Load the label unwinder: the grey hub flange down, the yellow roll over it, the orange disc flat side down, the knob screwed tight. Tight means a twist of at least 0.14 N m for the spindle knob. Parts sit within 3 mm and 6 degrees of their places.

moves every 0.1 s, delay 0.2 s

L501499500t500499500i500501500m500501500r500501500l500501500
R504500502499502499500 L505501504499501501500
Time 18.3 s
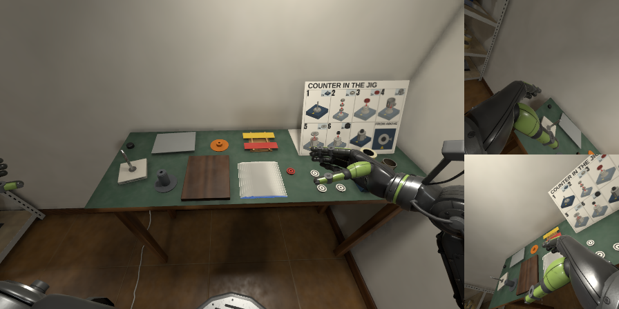C544 R546578322407527524529515595096t515488623i521606624m504606625r487607622l472604602e605611233 L375575313551532580585496447096t515512623i521394624m504394625r487393622l472396602e406623238

R509501506498505498500t500501500i500499500m500499500r500499500l500499500 L512504509497503503500i500503501r500501500
R516503510496508497500 L522507516495505506500t500498501i500502501m500503500r500503500l500501501
R522505513495511497500 L530510522493506508500t500497501m500501500r500501500l500503502
R526505516494514496500m500499500r500499500 L537513527491508509500t500495501i500502500r500505500
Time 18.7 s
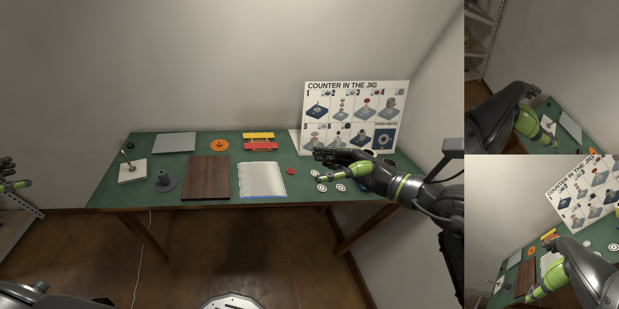C544 R549578324409530528534516593096t515489623i521605624m504606625r487606622l472603603e606611233 L378577315552536577583497445096t515511623i521396625m504395625r487394622l472397602e406623238

R528505518493515495500t500502501i500498501m500498500r500498500l500499501 L540514529491509510500t500490502i500504501m500501500r500506500l500504502
R528506518493515494500t500501501i500499501r500499500 L541514530491509511500t500496500i500504500m500505500r500505500l500499500
R529506519493516494500t500502501i500498501m500498500r500499500 L541514530490509511500t500497500i500505500r500504500l501500500
R529506519493516494500t500501500 L541515530490509511500t500498499m500505500r500504500l500504502
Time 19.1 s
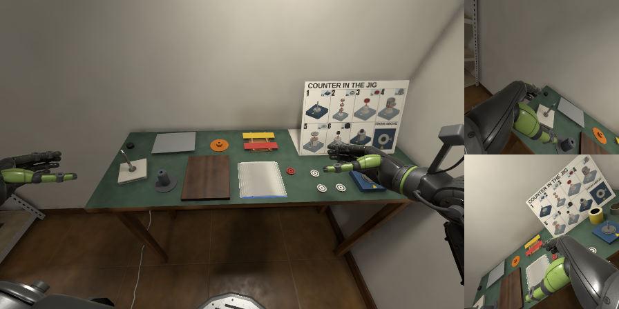C544 R560581331418539543553522582096t515490624i521604625m504604625r488604622l472603603e608608235 L394583326555552565576500435090t515503625i521400626m504397625r488401622l472400605e404622239

R529505519492516494500t500501500m500499500r500499500l500501499e502493518 L542515530490509511500t500497500i500503500m500505500r500505500l500502501
R528505518492516494500t500505501r500499500l500499500e499494520 L542515530491509510500t500496500i500504500m500505500r500505500l500506503
R528506518493516494500t500502501m500499500l500501499 L541517530491509510500t500496500m500505500r500504500l500502501
R528506519493516494500t500503501r500499500l500499501 L538522528491509510500i500504500m500505500r500503500
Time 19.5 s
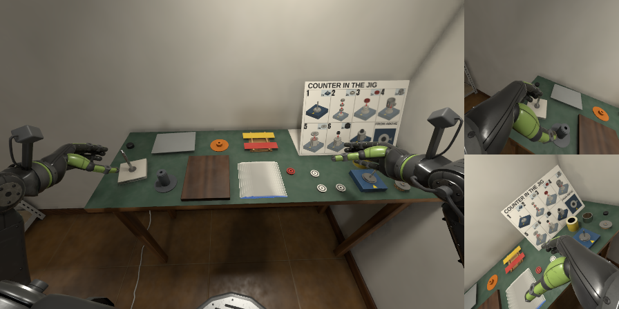C544 R574584340434551555573524564096t515491624i521603625m504603625r488603622l472602603e610604242 L412591339553570548566502425081t515500624i521405626m504403625r488406622l472402606e396618247

R527505519493516495500t500507502i500497501m500498500r500498500l500499501 L535528525492507508500t500495500i500502500m500502500r500502500l500504502
R527505519493516495500t500501500i500499500m500499500 L528533520495505506500t500485500i500507500m500504500
R528506518493516494500t500509501i500496501m500497500r500498500l500498501 L519535513497503503500t499500500i500499500m500501500r500501500
R528505518493516494500t500497499i500502499m500499500 L511532507499502501500t500492500i500505500m500504500
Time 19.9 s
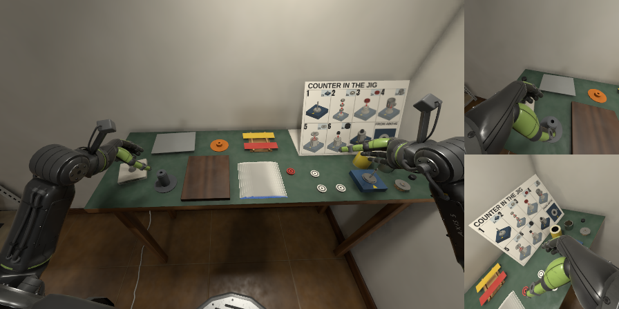C544 R586588348453561563587524543089t515497626i521601626m504601625r488602622l472602604e610601250 L428602350547582533557500418071t515495625i521410626m504408625r488409622l472407608e390612260

R526505518493516494500t500506501i500499500m500496500r500498500l500498501e503480521 L505524503t500507500i500498500m500501500
R527505519493516494500t500494498i500503498m500499500l500501500e507473520 L502514501
R529505519493516494500t500497499m500499500e505472520
R527505519493516494500i500505498r500499500l501500500e500473522
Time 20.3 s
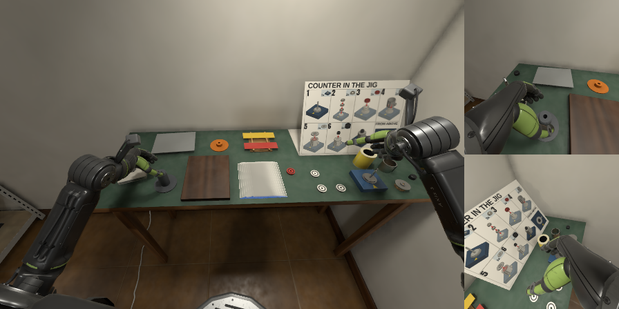C544 R599591357474572565597519518082t515500626i521595627m504598625r488600622l472600605e609594259 L433615353546583530555500416064t515491625i521412626m504411625r488410622l472409608e394615259

R527505519493516494500t500499499m500499500r500498500l500498501e497473524
R527506519493516494500l500498501e493474525
R528506519493516494500t500501500m500498500e489475526
R528512520493515495500t500505501i500506498l500498501e485475528
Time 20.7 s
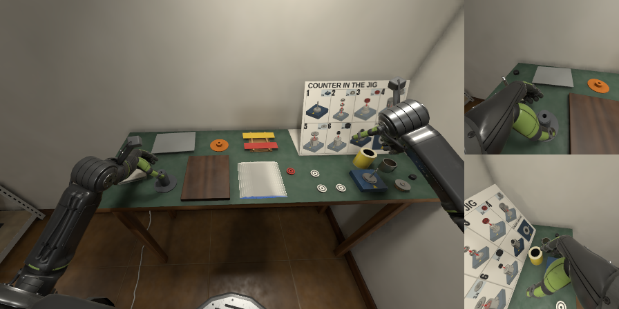C544 R612594366495580560599511493085t515496624i521595627m504598625r488598622l472600605e610582269 L433616353546583530555500416069t515495625i521411626m504411625r488410622l472409608e394615258

R528522520493514495500t500512501i500502499m500496500e481477528
R524529516495511496500t500499500i500504498m500499500e480485524
R517534511498507497500t500496499m500501500e484493516
R509531505e491498509
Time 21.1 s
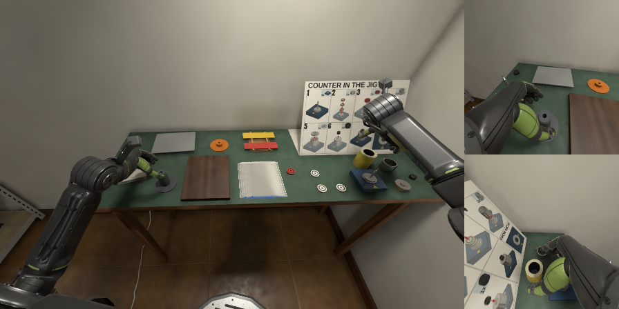C544 R625602374514586550596502470076t515504625i520594627m504595625r488597622l472598606e604572281 L433615353546583530555500416069t515495625i521411626m504411625r488410622l472409608e395615258

R505524502i501505498m500501500e495500505
R501514500t500499500e497500504
R500506499500500500500t500501500i501507498
Rt500508501i500505499m500498500
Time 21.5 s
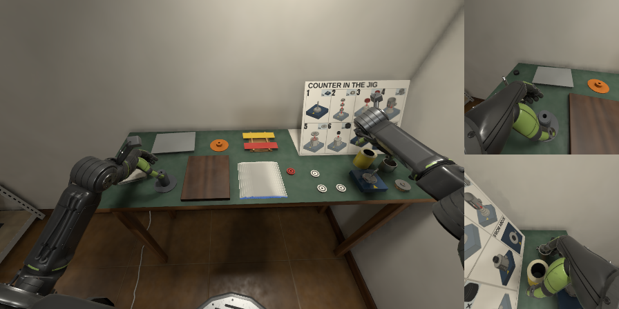C544 R630614377517586548594500467083t515497624i521595627m504596625r488597622l472597606e599570285 L433615353546583530555500416069t515495625i521411626m504411625r488410622l472409608e394615258

Rt500515501i500501499m500496500
Rt500498500i500502499m500501500
Ri500500499m500502500
Ri500499499
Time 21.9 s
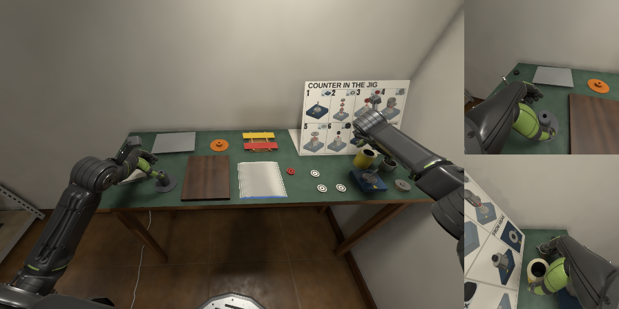C544 R630615377517586548594500466073t515507625i521597627m504594625r488597622l472597606e599570285 L433616353546583530555500416069t515495625i521411626m504411625r488410622l472409608e394616258

R499498498 L500498498
hold
hold
R501499499
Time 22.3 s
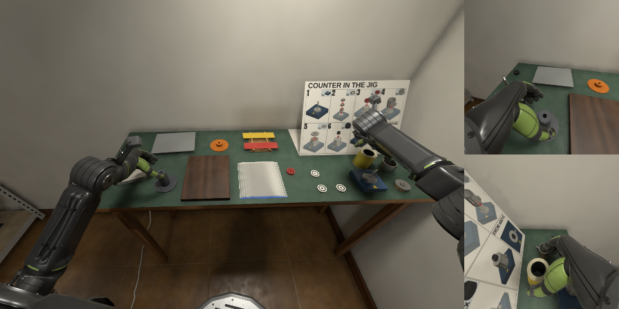C544 R629614376517586548594500467083t515498624i521596626m504596625r488597622l472597606e599570285 L433615352546583530555500416069t515495625i521411626m504411625r488410622l472409608e394616258

hold
L501500499t500497500i500503500m500504500r500504500l501504501
L501506500
L502512500t500491500i500510500m500505500r500505500l500506500
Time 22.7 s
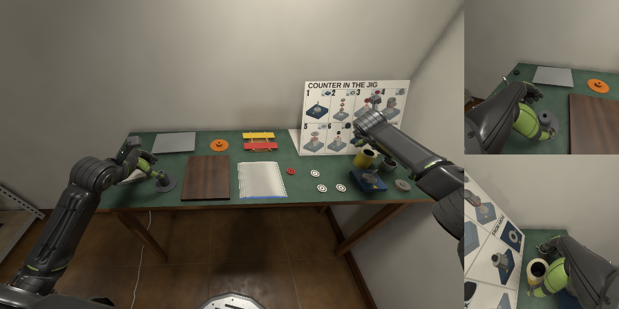C544 R630615376517586548594500467083t515498624i521596625m504596625r488597622l472597606e599570285 L433615352546583530555500416069t515495625i521411626m504411625r488410622l472409608e394616258

L502517500t500497500i500503500m500505500r500505500l500505500
L502519500t500491500i500509500m500511500r500512500l500510500
L502517499t500490500i500511500m500512500r500512500l500512500
L501512499i500512500m500512500r500512500l500511500
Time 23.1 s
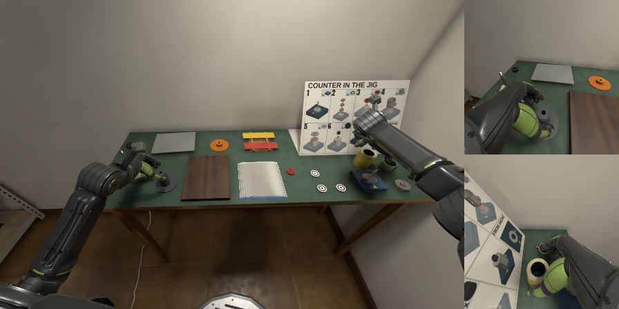C544 R630614376517586548594500467083t515498624i521596625m504596625r488597622l472597606e599570285 L433621353546583530555500416056t515489625i521418626m504417625r488417622l473416609e396617256

L500505499t500490500i500514500m500512500r500512500l500511500
L500501499t500489500i500507500m500507500r500510500l500505500
Lt500490500i500507500m500505500r500505500l500505500
Lt500494498i500504499m500501499r500505500l500505500
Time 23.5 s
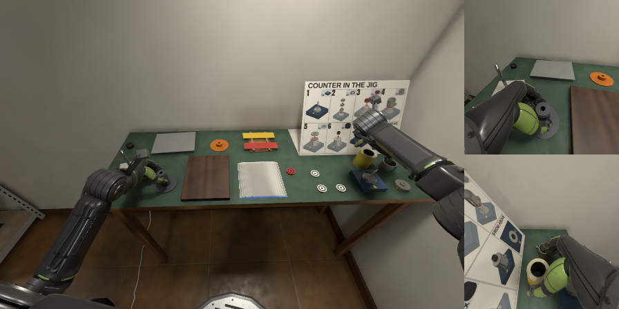C544 R630614376517586548594500467083t515498624i521596625m504596625r488597622l472597606e599570285 L434626353546583530555500416031t515478625i521433626m504432626r488433622l472431609e398619253

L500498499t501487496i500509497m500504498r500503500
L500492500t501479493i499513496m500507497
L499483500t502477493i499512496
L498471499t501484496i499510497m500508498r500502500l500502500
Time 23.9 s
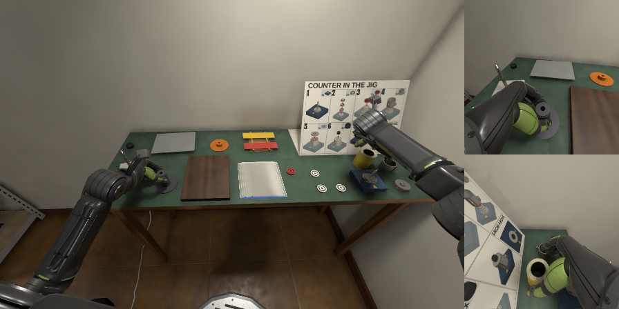C544 R630614376517586548594500467083t515498624i521596625m504596625r488597622l472597606e599570285 L434626353546583530555500416028t515476625i521434626m504432625r488439622l472436609e398619253

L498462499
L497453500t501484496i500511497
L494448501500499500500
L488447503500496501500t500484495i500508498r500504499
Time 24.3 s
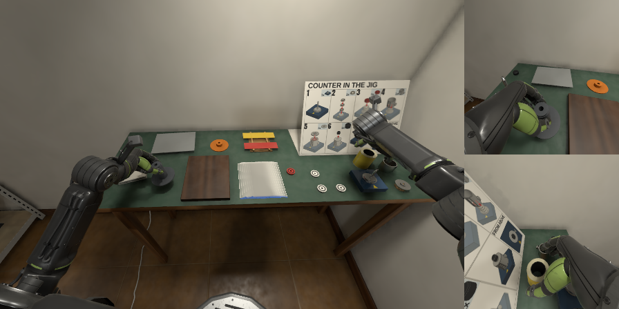C544 R630614376517586548594500467083t515498624i521596625m504596625r488597622l472597606e599570285 L433613353546583530555500416027t515475624i521435626m503433626r488440622l472438609e395616259

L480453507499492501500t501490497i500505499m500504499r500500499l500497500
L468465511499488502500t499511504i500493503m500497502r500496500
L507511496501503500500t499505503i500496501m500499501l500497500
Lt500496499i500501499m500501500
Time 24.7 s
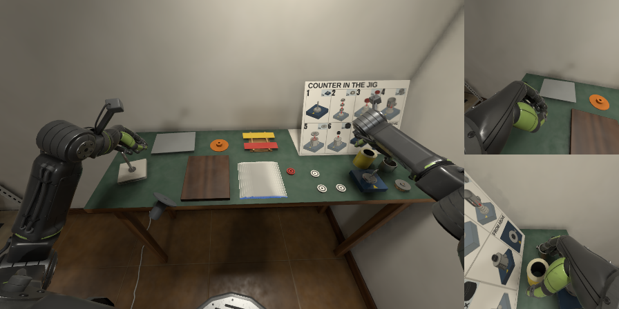C544 R630614376517586548594500467083t515498624i521596625m504596625r488597622l472597606e599570285 L426592356543584534562500422000t517457620i521446623m504441623r488441621l472437609e391607273

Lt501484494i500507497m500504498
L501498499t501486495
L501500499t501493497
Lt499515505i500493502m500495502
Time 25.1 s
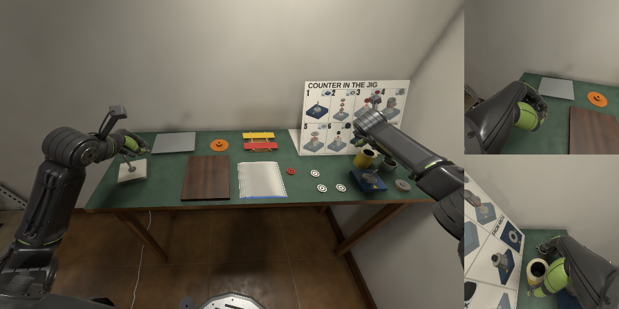C544 R630614376517586548594500467083t515498624i521596625m504596625r488597622l472597606e599570285 L430597354544583533558501419000t516455620i521445623m504442623r488437622l472435609e392609271

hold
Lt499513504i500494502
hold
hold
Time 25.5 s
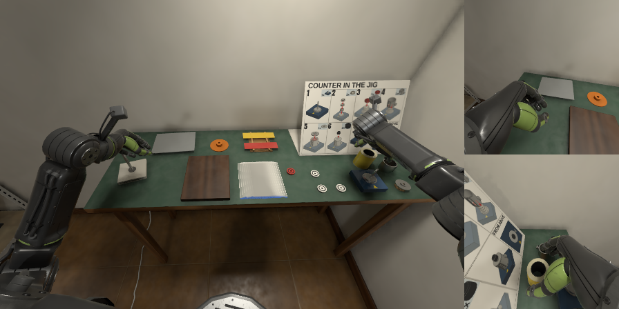C544 R629614376517586548594500467083t515498624i521596625m504596625r488597622l472597606e599570285 L430597354545583533558501419013t515466624i521439625m504438625r488437622l472435609e392609271

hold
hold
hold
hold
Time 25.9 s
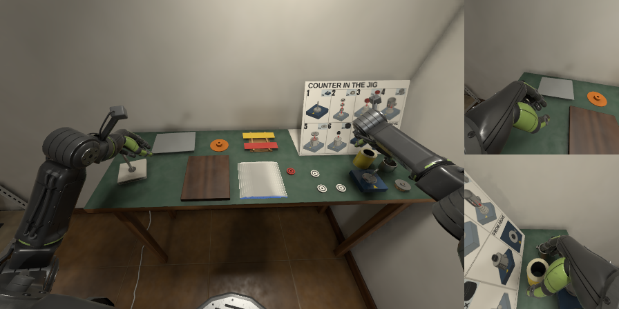C544 R630614376517586548594500467083t515498624i521596625m504596625r488597622l472597606e599570285 L430597354545583533558501419016t515469624i521438625m504438625r488437622l472435609e392609271

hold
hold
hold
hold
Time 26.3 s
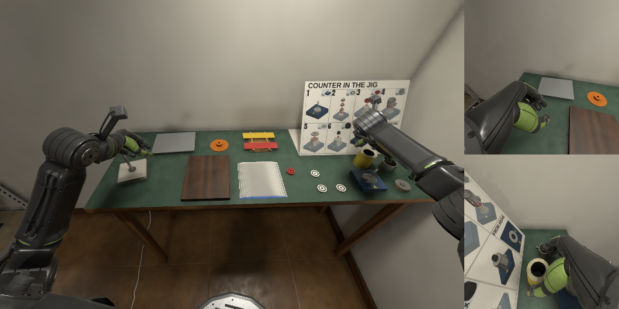C544 R630614376517586548594500467083t515498624i521596625m504596625r488597622l472597606e599570285 L430597354545583533558501419016t515469624i521438625m504438625r488437622l472435609e392609271

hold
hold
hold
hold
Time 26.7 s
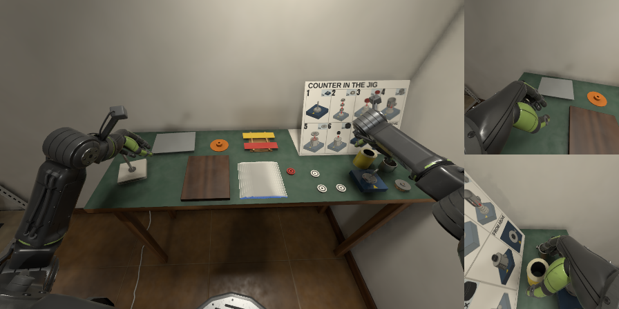C544 R630614376517586548594500467083t515498624i521596625m504596625r488597622l472597606e599570285 L430597354545583533558501419016t515469624i521438625m504438625r488437622l472435609e392609271

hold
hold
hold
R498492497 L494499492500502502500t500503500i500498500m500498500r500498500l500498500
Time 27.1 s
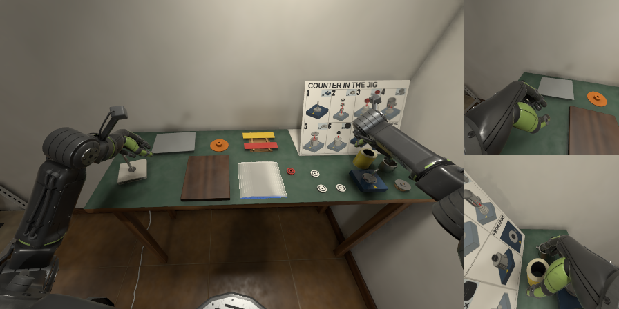C544 R630614376517586548594500467083t515498624i521596625m504596625r488597622l472597606e599570285 L430597354545583533558501419016t515469624i521438625m504438625r488437622l472435609e392609271

R496485495e506489498 L486499483500504504500t500506500i500494500m500494500r500494500l500494500
R493477493e509484495 L477500474500506506500t500507500i500493500m500493500r500493500l500493500
R491472491501499500500e511487493 L471501468500508507500
R488468488501497500500 L468501463500510508500t500508500i500493500m500493500r500493500l500493500
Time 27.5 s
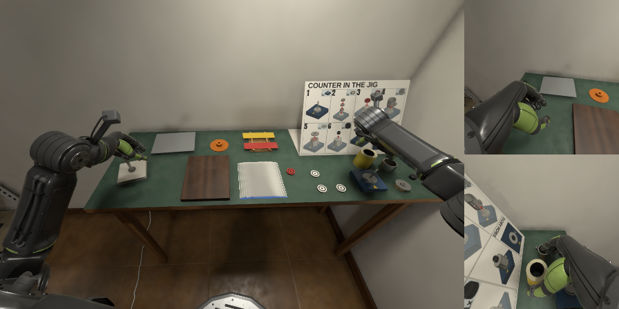C544 R628611375518586548594500467083t515498624i521596625m504596625r488597622l472597606e601568284 L426597349543585531555503416023t515472624i521434625m504434625r488433622l472431609e390609267

R486466485502495501500 L466502461500511510500t500505500i500495500m500495500r500495500l500495500
R485466483503493501500 L466505461500511511500t500510500i500491500m500490500r500490500l500491500
R484467482504491501500 L467508461500512512500t500504500i500496500m500496500r500496500l500496500
R482467481505490502500 L471513463500513512500t500509500i500491500m500491500r500491500l501494500
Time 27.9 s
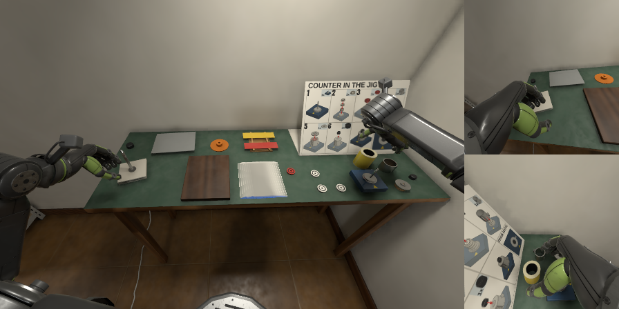C544 R623597370515584551596501472083t515498624i521596625m504596625r488597622l472597606e607562280 L411598334535590525541510409038t515480624i521426625m504426625r488426622l472424610e387610249

R481468480505489502500 L475519466500514513500t500504500i500496500m500496500r500496500l500496500
R482468480506488502500 L481524471500514513500t500508500i500493500m500493500r500493500l500492500
R482468480506488502500 L486527474500514513500t501504500l500495500
R482469480505488501500 L492531479500513513500t501505500i500496500m500496500r500496500l500496499
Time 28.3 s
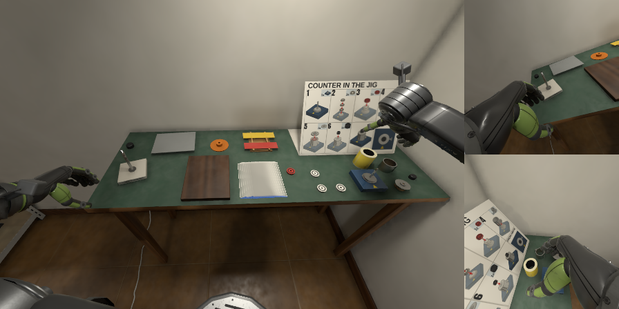C544 R614583363505580559599504487084t515498624i521596625m504596625r488597622l472597606e616558270 L398605319523595520520516403055t514488624i521418625m504418625r488417622l472416610e392613231

R481469480505488501500 L496534482500513513500
R481469480506488502500 L500537486500514513500
R481469481506488502500 L502539488500514513500i500499500
R482468481505488501500 L503541488500514513500
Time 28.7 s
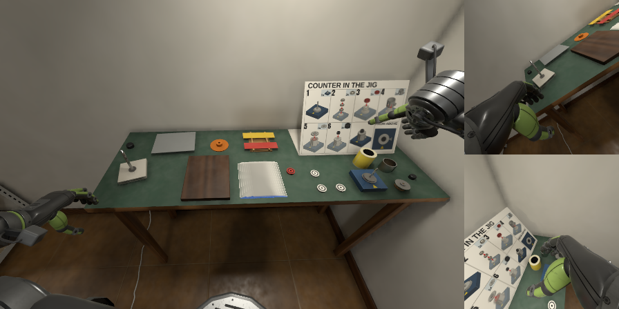C544 R606570354492575566600506505084t515498624i521596625m504597625r488597622l472597606e622555261 L395620310508598517497517402064t515493624i521414625m504414625r488413622l472411609e401614216

R482469481505488501500 L503542488501514513500
R481469481505488502500 L505545489501513513500
R481469481506488502500 L506549490500513513500e515494481
R481469482506488501500 L507552491500512511500e507490483
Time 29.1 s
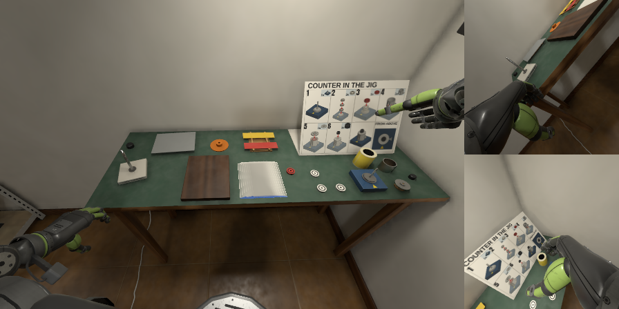C544 R597556346479569569597506523084t515498624i521596625m504597625r488597622l472597606e625552253 L395638305492598518473515405065t515493624i521413625m504413625r488413622l472411609e409613207

R481469482505488501500 L508553492501511510500e499489486
R481469482505488502500 L508553493501509509500e497492492
R481468482506488502500 L509553494500508508500
R481469482506488501500 L510552495500507506500
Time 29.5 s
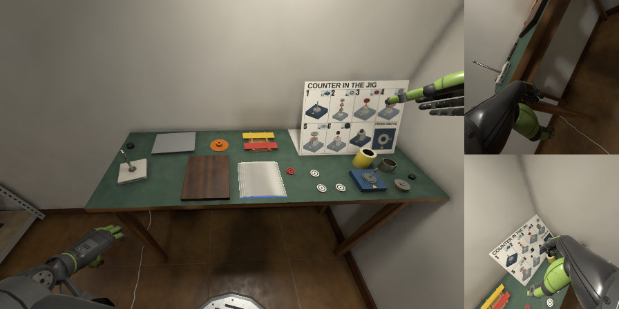C544 R588543338465563570591506540084t515498624i521596625m504597625r488597622l472597606e627549247 L398661301480596521455509411065t515493624i521413625m504413625r488413622l472411609e413610200

R481470482505488501500 L511552497500506505500
R482470483505488501500 L511552498500505504500e507512511
R482471484505489502500 L511552499500504504500e506513514
R485475486504491502500 L512553499500504504500e501512516
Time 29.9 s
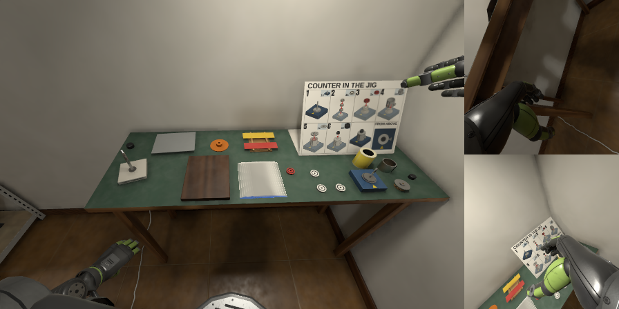C544 R579529330452556568583503556084t515498624i521596625m504597625r488597622l472597606e628547243 L402684299473594523446505416065t515493624i521413625m504413625r488413622l472411609e414611201

R488480489504492501500 L512552499500504504500e495511519
R490484492503494500500 L511548499500503503500e494510521
R492488494502495500500 L509542499500503503500e495510522
R495493498 L506532499500503502500e497508518
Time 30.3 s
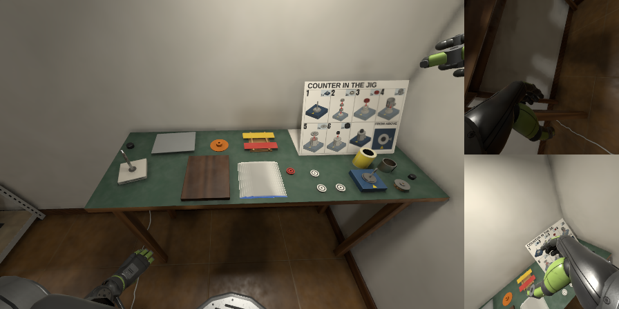C544 R573518323442551564574500567084t515498624i521596625m504597625r488597622l472597606e628544241 L408709298469592525440502420065t515493624i521413625m504413625r488413622l472411609e414618211

L504521499500502502500e500506512
L502510500e501503506
L501503500
R500500500
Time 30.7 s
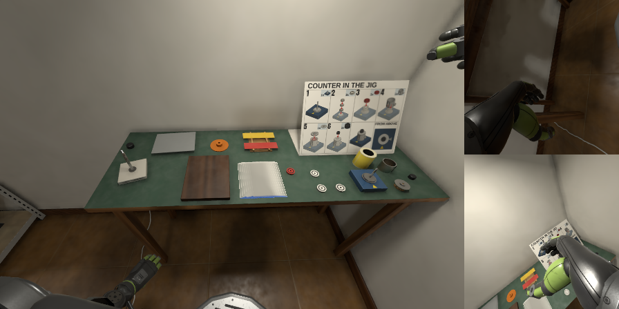C544 R571517322441550563573500569084t515498624i521596625m504597625r488597622l472597606e628544241 L410719298467591526438500422065t515493624i521413625m504413625r488413622l472411609e413621216

hold
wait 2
R500500502 L500500501
R500500503 L500500502
hold
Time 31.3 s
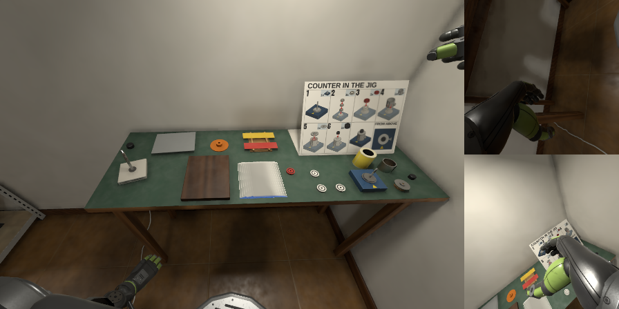C544 R571517322441550563573500569084t515498624i521596625m504597625r488597622l472597606e628544241 L410719298467591526438500422065t515493624i521413625m504413625r488413622l472411609e413621216

hold
L500500500
hold
B500501504
B501502516
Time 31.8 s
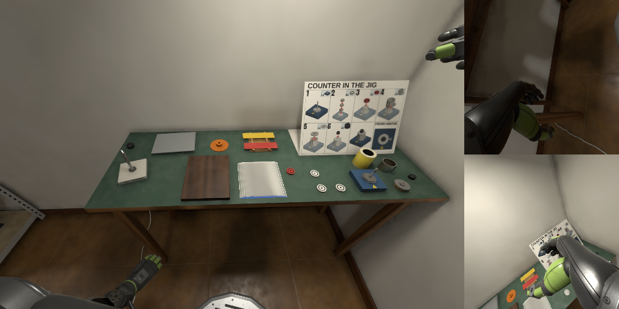C544 R571517323441550563573500569084t515498624i521596625m504597625r488597622l472597606e628544241 L410719298467591526438500422065t515493624i521413625m504413625r488413622l472411609e413621217

B501504533
R498500502 B502506548
B502508559
B502509566
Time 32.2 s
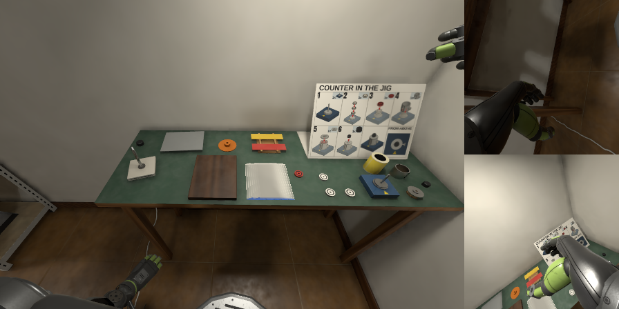C544 R571517323441550563573500569084t515498624i521596625m504597625r488597622l472597606e628544239 L410719298467591526438500422065t515493624i521413625m504413625r488413622l472411609e413621218

B502509568
B503508564
B502507557
B501505544
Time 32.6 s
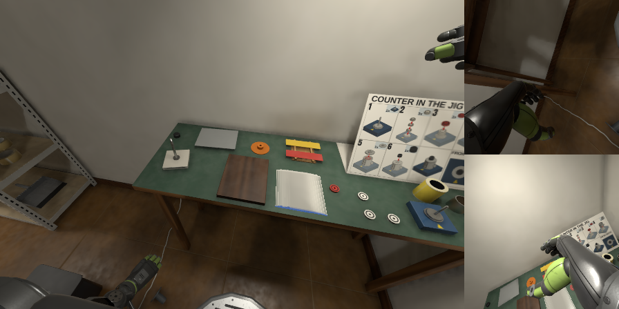C544 R571517323441550563572500569084t515498624i521596625m504597625r488597622l472597606e629544238 L410720298467591526438500422065t515493624i521413625m504413625r488413622l472411609e414621218

B501503527
B501501511
hold
hold
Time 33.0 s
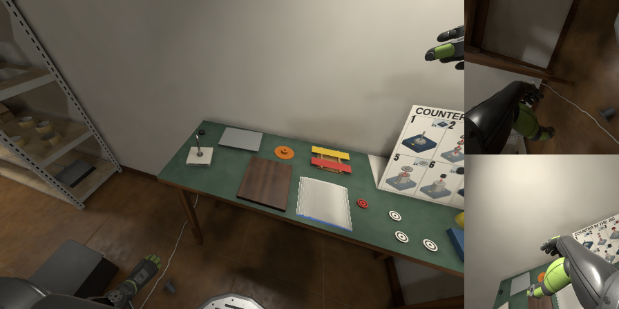C544 R571517323441551563573500569084t515498624i521596625m504597625r488597622l472597606e628544241 L410720298467591526438500422065t515493624i521413625m504413625r488413622l472411609e414621217

hold
hold
hold
R499501501 L500501500
R500503501e500503500 L500503500e500503500
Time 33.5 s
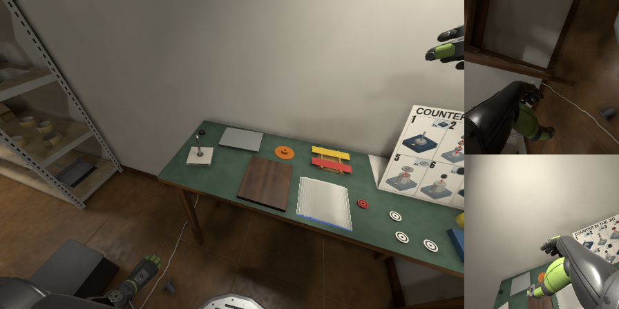C544 R571517323441550563573500569084t515498624i521596625m504597625r488597622l472597606e628544241 L410719298467591526438500422065t515493624i521413625m504413625r488413622l472411609e414621217

R500506501e500507500 L500506500e499507500
R500510501e500511501 L500510500e499511500
R499513500e500514501 L500514500e500515500
R499516500e500517500 L500517501e500518500
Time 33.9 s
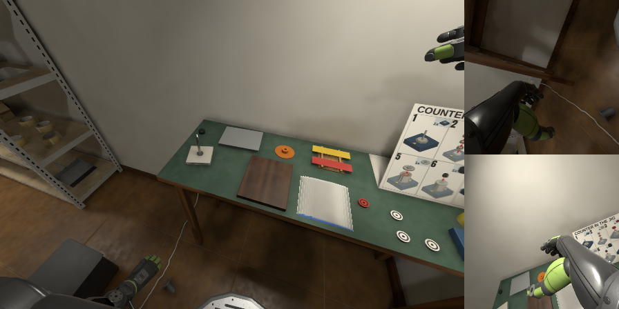C544 R571517323441550563573500569084t515498624i521596625m504597625r488597622l472597606e628543241 L410720298467591526438500422065t515493624i521413625m504413625r488413622l472411609e414621217

R499520501e500520500 L499520501e500520500
R500523501e500522499 L499523500e502522501
R500525501e501523497 L500526500e505524502
R500525501e501523497 L500525500e505524502
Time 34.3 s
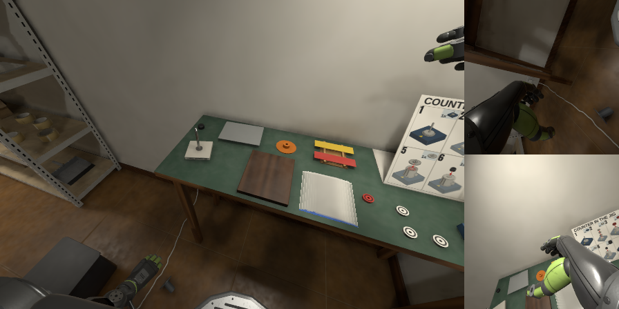C544 R571517323441550563573500569084t515498624i521596625m504597625r488597622l472597606e628543241 L410720298467591526438500422065t515493624i521413625m504413625r488413622l472411609e414620217

R500522501e500522499 L500522501e501522501
R500519501e500520501 L499519500e499520499
R500519501e500520501 L499519500e499520499
R500520501e500520501 L500520500e500520500
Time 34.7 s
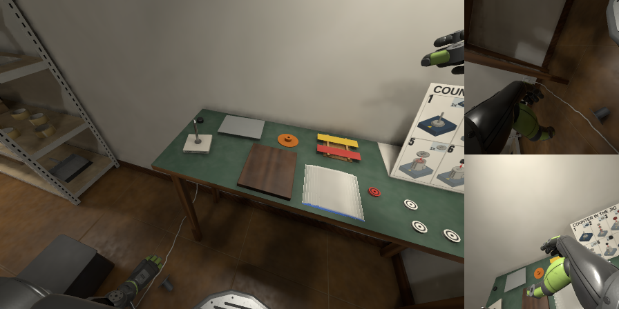C544 R571519323441550563572500569084t515498624i521596625m504597625r488597622l472597606e628544240 L410721298467591526438500422065t515493624i521413625m504413625r488413622l472411609e415621218

R500521501e500521500 L500521501e501521501
R500520501e500520500 L500520501e499520500
R499520501e500520500 L500520500e499520500
R499519501e500520500 L500520500e500520499
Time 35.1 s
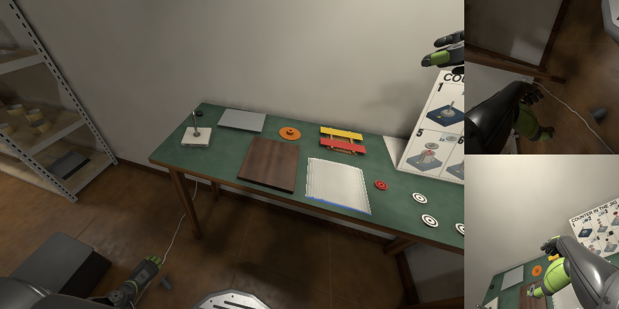C544 R571519323441550563573500569084t515498624i521596625m504597625r488597622l472597606e628544241 L410721298467591526438500422065t515493624i521413625m504413625r488413622l472411609e415621218

R500521501e500521500 L500521500e501521500
R500520502e500521500 L500520500e500521500
R500520502e500520501 L500520500e499520500
R500519501e500520501 L500519500e499520500
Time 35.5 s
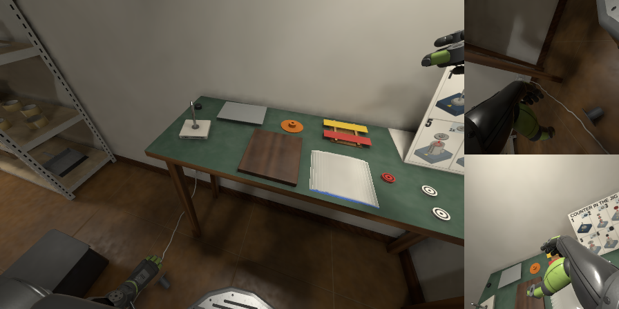C544 R571519322441550563573500569084t515498624i521596625m504597625r488597622l472597606e628544241 L410721298467591526438500422065t515493624i521413625m504413625r488413622l472411609e415621218

R500519501e500520500 L499519501e500520500
R499521501e500520499 L500521501e501521501
R499521501e500520499 L500521500e501521501
R500520502e500520500 L500521500e500520500
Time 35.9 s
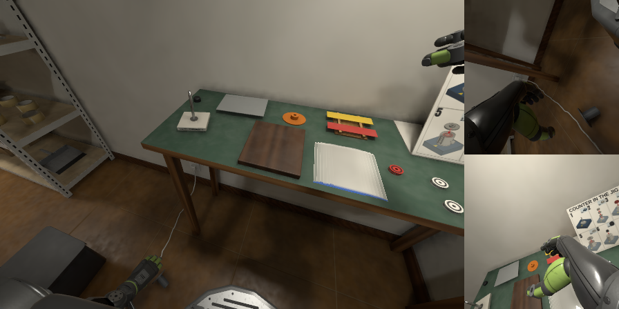C544 R571519323441550563573500569084t515498624i521596625m504597625r488597622l472597606e628544241 L410721298467591526438500422065t515493624i521413625m504413625r488413622l472411609e415621218

R500519502e500520501 L500520500e499520499
R500519501e500520501 L500519500e498520499
R500521501e500521500 L500521500e500521500
R500521501e500521500 L500520501e500521500
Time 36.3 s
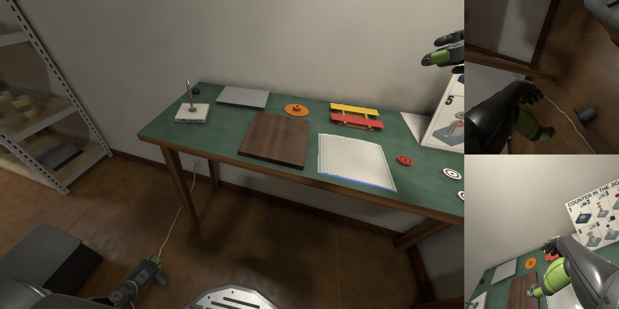C544 R571518323441550563573500569084t515498624i521596625m504597625r488597622l472597606e628545241 L410721298467591526438500422065t515493624i521413625m504413625r488413622l472411609e415622218

R500521501e500521500 L500521501e500521500
R500521501e500521500 L499521500e500521500
R499521501e500521500 L500521500e501521500
R499521502e500521500 L500521500e501521500
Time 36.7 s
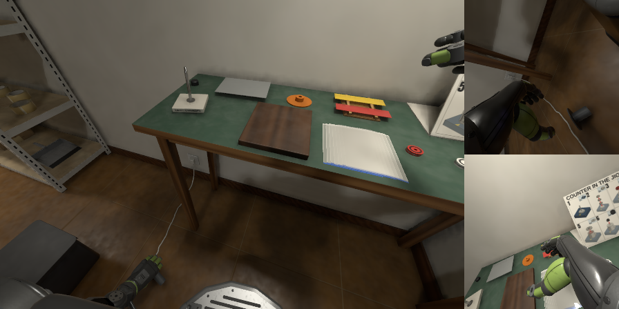C544 R571519323441550563573500569084t515498624i521596625m504597625r488597622l472597606e628544241 L410721298467591526438500422065t515493624i521413625m504413625r488413622l472411609e415621218

R500520502e500520500 L500520500e500520500
R500519501e500520500 L500519500e499520500
R500518501e500519500 L500518500e499519499
R500519501e500520500 L500519500e499520499
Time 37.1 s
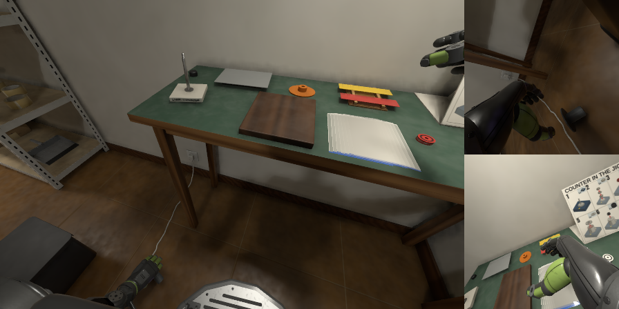C544 R571519323441550563572500569084t515498624i521596625m504597625r488597622l472597606e628544241 L410721298467591526438500422065t515493624i521413625m504413625r488413622l472411609e415621218

R500520501e500521500 L500520501e500521500
R500521501e500521500 L500521501e501521501
R499520501e500519500 L500520500e500520500
R499519501e500519500 L500519500e499519499
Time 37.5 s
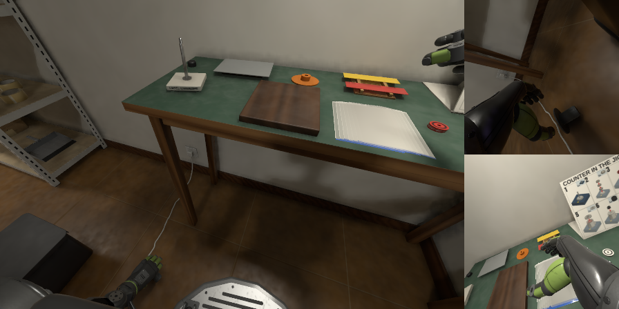C544 R571518323441550563573500569084t515498624i521596625m504597625r488597622l472597606e628544241 L410721298467591526438500422065t515493624i521413625m504413625r488413622l472411609e415621218

R500517501e499519502 L500517500e497518498
R500514501e499518503 L500514500e494516497
R500511501e499513502 L500510500e496512498
R499507501e500508501 L500507500e499508499
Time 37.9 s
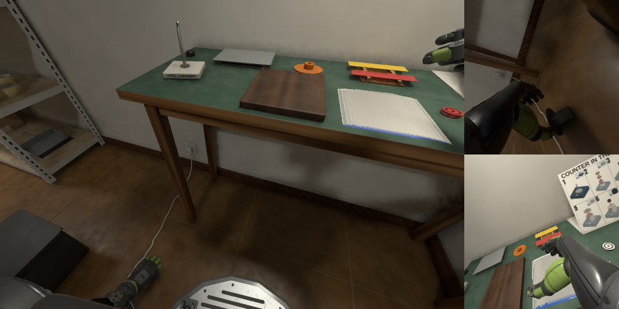C544 R572518323441550563573500569084t515498624i521596625m504597625r488597622l472597606e628543241 L410720298467591526438500422065t515493624i521413625m504413625r488413622l472411609e415621217

R499504501 L500504500e501504500
hold
R500500501
hold
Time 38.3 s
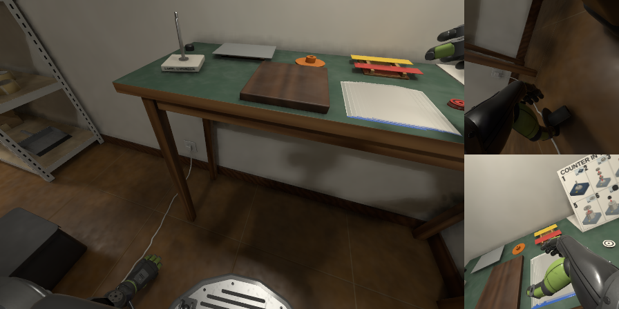C544 R571517323441550563573500569084t515498624i521596625m504597625r488597622l472597606e628544242 L410719298467591526438500422065t515493624i521413625m504413625r488413622l472411609e414621217

hold
L501510500501500501500t500497500i500501500m500501500r500501500l500502500
L502520500502499503500t500491500i500504500m500502500r500504500l500504500
L502527500503499504500t500496500i500502500m500501500
L501529499503499504500t500488499i500507500m500504500r500504500l500503500
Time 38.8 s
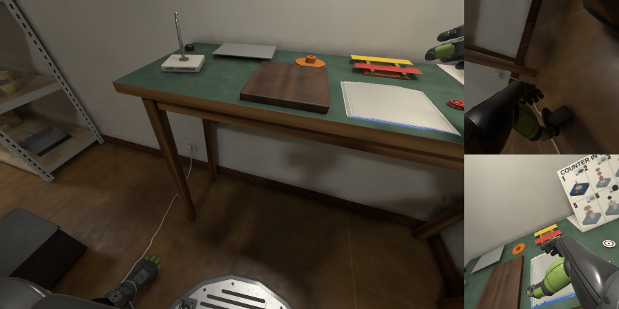C544 R571517323441550563573500569084t515498624i521596625m504597625r488597622l472597606e628544242 L410721298467590527438500422065t515493624i521413625m504414625r488413622l472411609e416622217

L501527500t500498500i500502500m500501500
L498522503501500502500t500489499i500506500m500504500r500502500l500502500
L495518504500500502500t499504500i500501500m500503500
L494515504t499503500i500501500m500504500r500502500l500502500
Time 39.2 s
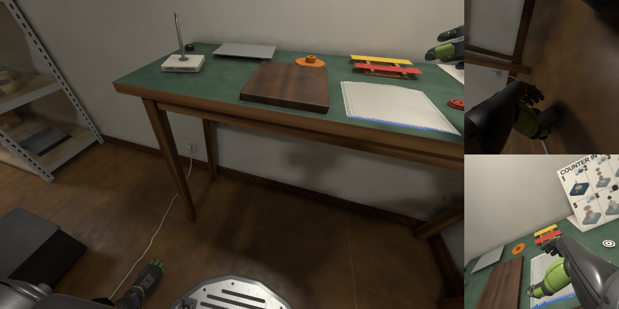C544 R571517323441550563573500569084t515498624i521596625m504597625r488597622l472597606e628544242 L411733298463588529439501421050t516483624i521419625m504417625r488418622l472416609e432630227

L493512504
L495509503t500502500
L498505501
L500502500
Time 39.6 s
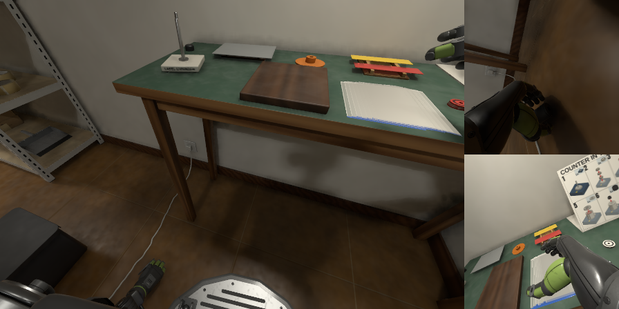C544 R571517323441550563573500569084t515498624i521596625m504597625r488597622l472597606e628544242 L408739300461587530439500421050t515485624i521421626m504420625r488420622l472418609e433632238

hold
Lt500494500i500506500m500506500r500506500l500508500
Lt500488500i500512500m500512500r500512500l500514500
Li500512500m500512500r500512500l500513500
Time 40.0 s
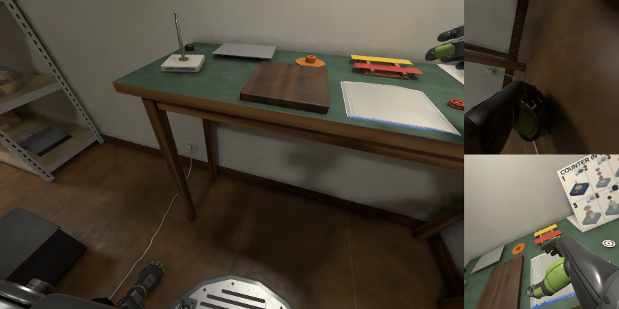C544 R571517323441550563573500569084t515498624i521596625m504597625r488597622l472597606e628544242 L408741300461587530439500421048t515485624i521422626m504422625r488421622l472420609e433632240

Lt500490500i500512500m500511500r500512500l501506500
Lt500501500i500501500m500502500r500506500l501505500
Lt501491498i500505498m500501499r500502499
Lt502478494i499509497m500502498r500503499
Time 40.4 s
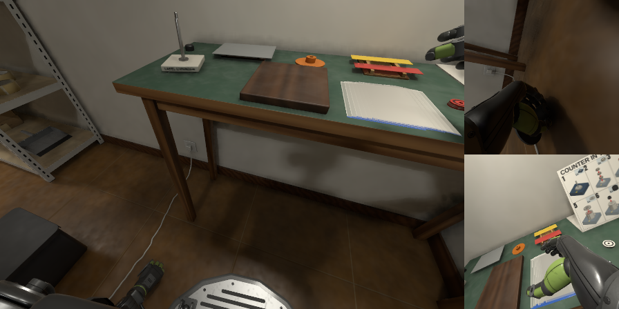C544 R571517323441550563573500569084t515498624i521596625m504597625r488597622l472597606e628544242 L408741300461587530439500421030t515478625i521433626m504433626r487434622l472432609e433632240

Lt502470490i499514496m501505498
Lt502472491i499514496m501506498
Lt501472491i500517495m501508498l500502500
Lt501473491r501505499
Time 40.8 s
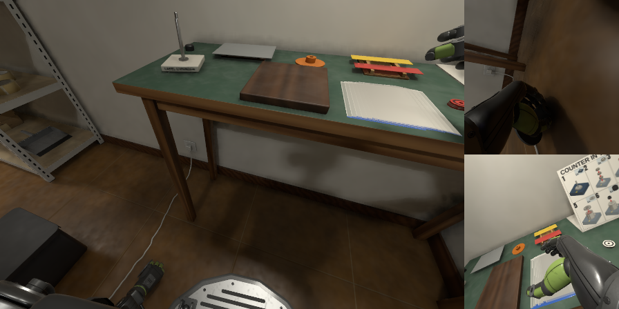C544 R571517323441550563573500569084t515498624i521596625m504597625r488597622l472597606e628544242 L408741300461587530439500421028t516474624i521432626m504432625r487434622l473435609e433632240

hold
Li499517495m500508497
hold
R500498501 L500498500e503499502
R500495501 L500495500e503496502
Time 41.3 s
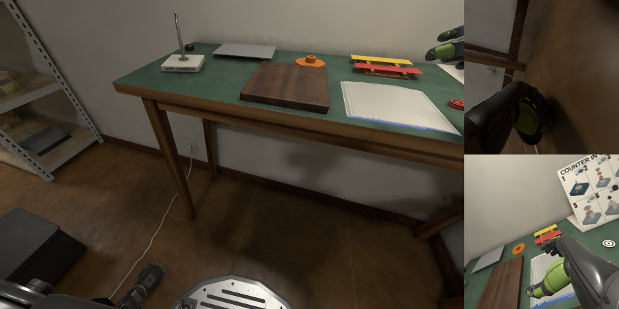C544 R571517323441550563573500569084t515498624i521596625m504597625r488597622l472597606e628544242 L408741300461587530439500421027t516475624i522432626m504433625r488434622l473437609e433632240

R500491501e500492500 L500492501e501492501
R499488501e500488500 L500488500e500488500
R499485501e500484500 L500484500e500484500
R500482501e500481499 L500481499e500481500
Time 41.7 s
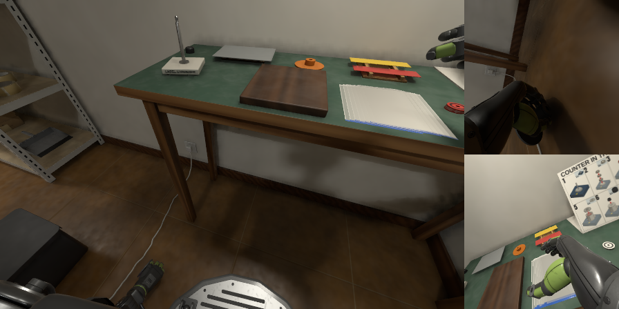C544 R571517323441550563573500569084t515498624i521596625m504597625r488597622l472597606e628545242 L408741300461587530439500421027t516475624i521432626m504433625r488434622l473437609e433633241

R500478501e500479500 L500478500e501479498
R500475501e499477502 L500475500e501478494
R499474501e499477503 L500474500e501478492
R500475501e499477502 L500475500e501478494
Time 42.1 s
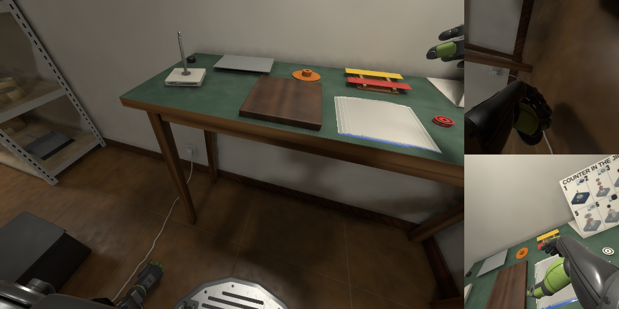C544 R571516323441550563573500569084t515498624i521596625m504597625r488597622l472597606e628545242 L408740300461587530439500421027t516475624i521432626m504433625r488434622l473437609e433634240

R500478501e500478500 L500478500e500479499
R500480502e500479499 L500480501t500472490r500505498e500479502
R499480502e500480500 L500479501e500479501
R500479501e500479500 L500478500e500479500
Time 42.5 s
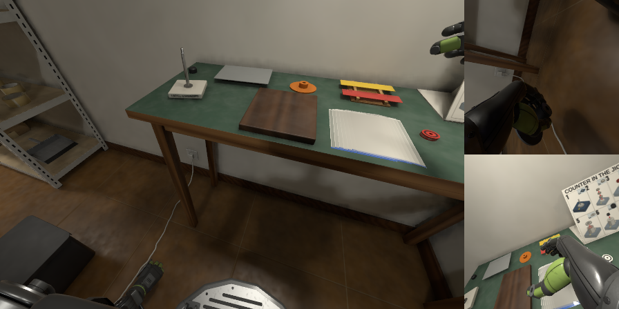C544 R571515322441550563573500569084t515498624i521596625m504597625r488597622l472597606e627544243 L408739300461587529439500421027t516475624i521432626m504433625r488434622l473437609e434633238

R500478501e500478500 L500478500e500478500
R500478501e500478500 L500478500e500479500
R499479501e500479500 L499479501e500479501
R499478501e500479501 L500478500e500479499
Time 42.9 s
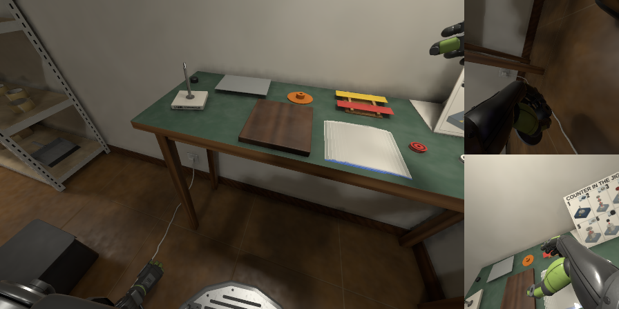C544 R571515323441550563573500569084t515498624i521596625m504597625r488597622l472597606e627543243 L408739300461587530439500421027t516475624i521432626m504433625r487434622l473437609e434632238

R499479501e500479500 L500478500e500479500
R500478501e500478500 L500478500e500478499
R500479501e500479499 L500479501t499472491m500507498r501504499e500479501
R500479501e500479499 L500480500e500479501
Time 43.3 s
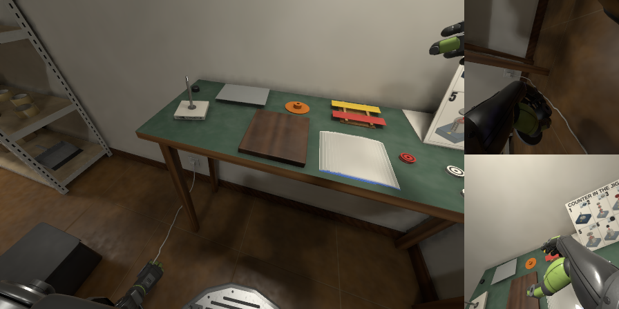C544 R571515322441550563573500569084t515498624i521596625m504597625r488597622l472597606e627544243 L408739300461587529439500421027t516475624i521432626m504433625r487434622l473437609e434633238

R499478501e500479500 L500479500e500479499
R499478501e500479501 L500478500e500479499
R499480501e500479499 L500479500e500479502
R500480502e500479499 L500479500e500479502
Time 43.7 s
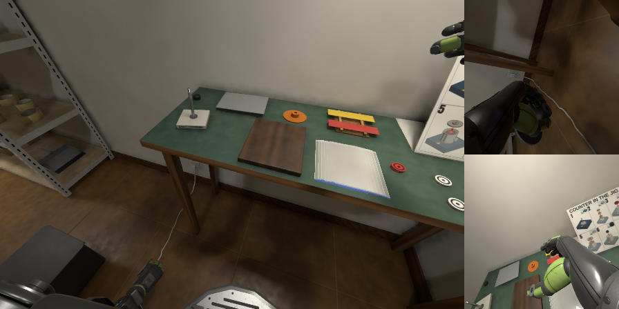C544 R571515322441550563573500569084t515498624i521596625m504597625r488597622l472597606e627544243 L408739300461587530439500421027t515475624i521433626m504433625r488434622l473437609e434633238

R500477501e500478500 L500478501e500479499
R500478501e500479500 L500479500e500480500
R499479501e500480500 L500479500e500479500
R499479501e500479500 L500478500e500479500
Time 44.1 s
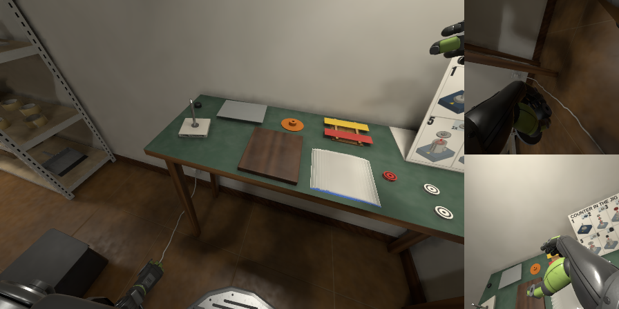C544 R571515322441550563573500569084t515498624i521596625m504597625r488597622l472597606e627544242 L408739300461587530439500421027t515475624i521433626m504433625r488434622l473437609e434633238

R499479501e500479500 L499479500e500479501
R500479501e500479499 L500479501e500479501
R500478501e500479500 L500478501e500479500
R500478501e500479500 L499478500e500479499
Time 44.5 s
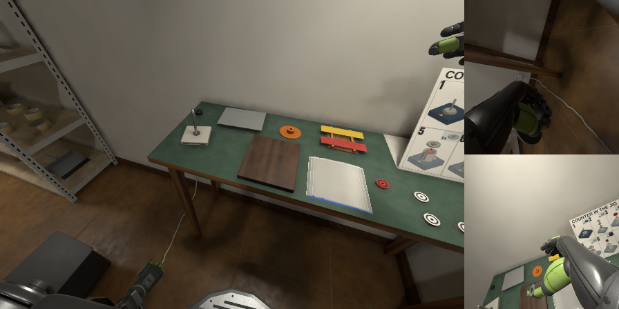C544 R571515323441550563573500569084t515498624i521596625m504597625r488597622l472597606e627544243 L408739300461587529439500421027t515475624i521433626m504433625r488434622l473437609e434633238

R499479501e500479500 L500479500e500479500
R499479500e500479500 L500479500e500479500
R499478500e500479500 L500479500e500479501
R499478501e500479500 L500479500e500479500
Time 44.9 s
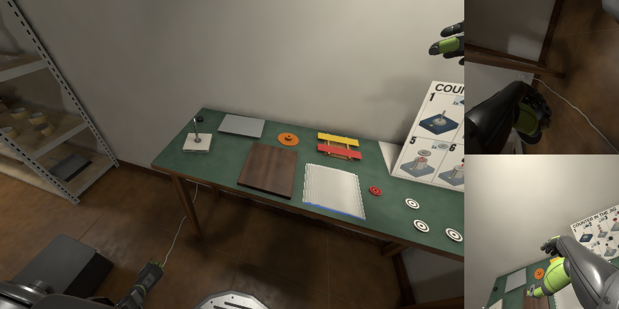C544 R571515323441550563573500569084t515498624i521596625m504597625r488597622l472597606e627544242 L408739300461587529439500421027t515475624i521433626m504433625r488434622l473437609e434633238

R500480501e500479499 L500479501e500479501
R500482501e501481498 L499482500e499480505
R499485500e501483496 L499486500e499481510
R499489500e501487498 L500489500e499486507
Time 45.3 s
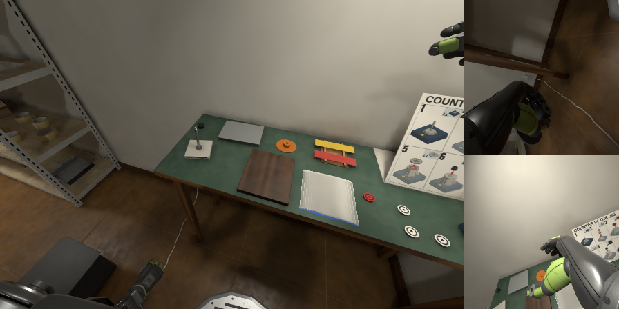C544 R571516323441550563573500569084t515498624i521596625m504597625r488597622l472597606e627544242 L408739300461587530439500421027t515475624i521433626m504433625r488434622l473437609e434633238

R500493501e500493499 L501492501e500492502
R500496501
hold
hold
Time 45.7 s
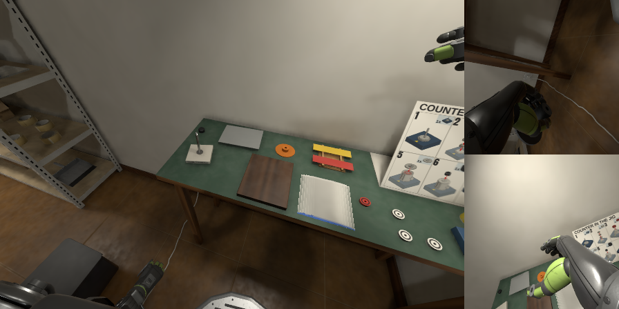C544 R571517323441550563573500569084t515498624i521596625m504597625r488597622l472597606e628544241 L408741300461587530439500421027t515475624i521433626m504433625r488434622l473437609e433633241

hold
R498502502500499500500 L500490501500500498500
R497506505500498500500 L500479504499499497500
R497509507500498500500 L502467508499499495500
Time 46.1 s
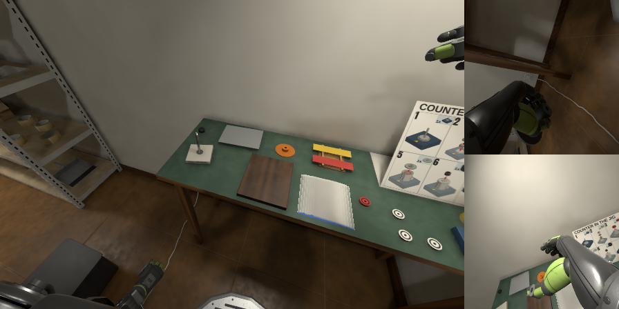C544 R571517323441550563572500569084t515498624i521596625m504597625r488597622l472597606e628544241 L408740300462588529439500421027t515475624i521433626m504433625r488434622l473437609e433633240

R498511508500498500500 L503458510499499493500
R497513509500497500500 L504455510498498492500t502472490i499516495r500505498e457480466
R496514509500496500500 L506455511499498492500e463481474
R496516511500496500500 L507453512499498491500e482487480
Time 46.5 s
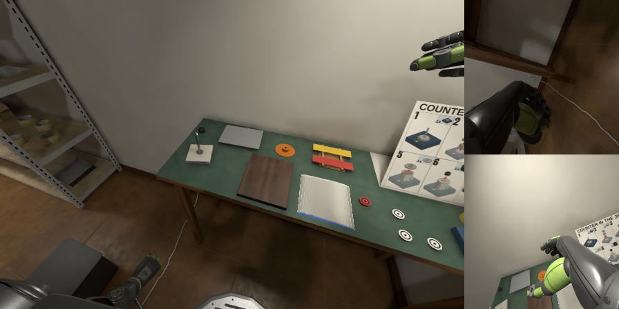C544 R570522326438550561570500571084t515498624i521596625m504597625r488597622l472597606e628546241 L409726303468591527440502420027t514475624i521433626m504433625r488434622l473437609e428629226

R497520514500495500500 L505450512498498490500e495492484
R497522515500495500500 L503447512497497489500e497493487
R496522515500495500500 L503447511497497488500e494494492
R495523516500495500500 L502447512497497487500e490494496
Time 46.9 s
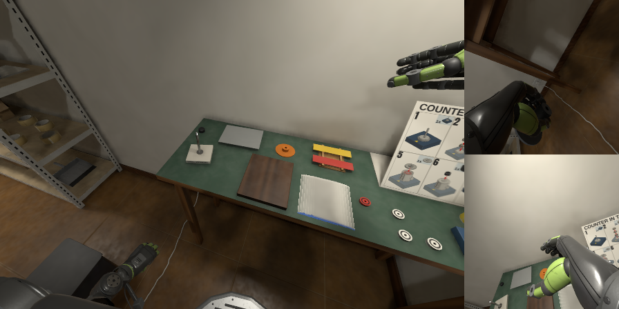C544 R569530330434550556565500576084t515498624i521596625m504597625r488597622l472597606e628549240 L411705308479595524443508418027t515475624i521433626m504433625r487434622l473437609e418623217

R494523516500495500500 L501447511496497485500e487494500
R494523515500494500500 L502449511496496484500
R495523515500494500500 L502450511496496483500
R496523515500495500500 L501451510496496483500
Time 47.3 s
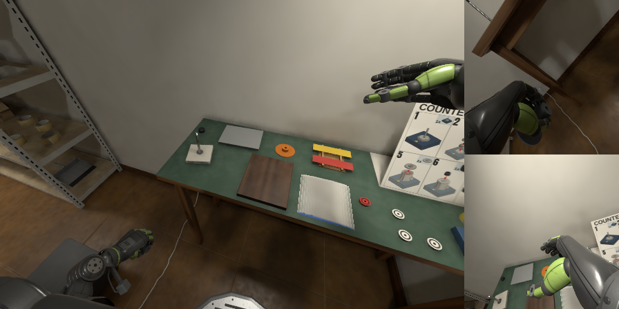C544 R566540337430551550558500581084t515498624i521596625m504597625r488597622l472597606e628553241 L413683312497598518450514415027t515475624i521433625m504433625r487434622l473437609e414620214

R496523515500495500500 L501453510496496482500
R495523516500495500500 L501455509496496482500
R495522516500495500500 L501456509496497482500
R495523515500494500500 L501455509495497482500
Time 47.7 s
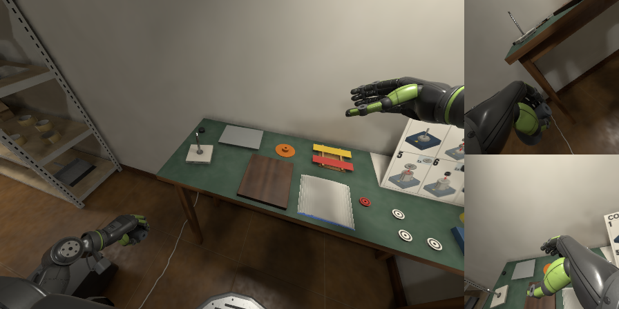C544 R565550343426550544551500586084t515498624i521596625m504597625r488597622l472597606e628557243 L415662316522597513460521411027t515475624i521433625m504433625r487434622l473437609e407618217

R495523514500494500500 L501455509495496483500e488499514
R496523515500495500500 L502456509496496483500
R496523515500495501500 L502457509496496482500t500472490r500504499
R495522515500495501500 L502456510496496482500
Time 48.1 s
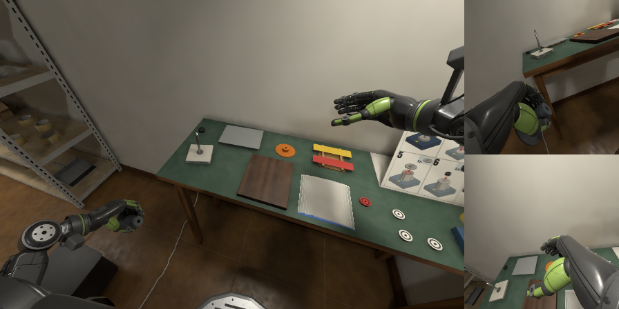C544 R562560349422551538544500590084t515498624i521596625m504597625r488597622l472597606e627561247 L416643320546589508471523407027t515475624i521433625m504433625r487434622l473437609e401616222

R495522514500495500500e495507511 L503457511495496483500
R496522514500495500500e495506511 L506458514495497483500
R496521514501495500500 L508459516496496482500
R496520513500495500500 L510460519496496482500
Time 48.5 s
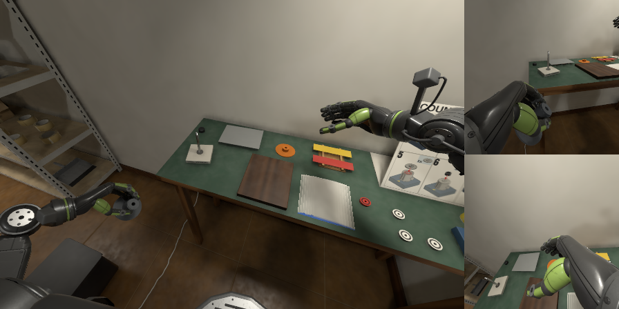C544 R560570355419550531536500593084t515498624i521596625m504597625r488597622l472597606e625565251 L419624325567574506483523404027t514475624i521433625m504433625r487434622l473437609e396615228

R497517511500496500500 L512461523496496483500
R498514509500497500500 L516463528496496483500
R498511506500498500500 L519465531496496483500
R498509505500498500500 L521469534496496484500
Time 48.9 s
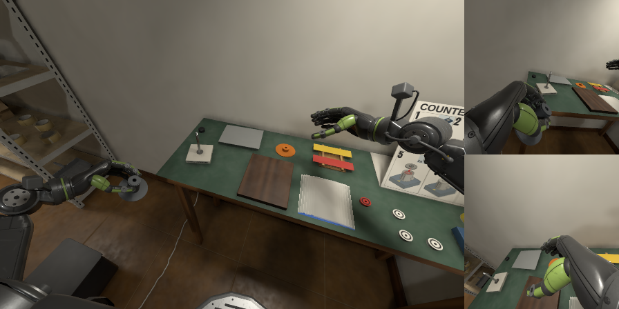C544 R558578361417550526529500596084t515498624i521596625m504597625r488597622l472597606e622569256 L424606334583555507495520402027t514475624i521433625m504433625r487434622l473437609e393615238

R499507504500498500500 L522472536497496486500
R500504503 L524475537497496487500
L525477538497497487500
L525479539498497488500
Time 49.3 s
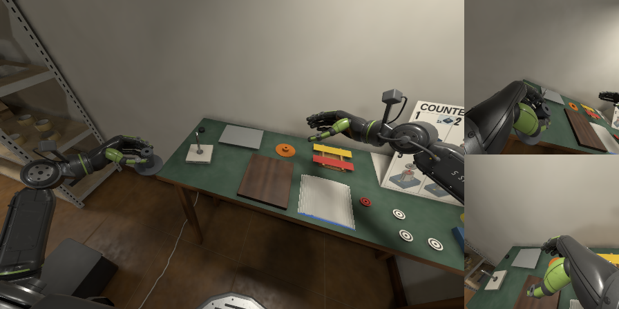C544 R558582363416550523526500596084t515498624i521596625m504597625r488597622l472597606e620571258 L434592349593535508504514401027t514475624i521433625m504433625r487434622l473437609e392614252

L525481538498496489500
L526486536498497491500
L525491533498498493500
R500499499 L524497531499498496500
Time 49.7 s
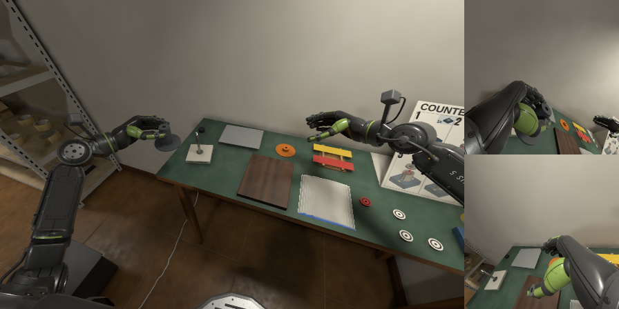C544 R557583363416550523526500596084t515498624i521596625m504597625r488597622l472597606e620572259 L446583368598517511510508401027t514475624i521433625m504433625r487434622l473437609e398614272

L524501530
L524505528
L522507526501499500500
L516510518
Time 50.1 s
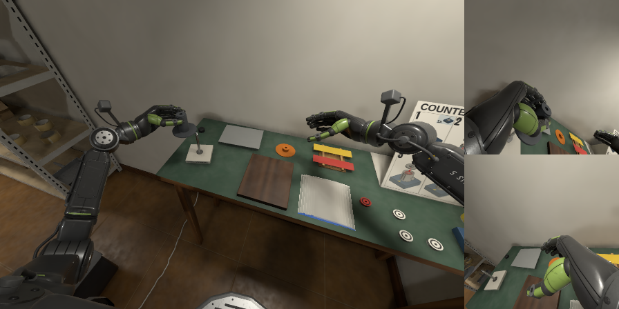C544 R557583363416550523527500596084t515498624i521596625m504597625r488597622l472597606e620572258 L455582380598513512511507401027t514475624i521433625m504433625r487434622l473437609e403613281

L508513509
L503511502
hold
L500500499
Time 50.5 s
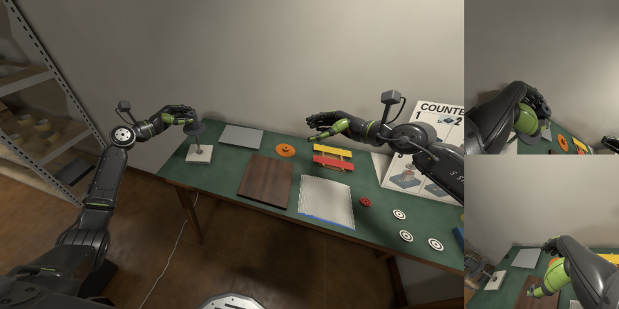C544 R557583363416550523527500596084t515498624i521596625m504597625r488597622l472597606e620572258 L461588387598513512512507401027t514475624i521433625m504433625r487434622l473437609e410613287

hold
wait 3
R500498497 L499498497
hold
hold
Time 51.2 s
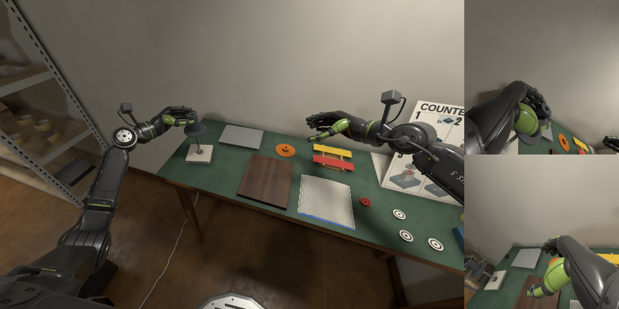C544 R557583363416550523527500596084t515498624i521596625m504597625r488597622l472597606e620572258 L461588387598513513512507401027t514475624i521433625m504433625r487434622l473437609e410614287

hold
hold
L501499500499500500500t502472491m500508497
L501501501
L501503501499500500500
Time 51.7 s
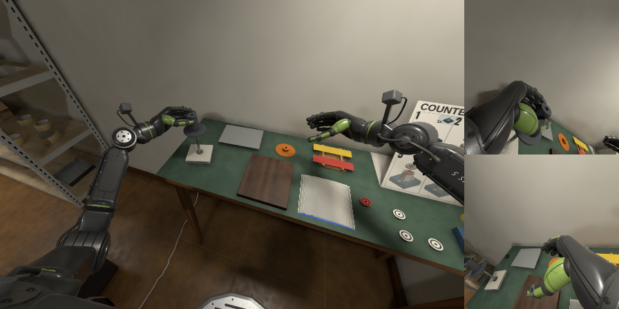C544 R558582362416550523527500596084t515498624i521596625m504597625r488597622l472597606e620572258 L461588387598513513512507401027t514475624i521433625m504433625r487434622l473437609e410614287

L502504500499500500500
L501504500499500500500
L500504499
L500504499
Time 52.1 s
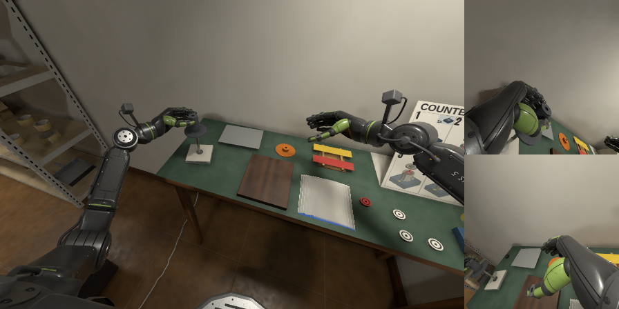C544 R558582362416550523527500596084t515498624i521596625m504597625r488597622l472597606e620572258 L462590387598514513512506401027t514475624i521433625m503433625r487434622l473437609e411614287

L500504499
L500504499
L499504499
L499504499
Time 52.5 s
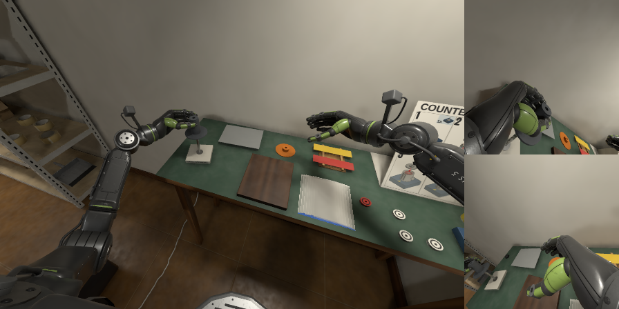C544 R557582362416550523526500596084t515498624i521596625m504597625r488597622l472597606e620572258 L462592387598514512512505401027t514475624i521433625m503433625r487434622l473437609e411615286

L500505499
L500503499
hold
L500499499
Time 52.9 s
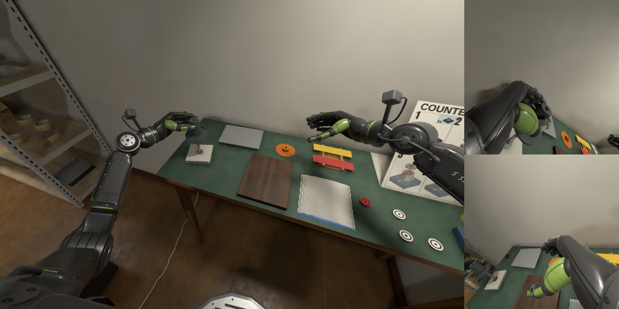C544 R557582362416550523527500596084t515498624i521596625m504597625r488597622l472597606e620572258 L462594387598514512512505401027t514475624i521433625m503433625r487434622l473437609e412615286

hold
hold
L500505499
L500514499
L499524499
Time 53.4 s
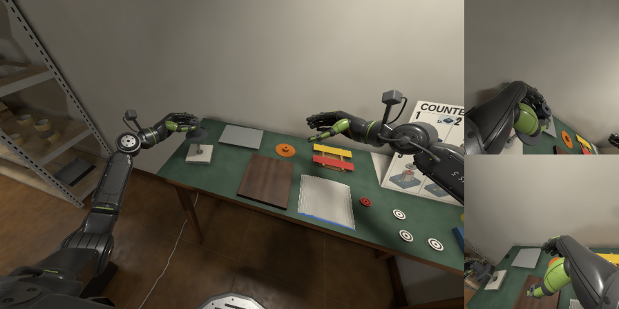C544 R558582362416550523527500596084t515498624i521596625m504597625r488597622l472597606e620572258 L462596387598514512512505401027t514475624i521433625m503433625r487434622l473437609e412616286

L499530500
L500532500
L499530499
R499499499 L499524499
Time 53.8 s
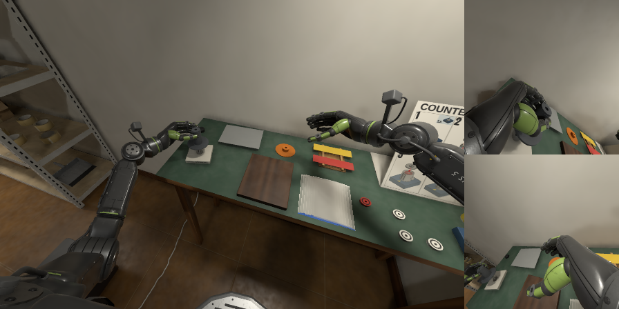C544 R558582363416550523527500596084t515498624i521596625m504597625r488597622l472597606e620572258 L462607388598514512512505401027t515475624i521433625m503433625r487434622l473437609e415618284

L500516500t501473491i500514496m501507498r501504499
L499508500t500487497i500507498m500503499r500502499
Lt500501500i500499500m500499500r500499500
Lt500502500i500497500m500498500r500497500l500497500
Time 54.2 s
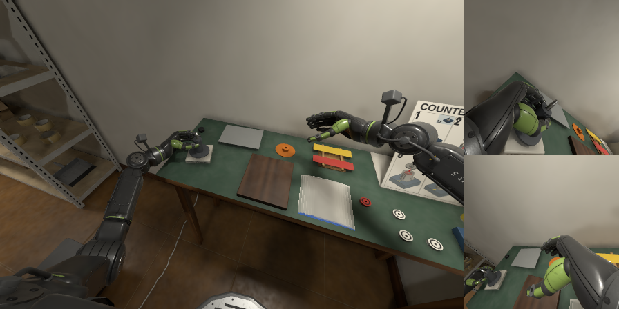C544 R557583362416550523527500596084t515498624i521596625m504597625r488597622l472597606e620572258 L462616387598514512512505401028t515476624i521433625m504434625r487434622l473437609e418620283

Lt500504500i500495500m500495500r500495500l500495500
Lt500510500i500489500m500489500r500488500l499484500
Lt500511499i500489500m500488500r500488500l500486500
Lt501507500r500491500l501489500
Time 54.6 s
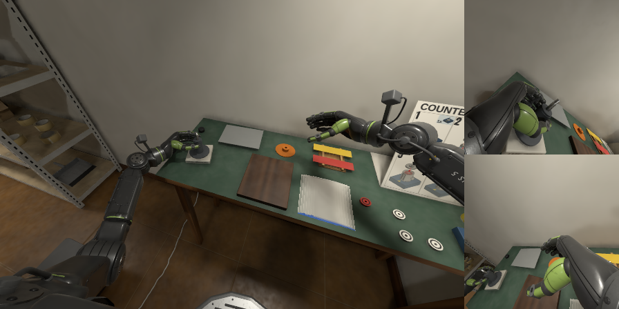C544 R557583362416550523526500596084t515498624i521596625m504597625r488597622l472597606e620572258 L462616388598514512512505401039t514481625i521427625m503428625r487428622l472431609e418620283

Lt501501500i500497500l500494500
Lt500499500i500499500r500498500l500495500
R505499496500502500500 Lt500502500i500496500m500496500r500495500l500496500
R513500493499506499500 L500498499t500501500i500498500m501498500r500498500l500497500
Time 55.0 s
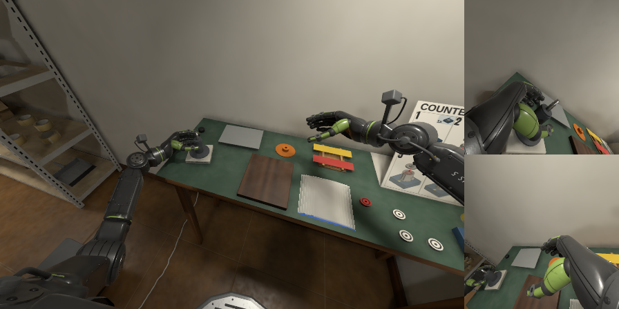C544 R557583362416550523526500596084t515498624i521596625m504597625r488597622l472597606e620572258 L462616388598514512512505401054t515488624i521420625m503419625r487420622l473419609e418620283

R521500489497510499500 L495495498t500504500i500496500m501496500r500495500l501498500
R527500486496513499500 L487492497t500502500i500498500m500498500r500498500l500497500
R532501484495516498500 L476488496500500501500t500506500i500495500m500495500r500495500l500494499
R535502483495517498500 L469483495500500502500t500502500i500498500m500498500r500499500l500497500
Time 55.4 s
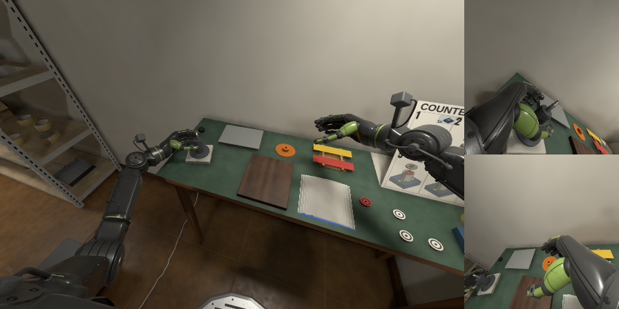C544 R564583359420551530537503593084t515498624i521596625m504597625r488597622l472597606e623570253 L460615387598514512512505401059t515490624i521416626m504416625r487415622l473414609e418620282

R536501482495518498500 L468475495499499506500t500504500i500496500m500496500r500496500l500497499
R536502482495518499500 L472469495497498511500
R537501482495518499500 L478466493496498515500
R537502482494518498500 L485467491496498516500t500502500i500499500m500499500l500498500
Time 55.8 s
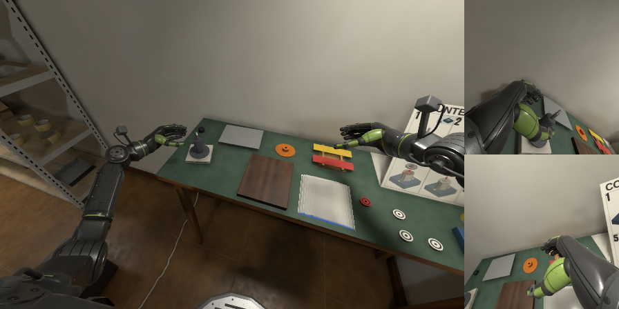C544 R580584353431556546560508580084t515498624i521596625m504597625r488597622l472597606e627566242 L448607386597520513513505401067t515494624i521412626m504412625r487412622l473410609e410617282

R536502483494518498500 L492471485497498516500t500501500
R536502483495518498500 L498476476497498516500t500501500i500499500m500499500r500499500
R536501483495518498500 L505482466496499516500t500501500
R536501482495518499500 L511486458496499516500i500498500m500498500r500498500l500499500
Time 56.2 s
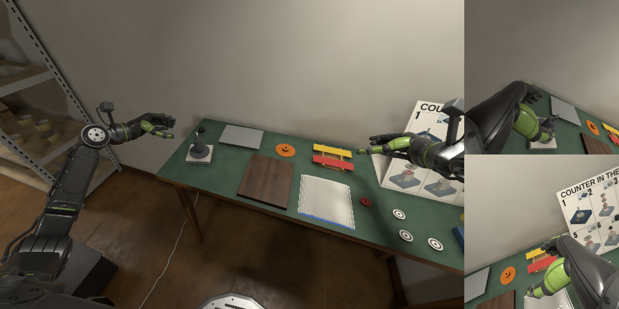C544 R596586346447562558579512560084t515498624i521596625m504597625r488597622l472597606e629563233 L442595381589544515515502401070t515496624i521411626m504411625r487410622l472407608e395606281

R536502483494518499500 L514489454496498516500t500501500i500499500m500499500
R536502483494518498500 L515490452496498516500t500501500i500499500m500499500
R536502484494518498500 L514491455496499515500t500501500
R536502484495518498500 L512492461497499513500
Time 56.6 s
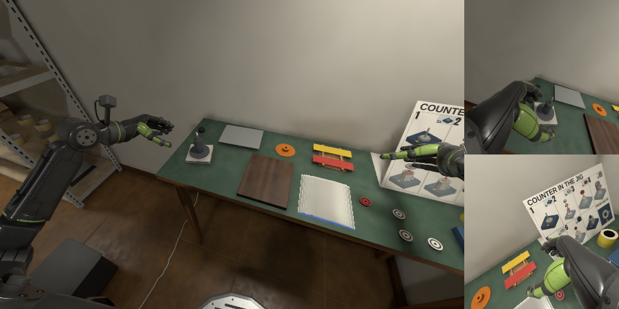C544 R613587339465568565592514535084t515498624i521596625m504597625r488597622l472597606e630560227 L446590364575564514518501402073t515497624i521409626m504409625r487408622l473408608e383598274

R536502484495518498500 L509494470497499510500
R536502484494518498500 L506496479498500507500
R535502485494518498500 L503498488499501504500
R535501486495518498500 L501499495
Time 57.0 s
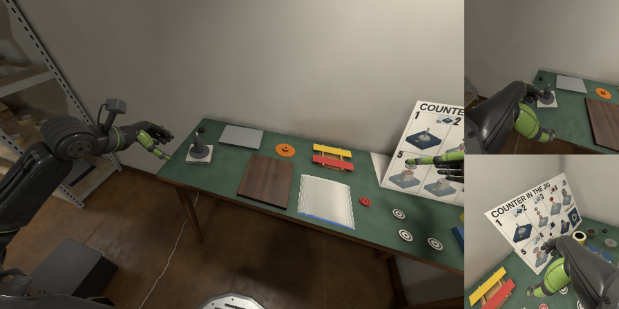C544 R630589332485573566599514508084t515498624i521596625m504597625r488597622l472597606e630559225 L450588348562577513520500402074t515497624i521409626m504409625r487408622l473408608e377591272

R535501485495518498500e500498505
R535502485495518498500e500498506
R536502485494519498500
R536503485494519498500
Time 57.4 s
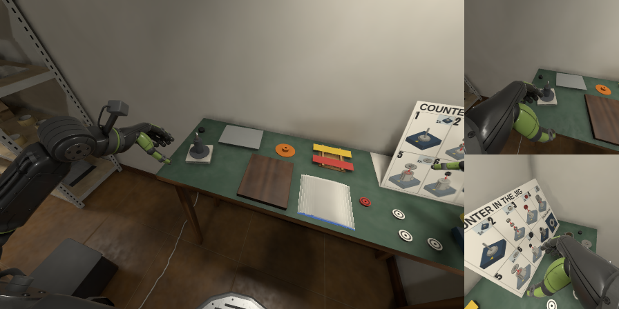C544 R646590326504579561597511480084t515498624i521596625m504597625r488597622l472597606e630559226 L450588346560579512519500402074t515498624i521409626m504409625r487408622l473408608e377589272

R535502486495518498500
R536502485495518498500
R536508485495518498500
R537517485495517498500
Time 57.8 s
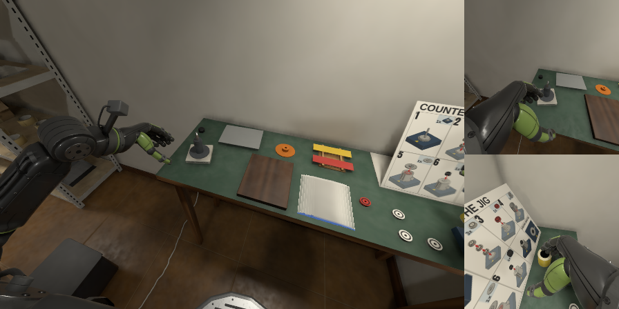C544 R662592319521583551588506454084t515498624i521596625m504597625r488597622l472597606e630560230 L450588346560579512519500402074t515498624i521409626m504409625r487408622l473408608e377589272

R531528487496513499500
R521535491497508499500
R512532494
R506523496
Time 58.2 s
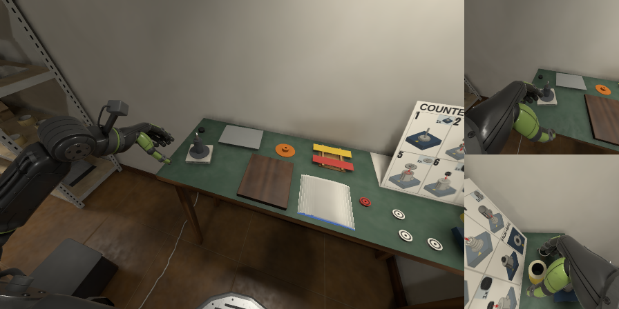C544 R677601313533586540576501435084t515498624i521596625m504597625r488597622l472597606e629563235 L450588346560579512519500402074t515498624i521409626m504409625r487408622l473408608e376589272

R502513498
R500504499
hold
hold
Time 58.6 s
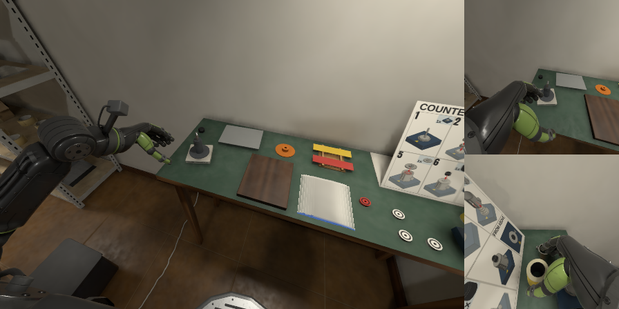C544 R680610312534586539575500434084t515498624i521596625m504597625r488597622l472597606e628565236 L450588346560579512519500402074t515498624i521409626m504409625r487408622l473408608e376589272

hold
hold
R499498500
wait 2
R501506499t500502500i500498500m500497500r500498500
R503514499t500504500m500499500r500493500l500495502
R503519499t500512501i500494501m500497500
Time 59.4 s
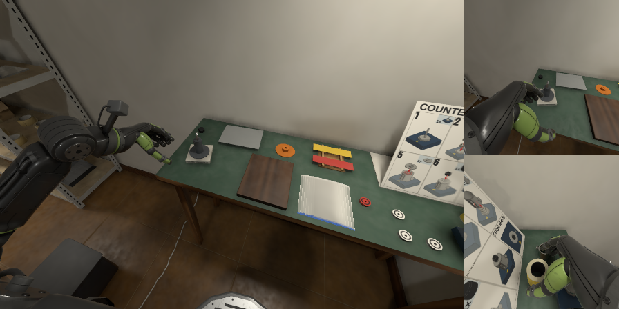C544 R680610312534586539575500434083t515498624i521596625m504596625r488597622l472597606e628565236 L450588346560579512519500402074t515498624i521409626m504409625r487408622l473408608e376589272

R502518499t500505500i500495500m500495500r500495500l501494502
R501516499t500503500r500497500
R500513499i500498499m500495500
R499507499t500505500i500499500m500499500
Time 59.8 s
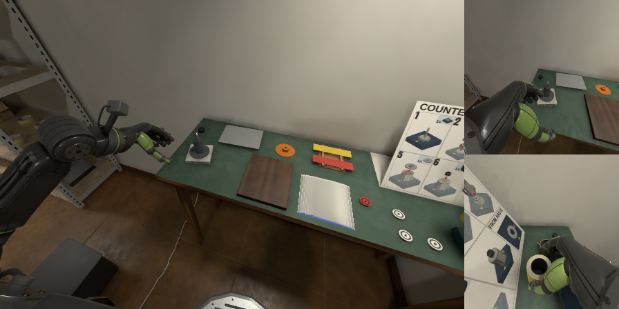C544 R682618312534586539575500434070t515506625i521590626m504592625r488590622l472592608e628568237 L450588346560579512519500402074t515498624i521409626m504409625r487408622l473408608e376589272

R499501499t500513500i500495501m500497500
R499499499t500499500i500499500m500499500
Rt500497500i500495500m500494500r500494500l500493501
Ri500491499m500488500r500488500l500492501
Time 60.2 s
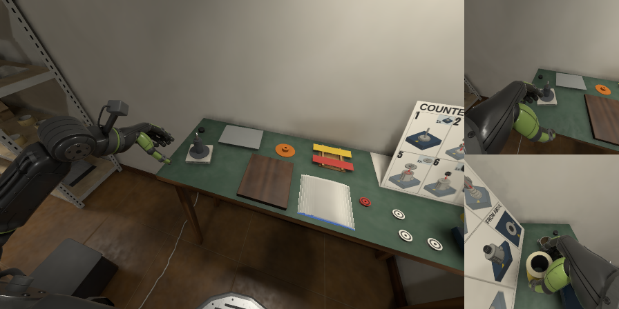C544 R682622312534586539575500434059t515512625i521586626m504588625r488589622l473591608e627569237 L450588346560579512519500402074t515498624i521409626m504409625r487408622l473408608e376589272

Ri500489500m500488500r500488500
Rt500506500i500499500m500501500r500497500
Rt501516499i500499500m500504500
Rt501526497i500495499m500501499
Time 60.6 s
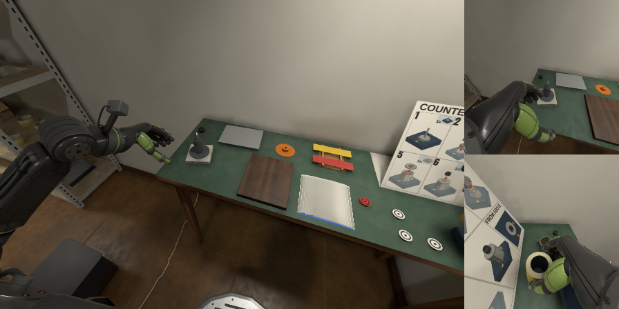C544 R682622312534586539575500434055t515507625i521577625m504577625r488578622l473583609e627569237 L450588346560579512519500402074t515498624i521409626m504409625r487408622l473408608e376589272

Rt501523496i500490499
Rt502524495i499481497m500489498r500497500l500496500
Ri499480497m500488498r500494500l500493500
hold
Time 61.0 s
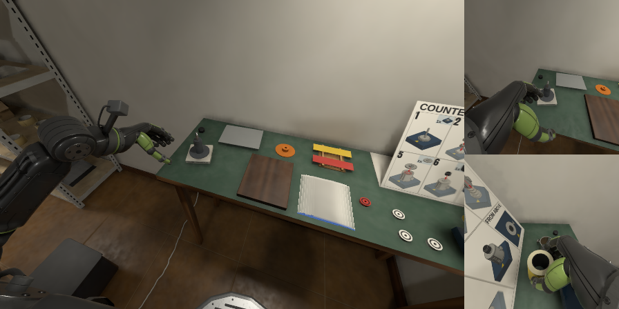C544 R682622312534586539575500434051t515516624i521582626m504583625r488580622l473583609e627569237 L450588346560579512519500402074t515498624i521409626m504409625r487408622l473408608e376589272

hold
R498492500t502524495
R497484500
R496473500
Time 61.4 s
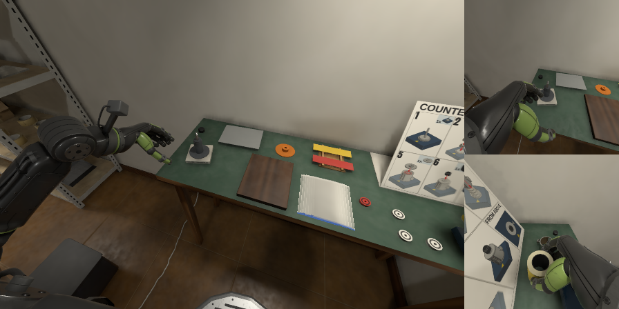C544 R682622312534586539575500434050t515515624i521580625m504581625r488575622l473576609e627569237 L450588346560579512519500402074t515498624i521409626m504409625r487408622l473408608e376589272

R493464501
R489456503500499500500
R483453504500497500500
R472459506500493500500
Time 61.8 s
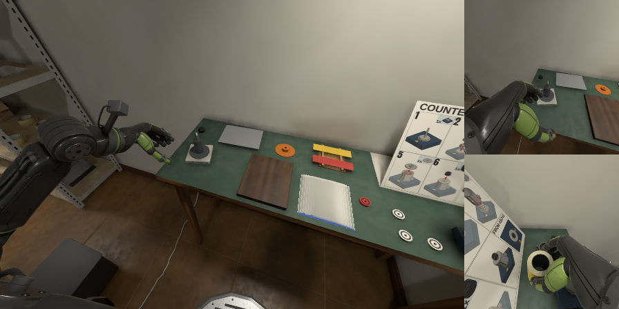C544 R679609312534586539576500434050t515515624i521580625m504580625r488574622l473576609e628566236 L450588346560579512519500402074t515498624i521409626m504409625r487408622l473408608e376589272

R462468507500488500500
R456480508500484500500
R454489508501482500500
R453494508500481500500
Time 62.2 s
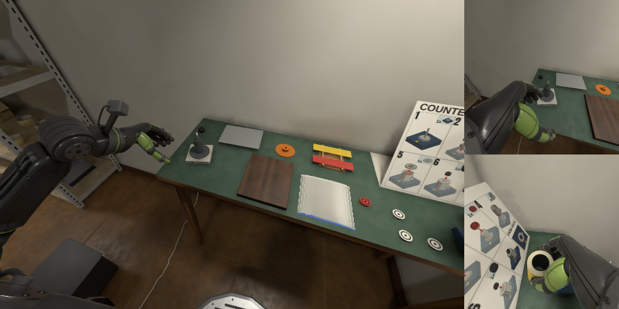C544 R666594316528586543584500445050t515515624i521580625m504580625r488574622l473576609e629562234 L450588346560579512519500402074t515498624i521409626m504409625r487408622l473408608e376589272

R452496509500481500500
R453496509500481501500
R453496509500481501500
R453495509500482500500
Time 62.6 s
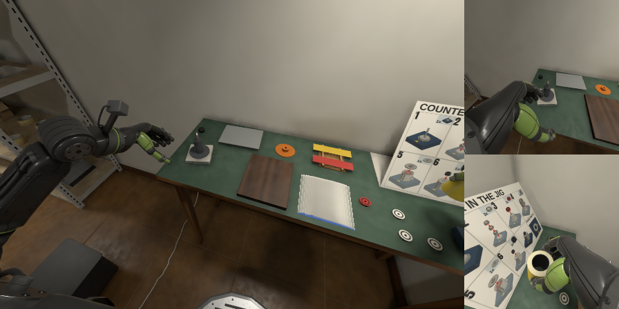C544 R645592320516586549595499470050t515515624i521580625m504580625r488574622l473576609e629561230 L450588346560579512519500402074t515498624i521409626m504409625r487408622l473408608e377589272

R452495510500482500500
R453495510500481501500e500497506
R453495509500481501500
R453495509500481500500
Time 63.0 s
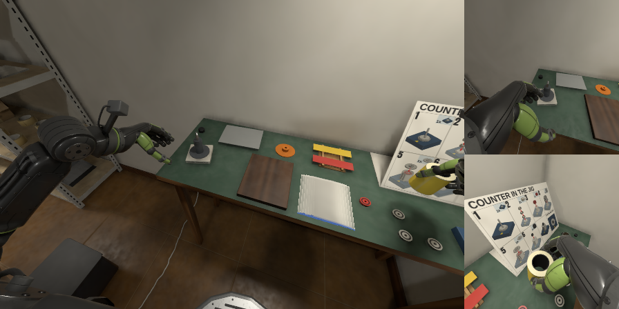C544 R625590324502586551600499497050t515515624i521580625m504580625r488574622l473576609e629561231 L450588346560579512519500402074t515498624i521409626m504409625r487408622l473408608e377589272

R453496509500481500500
R453495509500481500500
R453495510500482501500
R453495510500482501500
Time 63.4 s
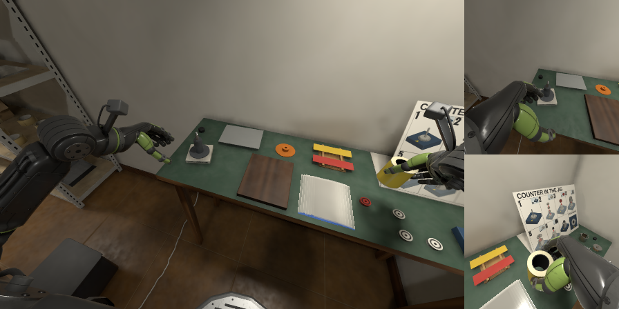C544 R604589328487586549597500525050t515515624i521580625m504580625r488574622l473576609e629561236 L450588346560579512519500402074t515498624i521409626m504409625r487408622l473408608e377589272

R454495510500482500500
R453495510501481500500
R453495510501481500500
R453495509500481500500
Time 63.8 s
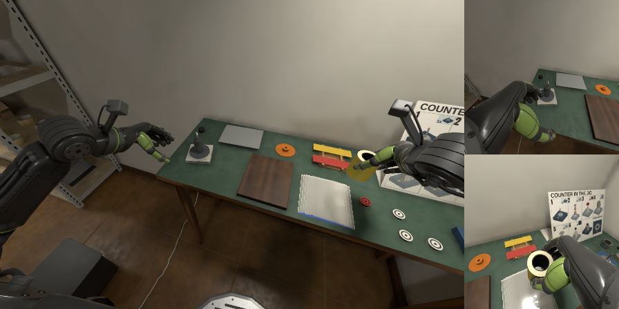C544 R583587333475586544586500551050t515515624i521580625m504580625r488574622l473576609e627563245 L450588346560579512519500402074t515498624i521409626m504409625r487408622l473408608e377589272

R453495509500481500500
R453495510500482501500
R453496510500482501500
R453495510500482500500
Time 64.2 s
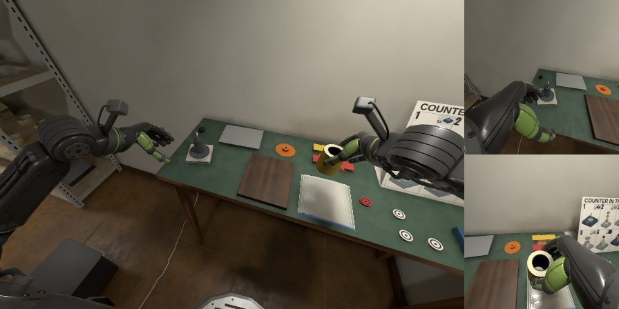C544 R562585337463586535569499573050t515515624i521580625m504580625r488574622l473576609e623565256 L450588346560579512519500402074t515498624i521409626m504409625r487408622l473408608e377589272

R455495509500482500500
R459495508501483501500
R465496507501486501500
R473497505500489500500
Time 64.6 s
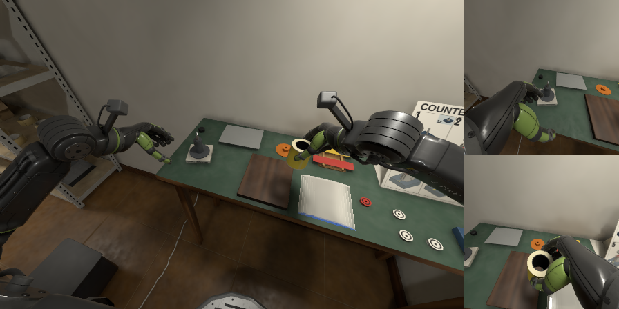C544 R542584341455586524547500588050t515515624i521580625m504580625r488574622l473576609e616566269 L451588346560579512519500402074t515498624i521409626m504409625r487408622l473408608e377589272

R480497503500492500500
R490497501
R497498499
hold
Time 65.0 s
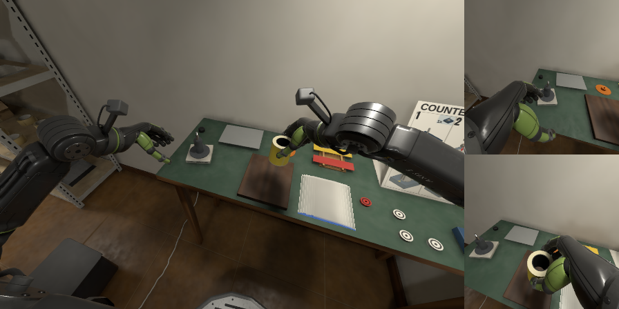C544 R531583344452586517533500594050t515515624i521580625m504580625r488574622l473576609e610566276 L451588346561579512519500402074t515498624i521409626m504409625r487408622l473408608e377589271

hold
R501499499
hold
R502499499
hold
R502499498
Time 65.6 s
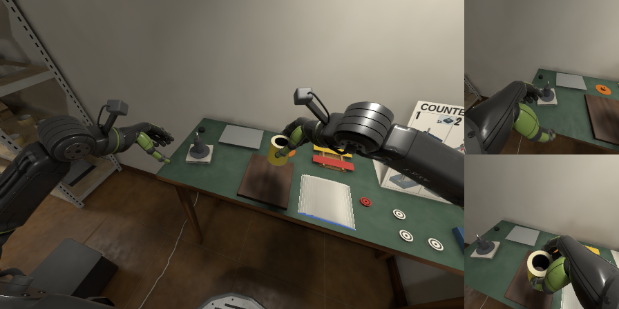C544 R530583344452586517533500594050t515515624i521580625m504580625r488574622l473576609e610566276 L451588346561579512519500402074t515498624i521409626m504409625r487408622l473408608e377589272

hold
R501499499
hold
B502503500
B509511500
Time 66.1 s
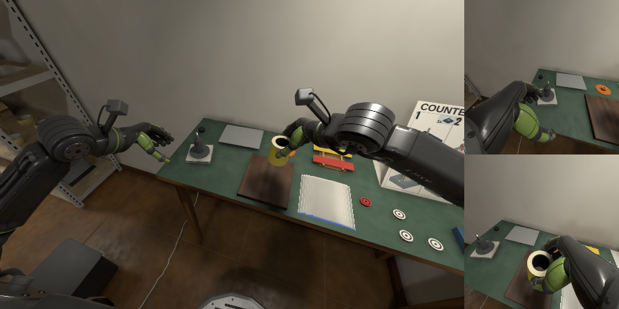C544 R531583343452586517533500594050t515515624i521580625m504580625r488574622l473576609e610566276 L451588346561579512519500402074t515498624i521409626m504409625r487408622l473408608e377589272

B518523500
B526534499
B532541499
B536545499
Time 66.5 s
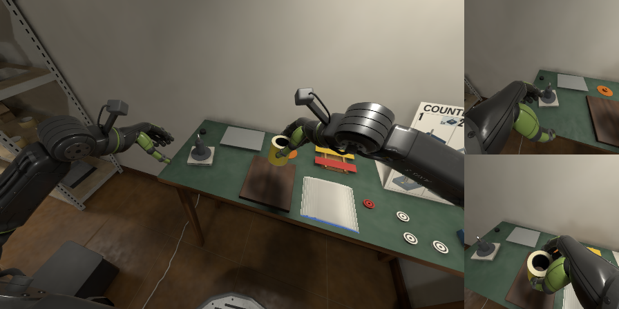C544 R530583344451585518533499594050t515515624i521580625m504580625r488574622l473576609e608566278 L450587347560579513519501402074t515498624i521409626m504409625r487408622l473408608e375589274

R501499500500499500500 B536546500
R502499499 B533542499
B528536499
B520526500
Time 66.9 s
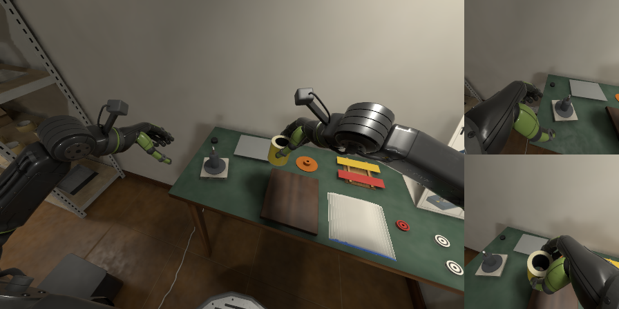C545 R531583343452586517533500595050t515515624i521580625m504580625r488574622l473576609e611566275 L451588346561579512519500402074t515498624i521409626m504409625r487408622l473408608e377589271

B511514500
hold
hold
hold
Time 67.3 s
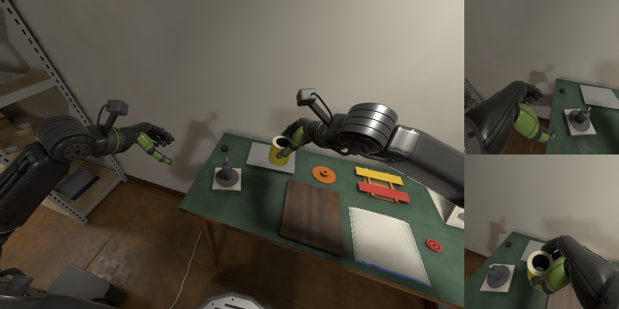C545 R532583342452586516532500595050t515515624i521580625m504580625r488574622l473576609e612566273 L451588345561578512519500402074t515498624i521409626m504409625r487408622l473408608e378589270

hold
hold
hold
hold
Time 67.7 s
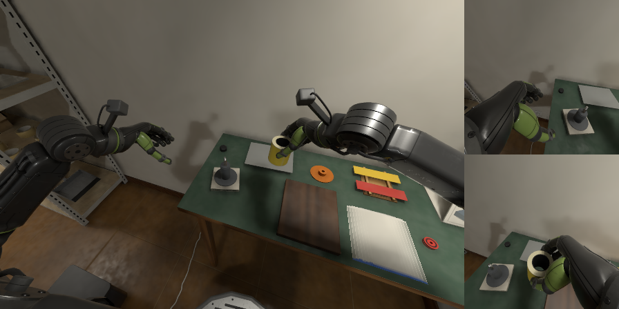C544 R531583344451586517532500595050t515515624i521580625m504580625r488574622l473576609e610566276 L450587346560579512519501402074t515498624i521409626m504409625r487408622l473408608e376589272

hold
hold
hold
R491499501
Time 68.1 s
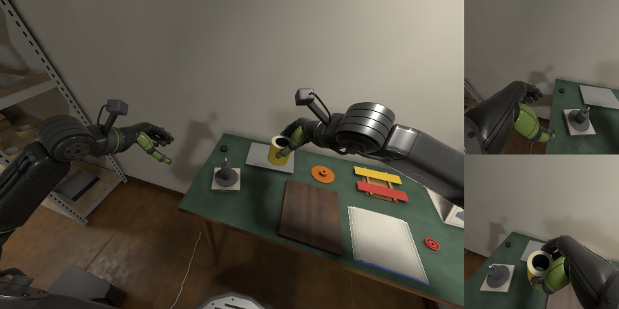C544 R531583344452586517532500595050t515515624i521580625m504580625r488574622l473576609e610566276 L451588346561579512519500402074t515498624i521409626m504409625r487408622l473408608e377589271

R481499504500499500500
R469499507500498499500
R461500508500498498500
R454500509500498499500
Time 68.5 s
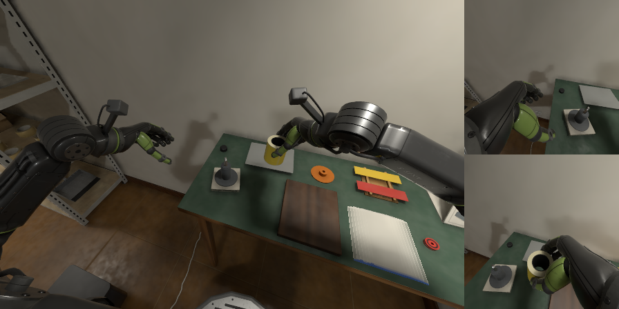C544 R527583345451586516532500595050t515515624i521580625m504580625r488574622l473576609e607566279 L450588346560579512519500402074t515498624i521409626m504409625r487408622l473408608e377589272

R452499510500498499500
R452499510500497499500
R456500510500497499500
R465505507500498499500
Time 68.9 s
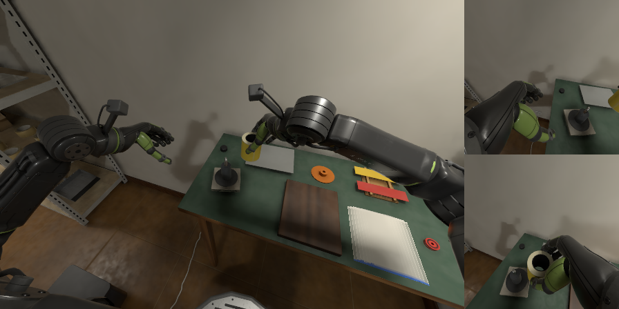C544 R508584349453587514529500596050t515515624i521580625m504580625r488574622l473576609e592565291 L451588346560579512519500402074t515498624i521409626m504409625r487408622l473408608e377589271

R476511504
R488518501
R497522500
R501521499
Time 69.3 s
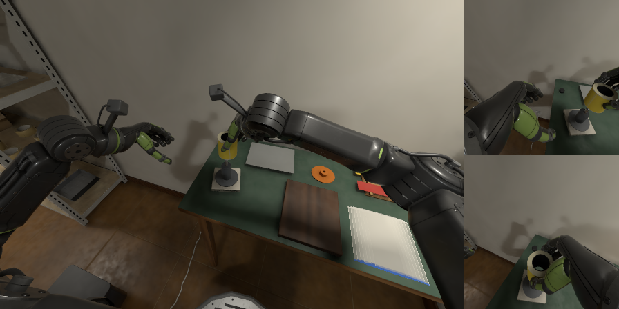C544 R492587353454588512526500597050t515515624i521580625m504580625r488574622l473576609e578566298 L451588346561579512519500402074t515498624i521409626m504409625r487408622l473408608e377589271

R502516499
R501509498
hold
hold
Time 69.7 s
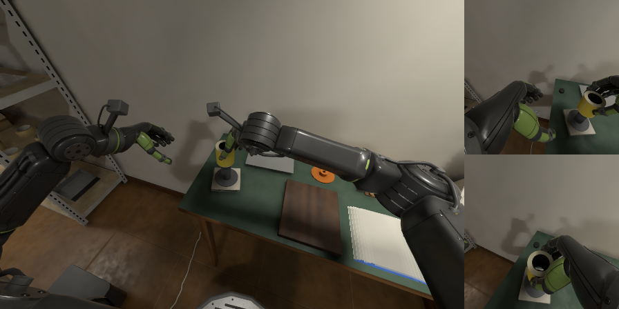C544 R491596353454588512526500597050t515515624i521580625m504580625r488574622l473576609e579569297 L451588346560579512519500402074t515498624i521409626m504409625r487408622l473408608e377589272

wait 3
R501500499
R501502498
R502504498
R502503498501500499500
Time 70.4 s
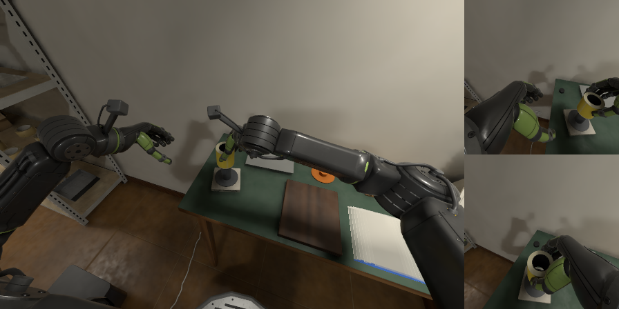C544 R492597353454588513526500597050t515515624i521580625m504580625r488574622l473576609e579570297 L451588346561579512519500402074t515498624i521409626m504409625r487408622l473408608e377589271

R501503498
R501503498
R501504499
R501504499
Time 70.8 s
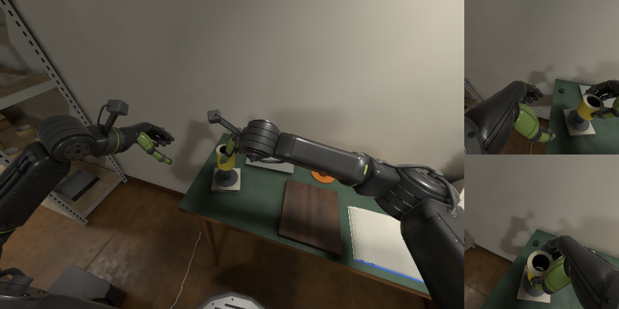C544 R492599353454588513526499597050t515515624i521580625m504580625r488574622l473576609e579571297 L451588346561579512519500402074t515498624i521409626m504409625r487408622l473408608e377589271

R501504499
R501503499
R501501499
hold
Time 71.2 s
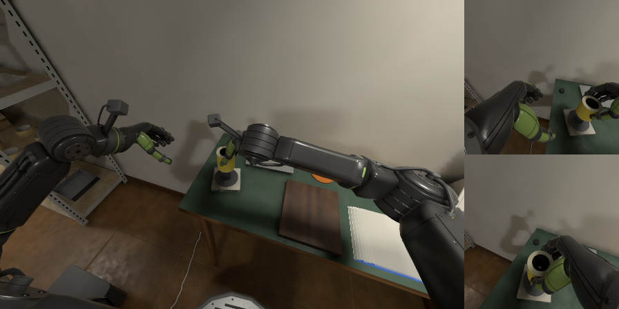C544 R492601353454588513526499597050t515515624i521580625m504580625r488574622l473576609e579572296 L451588346561579512519500402074t515498624i521409626m504409625r487408622l473408608e377589271

hold
R501508499
R501518499
R501525498e499518495
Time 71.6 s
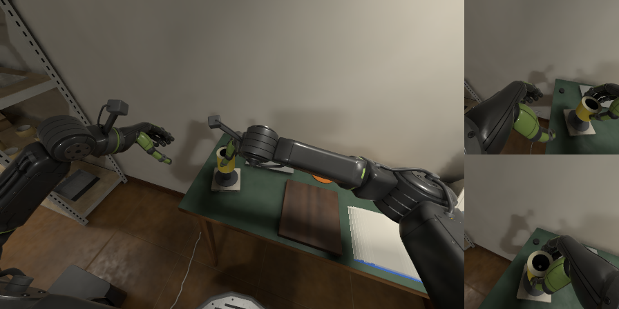C544 R492602353454588513526499597050t515515624i521580625m504580625r488574622l473576609e579573296 L451588346561579512519500402074t515498624i521409626m504409625r487408622l473408608e377589271

R501525498
R501520499
R500513499t501519497i499487498m501493499
Rt500506500i500496500m500498500
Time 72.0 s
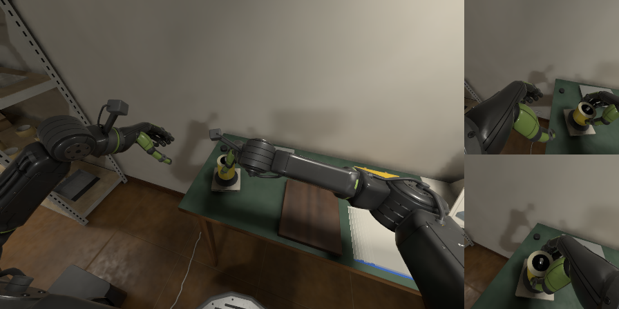C544 R492612352455588513526499597050t515515624i521580625m504580625r488574622l473576609e579579294 L451588346561579512519500402074t515498624i521409626m504409625r487408622l473408608e377589271

Rt500499500i500501500m500501500r500501500l500501500
R501499499t500497500i500503500m500503500r500504500l500504500
Rt500495500i500505500m500505500r500506500l500506500
Rt500487500i500512500m500513500r500516500l500514499
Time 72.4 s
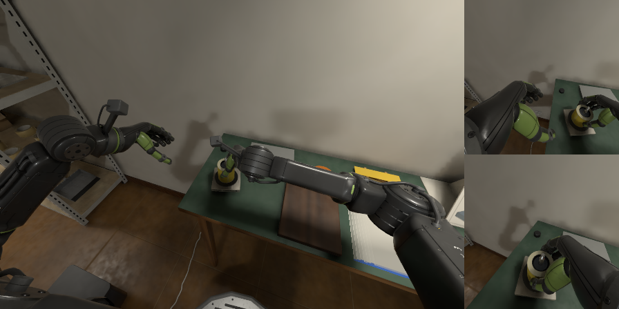C544 R492615353454588513526499597053t515513625i521581626m504582625r488575622l473576609e579581294 L451588346561579512519500402074t515498624i521409626m504409625r487408622l473408608e377589272

Rt500489500i500509500m500508500r500514500
Rt500494500i500505500
R502498499t500498500i500502500m500501500r500505500l501503499
R508493497i500501500l500503499
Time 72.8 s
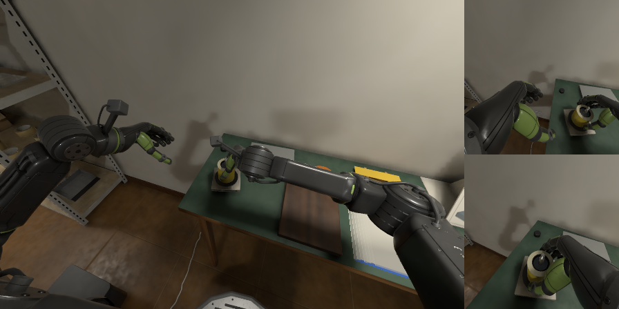C544 R492615353454588513526499597074t515503625i521591626m504592625r488589622l472590609e579581294 L451588346561579512519500402074t515498624i521409626m504409625r487408622l473408608e377589272

R515487495t500497500i500503500m500503500r500504500l500505498
R526482494500501501500
R535480493500502501500t501500500i500501500m500501500r500501500l500501500
R543484496500505501500t501506500i500496500m500498500r500499500
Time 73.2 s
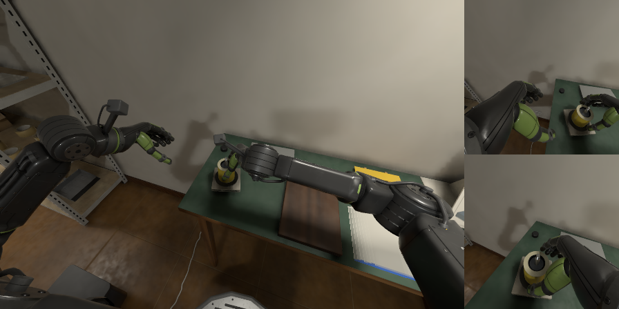C544 R496612351454588513526499597079t515499625i521594626m504594625r488595622l473595607e585578292 L451588346561579512519500402074t515498624i521409626m504409625r487408622l473408608e377589272

R549491501501509501500t500503500i500496500m500497500r500497500l500497501
R552496504501512501500t500502500i500499500m500498500r500497500
R551499505500512501500t500510500i500495500m500496500r500495500l500497501
R552500505500512501500t500502500i500499500m500499500
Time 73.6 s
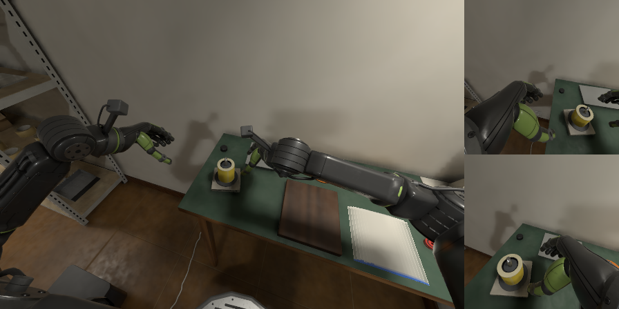C544 R513606351454587518534499594074t515503625i521592626m504593625r488594622l473594607e595576286 L451588346561579512519500402074t515498624i521409626m504409625r487408622l473408608e377589272

R551499505501513501500t500509500i500495500m500497500r500495500l500496501
R551499505501513501500t500499500i500500499m500499500l500497501
R551500505500513501500t500507500i500496500m500497500r500496500l500496501
R552499505501513502500t500500499i500497500m500495500
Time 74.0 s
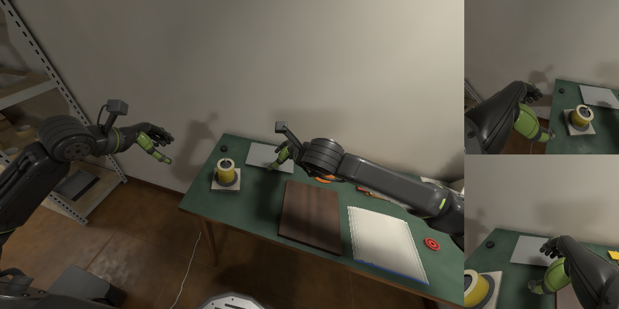C544 R535606354457586527551499586067t515508625i521589626m504590625r488589622l473591608e607575277 L451588346561579512519500402074t515498624i521409626m504409625r487408622l473408608e377589272

R552499505501512502500t500503500m500498500r500496500l500496500
R552501505501512501500t500511499i500492500m500496500l500497500
R550503505501512501500t500502500i500495500m500495500r500496500l500496500
R548510504500512501500r500497500
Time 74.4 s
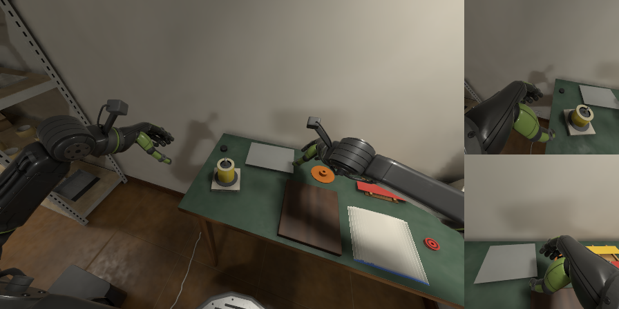C544 R557606357461585535566499575059t515511625i521585626m504586625r488585622l473586609e614574268 L450588346561579512519500402074t515498624i521409626m504409625r487408622l473408608e377589272

R545519504500511501500t500499500i500499500m500499500r500497500l500498500
R533527503501507500500t500499500m500498500
R521531502501503500500m500498500
R511527500
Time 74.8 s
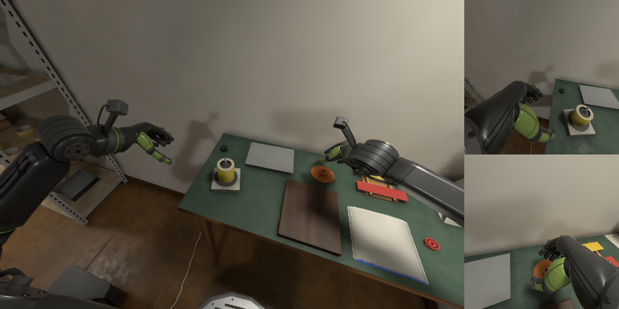C544 R580613360466584542579500562050t515515624i521580626m504582625r488580622l473582609e619575259 L450588346561579512519500402074t515498624i521409626m504409625r487408622l473408608e377589272

R505519499
R502509499
hold
hold
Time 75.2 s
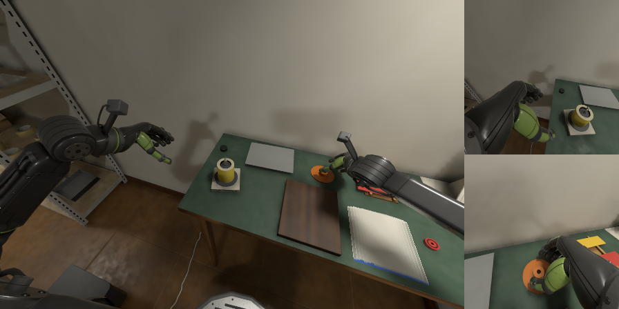C544 R584623360467584543579500561049t515515624i521579626m504580625r488580622l473582609e619578258 L450588346560579512519500402074t515498624i521409626m504409625r487408622l473408608e377589272

hold
hold
R499498500
hold
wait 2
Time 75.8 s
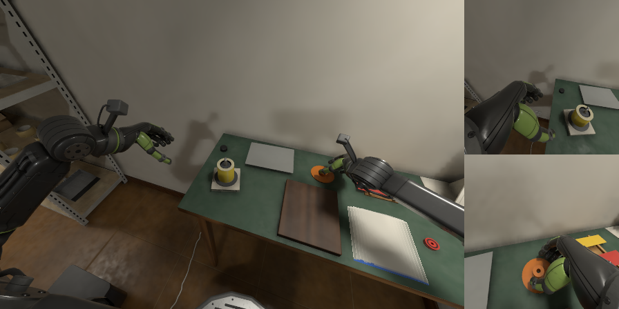C544 R584623360467584543579500561049t515515624i521579626m504580625r488580622l473582609e619578258 L450588346560579512519500402074t515498624i521409626m504409625r487408622l473408608e377589272

Rt500499500i500501500m500499500
Rt500493501i499508501m500489495r500494498l500498500
Rt500484501i497516501m501474480r500477488l502483498
Rt500479500i495522499m502468462r501465468l506463483
Rt500481498i495515498m502477458r502468455l506460461
Rt500488497i497510497m501490470r501484459l503476457
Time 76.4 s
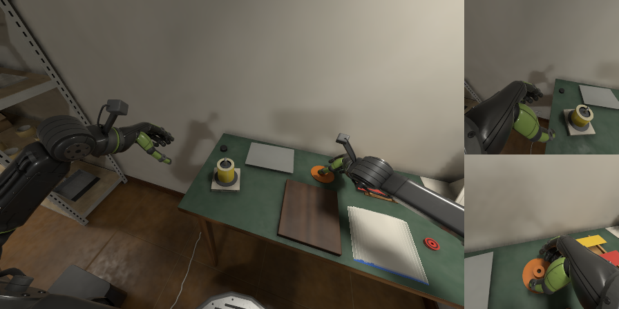C544 R584623360467584543580500561054t515508625i520588627m504567619r488571618l473577609e619578258 L450588346560579512519500402074t515498624i521409626m504409625r487408622l473408608e377589272

hold
Rr501500491l500501487
hold
Rr501500499
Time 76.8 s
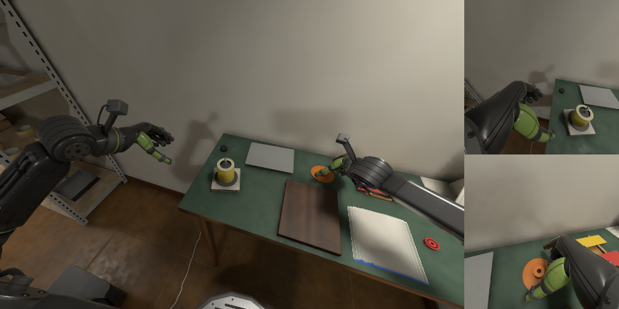C544 R584623360467584543580500561070t515489623i515604624m506544576r489540569l478538565e619578258 L450588346560579512519500402074t515498624i521409626m504409625r487408622l473408608e377589272

Rl501500498
R500500499t500518502i500482502l501500499
R500502499
R500504499t500516501i500485501
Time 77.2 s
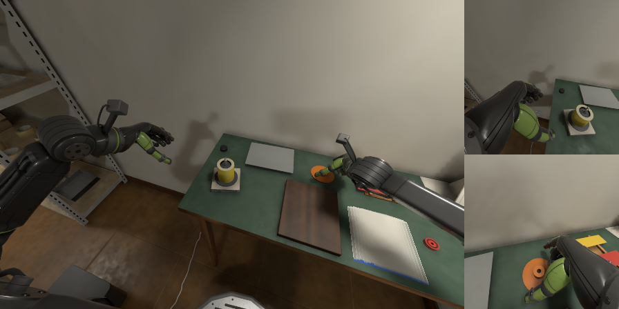C544 R584623360467584543580500561071t515488623i515605624m506543575r490540567l479539560e619578258 L450588346560579512519500402074t515498624i521409626m504409625r487408622l473408608e377589272

R500505499t500511500i500489500
R500505499t500512500i500489500
R500505500t500506500i500496500m500500499r500500499
R500505500t500510499i500492499m500500497r500500498l500500498
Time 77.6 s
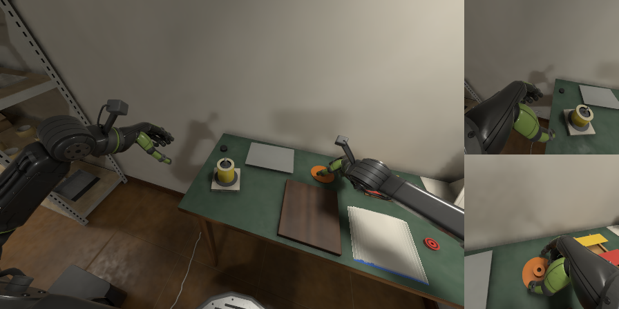C544 R584625360467584543579500561039t515509625i515583626m506543575r491540567l479539560e618579258 L450588346560579512519500402074t515498624i521409626m504409625r487408622l473408608e377589272

R500505499t500502500i500496500m500500499r499500500l500501500
R500505499t500502500l500500501
R500504499t500502500i500497500l500500501
R500504499t501509499i501490499m500500498r500501498l500500498
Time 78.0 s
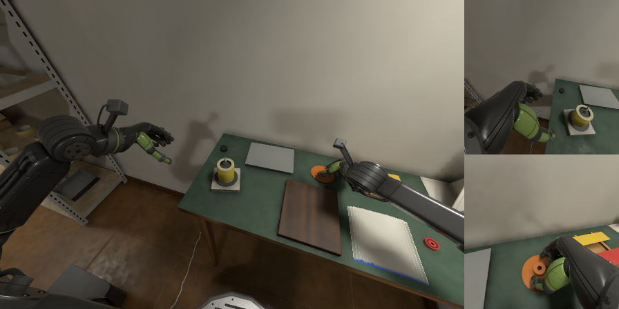C544 R584628360467584543579500561027t515518624i515576625m506543573r490540566l479539559e618580258 L450588346560579512519500402074t515498624i521409626m504409625r487408622l473408608e377589272

R500505499t500501500i499500500m500500501r500501500l500500499
R500505499i499503500
R500499499r500500501l500500501
Rt498496500i499505500
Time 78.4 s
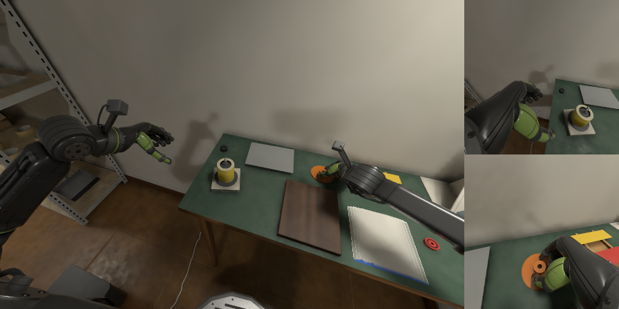C544 R584630361467584544579500561020t516522624i516571625m506543573r490540565l478539559e617581258 L450588346560579512519500402074t515498624i521409626m504409625r487408622l473408608e377589272

Rt499497500
Rt499498500
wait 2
Rt499500500
Rt499512500i500489500
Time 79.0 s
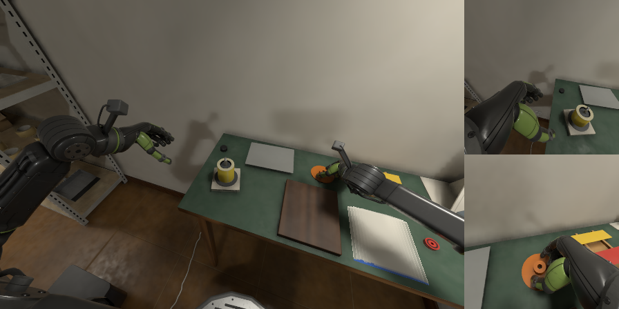C544 R584630361467584543579500561026t515518624i515576625m506543574r490540566l478539559e617581258 L450588346560579512519500402074t515498624i521409626m504409625r487408622l473408608e377589272

hold
Rt499512500i500488500
Rt499500500i500499500
Rt500506498i501493498m500500498r500500498l501500499
Rt501514495i503486495m500500497r500500497l501500497
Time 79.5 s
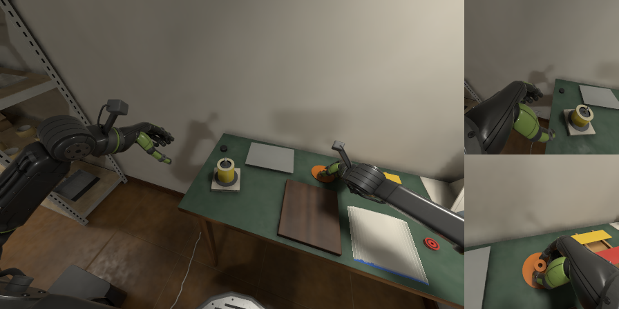C544 R584630361467584543579500561013t516527625i515567626m506543574r490540566l478539559e617581258 L451588346560579512519500402074t515498624i521409626m504409625r487408622l473408608e377589272

hold
R500495499t500505498i501495498m500500497r500500497l501500497
R499488499i500495499m500500497r500500497l501501498
R496477499m500500497l501501498
R493467499t500507499i500494499m500500497r500500497l500500498
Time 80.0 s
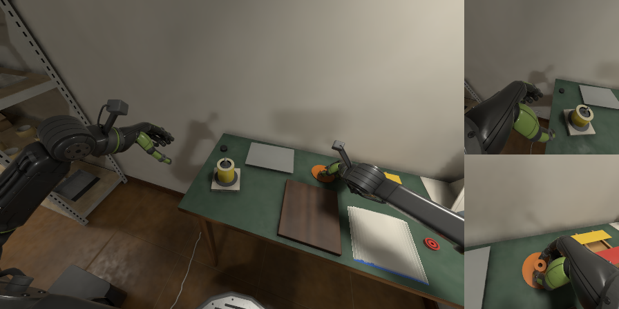C544 R583629360467584543580500561011t516528624i516566624m506543570r490540562l479539556e617581258 L450588346560579512519500402074t515498624i521409626m504409625r487408622l473408608e377589272

R491457499
R488450499t501508499i501493499m500500497r500501497l500500498
R482449498500499500500
R475452498500497500500t501509498i501490498m500500497r500501498l500501498
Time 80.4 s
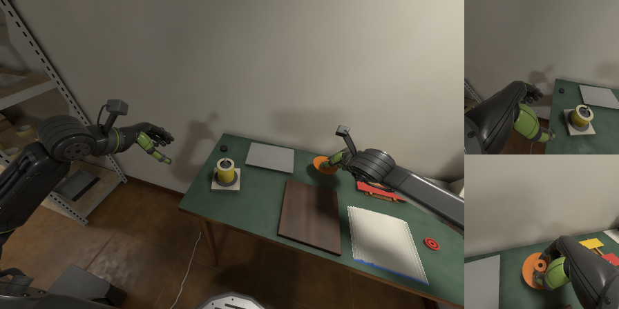C544 R580614360467584544580500560011t515528624i515566625m506543567r490540559l479540554e618577259 L450588346560579512519500402074t515498624i521409626m504409625r487408622l473408608e377589272

R466461497500494500500t501507498i501491498m500501498r500501498
R456470496500491500500l500501499
R450481496500489500500t501508498i501492498m500501499r500501499l500501499
R448489496500488500500r499501499
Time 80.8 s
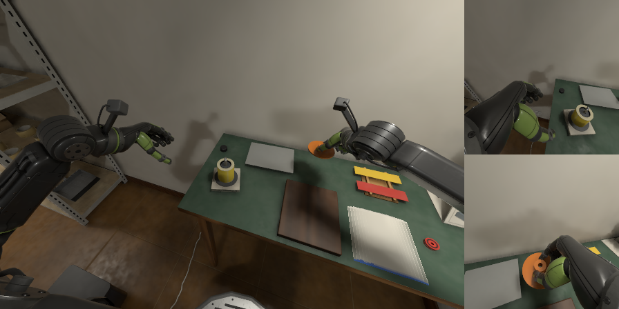C544 R568596359464584541576500565011t516528624i516566625m506544564r490542557l478541551e617570265 L450588346560579512519500402074t515498624i521409626m504409625r487408622l473408608e377589272

R447495495500488500500
R446498495500488500500
R446500495500488501500
R446500496500487501500
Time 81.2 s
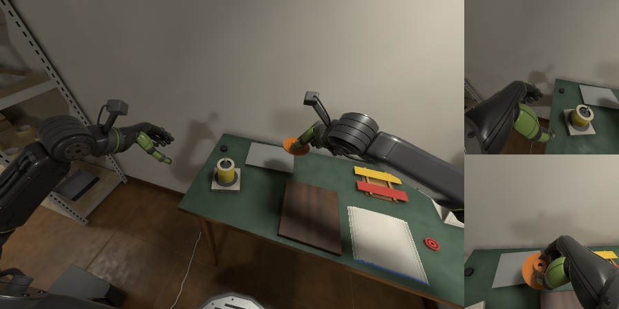C544 R545592358458584535563500577012t516528624i516566625m506545563r490542556l478542551e610570275 L451588346560579512519500402074t515498624i521409626m504409625r487408622l473408608e377589272

R447500496500487500500t501509498i501491498r500501500
R448500495500487500500t501508498i501492498
R447500495500488500500
R447500495500488501500
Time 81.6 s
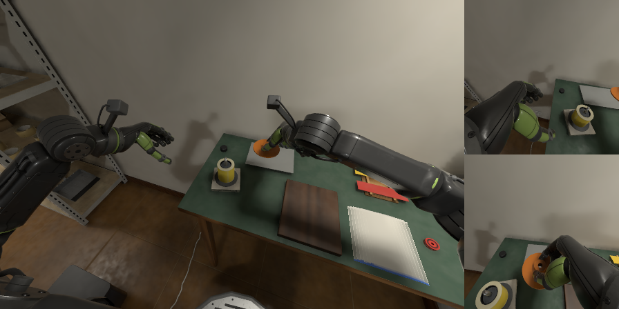C544 R521592356452584526548500588012t516528624i515566625m506545563r490543556l478542551e600571285 L451588346560579512519500402074t515498624i521409626m504409625r487408622l473408608e377589272

R451500495500488501500
R456501496500490500500
R468505497501493500500
R483510498501496501500
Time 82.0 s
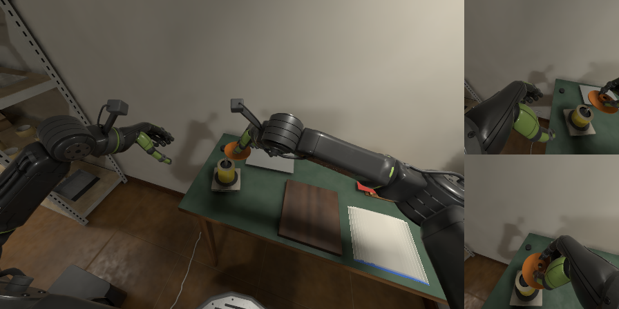C544 R497593354448584515530501596012t516528624i515566625m506545563r490543556l478542551e584571295 L451588346561579512519500402074t515498624i521409626m504409625r487408622l473408608e377589272

R495510498500498501500t501509498i501491497
Rt501508498i501492498
hold
hold
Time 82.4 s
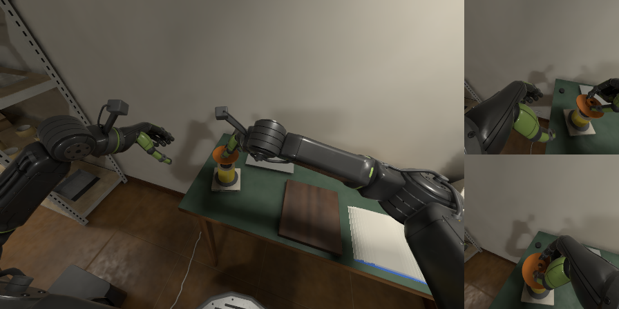C544 R492597353447584514526501597012t516528624i515566625m506545563r490543556l478542551e581572295 L451588346561579512519500402074t515498624i521409626m504409625r487408622l473408608e377589272

hold
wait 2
R502499498
hold
hold
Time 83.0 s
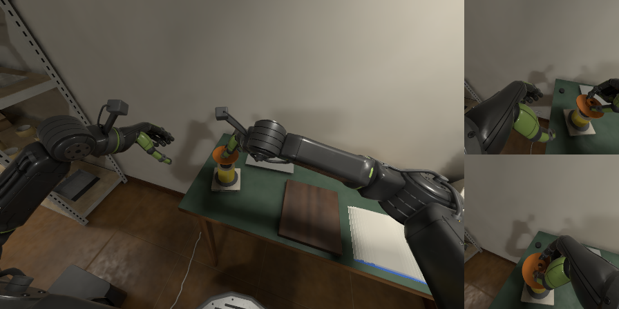C544 R492597353447584514526500597012t516528624i515566625m506545563r490543556l478542551e581573295 L451588346561579512519500402074t515498624i521409626m504409625r487408622l473408608e377589272

hold
R501499499500500499500
R500500498501500499500
R500501497501500498500
R500501497501500498500
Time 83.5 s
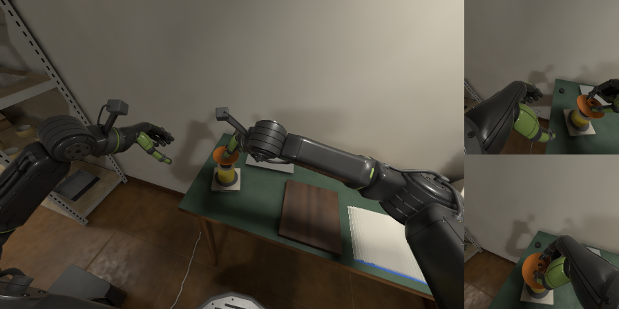C544 R492597353448584514526500597012t516528624i515566625m506545563r490543556l478542551e582573295 L451588346561579512519500402074t515498624i521409626m504409625r487408622l473408608e377589272

R500501498
R500503498
R501505498
R501505499
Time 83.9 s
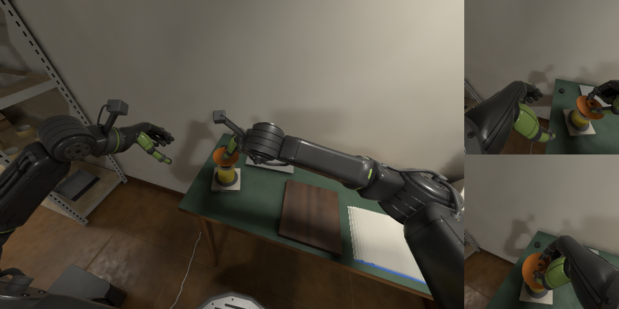C544 R492598353450585515526498597012t516528624i515566625m506545563r490543556l478542551e581573295 L451588346561579512519500402074t515498624i521409626m504409625r487408622l473408608e377589272

R501504499
R501504499
R501504499
R501504499
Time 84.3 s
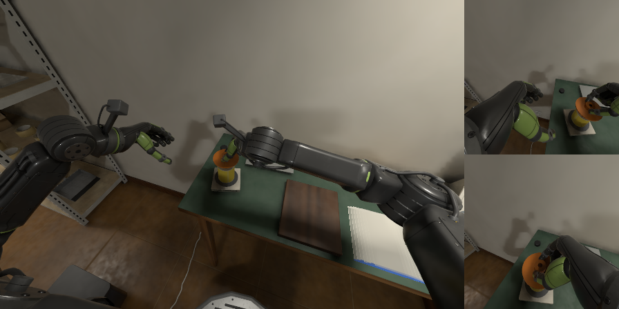C544 R492600353450585515526499597012t516528624i515566625m506545563r490543556l478542551e581574295 L451588346561579512519500402074t515498624i521409626m504409625r487408622l473408608e377589272

R501504499
R501505499
R501505499
R501504499
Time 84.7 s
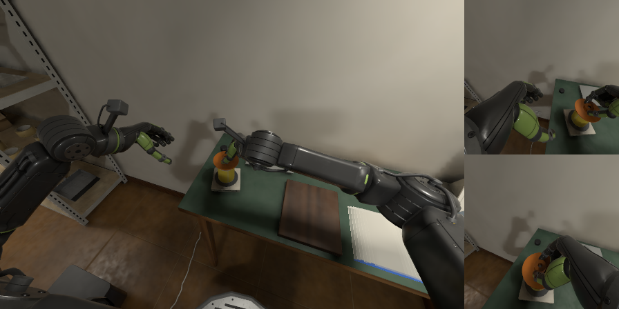C544 R492603353450585515526499597012t516528624i515566625m506545563r490543556l478542551e581575295 L451588346561579512519500402074t515498624i521409626m504409625r487408622l473408608e377589272

R501504499
R501504499
R501504499
R501504499
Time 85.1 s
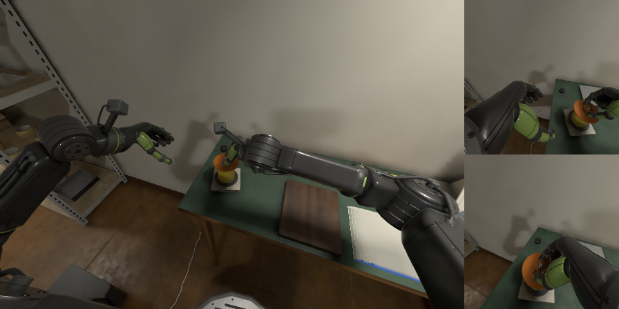C544 R492605353449585515526499597012t516528624i515566625m506545563r490543556l478542551e581576294 L451588346561579512519500402074t515498624i521409626m504409625r487408622l473408608e377589272

R501503499
hold
Rt500509498i501491497
Rt499511498i501489497
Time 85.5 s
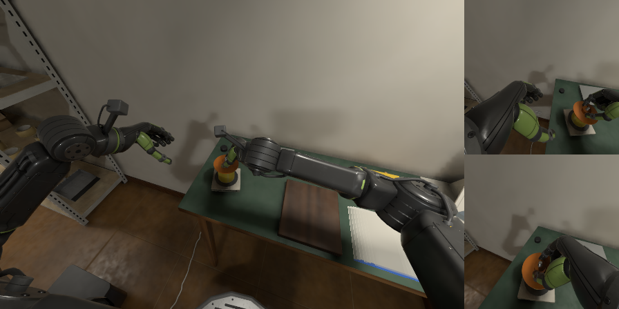C544 R492607353449585515526498597012t517528624i515566625m506545563r490543556l478542551e581577294 L451588346561579512519500402074t515498624i521409626m504409625r487408622l473408608e377589272

Rt500514497i502486496
Rt500514496 Lt500501500i500499500m500499500
Rt500515496i502485496 Lt500504500i501495500m500497500r500508499l500501500
Lt500509500i501491500m501492500r501530490l502521502
Lt500512499i502489499m502488500r502548468l506547488
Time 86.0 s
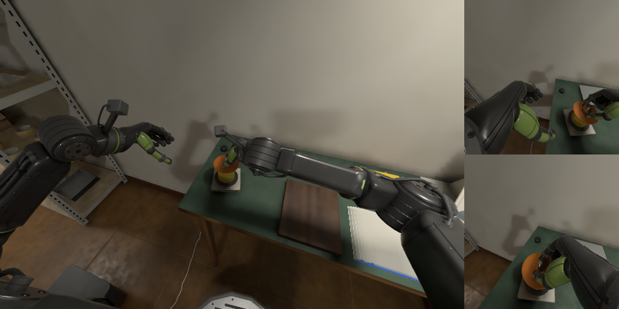C544 R492607353449585515526499597011t517529624i515565625m506545563r490543556l478542551e581577294 L451588346561579512519500402074t515498624i521409626m504409625r487408622l473408608e377589272

Lt500510498m502488500r502540452l507550461
Lt500506499i501495499r502521460l504530453
Li501497499r501505480l500505465
Lr501501495
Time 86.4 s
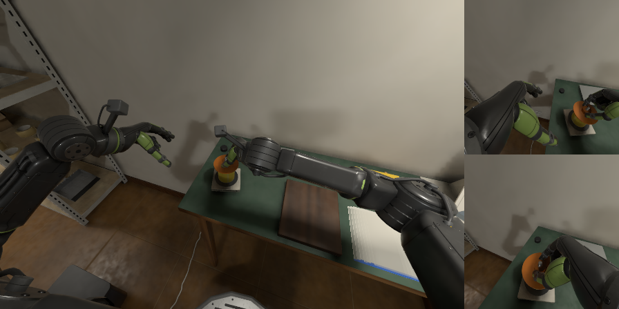C544 R492607353449585515526499597011t517529624i515565625m506544563r490543556l478542551e581577294 L451588346561579512519500402096t515509624i523397625m506397625r489456591l478455596e377589272

Lr500500498l500498496
Rt500517495i503483495 Lr500499495l501500498
Lt500496501i500503501m500502500
Rt500508498i501492498 L505500504500501502500t500485501i500515501m500512500
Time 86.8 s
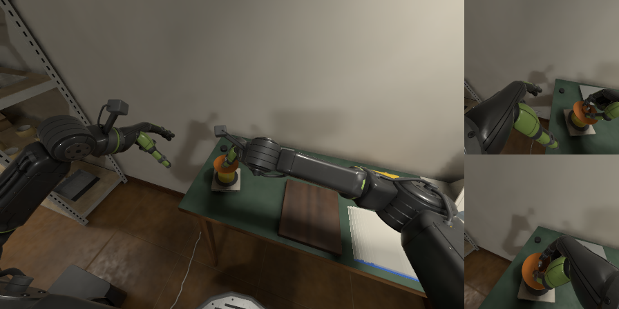C544 R492607353449585515526499597011t517529624i515565625m506544563r490543556l478542551e581577294 L451588346561579512519500402096t515512623i524395624m506394625r490460570l478461561e377589272

R500499499t500499500i500501500 L510502511500501505500t500485501i500516501r500500499
Rt500497500i500503500 L516505521499502508500t500489500m500512500
R501497499t500495500i500504500 L522507528499503511500t500495500i500505500m500505500
R505492498t500486500i500513500m500499504r500499502l500499501 L527508533499504514500t500497500m500505500
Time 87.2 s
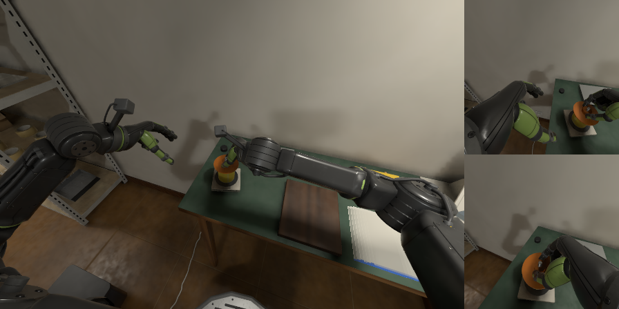C544 R492607353450585515526499597013t517528624i515567625m506544563r490543556l478542551e581577294 L453589350557582511518501402076t515498624i524409625m506405625r490460566l479461560e380588280

R511486496t499495500i500504500m500499507r500498506l501498505 L531509536499505515500t500496500i500504500m500505500
R523490496501497503500t499488500i500511500m500499507r500499504l500499504 L533510538499505516500m500505500
R534500497501493506500t499499500i500501500m500500506r501497504l501498504 L533510538500504516500t500498500i500501500m500501500
R540514500500490509500t499490500i500510500m500500504r500498504l501499504 L533510538500504516500t501490500i500505500m500504500r500500499l500500499
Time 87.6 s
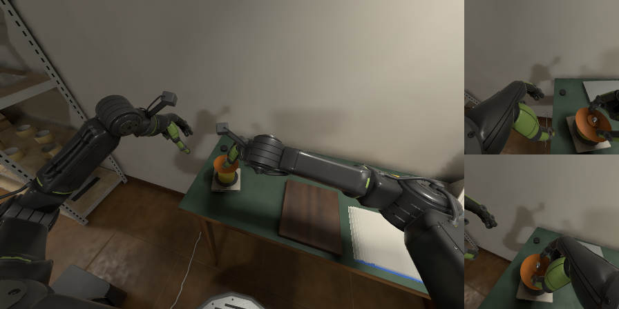C544 R494604352450585515526499597026t516518624i515576625m506543567r490542558l478541552e583576293 L463593362542590506512501401068t515494624i524413625m506410625r490460566l479461560e392589295

R538525501500489510500t500499500i500501500m500500503l501499504 L532511539499505516500t500495500i500504500m500505500r500501500l499500500
R525531502501491509500t500492500i500508500r500500502 L530515538499504515500r500501500l500500501
R508531502501493506500t500498500i500501500r500500502 L528520536500504514500t500498500i500502500m500502500r500499500l500500501
R494528501500496503500t500495500i500505500r500501501l500500501 L524529531500503511500t500501500m500501500r500499500
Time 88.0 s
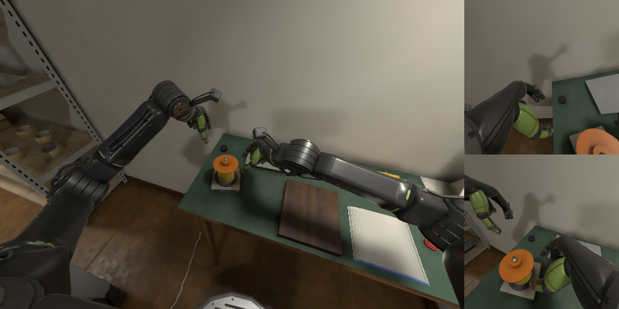C544 R508609352439579508513500599036t515511625i515582625m506543573r490539564l479539558e599579282 L475598379520598502504501400055t515487624i524418625m506415625r490460566l479461559e412586312

R485524501500498502500r500501501 L519537525500502508500t500496500i500503500m500503500l500500499
R483519500 L513540516500502505500t500501500i500501500m500502500
R485514499 L508539509501501502500l501500500
R491508499m500500501 L504532504i500499500
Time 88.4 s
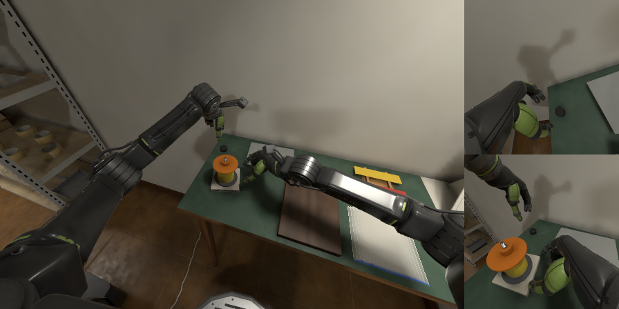C545 R507622353433575504506500600042t515507625i515586626m506543574r490540565l479539559e598585279 L485610393502600499499499400052t515486624i524420625m506418625r490460566l478461560e429584318

R496503499 L502523501t500501500
L501512500
L501505500
L500500499
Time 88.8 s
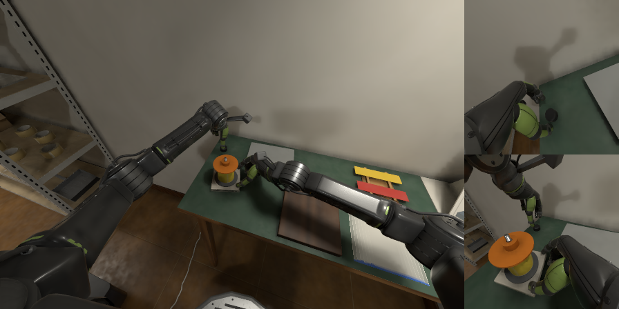C545 R503626353433574504506500600044t515506625i515587626m506543574r490540566l479539560e595589280 L488624396500600500498500400052t515487624i524420625m506419625r490459566l479461560e433588317

hold
hold
R500499499
hold
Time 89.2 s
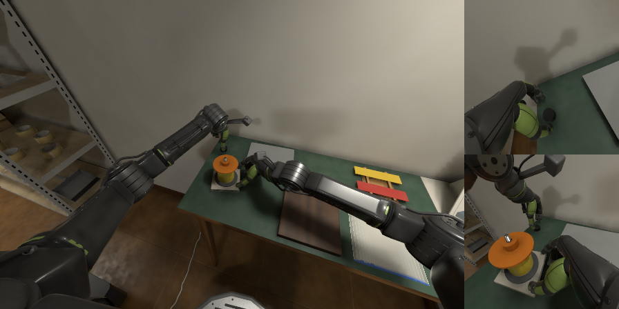C544 R503626353433574504506500600044t515506624i515587626m506543575r490540566l479539560e595589280 L488626396500600500498500400052t515487624i524420625m506419625r490459566l479461560e434589317

hold
R499499499
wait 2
Lt500499500i500501500m500502500
L500500499t500496500i500502500l500500499
R500499499 L500503498t500499500i500501500l499500500
L500504498t500495500i500502500m500502500l500500499
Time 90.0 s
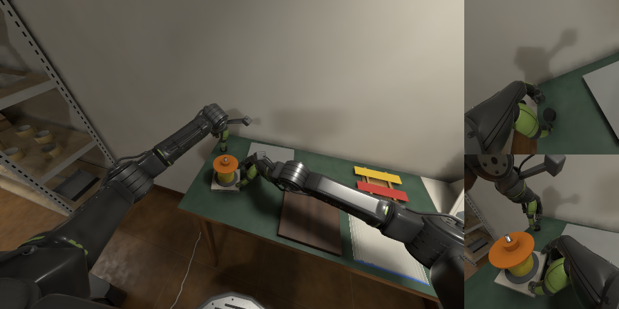C544 R503626353433574504506500600044t515506624i515587626m506543575r490540566l479539560e595589280 L488626396500600500498500400051t515487624i524420625m506420625r490459566l479461560e434589317

L501504498t500499500i500501500l500500501
L500504498t500496500i500502500m500502500l501500500
L500505498t500501500
L500504498
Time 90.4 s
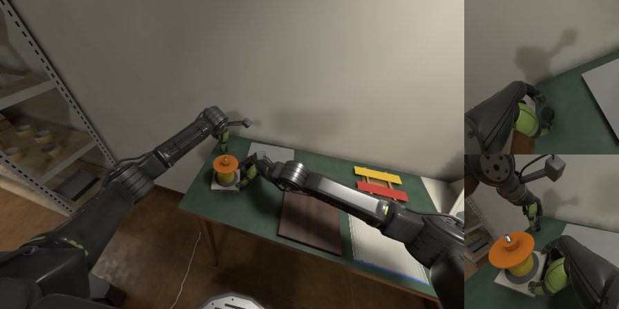C544 R503626353433574504506500600044t515506624i515587626m506543575r490540566l479539560e595589280 L488628395500600500498500400046t515483624i524422625m506422625r490459566l479461560e434590316

L500504498t500501500
L500504499
L500504499
L501503499
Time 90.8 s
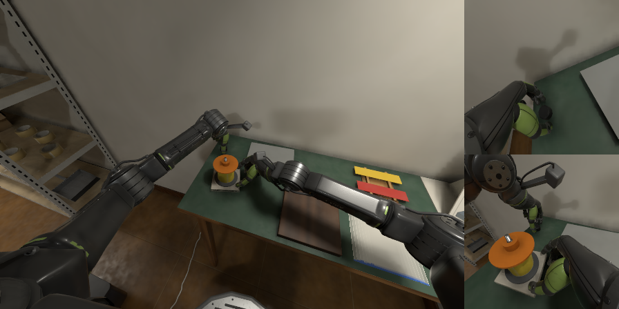C544 R503626353433574504506500600044t515506624i515587626m506543575r490540566l479539560e595589280 L488630395500600500498500400045t515483624i524423625m506423625r490459566l479461559e433591316

Le500497502
L500499499
Lt500498500i500502500m500503500
Lt500488500i500512500m500512500
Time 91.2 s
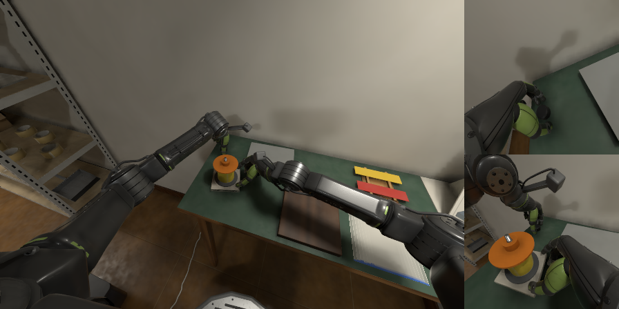C544 R503626353433574504506500600044t515506624i515587626m506543575r490540566l479539560e595589280 L488632395500600500498500400045t515483624i524423625m506423625r490459566l479461559e433591316

Lm500512500
L500498499t500492500i500508500m500504500
Lt500496499i499501500m500502499r500500499
L500498499t501488496i499503498m500506497r500500497l500500498
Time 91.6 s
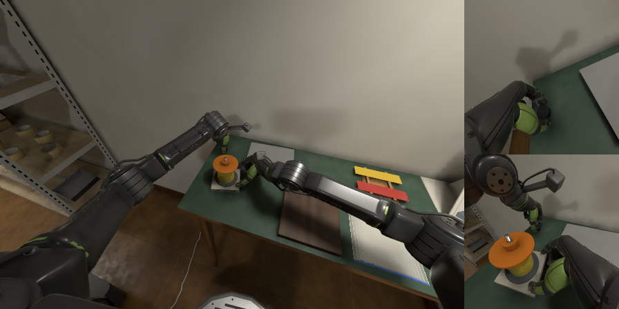C544 R503626353433574504506500600044t515506624i515587626m506543575r490540566l479539560e595589280 L488631395500600500498500400027t515475625i524433625m506433626r490459566l479461559e433591316

Lt501486496i499505498m500508497
Lt500489497m500507497r500500497l501500497
Lt500489498i499506499m500509498r500500497
Ll501499498
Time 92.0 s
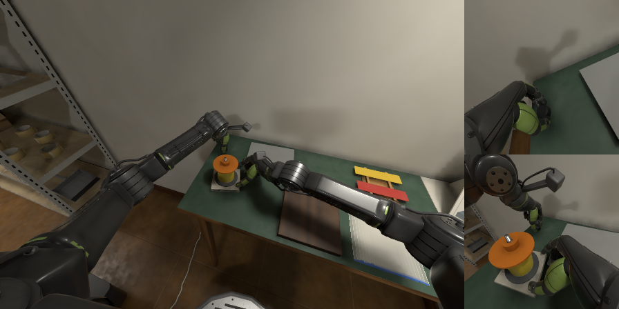C545 R503626353433574504506500600044t515506624i515587626m506543575r490540566l479539560e595589280 L488631395500600500498500400025t516472624i523433625m506432625r490460564l479461558e433590316

Lt500488497m500508498r500500497l500500498
Li500505499l500500498
L500494499
L500487498r500499497l500499498
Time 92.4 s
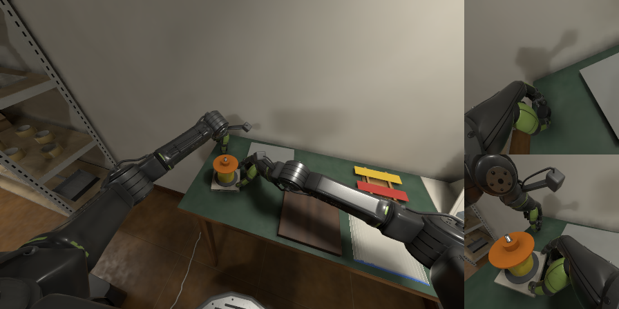C544 R503626353433574504506500600044t515506624i515587626m506543575r490540566l479539560e595589280 L488631395500600500498500400025t515473624i523434625m506433626r490460560l479460555e433590316

L500476497
R500499499 L500468497
L500458496r499499498l500499498
L500451495
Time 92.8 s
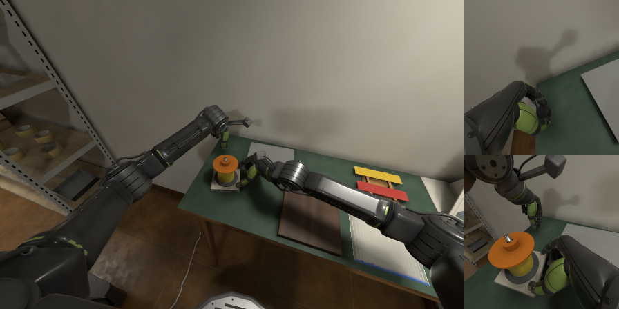C545 R503626353433574504506500600044t515506624i515587626m506543575r490540566l479539560e595589280 L488624395500600500498500400024t515473624i524434625m506433626r490459558l479460553e433589317

L501448489500497501500
L502449482500493501500r500498499
L503458474500489500500t500486496i499506498l500499500
L503471468499484500500t500484495i499507498m500509496e504491503
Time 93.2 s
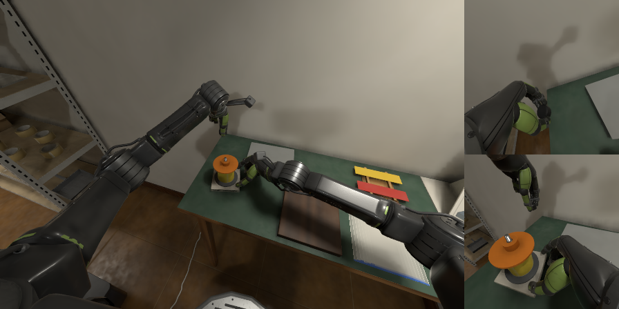C545 R503626353433574504506500600044t515506624i515587626m506543575r490540566l479539560e595589280 L488601390500600501503501400024t515473624i524434625m506433626r490458556l478459551e433580320

L503485465499482500500t500482495m500510496
L504493464499481500500i499507498
L505499465499482500500t501482495e506499501
L505500467500483500500e492472507
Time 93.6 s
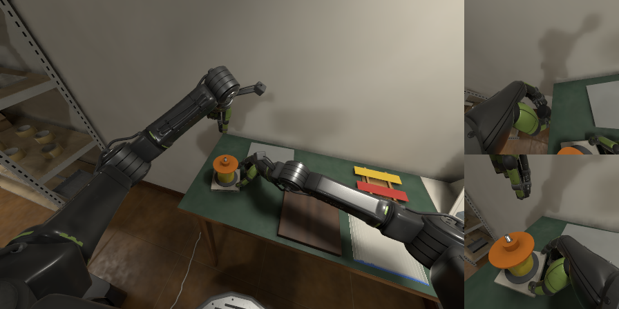C544 R503626353433574504506500600044t515506624i515587626m506543575r490540566l479539560e595589280 L489593378500600501524501403024t515473624i524435625m506433625r490457556l478458551e434578321

L503501468500483500500e484448510
L501502467499482500500e491439509
L501502467498482500500e499446506
Re500502500 L501503469498483500500e506458502
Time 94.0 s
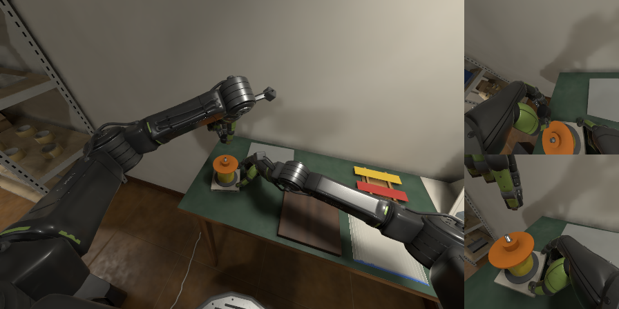C544 R503626353433574504506500600044t515506624i515587626m506543575r490540566l479539560e595589280 L491594364500600502548501412024t515473624i524435625m506433625r490457556l478458551e432568323

L501505476499487500500e508472501
L501511486499492500500e505483500
L500513494t501485496i499506499m500509497e504493500
L499508497t501487497i499505499m500508497e503499500
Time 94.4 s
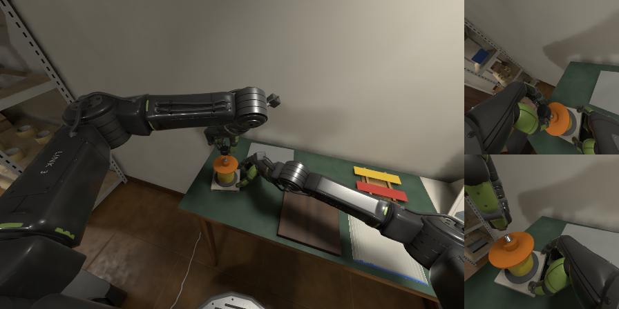C544 R503627353433574504506500600044t515506624i515587626m506543575r490540566l479539560e595590280 L492596354500600501565501424024t515473624i524435625m506434625r490457556l478458551e432551325

Lt501488497m500507497
hold
hold
R500501499
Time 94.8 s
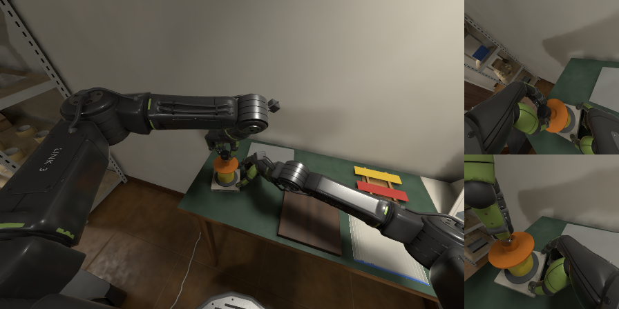C544 R503626353433574504506500600044t516506624i515588625m506543575r490540566l479539560e595589280 L492598353500600500567500425024t515473624i524434625m506433625r490457556l478458551e433548325

R499504499
R498508499
R498509499t499500500
Ri499500500
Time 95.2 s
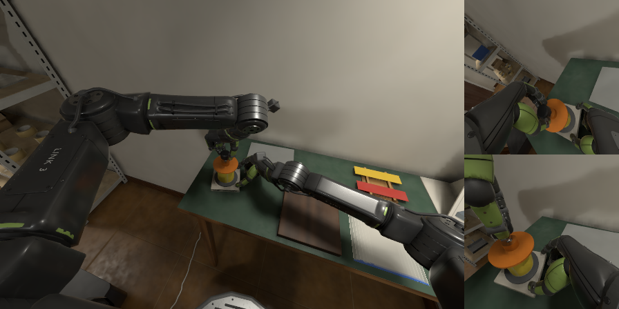C544 R503626353433574504506500600044t516506625i516587625m506543575r490540566l479539560e595590280 L492598353500600500567500425024t515473624i524434625m506433625r490457556l478458551e433548325

Rt496501500
R498509498
Ri498501500
Rt495502500
Ri497501500
Rt494502500
Rt494502499 L499500501
L499501502e502497500
R499509498t494503499i498501499 L498502503e501492499
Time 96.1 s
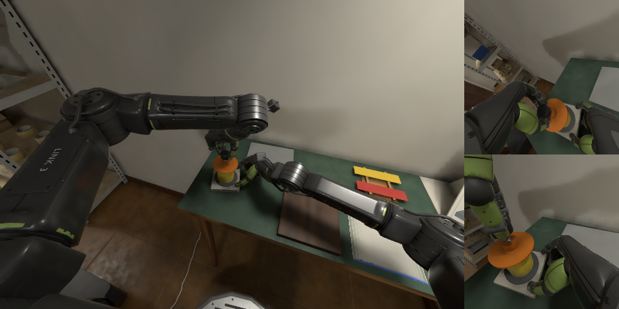C544 R503627354433574505506499600044t517505625i515587626m506543575r490540566l479539560e594590280 L492598353500600500567500425024t515473624i524434625m506433625r490457556l478458551e433548325

R499508498 L498503502e499492499
Rt494503500 L499504500e502497500
Rt494503500i498501500 L499504500e502495500
Rt494503500 L499505500e503496500
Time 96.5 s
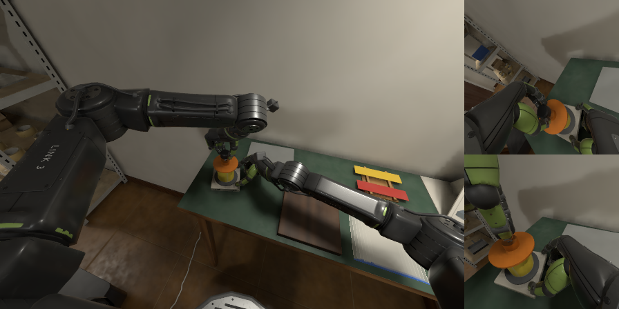C544 R503626354433574505506499600045t516506624i515588625m506543575r490540566l479539560e594590280 L492600354500600500567500425024t515473624i524434625m506433625r490457556l478458551e433545325

Rt494504500 L499504500e503496500
L499504500e503497500
Ri499500500 Le502498500
Rt494503500 L499499500t501485496m500507498
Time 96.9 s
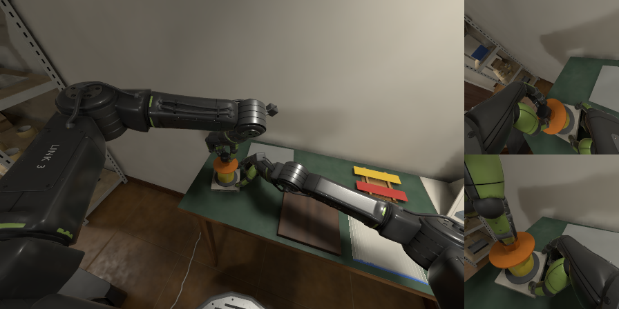C544 R503627354433574504506499600044t516506624i515588625m506543575r490540566l479539560e594590280 L492603354500600500567500425024t515474624i524435625m506434625r490457556l478458551e433544325

Lt501483495i499506498m500508497
Rt495503500
Ri499500501
Rt496503500
hold
Rt497503500i499500500 Lt501484496
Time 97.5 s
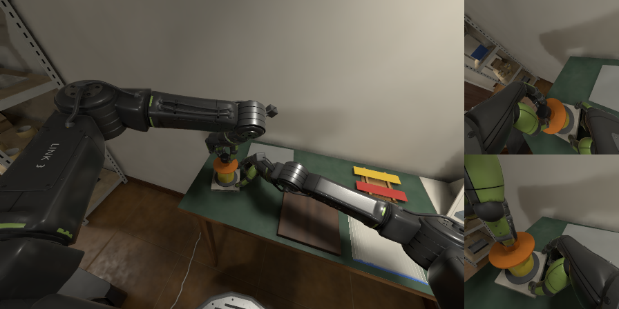C544 R503627354433574504506500600044t516506624i515588625m506543575r490540566l479539560e594590281 L492603354500600500567500425024t515473624i524435625m506434625r490457556l478458551e433544325

Rt499505501i500498500m500500499 L499499500500503500500t501488497i499503499m500506498
Rt499511500i500492500m500500497r500500498l500501498 L499499500499509500500i499504499e496490498
Rt499517499i500486499r500500497l501500497 L499500500499523500500t501490498i499503500m500505499e483485495
Rm500500497l501501497 L499500499500541500500i499503499
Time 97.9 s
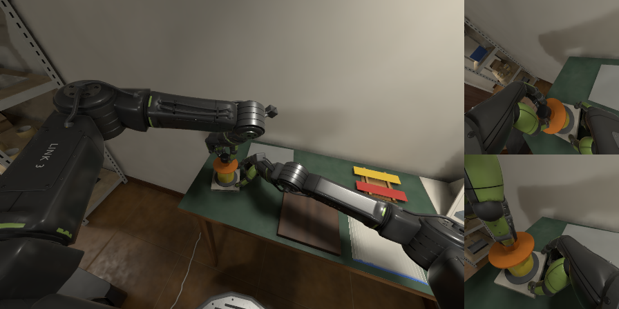C544 R503627354433574505506499600044t517506625i516587626m506543574r490540566l479539560e594590280 L492603354500600500564500423024t515473624i524435625m506434625r490457556l478458551e433544325

Rt498506499i500489499m500500497r500500497l501501497 L499500499500551499500t500487497i499504499
Rt498504500i499495500m500500497r500500497 L499500499500555499500m500505498
R499508498t498502500i499498500m500500497l500500498 L499500499500554499500
Rt498501500i499500500m500500497r500501497l500500498 L499500499500552499500
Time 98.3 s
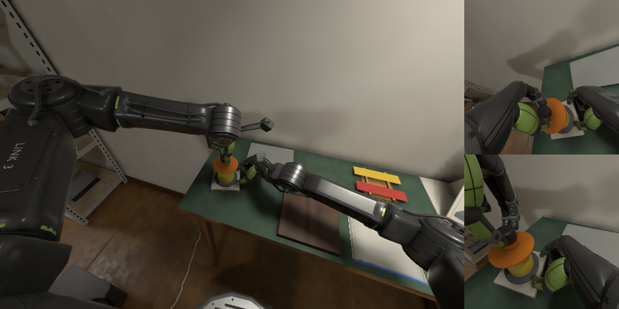C544 R503627354433574505506499600028t518518624i517578625m506543570r490540562l479540556e594590280 L492603354500600499509499400025t516474624i523435625m506434625r490457556l478458551e421540322

Rt498499500i499502500m500501498r500501499 L499500500500549499500
Rt497498500m500501500r500501500l500500501 L499500500500544499500e481503489
Ri498503500m500500502r500500502 L499500500500541499500
Rt497497500m500500503r500500503l500499502 L500500501500540499500
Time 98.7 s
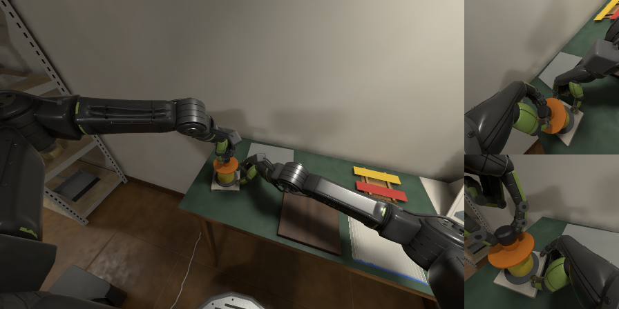C544 R503627354433574505506499600028t518518624i517578625m506544567r490541559l479540554e594590280 L492603354499600499439499421024t516474624i523434625m506434625r490457556l478458551e404544315

Rm500500503l500499502 L500500501500539499500t498488497i500504499
Rm500500503r500500502 L500499501500538499500e503521504
Rt498490500i499508500l501500502e498502500 L500499501500541499500e512534509
Rr500500502 L500500501500546499500
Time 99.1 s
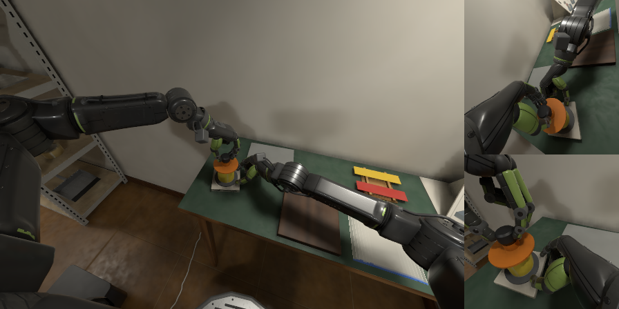C544 R503627354433574505506499600028t518518624i516578625m506544570r490541562l478539556e594590280 L492603354499600499406499467024t517473624i524434625m506434625r490457556l478458551e401546314

Rm500500501 L500500501500542499500t498494499i499502500m500502500
L501499501500529499500t500501500i500501500m500501500
Rt497496501 Lt500503500i500498500m500498500
R500508498 L500500500500497500500t500505500i500497500m500496500
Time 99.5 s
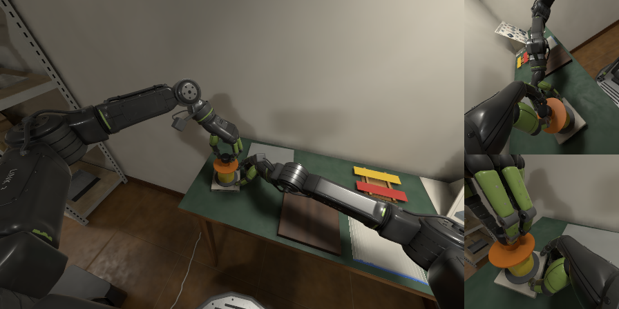C544 R503627354433574505506499600036t518511624i517580625m506544572r491541564l479539558e594590280 L491603354500600500404500529025t517474624i524433625m506434625r490457556l478458551e410558319

L500500499500481500500t499506500i500493500m500492500r500501502l500501501
L499499498500465501500t499505500r500504504l501502505
L499499498500457500500t499503500r500501505l500501503
Rm500500501 L500499498500457500500t499501500i499499500r500501503l501502505
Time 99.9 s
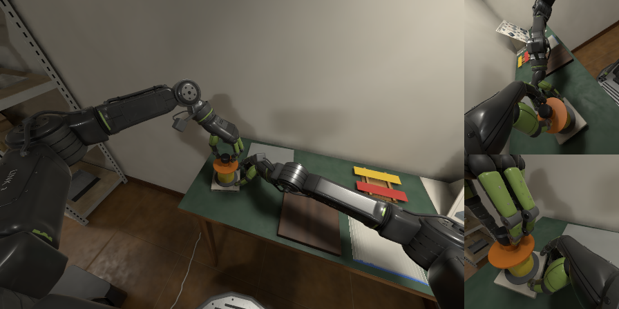C544 R503627354432574504506499600037t519510625i517581625m506544572r491541564l479539558e594590280 L491603354500600500401500512036t517479624i524428625m506428625r490457557l478458551e408558318

L501499499500459500500r500499504l500500503
L501499499500459500500t499500500
L500500499500458500500r500499503l500500502
L500500500500457500500r500500502
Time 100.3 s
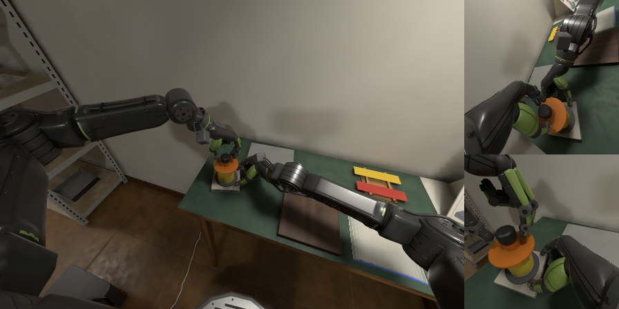C544 R503627354433574504506499600037t519510625i517581625m506544573r491541564l479539558e594590280 L491603354499600500413499451040t516481624i523426625m506426625r490459562l478460557e401553314

L501499500500454500500
L501499500500450500500r500501501l501500501
L501499500500447501500r500501501
L500499500500446501500t500496500i500504500m500503500r500501502l501501501
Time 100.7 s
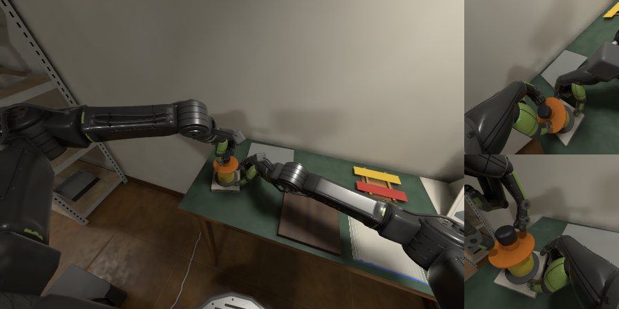C544 R503627354433574504506499600037t519510625i517581625m506544573r491541564l479539558e594590280 L491603354500600499461499408040t515481624i523426625m506426625r490459564l478460558e404551316

L500499500500445501500t500495500i500505500m500505500e550501517
L500500499500446501500t500495500i500505500e551487513
L500500499500459502500t500496500i500505500m500505500e539479507
L500498500500475502500t500496500i500504500m500504500e526482503
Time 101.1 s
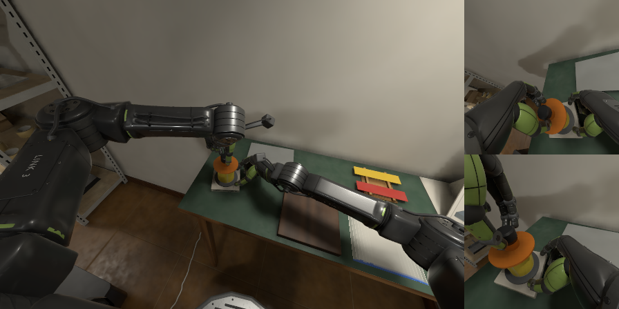C544 R503627354432574504506499600037t519510625i517581625m506544573r491541564l479539558e594590280 L492603354501600500547499412031t515476624i523430625m506430625r490460566l479461560e427549324

L499499499499492501500t500493498i500503499m500503499r500500499l500500499e510485500
L499499499499507500500t502482495i499507498m500507497r500500497l500500498
L499499500500526500500t502479493i499509497m500509496l501500497e478491495
L499499500500543500500r500500497
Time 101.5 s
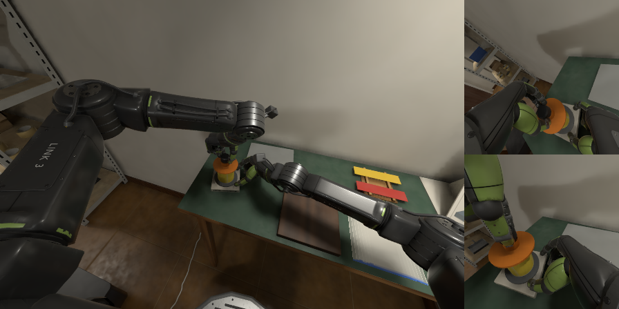C544 R502627354432574504506499600038t519510625i517582625m506544573r491541564l479539558e594590280 L492603354500600499561500421025t515473624i523434625m506433625r490460565l479461559e432543325

L499499500500552499500t502478493i499511497m500510497r500500497l501499497
L499499500499555499500t501477493r500500497
L499499500500555500500t501478493r500500497l500500498
L500499500500554499500t501480494i499509498m500508497r500500497l500500498
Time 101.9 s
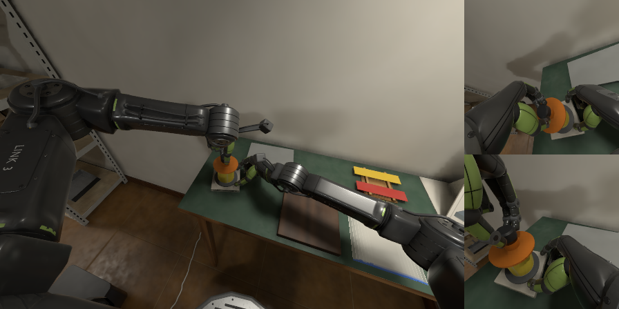C544 R503627354432574505506499600038t519510625i517582625m506544573r491541564l479539558e594590280 L492603354500600499505499400023t516473624i524434625m506434624r490460562l479461556e419542322

L500499500500549499500t500483495i499508498m500507498l500500498
L500499500500543499500t500485496i499507498m500506498r500499497l500499498
L500499501500540499500t500487496i499506498m500505498l500499498
L500499501500539499500t499488497e496505498
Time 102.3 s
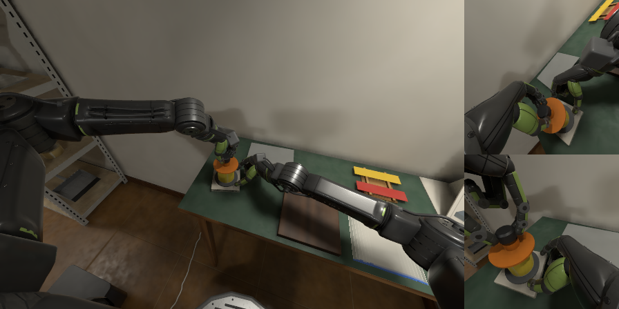C544 R503627354433574504506499600038t519510625i517582625m506544573r491541564l479539558e594590280 L492603354499600499436499423024t516473624i524434625m506434625r491460559l479460553e404545315

L500499501500538499500i499505499m500504499r499499499l500499499
L500499501500539499500t499486497i499506499m500505499e507524506
L500499501500543499500t499485496i499507498m500505498r499499499l500499499e516537510
L500499501500547499500t499487497i499506499
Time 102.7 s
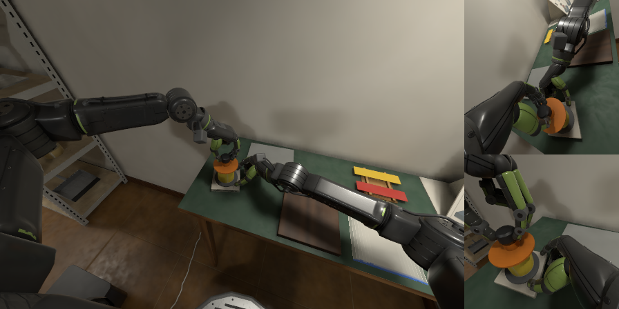C544 R503627354433574505506499600038t519510625i517582625m506544573r491541564l479539558e594590280 L491603354499600500404499470024t516473624i524434625m506434625r490459557l479459551e401548314

L501499501500538499500t499495499i499503499m500502499
L501499501500524499500t500501500i500499500m500499500r500500501l500501501
L501499501500512500500t499503500i500497500m500497500
Lt499505500i500496500m500495500
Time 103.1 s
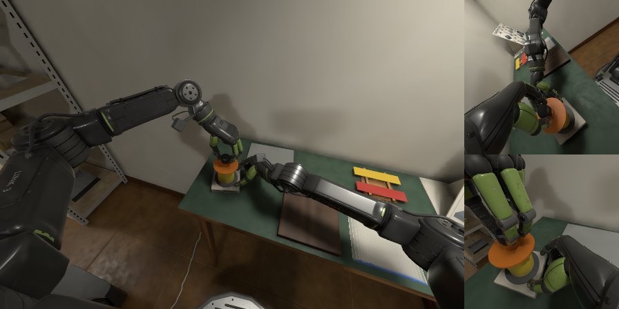C544 R503628354433574505506499600039t519509625i517582625m506544573r491541564l479539558e594590280 L491603354500600500404500527025t517474624i524433625m506434625r490458556l478458551e409559318

Lt499507500i500494500m500493501r500501502l501500502
Lt499505500r500501504l501500503
Ll500501503
L500499499r500499505l501503503
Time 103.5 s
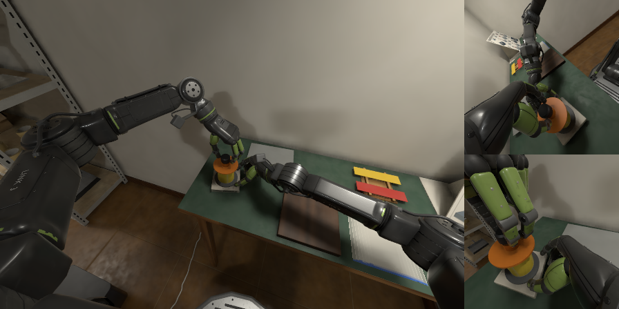C544 R503628354433574505506499600039t519509625i517582625m506544573r491541564l479539558e594590280 L492603354500600500406500534037t516479624i524428625m506428625r490459558l478459553e412560319

L499499498500496500500l501502503
L498500497500489500500i499500500r500499503l501501503
L498500498500475500500r500500502
L500500499500461500500
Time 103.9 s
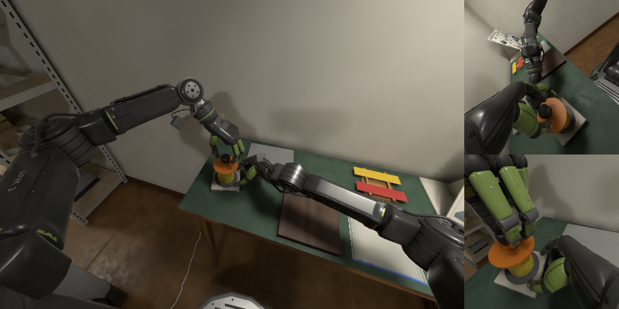C544 R503628354432574505506499600039t519509625i517582625m506544573r491541564l479539558e594590280 L491603354500600500404500529040t515481624i524426625m506426626r490459563l479462557e411560319

L500499499500456500500r500501501l500500501
L500499499500458499500r500501501e484486491
L501499499500459499500l500499501
Re498503500 L501499499500460500500e498500499
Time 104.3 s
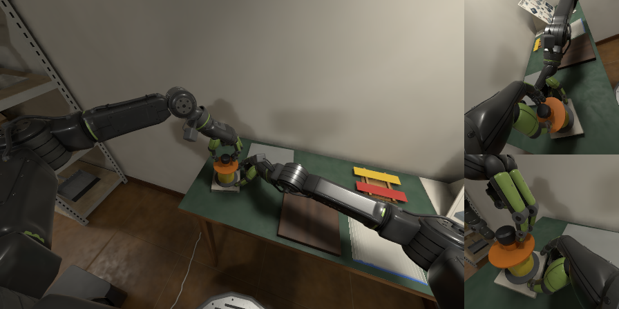C544 R503628354433574505506499600039t519509625i517582625m506544573r491541564l479539558e594590280 L491604353499600500403499475040t515481624i523426625m506426626r490459565l479462559e402557315

L501499500500460500500e505515502
L501500500500457500500
L500499500500452500500
L500498501500450501500
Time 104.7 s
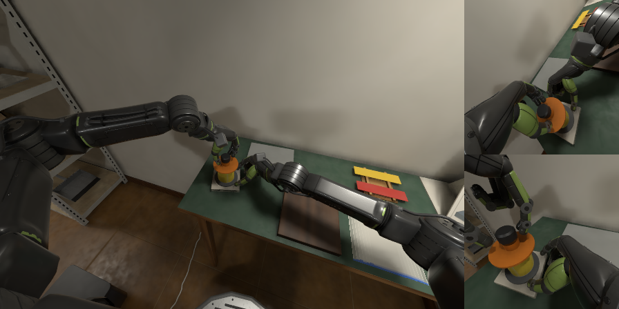C544 R503627354433574505506499600039t519509625i517582625m506544573r491541564l479539558e595590280 L491603353500600499441499420040t515481624i523426625m506426626r490460566l479461559e402557315

L501499501500449501500t500498500i500502500m501503500e540498519
L501499500500449501500t500495500i500505500m501506500e543495518
L500499500500450501500e546492516
L500500500500460501500t500496500i500505500m500505500e537489512
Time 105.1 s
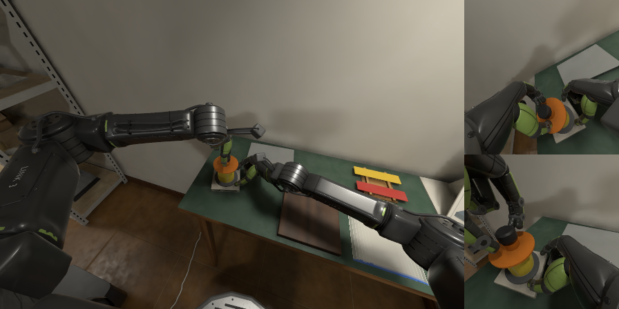C544 R503628354433574505506499600039t519509625i517582625m506544573r491541564l479539558e594591280 L492603354501600500511499401036t515479624i523428625m507429626r490460566l479461559e417557322

Re499504500 L499500499499475501500t500496500i500504500e524487506
L499498499499492501500t500496500e510485502
L499500499500506501500t500493498i500503499m499505498
L499500499500523500500t501482495i499508498m499510496r500500497l500500498e482494495
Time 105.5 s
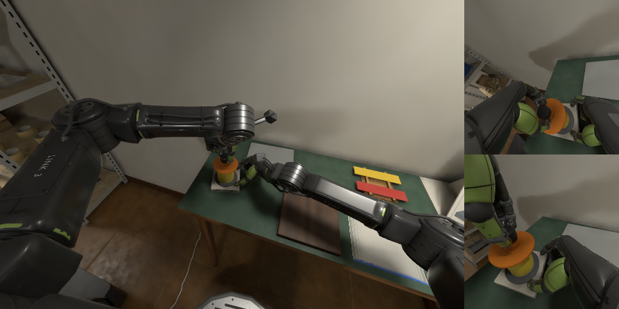C544 R502627354432574504506499600039t519509625i517583625m506544573r491541564l479539558e594590280 L491603354500600500548499412027t516475625i523433625m507433626r490460566l479461559e427552324

L499501499499539500500t502476492i499511497m499513495l501500497
L498500499500547500500t500480494i499508498r500500497
L498499499500550500500i499508498r500500497l501499497
L499500499500551500500t497483495m500511496r500500497
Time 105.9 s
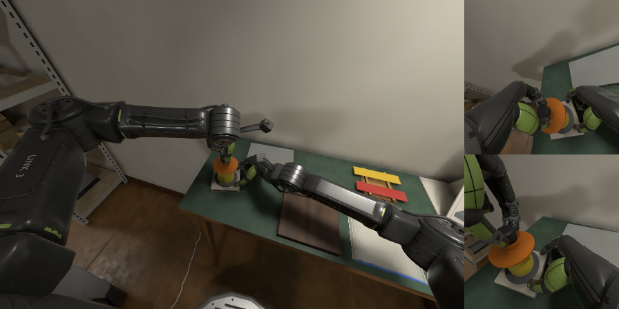C544 R502627354432574504506499600039t519509625i517583625m506544573r491541564l479539558e594590280 L492603354500600499509499400022t518472624i523436625m506434625r490460563l479461557e419550322

L499500499500550499500t497485496i499507498m501509497l500500498
L498500499500547499500t496487496i499506498m501508497r500499497l500500498
L498500499500543499500t496489497i499504499m500507498l500500498
L499500500500541499500t496491498m500507498r500499497l500499498
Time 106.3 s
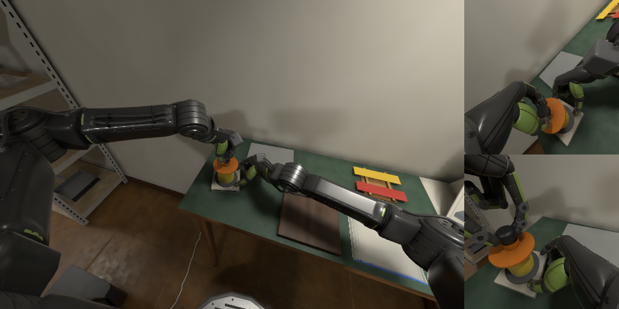C544 R503627354432574504506499600039t519509625i517583625m506544573r491541564l479539558e594590280 L492603353499600500440499420022t517472624i523435625m506434625r490460560l479460554e404552316

L499500500500541499500l500499498
L499500501500541500500t497492498i500504499r500499498
L499500501499543500500i500503499l500499499e516518509
L499500500499547500500t497493498m500506498
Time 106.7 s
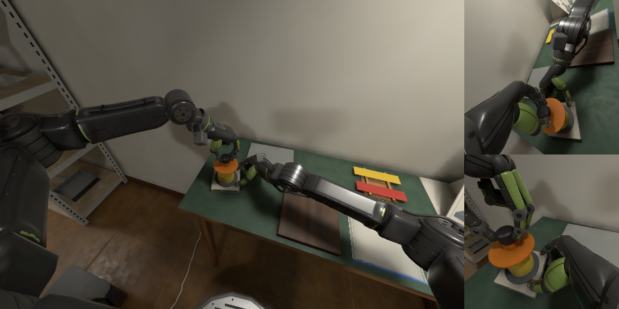C544 R503627354433574504506499600039t519509625i517583625m506544573r491541564l479539558e594590280 L491603353500600500405500469023t516473624i523435625m506434626r490459557l478459552e400555314

L499500500500539499500t499497499i499501500m500503499
L500499500500526499500t500501500i500499500m500499500r500501501l500501500
L500499500500509500500t500502500i500497500m500497500
L500500500499495500500t500504500i500496500m500495500
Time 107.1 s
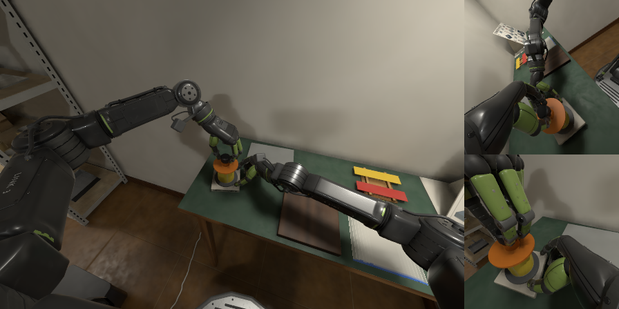C544 R503627354432574504506499600039t519509625i517582625m506544573r491541564l479539558e594590280 L491603353500600500404500526025t516474624i524435625m507434626r490458556l478458551e409560318

L499500500499478500500t499507500i500492500m500492500r500500502l500500502
L499500499500463500500m500495500r500502503l501501503
L500499499500456500500t499503500r500501506l501502504e475486487
L501498499500456500500r500500504l501501505
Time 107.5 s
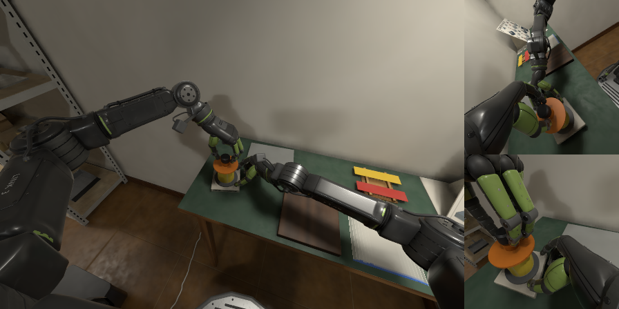C544 R503627354432574504506499600039t519509625i517582625m506544573r491541564l479539558e594590280 L491604353499600499400500509036t516479624i524428625m507427626r490459558l478459552e408561317

L501498499500457500500r500500503
Re498501500 L501499499500459500500r500500502l500500503e498504498
L500500500500458500500r500500502e504517502
L500500501500455500500l500500502
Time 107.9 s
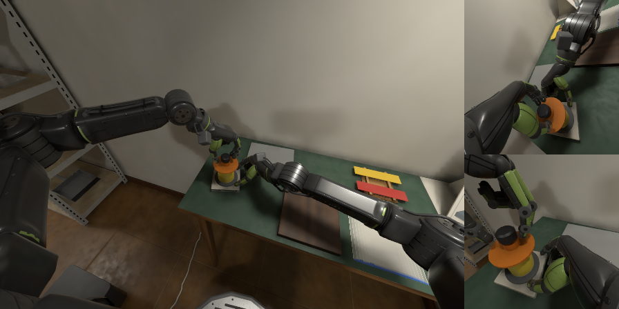C544 R503627354433574505506499600039t519509625i517583625m506544573r491541564l479539558e594590280 L491603353499600500415499448040t515481624i524426625m507426626r490460563l479461557e400555313

L501499500500451500500r500500502
L501498500500450501500
L501499500500450501500t500497500i500502500m500504499e540495519
L500499501500449501500t500496500i500504500m500506499
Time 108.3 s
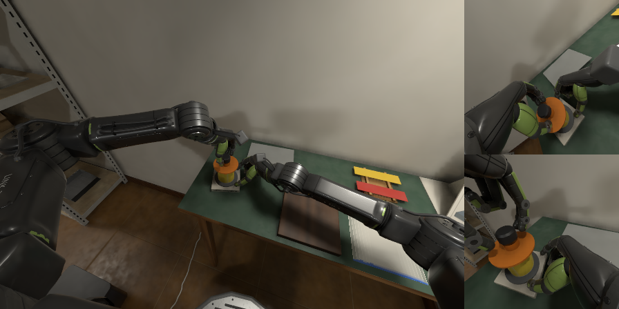C544 R503627354433574505506499600039t519509625i517582625m506544573r491541564l479539558e594590280 L491603353501600499475499403040t515481624i524426625m507426626r490460566l478461560e409560318

L500499501500450501500t500496500m500505500e544496515
L500499500500462502500t500496500i500504500m500504500
L500500499500477502500i500504500m500503500
R500509498 L499501498500493501500t500502500
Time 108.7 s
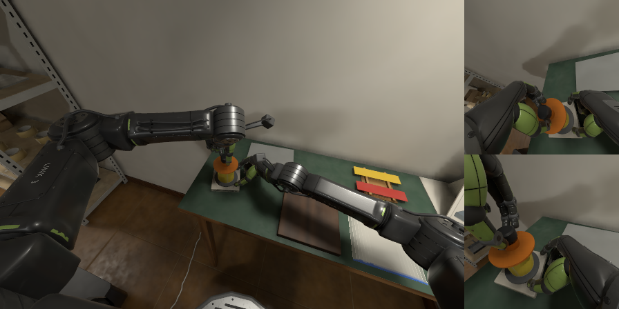C544 R503628354433574504506499600039t519509625i517583625m506544573r491541564l479539558e594591280 L492604354501600500537499407032t515477624i524429625m507431625r490460566l479461560e422559323

L499499499500507500500t500499500i500499500e493496499
R500508498 L499499500499525500500t501486497i499504499m499506498r500499498l500500498
L499499499499540500500t502472491i498512497m499513495r500500497l501500497
L499499499500548500500t503465486i498517495m499517493
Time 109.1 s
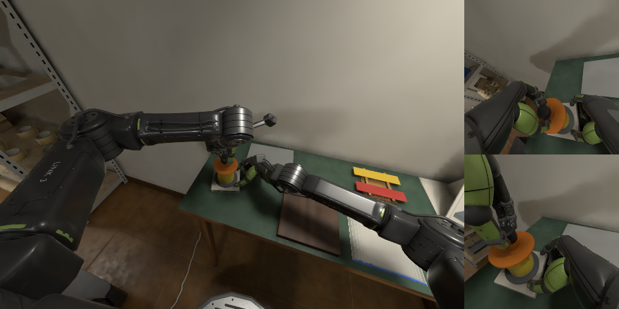C544 R502628354432573505506499600039t519509625i517583625m506544573r491541564l479539558e594590280 L492604354500600500540500408029t515476624i524432625m507433625r490460566l479461560e426558324

L498499500500550500500t501470488i499512496m500515493r500500497l501499497e458497483
L498499500500551500500t500472490m500515494r500500497
L498499500500550499500t499476492i499510498m500512496l500500498
L499499500500548499500t499480494i499508498m500511496r500500497l500500498
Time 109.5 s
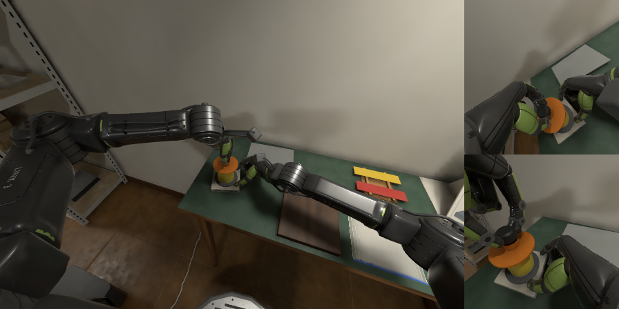C544 R503627354432574505506499600039t519509625i517583625m506544573r491541564l479539558e594590280 L492603353499600499471499404022t517472624i523435624m506435625r491460562l479460556e410556319

L499499500500545499500t498485496i499505499m500508497l500500498
L499500500500542499500t497491498i499503499m500506498r499500497l500499498
L499500500500542499500t497494499i499501500m500505499r499499498l500499498
L499500500500543499500t497496499i499500500m500504499
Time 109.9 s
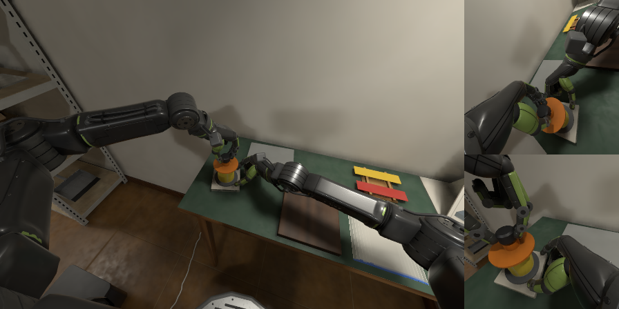C544 R503627354433574505506499600039t519509625i517583625m506544573r491541564l479539558e594590280 L491603353499600500417499445023t517472624i524435625m507434625r491460559l479460553e401557314

L499500500499545499500m500504499r500498499l500499499e518507510
L500500500499545500500t498497499i500501500m500503499
L500500500500535499500t500499500i500501500m500501500r500500501
L500500500500522499500t500501500i500499500m500499500r500501501l500501501
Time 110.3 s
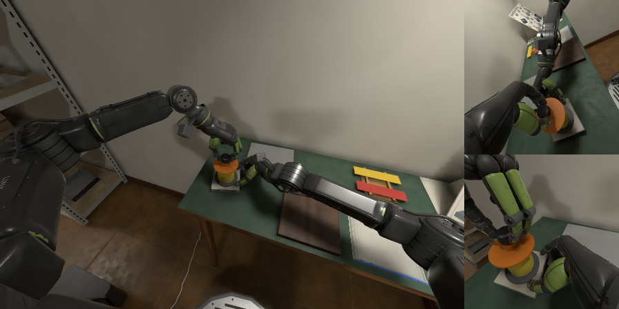C544 R503627354433574505506499600039t519509625i517583625m506544573r491541564l479539558e594590280 L491603353500600500400500505025t516473624i523434625m507433626r490459557l478459552e404561316

L500499500500511500500t500502500i500497500m500497500
Lt499504500i500495500m500495500
L500499499t499507500i500493500m500493500r500500502l500500502
Lr500500504
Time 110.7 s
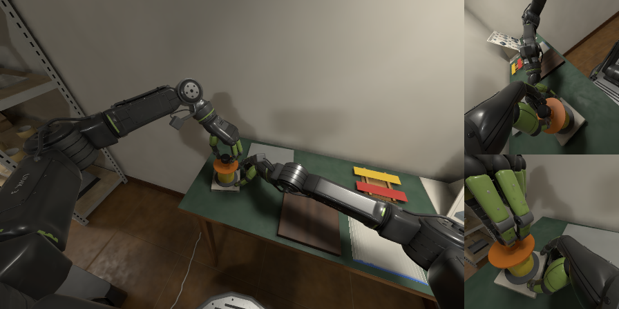C544 R503628354433574505506499600040t519508625i517582625m506544573r491541564l479539558e594590280 L491603353500600500406500534030t516476624i523431625m507431626r490459558l478459553e411562319

Lt499503500l501502503
Ll501502503
L500499500500495500500r500500502l501501503
L500499500500488500500r500500502
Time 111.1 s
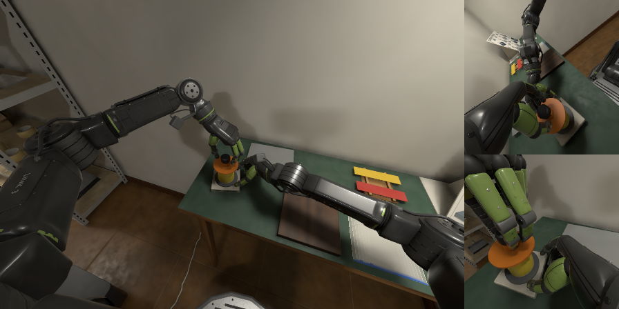C544 R503628354433574505506499600040t519508625i517582625m506544573r491541564l479539558e594590280 L491603353500600500406500533041t515481624i523426625m507425626r490459562l478461555e411562319

L500500499500473500500r500500502l500500502e482494492
L500500499500459500500r500500502l500500502
L499499499500455500500r500500502
R500508498 L500499499500457500500
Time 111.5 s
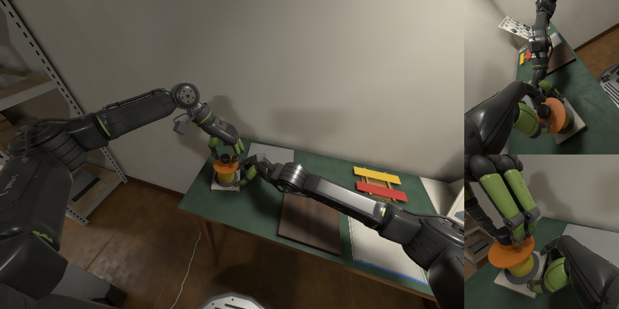C544 R503627354432574505506499600040t519508625i517582625m506544573r491541564l479539558e594590280 L491604353499600500400499505041t515481624i523426625m507425626r490459564l479461558e407561317

L501499500500459500500
L501499500500459500500
L501499500500458500500
L501499500500454500500
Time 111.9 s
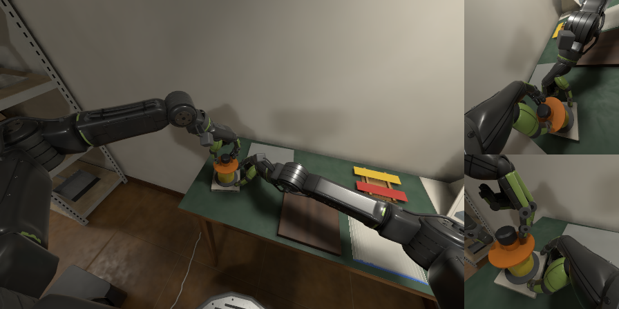C544 R503627354433574505506499600040t519508625i517583625m506544573r491541564l479539558e594590280 L491603354499600500417499445041t515481624i523426625m507425626r490459566l479461559e400557313

L501499500500451500500
L501498500501450500500
L500499500500450501500t500495500i501504500m500506500
L500499501500450501500
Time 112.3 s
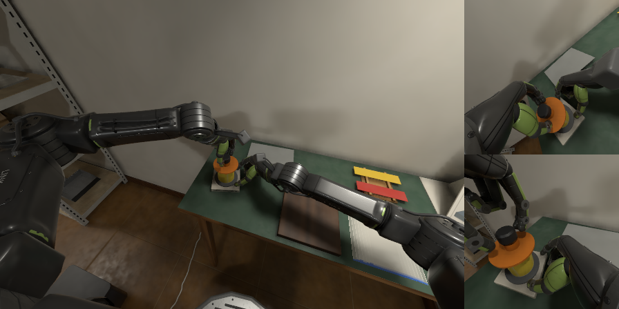C544 R503627354433574505506499600040t519508625i517583625m506544573r491541564l479539558e594590280 L491603354500600499470499405041t515481624i523426625m507425626r490459566l479461559e406556317

L500499500500454501500t500495500i500504500m500506500e542496514
L500499499500466501500t500496500i500505500m500505500e532487510
Re499503500 L500499499500481501500t500501500e519483505
L499500499499497501500t501495499i500501500m499502499e506487501
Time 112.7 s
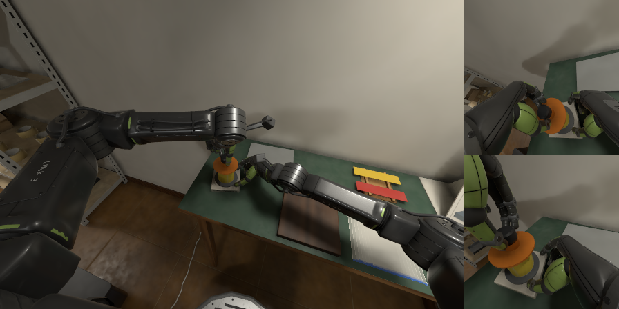C544 R502628354433574505506499600040t519508625i517583625m506544573r491541564l479539558e594591280 L491604354501600500537500407031t515477625i524430625m507431626r490459566l479461559e422557323

L499499500499512500500t501486496i499504498m499506497r500500498l500499498e490489497
L499500499499530500500t501483496i499505499m499507497r500500497l501500497
L499500499500543500500t500487497i499503499m500505498l501499497
L499499500500548500500t500484496i499505499m500508497r500500497l501499498
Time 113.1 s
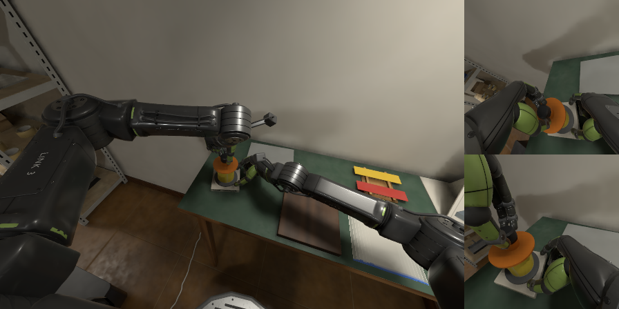C544 R502627354432574505506499600039t519509625i517583625m506544573r491541564l479539558e594590280 L492603354500600499534499406025t516474624i523434624m506434625r490459565l478461558e425550324

L498499500500550499500t500482495i499506498m500509497r500500497l500500498
L499500500500551499500t500481494i499507498m500509496l500500498
L499499500500549499500t500479493i499508498m500510496r500500497l500500498
L499499500500546499500i499509498m500512496l500499498
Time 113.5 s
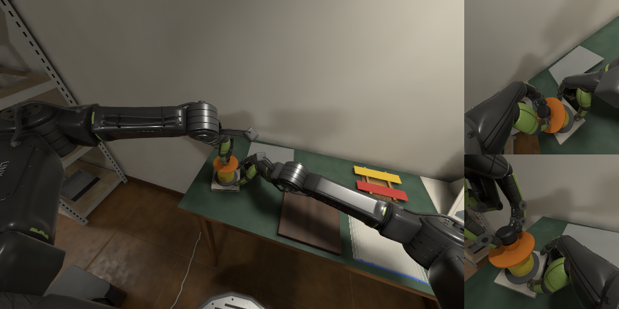C544 R503627354432574505506499600039t519509625i517583625m506544573r491541564l479539558e594590281 L492603353500600499464499407024t517473624i523434624m506434625r490459561l479460555e409551318

L499499500500543499500t499480494r500499497l500499498
L499499500500542499500t499481494m500511496l500499498
L500499500500541499500t499483495i499508498m500511496
L500499500500541499500t498485496i499506498m500509497r499499499l500499499
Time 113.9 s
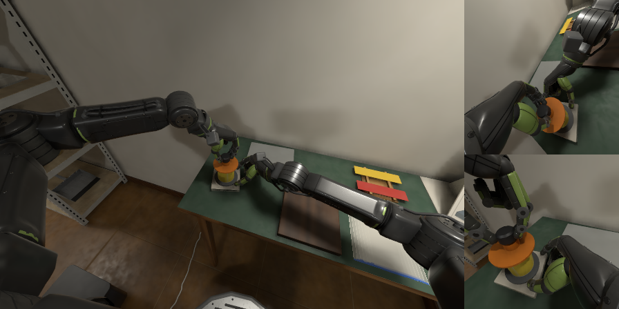C544 R503627354433574505506499600039t519509625i517583625m506544573r491541564l479539558e594590281 L491603353499600499414499449023t516472624i523434625m506434625r490459558l479459553e400553314

L499499500500545499500t498486497i500505499m500508498e520516511
L500499500500544499500t499491498i500503499m500505499r500499499
L500499500500533499500t500498500i500501500m500502500r501500500
L500499500500517500500t501501500i499499500m500499500l500501500
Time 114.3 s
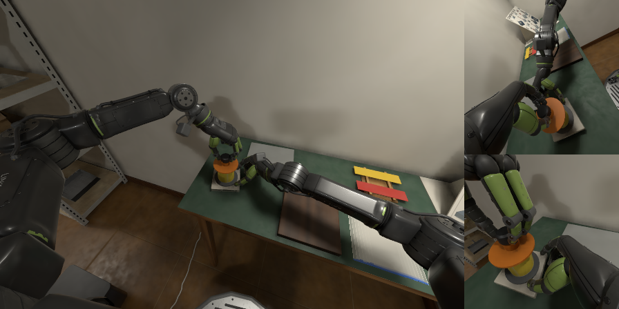C544 R503627354433574505506499600040t519508625i517582625m506544573r491541564l479539558e594590280 L491603353500600500401500517024t516473624i524434625m506434626r490458557l478458551e408560317

L500499499500501500500t500503499i499497500m500497499r500501501
L500500499500486500500t499506499i500493500m500493499r500501501l500501501
L500500499500469500500t499507499i500493500m500493499r500501504l500500503
L500500500500457500500t499505500m500495500l501501503
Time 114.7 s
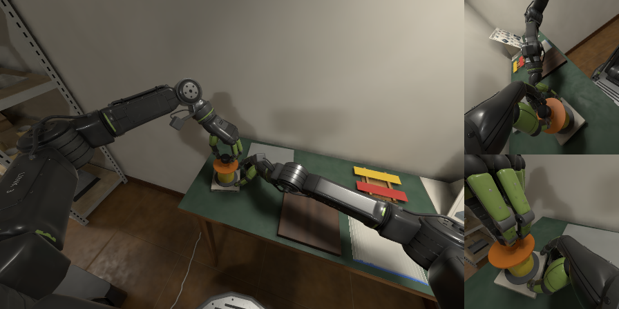C544 R503627354433574505506499600040t519508625i517582625m506544573r491541564l479539558e594590280 L491603353500600500404500526029t517476624i523432625m506432625r491459557l478459551e410561318

L500498500500456500500i500498500l501503504
L500498499500458500500t499500501r499499504l501502503e488487493
Re498501500 L501499499500459500500r499500504l500501503e494493497
L501499500500459500500r499499503l500500502e503510501
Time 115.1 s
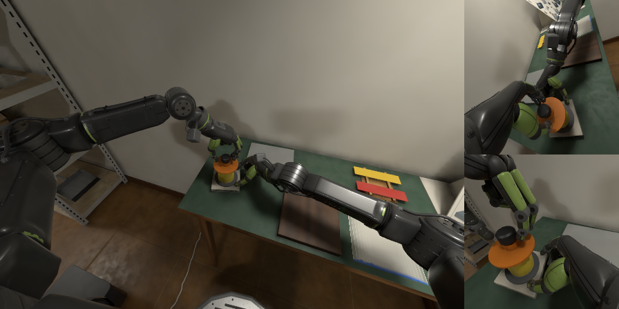C544 R503627354433574505506499600040t519508625i517583625m506544573r491541564l479539558e595590280 L491603354499600500405499468041t516482624i523426625m506426625r491459561l479461555e402558314

L501500500500457500500r500500502l500500502
L500499501500453500500
L501499500500451500500l500500501
L501499500500450500500r500501501
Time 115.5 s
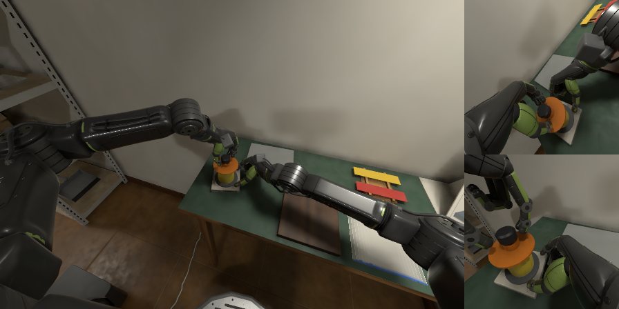C544 R503628354433574505506499600040t519508625i517583625m506544573r491541564l479539558e594590280 L491604353500600499442499418040t515481625i523426625m506426625r490459565l478462558e402560314

L500499501500450501500t500495500i500504501m500504501e540497518
L500500501500450502500l501499501e544493517
Re498506499 L500499500500456502500t500495500i500505500m500505500e541492514
L500499499500470501500t500495500i500506500m500506500
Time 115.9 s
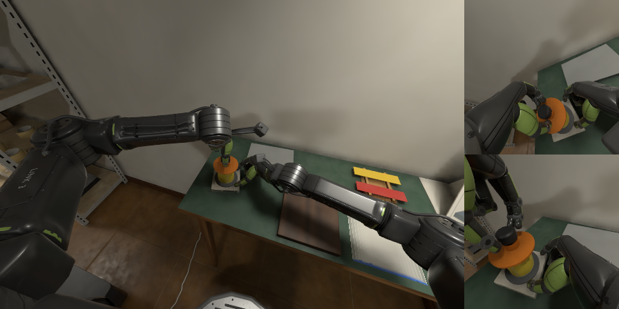C544 R503628354433574505506499600040t519508625i517583625m506544573r491541564l479539558e594590280 L491604354501600499512499401036t515479625i523427626m506427625r490460566l478462559e415560321

L499499499500487501500t500497499i500503499m500502499
L499498500500502501500t502486496i500507498m500506497r500500498l500500498
L499500500500517501500t502481494i499508497m500507496r500500497
L499500500499534500500t502479494i499509498m500508497l500500497
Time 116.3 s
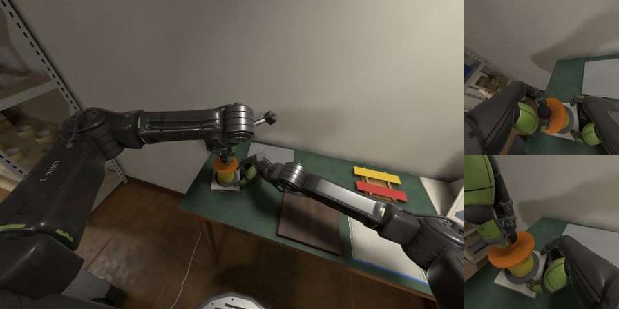C544 R502627354432574505506499600040t519509625i517583625m506544573r491541564l479539558e594590280 L491603354500600500545500411028t515476624i523433625m506433625r490460566l479461560e426558324

L499499500499545500500t502473491i499511497m499510497r500500497e459496487
L499499500500550499500t502473490i499512496r500500497l501499498
L499500499500551499500t502472490i498513496m500511496l501499498
L499500499500551499500t502475492i498512497m500509497r500500497l501499498
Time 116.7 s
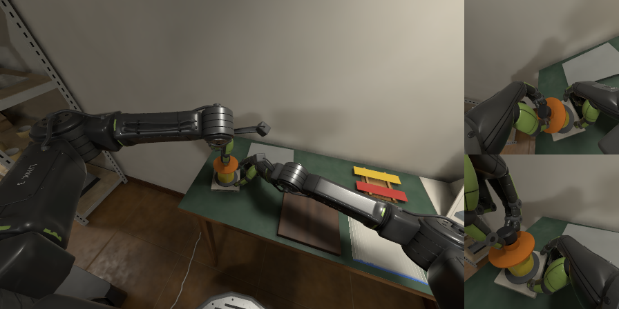C544 R503627354433574505506499600040t519509625i517583625m506544573r491541564l479539558e594590280 L492603354499600499495499400023t515473624i524435625m506435624r490460562l479461557e416557321

L499499499500549499500t501478493i498511497m500509497l500500498e476497486
L499499499500547499500t500481495i499509498m500507498r500499497l500500498
L499500500500545499500t500486496i499507498m500505498l500500498
L500500500500543499500t499489497i500506498m500504499r500499498l500499498
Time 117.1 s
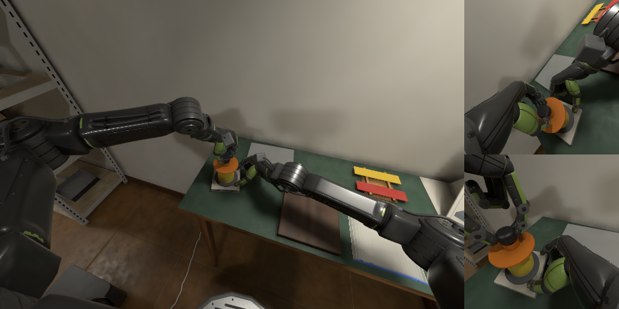C544 R503627354433574505506499600040t519508625i517583625m506544573r491541564l479539558e594590280 L491603353499600499430499429023t516472624i523434625m506434624r490460559l479460554e402557315

L500500500500543499500t499493498i500504499m500502499
L500500500500546500500t499492498i500505499m501503499r500499499l500499499
L500500499500548500500t499491498
L500499499499538499500t500496500i499502500m500502500
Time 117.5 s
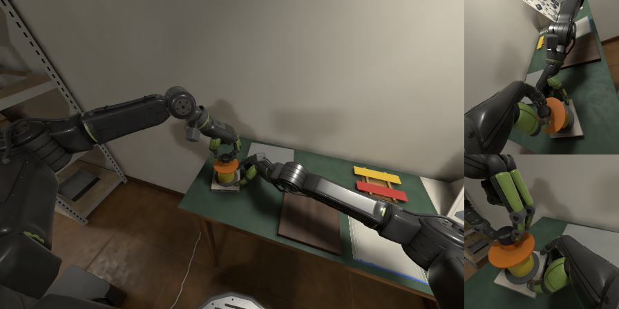C544 R503627354433574505506499600040t519508625i517583625m506544573r491541564l479539558e594590280 L491603354499600500401499485025t515473624i524434625m506434624r490459557l478459552e402559314

L500499499499524499500t500501500i500499500m499500500r500501500
L500499499500512500500t501502500i500497500m499497500
Lt500504500i500495500m500495500
Lt500506500i500494500m500493500r500501502l500501501
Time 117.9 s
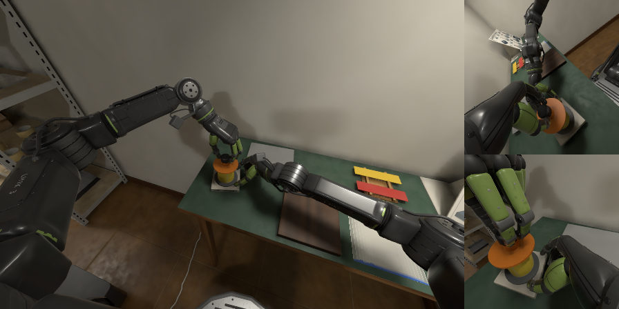C544 R503627354433574505506499600040t519508625i517582625m506544573r491541564l479539558e594590280 L491603353500600499405501533027t515475624i524433625m506433625r490459557l478458552e411562319

Li500495500r500501506l501503503
Lt500503500l501502505
Lm501499501l500501503
L500500500r500500502l500500502
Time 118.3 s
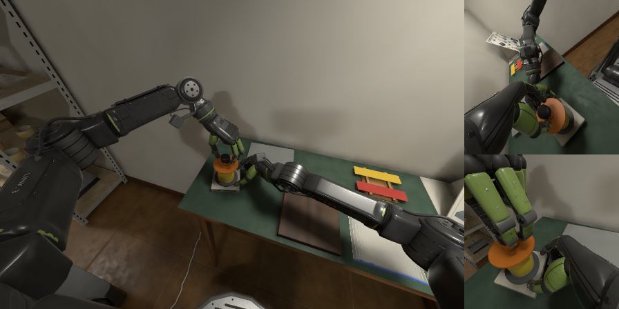C544 R503627354433574505506499600040t519508625i517583625m506544573r491541564l479539558e594590280 L491603353500600499406500534039t515480624i524427625m506426625r491460560l479460554e412562319

Lr500500502l500500502
L500500500l501501502
Lr500500502l500500502
Ll500500502
Lr499499501
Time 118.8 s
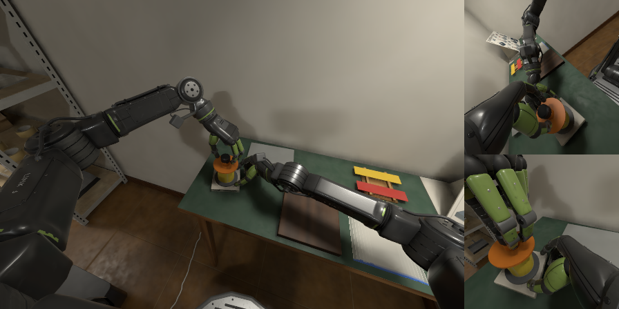C544 R503627354433574505506499600040t519508625i517583625m506544573r491541564l479539558e594590280 L491603353500600499406500534040t515481624i524426625m507426626r491460565l479461558e412562319

L500499500500498500500
L500499500500492500500
L500499500500482500500e485495493
L499500499500468501500
L500499499501458500500
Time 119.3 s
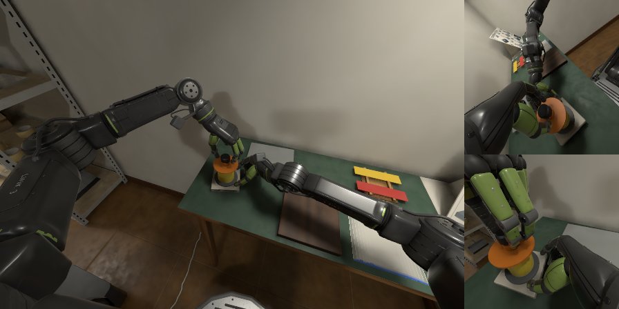C544 R503627354433574505506499600040t519508625i517583625m506544573r491541564l479539558e594590280 L491603354500600499403500526040t515481624i524426625m507426626r490460566l479461559e411562319

L500499499501456500500
L500499499500457500500
L501499500500457499500e496500497
L501499500500457499500e503512501
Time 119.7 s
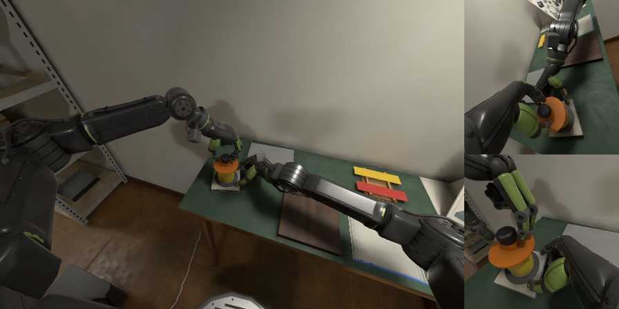C544 R503627354433574505506499600040t519508625i517583625m506544573r491541564l479539558e594590280 L491603354499600500406499467040t515481624i524426625m507426626r490460566l479461559e402559314

L501499500500455500500
L501500500500453501500
L501499501500451501500
L501499500500451500500t500498500i500502500m500503500
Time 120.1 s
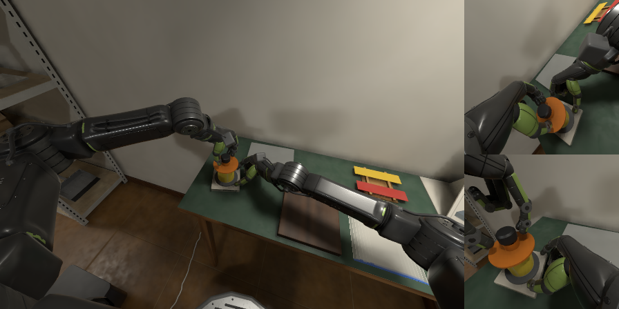C544 R503627354433574505506499600040t519508625i517583625m506544573r491541564l479539558e594590280 L491603354500600499445499416040t515481624i524426625m507426626r490460566l479461559e402560314

L500499500500451501500t500495500i500505500m500506500e539498517
L500500500500451501500e543495516
L500499500500461501500t500495500i500505500m500506500e538492512
L500499499500475502500t500496500i500504500
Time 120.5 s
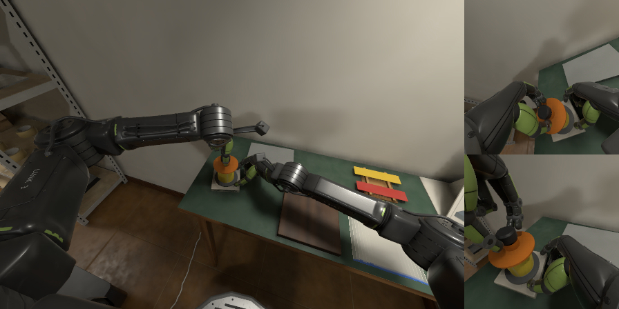C544 R503627354433574505506499600040t519508625i517583625m506544573r491541564l479539558e594590280 L492603354501600500523499403032t515477624i524430625m507431626r490460566l479461559e420560322

L499499500500491501500t500499500i500501500m500501500
L499500500499506501500t501491498i499503499m499504498r500500499l500500499
L499500500499523500500t502484496i499506498m499508497r500500497l501500497
L499500499500538500500t502484496
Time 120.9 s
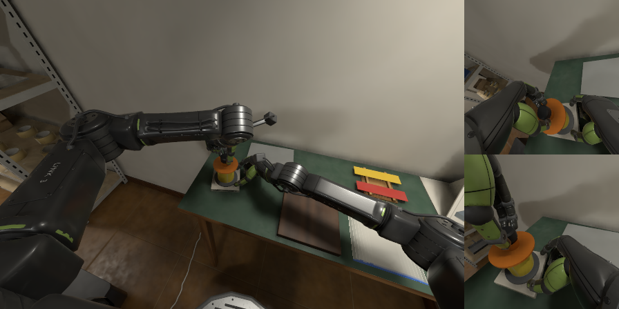C544 R502627354432574505506499600040t519508625i517583625m506544573r491541564l479539558e594590280 L492603354500600500542500409028t514476625i524433625m507433626r490460566l479461559e426559324

L499499499500546500500t501483495m500507497r500500497l501499497
L499499499500549500500t500482495i499506499m500508497r500500497l501499498e459498483
L499499499500550499500t499481494i499507498l501500498
L499499499500549499500t498482495r500500497l500500498
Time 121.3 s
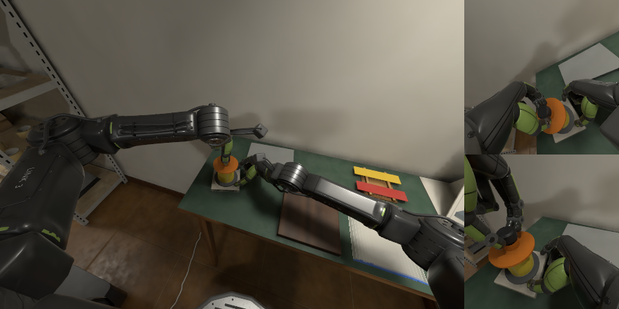C544 R503627354432574505506499600040t519508625i517583625m506544573r491541564l479539558e594590280 L492603354499600499487499401024t517474624i524435624m506435625r490460562l479460556e414559320

L499499500500547499500t497484495l500500498
L499499500500545499500i499507498r500499497l500500498
L499499500500544499500t497485495i499506498l500499498
L499499500500543499500t497486496m501507497r500499498
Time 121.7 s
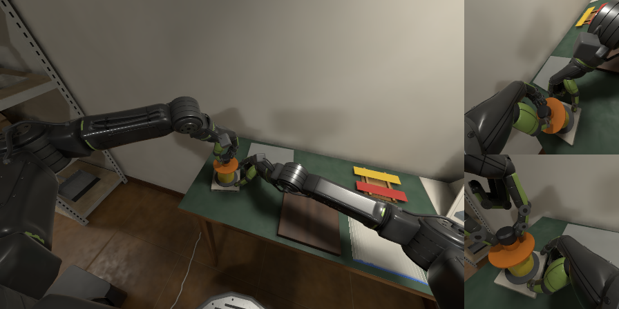C544 R503627354432574505506499600040t519508625i517583625m506544573r491541564l479539558e594590280 L492604354499600499426499433024t517473624i524435625m505434625r490460559l479460553e402559314

L499499501500543499500r500499498l500499499
L499499501500546500500m500508497r500499499l500499499
L499499500500545500500t498489497i499505499m500506498e526504514
L499499500500534499500t499497500i500502500m500502500
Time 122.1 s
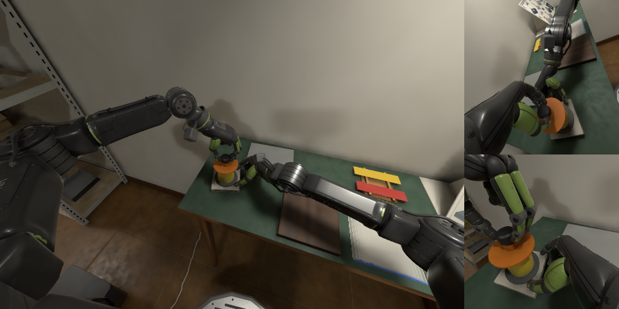C544 R503627354433574505506499600040t519508625i517583625m506544573r491541564l479539558e594590280 L491604354499600500400499491024t516473624i524434624m506433625r490459557l478459552e403561315

L500498501500519499500t500501500i500499500m500499500r500501501l500501501
L500499500499503500500t500503500i500497500m500497500
L499499500499488500500t500505500i500495500m500494500
L499499500500471500500t499506500i500493500m500493500r500500502l501501504
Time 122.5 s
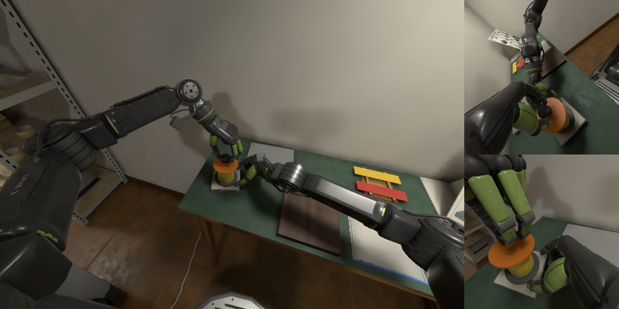C544 R503627354433574505506499600040t519508625i517583625m506544573r491541564l479539558e594590280 L491603354500600500405500530028t516475624i524432625m506432625r490459557l478459552e411563319

L500499499500458501500i500495500m500495500r500499505e474490487
L500499499500455500500m500498500r500500505
L501499499500457500500l500500502
L501500499500458500500r500500502l500500502
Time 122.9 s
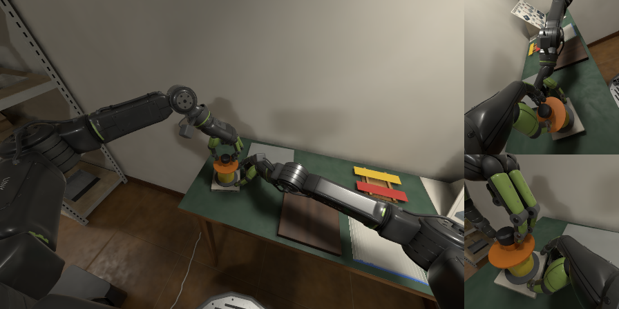C544 R503627354433574505506499600040t519508625i517583625m506544573r491541564l479539558e594590280 L491603354499600499401499485039t516480624i524426625m506425625r490459561l479460555e404561315

L501499500500458500500r500500502e500500500
L501499500500456500500l500500502
L501499500501453500500r500500502
L501499500501451500500
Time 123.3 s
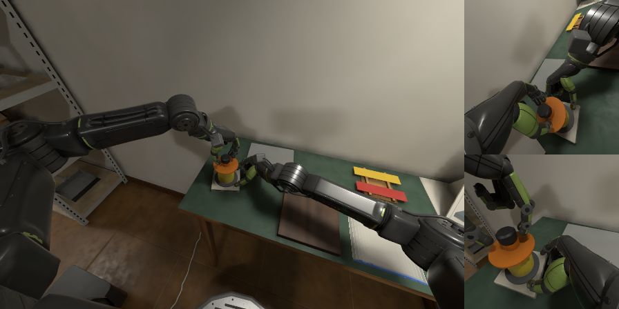C544 R503628354433574505506499600040t519508625i517583625m506544573r491541564l479539558e594591280 L491604354500600499435499424040t516481624i524426625m506425625r490459564l478460558e402559314

L501499501500451500500l501500501e533498517
L500499501500451501500t499496500i500504500m500505500r500501501
L500499500500450501500e544498517
L500500499500458501500t500496500m500505500e539496513
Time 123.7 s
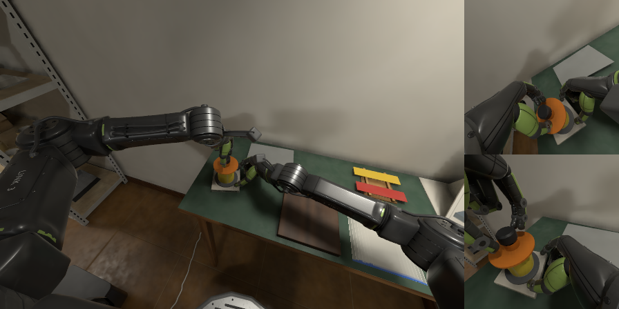C544 R503628354433574505506499600040t519508625i517583625m506544573r491541564l479539558e594591280 L492604354501600500492500400040t516481624i524426625m506425625r490459565l479460559e410560319

L500499499499472502500t500496500i500503500m500505500
Li500503500
L499500499500503501500t500501500i500503500
L499500500500519500500t501500500i500499501
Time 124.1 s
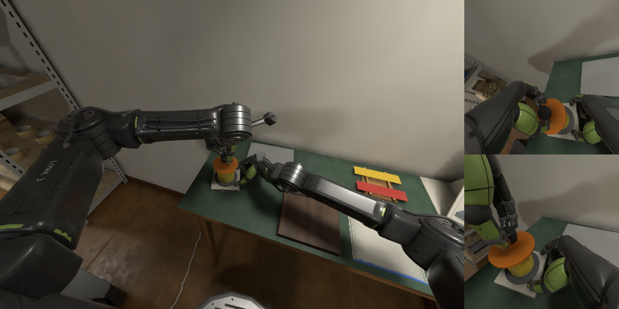C544 R502627354432574505506499600040t519508625i517583625m506544573r491541564l479539558e594590280 L492603354500600500543500410030t515476624i524431625m506432625r490460566l479460559e425557324

L499500500499536500500t501486496i499505499m500507497r500499498l500500499
L499500499499546500500t503471491i498512497m499513495r500500497l500500497e458495486
L498500498500549499500t503465487i498516495m499516493
L498499499500549499500t501469489i499511497m499515494r500500497
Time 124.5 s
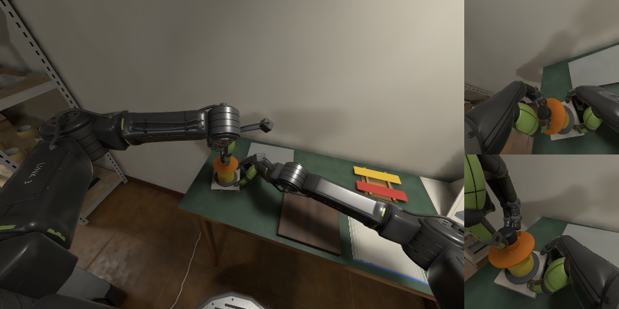C544 R502627354432574505506499600040t519508625i517583625m506544573r491541564l479539558e594590280 L492603354499600499508499400025t517474624i523434625m506435625r490460565l479460559e419557322

L498499500500549499500t499473490m500515494r500500497l501500498
L499499501500548499500t497478492i499509497m501512495l501499498
L499499501500545499500t496483495i499506498m501509497r500500497l500499498
L499499501500543499500t495489497i499503499m500506498l500500498
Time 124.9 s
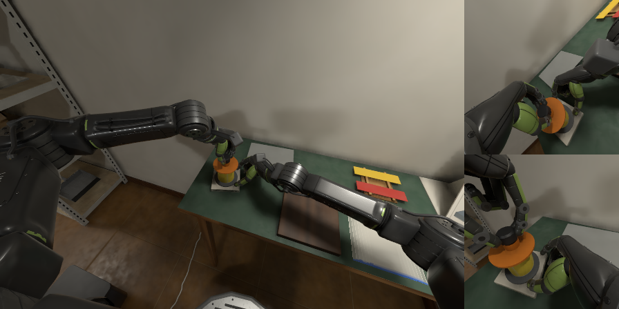C544 R503627354432574505506499600040t519509625i517583625m506544573r491541564l479539558e594590280 L492603354499600499440499420021t519471624i524436625m505435625r491460561l479460556e404557316

L499499501500542499500t495493498i499501500m500505499r499500497l500500498
L499499501500543499500t495496499i499500500m500504499r499499498l500499498
L499499501500545499500t496497499m500504499
L499499501500546499500i500501500m500504499e523506512
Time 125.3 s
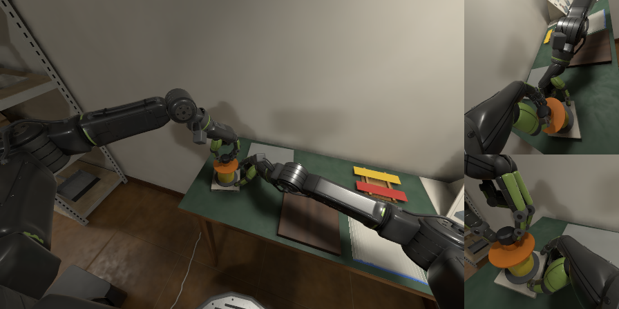C544 R503627354433574505506499600040t519509625i517583625m506544573r491541564l479539558e594590280 L491603354499600499404499471023t517473624i523435625m506434625r490460558l479460553e401559314

L499499501500537499500t499498500i500501500m500502500l500501500
L500499501500523499500t501500500i500499500m500499500r500501501l500501501
L500499500500511500500t501502500i500497500m500497500
Lt500504500i500495500m500495500
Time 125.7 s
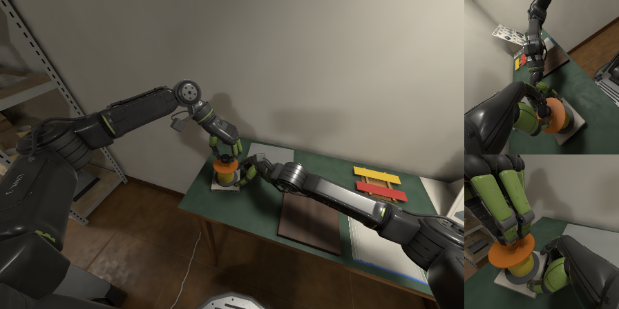C544 R503627354432574505506499600040t519508625i517583625m506544573r491541564l479539558e594590280 L491603354500600500404500528025t517474624i524434625m507433626r490459558l478459552e409562318

Lt498507500i500493500m500492500r500500502l501501502
Li500495500m500494500l501501504
Lt498503500m500497499r500499504
Lr500500504l500500504
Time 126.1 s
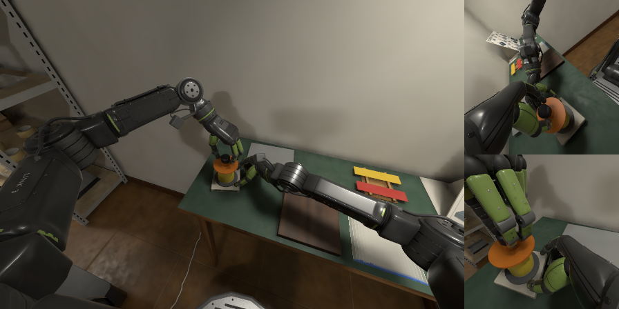C544 R503627354433574505506499600040t519508625i517583625m506544573r491541564l479539558e594590280 L491603353500600500406500534039t517480624i523427625m507426626r490460560l479461555e412562319

L500499500500495500500t499500500r500500504l500500502
L500500500500487500500r500500502l500500502
L500500499500473500500r500500502
L500500499500459500500e474491487
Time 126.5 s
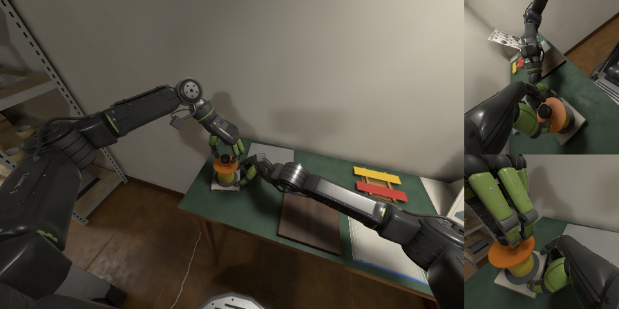C544 R503627354433574505506499600040t519508625i517583625m506544573r491541564l479539558e594590280 L491603354500600500404500528040t515481624i524426625m507425625r490460564l478461558e411562319

L500499499500455500500
L500498499500457500500
L501499500500458500500
L501499500500459499500
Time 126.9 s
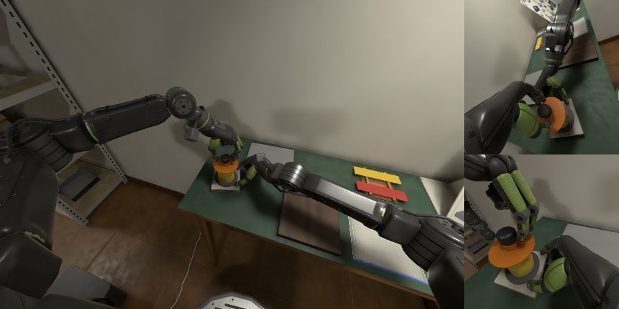C544 R503627354433574505506499600040t519508625i517583625m506544573r491541564l479539558e594590280 L491603354499600500404499472040t515481624i524426625m507425625r490460566l478461559e402559315

L501499500500458500500
L500499500500454500500
L501499500500451500500
L501499500500450500500
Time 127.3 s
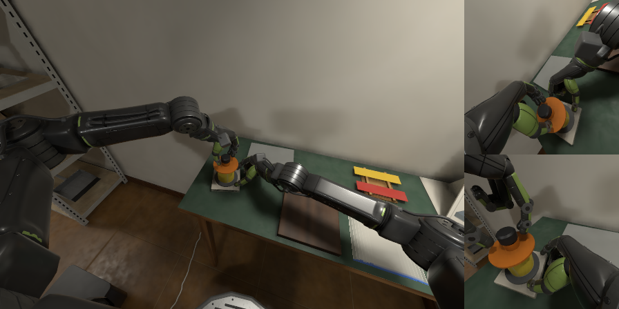C544 R503627354433574505506499600040t519508625i517583625m506544573r491541564l479539558e594590280 L491603354500600499438499421040t515481624i524426625m507425625r490460566l479461559e401556314

L501499501500449501500t500495500i500504500m500504500
L500499501500449501500
L500499500500453501500t500495500i500504500m500504500e542497514
L500499499500466501500t500499500i500504500m500504500e533488510
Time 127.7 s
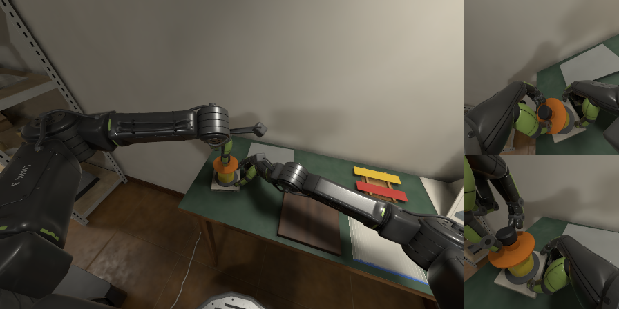C544 R503627354433574505506499600040t519508625i517583625m506544573r491541564l479539558e594590280 L492603354501600499508499400036t515479624i524428625m507427625r490460566l479461559e414557321

Re499503499 L500499499500482502500t500501500i500504500m500504500e519484505
L499500499499497501500t500499500i500501500m500501500e506486501
L499499500499512500500t501488498i500503499m500503499r500500499l500500499e490490497
Re499502500 L499500499499530500500t502473492i499511497m499510496r500500497l500500497
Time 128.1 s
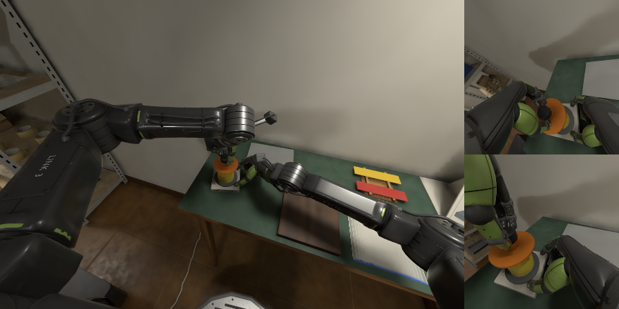C544 R502627354432574505506499600040t519508625i517583625m506544573r491541564l479539558e594591280 L491603354500600500547500412030t515478624i523433625m506432625r490460566l479461559e427553324

L499500499500543500500t504462485i498517495m499516494l501500497e461502488
L498499500500549500500t502470489i498513496m499513495r500500497
L497499500500550500500t501473491i498511497m500512496r500500497l501499498
L497499501500550499500t500476492i499510497m500511496l501499498
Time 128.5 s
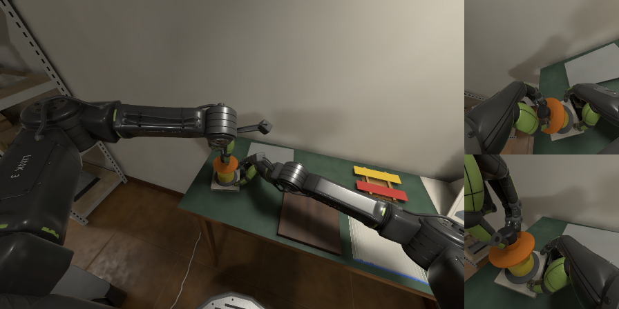C544 R502626354432574505506499600040t519508625i517583625m506544573r491541564l479539558e594590281 L492602354500600499501499400022t517473624i524436624m506434624r490460563l479461557e417549322

L498499501500549499500t499480494i499508498m500508498r500500497l500500498
L498499501500546499500t498484495i499506498m500506498r500499497l500500498
L498499501501542499500t498488497i499504499m500505499l500500498e488501493
L498499502501540499500t497492498i499503499m500503499r500499498l500499498
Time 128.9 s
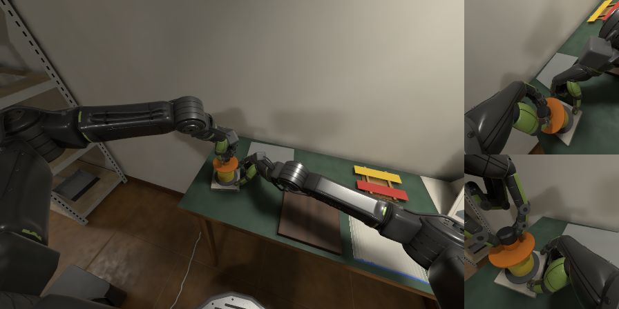C544 R503626354433574504506499600040t519508625i517584625m506544573r491541564l479539558e594590281 L492602353499600499434498424023t517473624i524435625m506434625r490460560l479460554e403552315

L499499502500540499500t497493498r500499498l500499498
L499499502500541499500e512517507
R500509498 L499499502500545499500t497490497m500505498r500499499l500499499
L499499502500546499500t498492498m500504498
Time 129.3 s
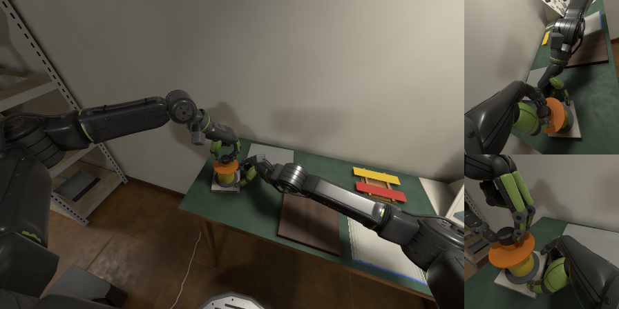C544 R503628354432574505506499600040t519508625i517583625m506544573r491541564l479539558e594591280 L491604353499600499403499474025t517473624i523434625m506433625r490459557l478459552e401555314

L500499501500534499500t499498500i500501500m500501500
R500508498 L500499501500519499500t500502500i500499500m500499500r500501501l500501501
R500508498 L500499501500503500500t500504500i500497500m500496500
L500499500500489500500t499505500i500495500m500494500
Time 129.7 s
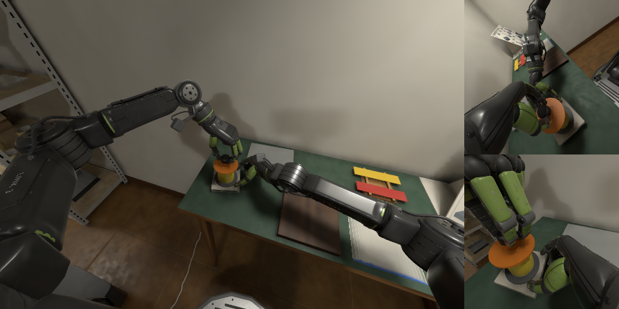C544 R503628354432574505506499600041t519508625i517583625m506544573r491541564l479539558e594591280 L491604353500600500404500529026t517474624i524434625m506433625r490458556l478458551e409561318

L500499499500472500500t499506500i500493500m500494500r500501502l500500503
L500499499500459500500t499504500i500495500r500501506l501501503
L500499499500456500500t499502500
L500499500500457500500l501502503
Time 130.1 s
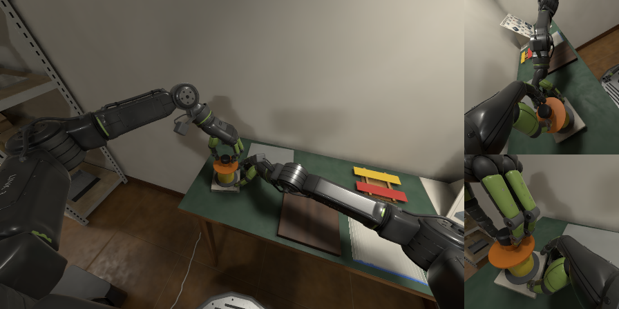C544 R503628354432574505506499600041t519507625i517583625m506544573r491541564l479539558e594591280 L491604354499600500400499502038t516480624i524427625m506426625r491460558l478459553e407560317

L501499500500458500500t499500500r500500502l501501503
L501499499500459500500r500500502l500501503e501508500
L501499500500458500500
L500500501500454500500r500500502l500500502
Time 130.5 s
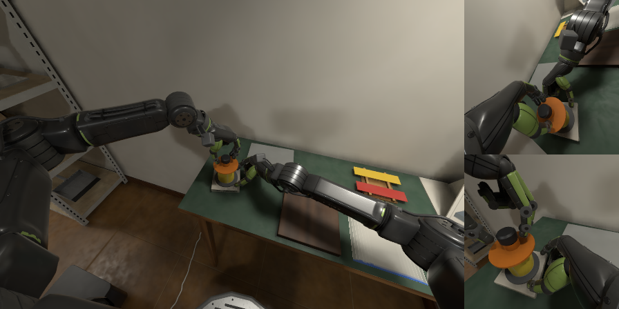C544 R503628354433574505506499600041t519508625i517583625m506544573r491541564l479539558e594591280 L491604354499600499422499437040t515481624i524426625m506425625r491460564l479461558e401558314

L500499501500451500500r499499501
L501499500500450501500
L501499500500449501500t500495500i500504500m500504500e542497519
L500499500500449501500
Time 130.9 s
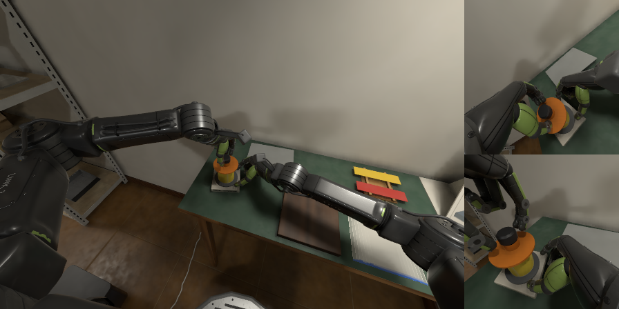C544 R503627354433574505506499600041t519508625i517583625m506544573r491541564l479539558e594590280 L491604354501600499473499404040t515481624i524426625m506425625r490460566l479461559e406560317

L500499500500454501500i500504500m500504500e543494514
L500499499500468502500t500496500i500504500m500504500
L499499500500483502500t500501500i500504500m500504500
L499499500499499501500t501500500i500501500m500501500
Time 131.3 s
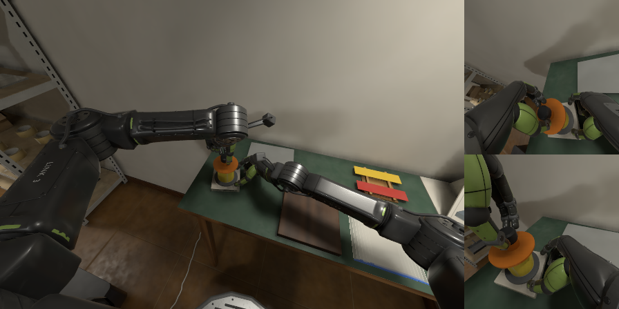C544 R502626354432574505506499600041t519508625i517583625m506544573r491541564l479539558e594590280 L492602354501600500540500408032t515477624i523430625m506430625r490460566l479461559e423557323

L499500499499514500500t501488497i500504499m500504499r500500499l500499499
L499500499500531500500t503474492i499509497m500509496r500500497l501500498
L498500499500544500500t504464486i498515495m499514494l501500497e459497487
L498499500500549500500t502468488i498512496r500500497l501500497
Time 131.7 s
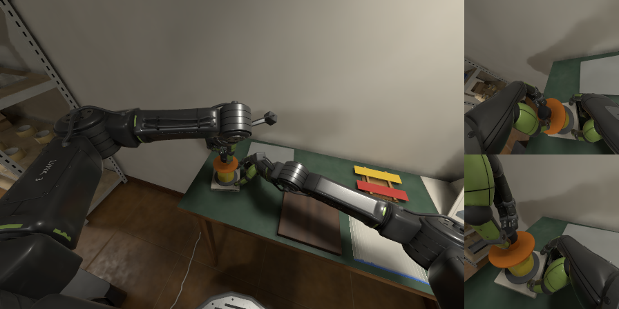C544 R502626354432574505506499600040t519508625i517583625m506544573r491541564l479539558e594590280 L492602354500600499534499406026t516475624i524434625m506433625r490460565l479461559e425557324

L498499500500550499500i498513496m500515494r500500497
L498499500500550499500t498472489m500513495l500500498
L498499501500549499500t497475491i499511497m501511496r500500497l500500498
L499499501500546499500t496480493i499508498m500509497l500499498
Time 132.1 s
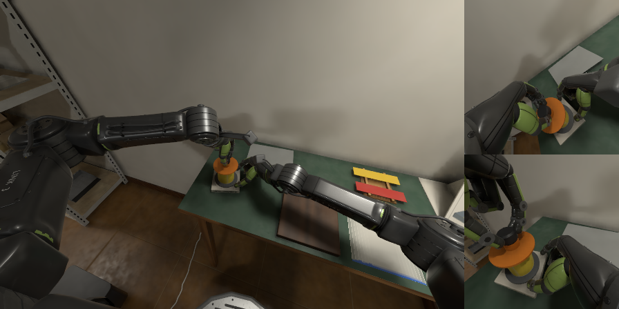C544 R502628354432574505506499600041t519508625i517584625m506544573r491541564l479539558e594591280 L492604354499600499463499407021t519471624i523435624m506434624r490460562l479461556e408558318

L499499501500543499500t495485495i499506499m501507498r500499497l501499498
L499499501500542499500t494488496i499504499m500505498l500499498
L499499501500542499500t494490497m500504499r500499498l500499498
L499499502500543499500t494491498i500503499m500505498r500499498
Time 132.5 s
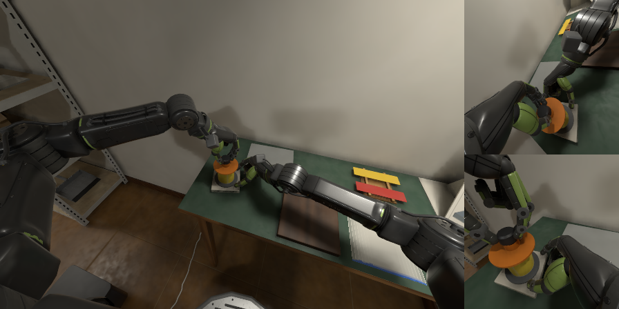C544 R503628354433574505506499600041t519508625i517584625m506544573r491541564l479539558e594591280 L491604353499600499413499450023t518472624i524435625m506433624r490460559l479460553e401559314

L499499502500546500500t495489497i499504499m500507498l500499499
L499499502500543499500t498493499i500503500m500504499
L500499501500530499500t501499500i500501500m500501500r500500501l500500501e519500510
L500499501500517500500t502502500i500499500m500498500l500501501
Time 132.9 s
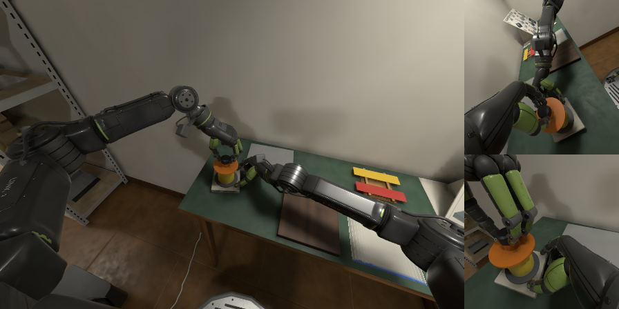C544 R503628354433574505506499600041t519508625i517584625m506544573r491541564l479539558e594591280 L491604354499600500401499513024t515472624i524434625m506433625r490459557l478459551e406562316

R500509498 L500499500t501504500i499496500m500496500
R500508498 Lt499507500i499494500m500493500r500500502l500500501
Lt498507500i500493500m500495500r500501504l501502503
Lt498504500l501501505
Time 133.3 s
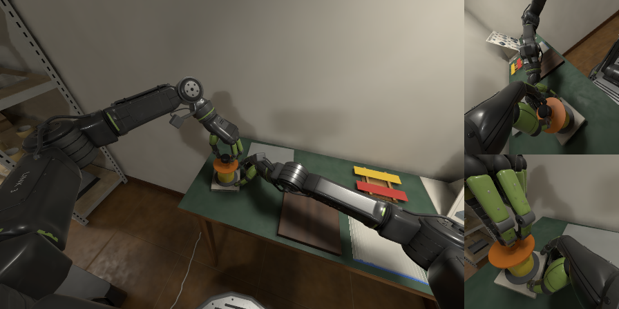C544 R503627354432574505506499600041t519507625i517583625m506544573r491541564l479539558e594590280 L491603354500600500406500534030t517475624i524431625m506430625r490459558l478459552e411561319

Li500498500
L500499499500498500500r500500502l500500503
L500499499500492500500r500500502
L500500500500481500500r500500502l500500502
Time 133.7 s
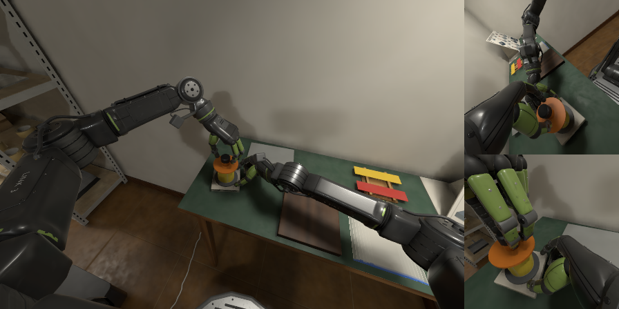C544 R503627354433574505506499600041t519508625i517583625m506544573r491541564l479539558e594590280 L491603354500600500406500533040t515480624i524426625m506426625r490460562l479460557e412561319

L500500500500465500500r500500502
L500499499500456500500r500500502
L500499499500456500500r500500502
L501499499500457500500
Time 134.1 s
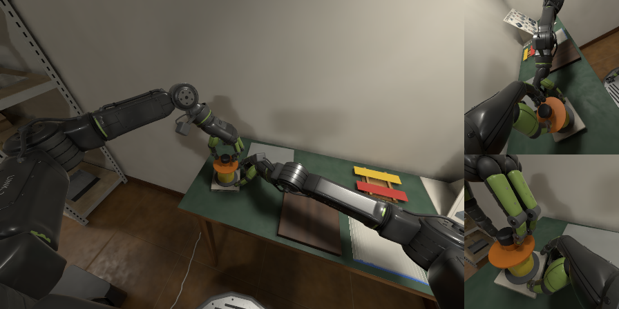C544 R503627354433574505506499600041t519508625i517583625m506544573r491541564l479539558e594590280 L491603354499600500400499496040t515481624i523426625m506426625r490460564l478461559e406561316

L501499499500458500500
L501499500500458499500
L500499500500456500500
L500499500500453500500
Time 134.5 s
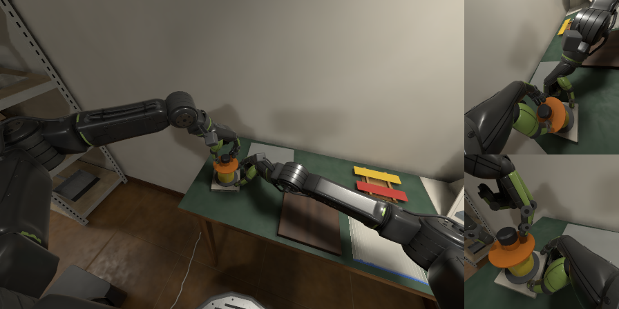C544 R503627354433574505506499600041t519508625i517584625m506544573r491541564l479539558e594590280 L491603354499600499422499438040t515481624i523426625m506426625r490460566l478461559e400557314

L501499500501450501500
L501500501500450501500t500499500
L501499501500449501500t500495500i500504500m500504500
L500499500500449501500e545500516
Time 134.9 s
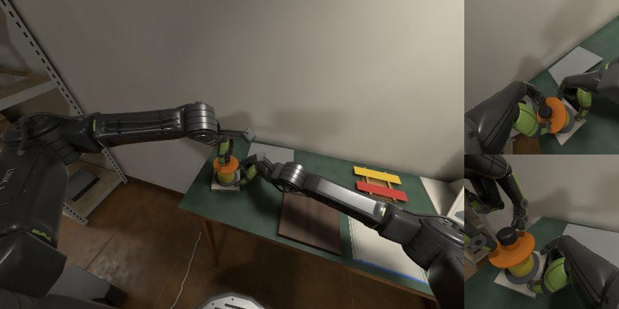C544 R503627354433574505506499600041t519508625i517583625m506544573r491541564l479539558e594590280 L491603354500600499480500402040t515480624i523426625m506426625r490460566l478461559e408556318

L500499499500459501500i500504500e539491512
L500500500500473501500t500501500i500504500m500504500e525487508
Re499501500 L499500500500490501500i500504500e511485502
L499499499500504501500m500504500
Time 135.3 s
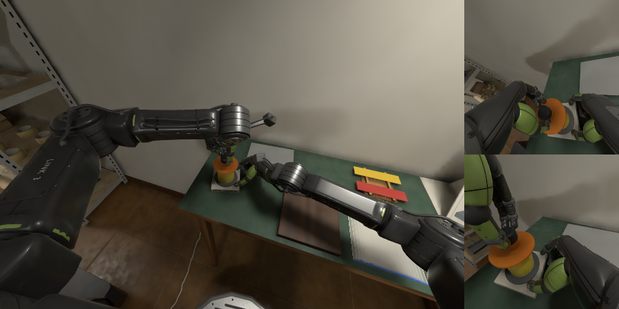C544 R502627354432574505506499600041t519508625i517583625m506544573r491541564l479539558e594590280 L491603354501600500543500410032t515477624i523430625m506430625r490460566l478461559e424555324

L499500499499521500500t501490498i500502499m500502499r500500499e481492495
L500500499499538500500t502477494i499508497m500507497r500500497l501500498
L499499499499547500500t500499501i500500501m500501501r500500501l500500501
L498498500500550499500t499491498i500503500m500504499r499500500l501500500
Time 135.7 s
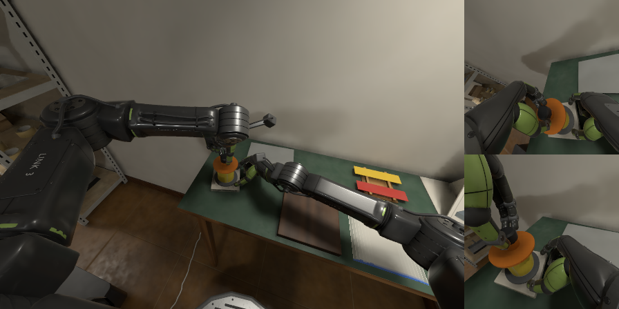C544 R502626354432574505506499600041t519508625i517584625m506544573r491541564l479539558e594590280 L492603354500600499528499404026t516475624i523434624m506434624r490460565l478461559e424550324

L498499500500551499500t500478493i499510497m500511496r500499498l500500498
L498500499500550499500t501471489i498513495m499513494r500500497
L498499500500548499500t500477492i499510497m499511496r500500497
L498499500501544499500t499478493i499510497m499512496r500500497l501499498
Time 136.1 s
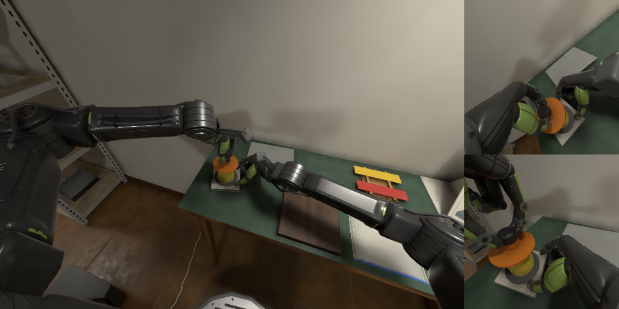C544 R503626354433574505506499600040t519508625i517584625m506544573r491541564l479539558e594590281 L492603354499600499457499410023t517473624i524436625m506435624r490459564l479460558e407551317

L499499501501541499500t498480494m500511496l501499498
L499499501500540499500t498483495i499509498m500510497r500500497l501499498
L499499501500540499500t497486496i499507498m500508497r500499497l500500498
L499499501500543499500t497489497i499505499m500506498l500500498
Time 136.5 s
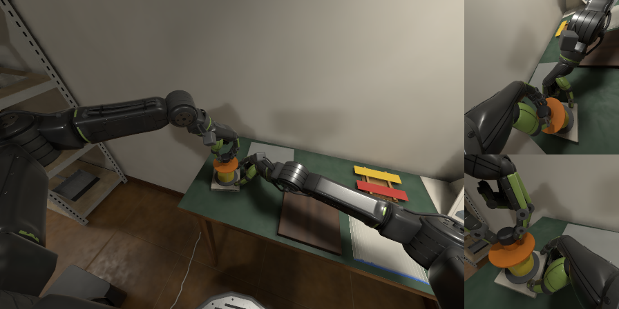C544 R503626354433574505506499600040t519508625i517584625m506544573r491541564l479539558e594590281 L491603354499600500411499454022t517473624i524436625m506435624r490459560l479460555e400554314

L499499501500547500500t497492498i499504499m500505498
L499499501500541499500t499496499i500502499m500503499
L499499501500527499500t501500500i501500500m500501500r500501501l500500501
L499499501500510500500t500502500i500498500m500498500
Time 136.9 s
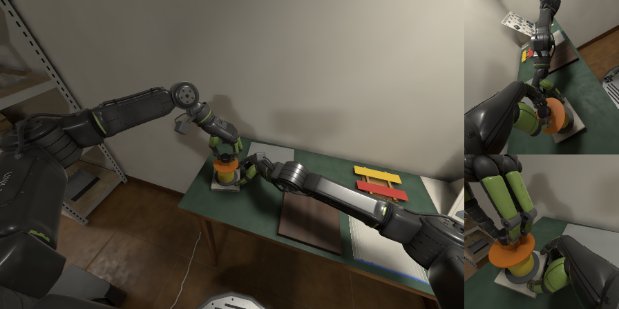C544 R503626354433574505506499600041t519508625i517584625m506544573r491541564l479539558e594590281 L491603353499600500401499516023t517473624i524435625m506434625r490459558l479459553e406558317

L500499501500496500500t499504500i500496500m500496500
L500499500500480500500t498507500i499492500m500492500r500500502l500500502
L500499499500464500500t498507500i499492500r500500504l500500503
L499499499500456500500t498504500i500495500
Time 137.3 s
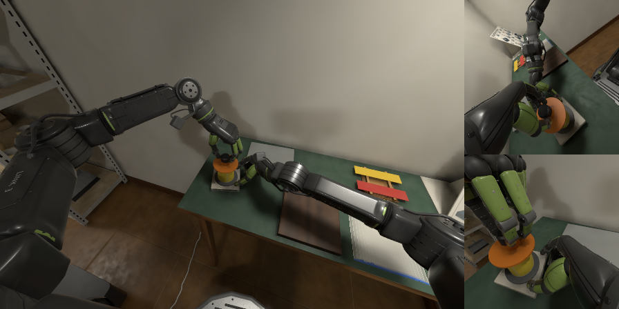C544 R503626354433574505506499600041t519508625i517583625m506544573r491541564l479539558e594590280 L491603354500600500403500524030t517476624i524432625m506431625r490460559l478459554e410560318

L500499499500457500500r500500504
L501499499500459500500t499499500l500500502
L501499499500458500500
Re498502499 L501499500500457499500r500500502e503499502
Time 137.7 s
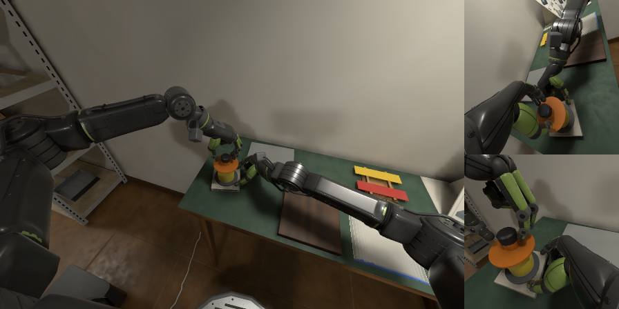C544 R503626354433574505506499600041t519508625i517584625m506544573r491541564l479539558e595590280 L491603354499600500407499463041t515481624i524426625m506425625r490460564l478460557e401557314

L501500501500456500500l500501501
L500500501500451500500l501501502
L501499500500447500500
L501499500500445501500
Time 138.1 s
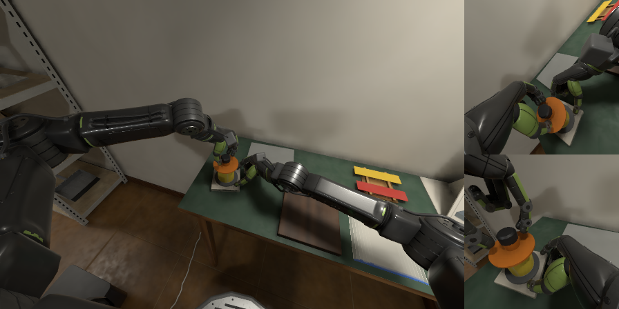C544 R503627354433574505506499600041t519508625i517583625m506544573r491541564l479539558e594590280 L491603354500600499457499410040t515481624i524426625m506425625r490460566l478460559e405556316

L501499501500445501500e547499519
L501499500500445501500e550490517
Re499503499 L500499500500449502500t500494500i499506500m500507500e548478512
L499499499500463502500t500497500i499501500m500502500e536478507
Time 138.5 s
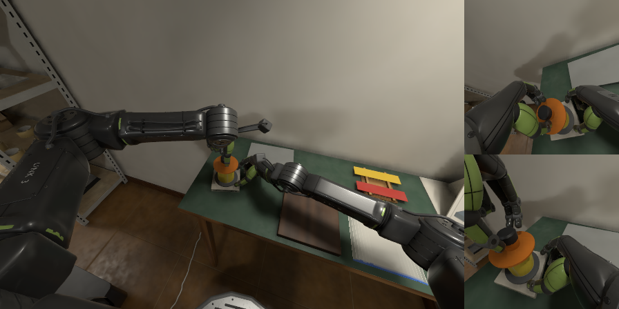C544 R503628354433574505506499600041t519508625i517583625m506544573r491541564l479539558e594591280 L492604354501600500525499403040t515480624i524426625m506425625r490460566l479461560e418557322

L499498499500478501500t501486497i499506499m500506498r500500498l500500498e521484503
Lt500497500i500504500m500505500r499500500l500501500
Lt500503501i500503501m500504501
L498499501499499500500i500502501m500503501r500500501l500500501
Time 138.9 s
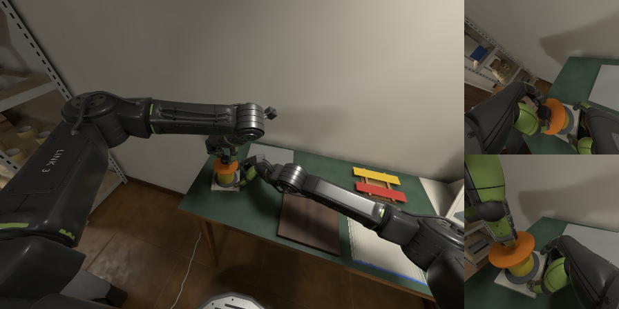C544 R502628354432574505506499600041t519508625i517584625m506544573r491541564l479539558e594591280 L492604354500600500567500426027t515474623i523431625m506432624r490460565l479461559e433549325

Li500504500m500499500
L500500500500500500500t500489498i500505499m500505498r500500499l500500499
L500500499t502475493i499510497m500511496r500500497l500500497
Lt500498500i501500500m500501500r499500500l501500500
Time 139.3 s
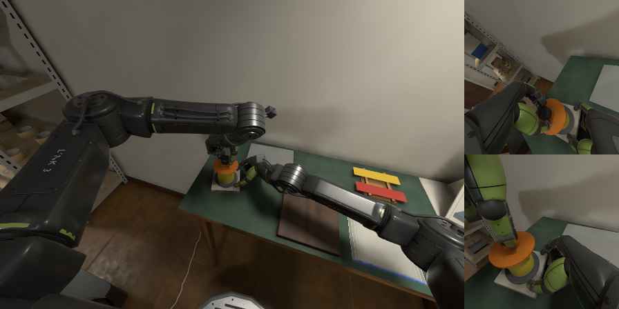C544 R502628354432574505506499600041t519508625i517584625m506544573r491541564l479539558e594591280 L491604354500600499568499426029t515478625i523434625m506433625r490460566l479461560e433549325

L499499500500503500500t501487497i499505499m500506498r500500499l501500500
L499499500500514500500t502475491i498511496m500512495r500499498l500499498e489486497
L499500499500525500500t503466486i498516494m499516493r500500497l501500497
L499499499500529500500t502468487i498514495m499514494r500500497
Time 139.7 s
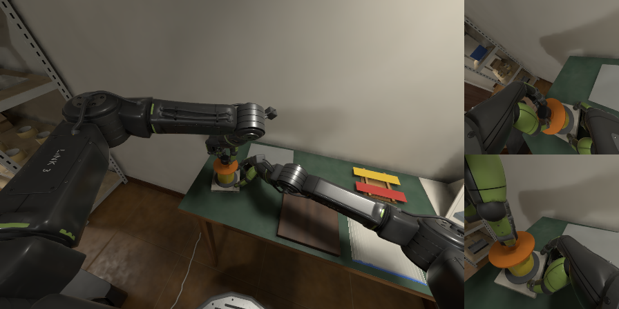C544 R502628354432574505506499600041t519508625i517584625m506544573r491541564l479539558e594591280 L492604354500600500564500423023t516474624i523437625m506435625r490460565l479461559e433549325

L498499500500530500500t501468488i498515495m499516494r500500497l501499498e472494493
L498499500500531500500t500470488m500515494l500500498e471502493
L498499500500530500500t500472490i498513496m500513495r500500497l500500498
L498500500500525499500t499476492i498511497m500511496r500499497l500500498
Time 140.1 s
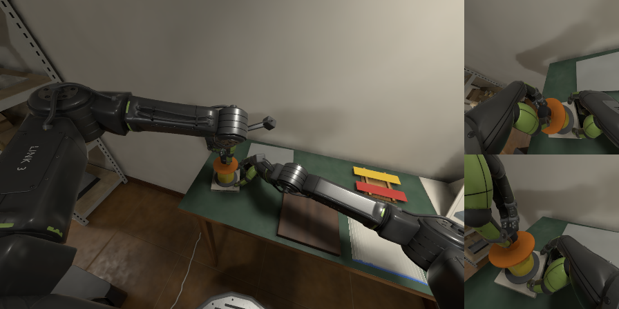C544 R502628354432574505506499600041t519508625i517584625m506544573r491541564l479539558e594591280 L492604354500600500526500403021t518473624i523438625m505436625r490460561l479460555e424544323

L498500499500521499500t498479493i499508497m500509496l500499498
L498500500500519500500t497483495i499508498m501507497r500499498l500499498
L498500500500519500500t496485496i499507498m501506498r500499498
L498500500500519500500t495486496l500499499
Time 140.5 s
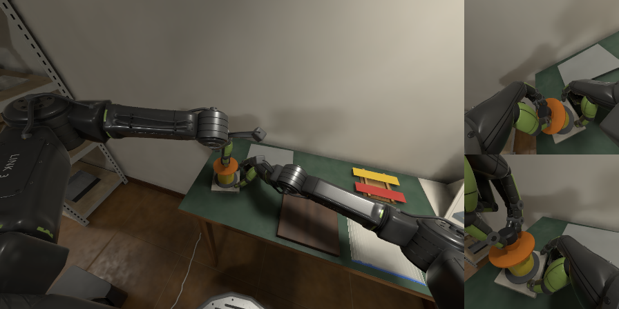C544 R502629354432574505506499600041t519508625i517584625m506544573r491541564l479539558e594591280 L492605354500600500491500400021t518473624i524437625m505436625r490459558l479460553e414548320

L498500500500518500500i499507498r499499499
L498500500499514500500t494485496r499498499
L498500500499509500500t494482494i499509497m500508497e493498496
L499500500500507500500t493480494i499510497
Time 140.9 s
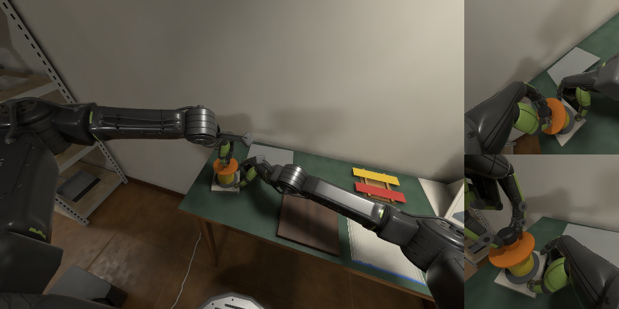C544 R502629354432574505506499600041t519508625i517584625m506544573r491541564l479539558e594591280 L492605354500600500465500406022t519473624i523437625m506436625r490458556l478459551e407548318

L498499500500507500500t493479493m500509496
L498499500500507500500t493479493i498511497
L499500500500506500500t492479493
L499499500500506500500
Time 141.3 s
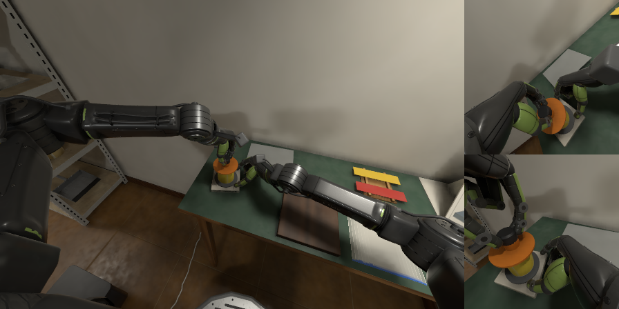C544 R502628354432574505506499600041t519508625i517584625m506544573r491541564l479539558e594591280 L491604354500600500456500410021t519473624i524437625m506436625r490457556l478458551e405547316

L498499500500507500500
L500499500500499500500t491480493i499510496
hold
hold
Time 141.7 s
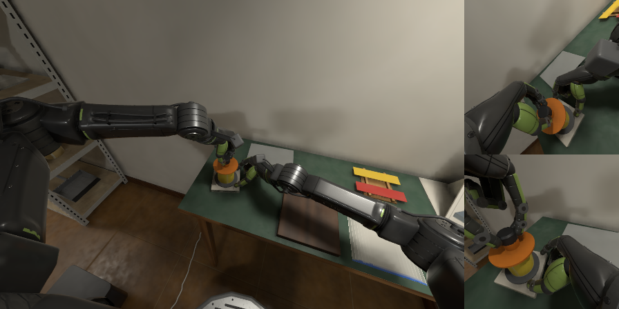C544 R502628354432574505506499600041t519508625i517584625m506544573r491541564l479539558e594591280 L492604354500600500451500413021t519473624i523437625m506436625r490457556l478458551e404548316

L499499500
hold
Lt494485496i499507498m500506498
Lt497495499i500502499m500502499
Lt500501500i500499500m500499500
Lt500503500i500497500m500497500
Lt499505500i500495500m500495500
Lt497516500i500482500m500482500r500502504l500501502
Lt496515500i500484501m500485501r500501503l501502505
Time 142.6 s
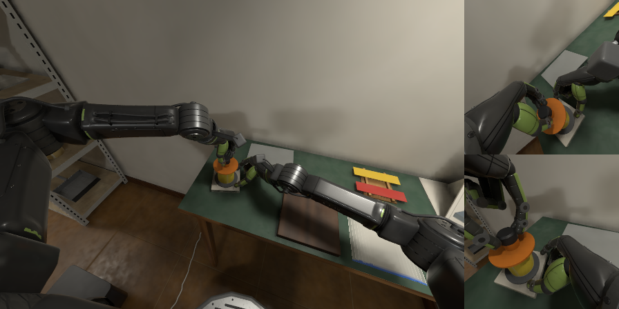C544 R503628354432574505506499600041t519508625i517584625m506544573r491541564l479539558e594591280 L492604354500600500452500412027t519476624i524435625m506434625r490457556l478458551e405548316

Lt497509500r500502507l500501504
Lt498501500i500497500r500500504
Lr500500504l500500502
Lr500500502
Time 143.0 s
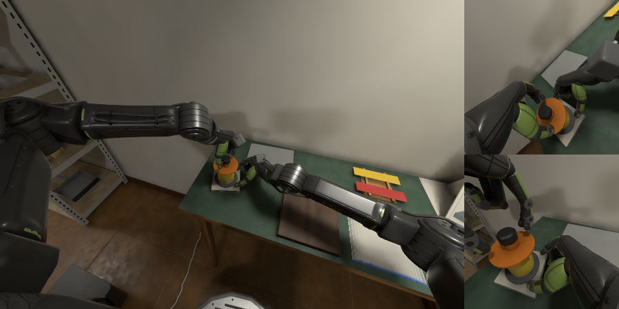C544 R503628354432574505506499600041t519508625i517583625m506544573r491541564l479539558e594591280 L492604354500600500452500412057t516490624i524418626m506418626r490459561l478460555e405548316

Lr500500502
Lr500500502l501500502
hold
Lr500501501
Lr500501501l500501501
L500499499500498500500
L500499499500497500500
hold
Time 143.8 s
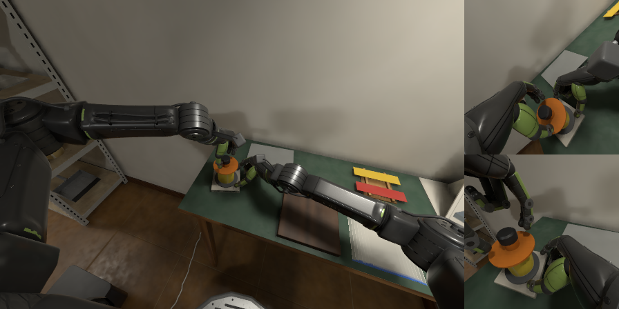C544 R503628354432574505506499600041t519508625i517583625m506544573r491541564l479539558e594591280 L492604354500600500452500412055t515488625i524418625m506418626r490460566l478461559e405548316

hold
L500498499500499500500
R501507498 L500497499500498500500
R505502498 L500494499
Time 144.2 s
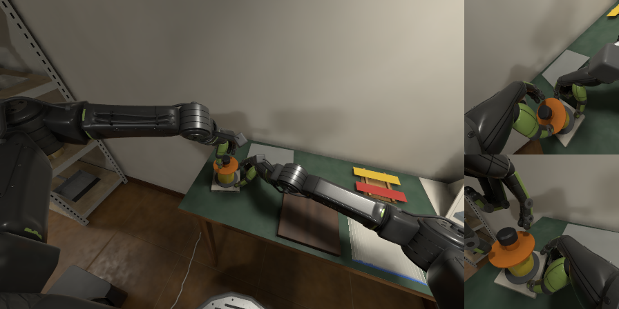C544 R503628354432574505506499600041t519508625i517583625m506544573r491541564l479539558e594591280 L492604354500600500455500411055t515488625i524418625m506418626r490460566l478461559e405548316

R510494498 L500489500500499500500
R517483498l500500501 L498480501500499499500
R522473497 L494472502499500498500
R528467497t499499499i499501500m500500501r500499502l500500502 L482473510497502494500
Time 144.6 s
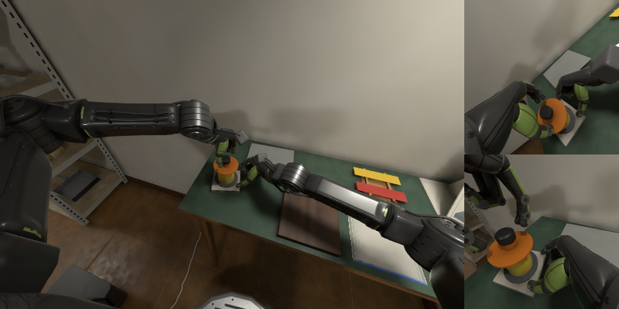C544 R505628353433574504506500600042t516507625i516586625m506544573r491541564l479539558e596589279 L492602354500600500456500410055t515488625i524418625m506418626r490460566l478461559e406546316

R532467497l500500501 L469481519494504489500
R533467497t500499500i500501500 L460488525492504486500e466508476
R532468498 L458491527492504485500
R530471498 L459492527492505484500
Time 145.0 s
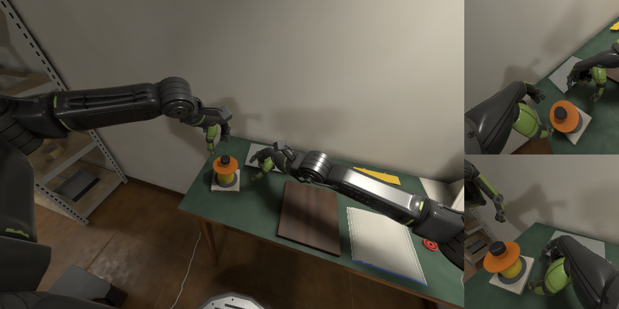C544 R516615352433574504506500600043t515507624i515587625m506544574r491540566l479539560e605581276 L484592358509599495454499411055t515488625i524418625m506418626r490460566l478461559e397545310

R526476498 L461492525492505485500
R519482498 L464493523493504487500
R513487498 L470494519494504489500
R506493498 L477495514495503491500
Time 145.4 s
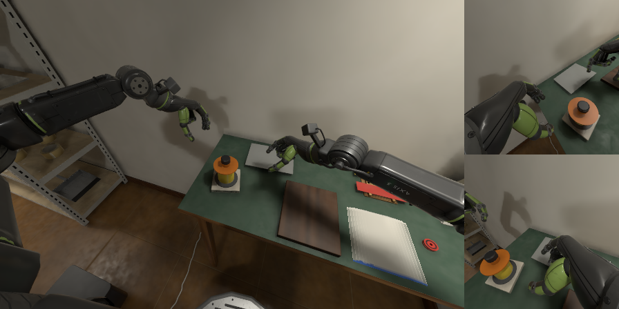C544 R529603352433575504506500600044t515506625i515587625m506544574r491540566l479539560e613572270 L468589370530594481448499415055t515488625i524418625m506418626r490460566l478461559e388550303

R502497499 L485496509497502494500
L493498504499501497500
R501499499
hold
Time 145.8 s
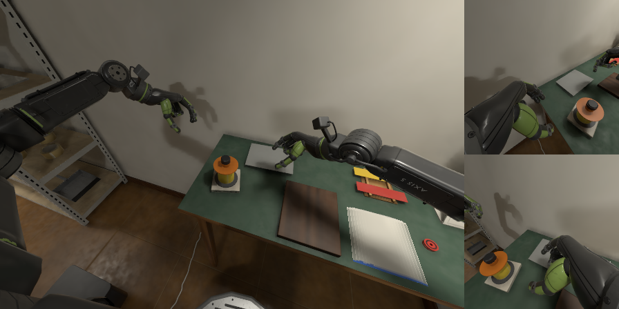C544 R532600351433574504506500600044t515506625i515587625m506544574r491540566l479539560e615570268 L457587376541587473444500417055t515488625i524418625m506418626r490460566l478461559e388554303

hold
hold
hold
hold
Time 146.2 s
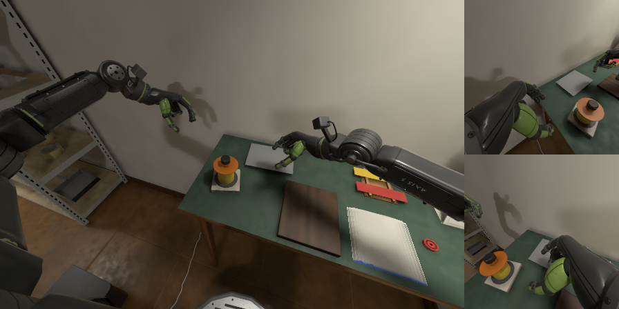C544 R532600351433574504506500600044t515506625i515587625m506544574r491540566l479539560e615570268 L457587377542586472444500417055t515488625i524418625m506418626r490460566l478461559e388554303

L501498498
hold
hold
hold
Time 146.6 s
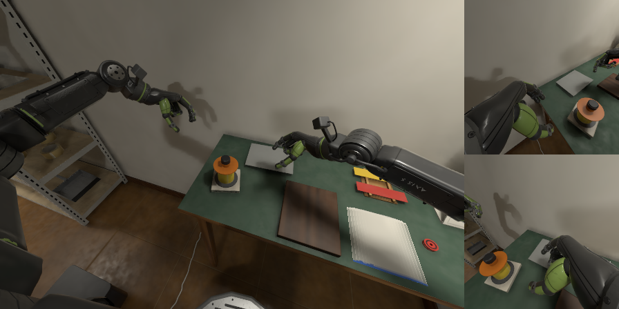C544 R532600351433574504506500600044t515506625i515587625m506544574r491540566l479539560e615570268 L457587376542587472444500417055t515488625i524418625m506418626r490460566l478461559e388554303

hold
hold
hold
hold
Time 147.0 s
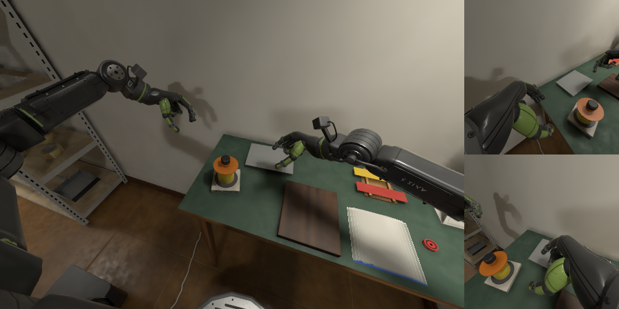C544 R532600351433574504506500600044t515506625i515587625m506544574r491540566l479539560e615570268 L457586376542587472444500417055t515488625i524418625m506418626r490460566l478461559e388554303

done
